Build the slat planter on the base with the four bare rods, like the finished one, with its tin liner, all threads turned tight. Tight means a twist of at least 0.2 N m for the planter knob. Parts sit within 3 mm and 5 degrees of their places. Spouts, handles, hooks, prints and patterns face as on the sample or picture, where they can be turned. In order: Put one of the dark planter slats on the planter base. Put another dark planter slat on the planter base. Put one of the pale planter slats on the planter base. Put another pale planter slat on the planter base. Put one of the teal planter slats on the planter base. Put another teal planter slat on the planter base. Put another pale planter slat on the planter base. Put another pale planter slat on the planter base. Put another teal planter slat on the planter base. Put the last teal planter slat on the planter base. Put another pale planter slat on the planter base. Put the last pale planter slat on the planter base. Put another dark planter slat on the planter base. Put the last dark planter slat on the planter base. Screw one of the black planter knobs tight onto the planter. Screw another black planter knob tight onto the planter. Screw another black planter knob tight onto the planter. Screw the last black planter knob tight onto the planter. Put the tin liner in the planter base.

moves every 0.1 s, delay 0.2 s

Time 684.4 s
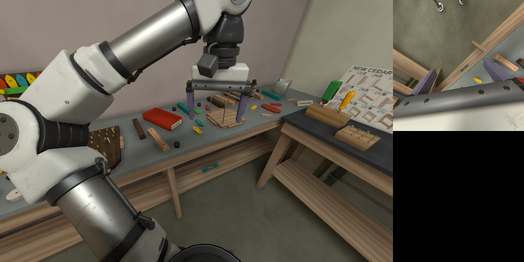C537 R514543324499600500401499514110e443529290

hold
R500498500
R500493500e500493500
R500487500e500486500
R500481500e500481500
R500476500e501479500
R500474500e502477500
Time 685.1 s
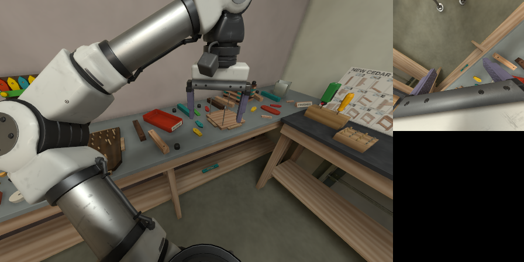C537 R514543324499600500401499514110e443529290

R500477500e501478500
R500479500e500479500
R500480500e500479500
R500479500e500479500
R500481500e499480500
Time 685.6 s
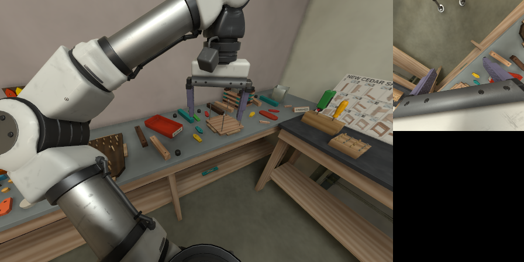C537 R514541324499600500401499514110e443528290

R500481500e499480500
R500479500e500479500
R500479500e500479500
R500479500e500479500
R500480500e500480500
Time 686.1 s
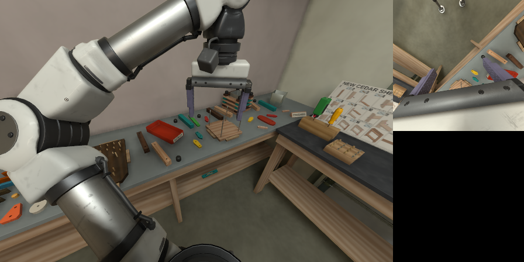C537 R514542324499600500401499514110e443528290

R500480500e500480500
R500482500e499481500
R500487500e498483500
R500493500e498490500
hold
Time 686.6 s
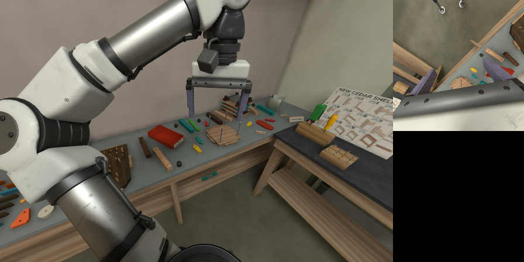C537 R514543324499600500401499514110e443529290

hold
hold
hold
hold
R500500500 B501498501
B503495503
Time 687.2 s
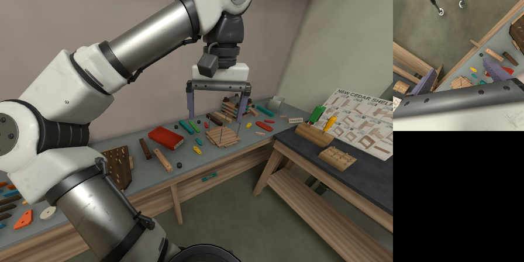C537 R514543324499600500401499514110e443529290

B505492504
B507489506
B508487508
B510484509
B512481510
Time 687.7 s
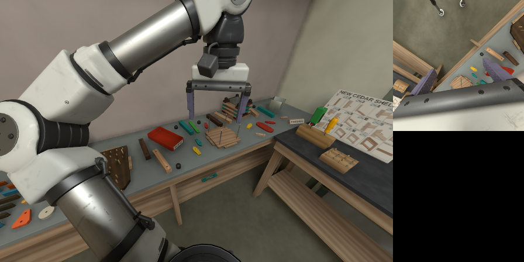C537 R514543324499600500401499514110e443529290

B513478512
B515475514
B517473515
B518471517
B519469518
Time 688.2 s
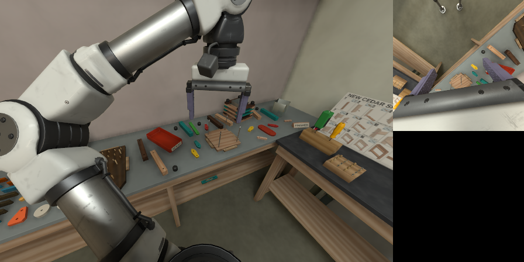C537 R514543324499600500401499514110e443529290

B521467519
B522464520
B523462521
B525461522
B526460523
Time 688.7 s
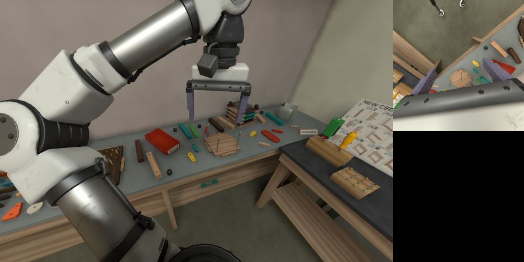C537 R514543324499600500401499514110e443529290

B527458524
B527457524
B528456525
B528455525
B529455526
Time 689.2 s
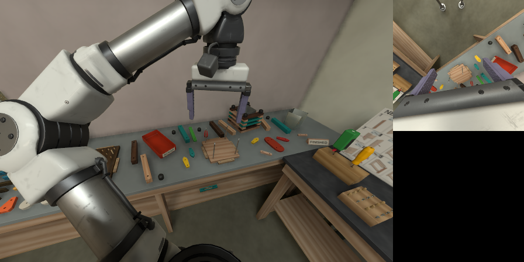C537 R514543324499600500401499514110e442529290

B529454526
B529454526
B529454526
B529454527
B529454527
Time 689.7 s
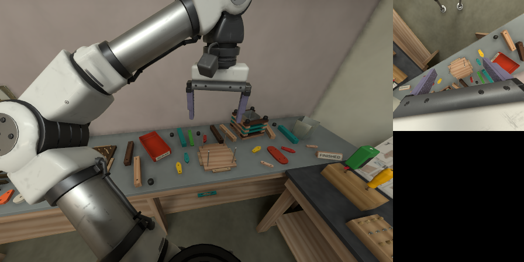C537 R514543324499600500401499514110e442529290

B529454526
B529455525
B528456525
B527457524
B526458523
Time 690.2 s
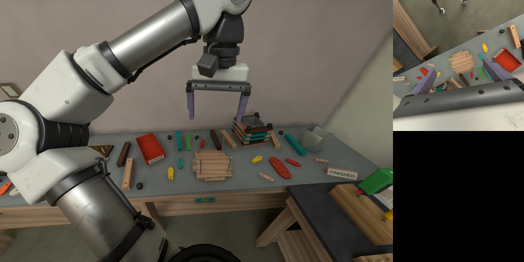C537 R514543324499600500401499514110e442529290

B525460523
B525461522
B524463521
B522464520
B520467519
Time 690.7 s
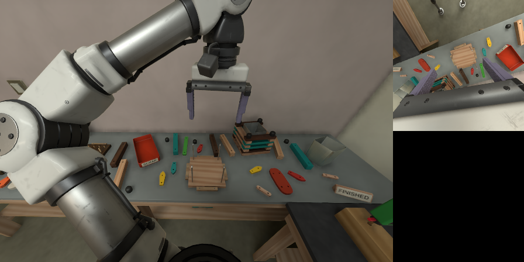C537 R514543324499600500401499514110e443529290

B519469518
B518471516
B517473515
B515476514
B513478513
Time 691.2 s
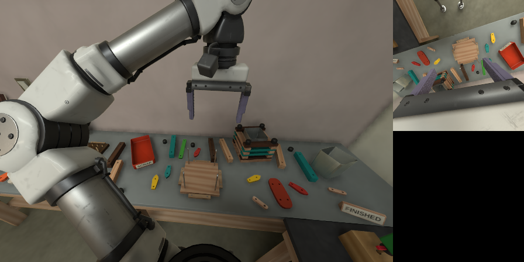C537 R514543324499600500401499514110e442529290

B512481511
B510484509
B508487507
B506489506
B505492504
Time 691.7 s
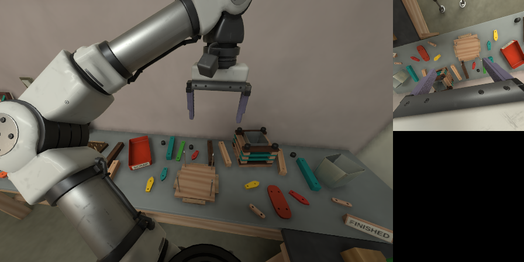C537 R514543324499600500401499514110e442529290

B503495502
hold
hold
R500501500500500500460
R501506505500500500460
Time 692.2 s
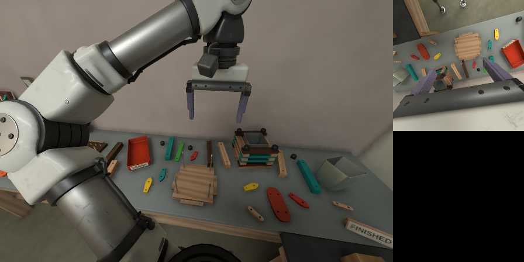C537 R514543324499600500401499514110e443529290

R502514511500500500460
R503525519
R504535526500499500460
R505541531500498500460e500516515
R505542533500498500468e501516515
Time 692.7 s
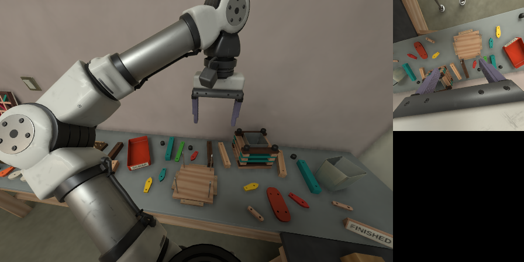C537 R515553332499600500401499514079e442534295

R505542532e502517516
R505543532501499499500e502519517
R505544532e503520517
R505544532500498500500
R504544532500498500500
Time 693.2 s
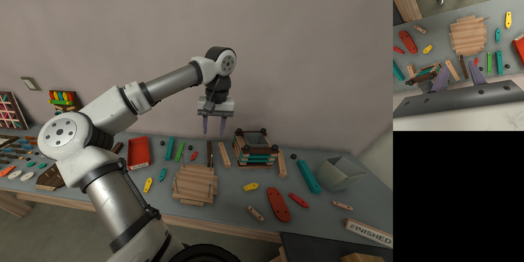C537 R518576349500600500401500511047e444543303

R504544531
R505544530501499500500
R505544530501498500500
R504544530500498500500
R504545530500498499500
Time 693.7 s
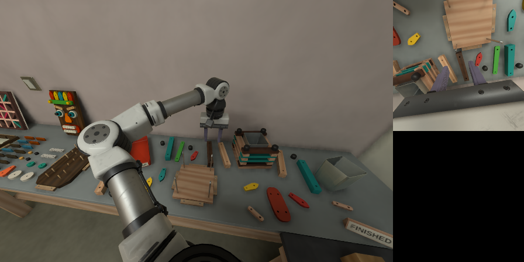C537 R520599365499600500400499508047e448554313

R504546529
R504546527501499500500
R504546524501498500500
R504544521
R502534514
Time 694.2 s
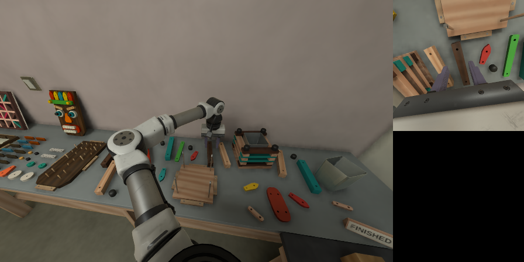C537 R522623380500600500400500505047e454567321

R501522507
R500510502
hold
R500500500
hold
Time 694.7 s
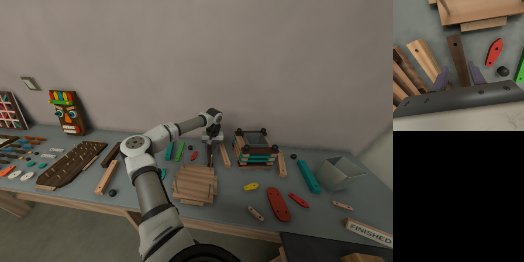C537 R522634384500600500400500505047e456573323

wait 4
R498504503
R496508505500499500500
R497511505
R499512503
R499512502
R499510501500500500473
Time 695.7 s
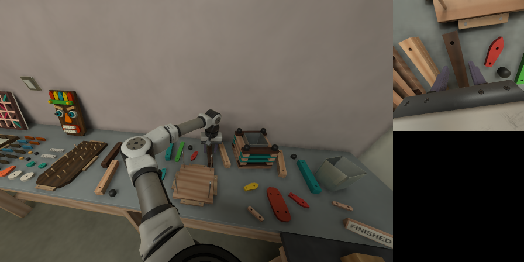C537 R521638386500600500400500504047e457575323

R500506500
hold
R500501500
hold
hold
hold
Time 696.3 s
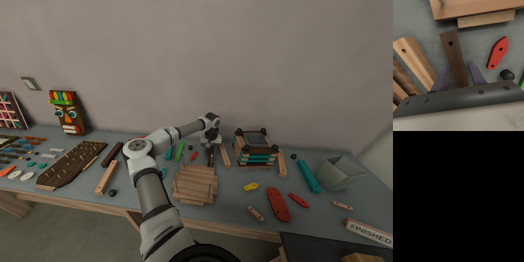C537 R521641386500600500400500504047e457576323

hold
hold
hold
R500491500
R499481500500499500500
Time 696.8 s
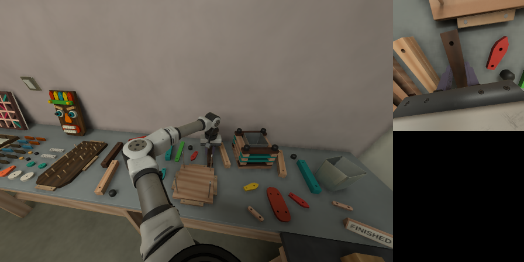C537 R521641386500600500400500504029e457576323

R499465499500496501500
R498454498499493501500
R498451496499488500500
R497454493500483500500
R496457489500481500500
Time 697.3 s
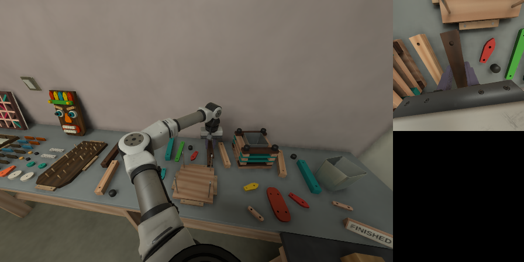C537 R520623385500600500400500493029e456567322

R495459486500480500500
R494461482500480500500
R493463478499481500500
R492466474499481500500
R490469471500481500500
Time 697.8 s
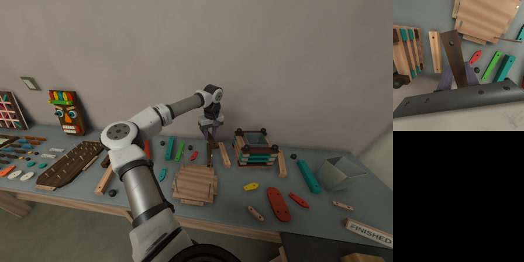C537 R518601377500600500409500459029e452554316

R489473468500480500500
R488477465499480500500
R488482462499481500500
R487487460499481500500
R487493458499481500500
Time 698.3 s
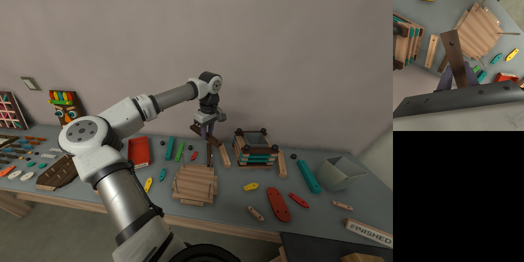C537 R512588359500600500429500429029e443545303

R487498458499481500500e477503472
R487504459500480500500e478507473
R487509460500480500500
R488516462500481500500
R490523466499481500500
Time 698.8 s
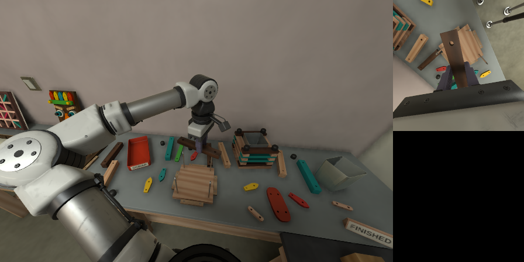C537 R505589337500600501459500409029e431544287

R492532472499483499500
R494537479499486499500
R497532488500492500500
R499523496
R500512500
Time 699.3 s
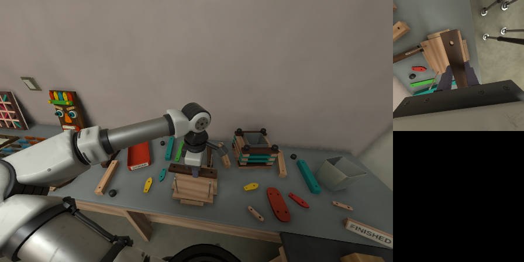C537 R501604324500600500485500401029e425547276

R500504500500500500500
R500500500
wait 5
R499501501500499500500
R499502501
R500504501
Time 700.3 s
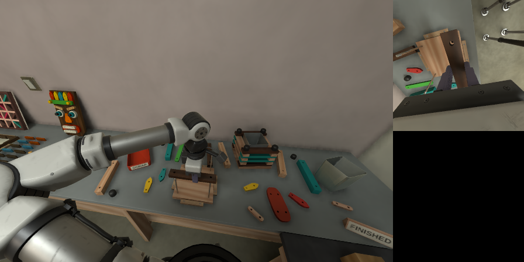C537 R501608324500600500485500401029e424549276

R500505500500500501500
R500505500
R500505500
R500505500
R500505500
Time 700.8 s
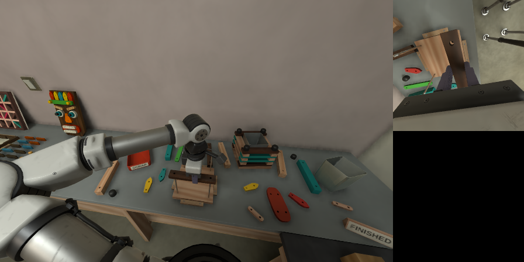C537 R501610324499600500486500401029e424549277

R500505500
R500506500
R500506500
R500505500
R500505500
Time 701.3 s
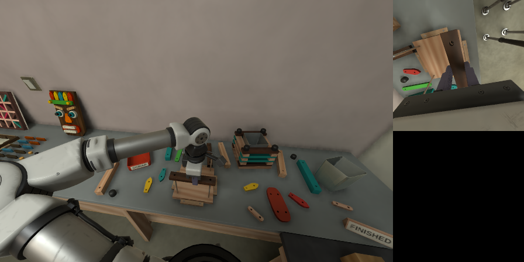C537 R501613324499600500486500401029e424550278

R500504500
hold
hold
R500500500
hold
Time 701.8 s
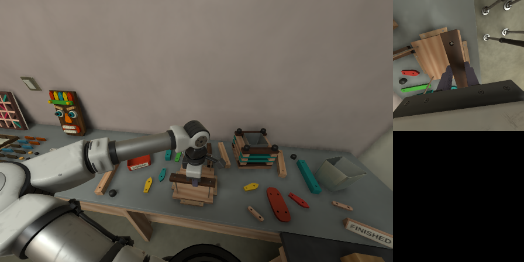C537 R501615324499600500486500401029e424551278

R500503500
R500509500
R500519500
R500529499
R501535499
R501538499
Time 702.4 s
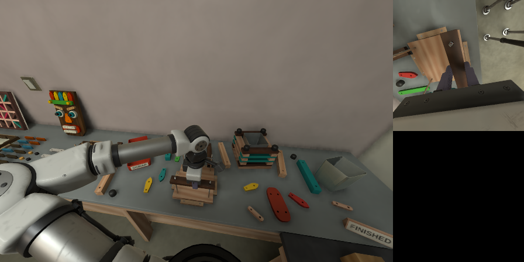C537 R501622324499600500486500401029e423554279

R500537500
R500533500
R500525500
R501516500
R500508500
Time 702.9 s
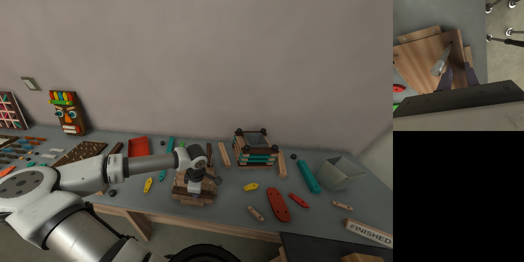C537 R501640324499600500486500401029e423562283

R500503500
hold
R500503500499500500500
hold
R500503500499500500517
hold
R500502500
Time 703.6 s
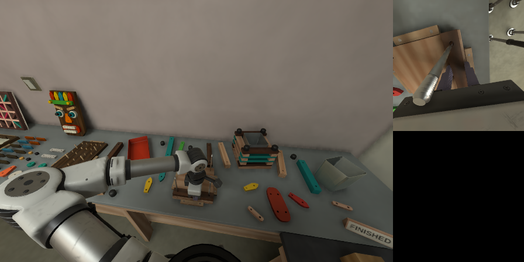C537 R501642324499600500486500401029e423563284

hold
hold
hold
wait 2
R500492500
R500482500
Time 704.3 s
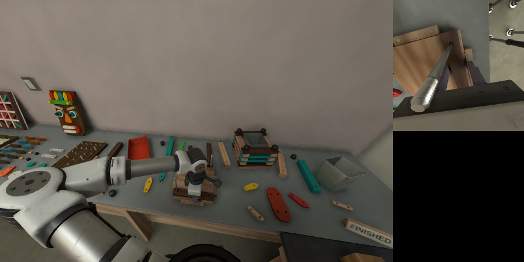C537 R501642324499600500486500401046e423563284

R500468501500497500500
R500459504500494500500
R502458508500489500500
R503462512500484500500
R505467517500482500500
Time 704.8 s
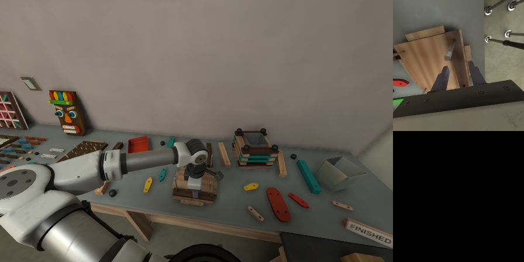C537 R501628325499600500492500400046e424554281

R506470521500482500500e509491512
R507474525499481500500e509501519
R508479528499481500500e511499521
R509483532500482500500
R510486533500482500500e515498524
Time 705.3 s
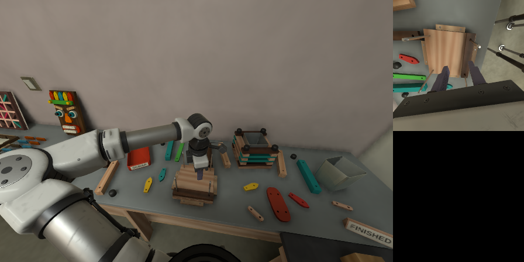C537 R504611336500600499525499403046e429550288

R510490534500481500500e515508527
R510494535500481500500e516506526
R510498536500482500500
R511500535501482500500
R511504535501481501500
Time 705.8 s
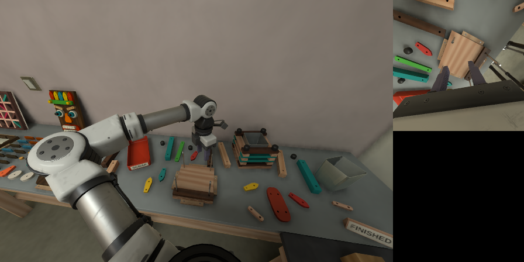C537 R510605354500600499556499417046e438550301

R510507535500481501500
R510511535500482500500
R510514533501482500500
R509517532501482500500
R509519530500482500500
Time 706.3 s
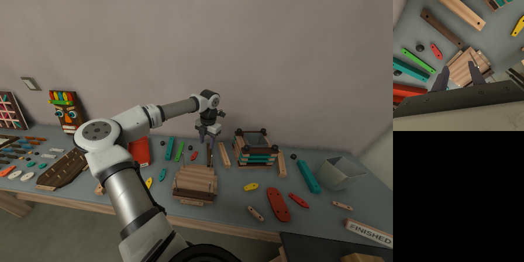C537 R515609372500600499580500441046e450551313

R508523528500481500500
R508526525501481500500
R507530521501482500500
R506532518500482501500
R504536514500483501500
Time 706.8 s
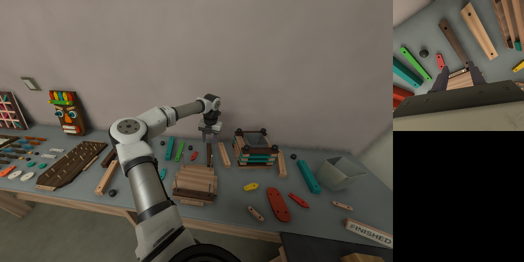C537 R520620387500600500596500471046e459558322

R504537510501485500500
R502531506501490500500
R501521503
R500511500500499500500
hold
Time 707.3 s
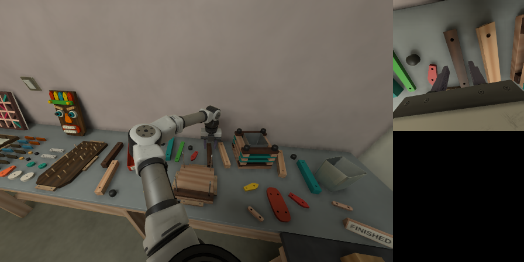C537 R521637393500600500600500496046e464566326

hold
hold
hold
R499507500
R499514500
R499516500
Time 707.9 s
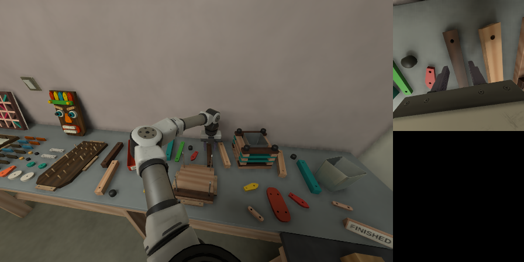C537 R521640393500600500600500496046e463566326

R500513500500501500473
R500508500
R500504500
hold
hold
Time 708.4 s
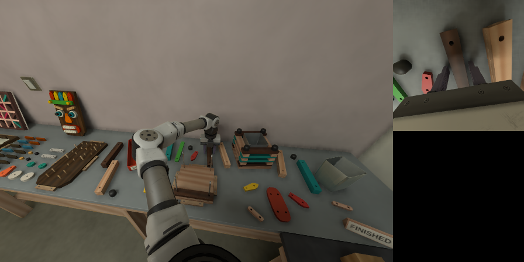C537 R521646393500600500600500496031e463569327

hold
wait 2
R500491500
R500482500500499500500
R499472500500496500500
R498467499500493500500
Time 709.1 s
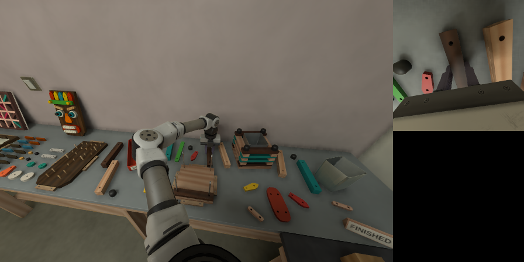C537 R521643393500600500600500496029e463567326

R497468497500487500500
R496472495500483500500
R495475493500481500500
R494476491500481500500
R493476489500480500500
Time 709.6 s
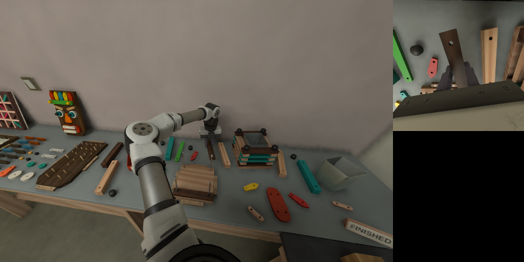C537 R520628391500600500599500517029e461558323

R492477488499480500500
R491479487499481500500
R491480486500481500500
R490481485500480501500e486495488
R489482484499480500500e484502489
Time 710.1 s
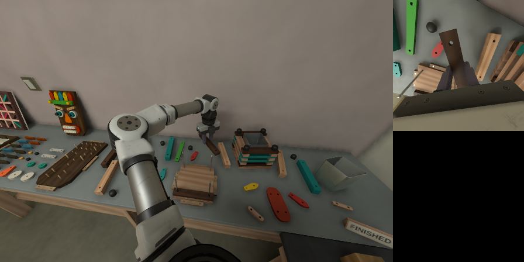C537 R516616385500600500586500550029e456549317

R489484484499481500500e483505489
R488484483500481500500e484501487
R488485482500481501500e485496485
R487486481500481501500e485497485
R487489481500480500500e483502485
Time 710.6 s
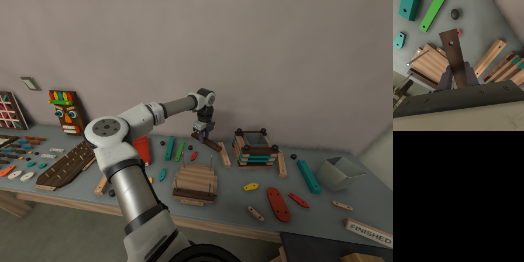C537 R510607376500600501563500578029e447549310

R486492480499480500500e484499483
R486494479499481500500e485495481
R486496479500481500500
R487504480500483500500e485504484
R489511483499486500500e485515489
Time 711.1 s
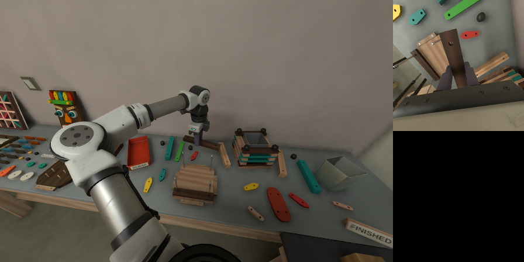C537 R503602366499600500532500595029e439547300

R494517490499491500500e489517495
R498518496
R500512499
R500504500500500500500
R500500500
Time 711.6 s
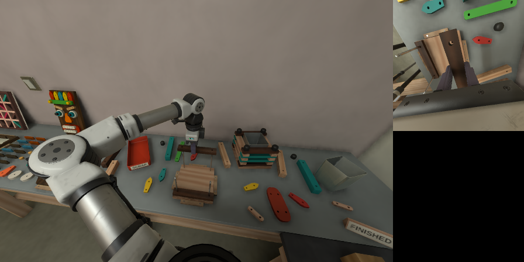C537 R499609360499600500514501599029e434553298

hold
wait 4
R501501501501500500500
R502502501
R501504500
R500505500
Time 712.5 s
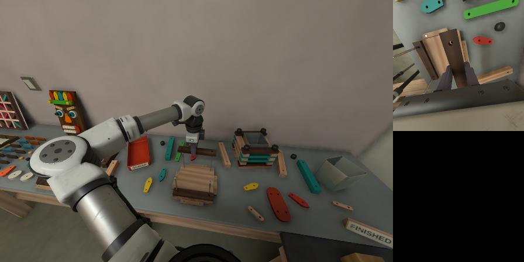C537 R499610360499600501514500599029e434553298

R500506500
R500506500
R500505500
R500505500
R500505500
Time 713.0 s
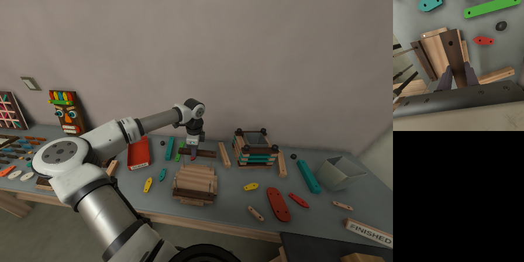C537 R499613360499600500514500599029e434555298

R500504500
R500502500
hold
hold
R500506500
R500514500
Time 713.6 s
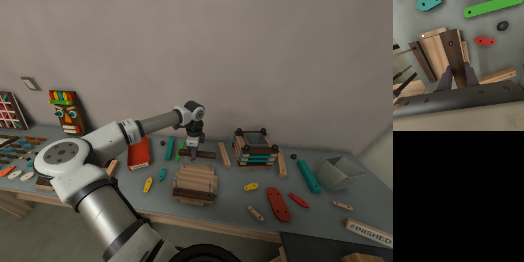C537 R499615360499600501514500599029e434555298

R501525500
R501533500500500499500
R501537499
R500538499
R500535500
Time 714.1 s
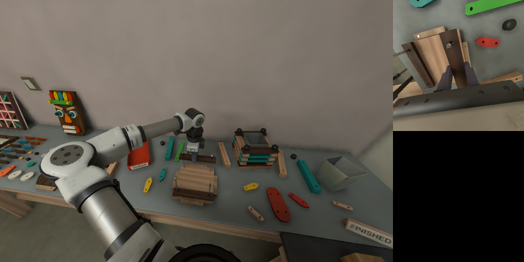C537 R499626360500600500514500599029e433562299

R500530500
R500521500
R500512500
R500505500
hold
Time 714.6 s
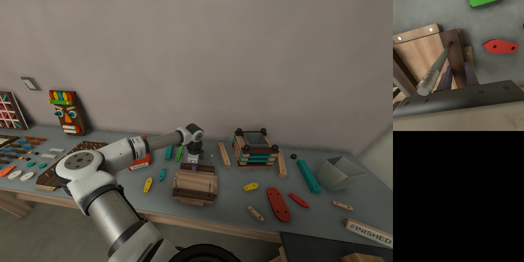C537 R499642360500600500514500599029e433568301

hold
R500502500499500501517
R500501500
hold
hold
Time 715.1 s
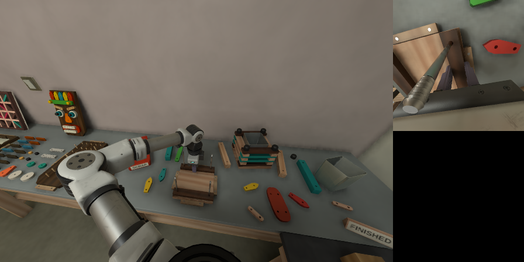C537 R499642360500600500514500599029e433568301

hold
hold
hold
hold
R500491500
R500481501
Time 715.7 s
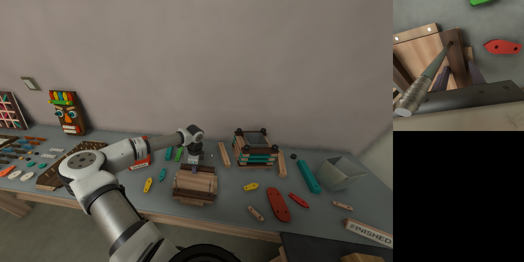C537 R499642360499600500514500599046e433568301

R499465501501501500500e499486495
R496453500500503499500e498482492
R489448499500508500500e496480488
R480449499500514500500e493481483
R468457498500517500500
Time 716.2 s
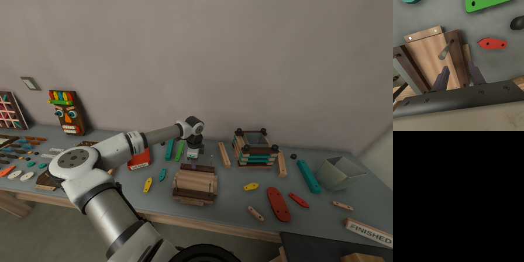C537 R498626360500600500518500598046e432560298

R458466496500519500500
R450479496500519500500
R445489496500519500500
R443498495500519500500
R444504495500519500500
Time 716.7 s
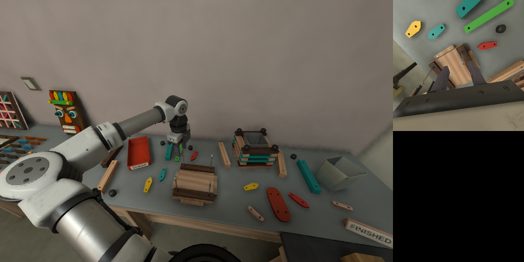C537 R478608358500600500548500588046e425557284

R444509495500519500500
R445512496500519500500
R445515496500519500500
R446517495500520501500
R447518495500520501500e493519483
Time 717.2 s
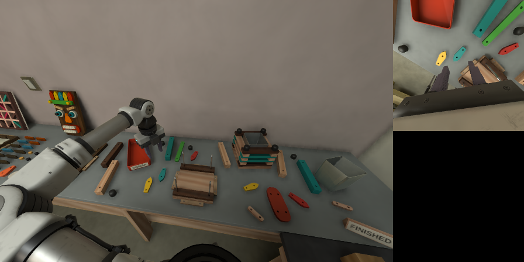C537 R448611356501600500575500566046e418564270

R447520495500519500500e494519485
R447522496500519500500
R448523496501519501500
R449524496501520501500
R450524496500519500500
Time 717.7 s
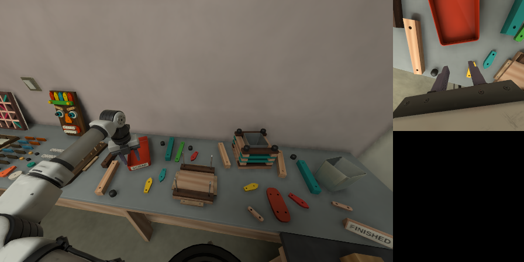C537 R420622354500600500593500536046e415573264

R450525496500517500500
R454524496500514500500
R465519497501509501500
R477512498501504501500
R489506499
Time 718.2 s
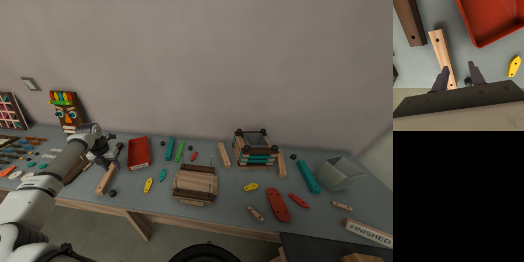C537 R394634351501600500600499507046e415579264

hold
hold
hold
hold
hold
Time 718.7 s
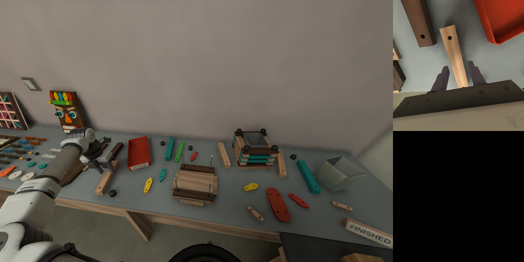C537 R390636351500600500600500505046e415580264

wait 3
R499505496
R499510492500499500500
R499513493
R499512496500500500474
R500508499
R500504500
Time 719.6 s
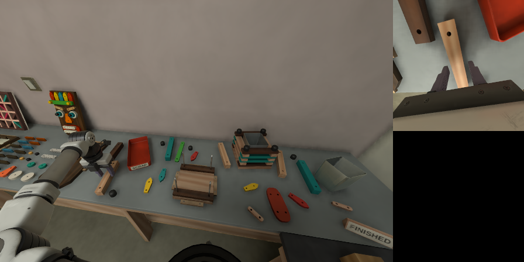C537 R389640349500600500600500506046e415582262

hold
hold
hold
hold
hold
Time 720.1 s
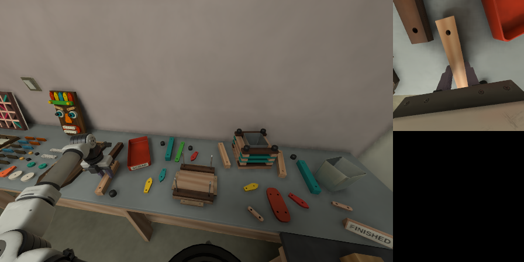C537 R389642349500600500600500506029e415582262

hold
R500492500
R501484499
R511475499
R523471498
R536471498499502500500
R545474496
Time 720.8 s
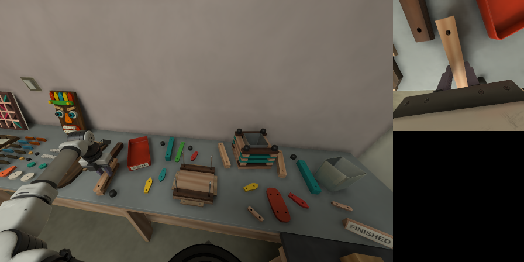C537 R393634348500600501600500506029e414578260

R550477496500502500500e500491492
R551479496500503499500e500493494
R552481496500503499500e500494497
R553480497500503499500
R553484496
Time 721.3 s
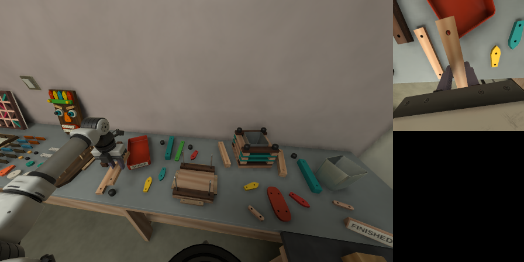C537 R417621346500600500600500502029e414571256

R553484497500502500500
R554485497500503500500
R554485496500503500500
R554486496500503499500
R554487496500503499500
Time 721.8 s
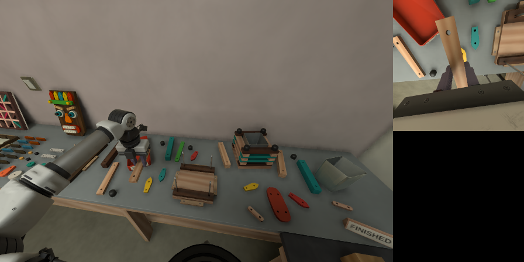C537 R445613344499600500600501497029e415566261

R554488497
R554489497500502500500
R554490496500503500500
R555491496499503500500
R555492496499503499500
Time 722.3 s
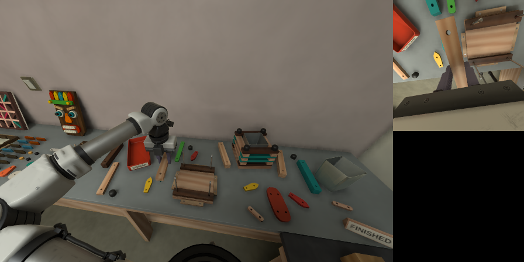C537 R474607342499600500600501493029e420559273

R555494496500503499500e517492535
R555496496
R554498496500502500500
R549504496500502500500
R540510497
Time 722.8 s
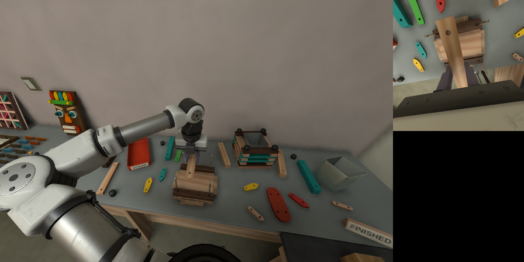C537 R503604340499600500599501488029e430553292

R524514499
R509515499
R502510500
hold
R500500500
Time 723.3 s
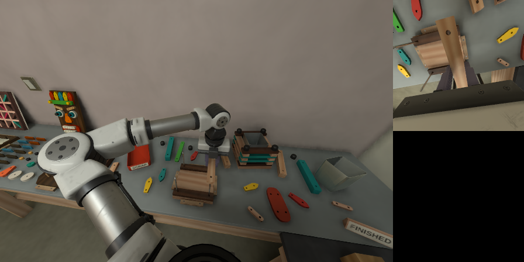C537 R517610339499600500599501487029e436553300

hold
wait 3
R500500500500501500500
R499500499
R499502499
R499504499
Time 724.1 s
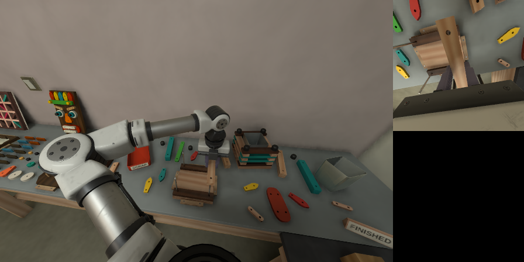C537 R517610339499600500599501486029e436553300

R500506499
R500506500
R500506500
R500505500
R500505500
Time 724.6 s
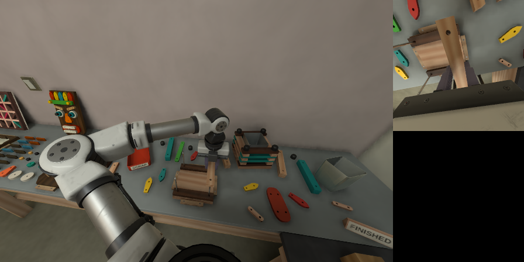C537 R517612338499600500599501486029e435555300

R500506500
R500505500
hold
hold
hold
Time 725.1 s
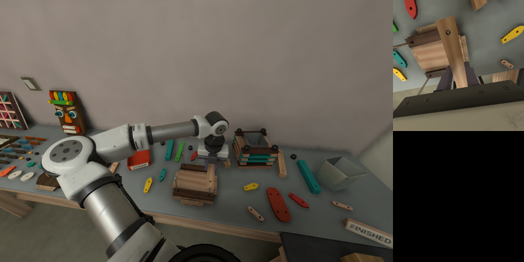C537 R517615338499600500599501486029e435556300

R500507500500501501500
R500516500
R501528500
R501537500
R500540499
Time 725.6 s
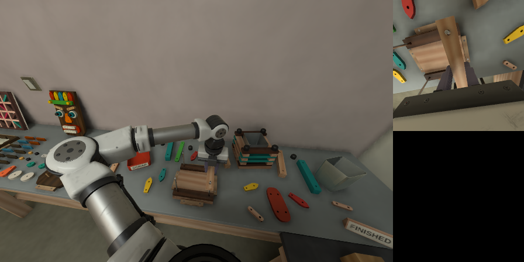C537 R517622339499600500599501485029e436558302

R500538499e499522505
R500528500500500500500
R500517500
R500507500
hold
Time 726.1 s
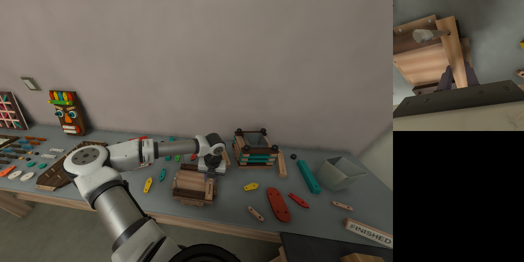C537 R517638339499600500599502485029e435567304

hold
R499502500499500500517
hold
R500501500
hold
hold
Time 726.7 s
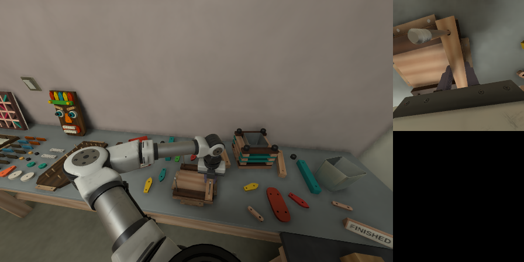C537 R517638339499600500599501485030e435567304

hold
hold
hold
R500492500
R499484500
R496478500
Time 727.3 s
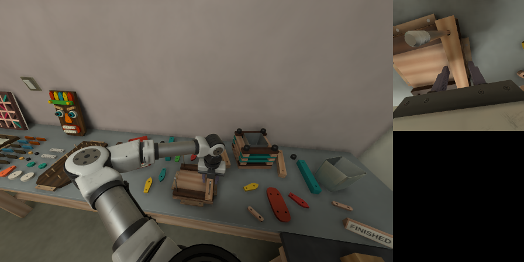C537 R517638338499600499599501485046e435566304

R490477501
R475481503500499500500
R460487504500498500500
R450493504500498500500
R447498504500498500500
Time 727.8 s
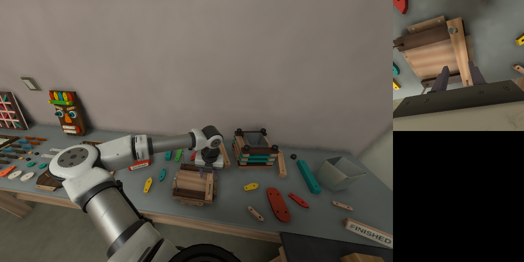C537 R510628339499600500599501486046e430562295

R447501505500497500500
R447503505500497500500
R446504505500497500500e486508466
R446504505500497500500e488509468
R447505505500497500500
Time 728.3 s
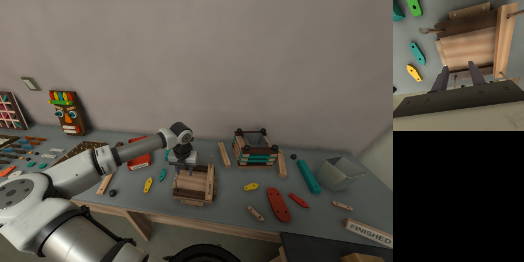C537 R482627342499600500600501490046e419564275

R447506505500497501500
R447506505500497501500
R447506505500498500500
R447507504501498500500
R447508504501497500500
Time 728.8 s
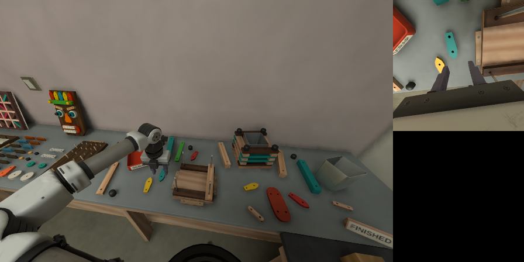C537 R453629344500600499600500496046e416567262

R447508505500497500500
R448508505500497500500
R448508504500497501500
R447508504500497501500
R447509505500497500500
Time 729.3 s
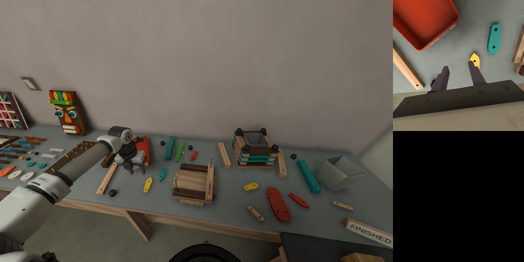C537 R425633347500600500600500501046e414571257

R448509505500497500500
R449509504
R453509504500498501500
R464507504
R477504503
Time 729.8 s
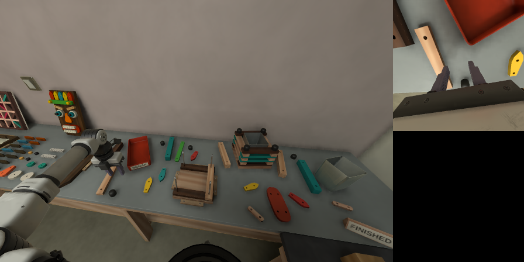C537 R398638349501600500600499505046e415574262

R489502501
hold
hold
hold
hold
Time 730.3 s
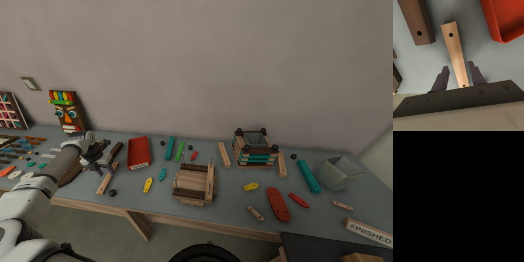C537 R389639350500600500600500506046e415575264

R500505499
R501511497
R501514497
R500512498500500500473
R500507499
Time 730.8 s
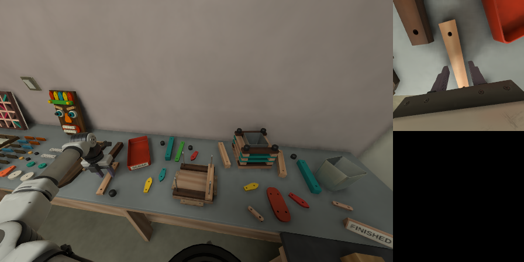C537 R389643349500600500600500506046e415577263

R500503500
hold
hold
hold
hold
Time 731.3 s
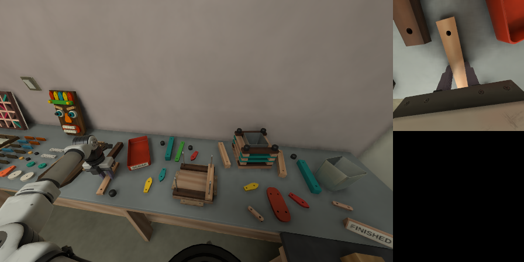C537 R389645349500600500600500506029e415578263

hold
R500493500
R500484501e500495500
R504474500e500490497
R511469499e500485494
R524468499500502500500e500483491
R537470499500503500500
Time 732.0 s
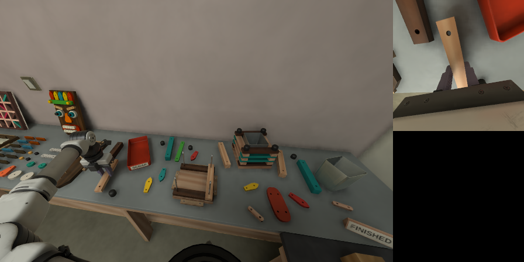C537 R391635349500600500600500506029e415574262

R544473498500503500500
R547476497500503499500
R549479497500504499500
R550481497500504500500
R550482497500503500500
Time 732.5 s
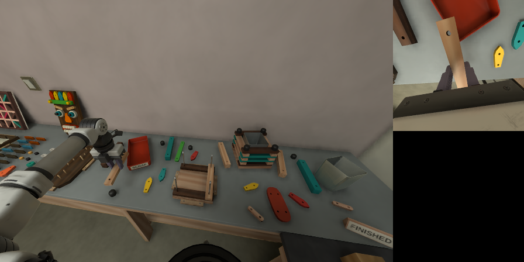C537 R414622348499600500600501500029e415565257

R550483497500503499500
R550484498500503499500
R551485498500504499500
R551486497500504500500
R551487497500503500500
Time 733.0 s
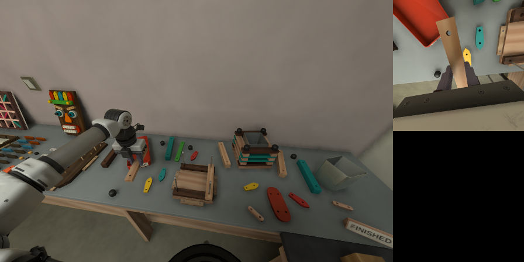C537 R441613346499600501600501494029e417559259

R551488497500503500500
R552489497499504499500
R552490498499504499500
R550492498500503500500e508493524
R543496498500502500500
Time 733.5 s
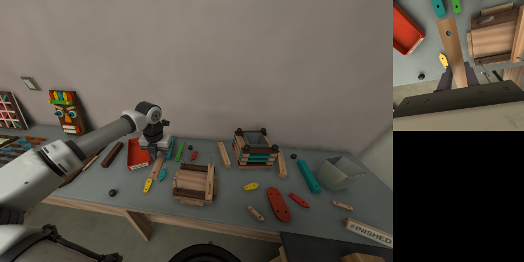C537 R468607344499600500599501488029e420552268

R533501498
R518507499
R506510499
R501507499
R500502500
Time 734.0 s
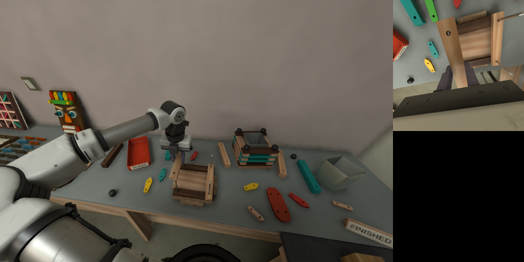C537 R482609343499600500599501486029e423552276

hold
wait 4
R500501500
R500502501501501500500
R500503501
R500504501500500499500
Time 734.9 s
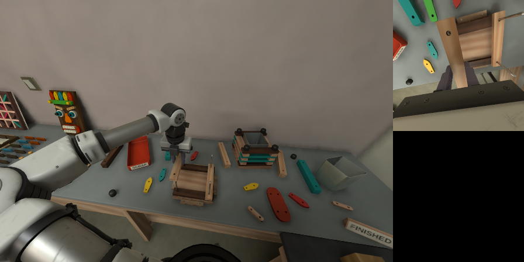C537 R482610344499600500599501485029e423552276

R500505501
R500506500500500500500
R500505500
R500505500
R500505500
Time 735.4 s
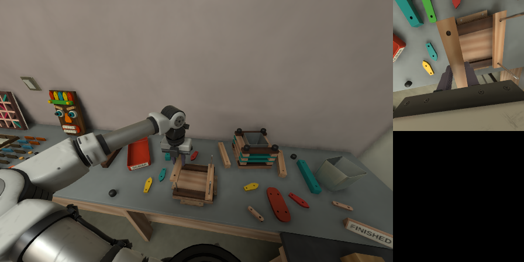C537 R482612344500600501599500485029e422554276

R500505500
R500504500
hold
hold
hold
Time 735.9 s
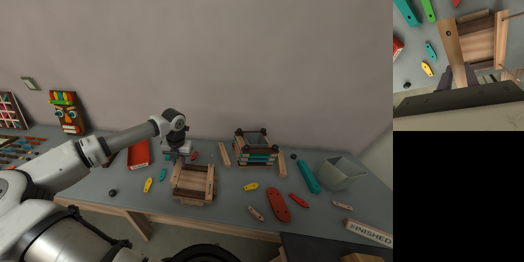C537 R482614344500600501599500485029e422555276

R500507500
R500516500
R501528500
R501537499
R501540500
R501538500
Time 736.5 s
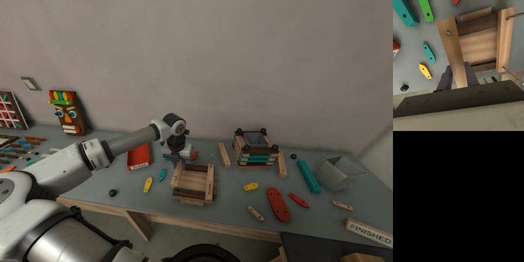C537 R483623344500600500599500485029e421559278

R500528500
R500517500
R500507499
hold
hold
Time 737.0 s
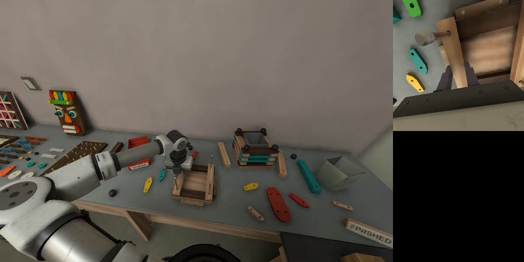C537 R482637344499600500599501485029e421565280

hold
R500502500501500499517
hold
hold
hold
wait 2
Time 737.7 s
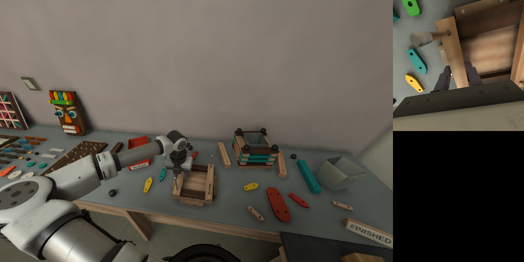C537 R482638344500600500599500485046e421565279

hold
hold
R500493500
R500483500
R499469500
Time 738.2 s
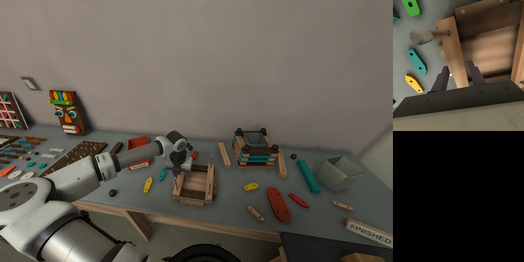C537 R482637344500600501599500485046e421565279

R498459502
R496453508499499500500
R494454516499497500500
R490462527500497500500
R485473537500497500500
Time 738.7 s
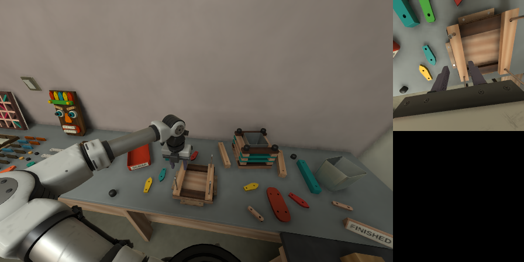C537 R481616347500600500599500487046e423555278

R483487544500497500500
R482499548500497500500
R481509548500497500500
R481516547500497501500
R482522545500498501500
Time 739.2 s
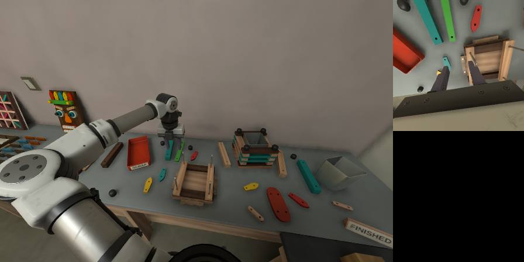C537 R473609370501600500600499493046e429554291

R483525544500498501500
R484530542500497500500
R485533539501497500500
R487537534501497501500
R489537529
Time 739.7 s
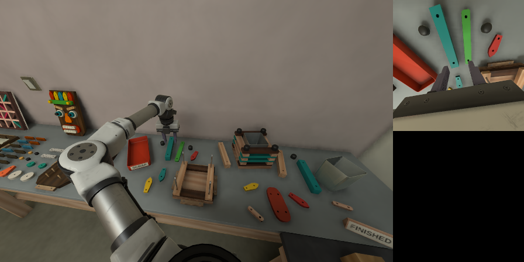C537 R464622392501600499600499498046e438564306

R493531519500499501500
R496522510
R498512503
hold
hold
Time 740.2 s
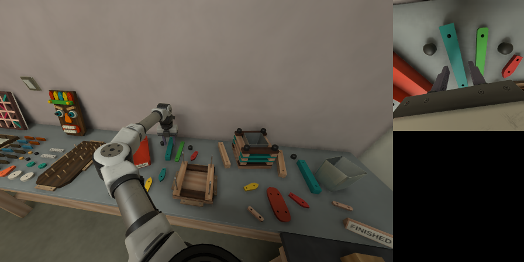C537 R460635401500600499600500500046e444572313

hold
hold
R499506497
R498511495
R498514496500499500500
R499512498501499500474
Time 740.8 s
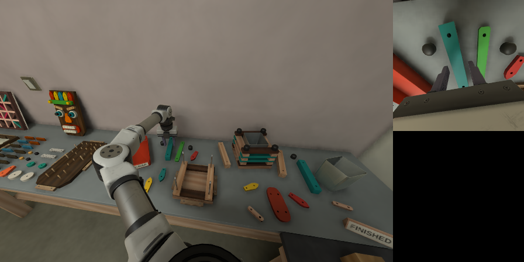C537 R460638400500600500600500500046e442573312

R500508499
hold
R500501500
hold
hold
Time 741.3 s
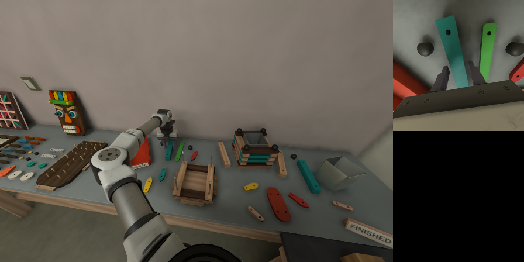C537 R460641400500600501600500500033e441574312

hold
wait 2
R500492500
R500481500
R501466498500497500500
R502455495499493499500
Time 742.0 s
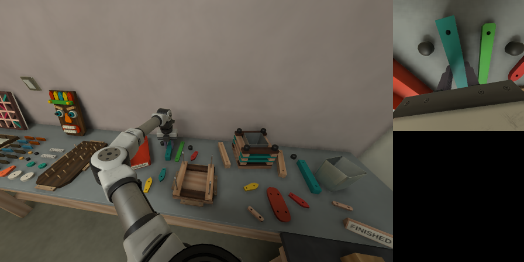C537 R460638400500600501600500500029e441573311

R505453490499488500500
R509457484500484500500e493479489
R511463478500481500500e489481483
R513467474500481500500e489479481
R515471470499481500500
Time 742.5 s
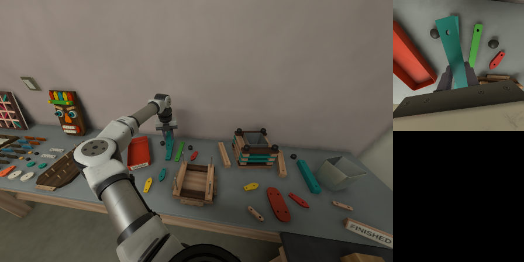C537 R463616393500600501597500524029e438561306

R517475467499481499500
R518479465500481499500
R519482463500480500500
R520484462499480500500
R520487462499481499500e490495480
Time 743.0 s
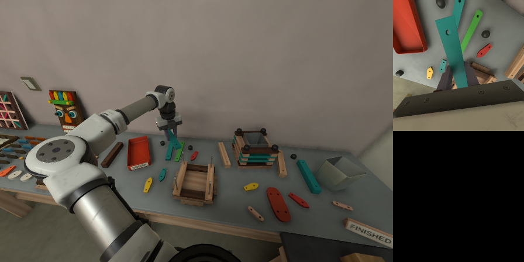C537 R472603375500600501583500556029e433550294

R520490462499481499500e489500481
R520493461499481500500e492495481
R520494460499481500500e492497482
R521496461500481500500e491504484
R521499461500480499500e493500483
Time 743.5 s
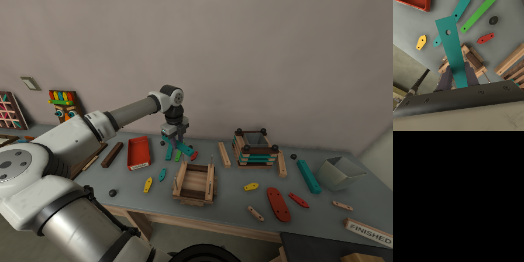C537 R483599354499600500558500581029e428547283

R521502461499480499500e495495483
R520504460499481499500e493504487
R520507461500482500500e493507490
R519514464500484500500
R518520469499487500500
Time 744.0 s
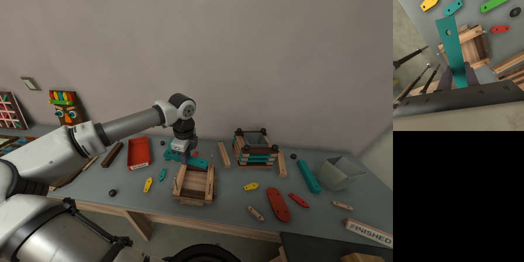C537 R493600334500600501527499596029e424548275

R511522480499492499500
R505519492
R501511498
hold
hold
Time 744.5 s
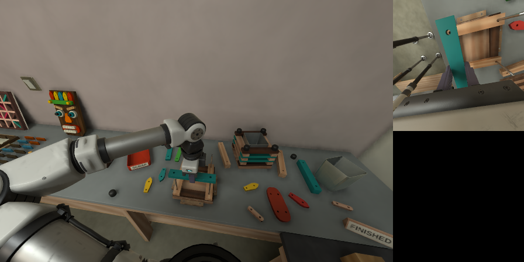C537 R498609324500600500514500599029e423548273

hold
R500500501
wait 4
R501501501500500501500
R501502501
R501504500
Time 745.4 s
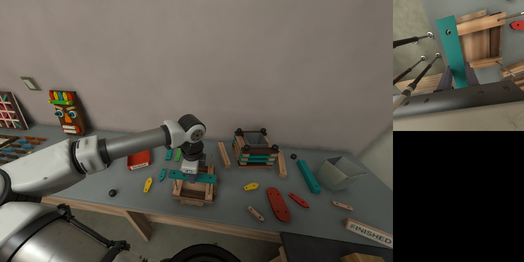C537 R498610325500600500515500599029e424548274

R500505500
R500506500
R500506500
R500506500500500500500
R500506500
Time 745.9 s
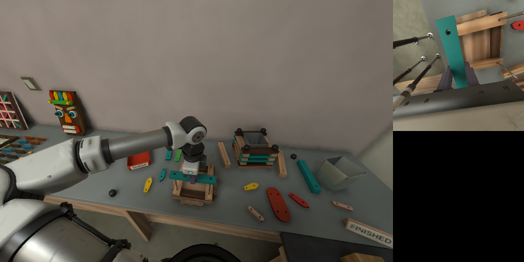C537 R498612325499600500514500599029e424549275

R500506500
R500504500
R500502500
hold
hold
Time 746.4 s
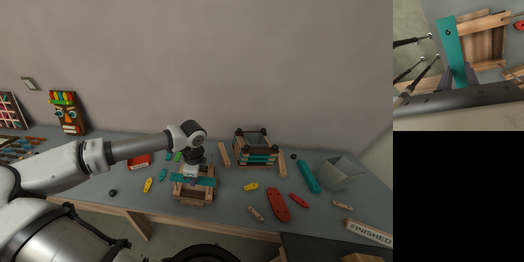C537 R498614325499600500514500599029e424549275

R500507500
R500515500
R501528500
R501539500e493525504
R500537500
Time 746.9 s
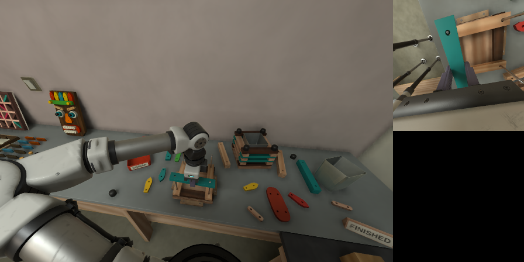C537 R498620325497600500514500599029e424550277

R501530499500500499500
R501521500
R500513500
R500506500
hold
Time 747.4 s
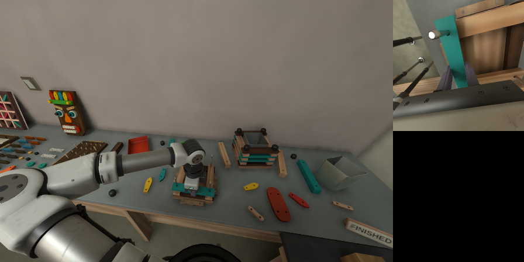C537 R499633325501600500514500599029e422558279

hold
R499502500500500503517
hold
hold
hold
hold
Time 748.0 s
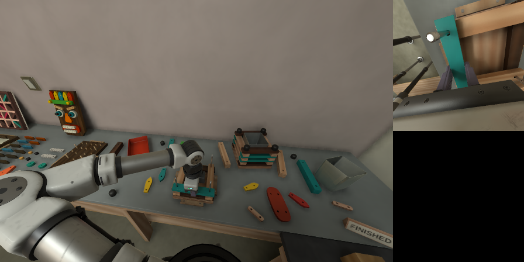C537 R499634325501600500514500599036e422559279

hold
R500499500
R500499500500500500500
hold
R500500500
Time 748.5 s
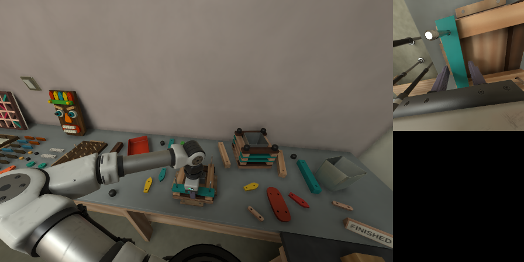C537 R498634325499600500514500599046e422558280

hold
R500496500
R500488500
R498476502500501500500
R496463507500504500500
R491458515500508500500
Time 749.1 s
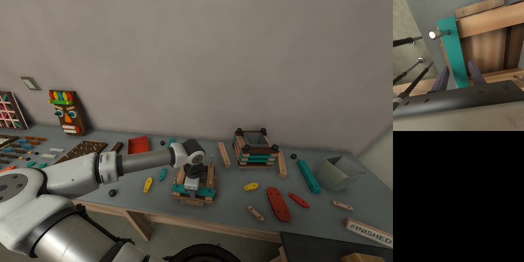C537 R498631325500600500514500599046e423556278

R487463524500514500500
R484471531500517500500e501503506
R482479536500519500500e502506511
R480485539500519500500e503506513
R479489540500519500500e504506514
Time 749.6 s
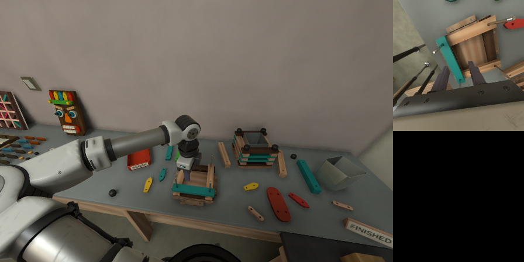C537 R493612336500600500535500594046e423553279

R479492540500519500500e505507516
R479495541501519501500e506508518
R479499541501519501500
R479502541501519500500
R478505541500519500500
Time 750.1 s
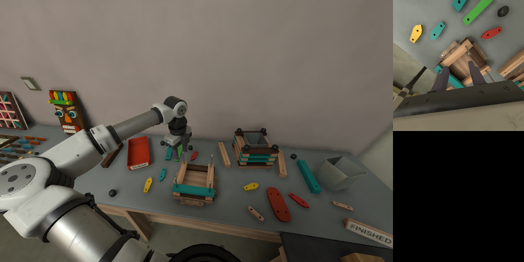C537 R482607357500600500565500576046e427557288

R479508541500519500500
R480512541501519500500
R480515540501519500500
R480519538501520501500
R481523536501520501500
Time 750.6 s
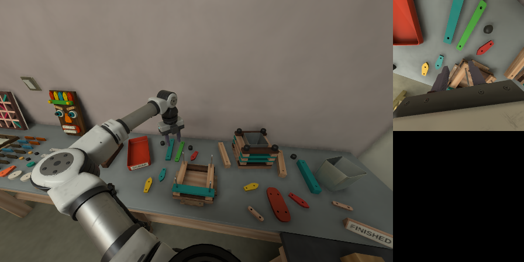C537 R471611379501600500587500549046e433563300

R484528533501519500500
R485533530501519500500
R488538525501518500500
R491542519501517500500
R495539512501513501500
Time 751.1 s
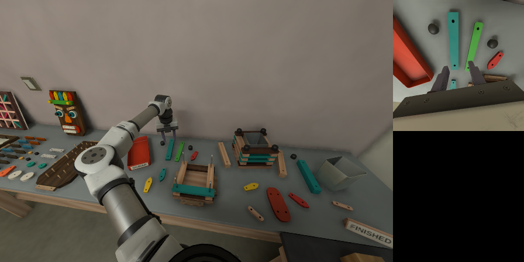C537 R462624396500600500599500515046e440572310

R498530506501507501500
R499517502
hold
R500501500500500500500
R500500500
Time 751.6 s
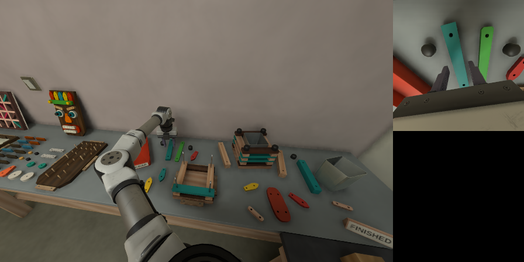C537 R460639401500600500600500500046e442579312

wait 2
R500505498
R501511496
R500513497
R500512499500500500473
R500508500
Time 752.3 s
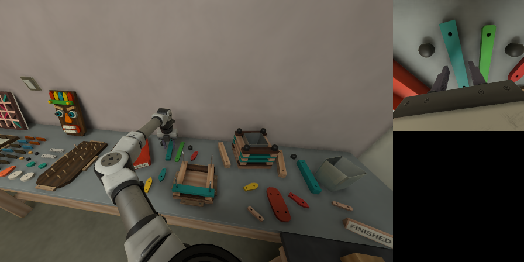C537 R460642400500600500600500500046e442580312

hold
hold
hold
hold
hold
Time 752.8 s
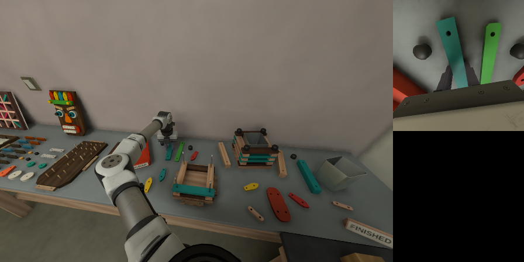C537 R460645400500600500600500500029e442581312

hold
R500492500
R500482500
R501469500500497500500
R502460498500492500500
R504458496500487500500
R506463494500483500500
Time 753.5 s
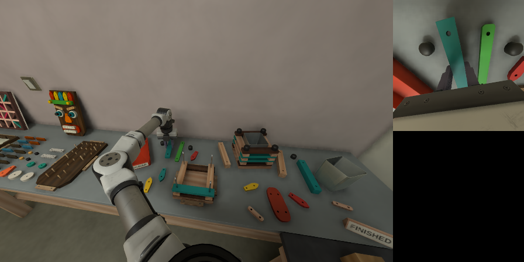C537 R460636400500600500600500503029e441575311

R509467492500482500500
R511469489500481500500
R514470487500481500500
R516472485499481500500
R519475483499481500500e496489492
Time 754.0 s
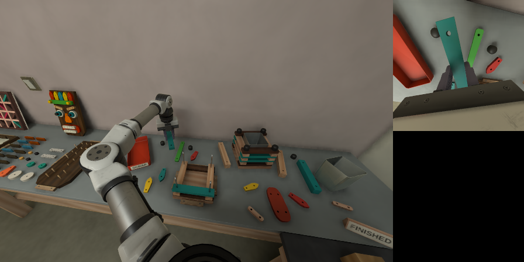C537 R464617395500600501594500534029e439566308

R520478482500481500500
R521480480500481500500
R523482479500481499500
R523485478499481500500
R524487478499481500500
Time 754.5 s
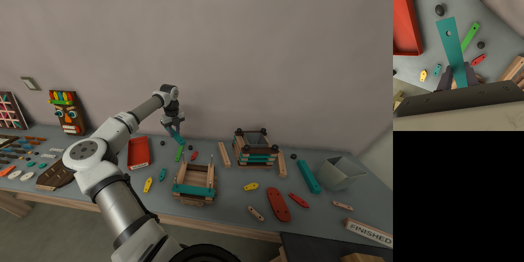C537 R475605386499600501577500564029e437559304

R525490477500481500500
R525493476500480500500
R526495476499480499500
R526497477499481499500
R526502476500481500500
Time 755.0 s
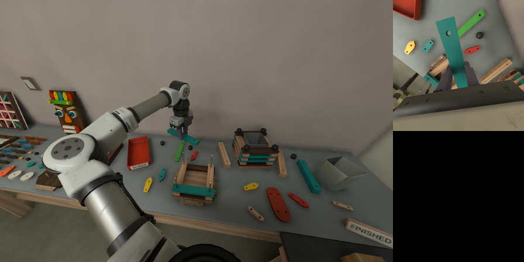C537 R488600373499600501549500587029e436553300

R525506476500481500500
R523512478500483500500
R520518482499487500500
R513521489499492500500
R506519496
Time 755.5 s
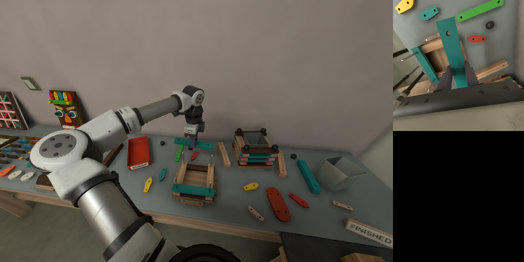C537 R501603361499600501519499598029e436549299

R501511499
R500504500
hold
hold
hold
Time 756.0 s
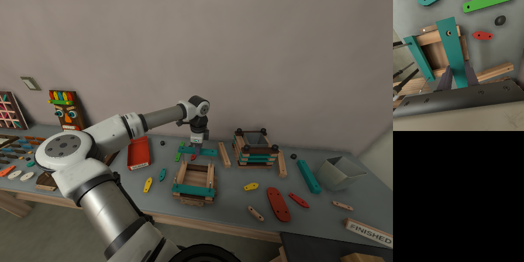C537 R503610359499600500514500599029e436551299

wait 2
R500500500
R500501500501500500500
R500503500
R500504500
R500505500
R500505500
R500505500
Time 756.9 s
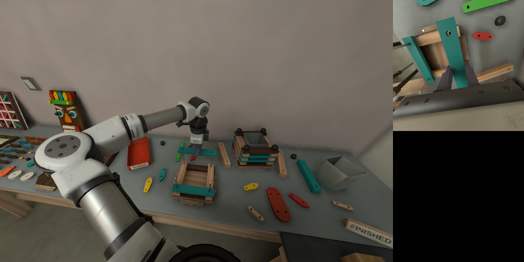C537 R503611359499600501514499599029e436552299

R500505500
R501505500
R501505500
R500504500
hold
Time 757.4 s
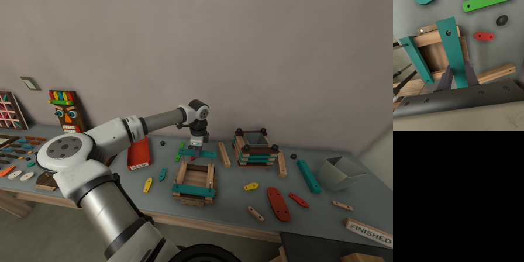C537 R503614359499600501514499599029e436553300

hold
hold
R500506500
R500513500
R500524500
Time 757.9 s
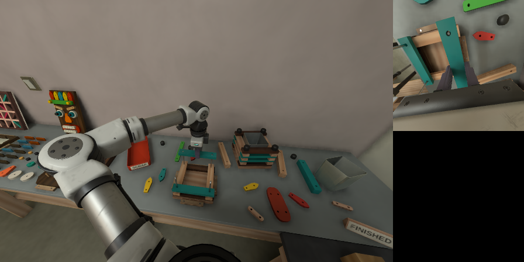C537 R503615359499600501514499599029e436554300

R501532500e498518505
R500534500
R500531500
R501522500
R501513500
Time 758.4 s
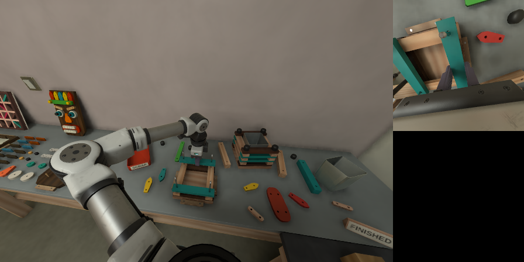C537 R503630359499600501514499599029e435561302

R500506500
hold
hold
R500502500500500500517
R500501500
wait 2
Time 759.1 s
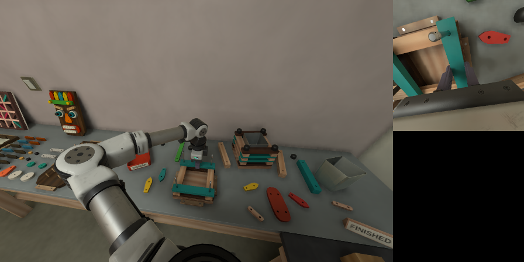C537 R503633360500600501514499599029e435563302

hold
hold
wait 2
R499492500
R500483500
R502474502500503500500
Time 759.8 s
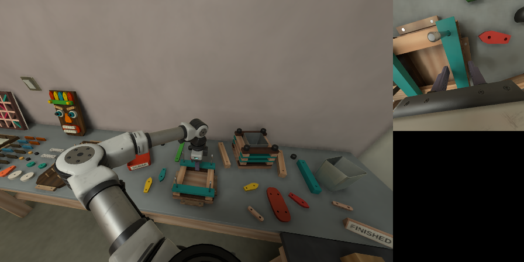C537 R503633359500600501514499599046e434563302

R505471504500507500500
R510475507500512500500
R514481510500516500500
R516486513500518500500
R518489514500519500500
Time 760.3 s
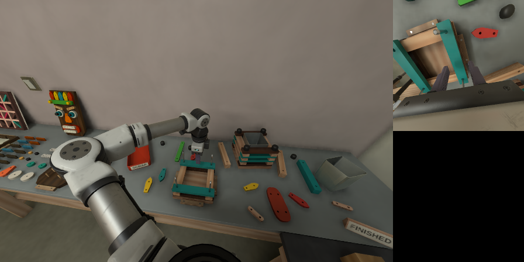C537 R506621362500600501527499596046e438557304

R520492514500520500500
R520493514500520500500
R520495514500519500500
R520496515500519500500
R521498515500519500500
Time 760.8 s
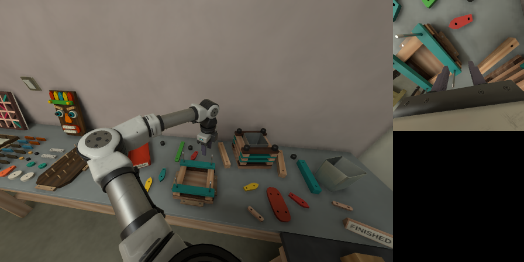C537 R516615369500600500559500581046e447558313

R521499515500519500500
R521501515501519500500
R521502515501519500500e519510515
R521503514500519500500e521509515
R520505515500520500500
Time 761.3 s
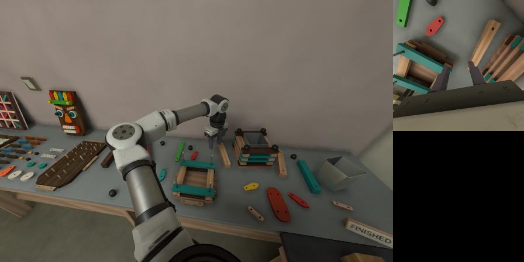C537 R527615377500600500583500556046e458560322

R520507514500520500500
R519509514500519500500
R518512513500518500500
R515515511501517500500
R511516507501512500500
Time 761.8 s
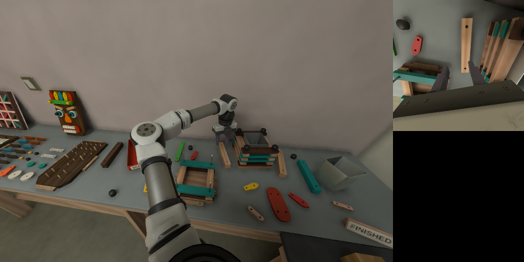C537 R538618384500600499597500523046e469564328

R506516504500507500500
R502510502
hold
hold
hold
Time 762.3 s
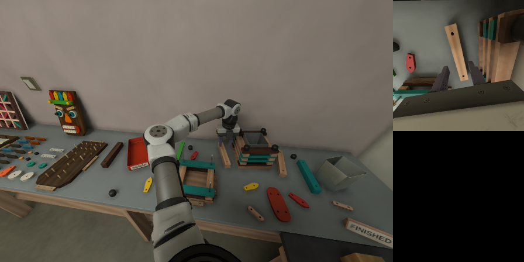C537 R542625387500600500600500507046e473568330

hold
R501505499
R501510497
R501513497500499499500
R500512498
R500508499
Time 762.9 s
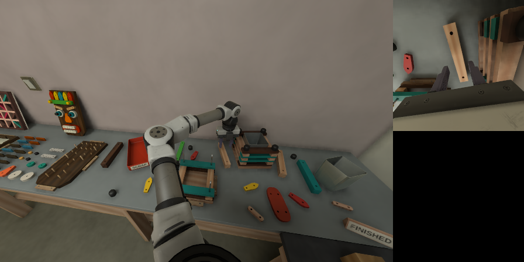C537 R542628386500600500600500508046e472569330

hold
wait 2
R500501500
R500503500
R500505500
R500506500
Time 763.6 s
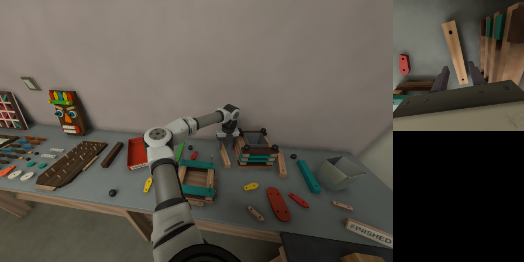C537 R542630386501600500600499508046e471571330

R500506500
R500505500
R500505500
R500505500
R500505500
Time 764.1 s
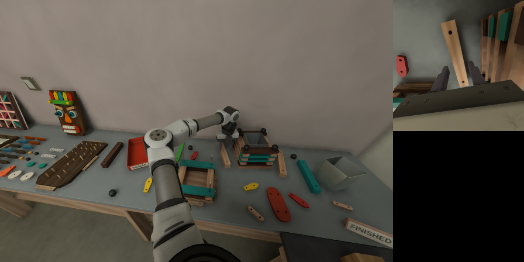C537 R542633386500600500600500508046e471572330

R500505500
R500505500
R500506500
R500506500
R500505500
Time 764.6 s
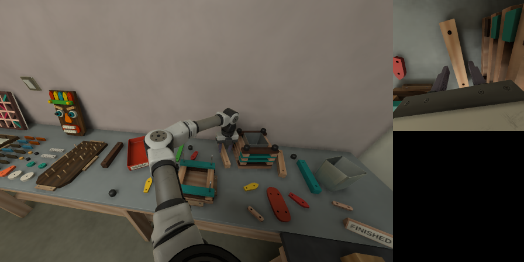C537 R542636386501600500600499508046e471573330

R500505500
R500505500
R500506500
R500505500
R500505500
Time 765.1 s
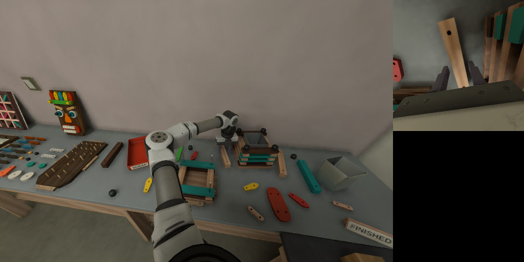C537 R542639386500600500600500508046e471575330

R500505500
R500504500
R500502500
hold
hold
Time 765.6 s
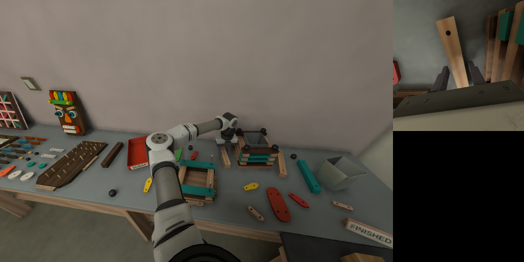C537 R542641386501600500600499508046e471576331

R500500500500500500474
hold
hold
hold
hold
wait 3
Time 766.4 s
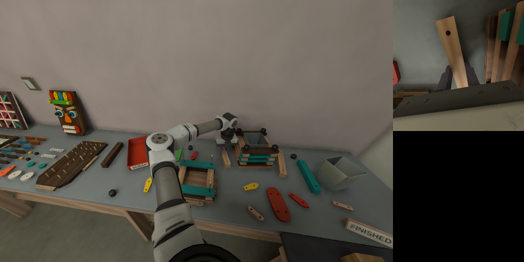C537 R542641386501600500600499508029e471576331

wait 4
R500493500
R500483500
R500469501
R499458500
R494452497500501501500
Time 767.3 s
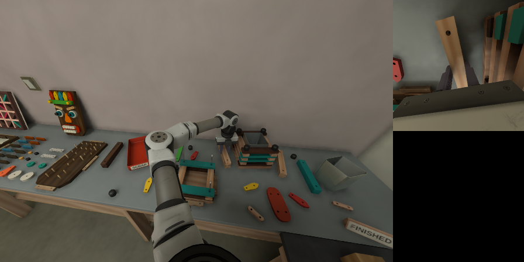C537 R542634386501600500600499508029e471572330

R488452492500502501500
R479458485500503500500
R470465479500504500500e469486482
R464473475500504500500
R461480473500505500500
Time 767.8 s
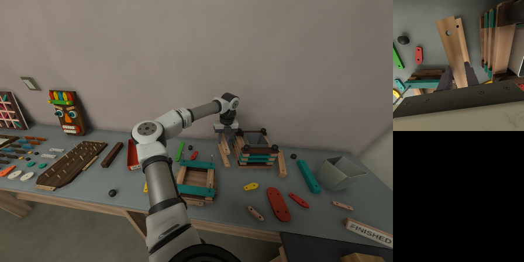C537 R534612380500600501600500504029e463561325

R459485471499505500500
R458488470499504500500
R458492470499504500500
R457495470500505500500
R457497470500505500500
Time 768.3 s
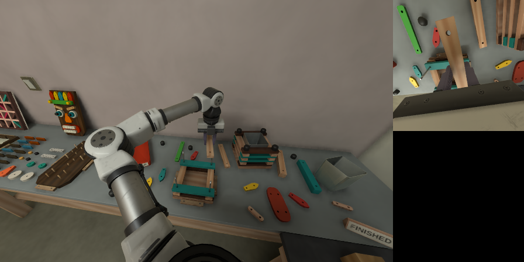C537 R513604365500600501600500496029e443558309

R457499469500504500500
R458502469499504500500
R459504471499504500500
R465507475500503500500
R473510481500502500500
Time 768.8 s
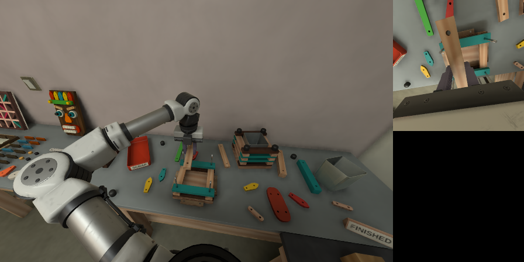C537 R490604349500600500599500488029e426560287

R484512489
R494512496
R500508499
hold
hold
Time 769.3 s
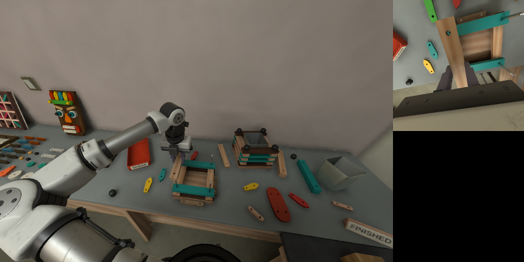C537 R483609343500600500599500486029e421564279

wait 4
R500501501
R500502501
R500503501
R500504500
R501505500
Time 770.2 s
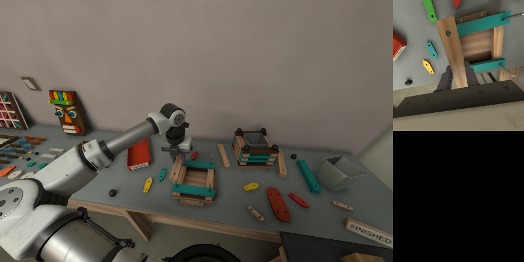C537 R483610344500600500599500486029e421565279

R501505500
R500505500
R500505500
R500505500
R500505500
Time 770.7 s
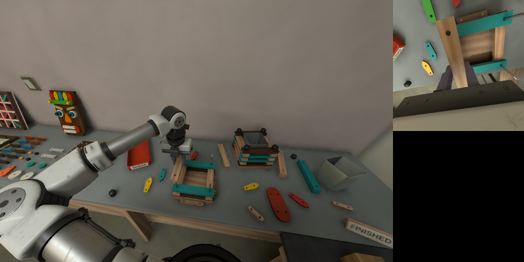C537 R483613344500600500599500486029e421566279

R500504500
R500502500e500504501
Re500503501
hold
hold
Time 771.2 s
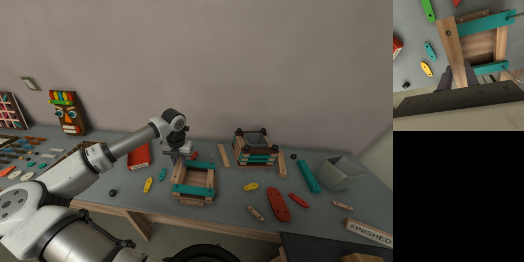C537 R483615344500600500599500486029e420567279

R500508499
R500518499
R500529500500500501500
R501534500
R501529500
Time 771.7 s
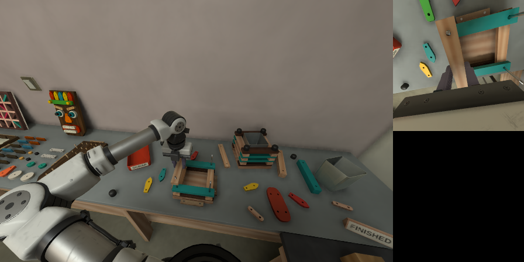C537 R483620344500600500599500486029e420571279

R500518500
R500508500
hold
hold
R500502500502500500517
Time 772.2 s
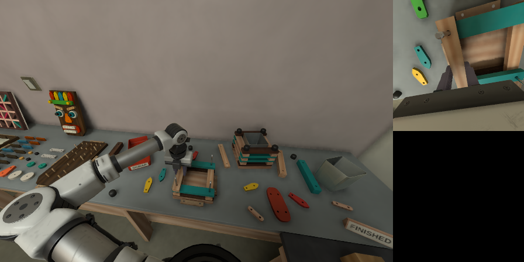C537 R483630344499600499599501486029e420574280

R500501500
hold
R500502500501500500500
hold
R500499500
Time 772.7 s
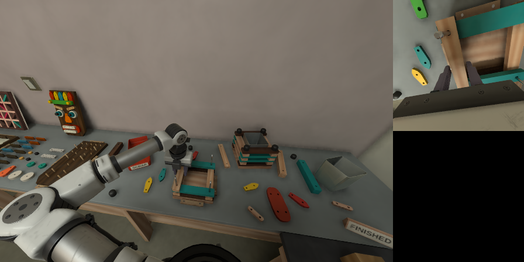C537 R483630344499600500599501486046e420575279

hold
hold
hold
R500493500
R500484500
R502471502
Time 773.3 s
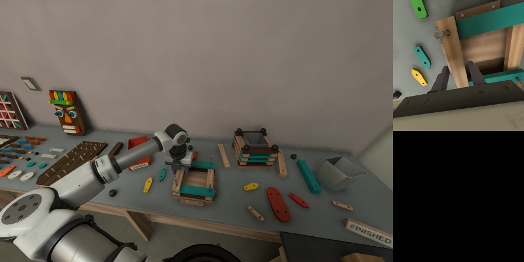C537 R483630344499600500599501486046e420574279

R506461505500499500500
R517460513500497500500e511482521
R527467520500496500500e518482532
R535477526499496500500e524484540
R539484529499496500500
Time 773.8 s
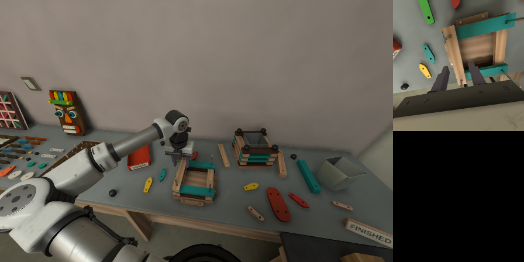C537 R488613347499600501599501488046e424565287

R541491530500496500500
R541497531500496500500
R542501531500496500500
R542503531500496500500
R542506531501495499500
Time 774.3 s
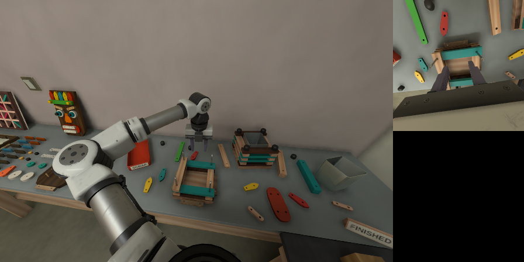C537 R509606363499600499600501496046e442560309

R541510530501495499500
R540514529500496500500
R539517529500496500500
R536521527501496500500
R531525523501497500500
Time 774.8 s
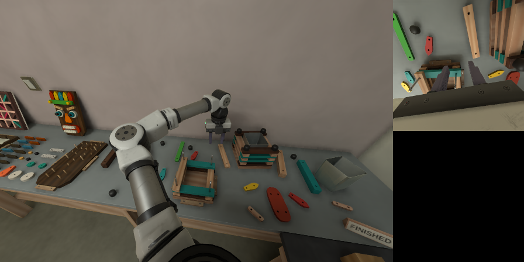C537 R531611379500600499600500504046e463561325

R520524515501498500500
R510519507
R503510502
hold
hold
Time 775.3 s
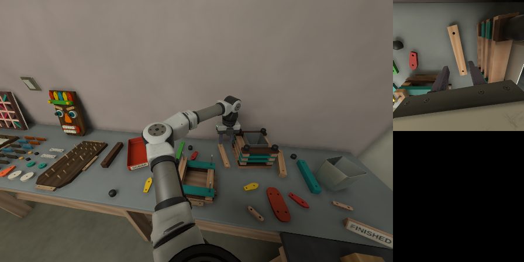C537 R542622387500600500600500508046e473566330

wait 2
R500505500
R500512499
R500522497
R500527497
R501524498
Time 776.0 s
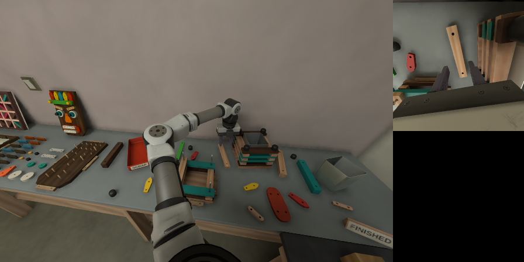C537 R542625387500600501600500508046e472569330

R500517499
R500508499
R500502500
hold
hold
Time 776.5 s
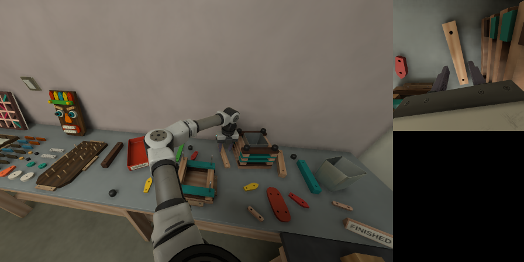C537 R542634386500600500600500508046e472572330

R500500500
hold
R500502500
R500504500
R500506500
R500506500
R500506500
R500505500
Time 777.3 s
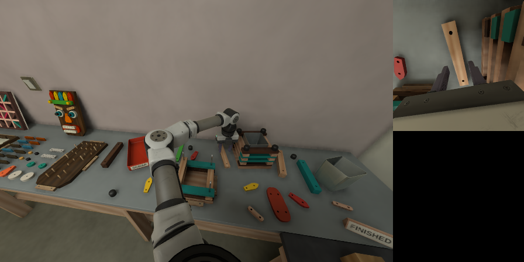C537 R542636386500600501600500508046e472573330

R500505500
R500505500
R500506500
R500506500
R500505500
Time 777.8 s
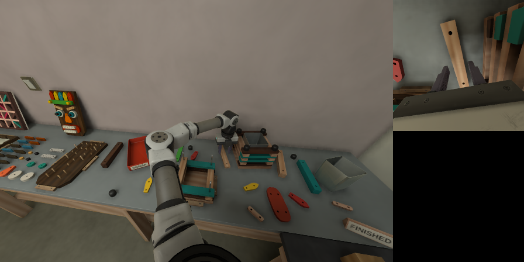C537 R542639386500600500600500508046e472575331

R500505500
R500505500
R500505500
R500505500
R500505500
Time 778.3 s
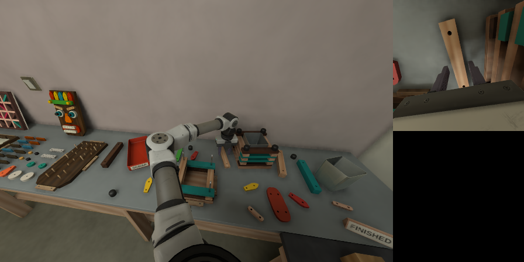C537 R542642386500600501600500508046e472576331

R500505499
R500506499
R500506500
R501505500
R501503500
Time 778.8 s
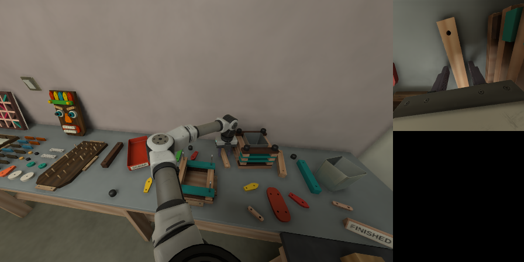C537 R542644386500600501600500508046e472578331

hold
hold
R500500500499500500473
hold
R500500500500500500500
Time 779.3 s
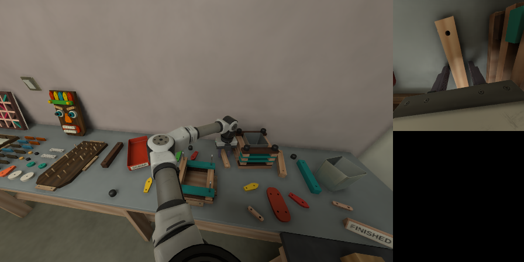C537 R542646386500600500600500508046e472578331

hold
hold
hold
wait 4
R500491500
R500480500e498495499
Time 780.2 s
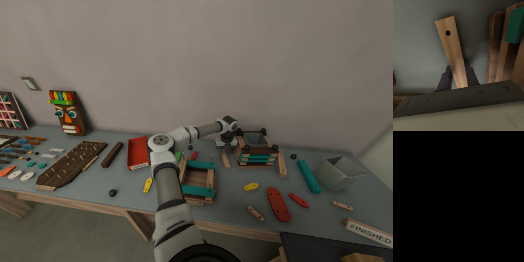C537 R542646386500600500600500508029e472578331

R499464500e497486498
R499454500
R499450499
R497452495500501500500
R491457483500503500500
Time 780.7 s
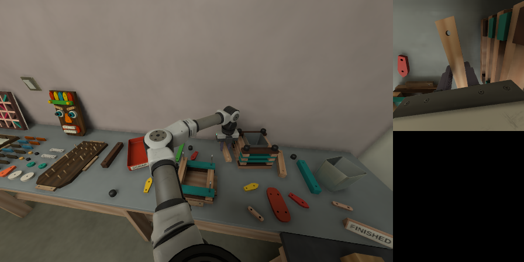C537 R542627386500600500600500508029e471570330

R483464470500505500500
R478472460500506500500
R476478454499507500500
R475483451499507500500
R474487451499507500500
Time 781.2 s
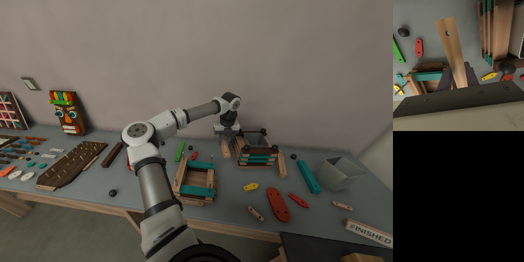C537 R534610370500600501600500499029e458560321

R473491450499506500500e465499471
R474495451499506500500
R476501455500505500500
R480506463500504501500
R489510477
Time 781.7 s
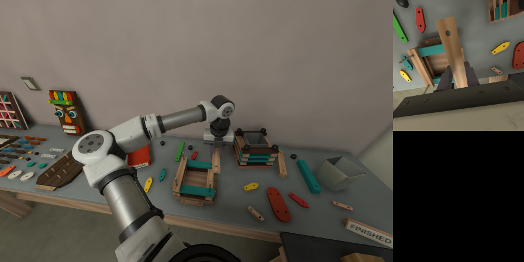C537 R520605344500600501599500488029e439558306

R496512491499501500500
R500509498
R500504500
hold
hold
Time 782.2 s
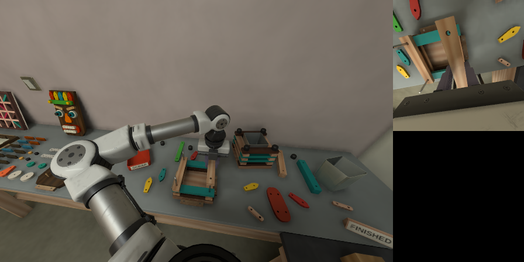C537 R517610338499600500599501486029e435560302

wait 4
R501501501
R501502501
R501504501
R500505500
R500506500
R500506500
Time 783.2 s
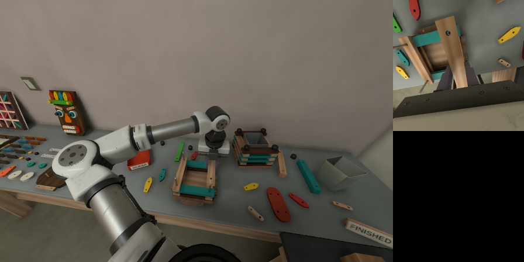C537 R517611339499600500599501486029e435561303

R500506500
R500506499
R500506500
R500504500
hold
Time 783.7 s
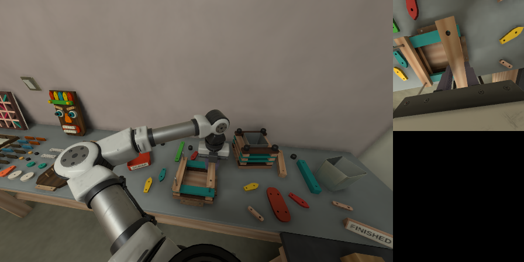C537 R517614339499600500599501486029e435562303

hold
hold
R500508500499500499500
R500518500
R500529500
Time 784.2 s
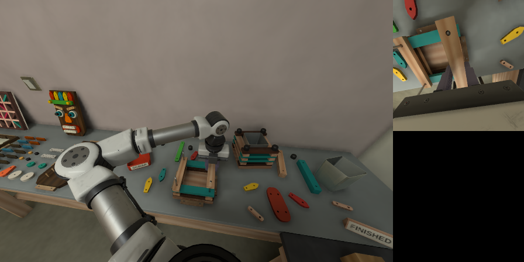C537 R517616339500600500599500486029e435563303

R500534500
R501528500e499516502
R500518500e499513501
R500508500
hold
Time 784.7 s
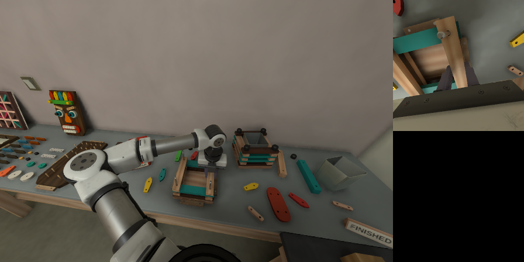C537 R517630339500600499599500486029e434571304

hold
R500501500501500499517
hold
hold
hold
hold
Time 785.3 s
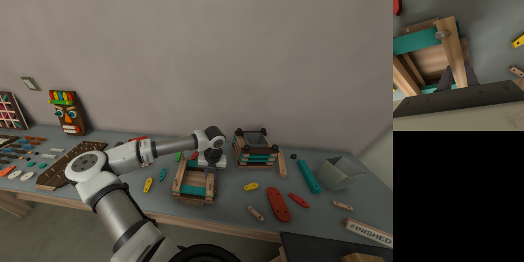C537 R517630339500600499599500486029e434571304

hold
hold
hold
R500492500
R500484500
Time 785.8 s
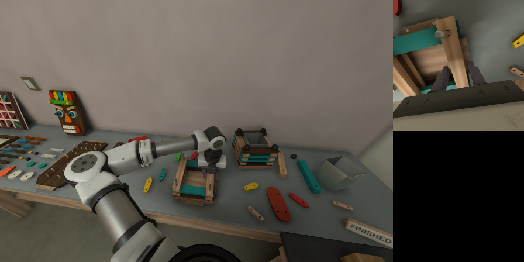C537 R517630339500600500599500486046e434571303

R504478500501500500500
R512476500502500500500
R528481499503500500500
R543489498504501500500
R553496497505501500500
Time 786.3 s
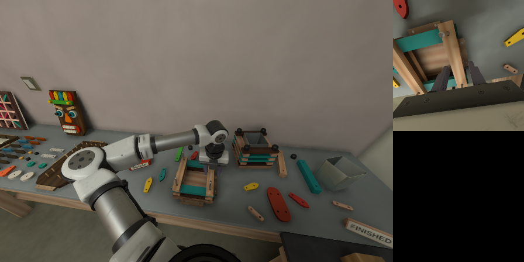C537 R521621339501600502599500486046e438565306

R556500497505501499500
R556503497504501499500
R555504497504501499500e547498530
R555506497504501499500e549499527
R555506497505501499500e551500524
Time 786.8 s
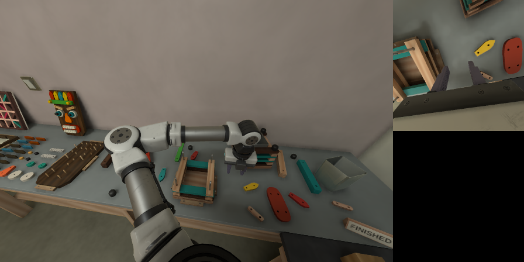C537 R549620337501599510599500484046e461561324

R555507497505501499500
R555507497505501499500
R555508497505501499500
R555508497505501499500
R555509497504501499500
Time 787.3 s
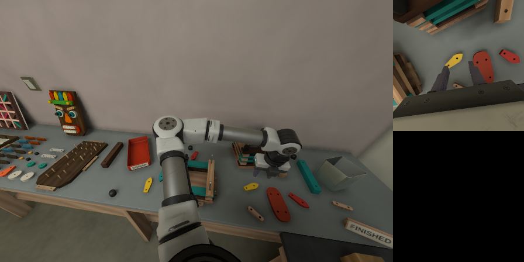C537 R578623336503598519598501482046e490561334

R555510497504502499500
R555510497505502498500
R554510497505501498500
R554510497505501499500
R554511497505501499500
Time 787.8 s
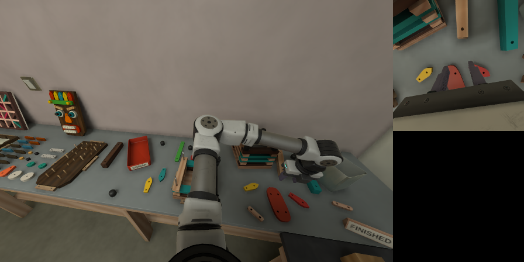C537 R608628334505596526598500480046e519563334

R553511498504501499500
R549510498503501499500
R538508498
R525505498
R512502500
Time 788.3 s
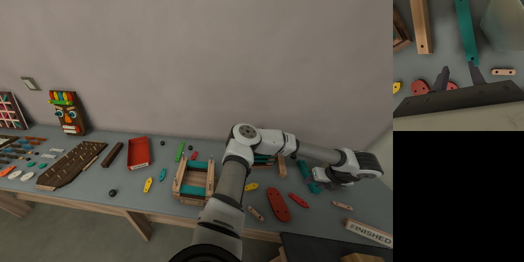C537 R635633332507594533598500479046e544568326

hold
hold
hold
hold
hold
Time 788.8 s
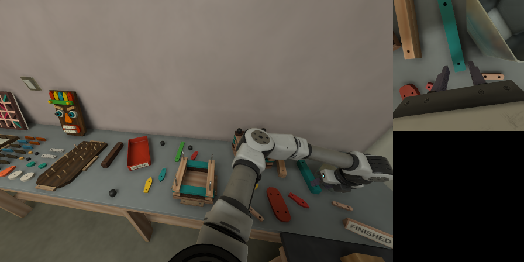C537 R640634332507594533598500479046e547569325

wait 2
R500506501
R501512502
R502518503500499500500
R502520503
R501517501
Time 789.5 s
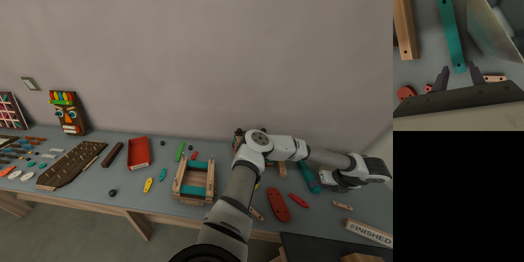C537 R640638333507594533598500479046e547571325

R500512500500500500474
R500507500
R500503500
hold
R500500500
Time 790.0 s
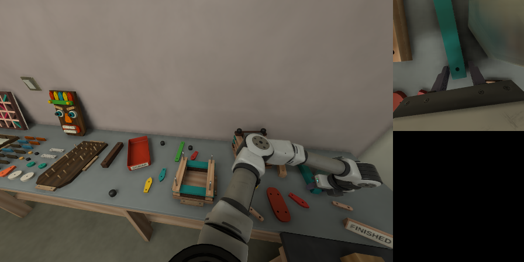C537 R640644333507594533598500479046e548574325

hold
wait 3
R498499501
R495498501
R491497502
R488498502
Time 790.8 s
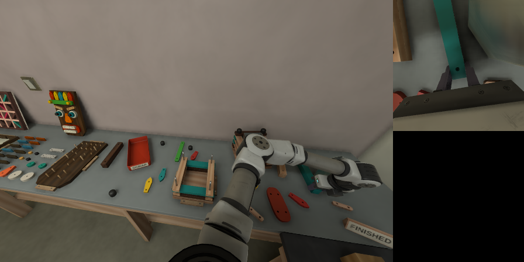C537 R640644333507594533598500479030e547574325

R486499503
R486500503
R486500503
R487500502
R490501502
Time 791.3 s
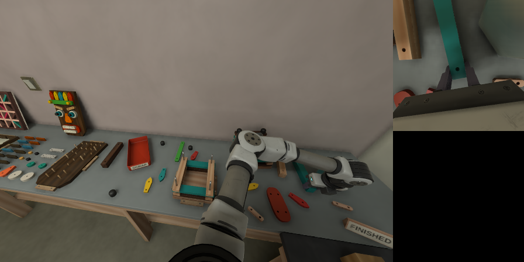C537 R633643335507594533598500479030e541572328

R493502502
hold
hold
hold
R500500500501500500517
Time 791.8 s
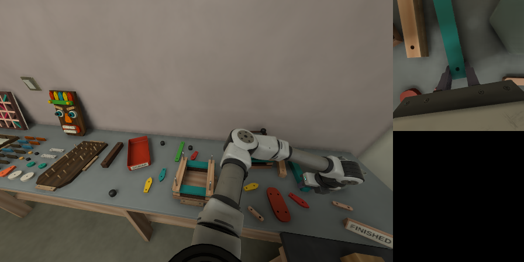C537 R629644336507594533598500479030e538572330

hold
R500499499
hold
hold
hold
hold
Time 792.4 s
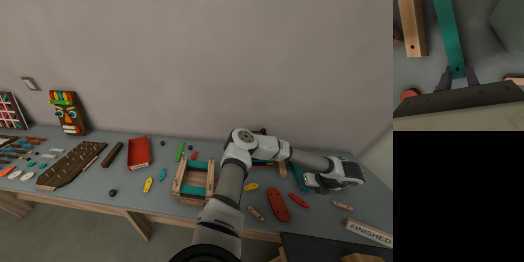C537 R629644335507594534598500479030e538572330

hold
hold
R500492499496500501500
R499483499492500501500
R499470500490500502500
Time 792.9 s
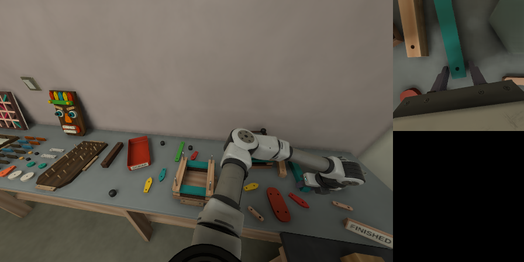C537 R629643335506595532598500479047e538572329

R500463503491500502500
R503469513491500502500
R505485525490500502500
R507504535490500502500
R508517538491500502500
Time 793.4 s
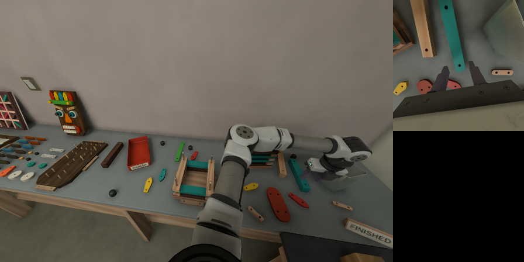C537 R630628340503599515598500479047e538568329

R506519530491500502500
R504514519492500502500
R502507509495500501500
hold
hold
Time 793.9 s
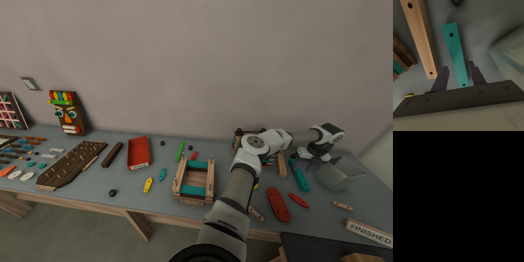C537 R633635353500600499598500479047e547576325

R500500500
hold
hold
R500506497
R499511494
R499514495
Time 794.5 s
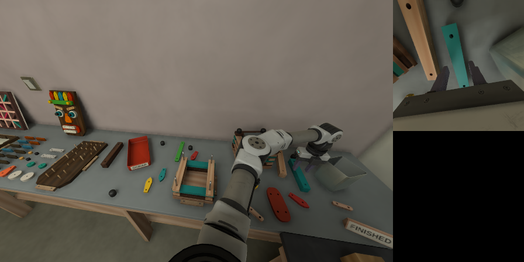C537 R633636353500600500598500479047e547576325

R500512497500500500473
R500508499
hold
R500501500
hold
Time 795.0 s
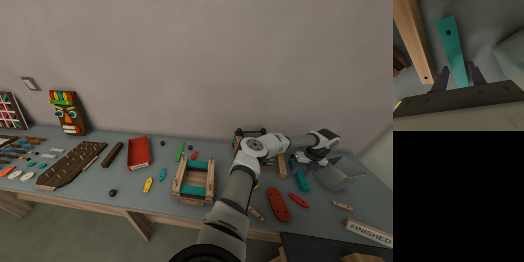C537 R633641352500600500598500479044e546578326

hold
hold
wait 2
R500492500
R500481500
R500465501
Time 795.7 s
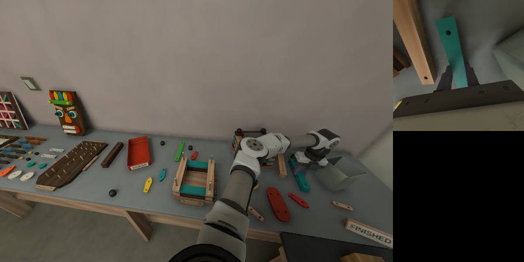C537 R633640351500600500598500479029e546578326

R499454500
R493448499500503500500
R484448497500507500500
R471455495500511500500
R461462493500515500500
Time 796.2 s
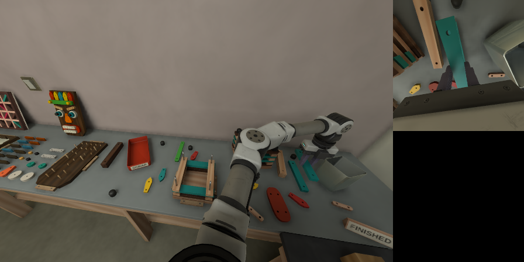C537 R629617351500600500597500475029e543566327

R453471492499517500500e451488514
R449478490499518500500
R447483490499518500500
R446486489499518501500
R446490489499518501500
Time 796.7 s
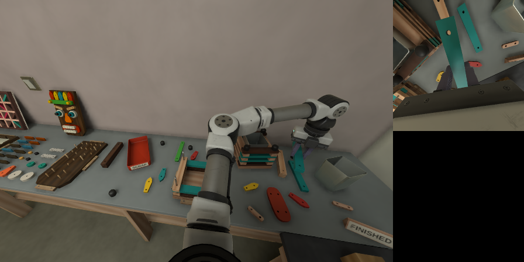C537 R605602346501600501585500447029e517559333

R445493489500518500500
R444494489499518500500
R444496489499518500500e444493491
R445498489499518500500e445493487
R445499489500518500500
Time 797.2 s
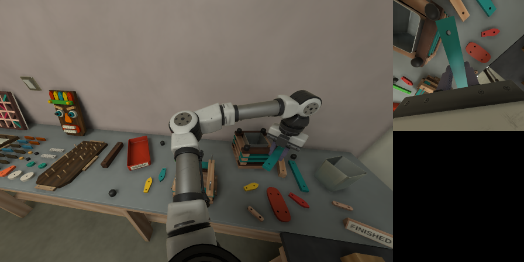C537 R577598340500600500563500423029e488557332

R445500489500518500500
R444501489499518500500e447497476
R444503489499518500500e447496471
R444503489500518500500e450504470
R445504489500518500500e450502464
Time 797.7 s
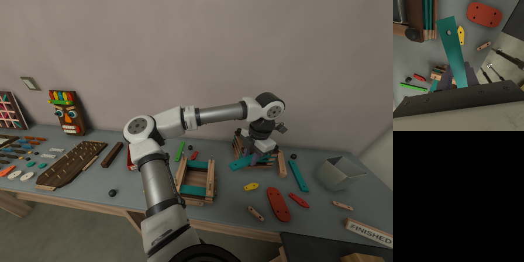C537 R547599335500600500535500406029e459556321

R445505489500518500500e452503460
R445506489500518501500e454503456
R445507490500517501500e458504453
R446509490500517500500e462509451
R448510489500516500500e466505447
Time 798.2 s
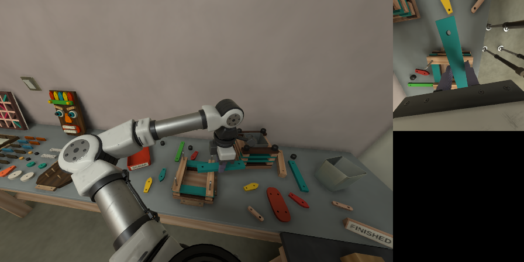C537 R518602329499600501503501400029e434558300

R454511490500511501500e473507453
R463512493500506501500e481509463
R479513496e489511479
R492512498
R498508500
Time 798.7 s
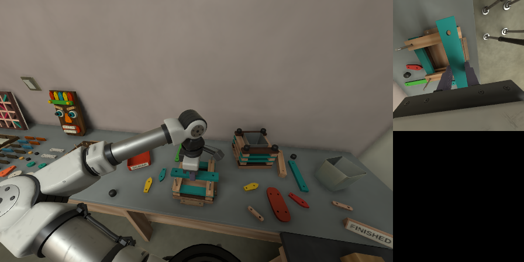C537 R497608325500600500486500401029e421563278

hold
hold
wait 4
R501500500
R502501500499500499500
R502502500
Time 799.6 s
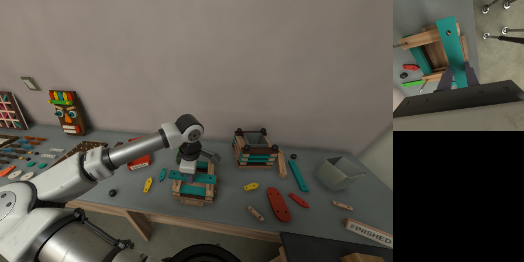C537 R496610325499600500486500401029e420564278

R501504500
R500505500
R500506500
R500506500
R500505500
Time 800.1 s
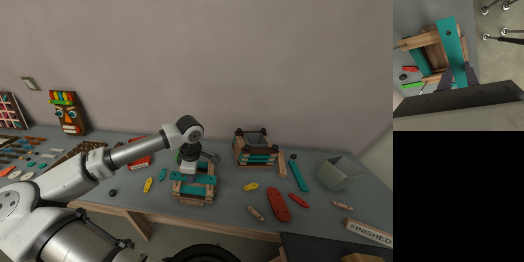C537 R497611325500600499486499401029e420566279

R500505500
R500506500
hold
R500502500
hold
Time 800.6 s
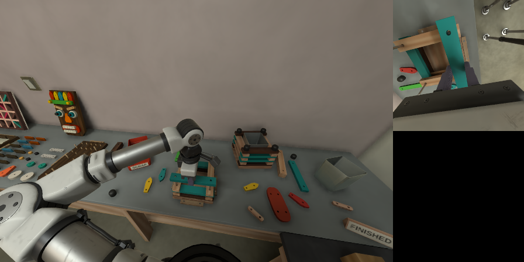C537 R497615325500600499486499401029e420567279

hold
hold
R500505499
R500512499501500500500
R500521499
R500526500
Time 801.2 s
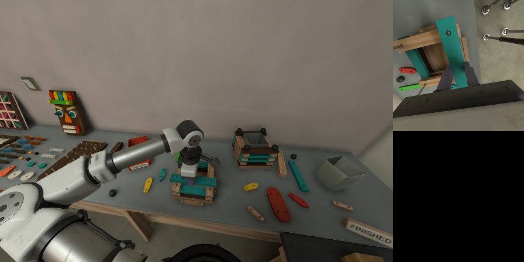C537 R497616325500600500486500401029e420568278

R500522500
R500513500
R500506500
hold
hold
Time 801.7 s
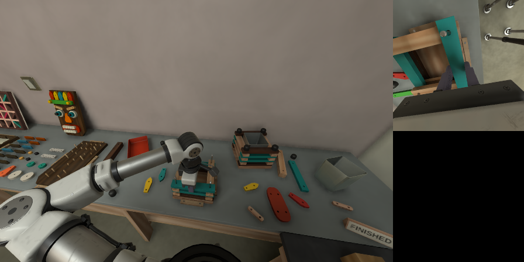C537 R497626325499600501486500401029e420572279

R501502500499500498517
R501501500
hold
hold
hold
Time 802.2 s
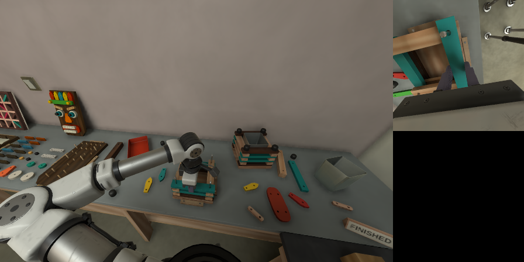C537 R497626325498600500486500401029e420572279

hold
hold
hold
R500492500
R500482500
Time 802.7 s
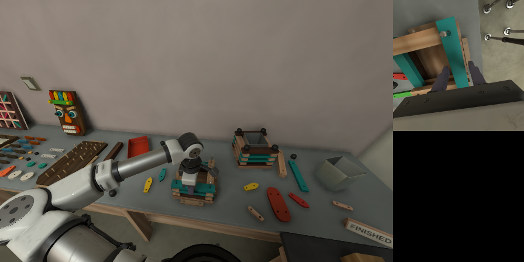C537 R497626325500600500486500401046e419573278

R505471502500501500500
R514464504500503500500
R529467507500508501500
R543475510500513500500
R551484512500517500500
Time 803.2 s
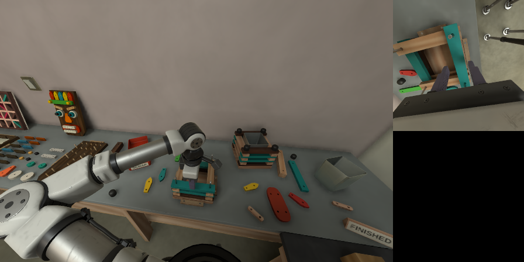C537 R501613326500600500483500401046e424564285

R554490512500519500500
R555495512500519500500
R555497513500519500500
R555500513500519500500
R555502512500519499500
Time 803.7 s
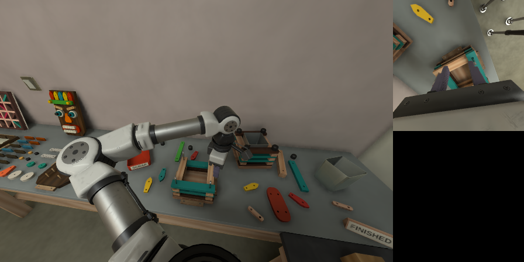C537 R528606332499600500453500412046e445558311

R555503512500519499500
R555505513500519499500
R555507513501519500500
R555508513501519500500
R555509513500519499500
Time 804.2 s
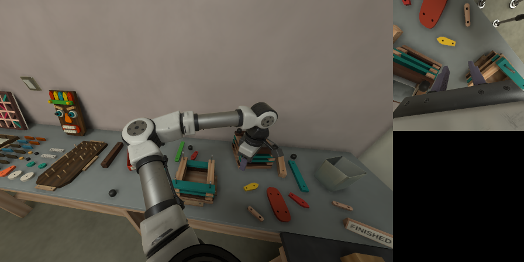C537 R558607339500600499425499434046e472559328

R554510513500519499500
R553512513501519499500
R554513512501519499500
R554515512500519500500
R553516513500519500500
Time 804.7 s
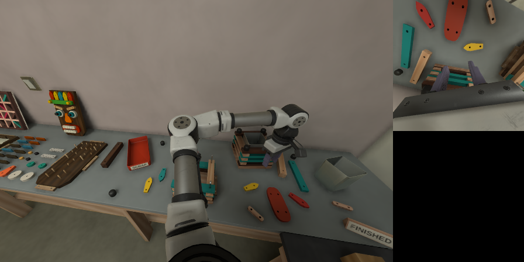C537 R587612345500600500407500464046e501563335

R552519513500519499500
R551521513501519499500
R550523513501519499500
R548527512501519500500
R543532511500516500500
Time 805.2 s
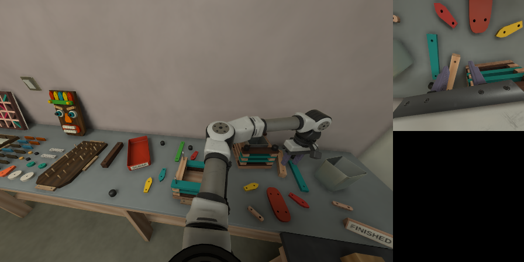C537 R615621351500600500400500498046e530570332

R537536510500512499500
R523532507501507499500
R510523504501503499500
R502512503
hold
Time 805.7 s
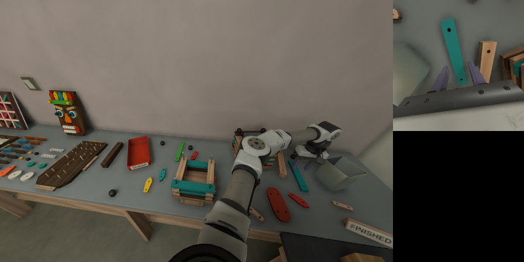C537 R633637355500600500402500520046e549578324

R500501501500500500500
hold
hold
hold
R499502496
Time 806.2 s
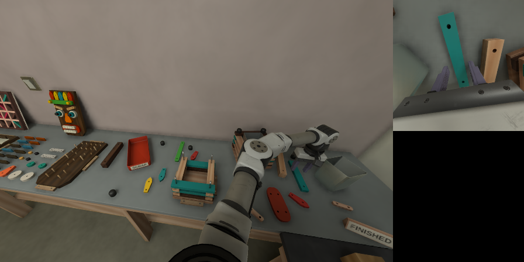C537 R634639356500600500402500521046e549579324

R498505492
R498509493
R499511496
R499511499
R500510500500500500473
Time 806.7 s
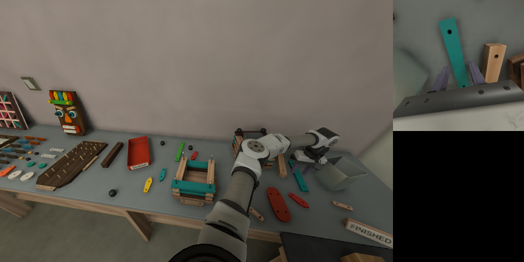C537 R633642353500600500402500521046e548580325

R500506500
R500503500
hold
hold
hold
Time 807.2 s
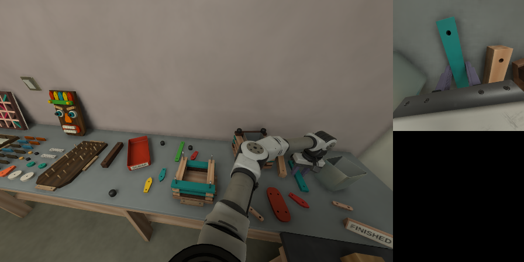C537 R633645353500600500402500521029e548582325

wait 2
R500492500
R500481500
R500465500
R500453500
R496446501500497500500
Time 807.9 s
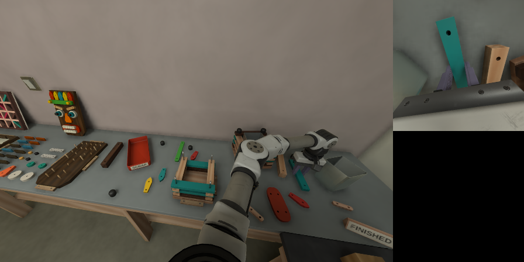C537 R633639353500600500402500521029e547578325

R491446501500493500500
R482448502500487500500
R473452502500483501500
R463459502500481501500
R457466502500481500500
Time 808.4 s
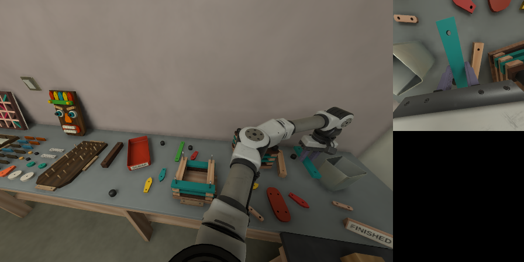C537 R627612354500600500400500507029e540564327

R452472503499481500500
R448478502499481500500
R446484502499481500500e446492507
R445488503500481500500e447497505
R444492503500480501500e447497501
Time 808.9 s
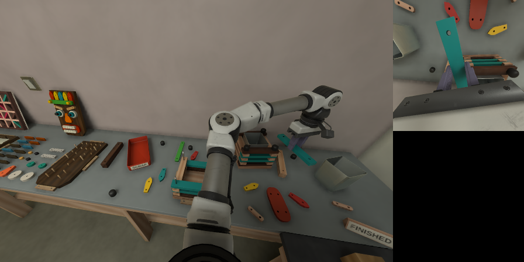C537 R603597355500600501404501473029e514556333

R444495502499480501500e447495497
R444497502499481500500
R444499503499481500500
R444501503500481500500
R444502503500481500500
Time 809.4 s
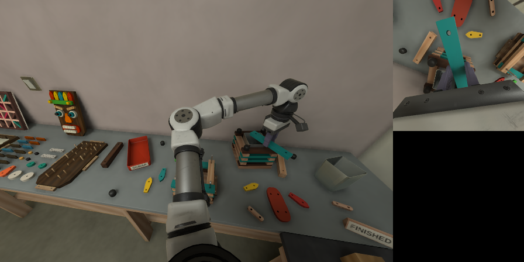C537 R574594356500600500419500441029e486554331

R444504502500481500500
R444506502499480501500
R444508503499480501500
R445509503500481500500
R445510502500481500500
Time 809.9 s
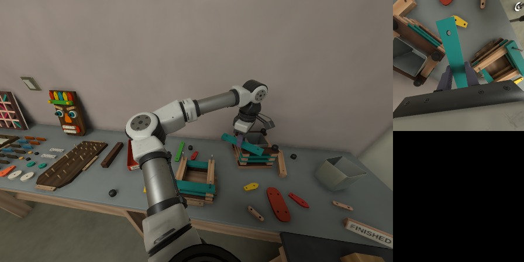C537 R544596357500600500445500416029e460555321

R445511502500481500500
R446513503500482501500
R448514502500483501500
R454515502499488500500
R463516502499493500500
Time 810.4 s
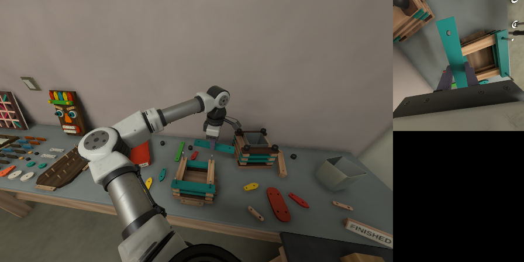C537 R515602359500600500477500403029e440558307

R478515501
R492513500
R499508500
hold
hold
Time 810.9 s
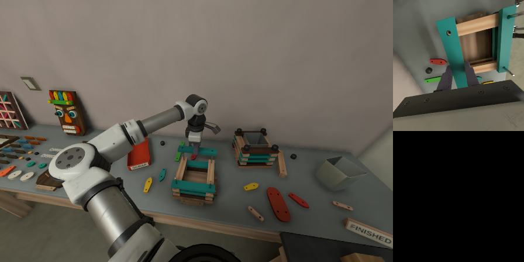C537 R502609359500600499486499401029e434562301

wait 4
R501500500
hold
R501501501501500500500
R501503501
R500505500
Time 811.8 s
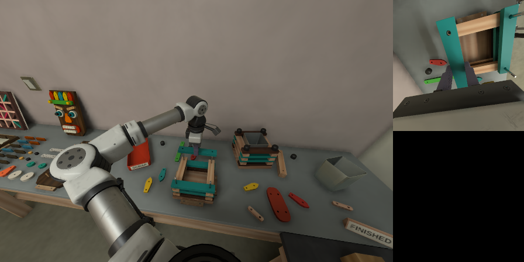C537 R502610359500600500486500401029e434562301

R500506500
R500506500
R500506500
R500506500
R500506500
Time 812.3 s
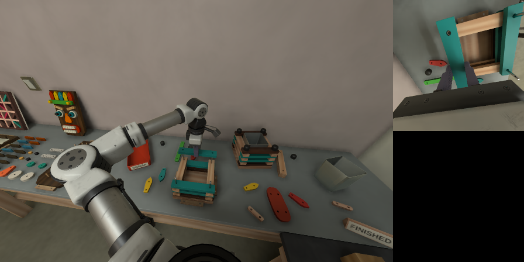C537 R502612360500600500486500401029e434564301

R500504500
hold
hold
R500506499499500500500
R501513499
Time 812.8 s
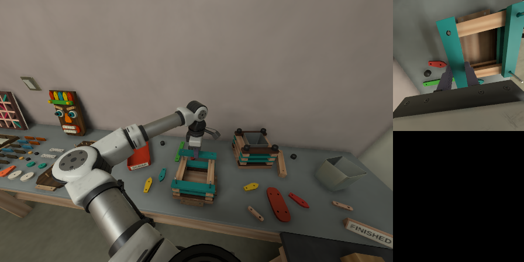C537 R502614360500600500486500401029e434565301

R501521500
R500525500
R500522499
R500514500
R500506500
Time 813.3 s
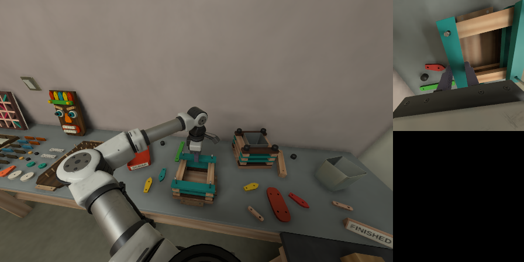C537 R502624359500600499486499401029e433569302

hold
hold
R500502500499500501517
hold
hold
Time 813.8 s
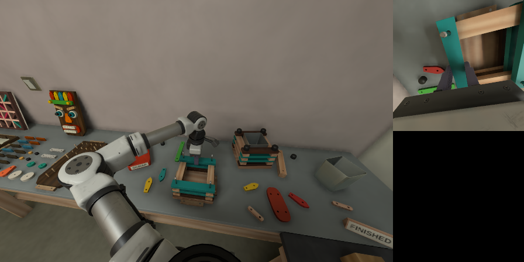C537 R502625360500600500486500401029e433570302

R500502500500500501500
hold
R500499500
hold
hold
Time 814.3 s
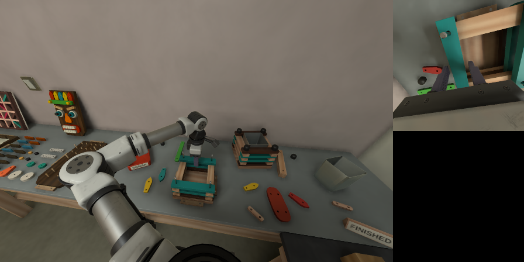C537 R502626359499600499486499401046e433570302

R500491500
R500482500
R502473500
R507469501500499500500
R523469503500494500500
R539473505500489500500
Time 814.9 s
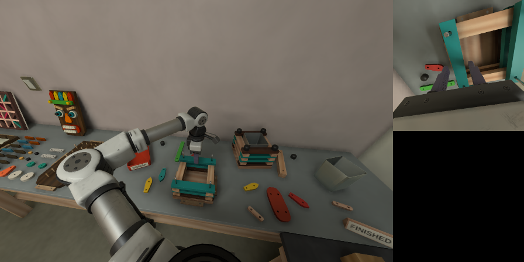C537 R503617359500600499486499401046e434565302

R550479507500485500500
R554484507500482500500
R555486507500481500500
R555488507500481500500
R556490507500481500500
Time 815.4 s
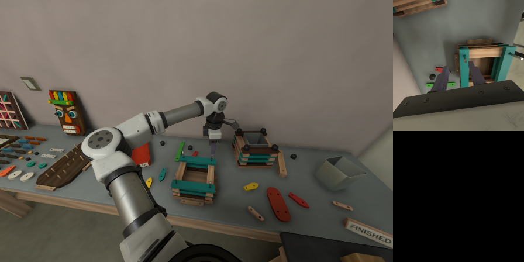C537 R526605362500600500511500401046e452555316

R556491507500481500500
R556493507500480500500
R556494507500480500500
R557495507500481500500
R557495507501481500500
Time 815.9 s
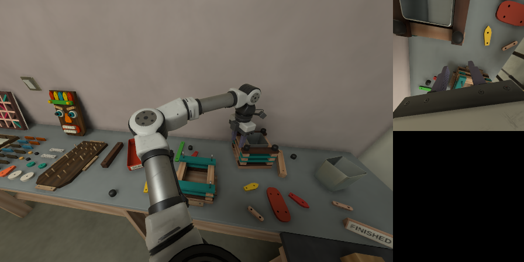C537 R555600366500600499545499411046e478550328

R556496507501481500500
R556498507501481500500
R556500507500481500500
R557501507500480500500
R557503508501480500500
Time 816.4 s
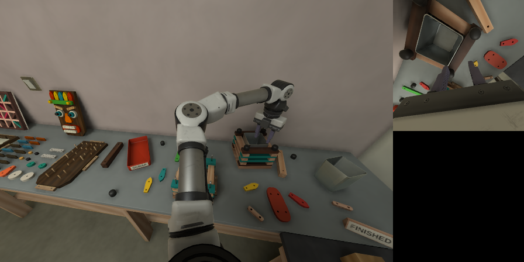C537 R585598369500600500573500432046e508549331

R556506508501481501500
R553511508501484501500
R549516507501487500500
R532524505501492500500
R515532502
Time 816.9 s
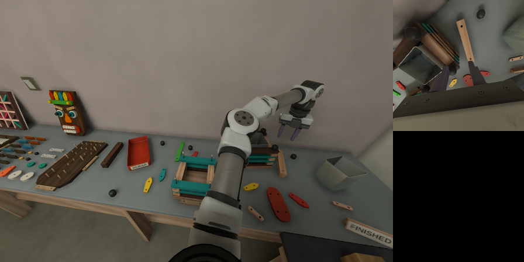C537 R615600373500600499591500459046e543556324

R504542502
R501547501
R500540500
R499527500
R499513500
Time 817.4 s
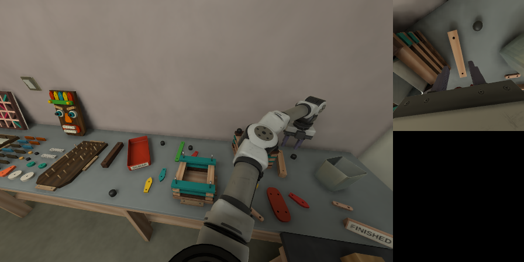C537 R622620374500600500593500464046e546566325

hold
hold
hold
hold
R501509500
R501519500500499500500
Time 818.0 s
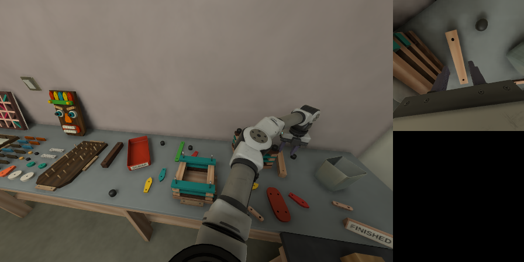C537 R621625374500600500593500463046e545568326

R501530500
R500534500
R500529500
R500519500500500500474
R500509500
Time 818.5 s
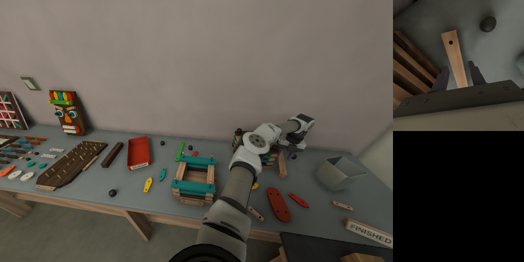C537 R622638374500600500593500464046e545575326

hold
hold
R500500500
hold
hold
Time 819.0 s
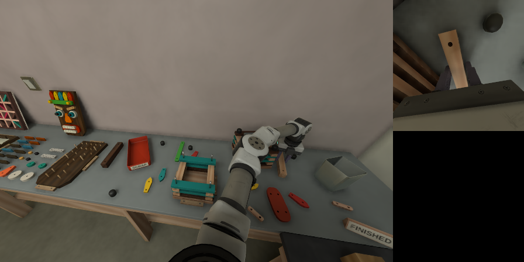C537 R622641374500600500593500464029e546576326

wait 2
R500492500
R500481501
R500465501
R501453501
R500446500
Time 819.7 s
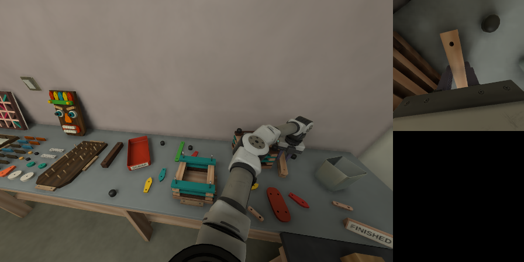C537 R622636374500600500593500464029e545572326

R499445500
R494449499
R487455498
R471464495500499500500
R457472492500498500500
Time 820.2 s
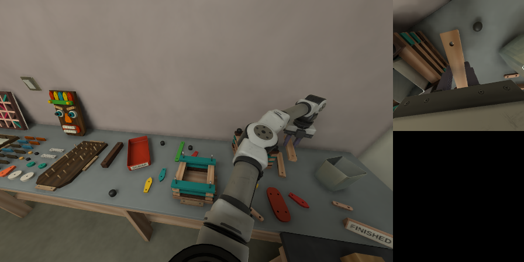C537 R620608374500600500593500464029e544559324

R448480491499497500500
R445487490499497500500
R445492489499497500500
R444494489499497500500
R444496489499497500500
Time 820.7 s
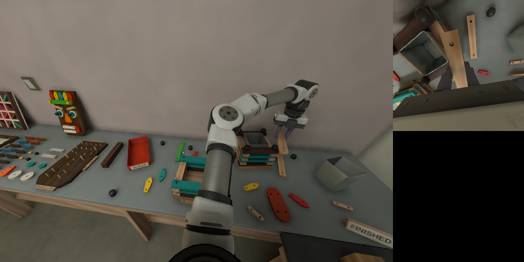C537 R596597369500600501595500468029e512548331

R444498489499497500500e442500496
R444499489500497500500e442509495
R444500489500497500500
R444501489499497500500
R444502489499497500500
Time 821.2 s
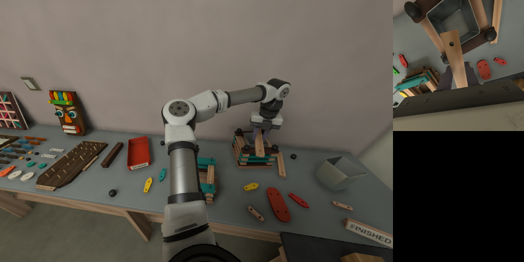C537 R567596364500600501596500473029e481547328

R444503489
R444504490500498500500
R445505490500497500500
R445506489500497500500
R445506489499497500500
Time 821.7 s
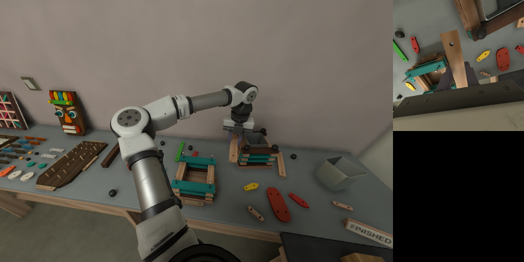C537 R537597358500600501597500478029e455548315

R445506489499497500500
R446507490500497500500
R446508490500497500500e466513464
R446509489e469511462
R447511490500498501500e474504460
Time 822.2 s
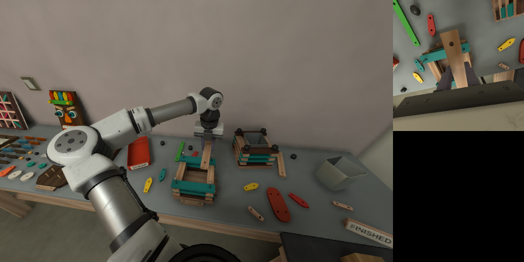C537 R508601353500600501599500483029e434552297

R453512491500498501500e479503464
R463512493
R479513496
R492513499
R499508500
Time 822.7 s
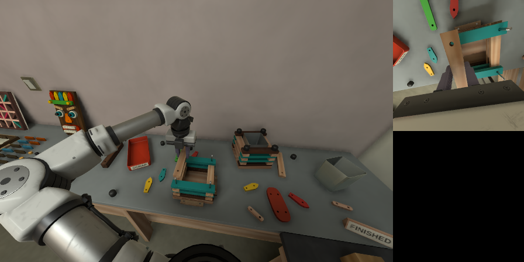C537 R484607348500600500599500486029e424556281

hold
hold
hold
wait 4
R499502500
R499503500
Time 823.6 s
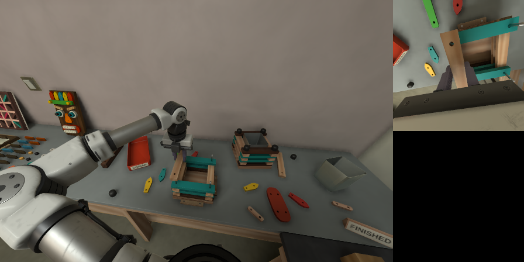C537 R484610348500600500599500486029e423557281

R500504500
R500505500
R500506500
R500505500
R500505500
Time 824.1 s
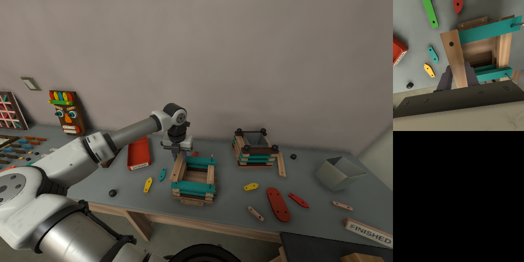C537 R483612348500600500599500486029e423558281

R500505500501500500500
R500505500
R500504500
hold
hold
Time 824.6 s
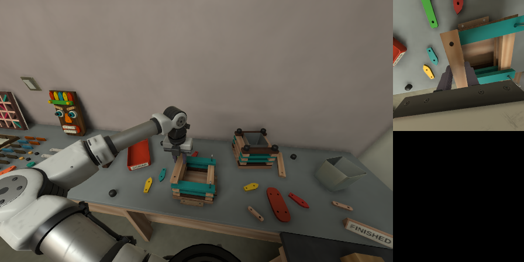C537 R483615348500600501599500486029e423559281

hold
R501504500499500500500
R501509500
R501514501
R500516500
R500513500
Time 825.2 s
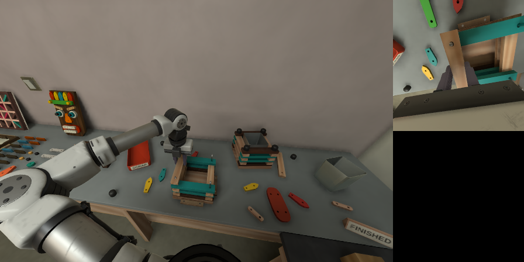C537 R483618348500600500599500486029e423561282

R500509500
R500505500
hold
hold
R501501500501500499517
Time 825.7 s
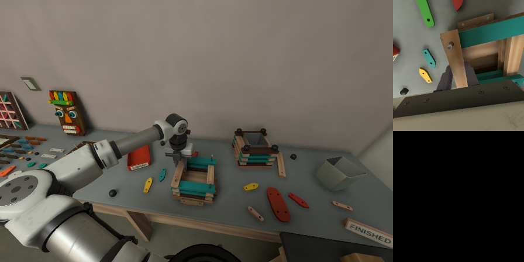C537 R483622348499600499599500486029e423562282

hold
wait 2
R500500500
hold
hold
R500500501
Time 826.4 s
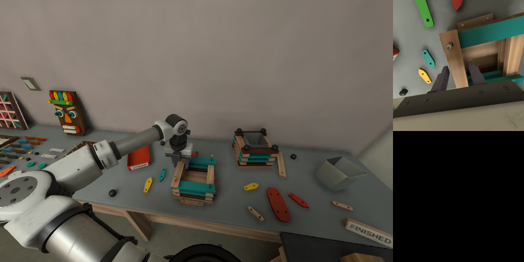C537 R483622348500600500599500486046e422563282

hold
hold
hold
R500492500
R501484500
R503480500
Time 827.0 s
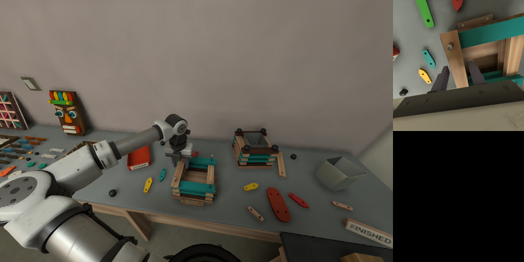C537 R483622348500600500599500486046e422562282

R508481501
R523482505
R538483508500501500500
R549484509500502500500
R552485510500502500500
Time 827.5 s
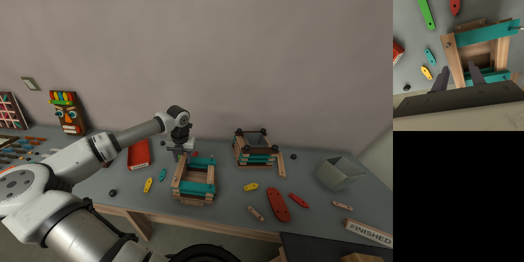C537 R490612350500600500599500486046e427556288

R554486510500503500500
R554487511500503500500
R555489510500503500500
R555490510500502500500
R555491510500502500500
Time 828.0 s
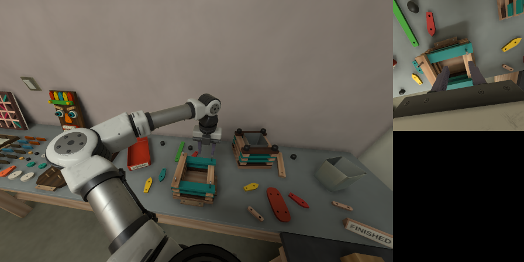C537 R518604355500600500598500481046e445550308

R554491511500503500500
R555492511500503500500e545500528
R555494511500503499500
R555496510500503499500
R555496510501503500500
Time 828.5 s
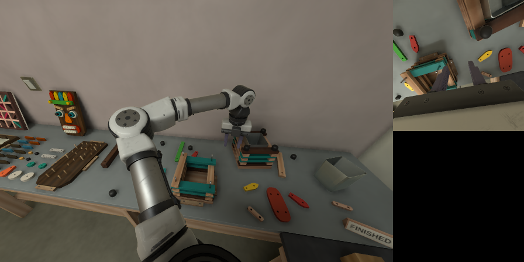C537 R548599360500600500597500477046e469548324

R555497510501503500500
R556498511
R555501511500502500500
R555503511500503500500
R555506511500503500500
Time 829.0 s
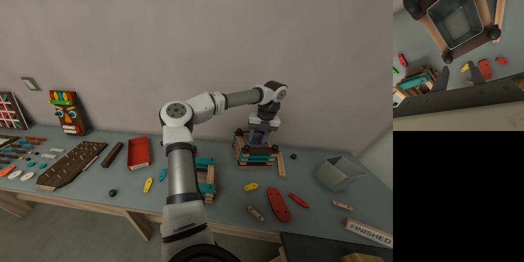C537 R577597366500600500596500472046e498549331

R555508511501503500500
R554513511501503500500
R552519510501503500500
R547528510
R540537509501502500500
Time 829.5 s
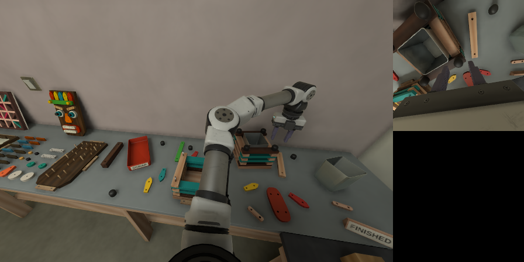C537 R606601371500600499594500467046e530556329

R527546506
R514553503
R504555502
R501552501500501499500
R500540500
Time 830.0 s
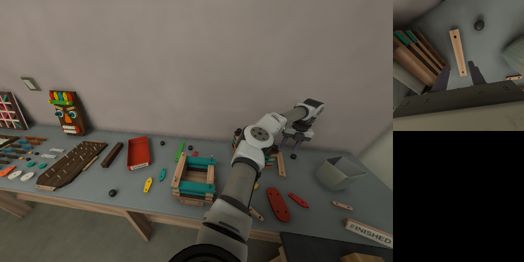C537 R621623374499600500594501465046e546570326

R499527500
R499513500
hold
hold
hold
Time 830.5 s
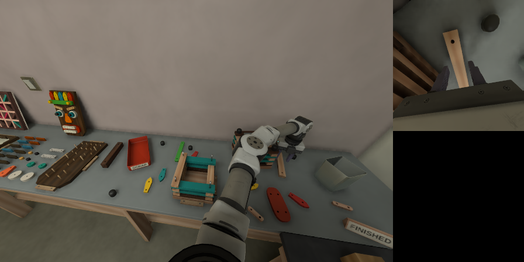C537 R622639374500600500593500464046e545576326

hold
R501505500
R502511499
R502514499
R501512500500500500473
R500507500
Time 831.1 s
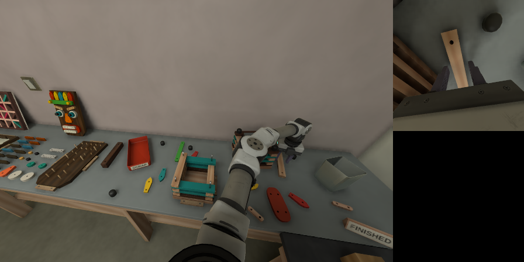C537 R622642374500600500593500464046e546578326

R500503500
hold
hold
hold
hold
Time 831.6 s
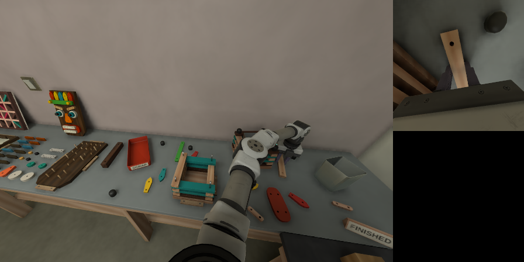C537 R622644374500600500593500464029e546579326

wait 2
R500491500
R500480501
R500464501
R500453501
R499445500
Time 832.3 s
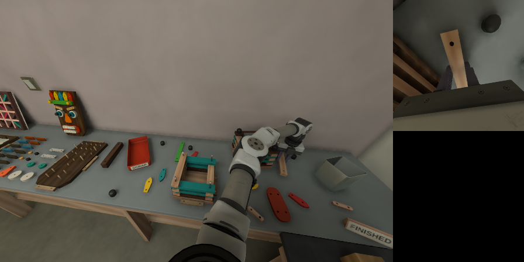C537 R622637374500600500593500464029e546575326

R496444499
R488447496500499500500
R476452494500497500500
R464459491500496500500
R456467487499497500500
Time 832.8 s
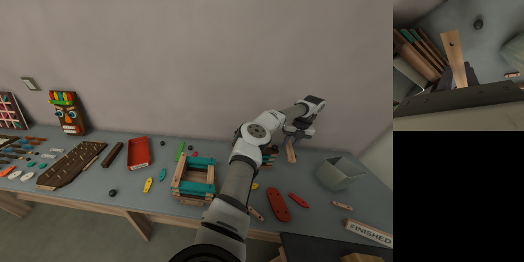C537 R617609372500600501594500466029e539560327

R451477485499497500500
R448483485499496500500
R446488484499496500500
R445492483499497501500
R446496483499497501500
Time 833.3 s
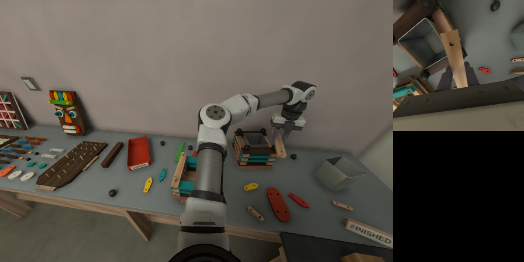C537 R591597365500600501596500472029e508549331

R446498484500497500500
R445501484500496500500
R445503483499496500500
R446504483499497500500
R446506484499497500500
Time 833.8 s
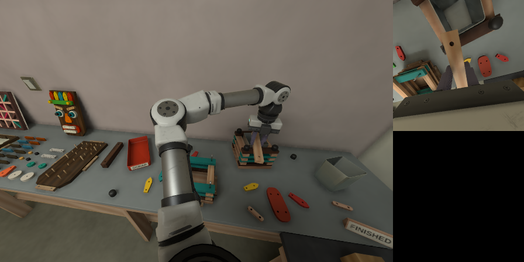C537 R563597356500600501597501478029e478545326

R445508484499496500500
R446509484499496500500
R447511484500497500500e452510470
R448513484500497500500
R454515486
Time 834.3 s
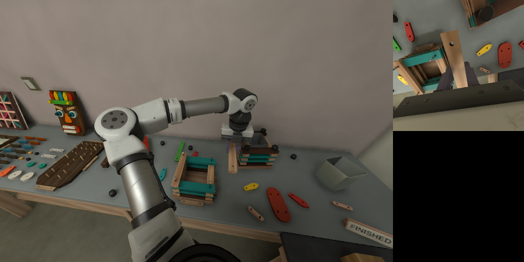C537 R534601348500600501599501483029e451547312

R463515489500498500500
R478515493500499500500
R492513497
R499508500
hold
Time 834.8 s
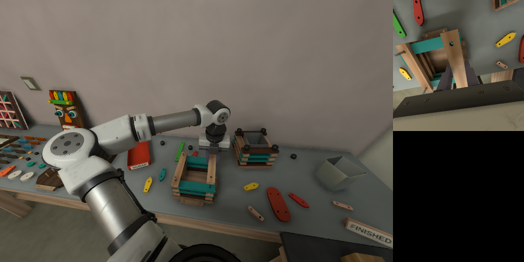C537 R518608343500600500599500486029e438552301

hold
R500500500
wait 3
R500500500
R500502500
R500503501
R500504501
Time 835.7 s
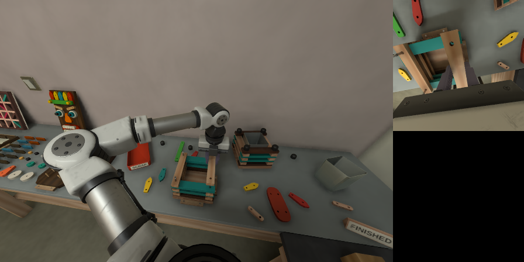C537 R518609343500600500599500486029e438552302

R500505500
R500506500
R500506500
R500506500
R500505500
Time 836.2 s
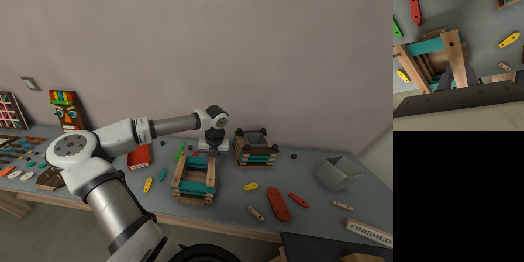C537 R518612343500600500599500486029e438553302

R500505500
R500505500
R500499500
R500495500
hold
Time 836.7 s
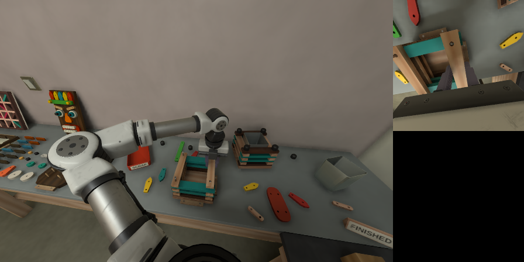C537 R518614343500600500599500486029e437554302

hold
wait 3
R499501500
R498501500
R499501500
R500501499
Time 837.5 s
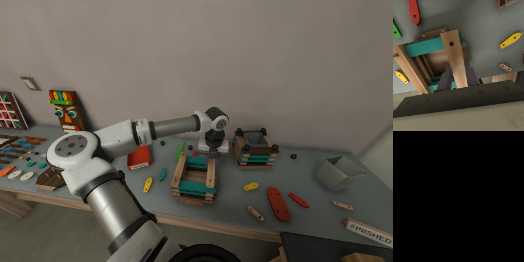C537 R518613343500600500599500487029e437554302

hold
R501501500500501500500
R500500501
R500500502
R499500501
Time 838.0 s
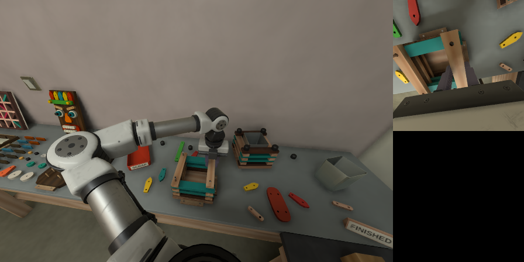C537 R518614343500600500599500486029e437554302

R499501500
R499502500
R499503500
hold
hold
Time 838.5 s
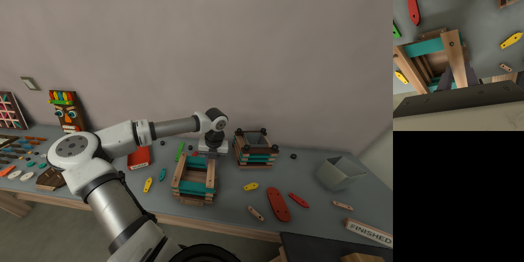C537 R518614343500600500599500486029e437554302

R500500500
hold
R500501499
R500504499
R500509499
R500514500
R500516500
R500513500
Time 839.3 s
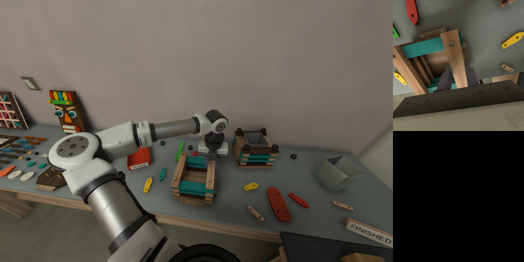C537 R518617343500600500599500486029e437556303

R500508500
hold
R500503500
hold
hold
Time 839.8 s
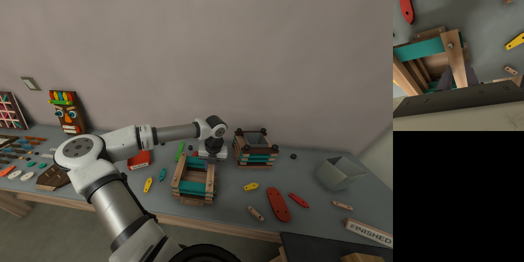C537 R518621343499600499599501486029e437557304

R500502500501500500517
hold
hold
hold
hold
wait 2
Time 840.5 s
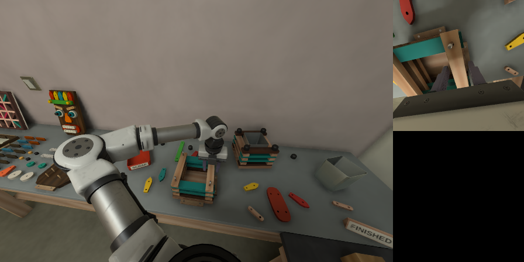C537 R518622343499600500599501486046e437557303

hold
R500496500
R500491500
R499484501
R500480501
R500482500
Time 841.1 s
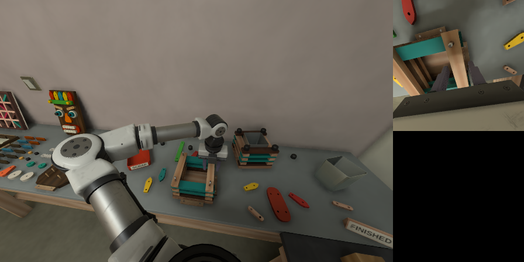C537 R518618343499600500599501486046e437555303

R500487500
hold
hold
hold
R500500500 B500501504
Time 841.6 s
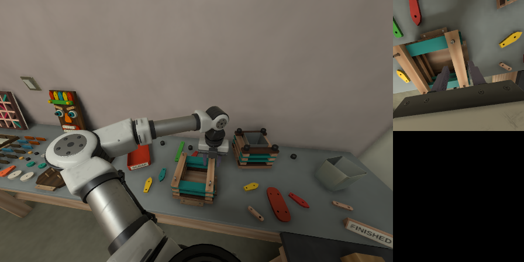C537 R518613343499600500599501486046e438553302

B501505516
B503510532
B504515548
B504519559
B504521565
B504520566
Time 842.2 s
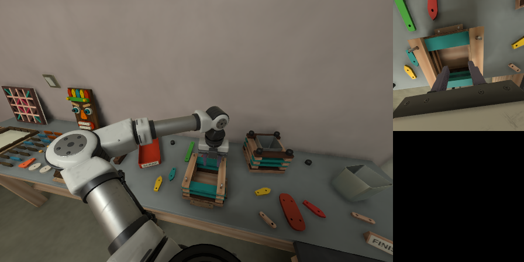C537 R518613343499600500599501486046e434553301

B504519562
B504516553
B503512539
B501507522
hold
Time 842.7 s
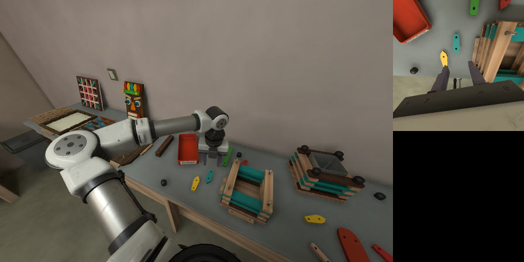C537 R518613343500600500599500486046e436553301

hold
hold
hold
hold
hold
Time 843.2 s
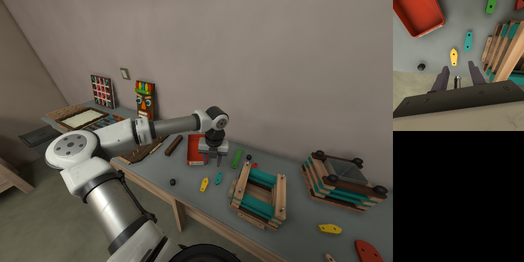C537 R518613343499600500599501486046e438553302

hold
R495502506
R490505513500501500500
R481509523500502500500
R474512532500503500500
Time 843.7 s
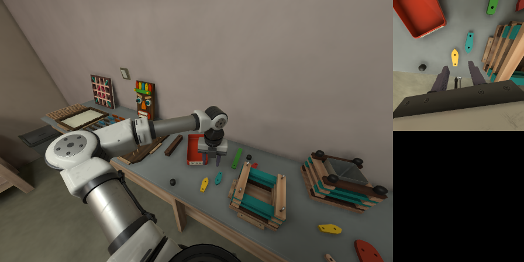C537 R516613346499600500599501485046e437554302

R469514538500504500500
R469515540500505500500
R468515541500505500500
R468515541500505500500
R468515541501505500500
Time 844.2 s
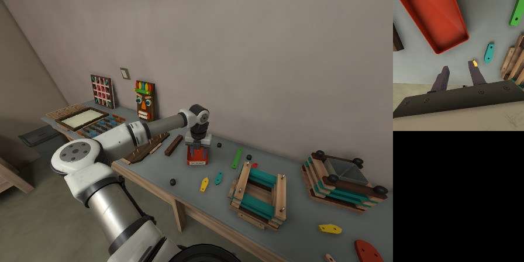C537 R500620365500600499597500478046e436561303

R469515540501506500500
R468515540500506500500
R468515540500505500500
R469515541501505500500
R469515541501505500500
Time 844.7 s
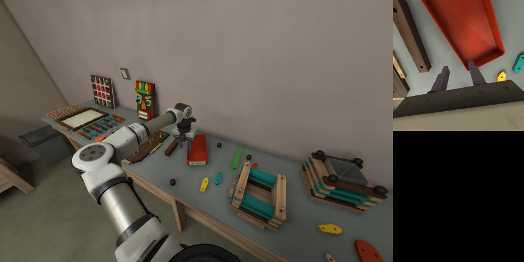C537 R483628386500600499595499468046e439568308

R469514539500505500500
R471513537500504501500
R479511528
R487507519501501500500
R494502509501501500500
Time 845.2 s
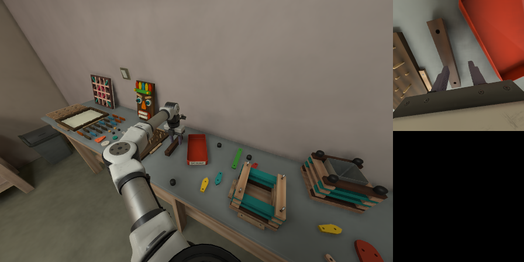C537 R468635405500600499592499462046e449574318

R498500503
hold
hold
hold
R498506499
R496511497
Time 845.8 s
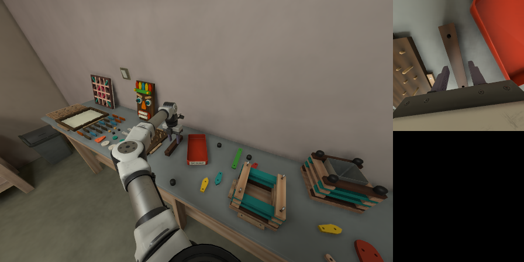C537 R467635408500600499592500461046e451575319

R496514497
R498512499501499500473
R500508500
R500503500500500500500
hold
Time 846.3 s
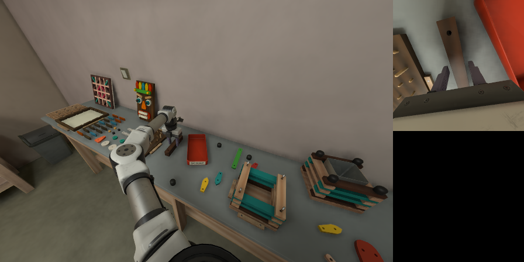C537 R465641407500600500592500462046e449577318

R500500500
hold
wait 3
R500492500
R502484499
R508475491500502500500
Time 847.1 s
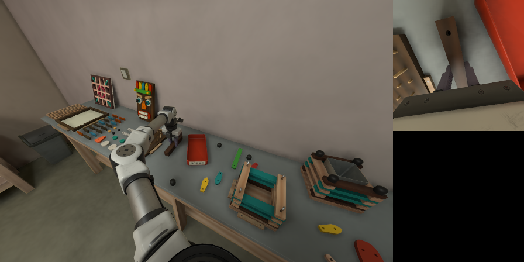C537 R465641407500600500592500461029e449577318

R516471482500505500500
R525471473500511500500
R531474467500516500500
R533478464500518500500
R534480464500519499500
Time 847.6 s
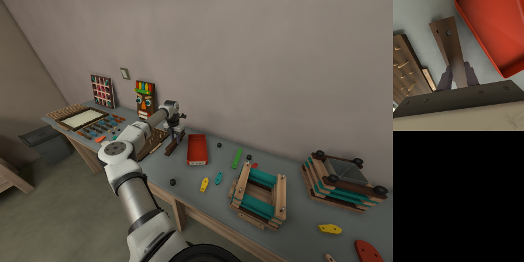C537 R473628398500600500587501451029e443568312

R535481463499520499500
R535482463499520499500e493493491
R535484463499520500500
R535485463500520500500
R535485462500520500500
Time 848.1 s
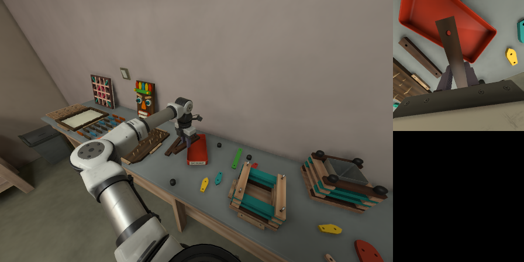C537 R491618379500600500565500424029e438563306

R535486462499520499500
R535487462499520499500
R536487462500520500500
R536488462500519500500
R536488462499519499500
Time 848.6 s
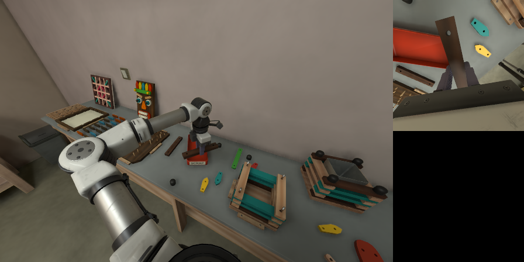C537 R509611359500600500534500406029e438559305

R536489462499520499500
R536490462500520500500
R536491462500519500500
R535492462500519500500
R535493462499520500500
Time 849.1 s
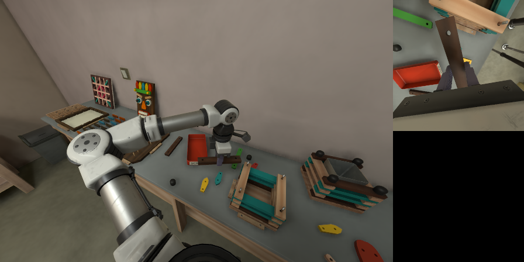C537 R528606338499600501498501400029e445555310

R536494461499520499500
R537496461500519499500
R536498461500518500500
R533504464500514500500
R528510469499509500500
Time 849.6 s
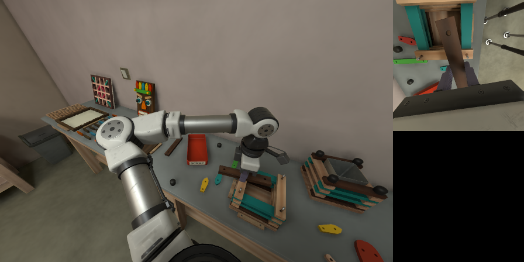C537 R547603318500600501464501407029e460551320

R517514481499504499500
R507514493
R501509499
R500504500500500500500
hold
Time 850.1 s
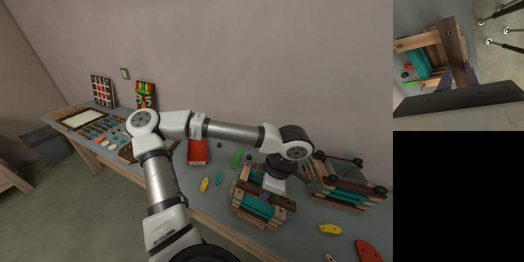C537 R557608307500600500453500412029e468552325

hold
hold
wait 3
R500501501500501500500
R500503501
R500505501
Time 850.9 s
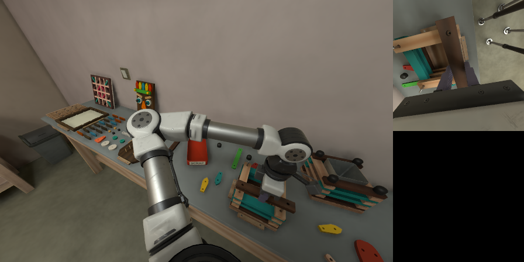C537 R557609307500600500452500412029e469552325

R500505500
R500505500
R500505500
R500506500
R500505500
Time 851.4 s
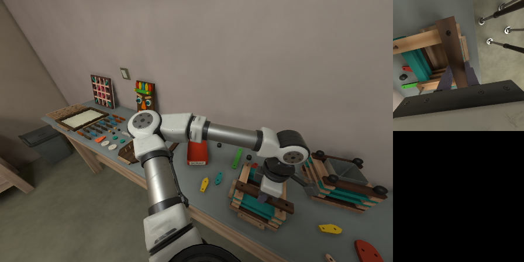C537 R557612307500600500452500412029e469553325

R500505500
R500505500
R500505500
R500505500
R500505500
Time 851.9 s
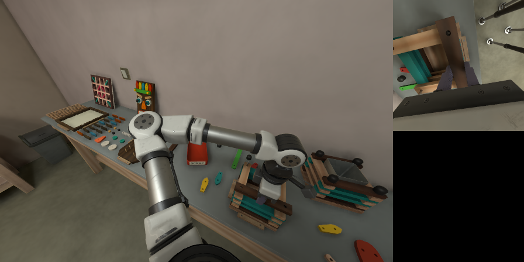C537 R557614307500600500452500412029e469554326

R500505500
R500505500
R500505500
R500505500
R500504500
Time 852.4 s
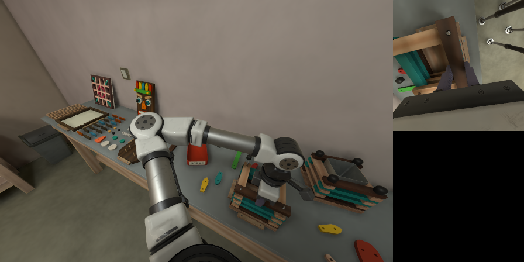C537 R557617307500600500452500412029e469555326

R500502500
hold
hold
R500501500500500499517
R500500500
hold
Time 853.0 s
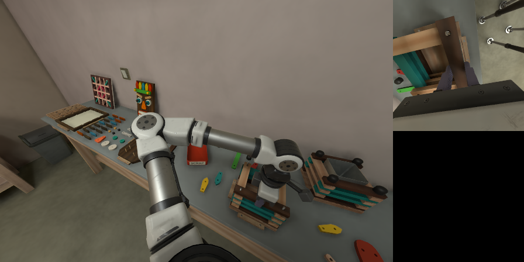C537 R557618307499600501452500412029e469555326

hold
hold
hold
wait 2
R500492500
R499483501
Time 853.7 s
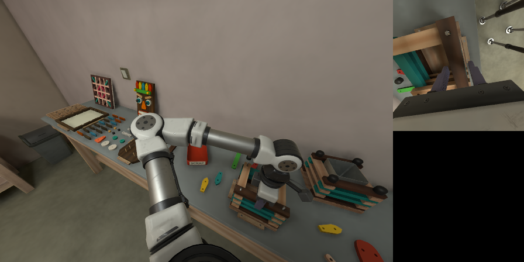C537 R557618307500600501452501412046e469555326

R496477505
R491477510500498500500
R480483522500493500500
R470490533500489501500e467506484
R465497539500484500500e465509481
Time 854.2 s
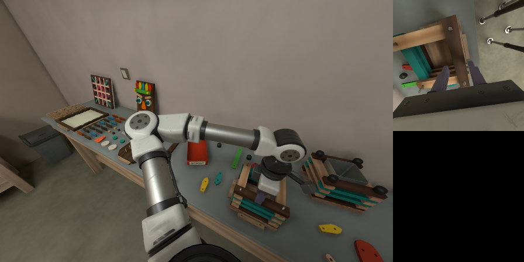C537 R554609310500600501454501411046e463552322

R464501540500482500500
R464504539500480501500
R464505538500480501500
R464507539500480500500
R464508539500481500500
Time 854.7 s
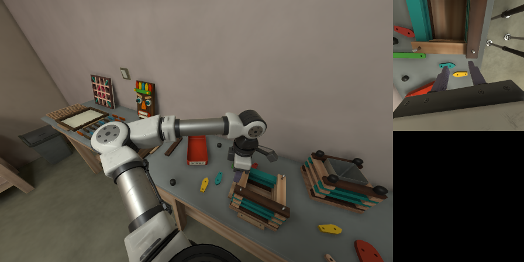C537 R536608331500600500484500401046e447556312

R465508539500481500500
R466509538500480501500
R465510538500480501500
R465510539501480500500
R465511539501480500500
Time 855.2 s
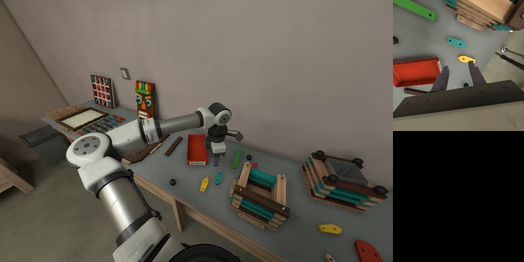C537 R517612351500600499520499402046e439559306

R465512538500481501500
R465512538500481500500
R466513538501480500500
R466514538501480500500
R466515538500481501500
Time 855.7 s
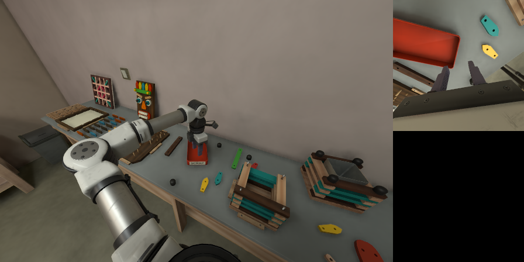C537 R498618372500600500553499415046e438563306

R466516537500481501500
R467516537500481500500
R467518537500480500500
R467520537501481501500
R469523536501483501500
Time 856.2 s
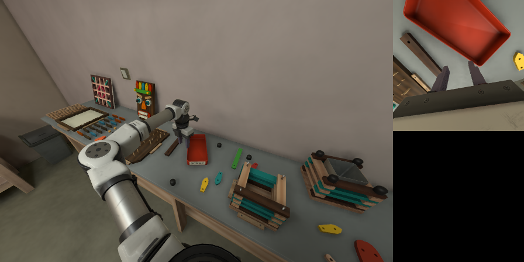C537 R480626392501600499580499439046e442568312

R472525533500486500500
R480523524500491500500
R489519513
R496510505
hold
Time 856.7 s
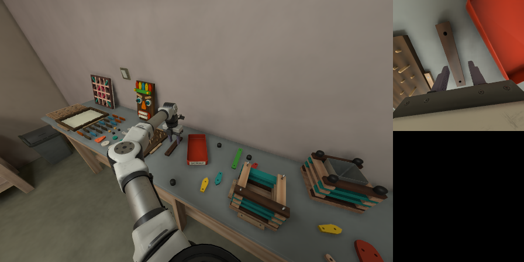C537 R466637407501600499592499461046e451576319

hold
hold
hold
hold
R499506499
R498512498
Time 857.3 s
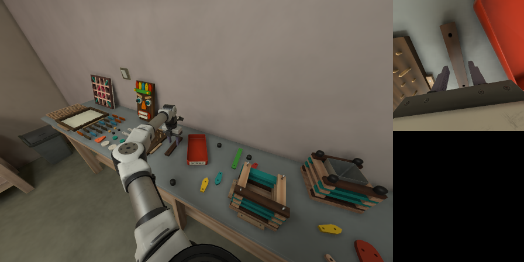C537 R465639408500600500592500461046e451576319

R499515498
R500513499500500500474
R500509499
hold
hold
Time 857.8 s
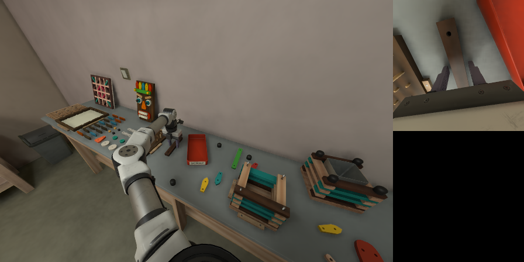C537 R465645407500600500592500461045e450579319

hold
hold
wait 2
R500491500
R501482500
R506474497500501500500
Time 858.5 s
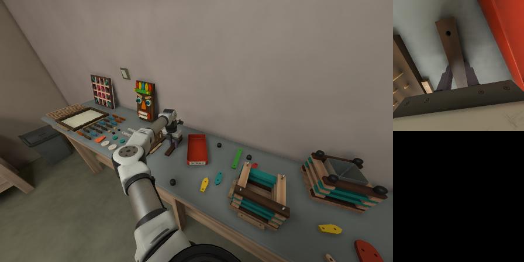C537 R465644407500600500592500461029e450578319

R513470492500503500500
R524469485500508500500
R534471479500514500500
R540475475500518500500
R541478474500520499500
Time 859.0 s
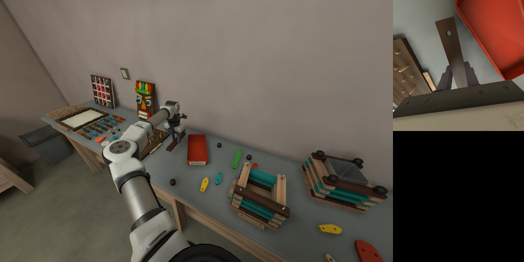C537 R474629401499600500587501450029e447570316

R541481474500520499500
R541482475500520500500
R541483474499520500500
R542484474499520499500
R542485474500520499500e505495503
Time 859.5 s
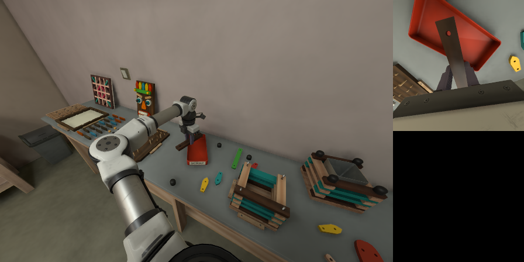C537 R496619388499600500563501423029e445563313

R542486474500519500500e507496505
R542486474500519500500
R542486474500520500500
R542488473499520500500
R542488473499520500500
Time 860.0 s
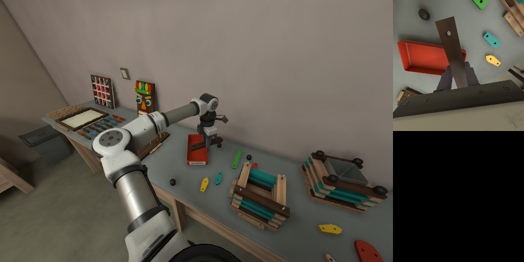C537 R518612373499600501532501405029e449560316

R542489474500520499500
R542489474500519499500
R543491473500519500500
R543491473500520500500
R543492473500520500500
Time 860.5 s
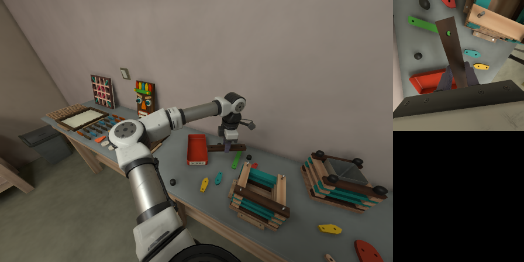C537 R541607359499600501496501400029e459557322

R543494473500520500500
R544496473500520500500
R543498473500519499500
R541503474500515499500
R536509477499510500500
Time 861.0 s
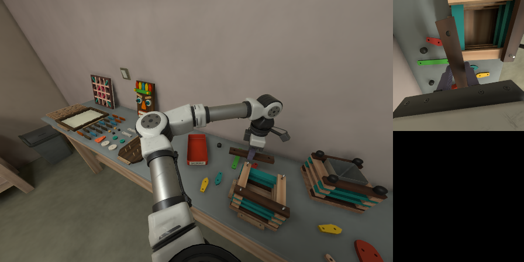C537 R564604345499600501461501408029e476555329

R522514486
R509515494500501500500
R501510499
R500503500500500499500
hold
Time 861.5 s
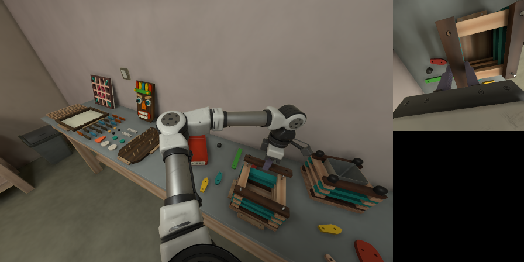C537 R574610338499600501452500412029e485557332

hold
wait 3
R500501500
R500502499500500501500
R500503499
R500504500
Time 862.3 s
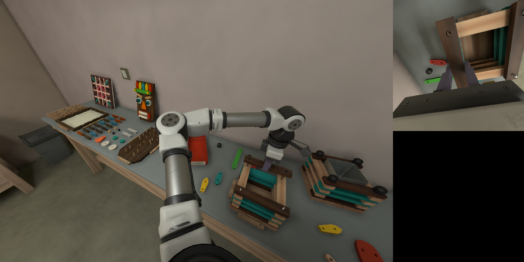C537 R574610338500600500452500412029e484557332

R500506500
R500506500
R500505500
R500505500
R500506500
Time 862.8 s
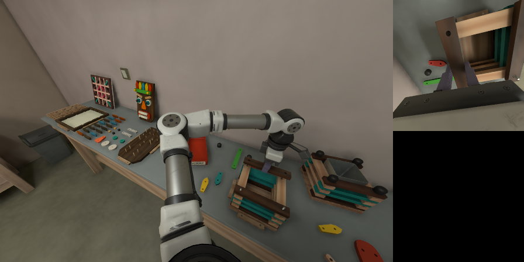C537 R574613338499600500452500412029e484558332

R500506500
R500505500
R500505500
R500505500
R500506500
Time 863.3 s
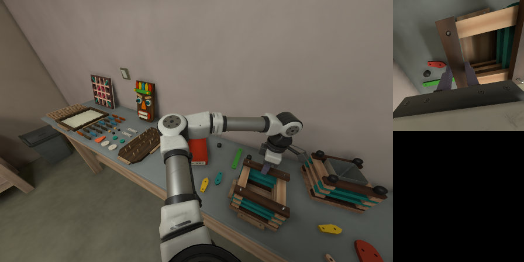C537 R574616338499600500452500412029e484560332

R500505500
R500505500
R500504500
R500500500
hold
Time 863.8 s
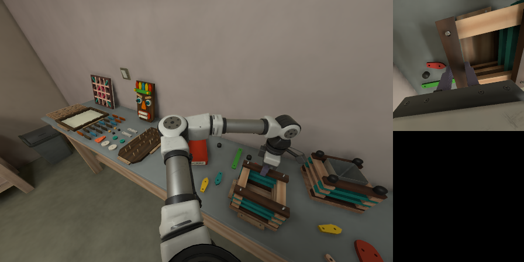C537 R574618338499600501452500412029e485561333

hold
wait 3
R500499499500500500517
hold
hold
hold
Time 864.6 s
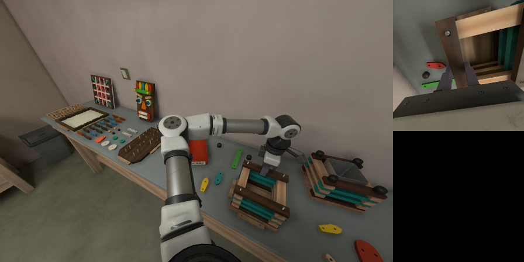C537 R574618338499600501452500412029e484561332

hold
hold
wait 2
R500492500
R500483500
R500475504500498500500
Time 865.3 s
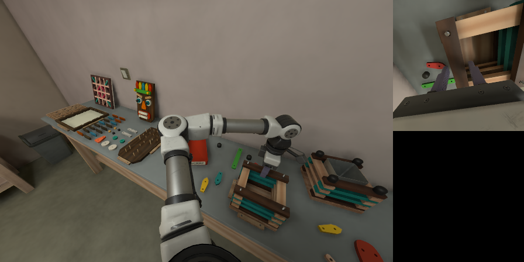C537 R574617338499600500452500412046e484560332

R500474509499496500500
R501483520500491500500
R501496529500486500500
R501507535500483500500
R501514537500481500500
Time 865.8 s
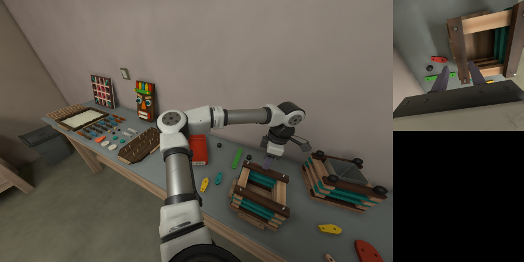C537 R574607344499600500461500408046e486556332

R501519536500481500500
R501521535500481500500
R500523533500481500500
R501525531501481500500
R501527530501481500500
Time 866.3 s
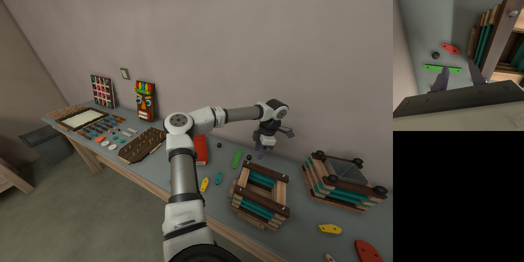C537 R575615363499600499494499400046e490560334

R501528528501481500500
R500530524500482500500
R500530520500484500500
R501527513501489499500
R501520507501494499500
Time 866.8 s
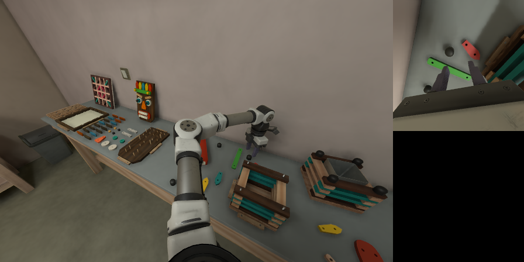C537 R575630377500600499528499404046e496568336

R500511502
hold
hold
hold
hold
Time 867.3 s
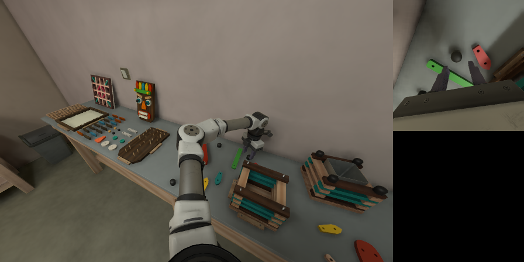C537 R575637380501600500536500407046e496571336

R503504501
R507509502500500501500
R510513504
R510514505
R506513503
R502510501500500500473
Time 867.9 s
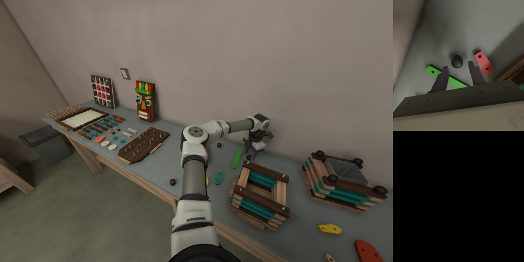C537 R579641381500600500536500407046e501574336

R500506500
R500503500
hold
hold
hold
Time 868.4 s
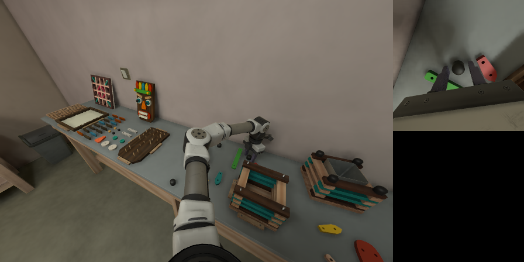C537 R579644382500600500536500407034e502576336

hold
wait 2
R500492500
R500483499
R500469496500498500500
R500459492500494500500
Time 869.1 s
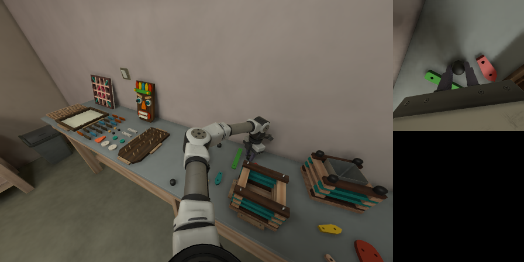C537 R579642382500600500535500407028e502574336

R499457483500489500500
R498462475500485500500
R498468469500482500500
R498471467500481500500
R498475463499482500500
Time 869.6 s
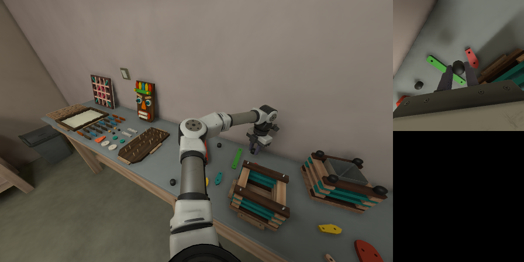C537 R579623373500600500552500414028e496562335

R498476462499482500500
R497479461500482501500
R498480460500481501500
R498482459499481500500
R498484458499482500500e491493496
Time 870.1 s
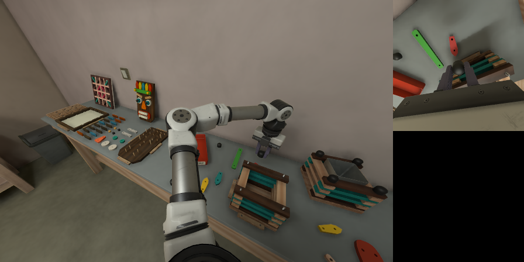C537 R577611353500600501577501436028e489551331

R497485458499482500500e492501499
R497487458499481500500e494499498
R498488457500481500500e497502500
R498489457500481501500e500500500
R498491457499482501500e501494498
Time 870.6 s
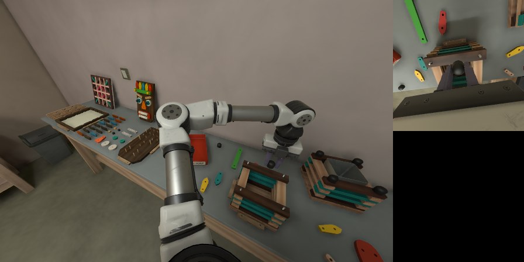C537 R576603331500600500594500466028e486549329

R497493456499482500500e503499500
R497495455500481500500e505499501
R498498457500482500500e506495500
R498505460499485500500e511504503
R498512464499489500500e512511506
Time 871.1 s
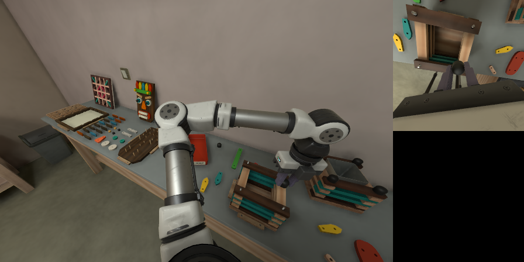C537 R575599307500600501600500499028e488546329

R499516478499494500500
R500515491
R500509498
hold
hold
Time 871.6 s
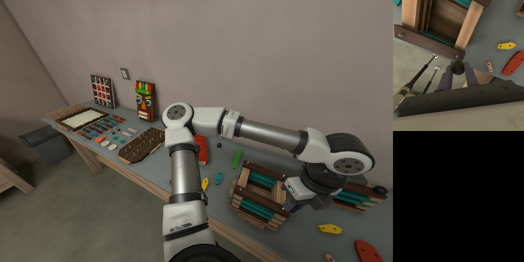C537 R574605295500600500599500512028e491550331

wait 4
R500501501
R500503503501500501500
R499503504
R499503504
R499503504
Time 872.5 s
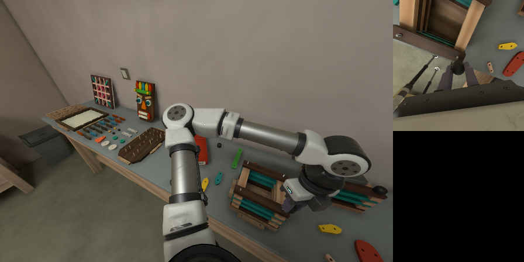C537 R574606296499600501599501512028e491550331

R500503504
R500503503
R500503502
R500503502
R500503502
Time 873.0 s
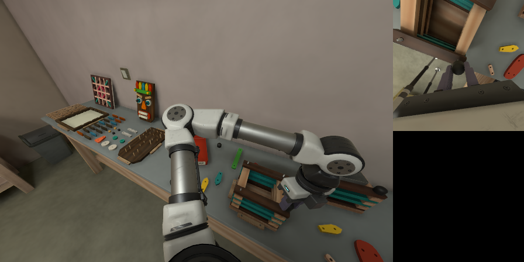C537 R573608298499600501599501512028e490551331

R500504501
R500504500
R500503500
R500504500
R500505500
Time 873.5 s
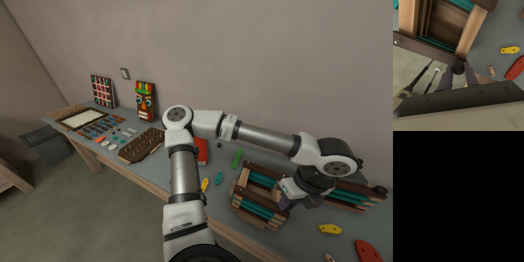C537 R573610298499600501599501512028e490552331

R500505500
R500505500
R500505500
R500504500
hold
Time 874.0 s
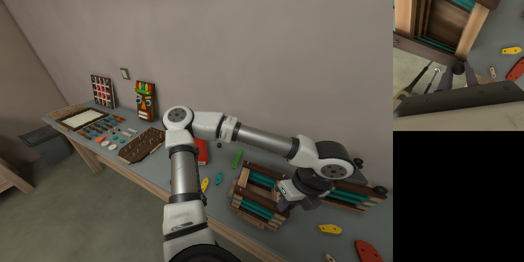C537 R574612298499600501599500512028e490553332

hold
R500500500500500500500
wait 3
R500501500500513500506
R499502500500528500500
R499503500500541500500
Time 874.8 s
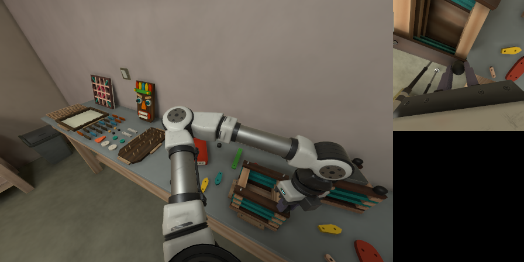C537 R574612298500600501599500511028e490554332

R499503500500549501500
R500502500500554500500e504523506
R500502500500555500500
R500502500500554500500
R500502500500554500500
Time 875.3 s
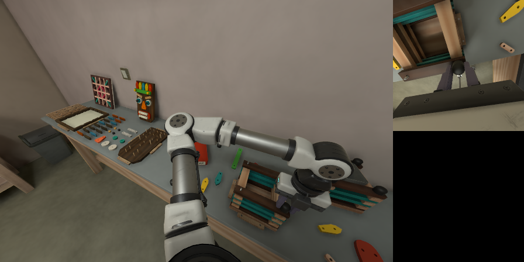C537 R573612298500600501576501435028e491563334

R500502500500554500500
R500502500500555500500e502503500
R500502500500555500500
R500502500500554500500
R500502500500554500500e500496499
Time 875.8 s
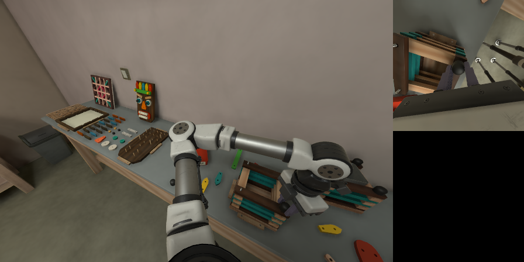C537 R573612298500600501488501401028e492567335

R500502499500555500500
R500502499500555500500
R500502499500554500500e501501500
R500502499500554500500e499494499
R500501499500555500500
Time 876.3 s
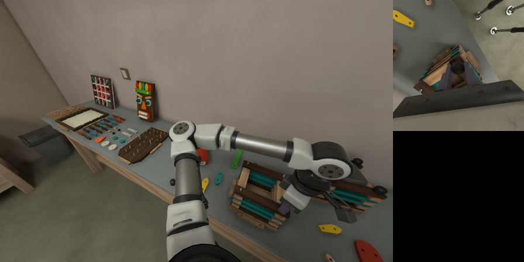C537 R573612299499600501411500454028e493568335

R500501499500555500500e500500500
R500501499500554500500e498497500
R500501499500554500500
R500501499500555500500e499499500
R499501499500555500500e498495499
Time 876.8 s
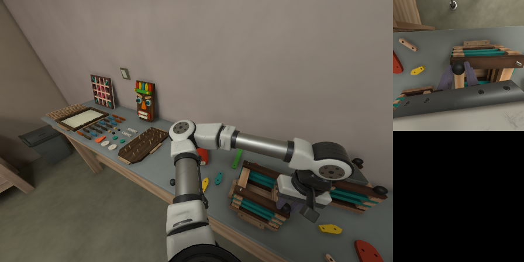C537 R574612299499600501412499548028e493568335

R499501500500554500500
R499501500500554500500
R500501500500552500510
R500501500500540500508
R500501500500526500500
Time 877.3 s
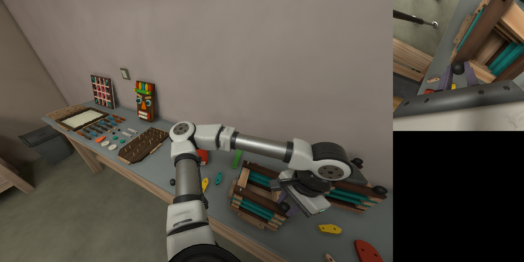C537 R573612298500600501492499600028e493571336

R500501501500513500500
hold
hold
R500500500500500500500
hold
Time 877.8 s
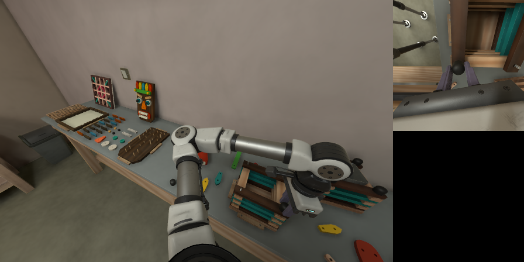C537 R573613298500600501525499597036e494573336

hold
hold
R500500500500485500500
R500500500500470500500
R500500500500457500500
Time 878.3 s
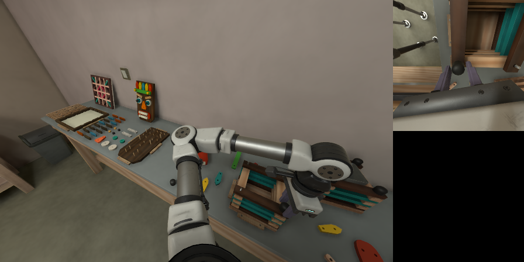C537 R573613298500600501518499598036e494572336

R500500500500448500500
R499500500500444500500
R500500500500443500500
R500500500500443500500
R500500500499443500500
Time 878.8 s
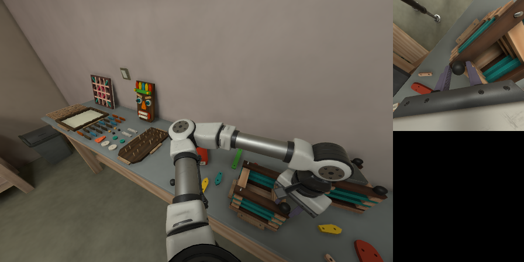C537 R573613298499600501433499574036e492564334

R500500500500444499500
R500500500500444500500
R500500500500443500500
R500500500500443500500
R500500500500443500500
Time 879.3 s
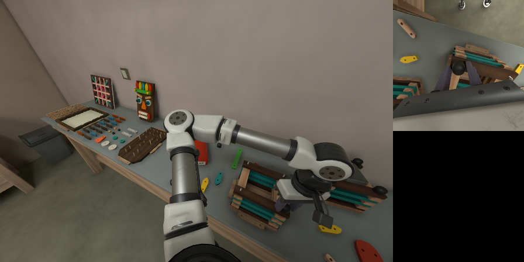C537 R573613298499600501402499480036e490554332

R500500500500443500500e498496499
R500500500500443499500
R500500500500443499500e499504501
R500500500500443500500e500499500
R501500500500444500500e501505502
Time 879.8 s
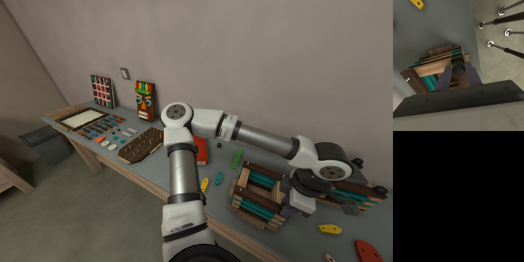C537 R573613298500600501467501406036e489549330

R500500500500444500500e501499499
R500500500500443500500e500501500
R500500500500443500500e500499500
R500500500500443500500e500497499
R500500500500443500500e500500500
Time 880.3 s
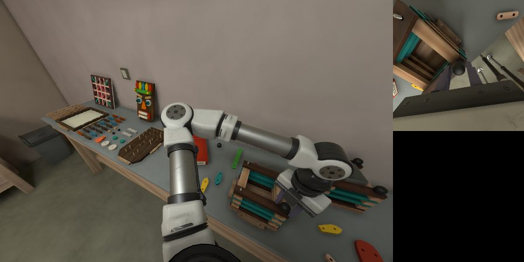C537 R573613298500600501564501423036e489550330

R500500500500443500500e500500500
R500500500500443500500e501503501
R500500500500443500500e501496498
R500500500500444500500e501501500
R500500500500446500488e499500500
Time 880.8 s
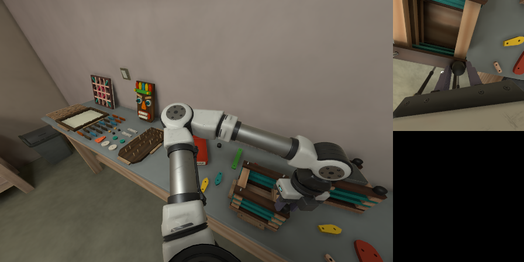C537 R573613298500600501599500516036e489549330

R500500500500457500500
R500500500500471500500
R500500500500486500500
R500500500
hold
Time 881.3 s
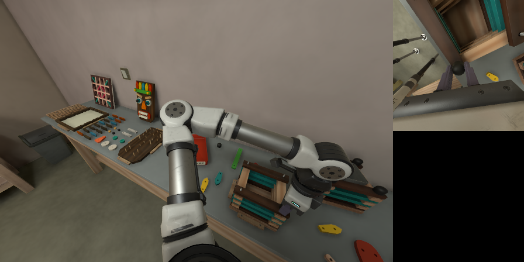C537 R573613299500600501568499573028e489547329

R500500500500500500496
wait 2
R500500500500514500500
R500500500500530500500
R500500500500544500500e502520507
R500500500500552500500
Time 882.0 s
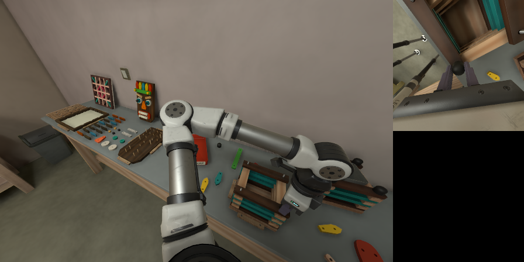C537 R573613298500600501581500558028e489549330

R500500500500555500500
R500500500500556500500e504521506
R500500500500557500500
R500500500500557500500
R500500500500556500500e505519504
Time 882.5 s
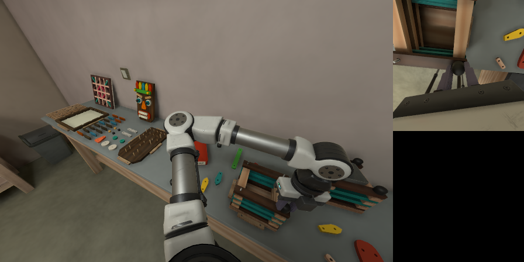C537 R573613298500600501593500464028e491560333

R500500500500556500500
R500500500500556500500
R500500500500557500500e502502500
R500500500500557500500
R500500500500557500500
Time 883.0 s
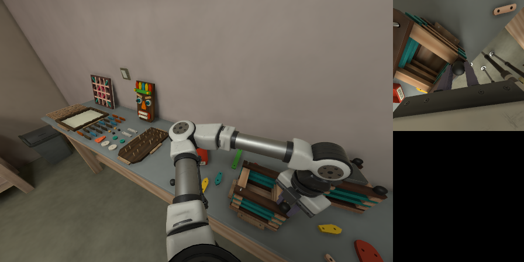C537 R573613298499600501518501402028e492567335

R500500500500557500500e498497500
R500500500500556500500
R500500500500556500500e499503501
R500500500500557500500e500496499
R500500500500557500500
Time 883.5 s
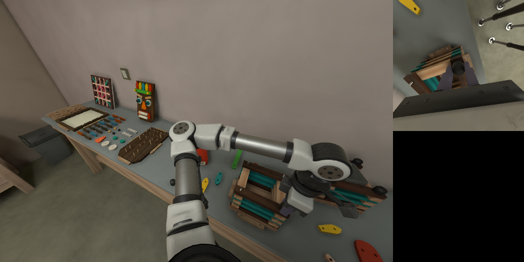C537 R573613298499600501425500434028e493569335

R500501500500556500500e501506501
R500500500500556500500e498497500
R500501500500557500500e499495499
R500501500500557500500
R500501500500557500500e499500500
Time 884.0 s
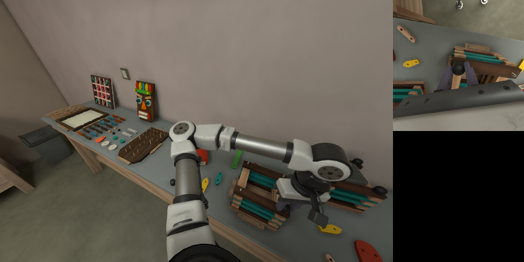C537 R573613298499600501405499531028e492567335

R500501500500557500500e498498500
R500501500500556500500
R500501500500556500500
R500501500500554500510
R500501500500543500508
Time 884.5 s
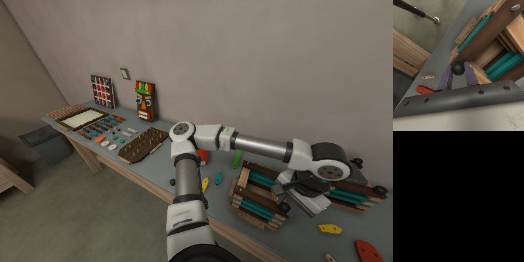C537 R573613298500600501477499597028e493570335

R500501500500529500500
R500500500500514500500
hold
hold
R501500500500500500500
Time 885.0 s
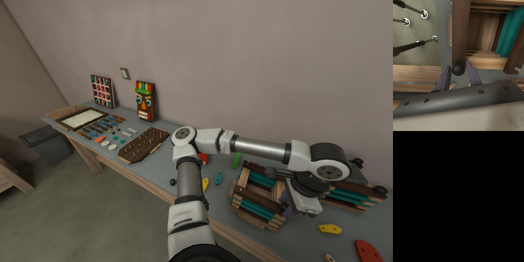C537 R573613298500600501523499597036e494574336

hold
R500500500
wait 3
R500500500500486500500
R500500500500470500500
R500500500500457500500e493471496
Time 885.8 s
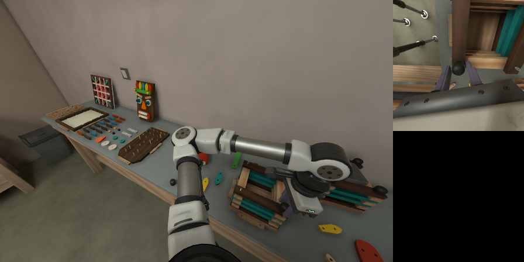C537 R573613298500600501521499598036e494573336

R500500500500449500500e492463494
R500500500500444500500
R500500500500443500500
R500500500500444500500
R500500500500444500500e498488497
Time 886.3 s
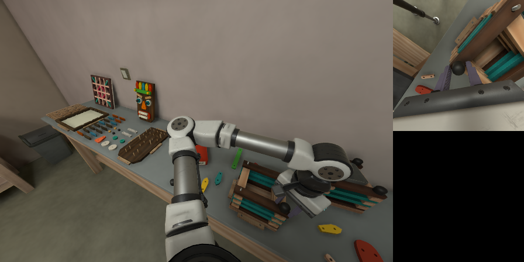C537 R573613298500600501439499579036e491560334

R500500500500444500500
R500500500500443500500
R500499500500443499500
R499499500500443499500
R499500500500444500500e498489496
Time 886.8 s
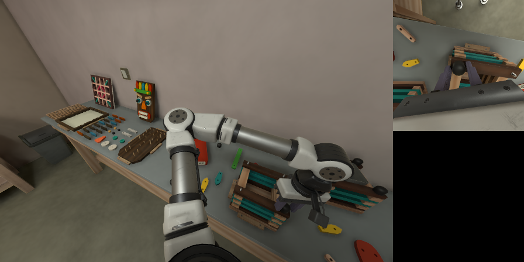C537 R573613298499600501401499489036e490551331

R500500500500444500500e501506502
R501500500500444500500e500506503
R501500500500443500500e500506503
R500500500500443500500e500499500
R500500500500444500500e499500500
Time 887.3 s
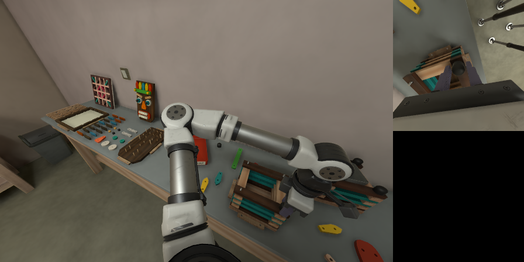C537 R573613298499600501458501409036e490550330

R500500500500444500500e499500500
R500500500500443500500e499498499
R500500500500443500500e500500500
R500500500500444500500e499497499
R500500500500444500500e501501500
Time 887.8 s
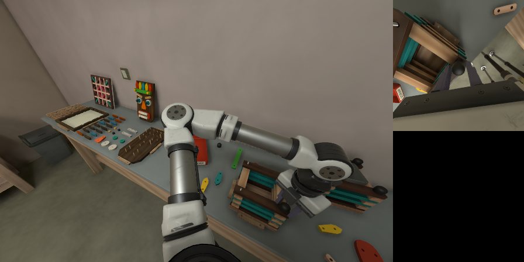C537 R573613298499600501556501417036e489549330

R500500500501443500500e500498499
R500500500501443500500e501505502
R500500500500444500500e500500500
R500500500500444500500
R500500500500446500488e499487495
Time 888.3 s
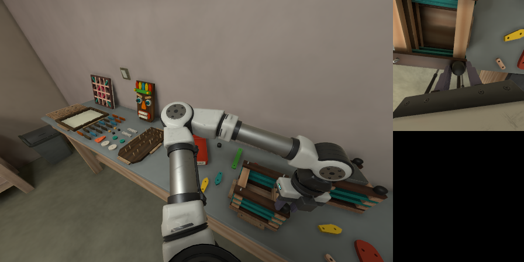C537 R573613298500600501600500506036e489550330

R500500500500457500500
R500500500500472500500e500495498
R500500500500486500500
hold
R500500500500499500495
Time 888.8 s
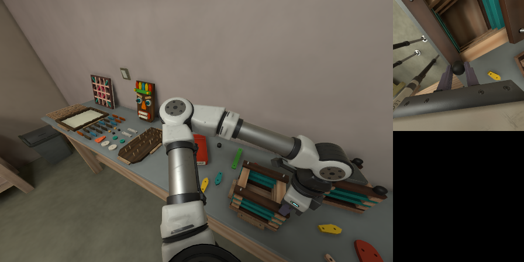C537 R573613298500600501569500572028e489545329

hold
hold
hold
R500500500500515500500
R500500500500530500500
R500500501500543500500
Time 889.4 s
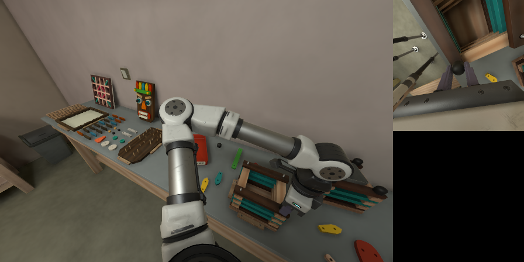C537 R573613298500600501573500568028e489546329

R500500501500551500500e502522508
R500500501500556500500
R500500500500557500500
R500500500500556500500e503522506
R500500500500556500500
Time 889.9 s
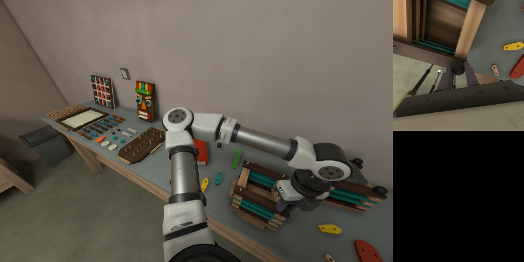C537 R573613298500600501599501484028e490556332

R500500500500556500500
R500500500500557500500
R500500500500557500500
R500500500500556500500e505518503
R501500500500556500500e502504501
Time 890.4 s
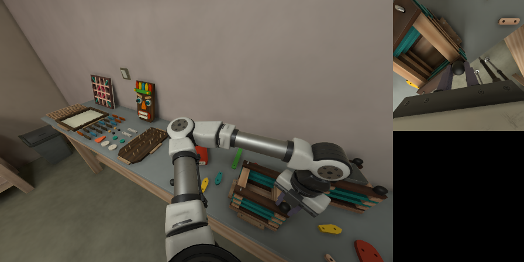C537 R573613298500600501537501407028e492566335

R501500499500557500500
R500500499500557500500
R500500499500557500500e500496499
R500500499500556500500
R500501499500556500500e502503500
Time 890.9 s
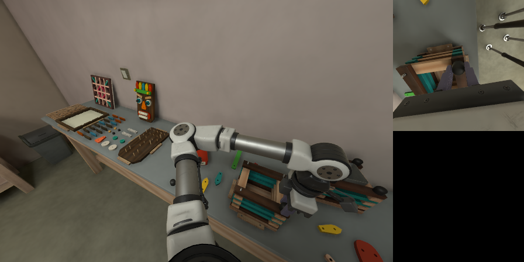C537 R573613298500600501439500420028e492568335

R500501500500557500500e498498500
R500501500500557500500e500495499
R500501499500556500500
R500501499500556500500e500499500
R500501499500557500500e498497500
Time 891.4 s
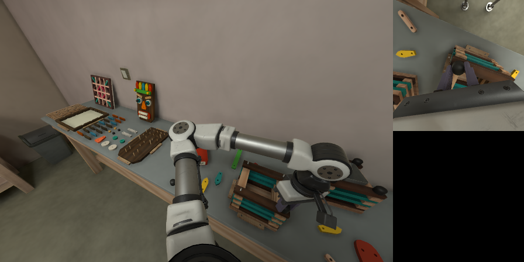C537 R573613299499600501401499510028e492568335

R500501499500557500500
R499501500500557500500e498501500
R499501500500557500500e500498499
R499501500500556500500
R499501500500554500510
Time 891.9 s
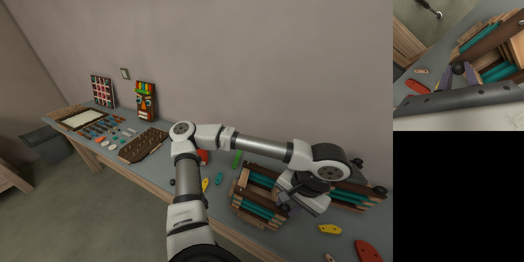C537 R573613299500600501458499591028e492567335

R499501500500543500508
R500501500500528500500
R500501500500514500500
hold
hold
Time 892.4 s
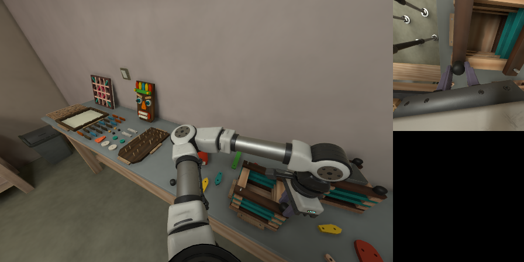C537 R573613298500600501522499597036e493572336

hold
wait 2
R500500500500486500500
R500500500500470500500
R500500500500457500500
R499500500500449500500
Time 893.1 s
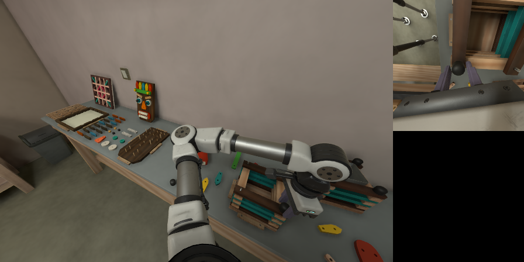C537 R573613298500600501509499600036e493571335

R500499500500444500500
R500499500500443500500
R500500500500443500500
R500500500500444500500
R500500500500444500500
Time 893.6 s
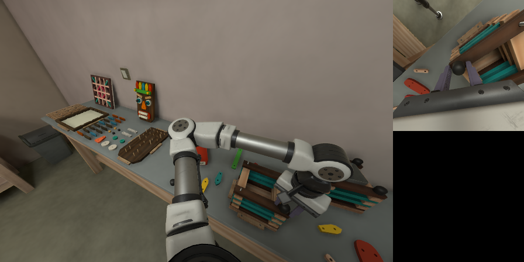C537 R573613298499600501424498565036e491562334

R500500500500443499500
R500500500500443499500
R500500500500444500500
R500500500500444500500
R500500500500443500500e499494498
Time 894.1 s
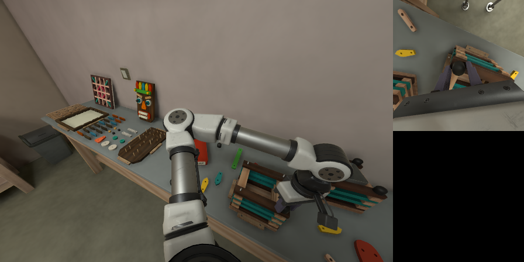C537 R573613298499600501405500469036e490552331

R500499500500443499500
R500500500500444499500e499504501
R500500500500444500500e499502501
R500500500500444500500e501508503
R500500500500443500500
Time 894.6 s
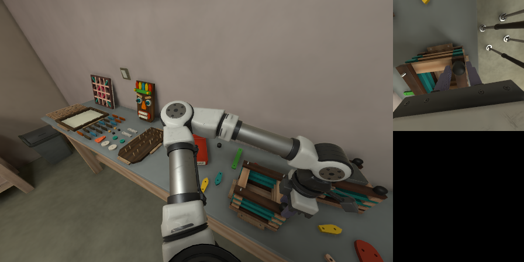C537 R573613298500600501478501403036e490550330

R500500500500443500500e500500500
R500500500500443500500e500501500
R500500500500444500500e500500500
R500500500500444500500e500500500
R500500500500443500500e500497499
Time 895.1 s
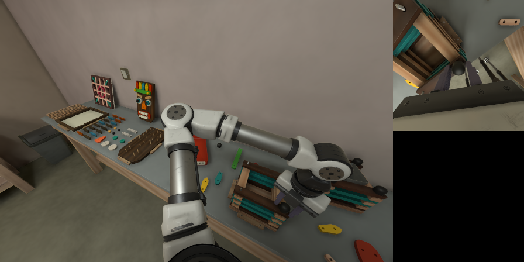C537 R573613298499600501572501431036e489549330

R500500500500443500500e500502501
R500500500500444500500e500498499
R500500500500444500500e500493497
R500500500500446500488e500498499
R500500500500457500500e501500500
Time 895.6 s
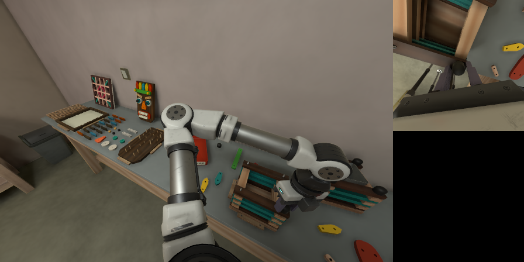C537 R573613298500600501597500526036e489548330

R500500500500472500500
R500500500500486500500
hold
hold
R500500500500500500500
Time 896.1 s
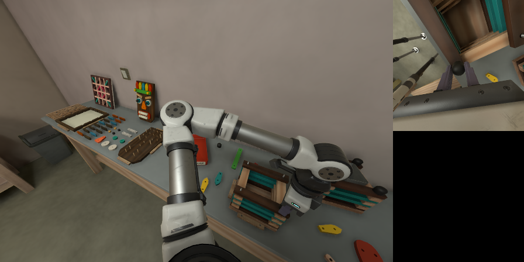C537 R573613298500600501568500574028e489547330

R500500500500500500495
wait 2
R500500500500514500500
R500500500500530500500
R500500500500544500500e502520507
R500500500500552500500
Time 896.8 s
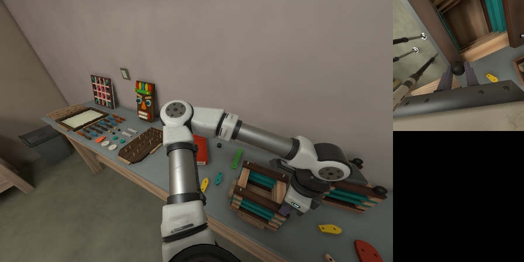C537 R573613298500600501577500564028e489549330

R500500500500555500500
R500500500500556500500
R500500500500557500500e503522506
R500500500500557500500
R500500500500556500500
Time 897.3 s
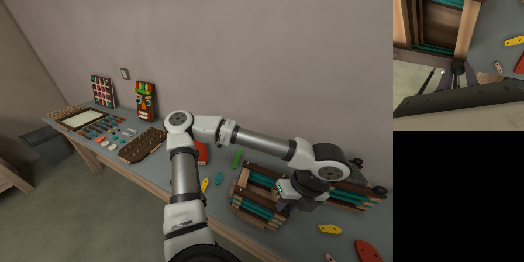C537 R573613298499600501597501474028e491560334

R500500500500556500500
R500500500500557500500e504518503
R500500500500557500500e503508501
R500501500500557500500e499499500
R500501500500556500500
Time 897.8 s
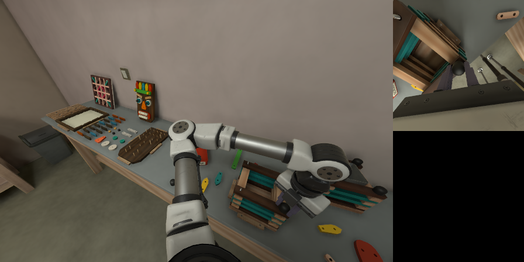C537 R573613298499600501527501404028e492568335

R500501500500556500500e500501500
R500501500500557500500e500496499
R500501500500557500500
R500501500500557500500e500501500
R500501500500557500500e498498500
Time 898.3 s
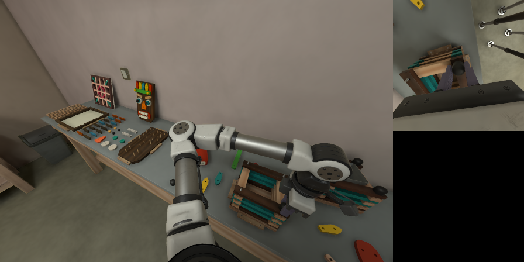C537 R573613298500600501432500427028e492568335

R500501500500556500500
R500501500500556500500e500501500
R500501500500557500500e501497499
R500501500500557500500
R500501500500557500500e502508501
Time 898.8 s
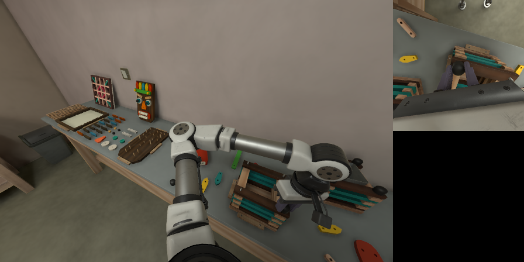C537 R573613298500600501402499521028e492568335

R500501500500557500500e501497499
R500501500500557500500
R500501500500556500500
R500501500500554500510
R500501500500543500508
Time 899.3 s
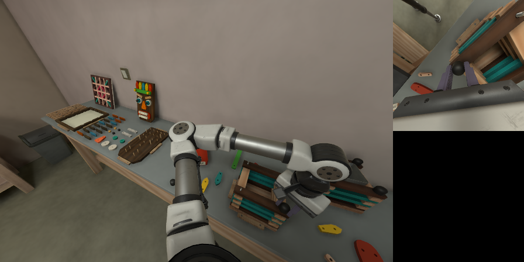C537 R573613299500600501468499595028e493570336

R500501500500528500500
R500501500500514500500
hold
hold
hold
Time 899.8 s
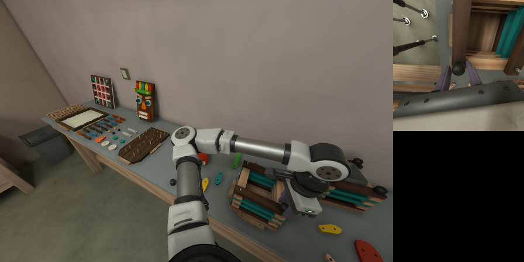C537 R573614298500600501523499597036e493574336

hold
hold
R500500500500486500500
R500500500500470500500
R500500500500457500500
R500500500500449500500
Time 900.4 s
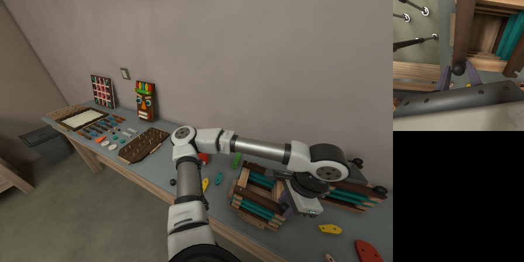C537 R573614298500600501503499600036e493572336

R500500500500444500500
R500499500500443500500
R500499500500444500500
R500500500500444500500
R500500500500443500500
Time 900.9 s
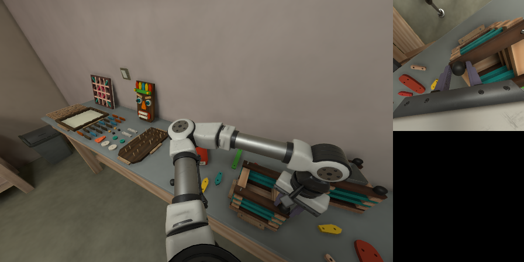C537 R573614298499600501418499558036e491564334

R500500500500443500500
R500500500500443500500
R500500500500444500500
R500500500500444499500
R500500500500443499500e499488495
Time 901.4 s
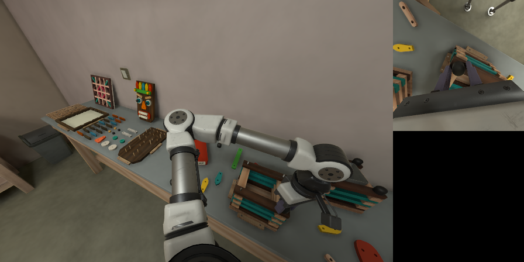C537 R573614298499600501408500460036e490553332

R500500500500443500500e499494498
R500500500500444500500e500496499
R500500500500444500500e500502501
R500500500500443500500
R501500500500443500500e500502501
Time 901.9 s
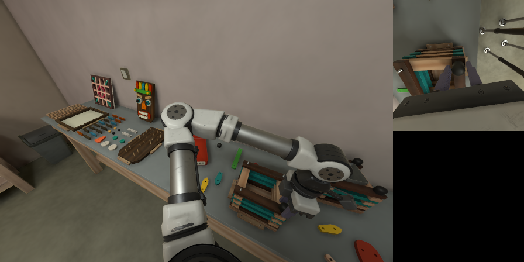C537 R573614298499600501487501401036e490550331

R500499500500443500500e500501500
R500500500500444500500e500507502
R500500500500444500500e500500500
R500500500500444500500e500500500
R500500500501443500500e500499500
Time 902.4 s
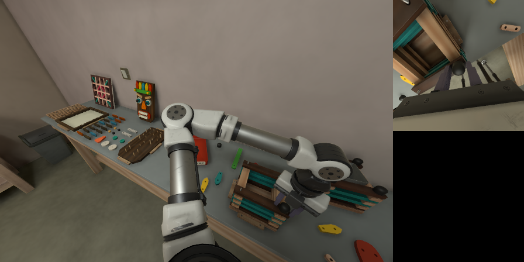C537 R573614298499600500579501438036e490550331

R500500500500443500500e500498499
R500500500500443500500e500501500
R500500500500443500500
R500500500500446500488e500487495
R500500500500458500500
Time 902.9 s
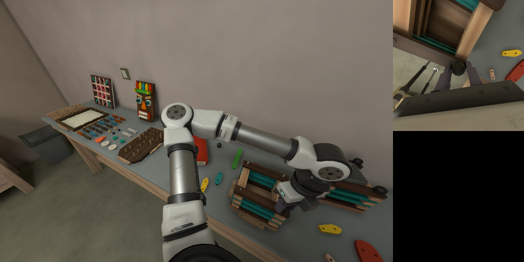C537 R573613298500600501593500536036e489549330

R500500500500472500500
R500500500500486500500
hold
hold
R500500500500500500496
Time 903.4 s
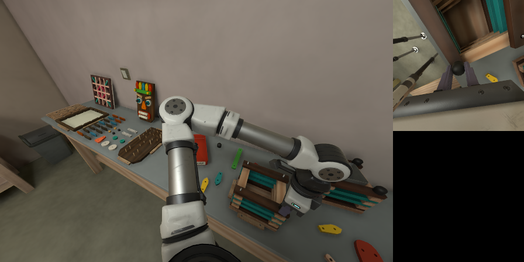C537 R573614298500600501568500573028e489544328

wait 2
R500500500500514500500
R500500500500528500500
R500500500500541500500e501519507
R500500500500549500500
R500500500500553500500
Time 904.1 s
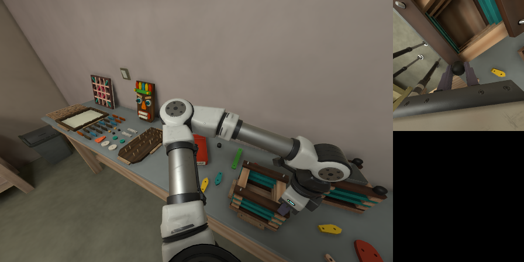C537 R573614298500600501589500545028e489548330

R500500500500553500500
R500500500500553500500e502522507
R500500500500554500500
R500500500500554500500
R500500500500554500500
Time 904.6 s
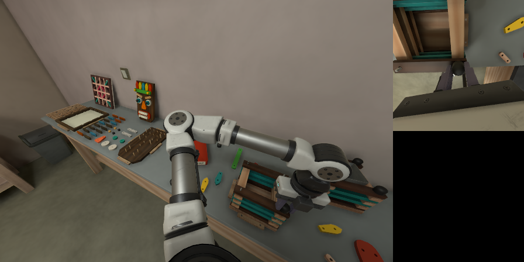C537 R573614298500600501588501452028e490559333

R500500500500554500500
R501500500500553500500e504518504
R501500500500553500500
R500500500500554500500
R500500500500554500500e501498499
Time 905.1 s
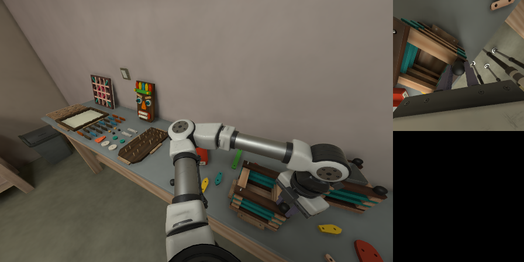C537 R573614298500600501509501400028e492568335

R500500500500554500500
R500500500500554500500
R500500500500552500500e498497500
R500500500500496500500e500500500
R500500500500475500500e501502500
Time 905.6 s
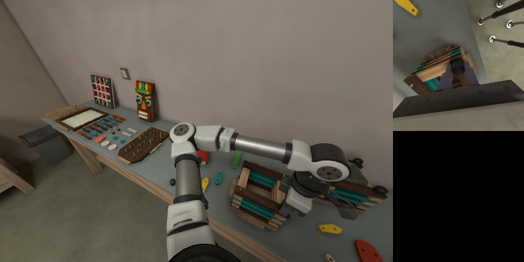C537 R573614298500600501424500435028e492569335

hold
hold
hold
R500500500500504500490
R500500500500510500500
R500500500500514500500e499494499
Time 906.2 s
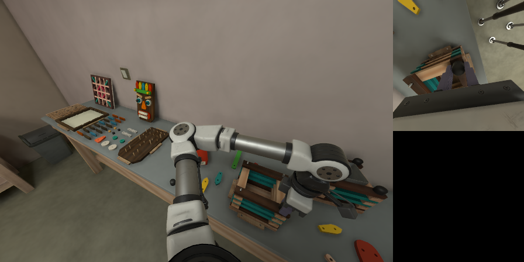C537 R573614299499600501439500421028e493569335

R500500500500515500500e497487498
R500500500500515500500
R500500500500514500500
R501500500500509500500
hold
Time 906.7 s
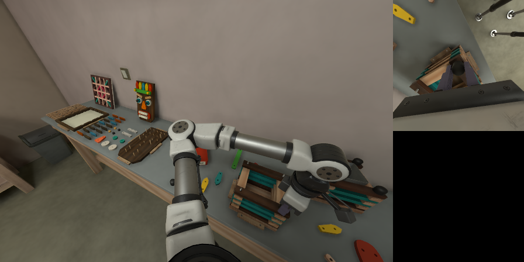C537 R573614299499600501423500436027e492567335

hold
R501499500500502500518
hold
hold
hold
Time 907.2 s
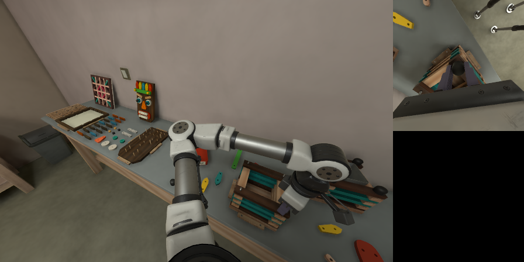C537 R573614299500600501420500440035e492567335

hold
hold
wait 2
R499492500
R499483500
R497476501
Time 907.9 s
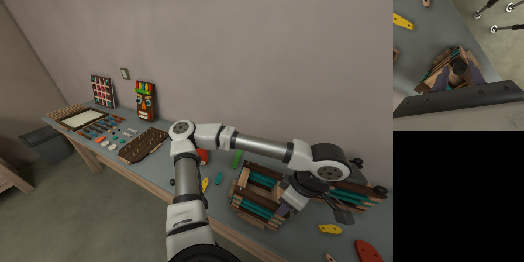C537 R573612298499600501419500441045e492566335

R491475503500498500500e487476493
R477481509500494500500e467473488
R464490514500489500500e453485485
R458498516499484500500
R458503516499481500500
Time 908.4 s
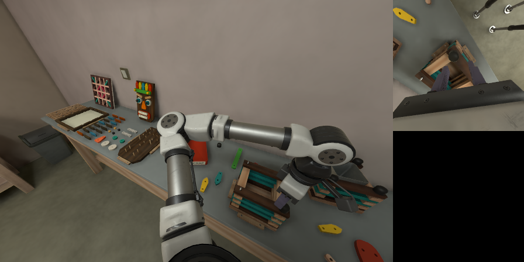C537 R564602302500600501424500435045e480557331

R459505516500481500500
R459506516500481501500
R459508516500481501500
R459509516500481500500
R460510515500481500500
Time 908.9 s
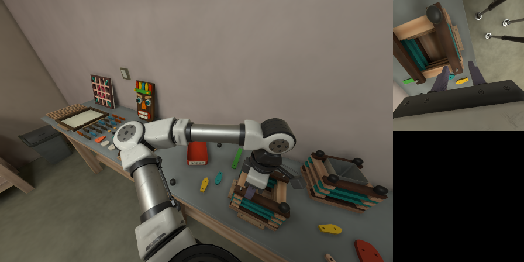C537 R542605311499600500451500413045e454561319

R460510515500480500500
R460511516500481501500
R460512516500481501500
R461512516500481500500
R461513515500481500500
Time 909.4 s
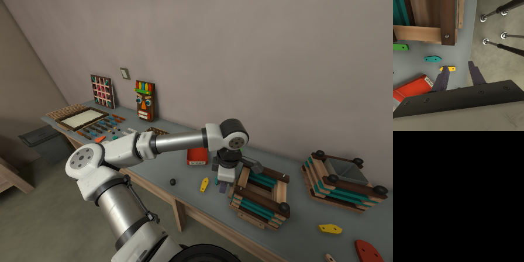C537 R521610319499600500485500401045e434567302

R461513515500481500500
R461514515500481500500
R461514515501481501500
R461515515501481501500
R461516515500481500500
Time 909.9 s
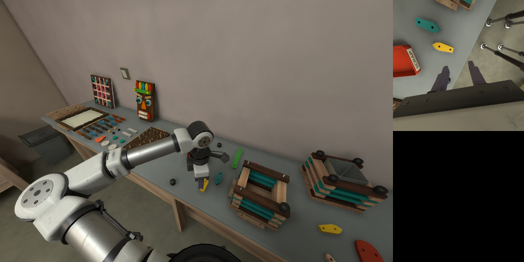C537 R500618327500600500520500402045e422573284

R462517515500480500500
R463519515500480500500e493512479
R463520515500481500500e493513481
R463523514500483500500
R465525513500485501500
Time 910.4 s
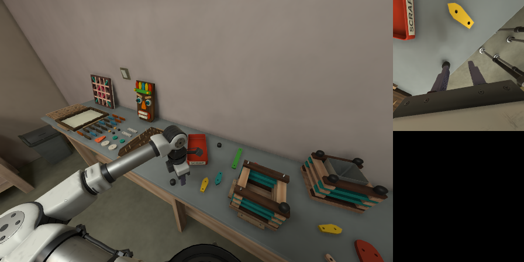C537 R480627335500600500553499415045e417579271

R476524509500490501500
R487519506
R495510502
hold
hold
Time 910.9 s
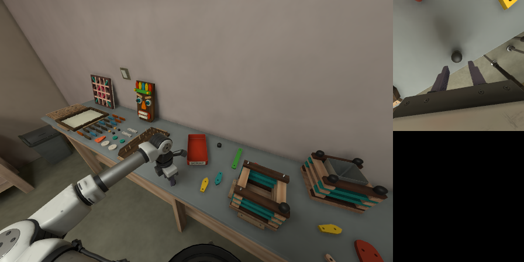C537 R469638339500600499565500424045e416584267

hold
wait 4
R502504502
R505509504
R507513506
R507515506501499500500
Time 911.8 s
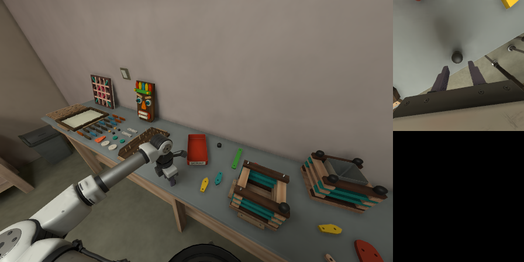C537 R470639340500600500565500424045e416584268

R505513504
R502510501500500500474
R500506500
R500503500
hold
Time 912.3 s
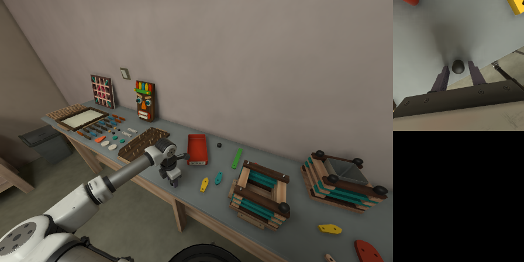C537 R472645341500600500565500424045e417587270

hold
hold
hold
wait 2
R500492500
R500481500e500495501
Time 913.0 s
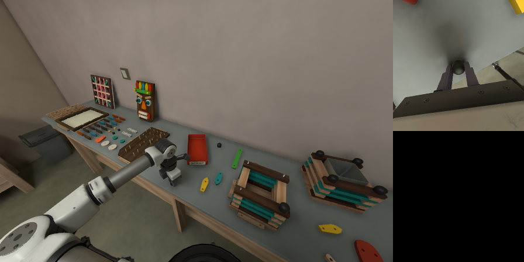C537 R472645341500600500565500424028e417587270

R502470499500499500500
R506464497500497500500
R516463493500491500500
R526465489500485500500
R532470487500482500500
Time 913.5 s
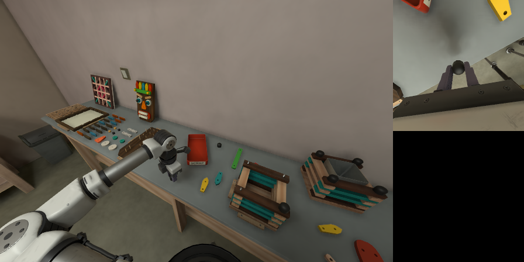C537 R475630340500600500570501428028e417580271

R534474486499481499500
R535476486499481499500
R536477485500481500500
R537479485500480500500
R537480485499480499500
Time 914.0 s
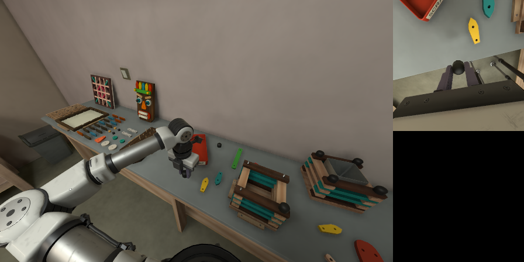C537 R493616333499600501590501456028e421570280

R538481485499480499500
R538482484500480500500
R538484484500480500500
R539485484500481499500
R539486484499481499500
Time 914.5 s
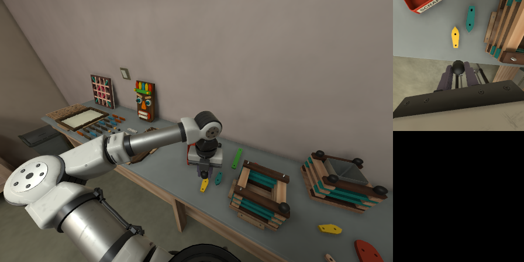C537 R513606324499600501600501491028e429556292

R540487484499480500500e528475524
R541489484500480500500e531488531
R540492484500481500500e532500535
R537499485499484500500e532504534
R533506487499487500500e530498526
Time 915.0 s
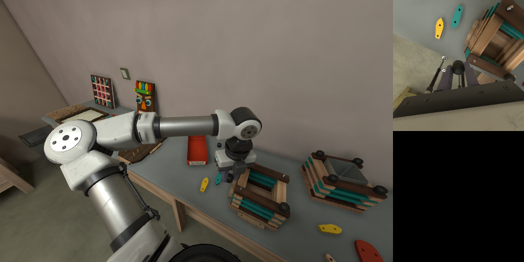C537 R534600316499600501597500526028e445547306

R522513492e520498516
R509515496500497499500
R502511499
hold
hold
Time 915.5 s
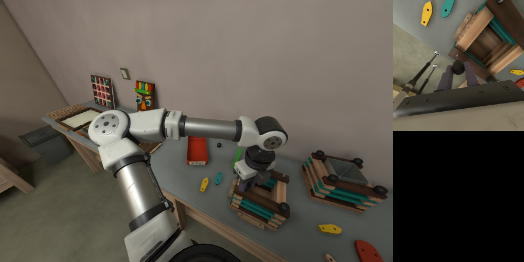C537 R544605312500600500593500538028e454547314

hold
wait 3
R499500501
R498502503501501501500
R497503504
R498503504
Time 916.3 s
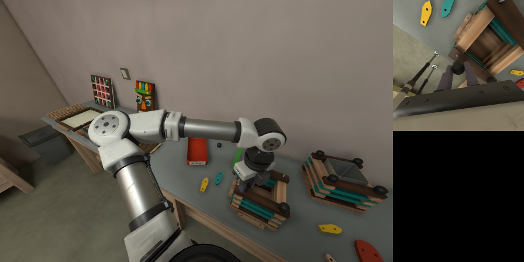C537 R544605312500600500593500537028e453547314

R498503504
R499503504
R499502503
R499502502
R499503502
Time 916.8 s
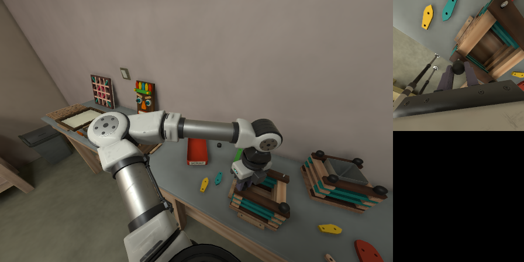C537 R543607314499600501593500537028e453548314

R499503502
R500503501
R500503501
R500503500
R500504500
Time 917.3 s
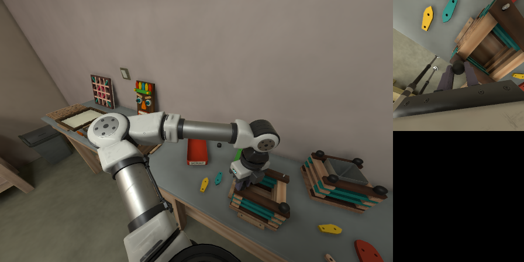C537 R542609315499600501593500537028e452549314

R500505500
R500505500
R500505500
R500505500
R500504500
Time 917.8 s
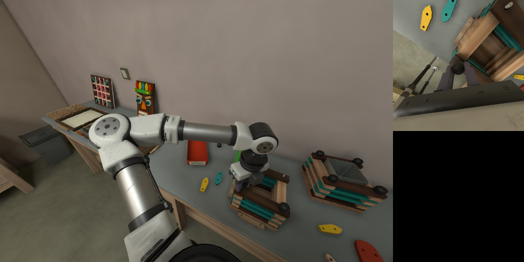C537 R542611315499600501593500537028e452550315

hold
hold
R500501500499514500505
R500501500499530500500
R500501500500544500500e501522508
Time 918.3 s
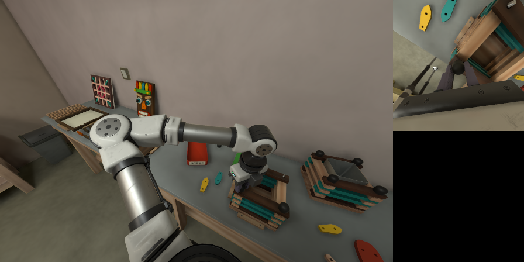C537 R542612315499600501594500535028e452551315

R500501500500552500500
R500501500500556500500
R500501500500557500500
R500501500500557501500
R501501500500557501500e504522508
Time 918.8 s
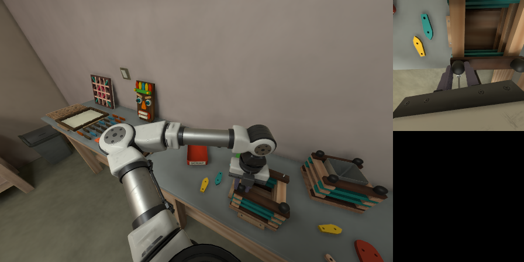C537 R542612315500600501587501452028e452562318

R501501500500557500500e503512504
R501501500500557500500e502501501
R501501500500557500500
R501501500500558500500e502501501
R501501500501558500500e501499500
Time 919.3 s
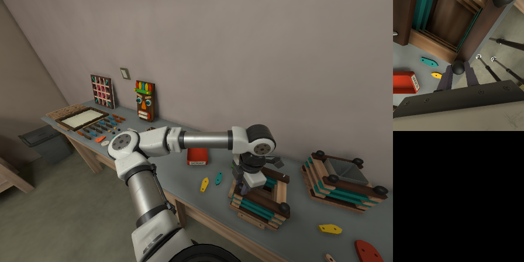C537 R542612315500600500503500400028e453568320

R501500499501557500500e500495499
R501500499500557500500e500498500
R500500500500557500500
R500500500500557500500e501499500
R500500500500557500500e501499500
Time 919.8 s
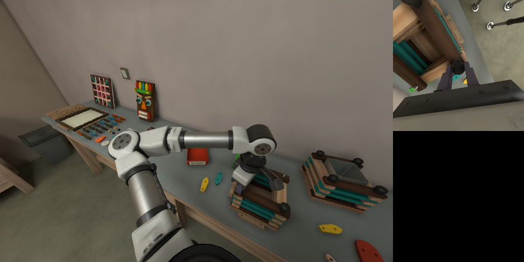C537 R542612315499600500416499446028e454568321

R500500500500557500500e499496499
R500500500500557500500e499497499
R500500500500556500500
R500500500500556500500e499500500
R499500500500557500500e499498499
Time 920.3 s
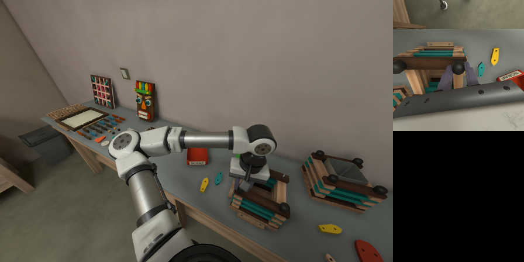C537 R542612315499600500411499545028e454568321

R499500500500555500510
R499500500500543500508
R500500501500528500500
R500500500500514500500
R500500500
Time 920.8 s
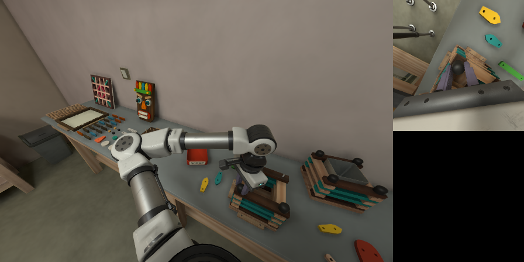C537 R542612315499600501480499598028e454571321

hold
R500500500500500500500
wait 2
R500500500500486500500
R500500500500470500500
R500500500500456500500
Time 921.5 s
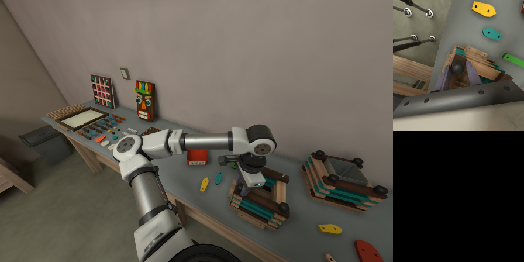C537 R542612315499600501486499599036e454571321

R500500500500448500500
R500500500500444500500
R500500500500444500500
R500500500500444500500
R500500500500443499500e499476491
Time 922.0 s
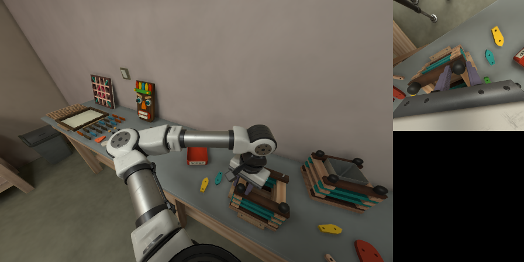C537 R542612315499600501415499553036e453561319

R500500500500443499500
R500500500500443500500
R500500500500444500500
R500499500500444500500e500493497
R500500500500443499500e499500499
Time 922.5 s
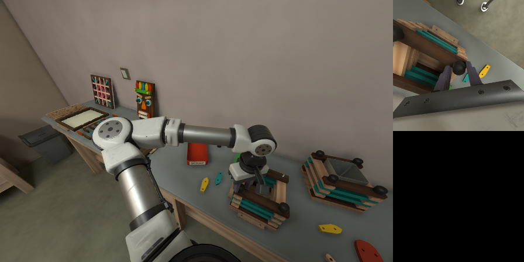C537 R542612315499600501411499455036e453549314

R500500500500443499500e499504501
R500500500500443500500e500499500
R500500500500444500500e500502501
R500500500500444500500e500498499
R500500500500443500500e500502501
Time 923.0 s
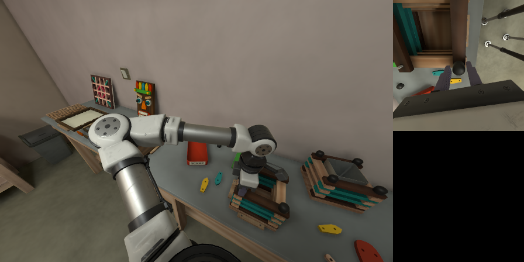C537 R542612315499600501493501400036e452549314

R500500500500443500500e500500500
R500500500500443500500e500502501
R500500500500443500500e500500500
R500500500500443500500e500502501
R500500500500444500500e500498499
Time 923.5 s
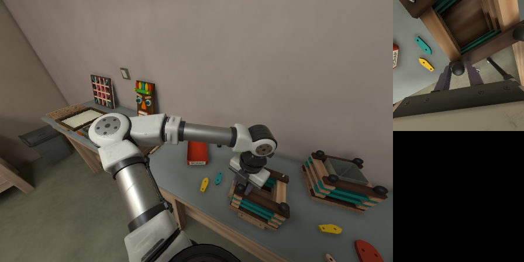C537 R542612315499600501582501443036e452549314

R500500500500444500500e500501500
R500500500500443500500e500500500
R500500500500443500500e500502501
R500500500500443500500
R500500500500446500488e501484493
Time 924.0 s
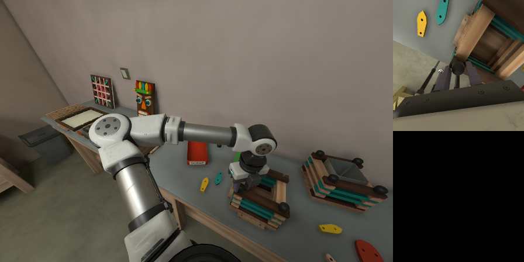C537 R542612315499600500591501541036e452549314

R500500500500458500500
R500500500500472500500
R500500500500486500500
R500500500500495500500
hold
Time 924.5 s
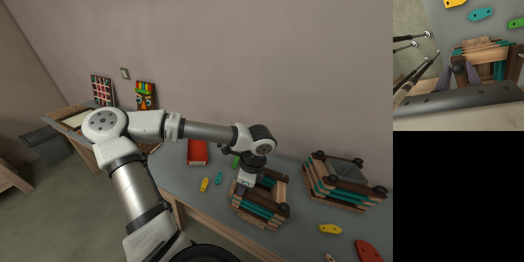C537 R542612315499600500538500592028e453542311

hold
R500500500500500500495
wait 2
R500500500500514500500
R500500500500530500500
R500500500500544500500e498522510
R500500500500551500500
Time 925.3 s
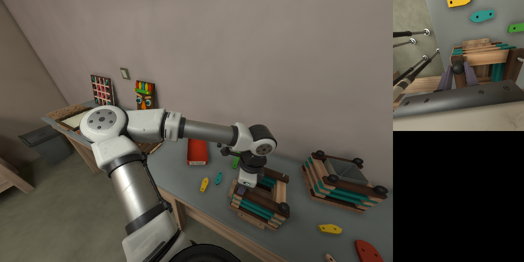C537 R542612315499600500549500587028e453545312

R500500501500555500500
R500500501500556500500
R501500501500556500500e500525509
R501500501500556500500
R501500500500556500500
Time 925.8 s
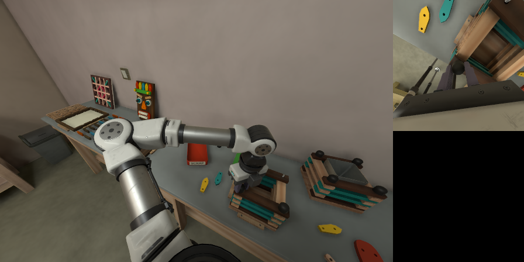C537 R542613315499600500599501511028e452558317

R501500500500557500500
R501500500500557500500e502523507
R501500500500556500500e502512504
R501500500500556500500e500502501
R501500500500556500500
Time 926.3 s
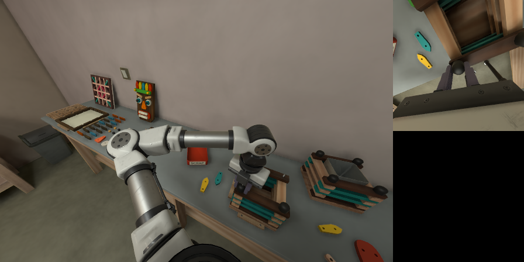C537 R542612315499600500561501421028e454567320

R501500500500556500500e499499500
R501500500500557500500e499499500
R501500500500557500500e500495499
R500500499500556500500e499498499
R500500499500556500500
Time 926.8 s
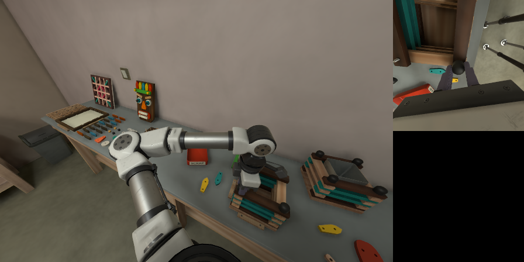C537 R542613315499600501464500407028e454568321

R500500499500557500500e499498499
R500500500500557500500e499497499
R500500500500556500500e499501500
R500500500500556500500e501500500
R500500500500556500500e500501500
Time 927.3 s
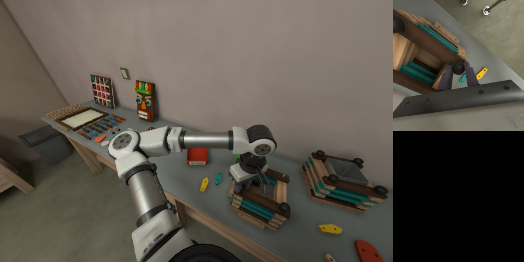C537 R542612315499600501402499483028e453568321

R500500500500556500500e501500500
R499500500500556500500e498499499
R499500500500557500500
R499500500500554500510
R500500500500542500508
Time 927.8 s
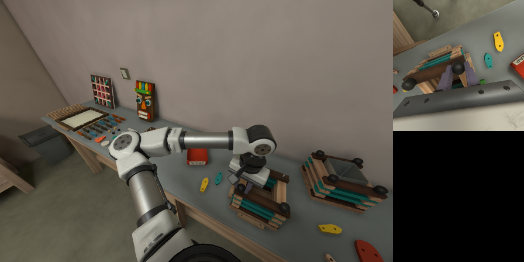C537 R542613315499600501434499575028e453569321

R500500500500528500500
R500500500500514500500
R500500500500505500500
hold
hold
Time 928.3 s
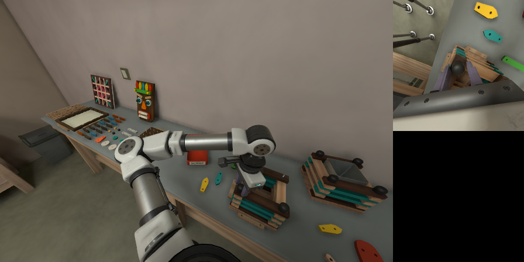C537 R542613315500600500484500599036e455573322

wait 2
R500500500500486500500
R500500500500470500500
R500500500500457500500
R500500500500449500500
R500500500500445500500
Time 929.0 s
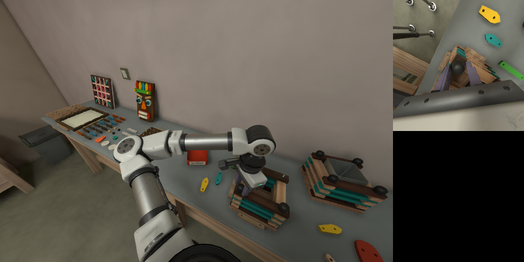C537 R542613315500600501457499590036e454570321

R500500500500444500500
R500500500500443500500e497476493
R500500500500443500500
R500500500500444500500
R500500500500444499500
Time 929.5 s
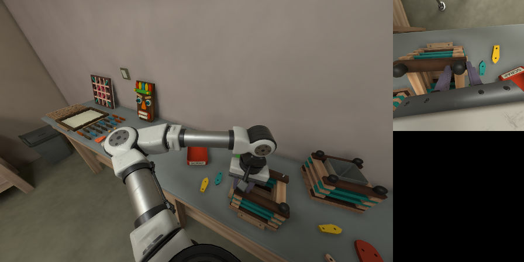C537 R542613315499600501401499512036e453558318

R500500500500444499500
R500500500500444500500e501486495
R500500500500444500500e500493497
R500500500500444499500e499493496
R500500500500443499500e499499499
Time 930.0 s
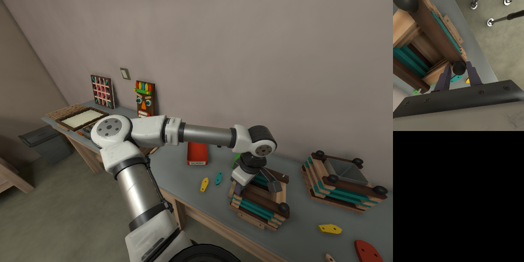C537 R542613315499600501438500421036e453550315

R500500499500443500500e500501501
R500500500499444500500e499503501
R500500500500444500500e501499500
R500500500500444500500e500502501
R500500500500444500500e500500500
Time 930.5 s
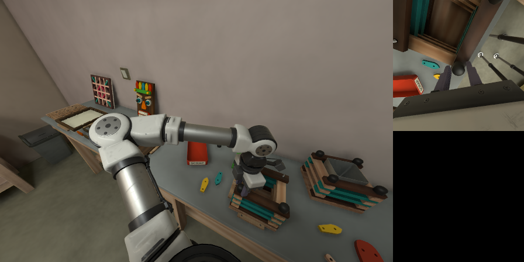C537 R542613315499600500535501406036e452549314

R500500500500444500500e499503501
R500500500500443500500e499498499
R500500500500443500500e500502501
R500500500500444500500e500495498
R500500500500444500500e500500500
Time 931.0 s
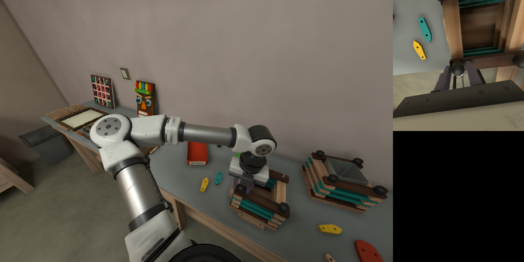C537 R542613315499600500598501482036e452550314

R500500500500444500500e500498499
R500500500500444500500e500503501
R500500500500446500488e500498499
R500500500500457500500
R500500500500472500500
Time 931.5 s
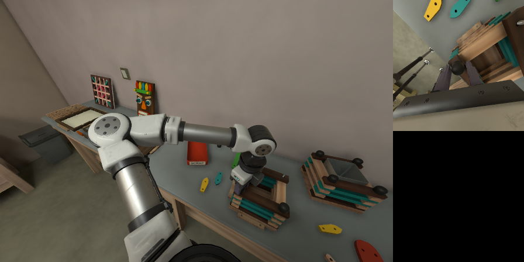C537 R542613315499600500567500574036e452549314

R500500500500486500500
hold
hold
hold
R500500500500500500495
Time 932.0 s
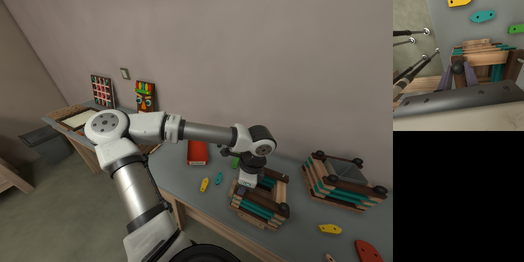C537 R542613315499600500537500593028e453546313

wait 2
R500500500500514500500
R500500500500530500500e499517507
R500500500500544500500
R500500500500551500500
R500500501500555500500
R500500501500556500500e501523508
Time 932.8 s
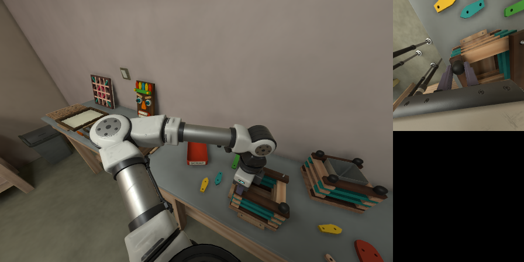C537 R542613315499600500575500566028e452553316

R500500501500557500500
R500500500500557500500
R501500500500556500500e503524508
R501500500500556500500
R501500500500557500500e502508503
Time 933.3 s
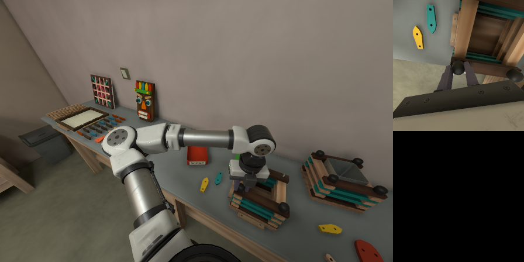C537 R542613315499600500595501470028e453565320

R501500500500557500500e500498500
R501500500500556500500e499499500
R501500500500556500500e498496499
R501500500500557500500
R501500500500557500500e500501501
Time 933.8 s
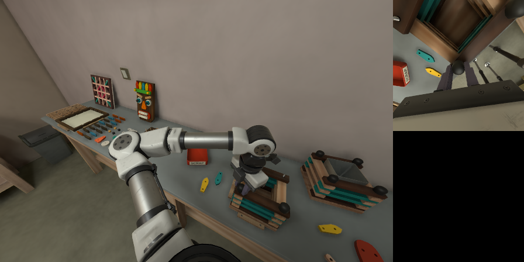C537 R542613315499600500524501403028e453567320

R501500500500556500500e499498500
R501500500500556500500
R501500500500557500500e499499500
R500500499500557500500e499497499
R500500499500556500500e500501500
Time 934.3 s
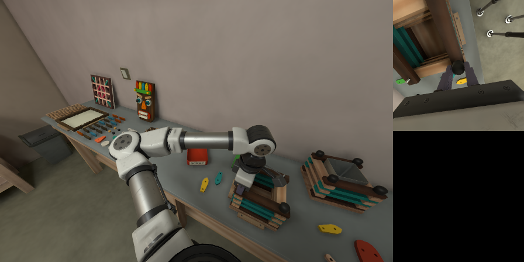C537 R542613315499600501429500430028e454568321

R500500499500556500500e498498499
R500500500500557500500
R500500500500557500500e500500500
R500500500500557500500e499497499
R499500500500556500500
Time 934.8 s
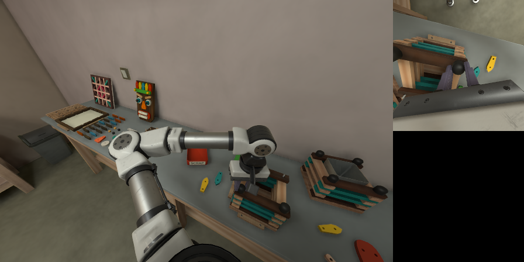C537 R542613315499600501403499525028e454568321

R499500500500556500500
R500500500500554500510
R500500500500543500508
R500500500500528500500
R500500500500514500500
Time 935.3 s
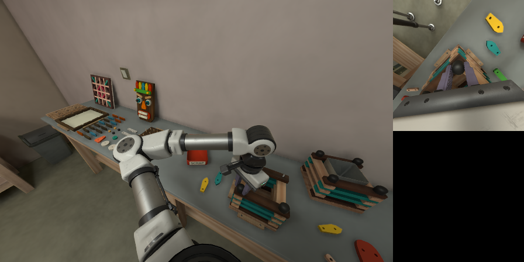C537 R542613315499600501468499595028e455574322

hold
hold
hold
hold
R500500500500486500500e495478495
R500500500500470500500e492468492
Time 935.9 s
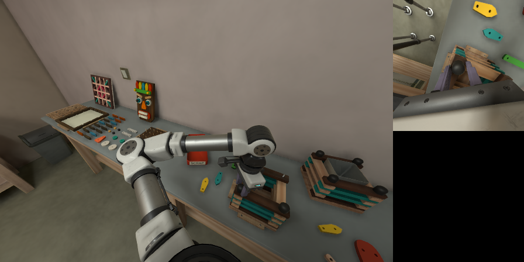C537 R542613315499600501486499599036e455575322

R499500500500457500500
R500500500500449500500
R500500501500445500500
R500500500500444500500
R500500499500443499500
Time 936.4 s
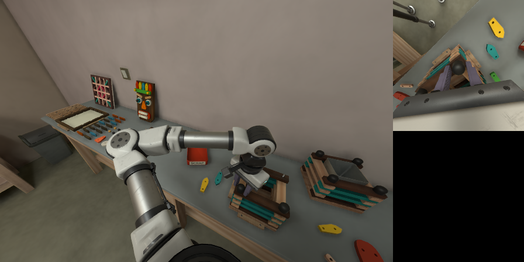C537 R542613315499600501427499568036e453562319

R500500500500443499500e497486494
R500500500499444500500
R500500500499444500500
R500500500500444500500
R500499500500444500500e500486494
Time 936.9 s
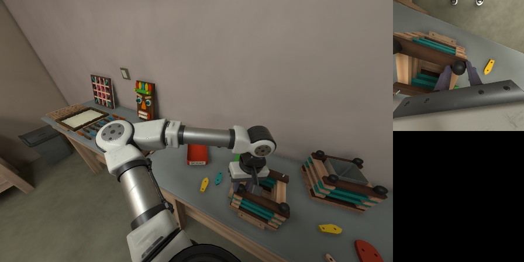C537 R542613315499600500404499473036e452552315

R500500500500444500500e500502501
R500500500500443500500e499502501
R500500500500443500500e498503501
R500500500500444500500e500499499
R500500500500444500500e500506502
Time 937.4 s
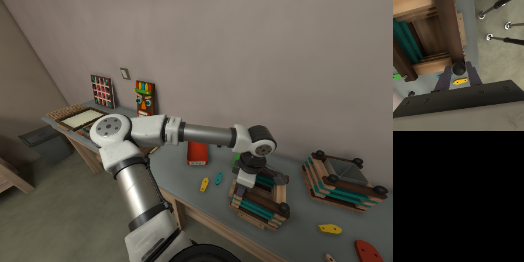C537 R542613315499600500474500404036e452549314

R500500500500443500500
R501500500500443500500e501498500
R500500500501444500500e500499500
R500500500501444500500e499503501
R500500500500444500500e500500500
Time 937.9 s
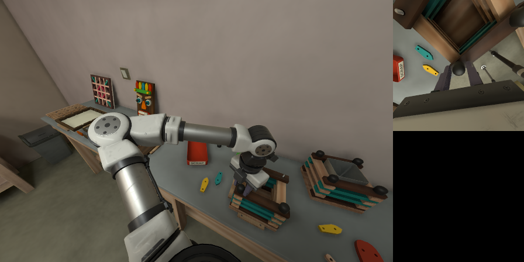C537 R542613315499600500569501428036e453549315

R500500500500444500500e500502501
R500500500500443500500e500500500
R500500500500443500500e500502501
R500500500500444500500e500500500
R500500500500444500500
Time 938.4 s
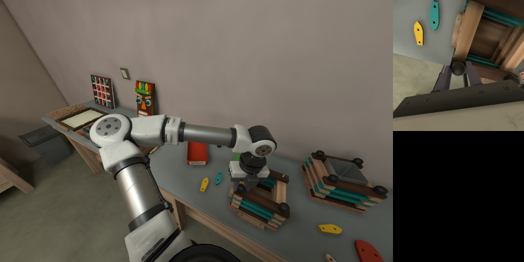C537 R542613315499600501598501522036e453550315

R500500500500446500488
R500500500500458500500e501488495
R500500500500472500500e498507503
R500500500500486500500
R500500500500495500500e499507503
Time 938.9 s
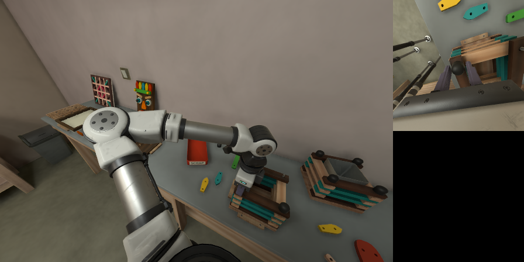C537 R542613315499600501545500589029e453546313

Re499504501
R500500500500500500495
hold
hold
R500500500500515500500
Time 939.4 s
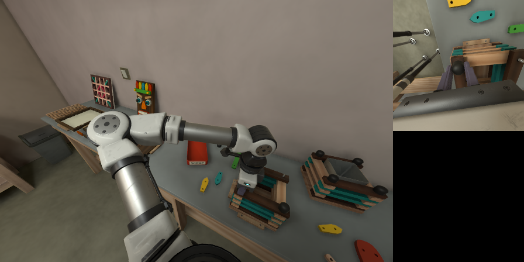C537 R542613315499600501537500593028e453547314

R500500500500530500500
R500500500500543500500
R500500500500551500500e499524509
R500500500500556500500
R500500501500557500500
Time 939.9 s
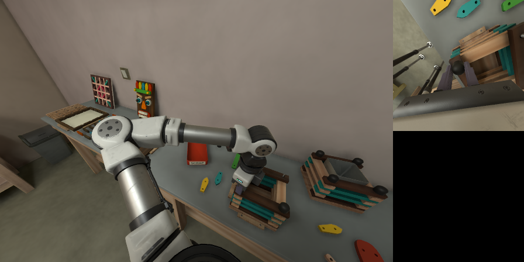C537 R542613315499600501582500558028e452554316

R501500500500556500500
R501500500500556500500
R501500500500557500500e503523507
R501500500500557500500
R501500500500556500500e501506502
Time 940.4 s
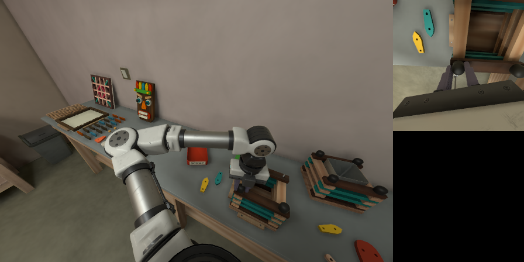C537 R542613315499600501591501459028e453566320

R500500500500556500500e500501500
R500500500500557500500e501501500
R500500500500557500500e500497499
R501500500500556500500
R501500500500556500500e501498500
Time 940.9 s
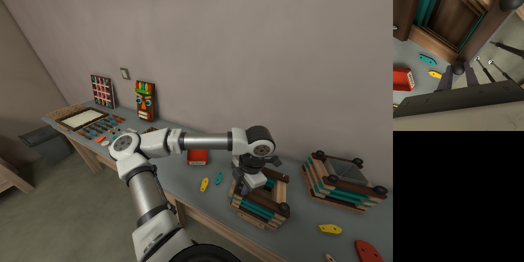C537 R542613315500600501512501401028e453568320

R501500500500557500500e501497500
R500500500500557500500
R500500500500557500500e501499500
R500500499500556500500e501498500
R500500499501556500500e501500500
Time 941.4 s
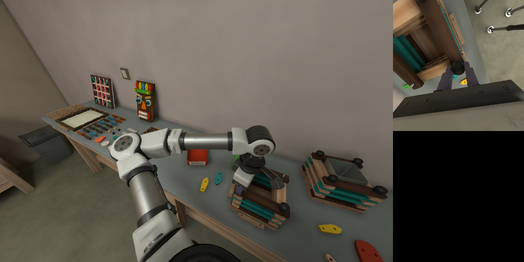C537 R542613315499600500421500438028e453569320

R500500500501557500500e499497499
R500500500500557500500
R500500500500556500500e500500500
R500500500500556500500e498497499
R500501500500557500500
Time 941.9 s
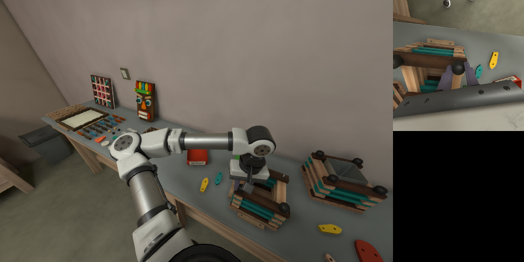C537 R542613315499600501406499535028e454569321

R499501500500557500500
R499501500500554500510
R499501500500542500508
R500501500500528500500
R500500500500514500500
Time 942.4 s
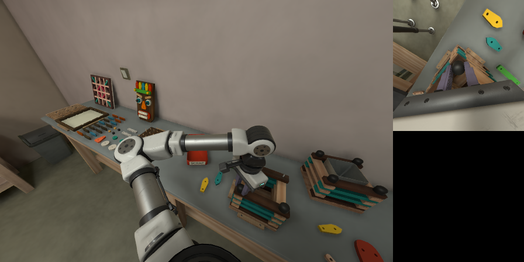C537 R542613315499600500474499597034e455574322

R500500500500505500500
R500500500
hold
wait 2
R500500500500486500500
R500500500500470500500e496478495
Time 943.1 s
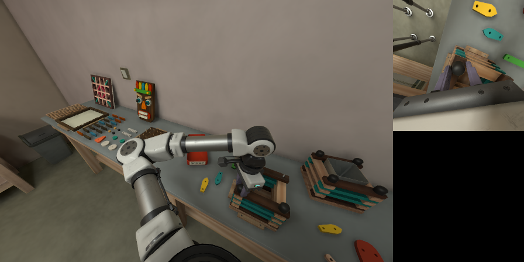C537 R542613315499600500487500599036e455575322

R500500500500457500500e493463491
R500499500500449500500
R500499500500444500500
R500500500500443500500
R500500500500444500500
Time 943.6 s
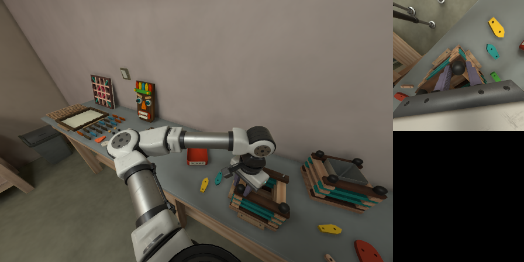C537 R542613315499600501428499569036e453562319

R500500500500444500500e499486495
R500500500500443499500
R500500500500443499500
R500500500500444500500
R500500500500444500500e501484494
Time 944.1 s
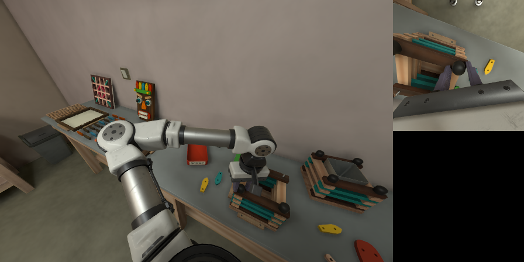C537 R542613315500600501404500473036e452552315

R500500500500443500500e500498499
R500500500500443500500e500502501
R500500500500444500500e500503502
R500500500500444500500e499502501
R500500500500444500500e499503501
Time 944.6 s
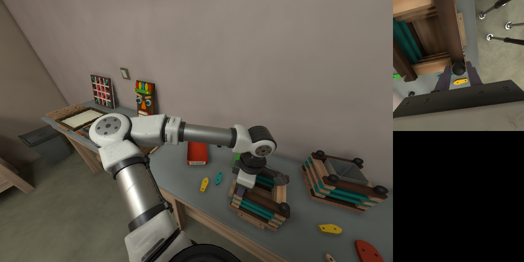C537 R542613315499600501473500404036e453549314

R500500500500443500500e501500500
R500500500500443500500e499501500
R500500500500443500500e499500500
R500500500500444500500e500496498
R500500500500444500500e499498499
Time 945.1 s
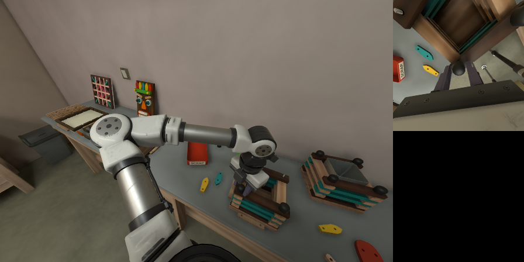C537 R542613315499600500569501427036e452550315

R500500500500443500500e500499499
R500500500501443500500e500502501
R500500500500444500500e500500500
R500500500500444500500e500502501
R500500500500443500500e501495498
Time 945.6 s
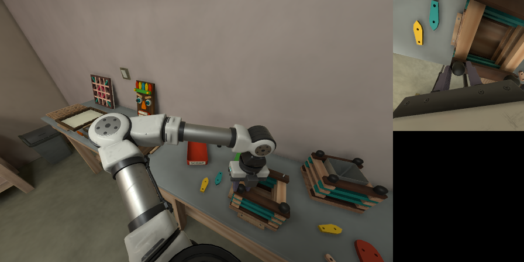C537 R542613315499600501598501521036e452549314

R500500500500446500488
R500500500500458500500
R500500500500472500500
R500500500500486500500
R500500500500495500500
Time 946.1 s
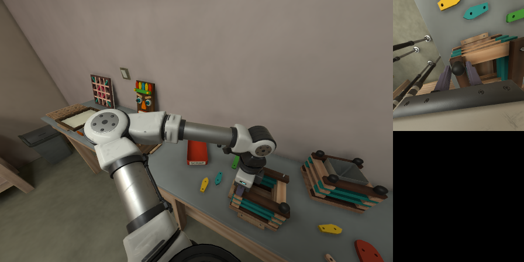C537 R542613315499600501545500589032e453543312

hold
R500500500500500500495
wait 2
R500500500500514500500
R500500500500529500500e498516507
R500500500500543500500
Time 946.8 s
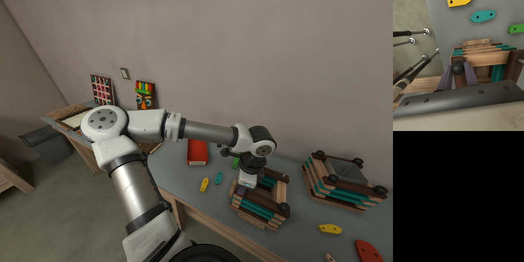C537 R542613315499600501539500592028e453543312

R500500500500551500500
R500500500500554500500
R500500500500555500500e500525509
R500500500500555500500
R500500500500555500500
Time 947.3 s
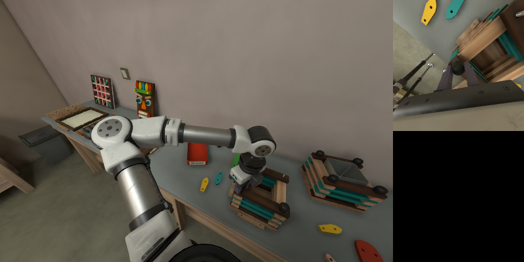C537 R542613315499600501595500532028e452555316

R500500500500555500500
R501500500500555500500
R501500500500556500500e503522507
R501500500500556500500
R501500500500555500500e500503501
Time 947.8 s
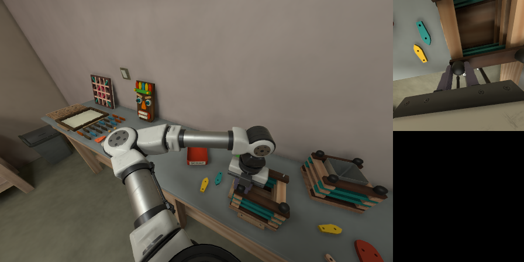C537 R542613315499600501578501437028e453566320

R500500500500555500500
R500500500500555500500e501504501
R500500500500555500500e499496499
R501500500500556500500
R501500500500556500500e500498500
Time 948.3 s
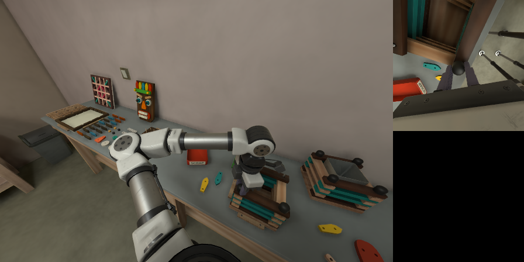C537 R542613315499600500488500401028e453568320

R500500500500556500500e500496499
R500500500500486500500e500504501
R500500500500464500500
hold
hold
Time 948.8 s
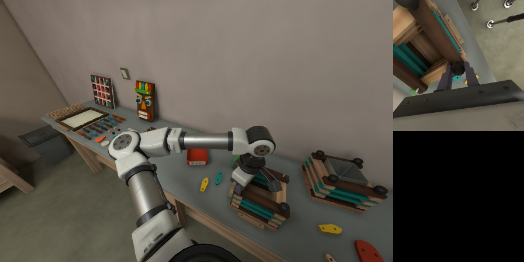C537 R542614315499600500443500418028e454569321

hold
R500500501500505500490
R500500501500510500500
R500500500500514500500
R500500500500515500500e499493498
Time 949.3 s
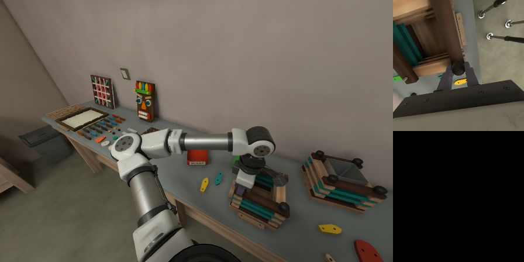C537 R542614315499600500448500415028e454570321

R500500500500515500500e498485496
R500500500500513500500
R500500500500509500500
hold
hold
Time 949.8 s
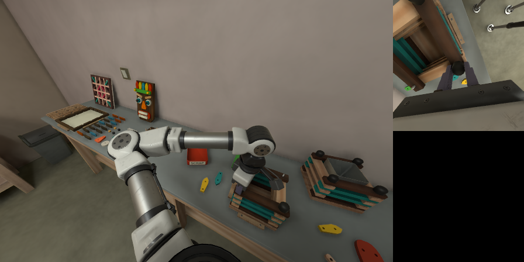C537 R542613315499600500431500428028e453567320

R500500500500501500518
R500499500
hold
hold
hold
R500500500500501500500
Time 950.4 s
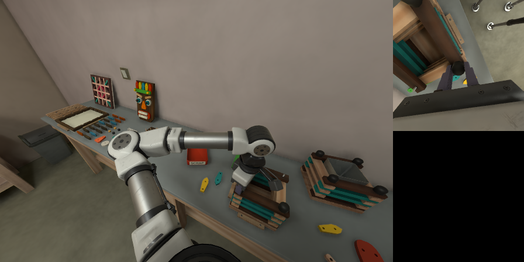C537 R542613315499600500429500429039e453567320

R500500500
hold
hold
R500493500
R500484500
R500475501
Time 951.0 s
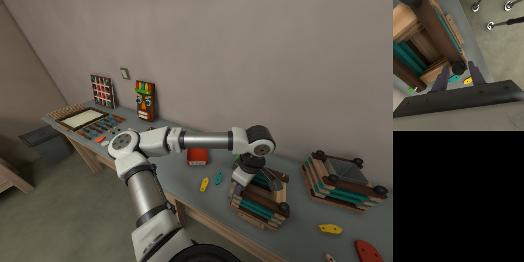C537 R542613315499600500429500430046e453566320

R499471503e500475494
R499477514500498500500e497469490
R498488526500495500500e497482493
R497501539499491500500e498497498
R496510548500487500500e501505502
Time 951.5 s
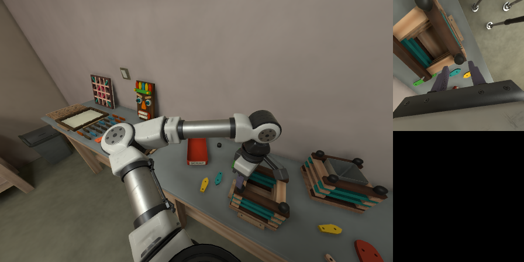C537 R542601319499600501430500428046e453556317

R495515550500485500500
R496518549500485500500
R496520549500485500500
R496521550501484500500
R496521549501484500500
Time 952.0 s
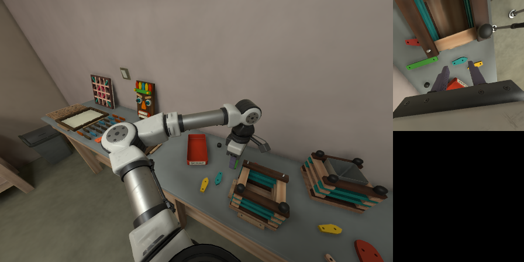C537 R540607344500600499449499414046e455560320

R497522548501484500500
R497523548500485500500
R496524548500485500500
R496524548501484500500
R497524548501484500500
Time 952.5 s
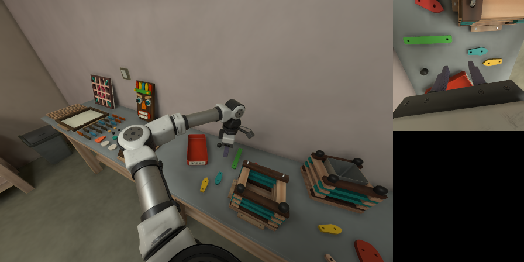C537 R538618370500600499475499403046e461565325

R497525548501485501500
R497526547500485501500
R497525545500486500500
R497523542501488500500
R498518532501493500500
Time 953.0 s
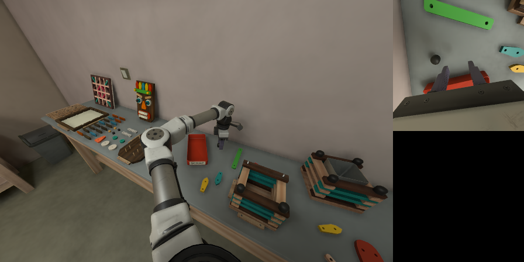C537 R536630395500600499503499400046e475573331

R499512521501497500500
R500506510
hold
hold
R500500500
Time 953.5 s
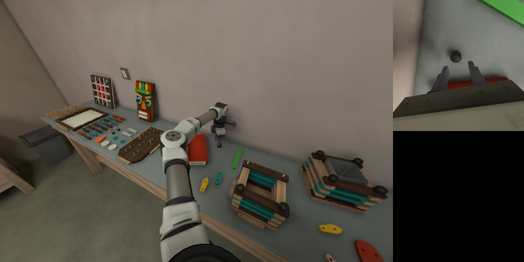C537 R535636407500600500512499401046e483576334

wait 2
R504504500
R507509501
R510513502
R510514503
R507513501
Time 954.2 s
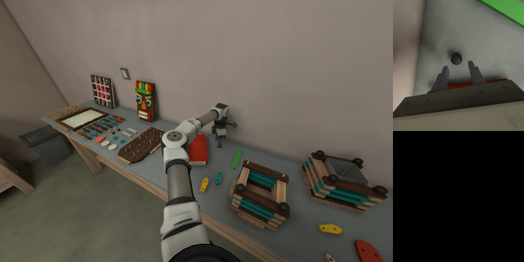C537 R537639408500600500512500401046e485578335

R502510500500500500474
R499506500
R500503500
hold
R500501500
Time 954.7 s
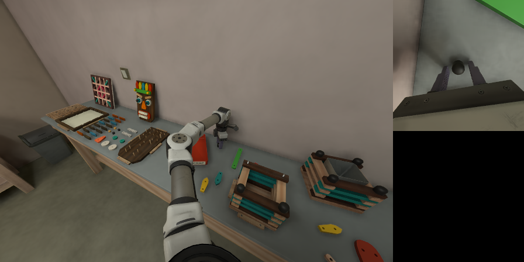C537 R539644408500600500512500401046e487580335

hold
hold
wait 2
R500492500
R501482499
R502470495500497500500
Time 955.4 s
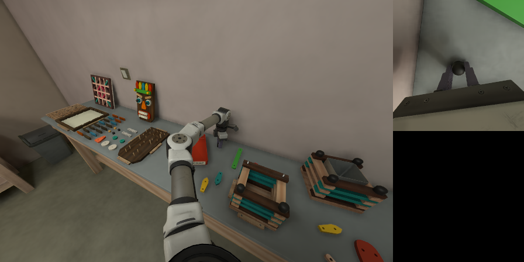C537 R539644408500600500512500401028e487580335

R504463489500494500500
R506463481500489500500
R508466474500484500500
R509470469500481500500
R510472466500481500500
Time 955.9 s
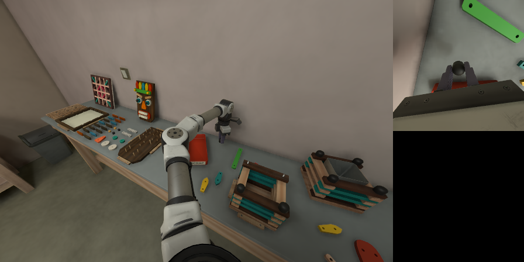C537 R541628402500600500524500403028e481570333

R511474465499481500500
R511475464499481500500
R511477463499481500500
R511477463500481500500
R511478462500480500500
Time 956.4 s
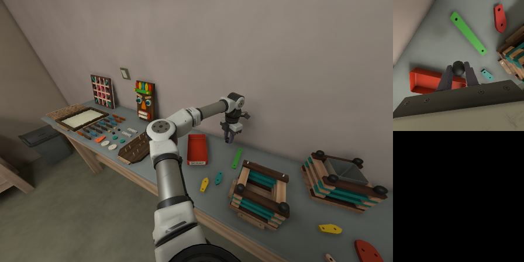C537 R546614383500600501556500417028e473560329

R512480461499480500500
R512482461499481500500e496486494
R512483460499481500500e497486494
R512486459499480500500e498485494
R512489460500481500500
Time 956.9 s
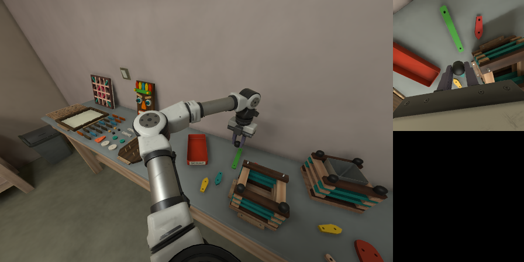C537 R552604363500600501581500441028e470552325

R511497463500484500500
R510504468499488500500
R507512480499494500500
R503515492500498500500
R501511499
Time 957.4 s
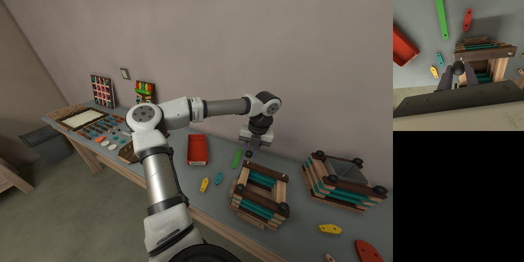C537 R558602344500600500594500467028e470546323

R500504500
hold
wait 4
R500500501
R500502503
R500503504
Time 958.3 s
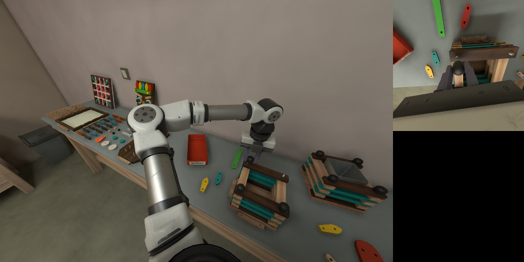C537 R558606343500600500594500467028e470547324

R500503505
R501503504
R501503503
R501503503
R501503503
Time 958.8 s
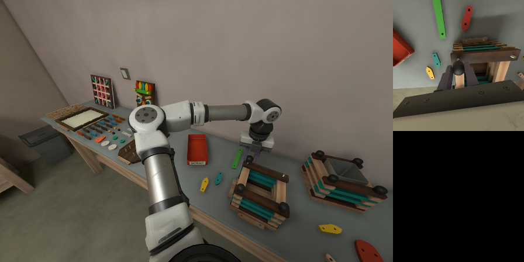C537 R559607345500600500594500467028e471548324

R501504502
R501504502
R500503501
R500503501
R500503500
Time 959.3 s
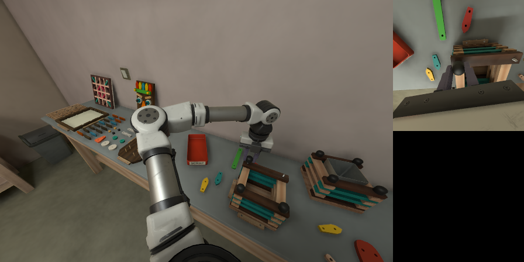C537 R559609346500600500594500467028e471549325

R501504500
R500505500
R500505500
R500505500
R500505500
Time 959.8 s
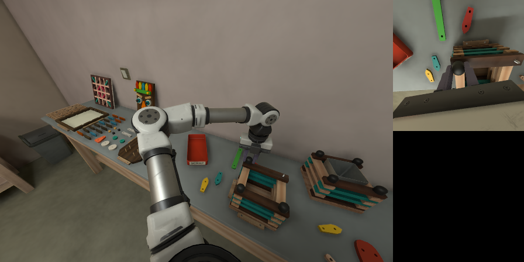C537 R559611346500600501594500467028e471550325

R499504500
hold
R499503500499500501500
hold
hold
R500500500500500500500
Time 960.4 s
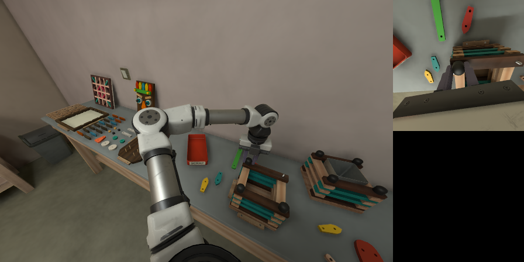C537 R559612346500600500594500467028e471551326

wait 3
R500502500500513501505
R499503500500529501500
R499503500500542500500
R499503500500551500500
R499503500500555500500
R500503500500556500500
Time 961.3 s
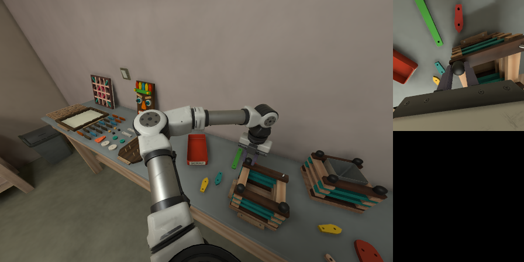C537 R559612346500600500571500429028e471555327

R500502500500556500500
R499502500500556500500
R499502500500556499500
R499502500500556499500
R499502500500555499500
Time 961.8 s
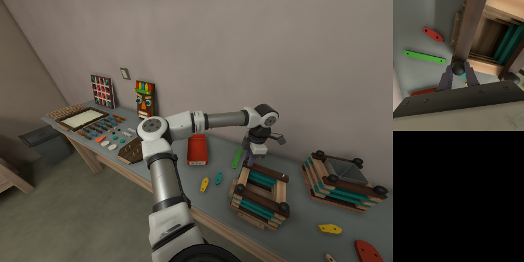C537 R559612346499600500478500402028e471562329

R500502500500555500500
R500502500500556499500
R499502500500556499500
R499501500500556499500e500515502
R499501500500556499500e499504500
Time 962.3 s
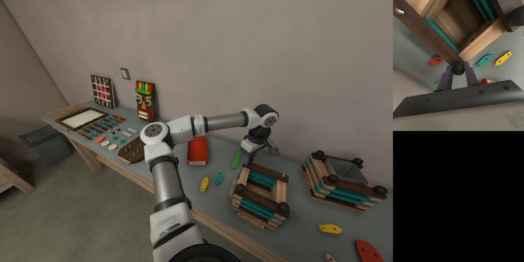C537 R559612346499600500406499466028e472567330

R500501500500556499500e499495499
R500501500500556499500
R500501500500556499500
R500501500499553499510
R500501500499541499508
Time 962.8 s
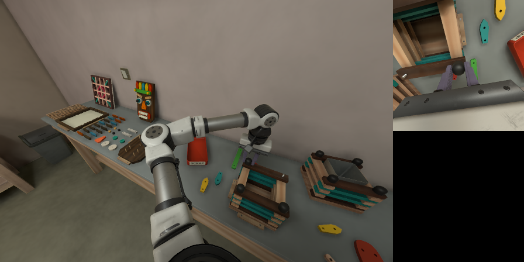C537 R559612346499600500421499562028e472568330

R500501500499528499500
R500500500500514499500
R500499500500505499500
hold
hold
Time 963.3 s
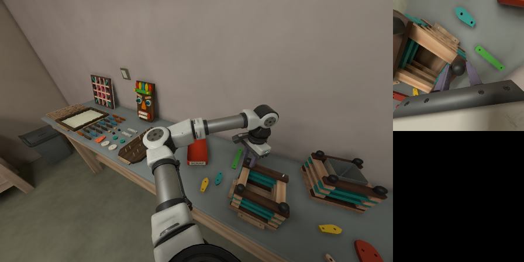C537 R559612346499600500465499594036e472571330

hold
hold
R500500500500485500500
R500501500500470500500
R500500500500456501500
R500500500500448501500
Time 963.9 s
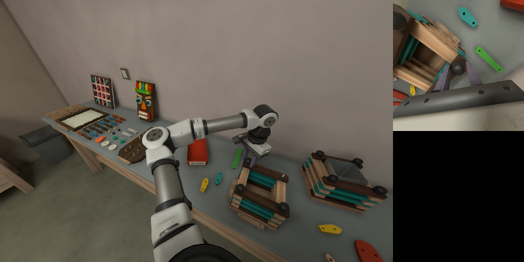C537 R559613346500600500447500585036e472570330

R500500500500444500500
R500500500500443500500
R499500500500443500500
R500500500500443500500
R500500500500443500500
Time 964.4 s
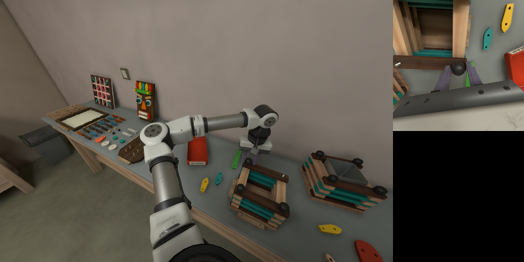C537 R559613346500600500400500501036e471564329

R500500500499443500500
R500500500500443501500
R500500500500443501500
R500500500500444500500
R500500500500443500500
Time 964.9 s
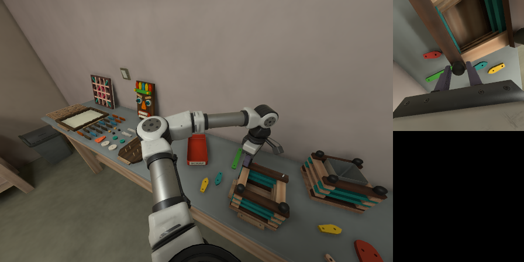C537 R559613346499600500448500415036e471558328

R500500499500443500500
R500500500500443500500
R500499500500443500500
R500499500500443501500e501497499
R500500500500444501500
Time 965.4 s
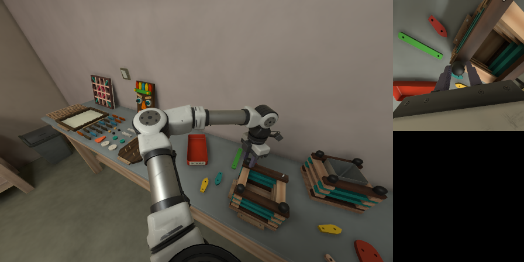C537 R559613346500600500547500412036e471550325

R500501500500444500500e500503501
R500500500500443500500e499503501
R500500500500443500500
R500500500500443501500e500500500
R500499500500443501500e500502501
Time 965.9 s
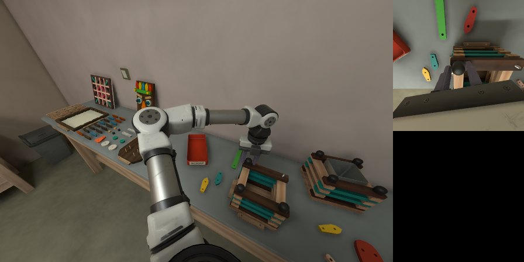C537 R559612346500600500600500495036e471549325

R500500500500443500500e500500500
R500500500500443500500e500501500
R500500500500443501500
R500500500500445501488e502491497
R500500500500457500500
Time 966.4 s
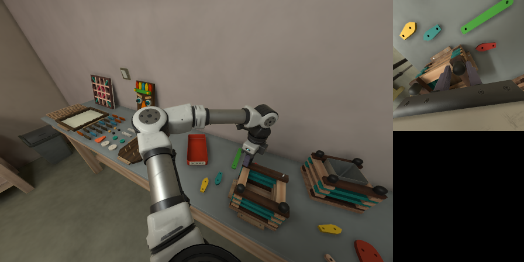C537 R559612346500600500555500584036e472549325

R500501500500472500500
R500500500500486500500
hold
R500500500500500500495
hold
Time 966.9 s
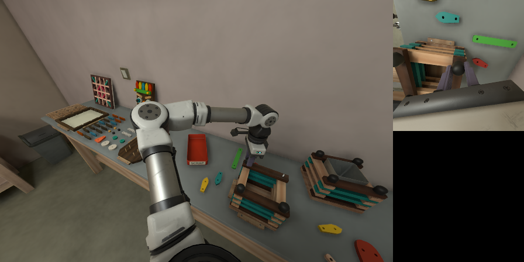C537 R559612346500600500512500599028e472546324

R500500500500500500500
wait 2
R500500500500514500500
R500500500500530500500
R500500500500544500500
R500500500500552500500
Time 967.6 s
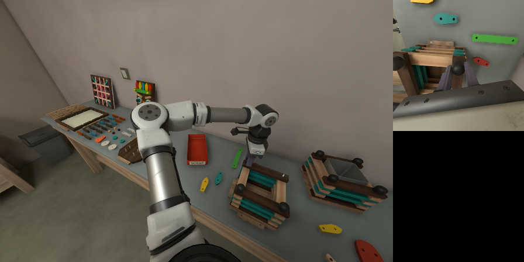C537 R559612346500600500532500595028e472547324

R500500500500555499500
R500500500500556499500e498520506
R500500500500557499500
R500500500500557499500
R500500500500557499500
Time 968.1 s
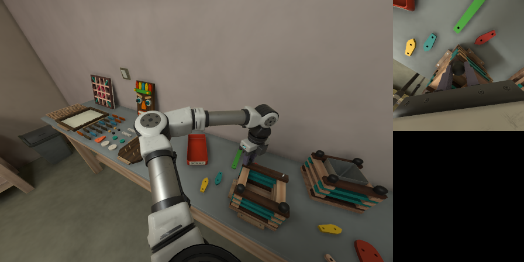C537 R559612346499600500597501525028e471556327

R500500500499557499500
R500500500499556499500
R500500500499556499500
R500500500499557499500
R500500500499557499500
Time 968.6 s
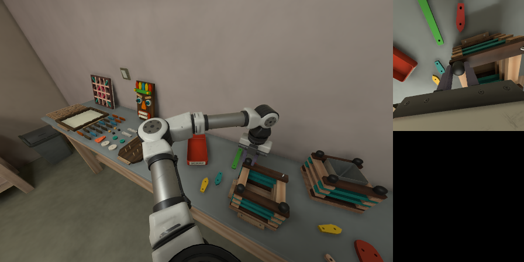C537 R559612346499600500571501430028e471562329

R500500500499557499500e501516503
R500500500499557499500
R500500500499557499500
R500500500498556499500
R500500500499556499500e500495499
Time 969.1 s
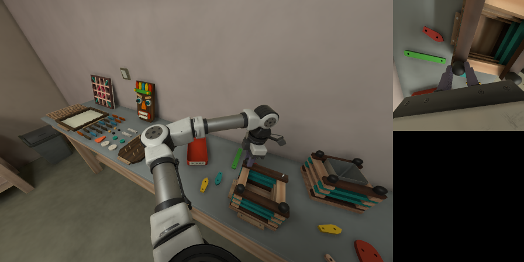C537 R559613346499600501476501403028e471569330

R500500500499557500500
R500500500499557500500
R500500500499557500500
R500500500500557500500e501498500
R500500500500557500500e500492499
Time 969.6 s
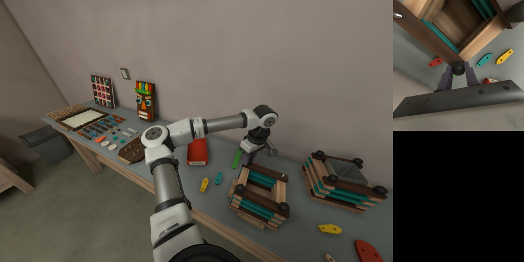C537 R559612346500600500404500471028e471570330

R500500500500557500500
R500500500500557499500
R500500500500557499500
R500500500500554499510
R500500500500542499508
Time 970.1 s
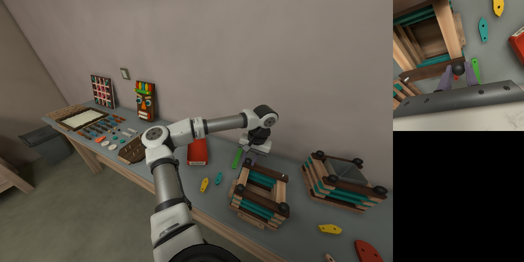C537 R559613346499600500426499567028e472570330

R500500500499528499500
R500500500499514499500
R501501500500505500500
hold
R500500500
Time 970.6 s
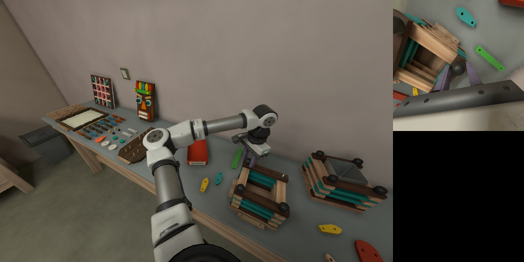C537 R559613346500600500464500593036e472572330

hold
hold
hold
R500500500500486500500
R500500500500470500500
R500500500500456500500
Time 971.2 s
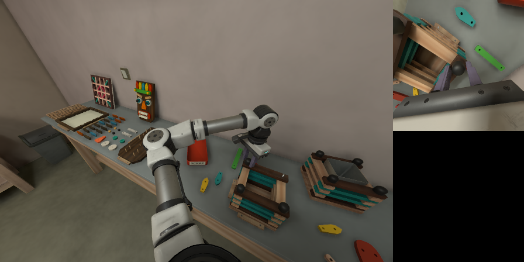C537 R559613346499600500462500592036e472572330

R500500500500448500500
R500500500500444500500
R500500500500444500500
R500500500500444501500
R500500500499443501500
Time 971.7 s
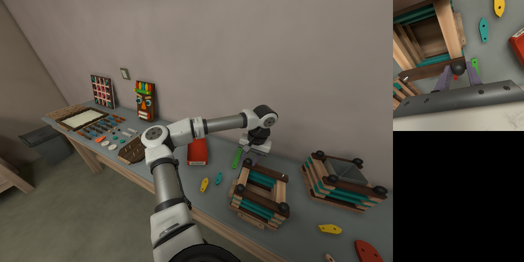C537 R559613346500600500405500531036e471567330

R500500500500443500500
R500500500500443500500
R500500499500443500500
R500499500500443500500
R500500500500444501500
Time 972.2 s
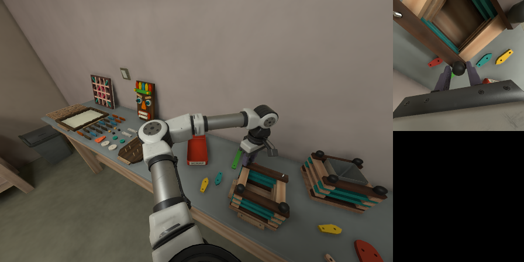C537 R559613346500600500425500434036e471561328

R500500500500444501500
R500500500500443500500
R500500500500443500500
R500500500500443500500
R500499500500444500500
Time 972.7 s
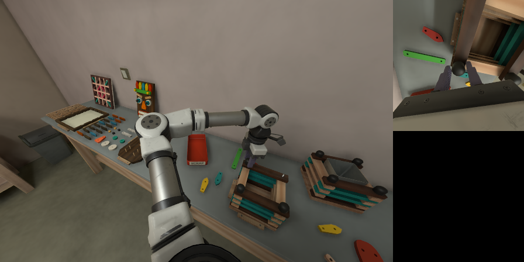C537 R559613346500600500518500402036e471554326

R500500500500444501500e500494498
R500500500500443501500e501502501
R501500500500443500500
R500500500500443500500e499501500
R500500500500443501500e500502501
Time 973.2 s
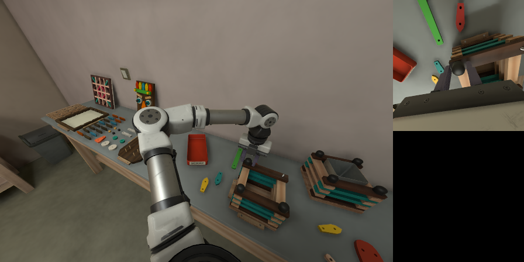C537 R559613346499600500594500465036e472550325

R500500500500444501500e501499500
R500500500500444501500e500501500
R500500499500443500500
R500500500500443500500e501490497
R500499500500446501488
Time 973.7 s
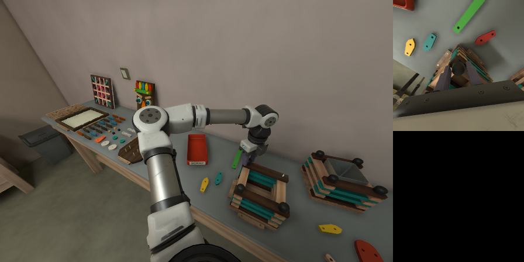C537 R559613346499600500578501562036e471549325

R500500500500458501500
R500500500500472500500
R500500500500486500500
R500500500500495500500
hold
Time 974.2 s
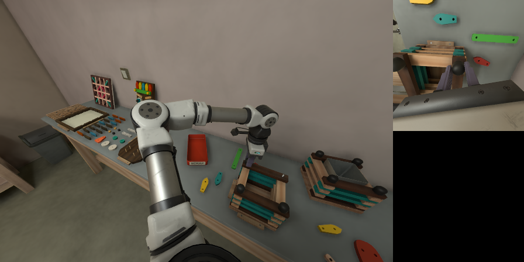C537 R559613346500600500514500599028e473544323

R500500500500500500495
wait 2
R500500500500514500500
R500500500500530500500
R500500500500544499500
R500500500500552499500e496520506
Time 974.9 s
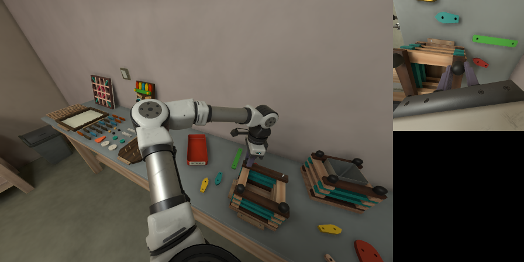C537 R559613346499600500526500597028e472545324

R500500500500555499500
R500500501500556499500
R500500501500557499500
R500500501500557499500
R500500501500556499500
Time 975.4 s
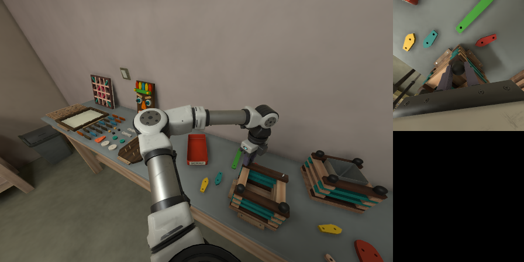C537 R559613346499600500594501535028e471554327

R500500501499556499500
R501500501499557499500
R501500501499557499500e499518504
R500500500499556498500
R500500500499556498500
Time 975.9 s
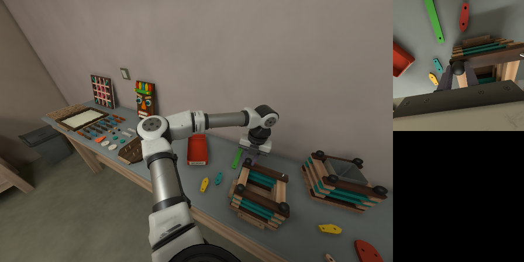C537 R559613346498600500578501437028e471561329

R500500500499557499500
R501501500499557499500
R501501500499557499500
R501501500499557499500
R500501499499557499500
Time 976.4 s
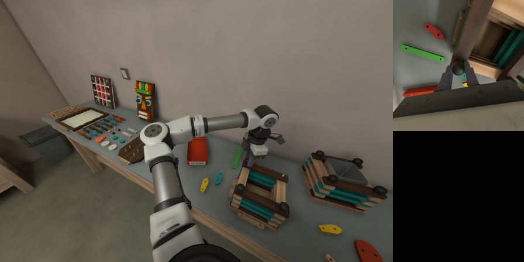C537 R559613346499600501486501401028e472567330

R500501499499557499500e501500500
R500501499499556500500e499495499
R500501499499556500500
R500501499499557500500
R500501499499557500500
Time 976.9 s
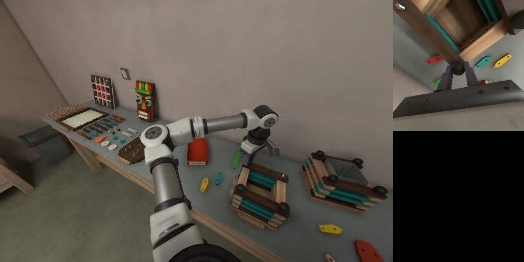C537 R559613346500600501408500461028e471568330

R500501499499557500500e500493499
R500501499499557500500
R500501499499557500500
R500501499499554500510
R500501499499542500508
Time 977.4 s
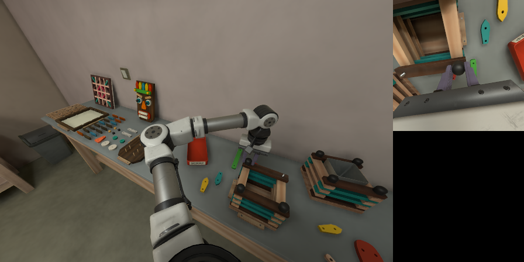C537 R559613347500600501419499559028e471568330

R499501499499528500500
R499501499499514500500
R500500500499505500500
R500499500
R500500500
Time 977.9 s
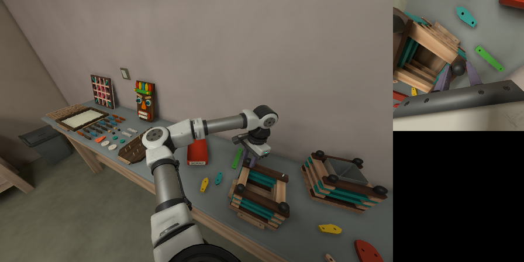C537 R559613346499600500463500593036e472571330

hold
hold
hold
R500500500500486500500
R500500500500470500500
R500500500500457500500
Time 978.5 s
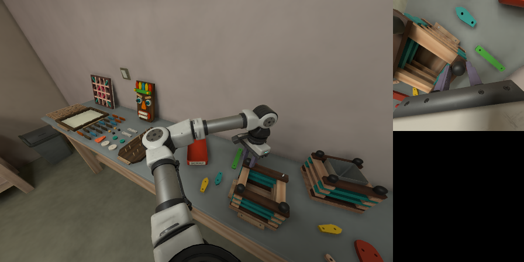C537 R559613346500600499456500590036e472570330

R500500500500449501500
R500500500500444501500
R500500500500443501500
R500500500500443500500
R500499500500443500500
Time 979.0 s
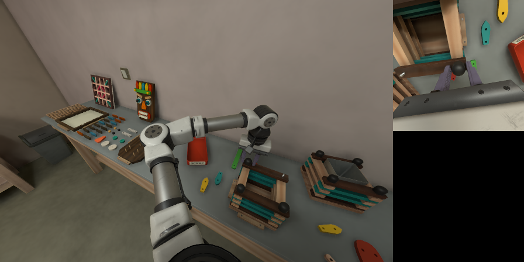C537 R559613346499600500402499521036e471565329

R500500500500443501500
R500500500500443501500
R500500500500444500500
R500500500500444500500
R500500500500443500500
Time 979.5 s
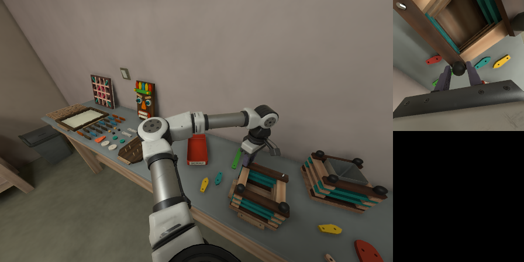C537 R559613346499600500432500426036e471559328

R500500500500443500500
R500500499500444501500
R500499500500444501500
R500500500500443500500
R500500500500443500500e499501500
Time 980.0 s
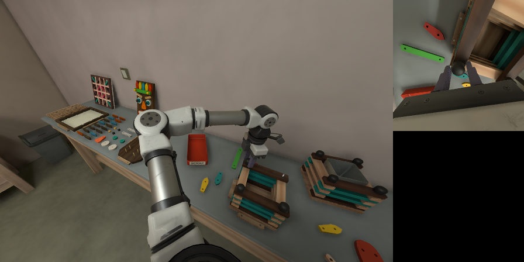C537 R559613346499600500528500404036e472551326

R500500500500443500500
R500500500500443501500e500499500
R500500500500444501500e500503501
R501500500500444500500
R500500500500443500500e500500500
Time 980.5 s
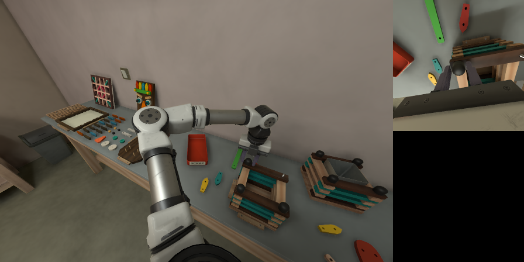C537 R559613346499600500597501475036e471551326

R500499500500443501500e500502501
R500500500500443501500
R500501500500443501500e499501500
R500500500500444500500e499504501
R500500500500446500488
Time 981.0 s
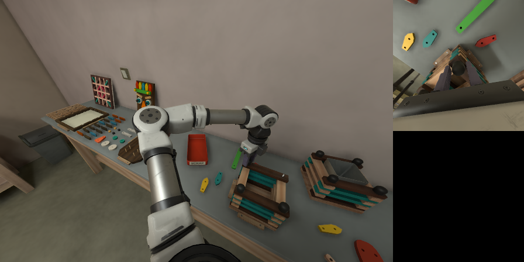C537 R559613346499600500571500571036e472550325

R500500500500457501500
R500500499500472501500
R500500500500486500500
hold
hold
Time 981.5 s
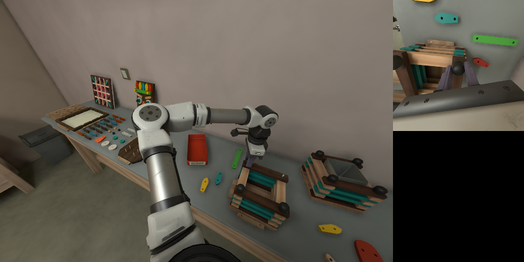C537 R559613346499600500513500599028e472547324

R500500500500500500495
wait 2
R500500500500515500500
R500500500500530500500
R500500500500544499500
R500500500500552499500e497518505
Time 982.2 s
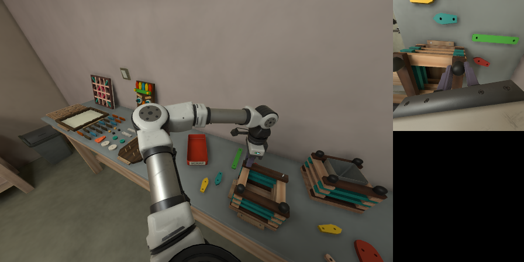C537 R559613346499600500532500595028e472548325

R500500500500556499500
R500500500500556499500
R500500500500556499500
R500500500500557499500
R500500500499557499500e499517504
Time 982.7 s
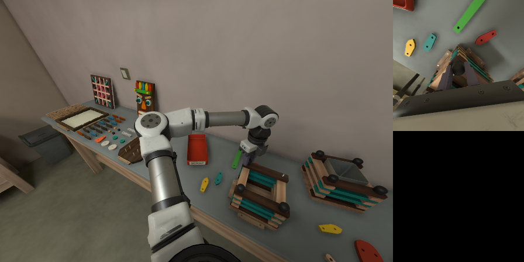C537 R559613346499600500597501525028e471556327

R501500500499557499500
R501500500499557499500
R500500500499557499500
R500500500499557499500
R500500500499557499500
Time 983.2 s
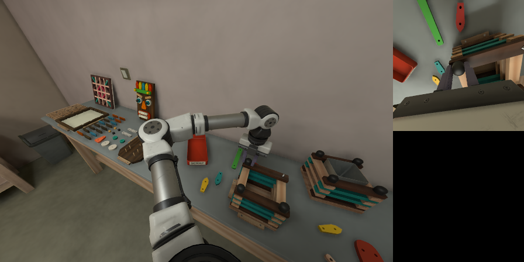C537 R559613346499600501571501429028e471563329

R501500500499556499500
R501500500499556499500e499515502
R501500500498557499500
R500500500498557499500
R500500500498557499500e499495499
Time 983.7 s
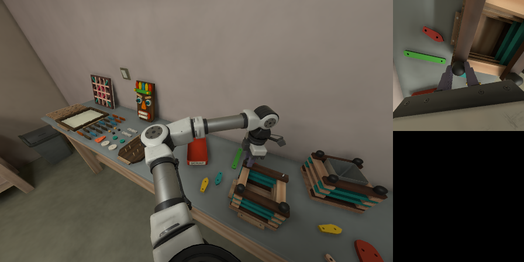C537 R559613346499600501476501403028e472569330

R500500500499557500500
R500500500499557500500
R500500500499557500500
R500500499500557500500e502503501
R500500499500557500500e500492499
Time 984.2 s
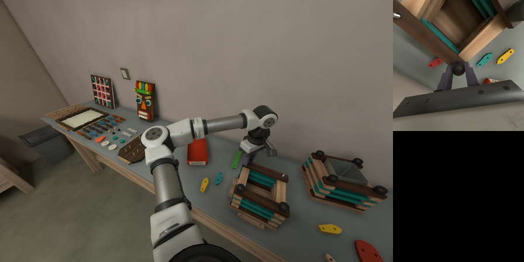C537 R559613346500600500404500472028e471570330

R500500499500557500500
R500500500500557500500
R500500500500557499500
R500500500500554499510
R500500500500542499508
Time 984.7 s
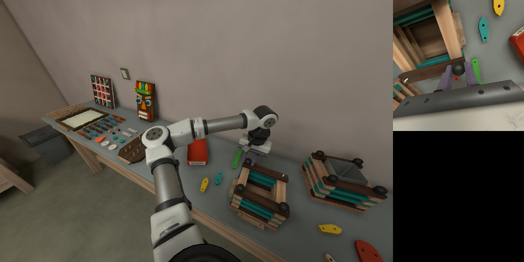C537 R559613346499600500427499568028e472570330

R500500500499528499500
R500500500499514499500
R500500500500505500500
hold
hold
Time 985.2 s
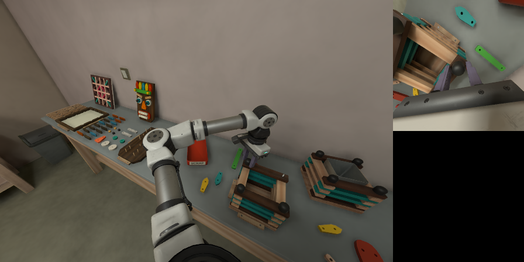C537 R559613346500600500464500593036e472572330

hold
hold
R500500499500486500500
R500500499500470500500
R500500500500456500500
R500500501500448500500
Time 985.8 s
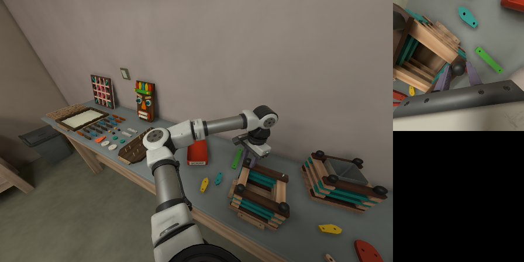C537 R559613346499600500446500584036e472571330

R500500501500444500500
R500500500500443500500
R500500500500443501500
R500500500499444501500
R500500500500444500500
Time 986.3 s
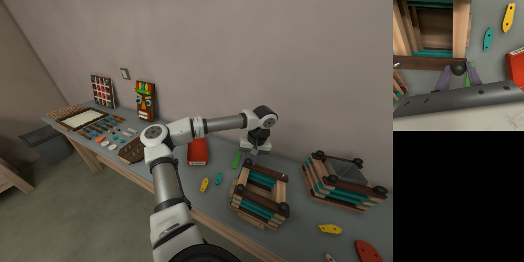C537 R559613346499600500400499501036e471566329

R500500500500443500500
R500500499500443500500
R500500500500443500500
R500500500500443501500
R500500500500443501500
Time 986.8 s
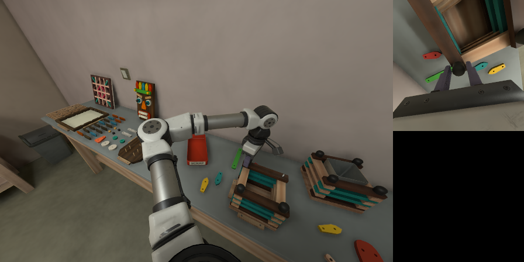C537 R559613346500600500448500415036e471560328

R500499500500444500500
R500500500500444500500
R500500500500443500500
R500500500500443501500
R500500500500443501500e501490497
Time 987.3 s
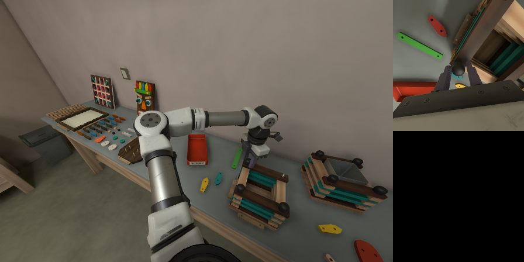C537 R559613346500600500547500412036e471552326

R500500500500443500500e500501500
R500500500500443500500
R500500500500443500500e499505501
R500499500500444501500e499503501
R500501500500444501500e500500500
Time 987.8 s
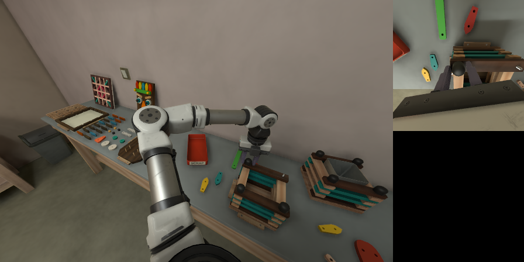C537 R559613346500600500600500495036e471550325

R500500500500443501500e500502501
R500500499500443500500
R500500500500443500500
R500500500500445501488e503485495
R500500500500457501500
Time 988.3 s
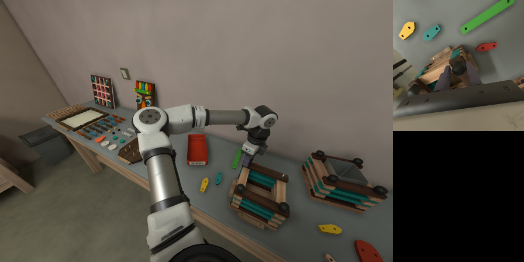C537 R559613346500600500555500583036e472548325

R500500500500472500500
R500500500500486500500
hold
hold
R500500500500500500495
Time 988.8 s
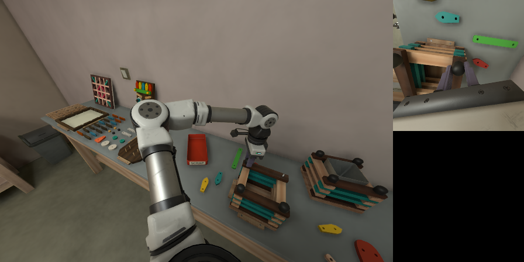C537 R559613346500600500512500599028e472544323

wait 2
R500500500500515500500
R500500500500530500500
R500500500500543500500
R500500500500552499500
R500500500500556499500
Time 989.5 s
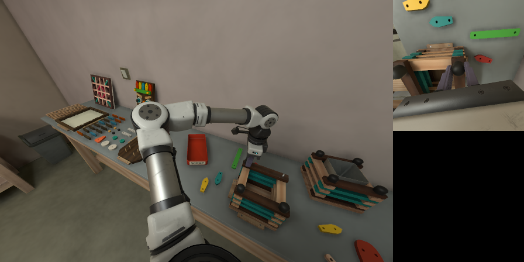C537 R559613346499600500548500588028e472547325

R500500500500556499500e498520506
R500500500500556499500
R500500500499557499500
R501500500499557499500
R501500500499557499500
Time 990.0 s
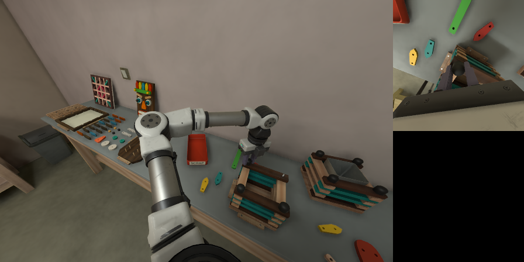C537 R559613346499600500600501505028e471556327

R500500500499557499500
R500500500499557499500
R500500500499556499500
R501500500499556499500
R501500500499557499500e500516503
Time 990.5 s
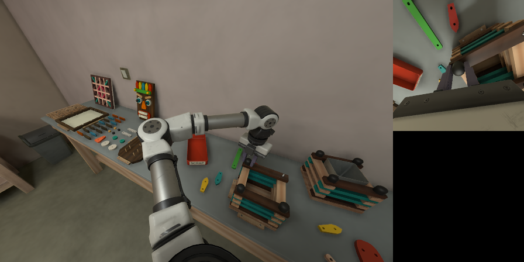C537 R559613346499600501555502417028e471562329

R501500500498557499500
R500500500498557499500
R500500500498556499500
R500500499499556500500
R500500499499557500500e500499500
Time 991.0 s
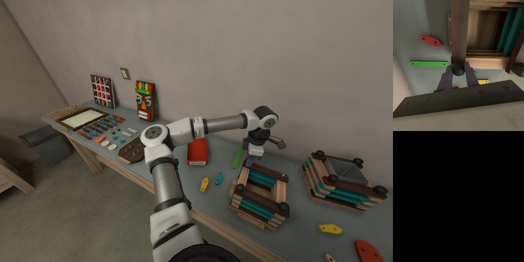C537 R559613346500600501457501410028e471569330

R500500499499557500500e499494499
R500500499499557500500
R500500499499557500500
R500500500500500500500
hold
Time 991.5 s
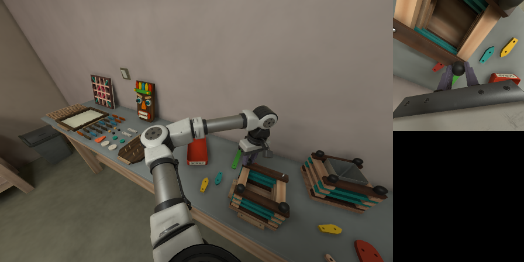C537 R559613346500600500401500490028e471569330

hold
hold
hold
R500500500500500500490
R500500500500505500500
R500500500500510500500
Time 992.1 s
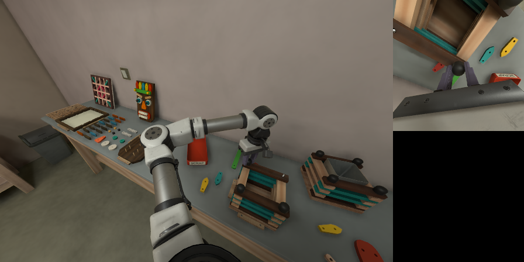C537 R559613346500600500404500471028e471568330

R500500500500514500500
R500500500500514500500
R500500500500511500500
R500500500500508500500
R500500500500507500500
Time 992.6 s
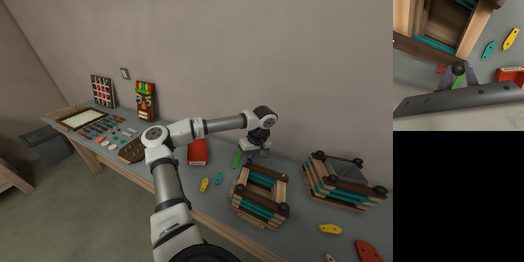C537 R559613346500600500401500488028e471569330

R499500500500506500500
R499500500500506500500
R499500500500506500500
hold
hold
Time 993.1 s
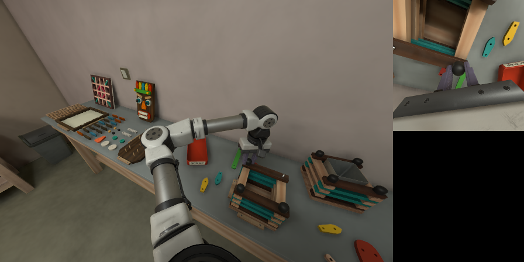C537 R559613346500600500400500497028e471569330

R499499500500502500518
hold
hold
hold
hold
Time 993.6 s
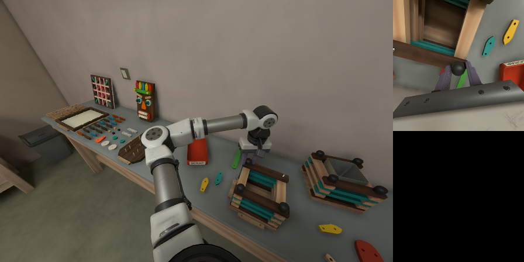C537 R559613346500600500400500498046e471569330

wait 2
R500495500
R500488500
R500478500e501478497
R500472500e500471495
R500475500e501478496
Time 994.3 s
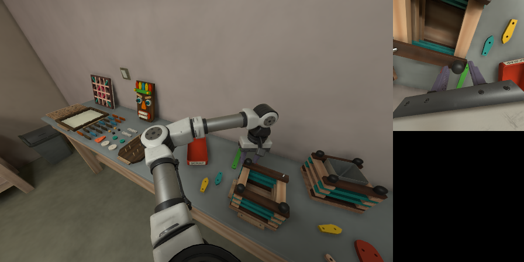C537 R559610346500600500400500499046e472565329

R500484500e501489498
R500493500
hold
R500500500
hold
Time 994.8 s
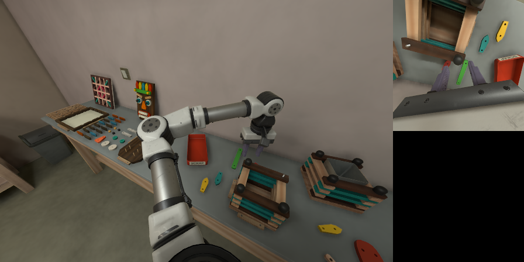C537 R559601346500600500400500499046e472559328

B500500499
B502499493
B506496481
B510493467
B514490454
R501500500 B517488443
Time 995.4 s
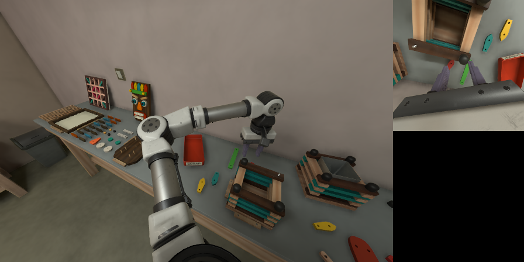C537 R559601346500600500400500499046e472559328

B520487435
B521486429
B521485426
B521484426
B521485430
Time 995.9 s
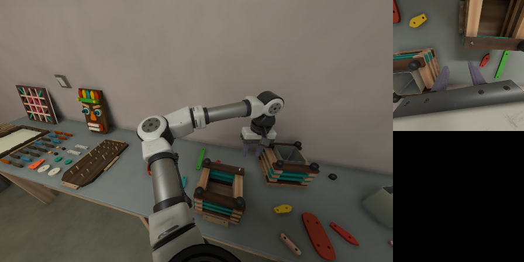C537 R559601346500600500400500499046e472559328

B519486435
B516489444
B513491454
B510494467
B506496481
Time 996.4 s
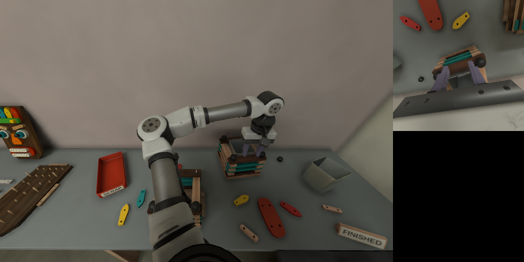C537 R559601346500600500400500499046e472559328

hold
hold
hold
hold
hold
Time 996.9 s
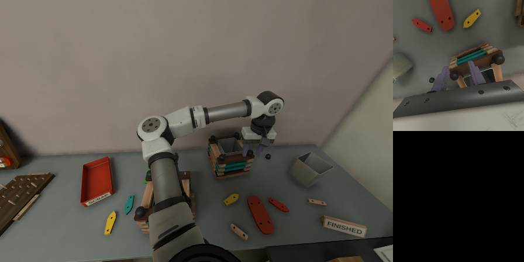C537 R559601346500600500400500499046e472559328

hold
hold
R506499505500499500500
R513499511500498500500
R522500518500493500500
R528500523500487500500
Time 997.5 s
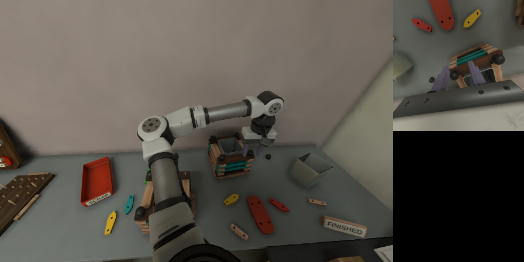C537 R561601348500600500400500498046e475559329

R531502527500483500500
R532504528500482500500
R532506527500481500500
R532508527500481500500
R531511527501481500500
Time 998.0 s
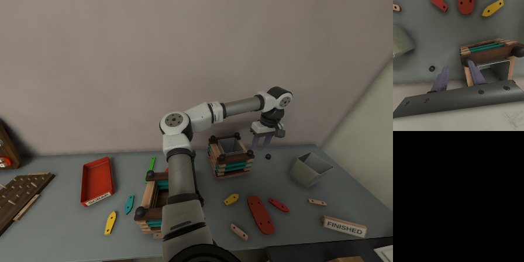C537 R576601360500600500404500472046e493558333

R530514526501481500500
R529517525501481500500
R528521524500481500500
R526525523500481500500
R524529521501482500500
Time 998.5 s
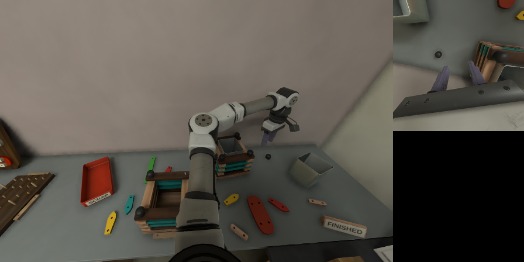C537 R592608374500600500419500441046e514562334

R520534517501482500500
R517537514501481500500
R512539511501482500500
R508539507500484500500
R504532504500490500500
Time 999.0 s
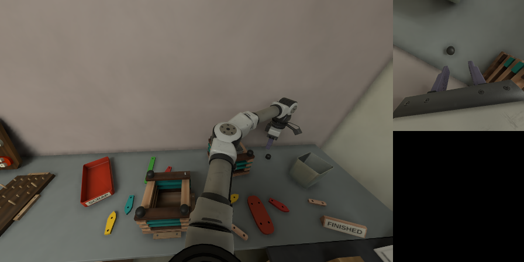C537 R603624383500600500444500417046e529571332

R502522501501495500500
R500511500
hold
hold
hold
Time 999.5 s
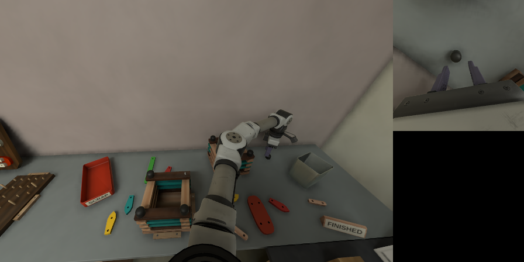C537 R604636385500600500455500411046e531576332

hold
R504504498
R507509497
R510513496
R509514497
R507513497
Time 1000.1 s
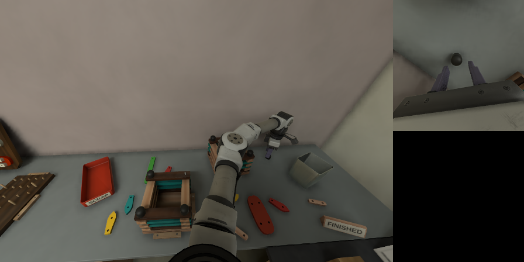C537 R607639384500600500455500411046e533578332

R502511499500500500474
R500507500
hold
hold
R500500500
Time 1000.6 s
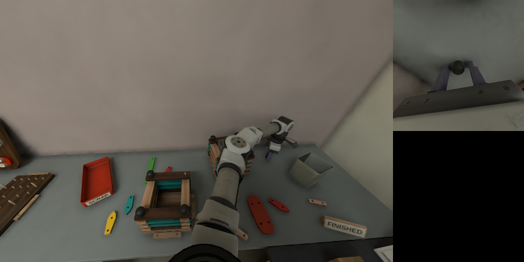C537 R608644383500600500455500411036e535580331

hold
hold
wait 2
R500492500
R500481500
R499465499500498500500
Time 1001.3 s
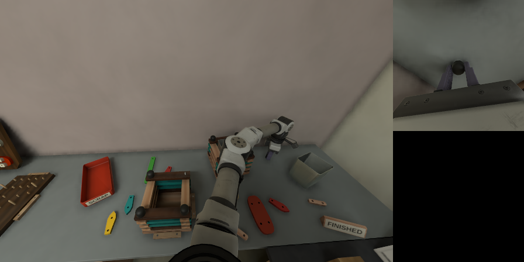C537 R608643383500600500455500411028e535580331

R496454498500496500500
R490450496500490500500
R484451494499485500500
R478456491499482500500
R473461488500481500500
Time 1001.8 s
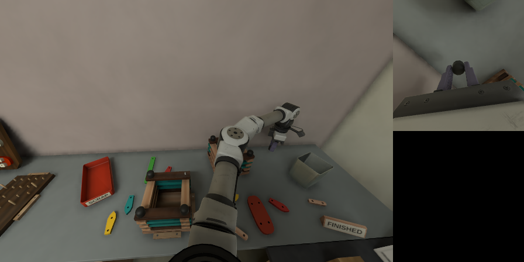C537 R604621382500600500467500406028e529568332

R468466486500481501500
R466469484499481500500
R463474483499481500500
R461477483500480500500
R459480482500480500500
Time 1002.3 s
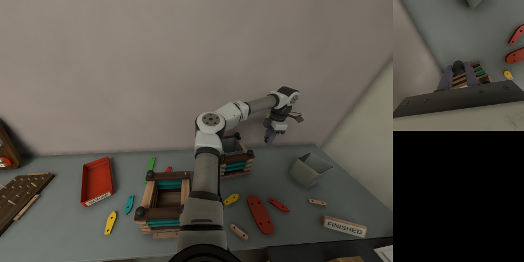C537 R588603374500600500501500400028e507557334

R458483481499481500500
R457486481499481500500
R457487481499481501500
R457490480499481501500
R457491480499481500500
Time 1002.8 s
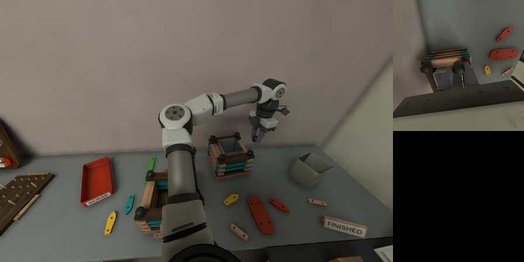C537 R565595364500600501536501407028e483549329

R456493481500480500500
R456494481500480500500
R456496480499481500500
R456498480499481500500
R456499480500481500500
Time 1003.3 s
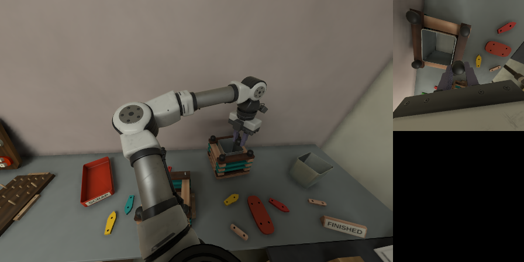C537 R542592353500600500567500425028e460544317

R456500480500481500500e461508472
R456501480499481500500e462518474
R455504480499481500500e464514469
R456505480500481501500e466506463
R456506480500481501500e469503459
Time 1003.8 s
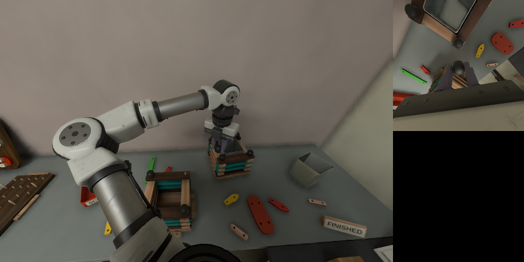C537 R519592343500600500588500453028e439547301

R456508480499481500500
R457512481499482500500
R459517481500485500500
R463521483500490500500
R477520490500495500500
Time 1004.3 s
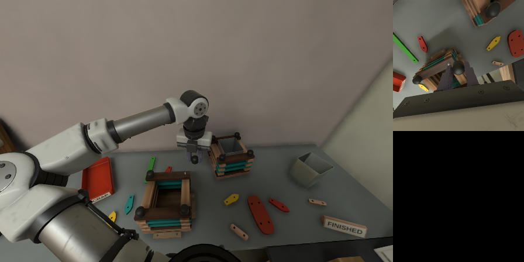C537 R496598332500600500599500484028e424551278

R491517496
R498511499
hold
hold
hold
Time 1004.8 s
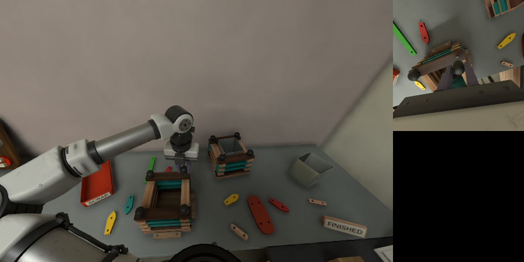C537 R489605329500600500599500488028e420555272

hold
hold
R500500500500499500500
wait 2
R500500501
R501501502
R502502503
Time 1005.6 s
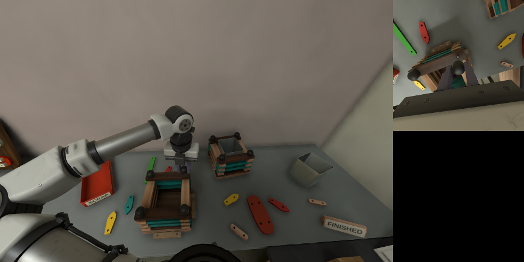C537 R489605330500600500599500489028e420555272

R502503504
R501503504
R500503503
R500503502
R500503502
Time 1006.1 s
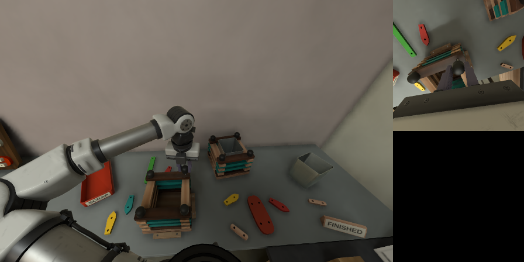C537 R490607331500600500599500489028e421555273

R500503502
R500503501
R500503501
R500503501
R500503501
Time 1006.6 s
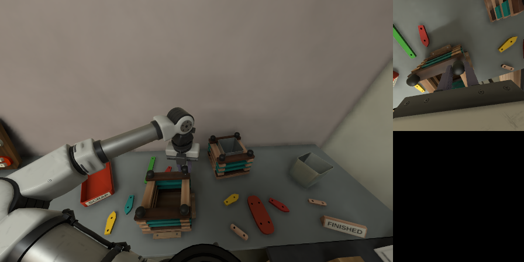C537 R490608332500600500599500489028e421556274

R500504500
R500505500
R500505500
R501505500
R501506500
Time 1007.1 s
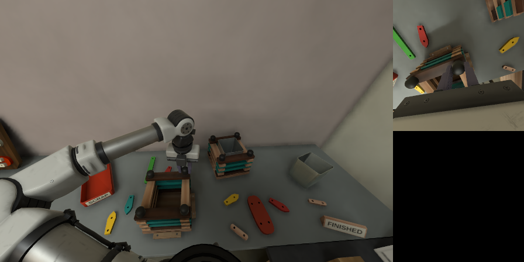C537 R490610332500600500599500489028e421557275

R501507500
R500504500
hold
hold
R500500500
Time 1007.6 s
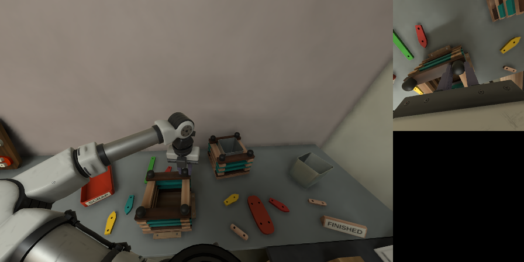C537 R490612332500600500599500489028e421558275

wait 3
R500500500500513501505
R500501500500528501500
R500501500501540501500
R500501500501547500500
R500500500501551500500
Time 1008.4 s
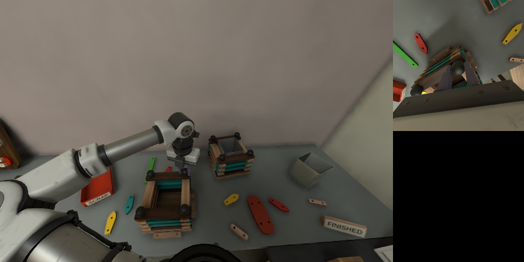C537 R490612332500600500590500456028e420561276

R500500500501552500500
R500500500501552500500
R500500500501552500500e501501501
R500500500501552500500
R500500500501552500500e500505501
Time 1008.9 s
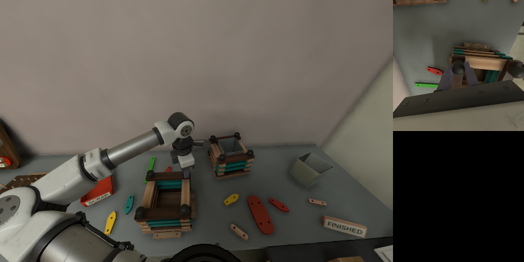C537 R490612332500600499518499402028e420567277

R500500500501552500500e501495499
R500500500501552500500
R500500500502552500500e499505499
R500500500501552499500e500498498
R500500500501552499500e500496497
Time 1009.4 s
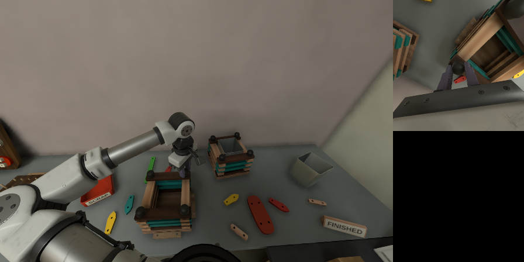C537 R490612332499600500430499428028e420568278

R500500500501552499500
R500499500501552499500e500505500
R500499500501552499500e500499498
R500499500501552499500
R500499500500550500510
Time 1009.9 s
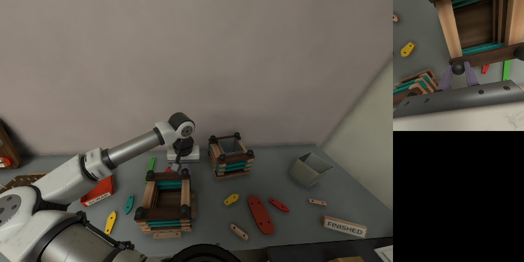C537 R490612332499600500401499515028e420567277

R500499500500539500508
R500499500500526499500
R500499500500513499500
hold
hold
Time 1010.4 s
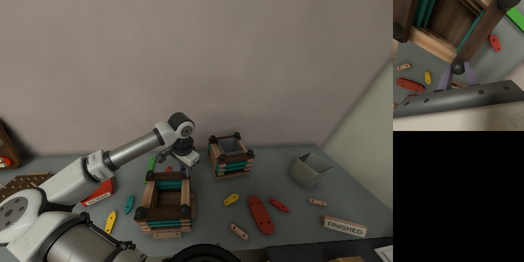C537 R490612332499600500427499569036e420572279

hold
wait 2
R500500500500486500500
R500500500500470500500
R500500500500456500500e501483496
R500500500499448500500
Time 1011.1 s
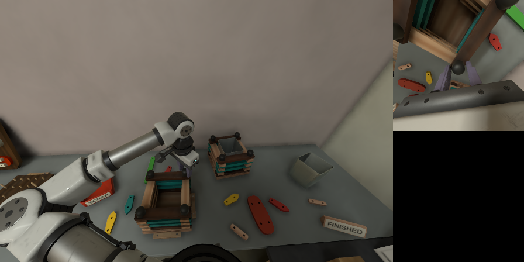C537 R490612332500600500419500558036e420570278

R500500500499444500500
R500500500500443500500
R500500499500443500500
R500500499500443500500
R500500500500443500500
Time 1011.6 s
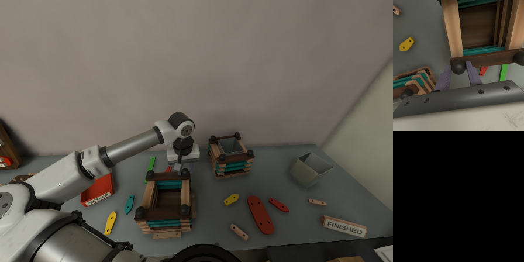C537 R490612332499600500406500467036e420561275

R500500500500443500500e505476494
R500500500500443500500
R500500500500443499500
R500500500500443499500e501496498
R500500500500443500500e500502501
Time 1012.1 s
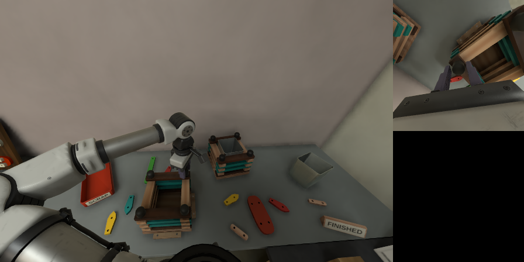C537 R490612332499600500481500402036e423549272

R500500500500443500500e499506502
R500500500500443500500e500501500
R500500500500443500500e499503501
R500500500500443500500
R500500500500443500500e500500500
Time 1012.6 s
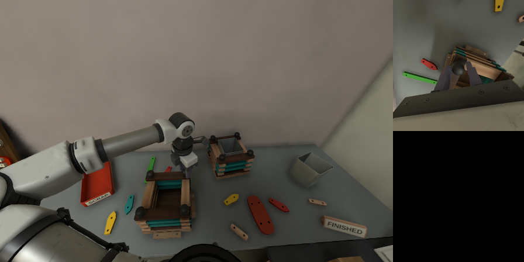C537 R490612332499600500575501434036e422550273

R500500500500443500500e500500500
R500500501500443499500e498507501
R500500500500443500500e500499500
R500500500500443500500e500500500
R500500500500443500500e501498500
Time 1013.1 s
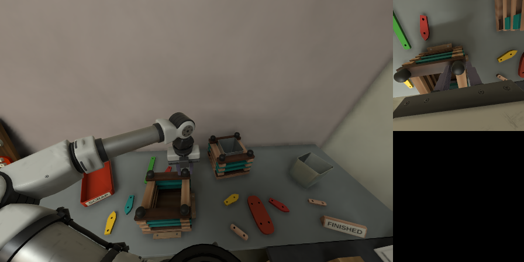C537 R490612332500600500595500531036e422550273

R500500500500443500500e500502501
R500500500499443500500e500499500
R500500500499443500500
R500500500500445500488e505483496
R500499500500457500500
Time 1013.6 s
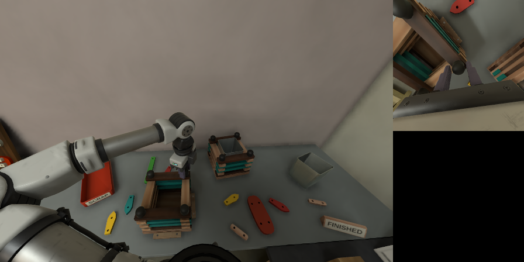C537 R490612332499600500522500598036e423548272

R500500500500472500500
R500500500500486500500
hold
hold
R500500500500500500495
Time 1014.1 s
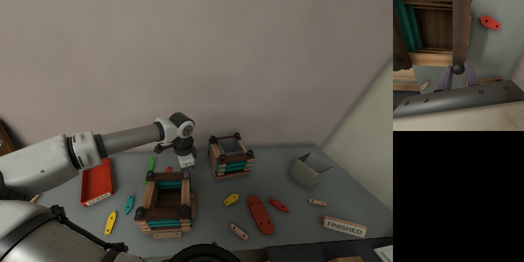C537 R490612332499600500466500594028e425543271

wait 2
R500500500500515500500
R500500500500530500500
R500500500500543500500
R500500500500551500500
R500500500500556500500e493526506
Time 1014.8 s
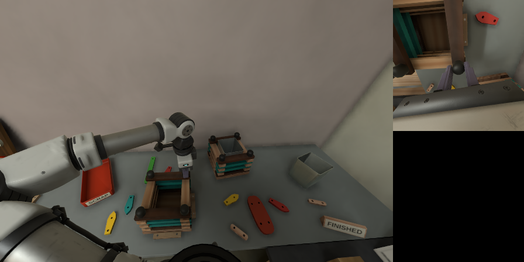C537 R490612332499600500493500600028e423547272

R500501500501556500500
R500501500500556499500
R501501500500556500500
R501501500501557500500
R500501500500557499500
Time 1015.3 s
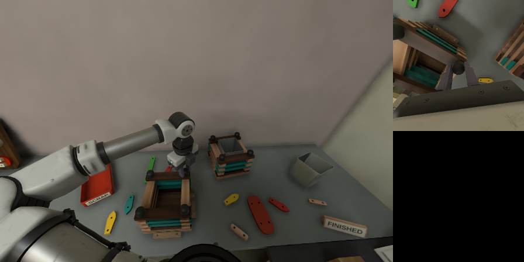C537 R490612332499600500581501559028e421559275

R500501500500556499500
R500501500500556499500e498522505
R501501500500557499500e500509503
R501501500500557499500e500501500
R501501500500556499500
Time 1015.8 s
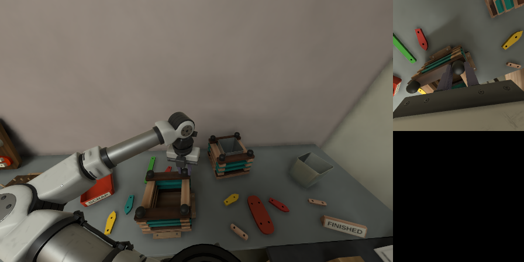C537 R490612332499600500592501461028e420567278

R501501500500556499500e500502500
R501501500500557499500e500498499
R501501500500557499500
R501501500500557499500e500499499
R501501500500556500500e500497499
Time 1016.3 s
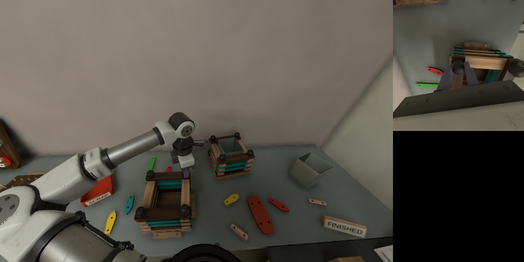C537 R490612332499600500514500401028e420568278

R501501500500556500500
R501501500500557500500e499500499
R500501500500557500500e500497499
R500501500500556500500
R500501500500556500500e500501500
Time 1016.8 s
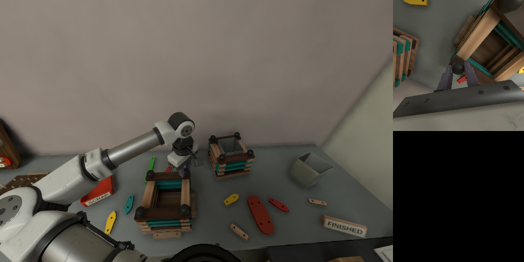C537 R490612332499600500422499437028e420567277

R500501500500557500500e500497499
R500501500500557500500
R500501500500554500510
R500501500500542500508
R500501500500528500500
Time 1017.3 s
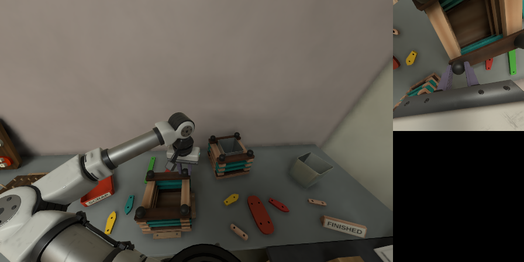C537 R490612332499600500406499534028e420570278

R500501500500514500500
hold
hold
hold
hold
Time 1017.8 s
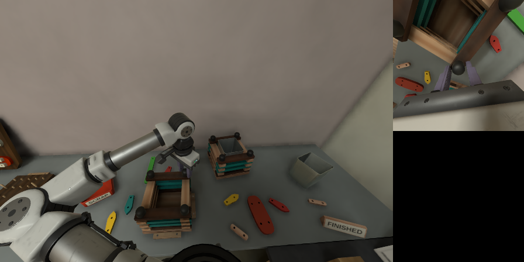C537 R490613332499600500423499564036e420573279

R500500500500486500500
R500500500500471500500
R500500500500457500500
R500500500500448500500
R500500500500444500500
R500500500500444499500e502480494
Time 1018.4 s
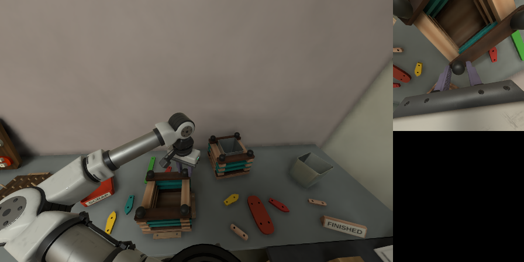C537 R490613332499600500403499523036e420568278

R500500500500444499500
R500500500500444500500
R500500500500444500500
R500500500500443500500
R500500500499443500500
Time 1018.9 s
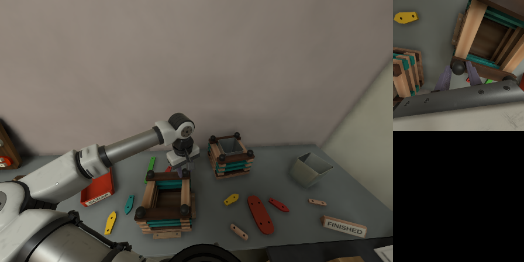C537 R490613332499600500430500429036e421558275

R500499500500444500500
R500499500500444500500e503487496
R500500500500444499500e501496497
R500500500500444499500e500497497
R500500500500443500500e499501500
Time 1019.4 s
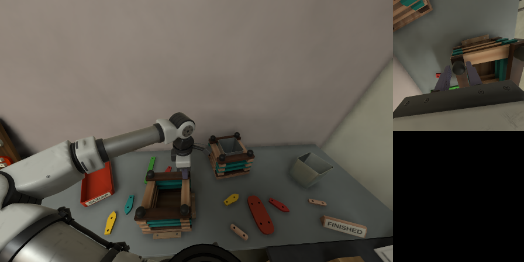C537 R490612332499600500525500403036e422550273

R500500500500443500500
R500501500500444500500e500502501
R500500500500444500500e500501500
R500500500500444500500e499506502
R500500500500443500500e501499500
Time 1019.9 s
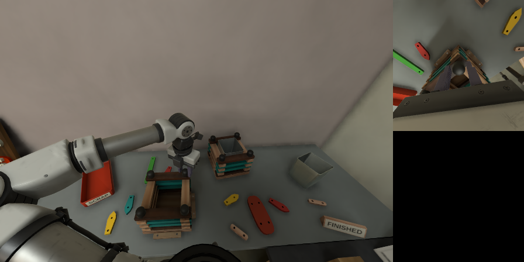C537 R490613332500600500596500471036e422550273

R500500500500443500500e500500500
R500500500499444500500e501497500
R500500500499444500500e499503501
R500500500500444500500e499502500
R500500500500443500500e500497498
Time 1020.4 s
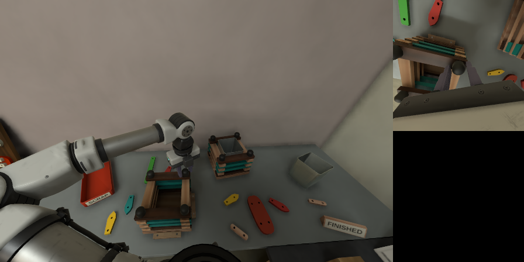C537 R490612332500600500574501567036e423550273

R500500500500443500500e500499500
R500500500500446500488
R500500500500458500500e503491498
R500500500500472500500
R501500500500486500500
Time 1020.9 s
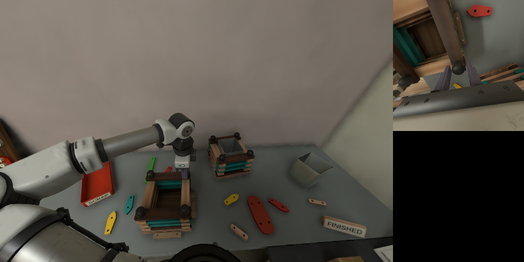C537 R490613332499600500484500599033e423547272

hold
R501500500500500500495
hold
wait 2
R500500500500515500500
R500500500500530500500
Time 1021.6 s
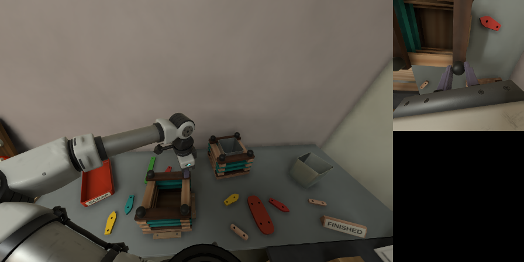C537 R490613332499600500466499594028e424546272

R500500500500543500500
R501500500500552500500e494523506
R501500500500556500500
R500500500500556500500
R500500500500556500500
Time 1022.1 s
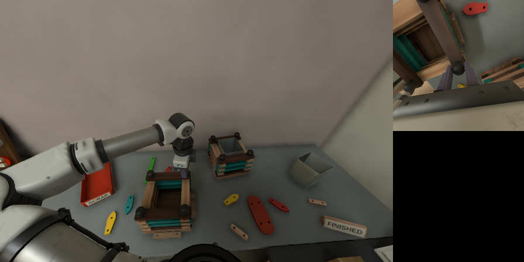C537 R490612332499600500533500594028e421555274

R500500500500557500500
R500500500500557500500e497522506
R500500500500556500500
R500500500500556500500
R500500500500557500500e499506501
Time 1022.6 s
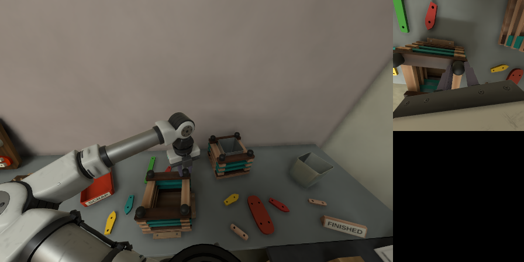C537 R490613332499600500598501520028e420566277

R500500500500557500500e499500499
R500500500500556500500
R500500500500556500500e499500499
R500500500500557499500e499496497
R500500500500557499500
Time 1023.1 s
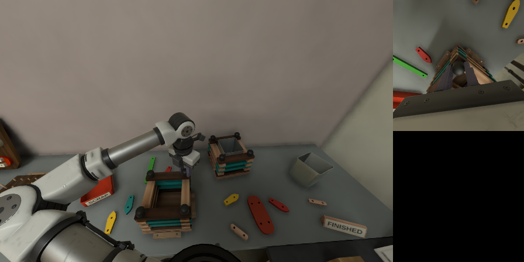C537 R490612332499600500568500427028e420568278

R500500500500557500500e498503499
R500500500500556500500e499497498
R500500500500556500500
R500500500500557500500e498503499
R500500500500557500500e499499499
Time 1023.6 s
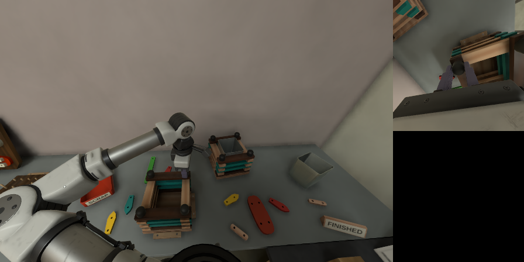C537 R490612332499600500472500404028e420568278

R500500500500556500500e498503499
R500500500500556499500e500496498
R500500500500557499500e500496498
R500500500501557499500
R500500500501557499500
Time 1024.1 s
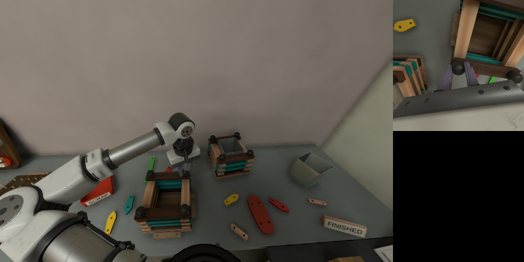C537 R490613332499600500403499474028e420567278

R500500500500554499510
R500500500500542500508
R500500500500528499500
R500500500500514499500
hold
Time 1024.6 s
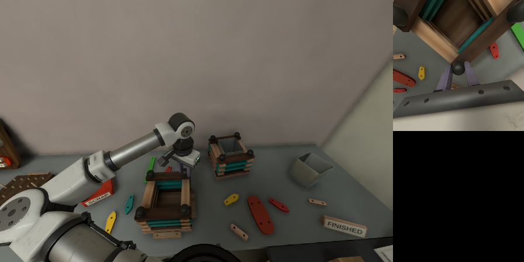C537 R490613332499600500419499559038e420574279

hold
R500500500500500500500
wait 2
R500500500500486500500
R500500500500470500500
R500500500500457500500
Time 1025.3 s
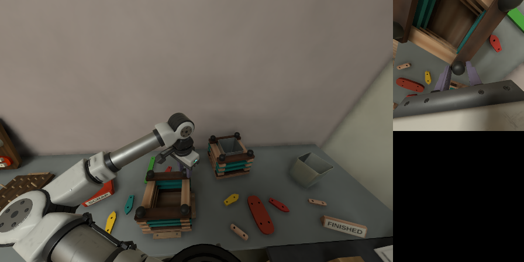C537 R490613332500600500420500560036e420574279

R500500500500449500500
R500500500500444500500
R500500500499443500500
R501500500499443500500
R500500500500444500500e502479494
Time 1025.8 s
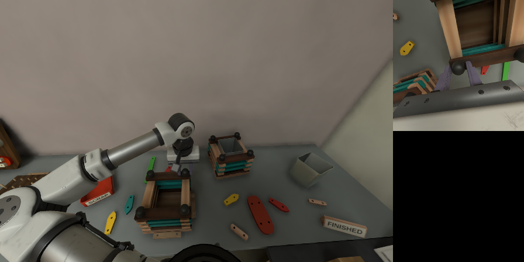C537 R490613332499600500404499473036e420566277

R500500500500444500500
R500500500500443500500
R500500500500443500500
R500500500500444500500
R500499500500444500500
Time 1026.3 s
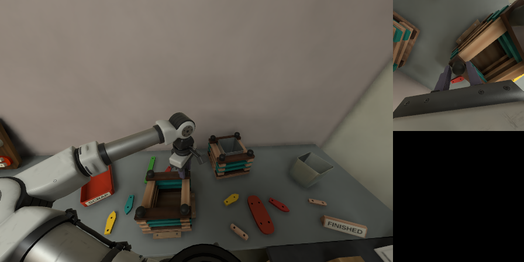C537 R490613332499600500474499404036e421555274

R500500500500443499500e502489496
R500500500500443500500e500496498
R500500500500444500500e501495498
R500500500500444500500e500501500
R500500500500443500500
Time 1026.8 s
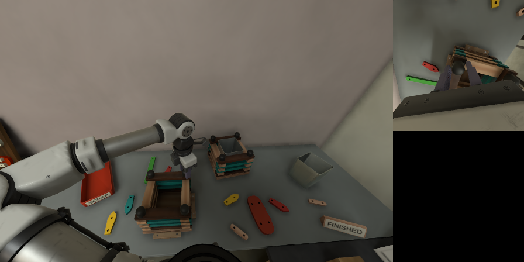C537 R490613332499600500569500427036e423549273

R500500500500443500500e499502500
R500500500500444500500e500500500
R500500500500444500500e498506501
R500500500500443500500e500499499
R500500500500443500500e500501500
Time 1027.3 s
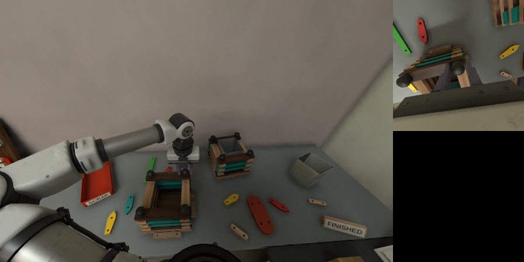C537 R490613332499600500598501522036e422550273

R500500500499444500500e500499500
R500500500500444500500e499503501
R500500500500443500500e500501500
R500500500500443500500
R500500500499446500488
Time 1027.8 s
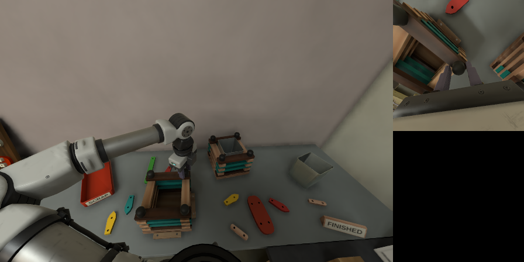C537 R490613332500600500532500595036e422550273

R500500500499458500500e505484497
R500500500500472500500
R500500500500486500500
R500500500500495500500
hold
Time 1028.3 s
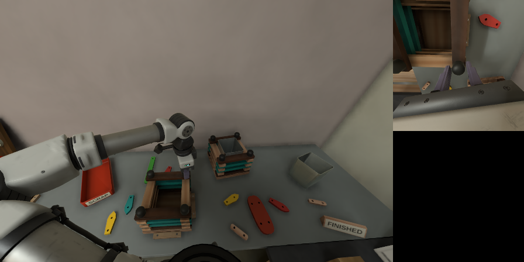C537 R490613332500600500467500594029e425543271

hold
R500500500500500500495
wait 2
R500500500500515500500
R500500500500530500500
R500500500500543500500
R500500500500551500500e493523506
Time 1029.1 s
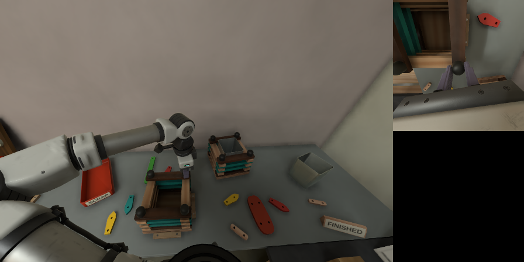C537 R490613332500600500486500599028e424545272

R500500500500555500500
R500500500500556500500
R500500500501557500500
R500500500501557500500
R500500500501556500500e496524505
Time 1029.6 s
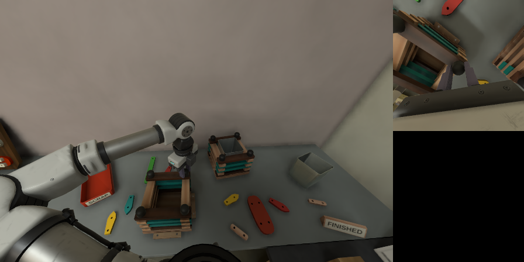C537 R490613332499600500575501566028e421557275

R500500500500556500500
R500500500500556499500
R500500500500556499500
R500500500500557499500
R500500500500557499500e500499499
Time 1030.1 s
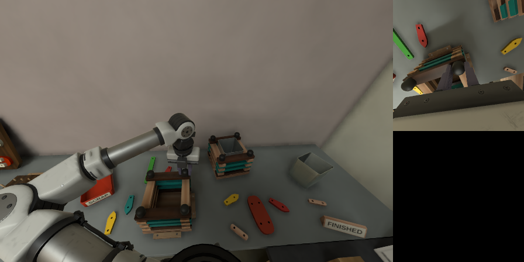C537 R490613332499600500596501471028e420567277

R500500500500556499500
R500500500500556499500e500503500
R500500500500557499500e500499499
R501500500500557499500
R500500500500556500500e500506502
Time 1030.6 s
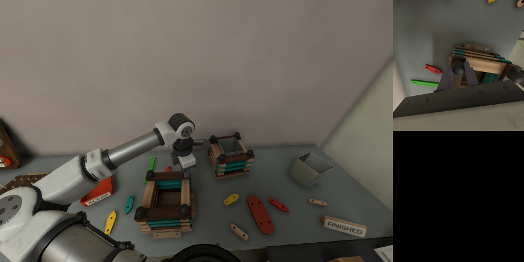C537 R490613332499600500524500403028e420568277

R500500500500556500500e500497499
R500500500500556500500
R500500500500557500500e500503501
R500500500500557500500e499497498
R500500500500557500500
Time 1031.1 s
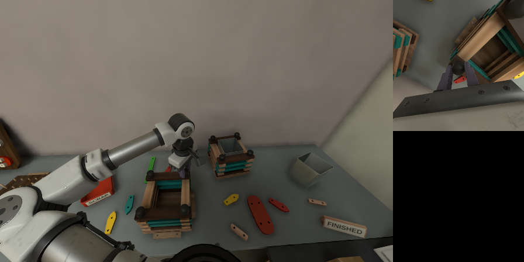C537 R490613332499600500429499429028e420569278

R500500500500556500500e500503501
R500500500500556500500e499497498
R500500500500556500500e500497499
R500500500500554500510
R500500500500543499508
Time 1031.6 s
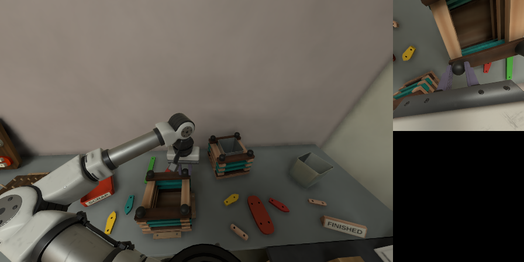C537 R490613332499600500403499524028e420568278

R500500500500528499500
R500500500500514500500
hold
hold
hold
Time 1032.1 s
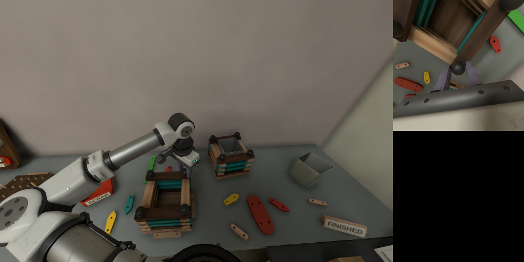C537 R490613332499600500424499565036e420571279

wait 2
R500500500500486500500
R500500500500470500500
R500500499500457500500
R500500499500449500500
R501500500500445500500
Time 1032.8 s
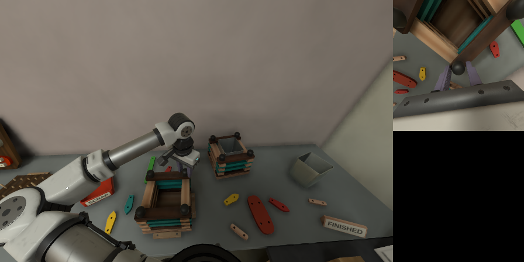C537 R490613332499600500408499540036e420568278

R500500501500444500500
R500500500500443500500
R500500500500443500500e502478494
R500500500500444500500
R500500500500444499500
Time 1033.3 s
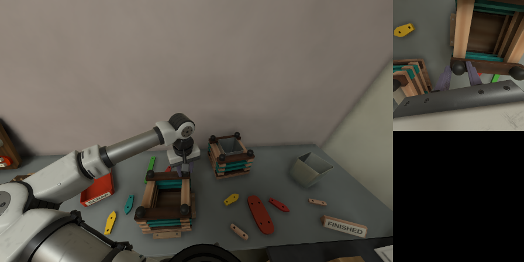C537 R490613332499600500417499444036e421559275

R500500500500443499500
R500499500500443500500
R500500500500444500500e502492498
R500500500500444500500
R500500500500444499500e500500499
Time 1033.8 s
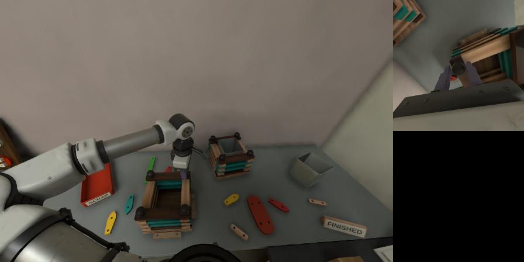C537 R490613332499600500505500400036e422550273

R500499500500443500500e500501500
R500500500500443500500e501499500
R500500500500444500500e500501500
R500500500500444500500e500501501
R500500500500443500500e499504501
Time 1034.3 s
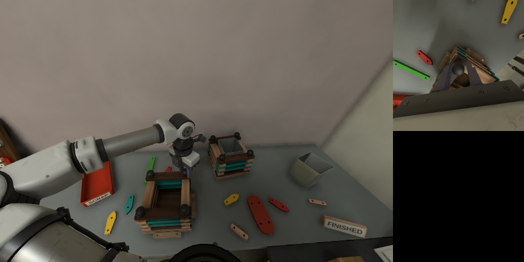C537 R490613332499600500588501453036e423549273

R500500500500443500500
R500500500500444500500e499502500
R500500500499444500500e499500500
R500500500500444499500e499503500
R500500500500443500500e500499499
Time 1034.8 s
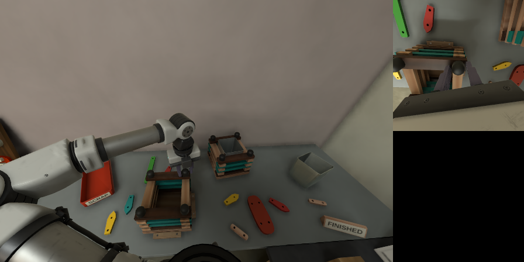C537 R490613332499600500586501551036e422550273

R500500500500443500500e499502500
R500500500499443500500e500501501
R500500500499446500488
R500500500500458500500
R500500500500472500500
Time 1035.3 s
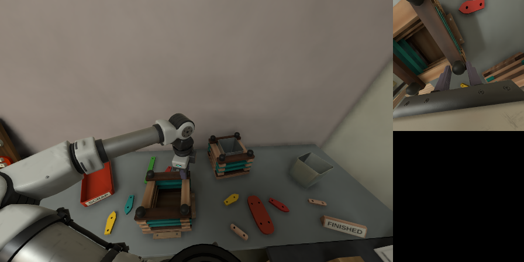C537 R490613332500600500501500600036e423548272

R500500500500486500500
hold
hold
hold
R500500500500500500495
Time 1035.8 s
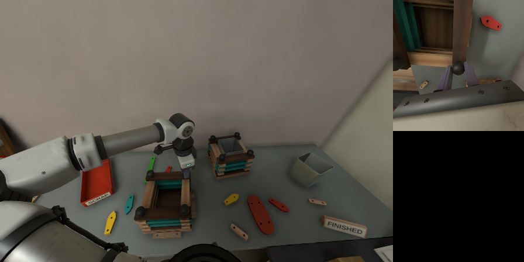C537 R490613332500600500466500594028e424545271

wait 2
R500500500500514500500e497509503
R500500500500530500500
R500500500500544500500
R500500500500551500500
R500500500500555500500
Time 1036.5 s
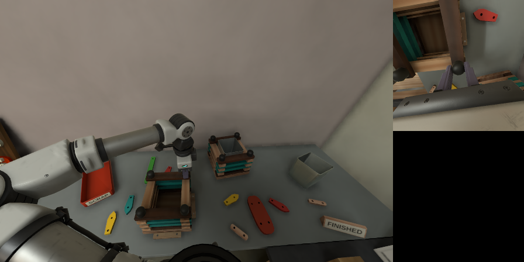C537 R490613332500600500503500600028e422550273

R500500500500556500500e494524505
R500500500501557500500
R500500501501557500500
R500500501501557500500
R500500501501556500500
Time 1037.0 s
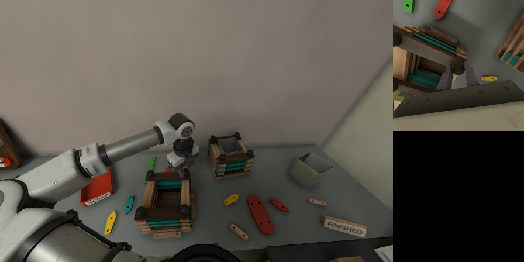C537 R490613332499600500587501550028e420561276

R500500501501556499500
R500501500500556499500
R501501500500557499500e499504500
R501501500500557499500
R501501500500557499500
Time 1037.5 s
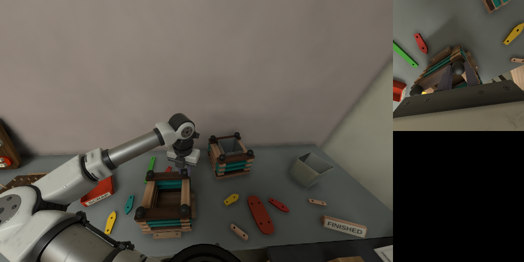C537 R490613332499600500587501452028e420567278

R501501500500557499500e500499499
R501501500500556499500
R501501500500556499500e499506500
R501501500500557499500e500499499
R501501500500557499500e500496498
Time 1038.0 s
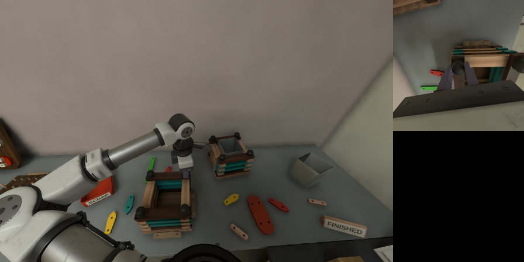C537 R490613332499600500504500400028e420569278

R501501500500557500500
R501501500500557500500e499500499
R501501500500556500500e499499499
R501501499500556500500
R500501499500557500500e500499499
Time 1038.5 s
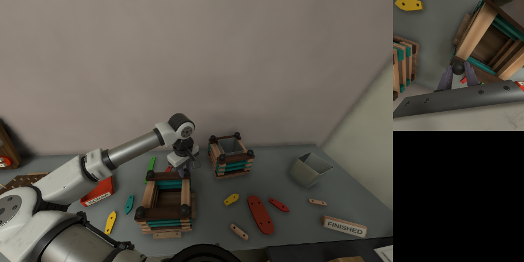C537 R490613332499600500416499445028e420568278

R500500500500493500500e500497499
hold
hold
hold
hold
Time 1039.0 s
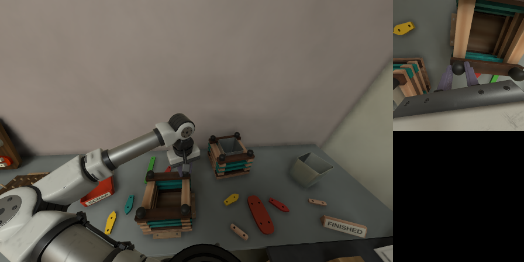C537 R490613332499600500409499458028e420568278

R500500501500504500490
R500500501500510500500
R500500501500514500500
R500500501500515500500
R500500500500515500500e500496499
R500500500500514500500e500487496
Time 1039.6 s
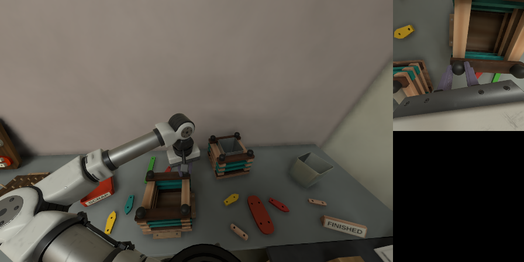C537 R490613332499600500405499470028e420570278

R500500500500510500500
hold
hold
R500500501500502500518
R500499501
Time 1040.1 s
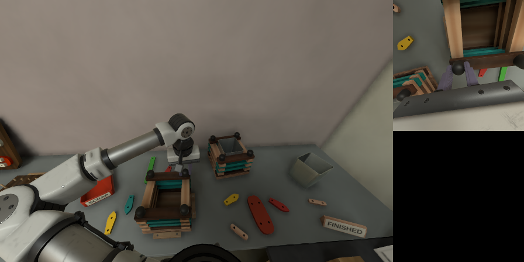C537 R490613332499600500401499484027e420566277

hold
hold
hold
hold
hold
hold
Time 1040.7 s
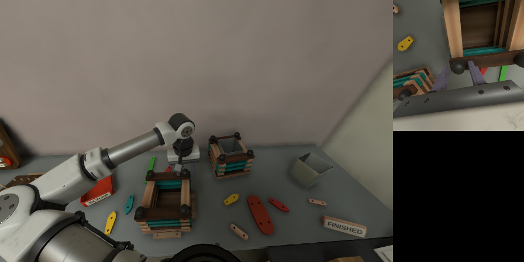C537 R490613332499600500401499485045e420566277

R500492500500500500540
R501484500500500500540
R508480500500500500540
R517480502500500500540
R533484504500499500540e516480527
R546489506500498500540e523479537
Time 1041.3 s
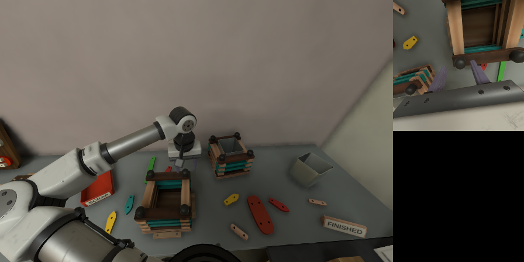C537 R493605333499600500401499485070e422562280

R553494507500497500500e529481543
R555497507500497500500e533484544
R555499507500497500500e535486542
R555500507500497499500e538488539
R554501507500497499500
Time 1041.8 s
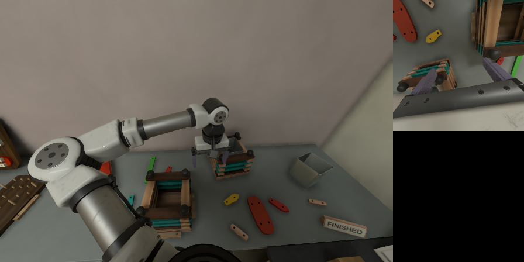C537 R520602336499600500402499481110e438552302

R554502506500497500500
R554502506500497500500
R555503507500497499500
R555504507500498499500
R554504507500498500500
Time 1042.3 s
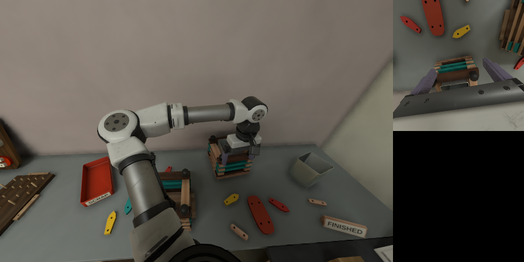C537 R549603340499600500403499475110e462548320

R554504507500497500500
R554504507500497499500
R554505507501497499500
R554506507501497500500
R554506507500497500500
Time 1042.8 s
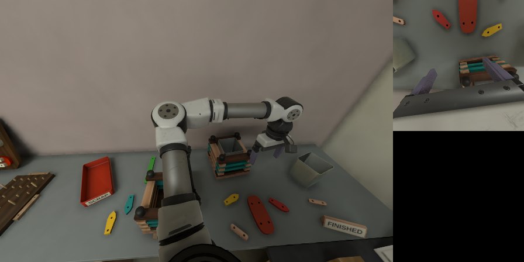C537 R578605343500600500405500470110e489548330

R554506507500497500500
R554506507500497500500
R554506507501497499500
R554507507501497499500
R553507507
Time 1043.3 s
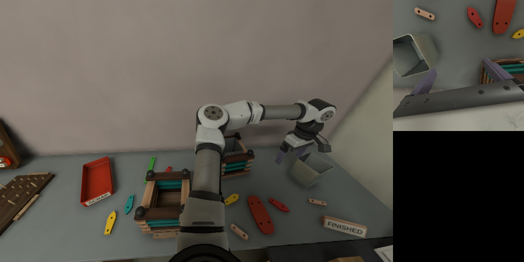C537 R607607347499600500406499465110e519552331

R552507508500498500500
R549507507500498500500
R537506505
R524504504
R511502504
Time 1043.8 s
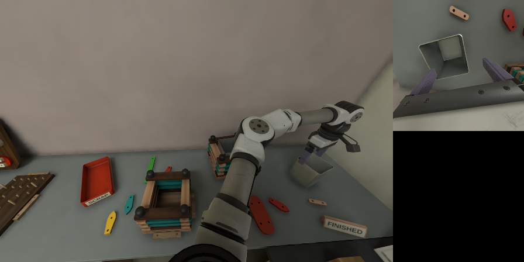C537 R633610349499600499408499461110e547559323

hold
hold
hold
hold
R502503497500499500500
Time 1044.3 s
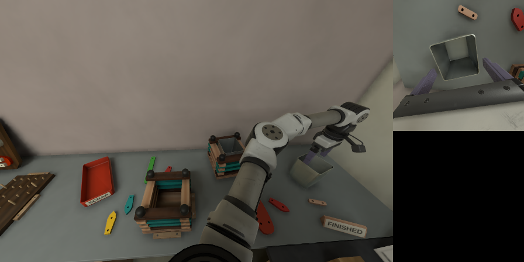C537 R636611350500600500408500462110e551560321

R504508494
R504513494
R502516497
R500515500
R499512501501499500488
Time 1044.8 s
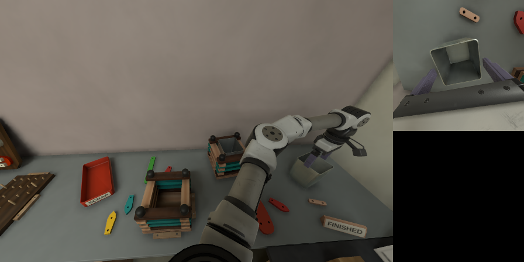C537 R637616348500600500408500461110e551562321

R500507500
R500503499500500500500
hold
R500500500
hold
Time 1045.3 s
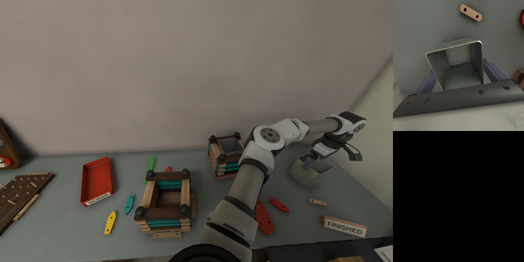C537 R637619348500600501408500460101e551564322

R500500500500500500496
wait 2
R500492500
R499483500
R495474499
R487471497
R473471494500501500500
R459473491
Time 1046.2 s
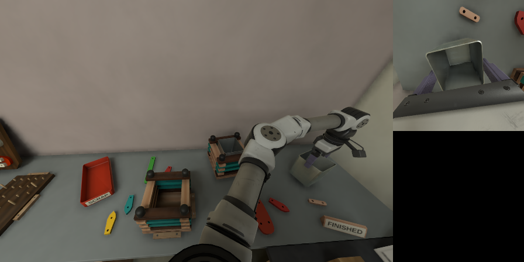C537 R635611348500600501408500460101e548559322

R451475490499503500500e445476515
R448477489499504500500
R448480488499504500500
R448482488499503500500
R447483488499503500500e447495504
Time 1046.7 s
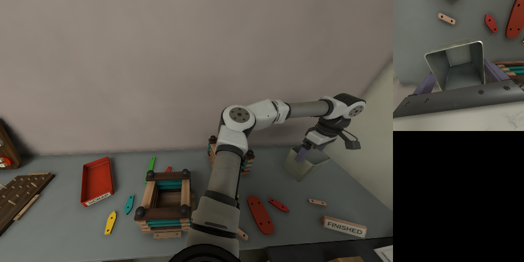C537 R613599343500600501407501464101e521548329

R447483489500504500500e447502503
R446485489500504500500
R446485489500503500500
R446485488500503501500
R446486488499504501500
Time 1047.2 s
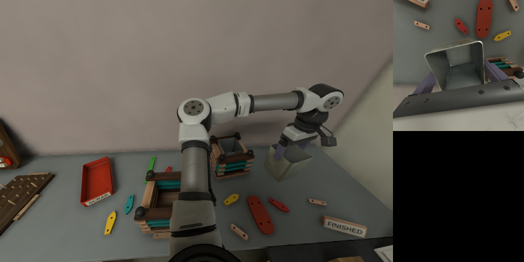C537 R585591337501600501404501470101e492545329

R446487489499504500500
R446487489499504500500
R446487488500504500500
R446488488500503500500e450500473
R445489488500503500500e451500469
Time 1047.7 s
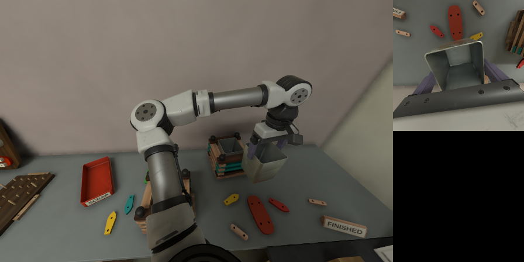C537 R557584331500600501403500477101e466545321

R445489488500504501500e454506469
R445490488500504500500e456510467
R445490489499504500500e457506460
R445490488499503500500e458497450
R445491487500503501500e462499448
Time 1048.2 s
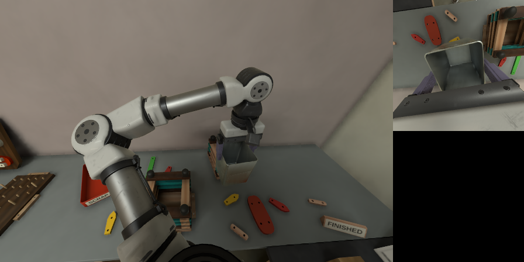C537 R528579325500600501401500483101e441548303

R445492488500504500500e465501444
R445494489500504500500e470500440
R445495488500504500500e476494433
R445496487500503501500e481497434
R446499488500503501500e486500437
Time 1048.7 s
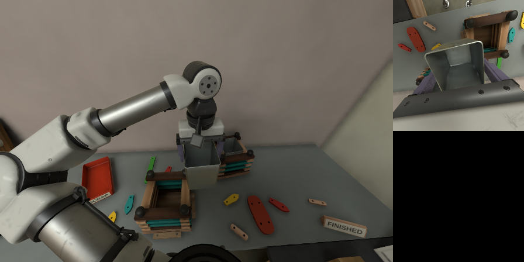C537 R499575318500600501401500490101e423547272

R451503489e491502443
R464508492500501500500e497499456
R479510496e498501474
R492507499
hold
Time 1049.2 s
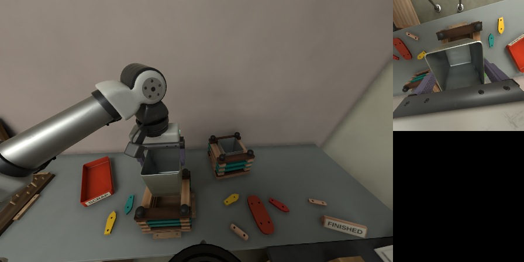C537 R475577313500600501400500494101e419547247

R500500500
hold
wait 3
R499507501500501500500
R499517502
R499529503499501500500
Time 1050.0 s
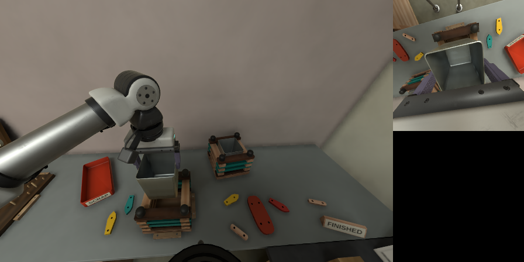C537 R474579313500600501400500494101e418549247

R499538502499501500500e495517500
R499543501e495519498
R500543500e495520497
R501543500e495521499
R501541500e496519499
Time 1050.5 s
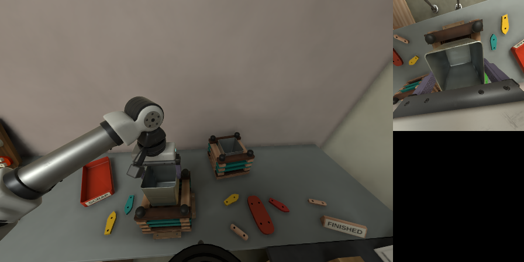C537 R473597314500600499400500495101e416558246

R500532500
R500522500
R500510500
R500503500
hold
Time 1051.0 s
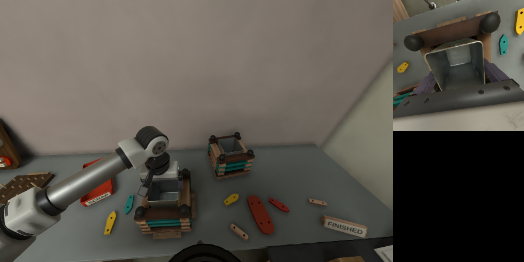C537 R473614314500600499400500495101e414565246

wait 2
R500500500500501500500
R500502500
R500504500
R500505500
R500506499500501500500
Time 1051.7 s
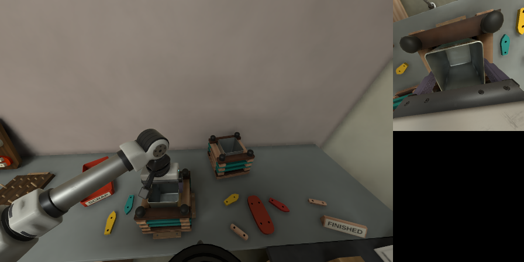C537 R473615314500600500400500496101e414566246

R500505499
R500503500
hold
R500501500
hold
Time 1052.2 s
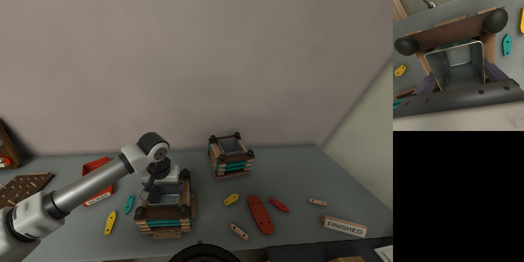C537 R473617314499600500400499497101e414567246

R500500500
hold
hold
hold
hold
hold
R500500500500500500510
R500499500
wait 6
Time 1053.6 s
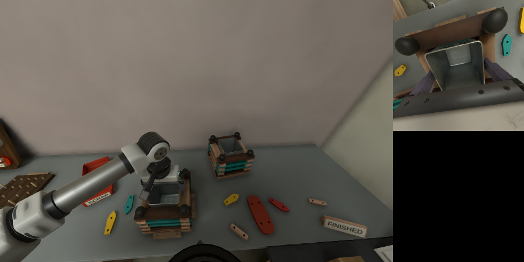C537 R473617314500600500400500497110e414567246

R500492500
R500482500
R499467500
R499455500
R499449500
R500451500
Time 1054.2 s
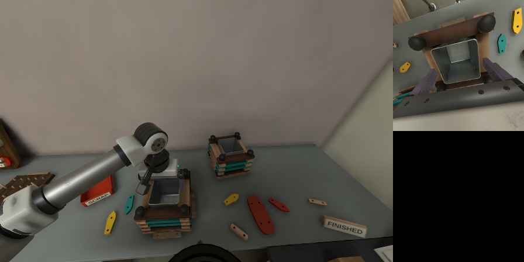C537 R473604314500600500400500497110e415561246

R500462500e504481500
R500475500e503486499
R500488500
hold
hold
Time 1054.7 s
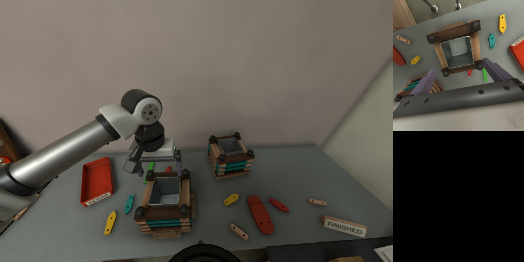C537 R473587314500600500400500497110e417552247

hold
hold
hold
hold
hold
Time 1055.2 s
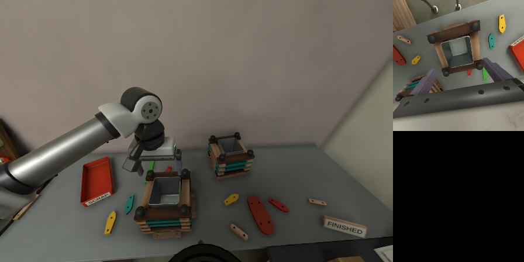C537 R473587314500600500400500497110e417552247

hold
hold
hold
hold
hold
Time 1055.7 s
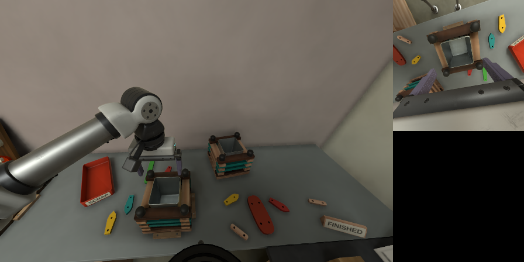C537 R473587314500600500400500497110e417552247

done
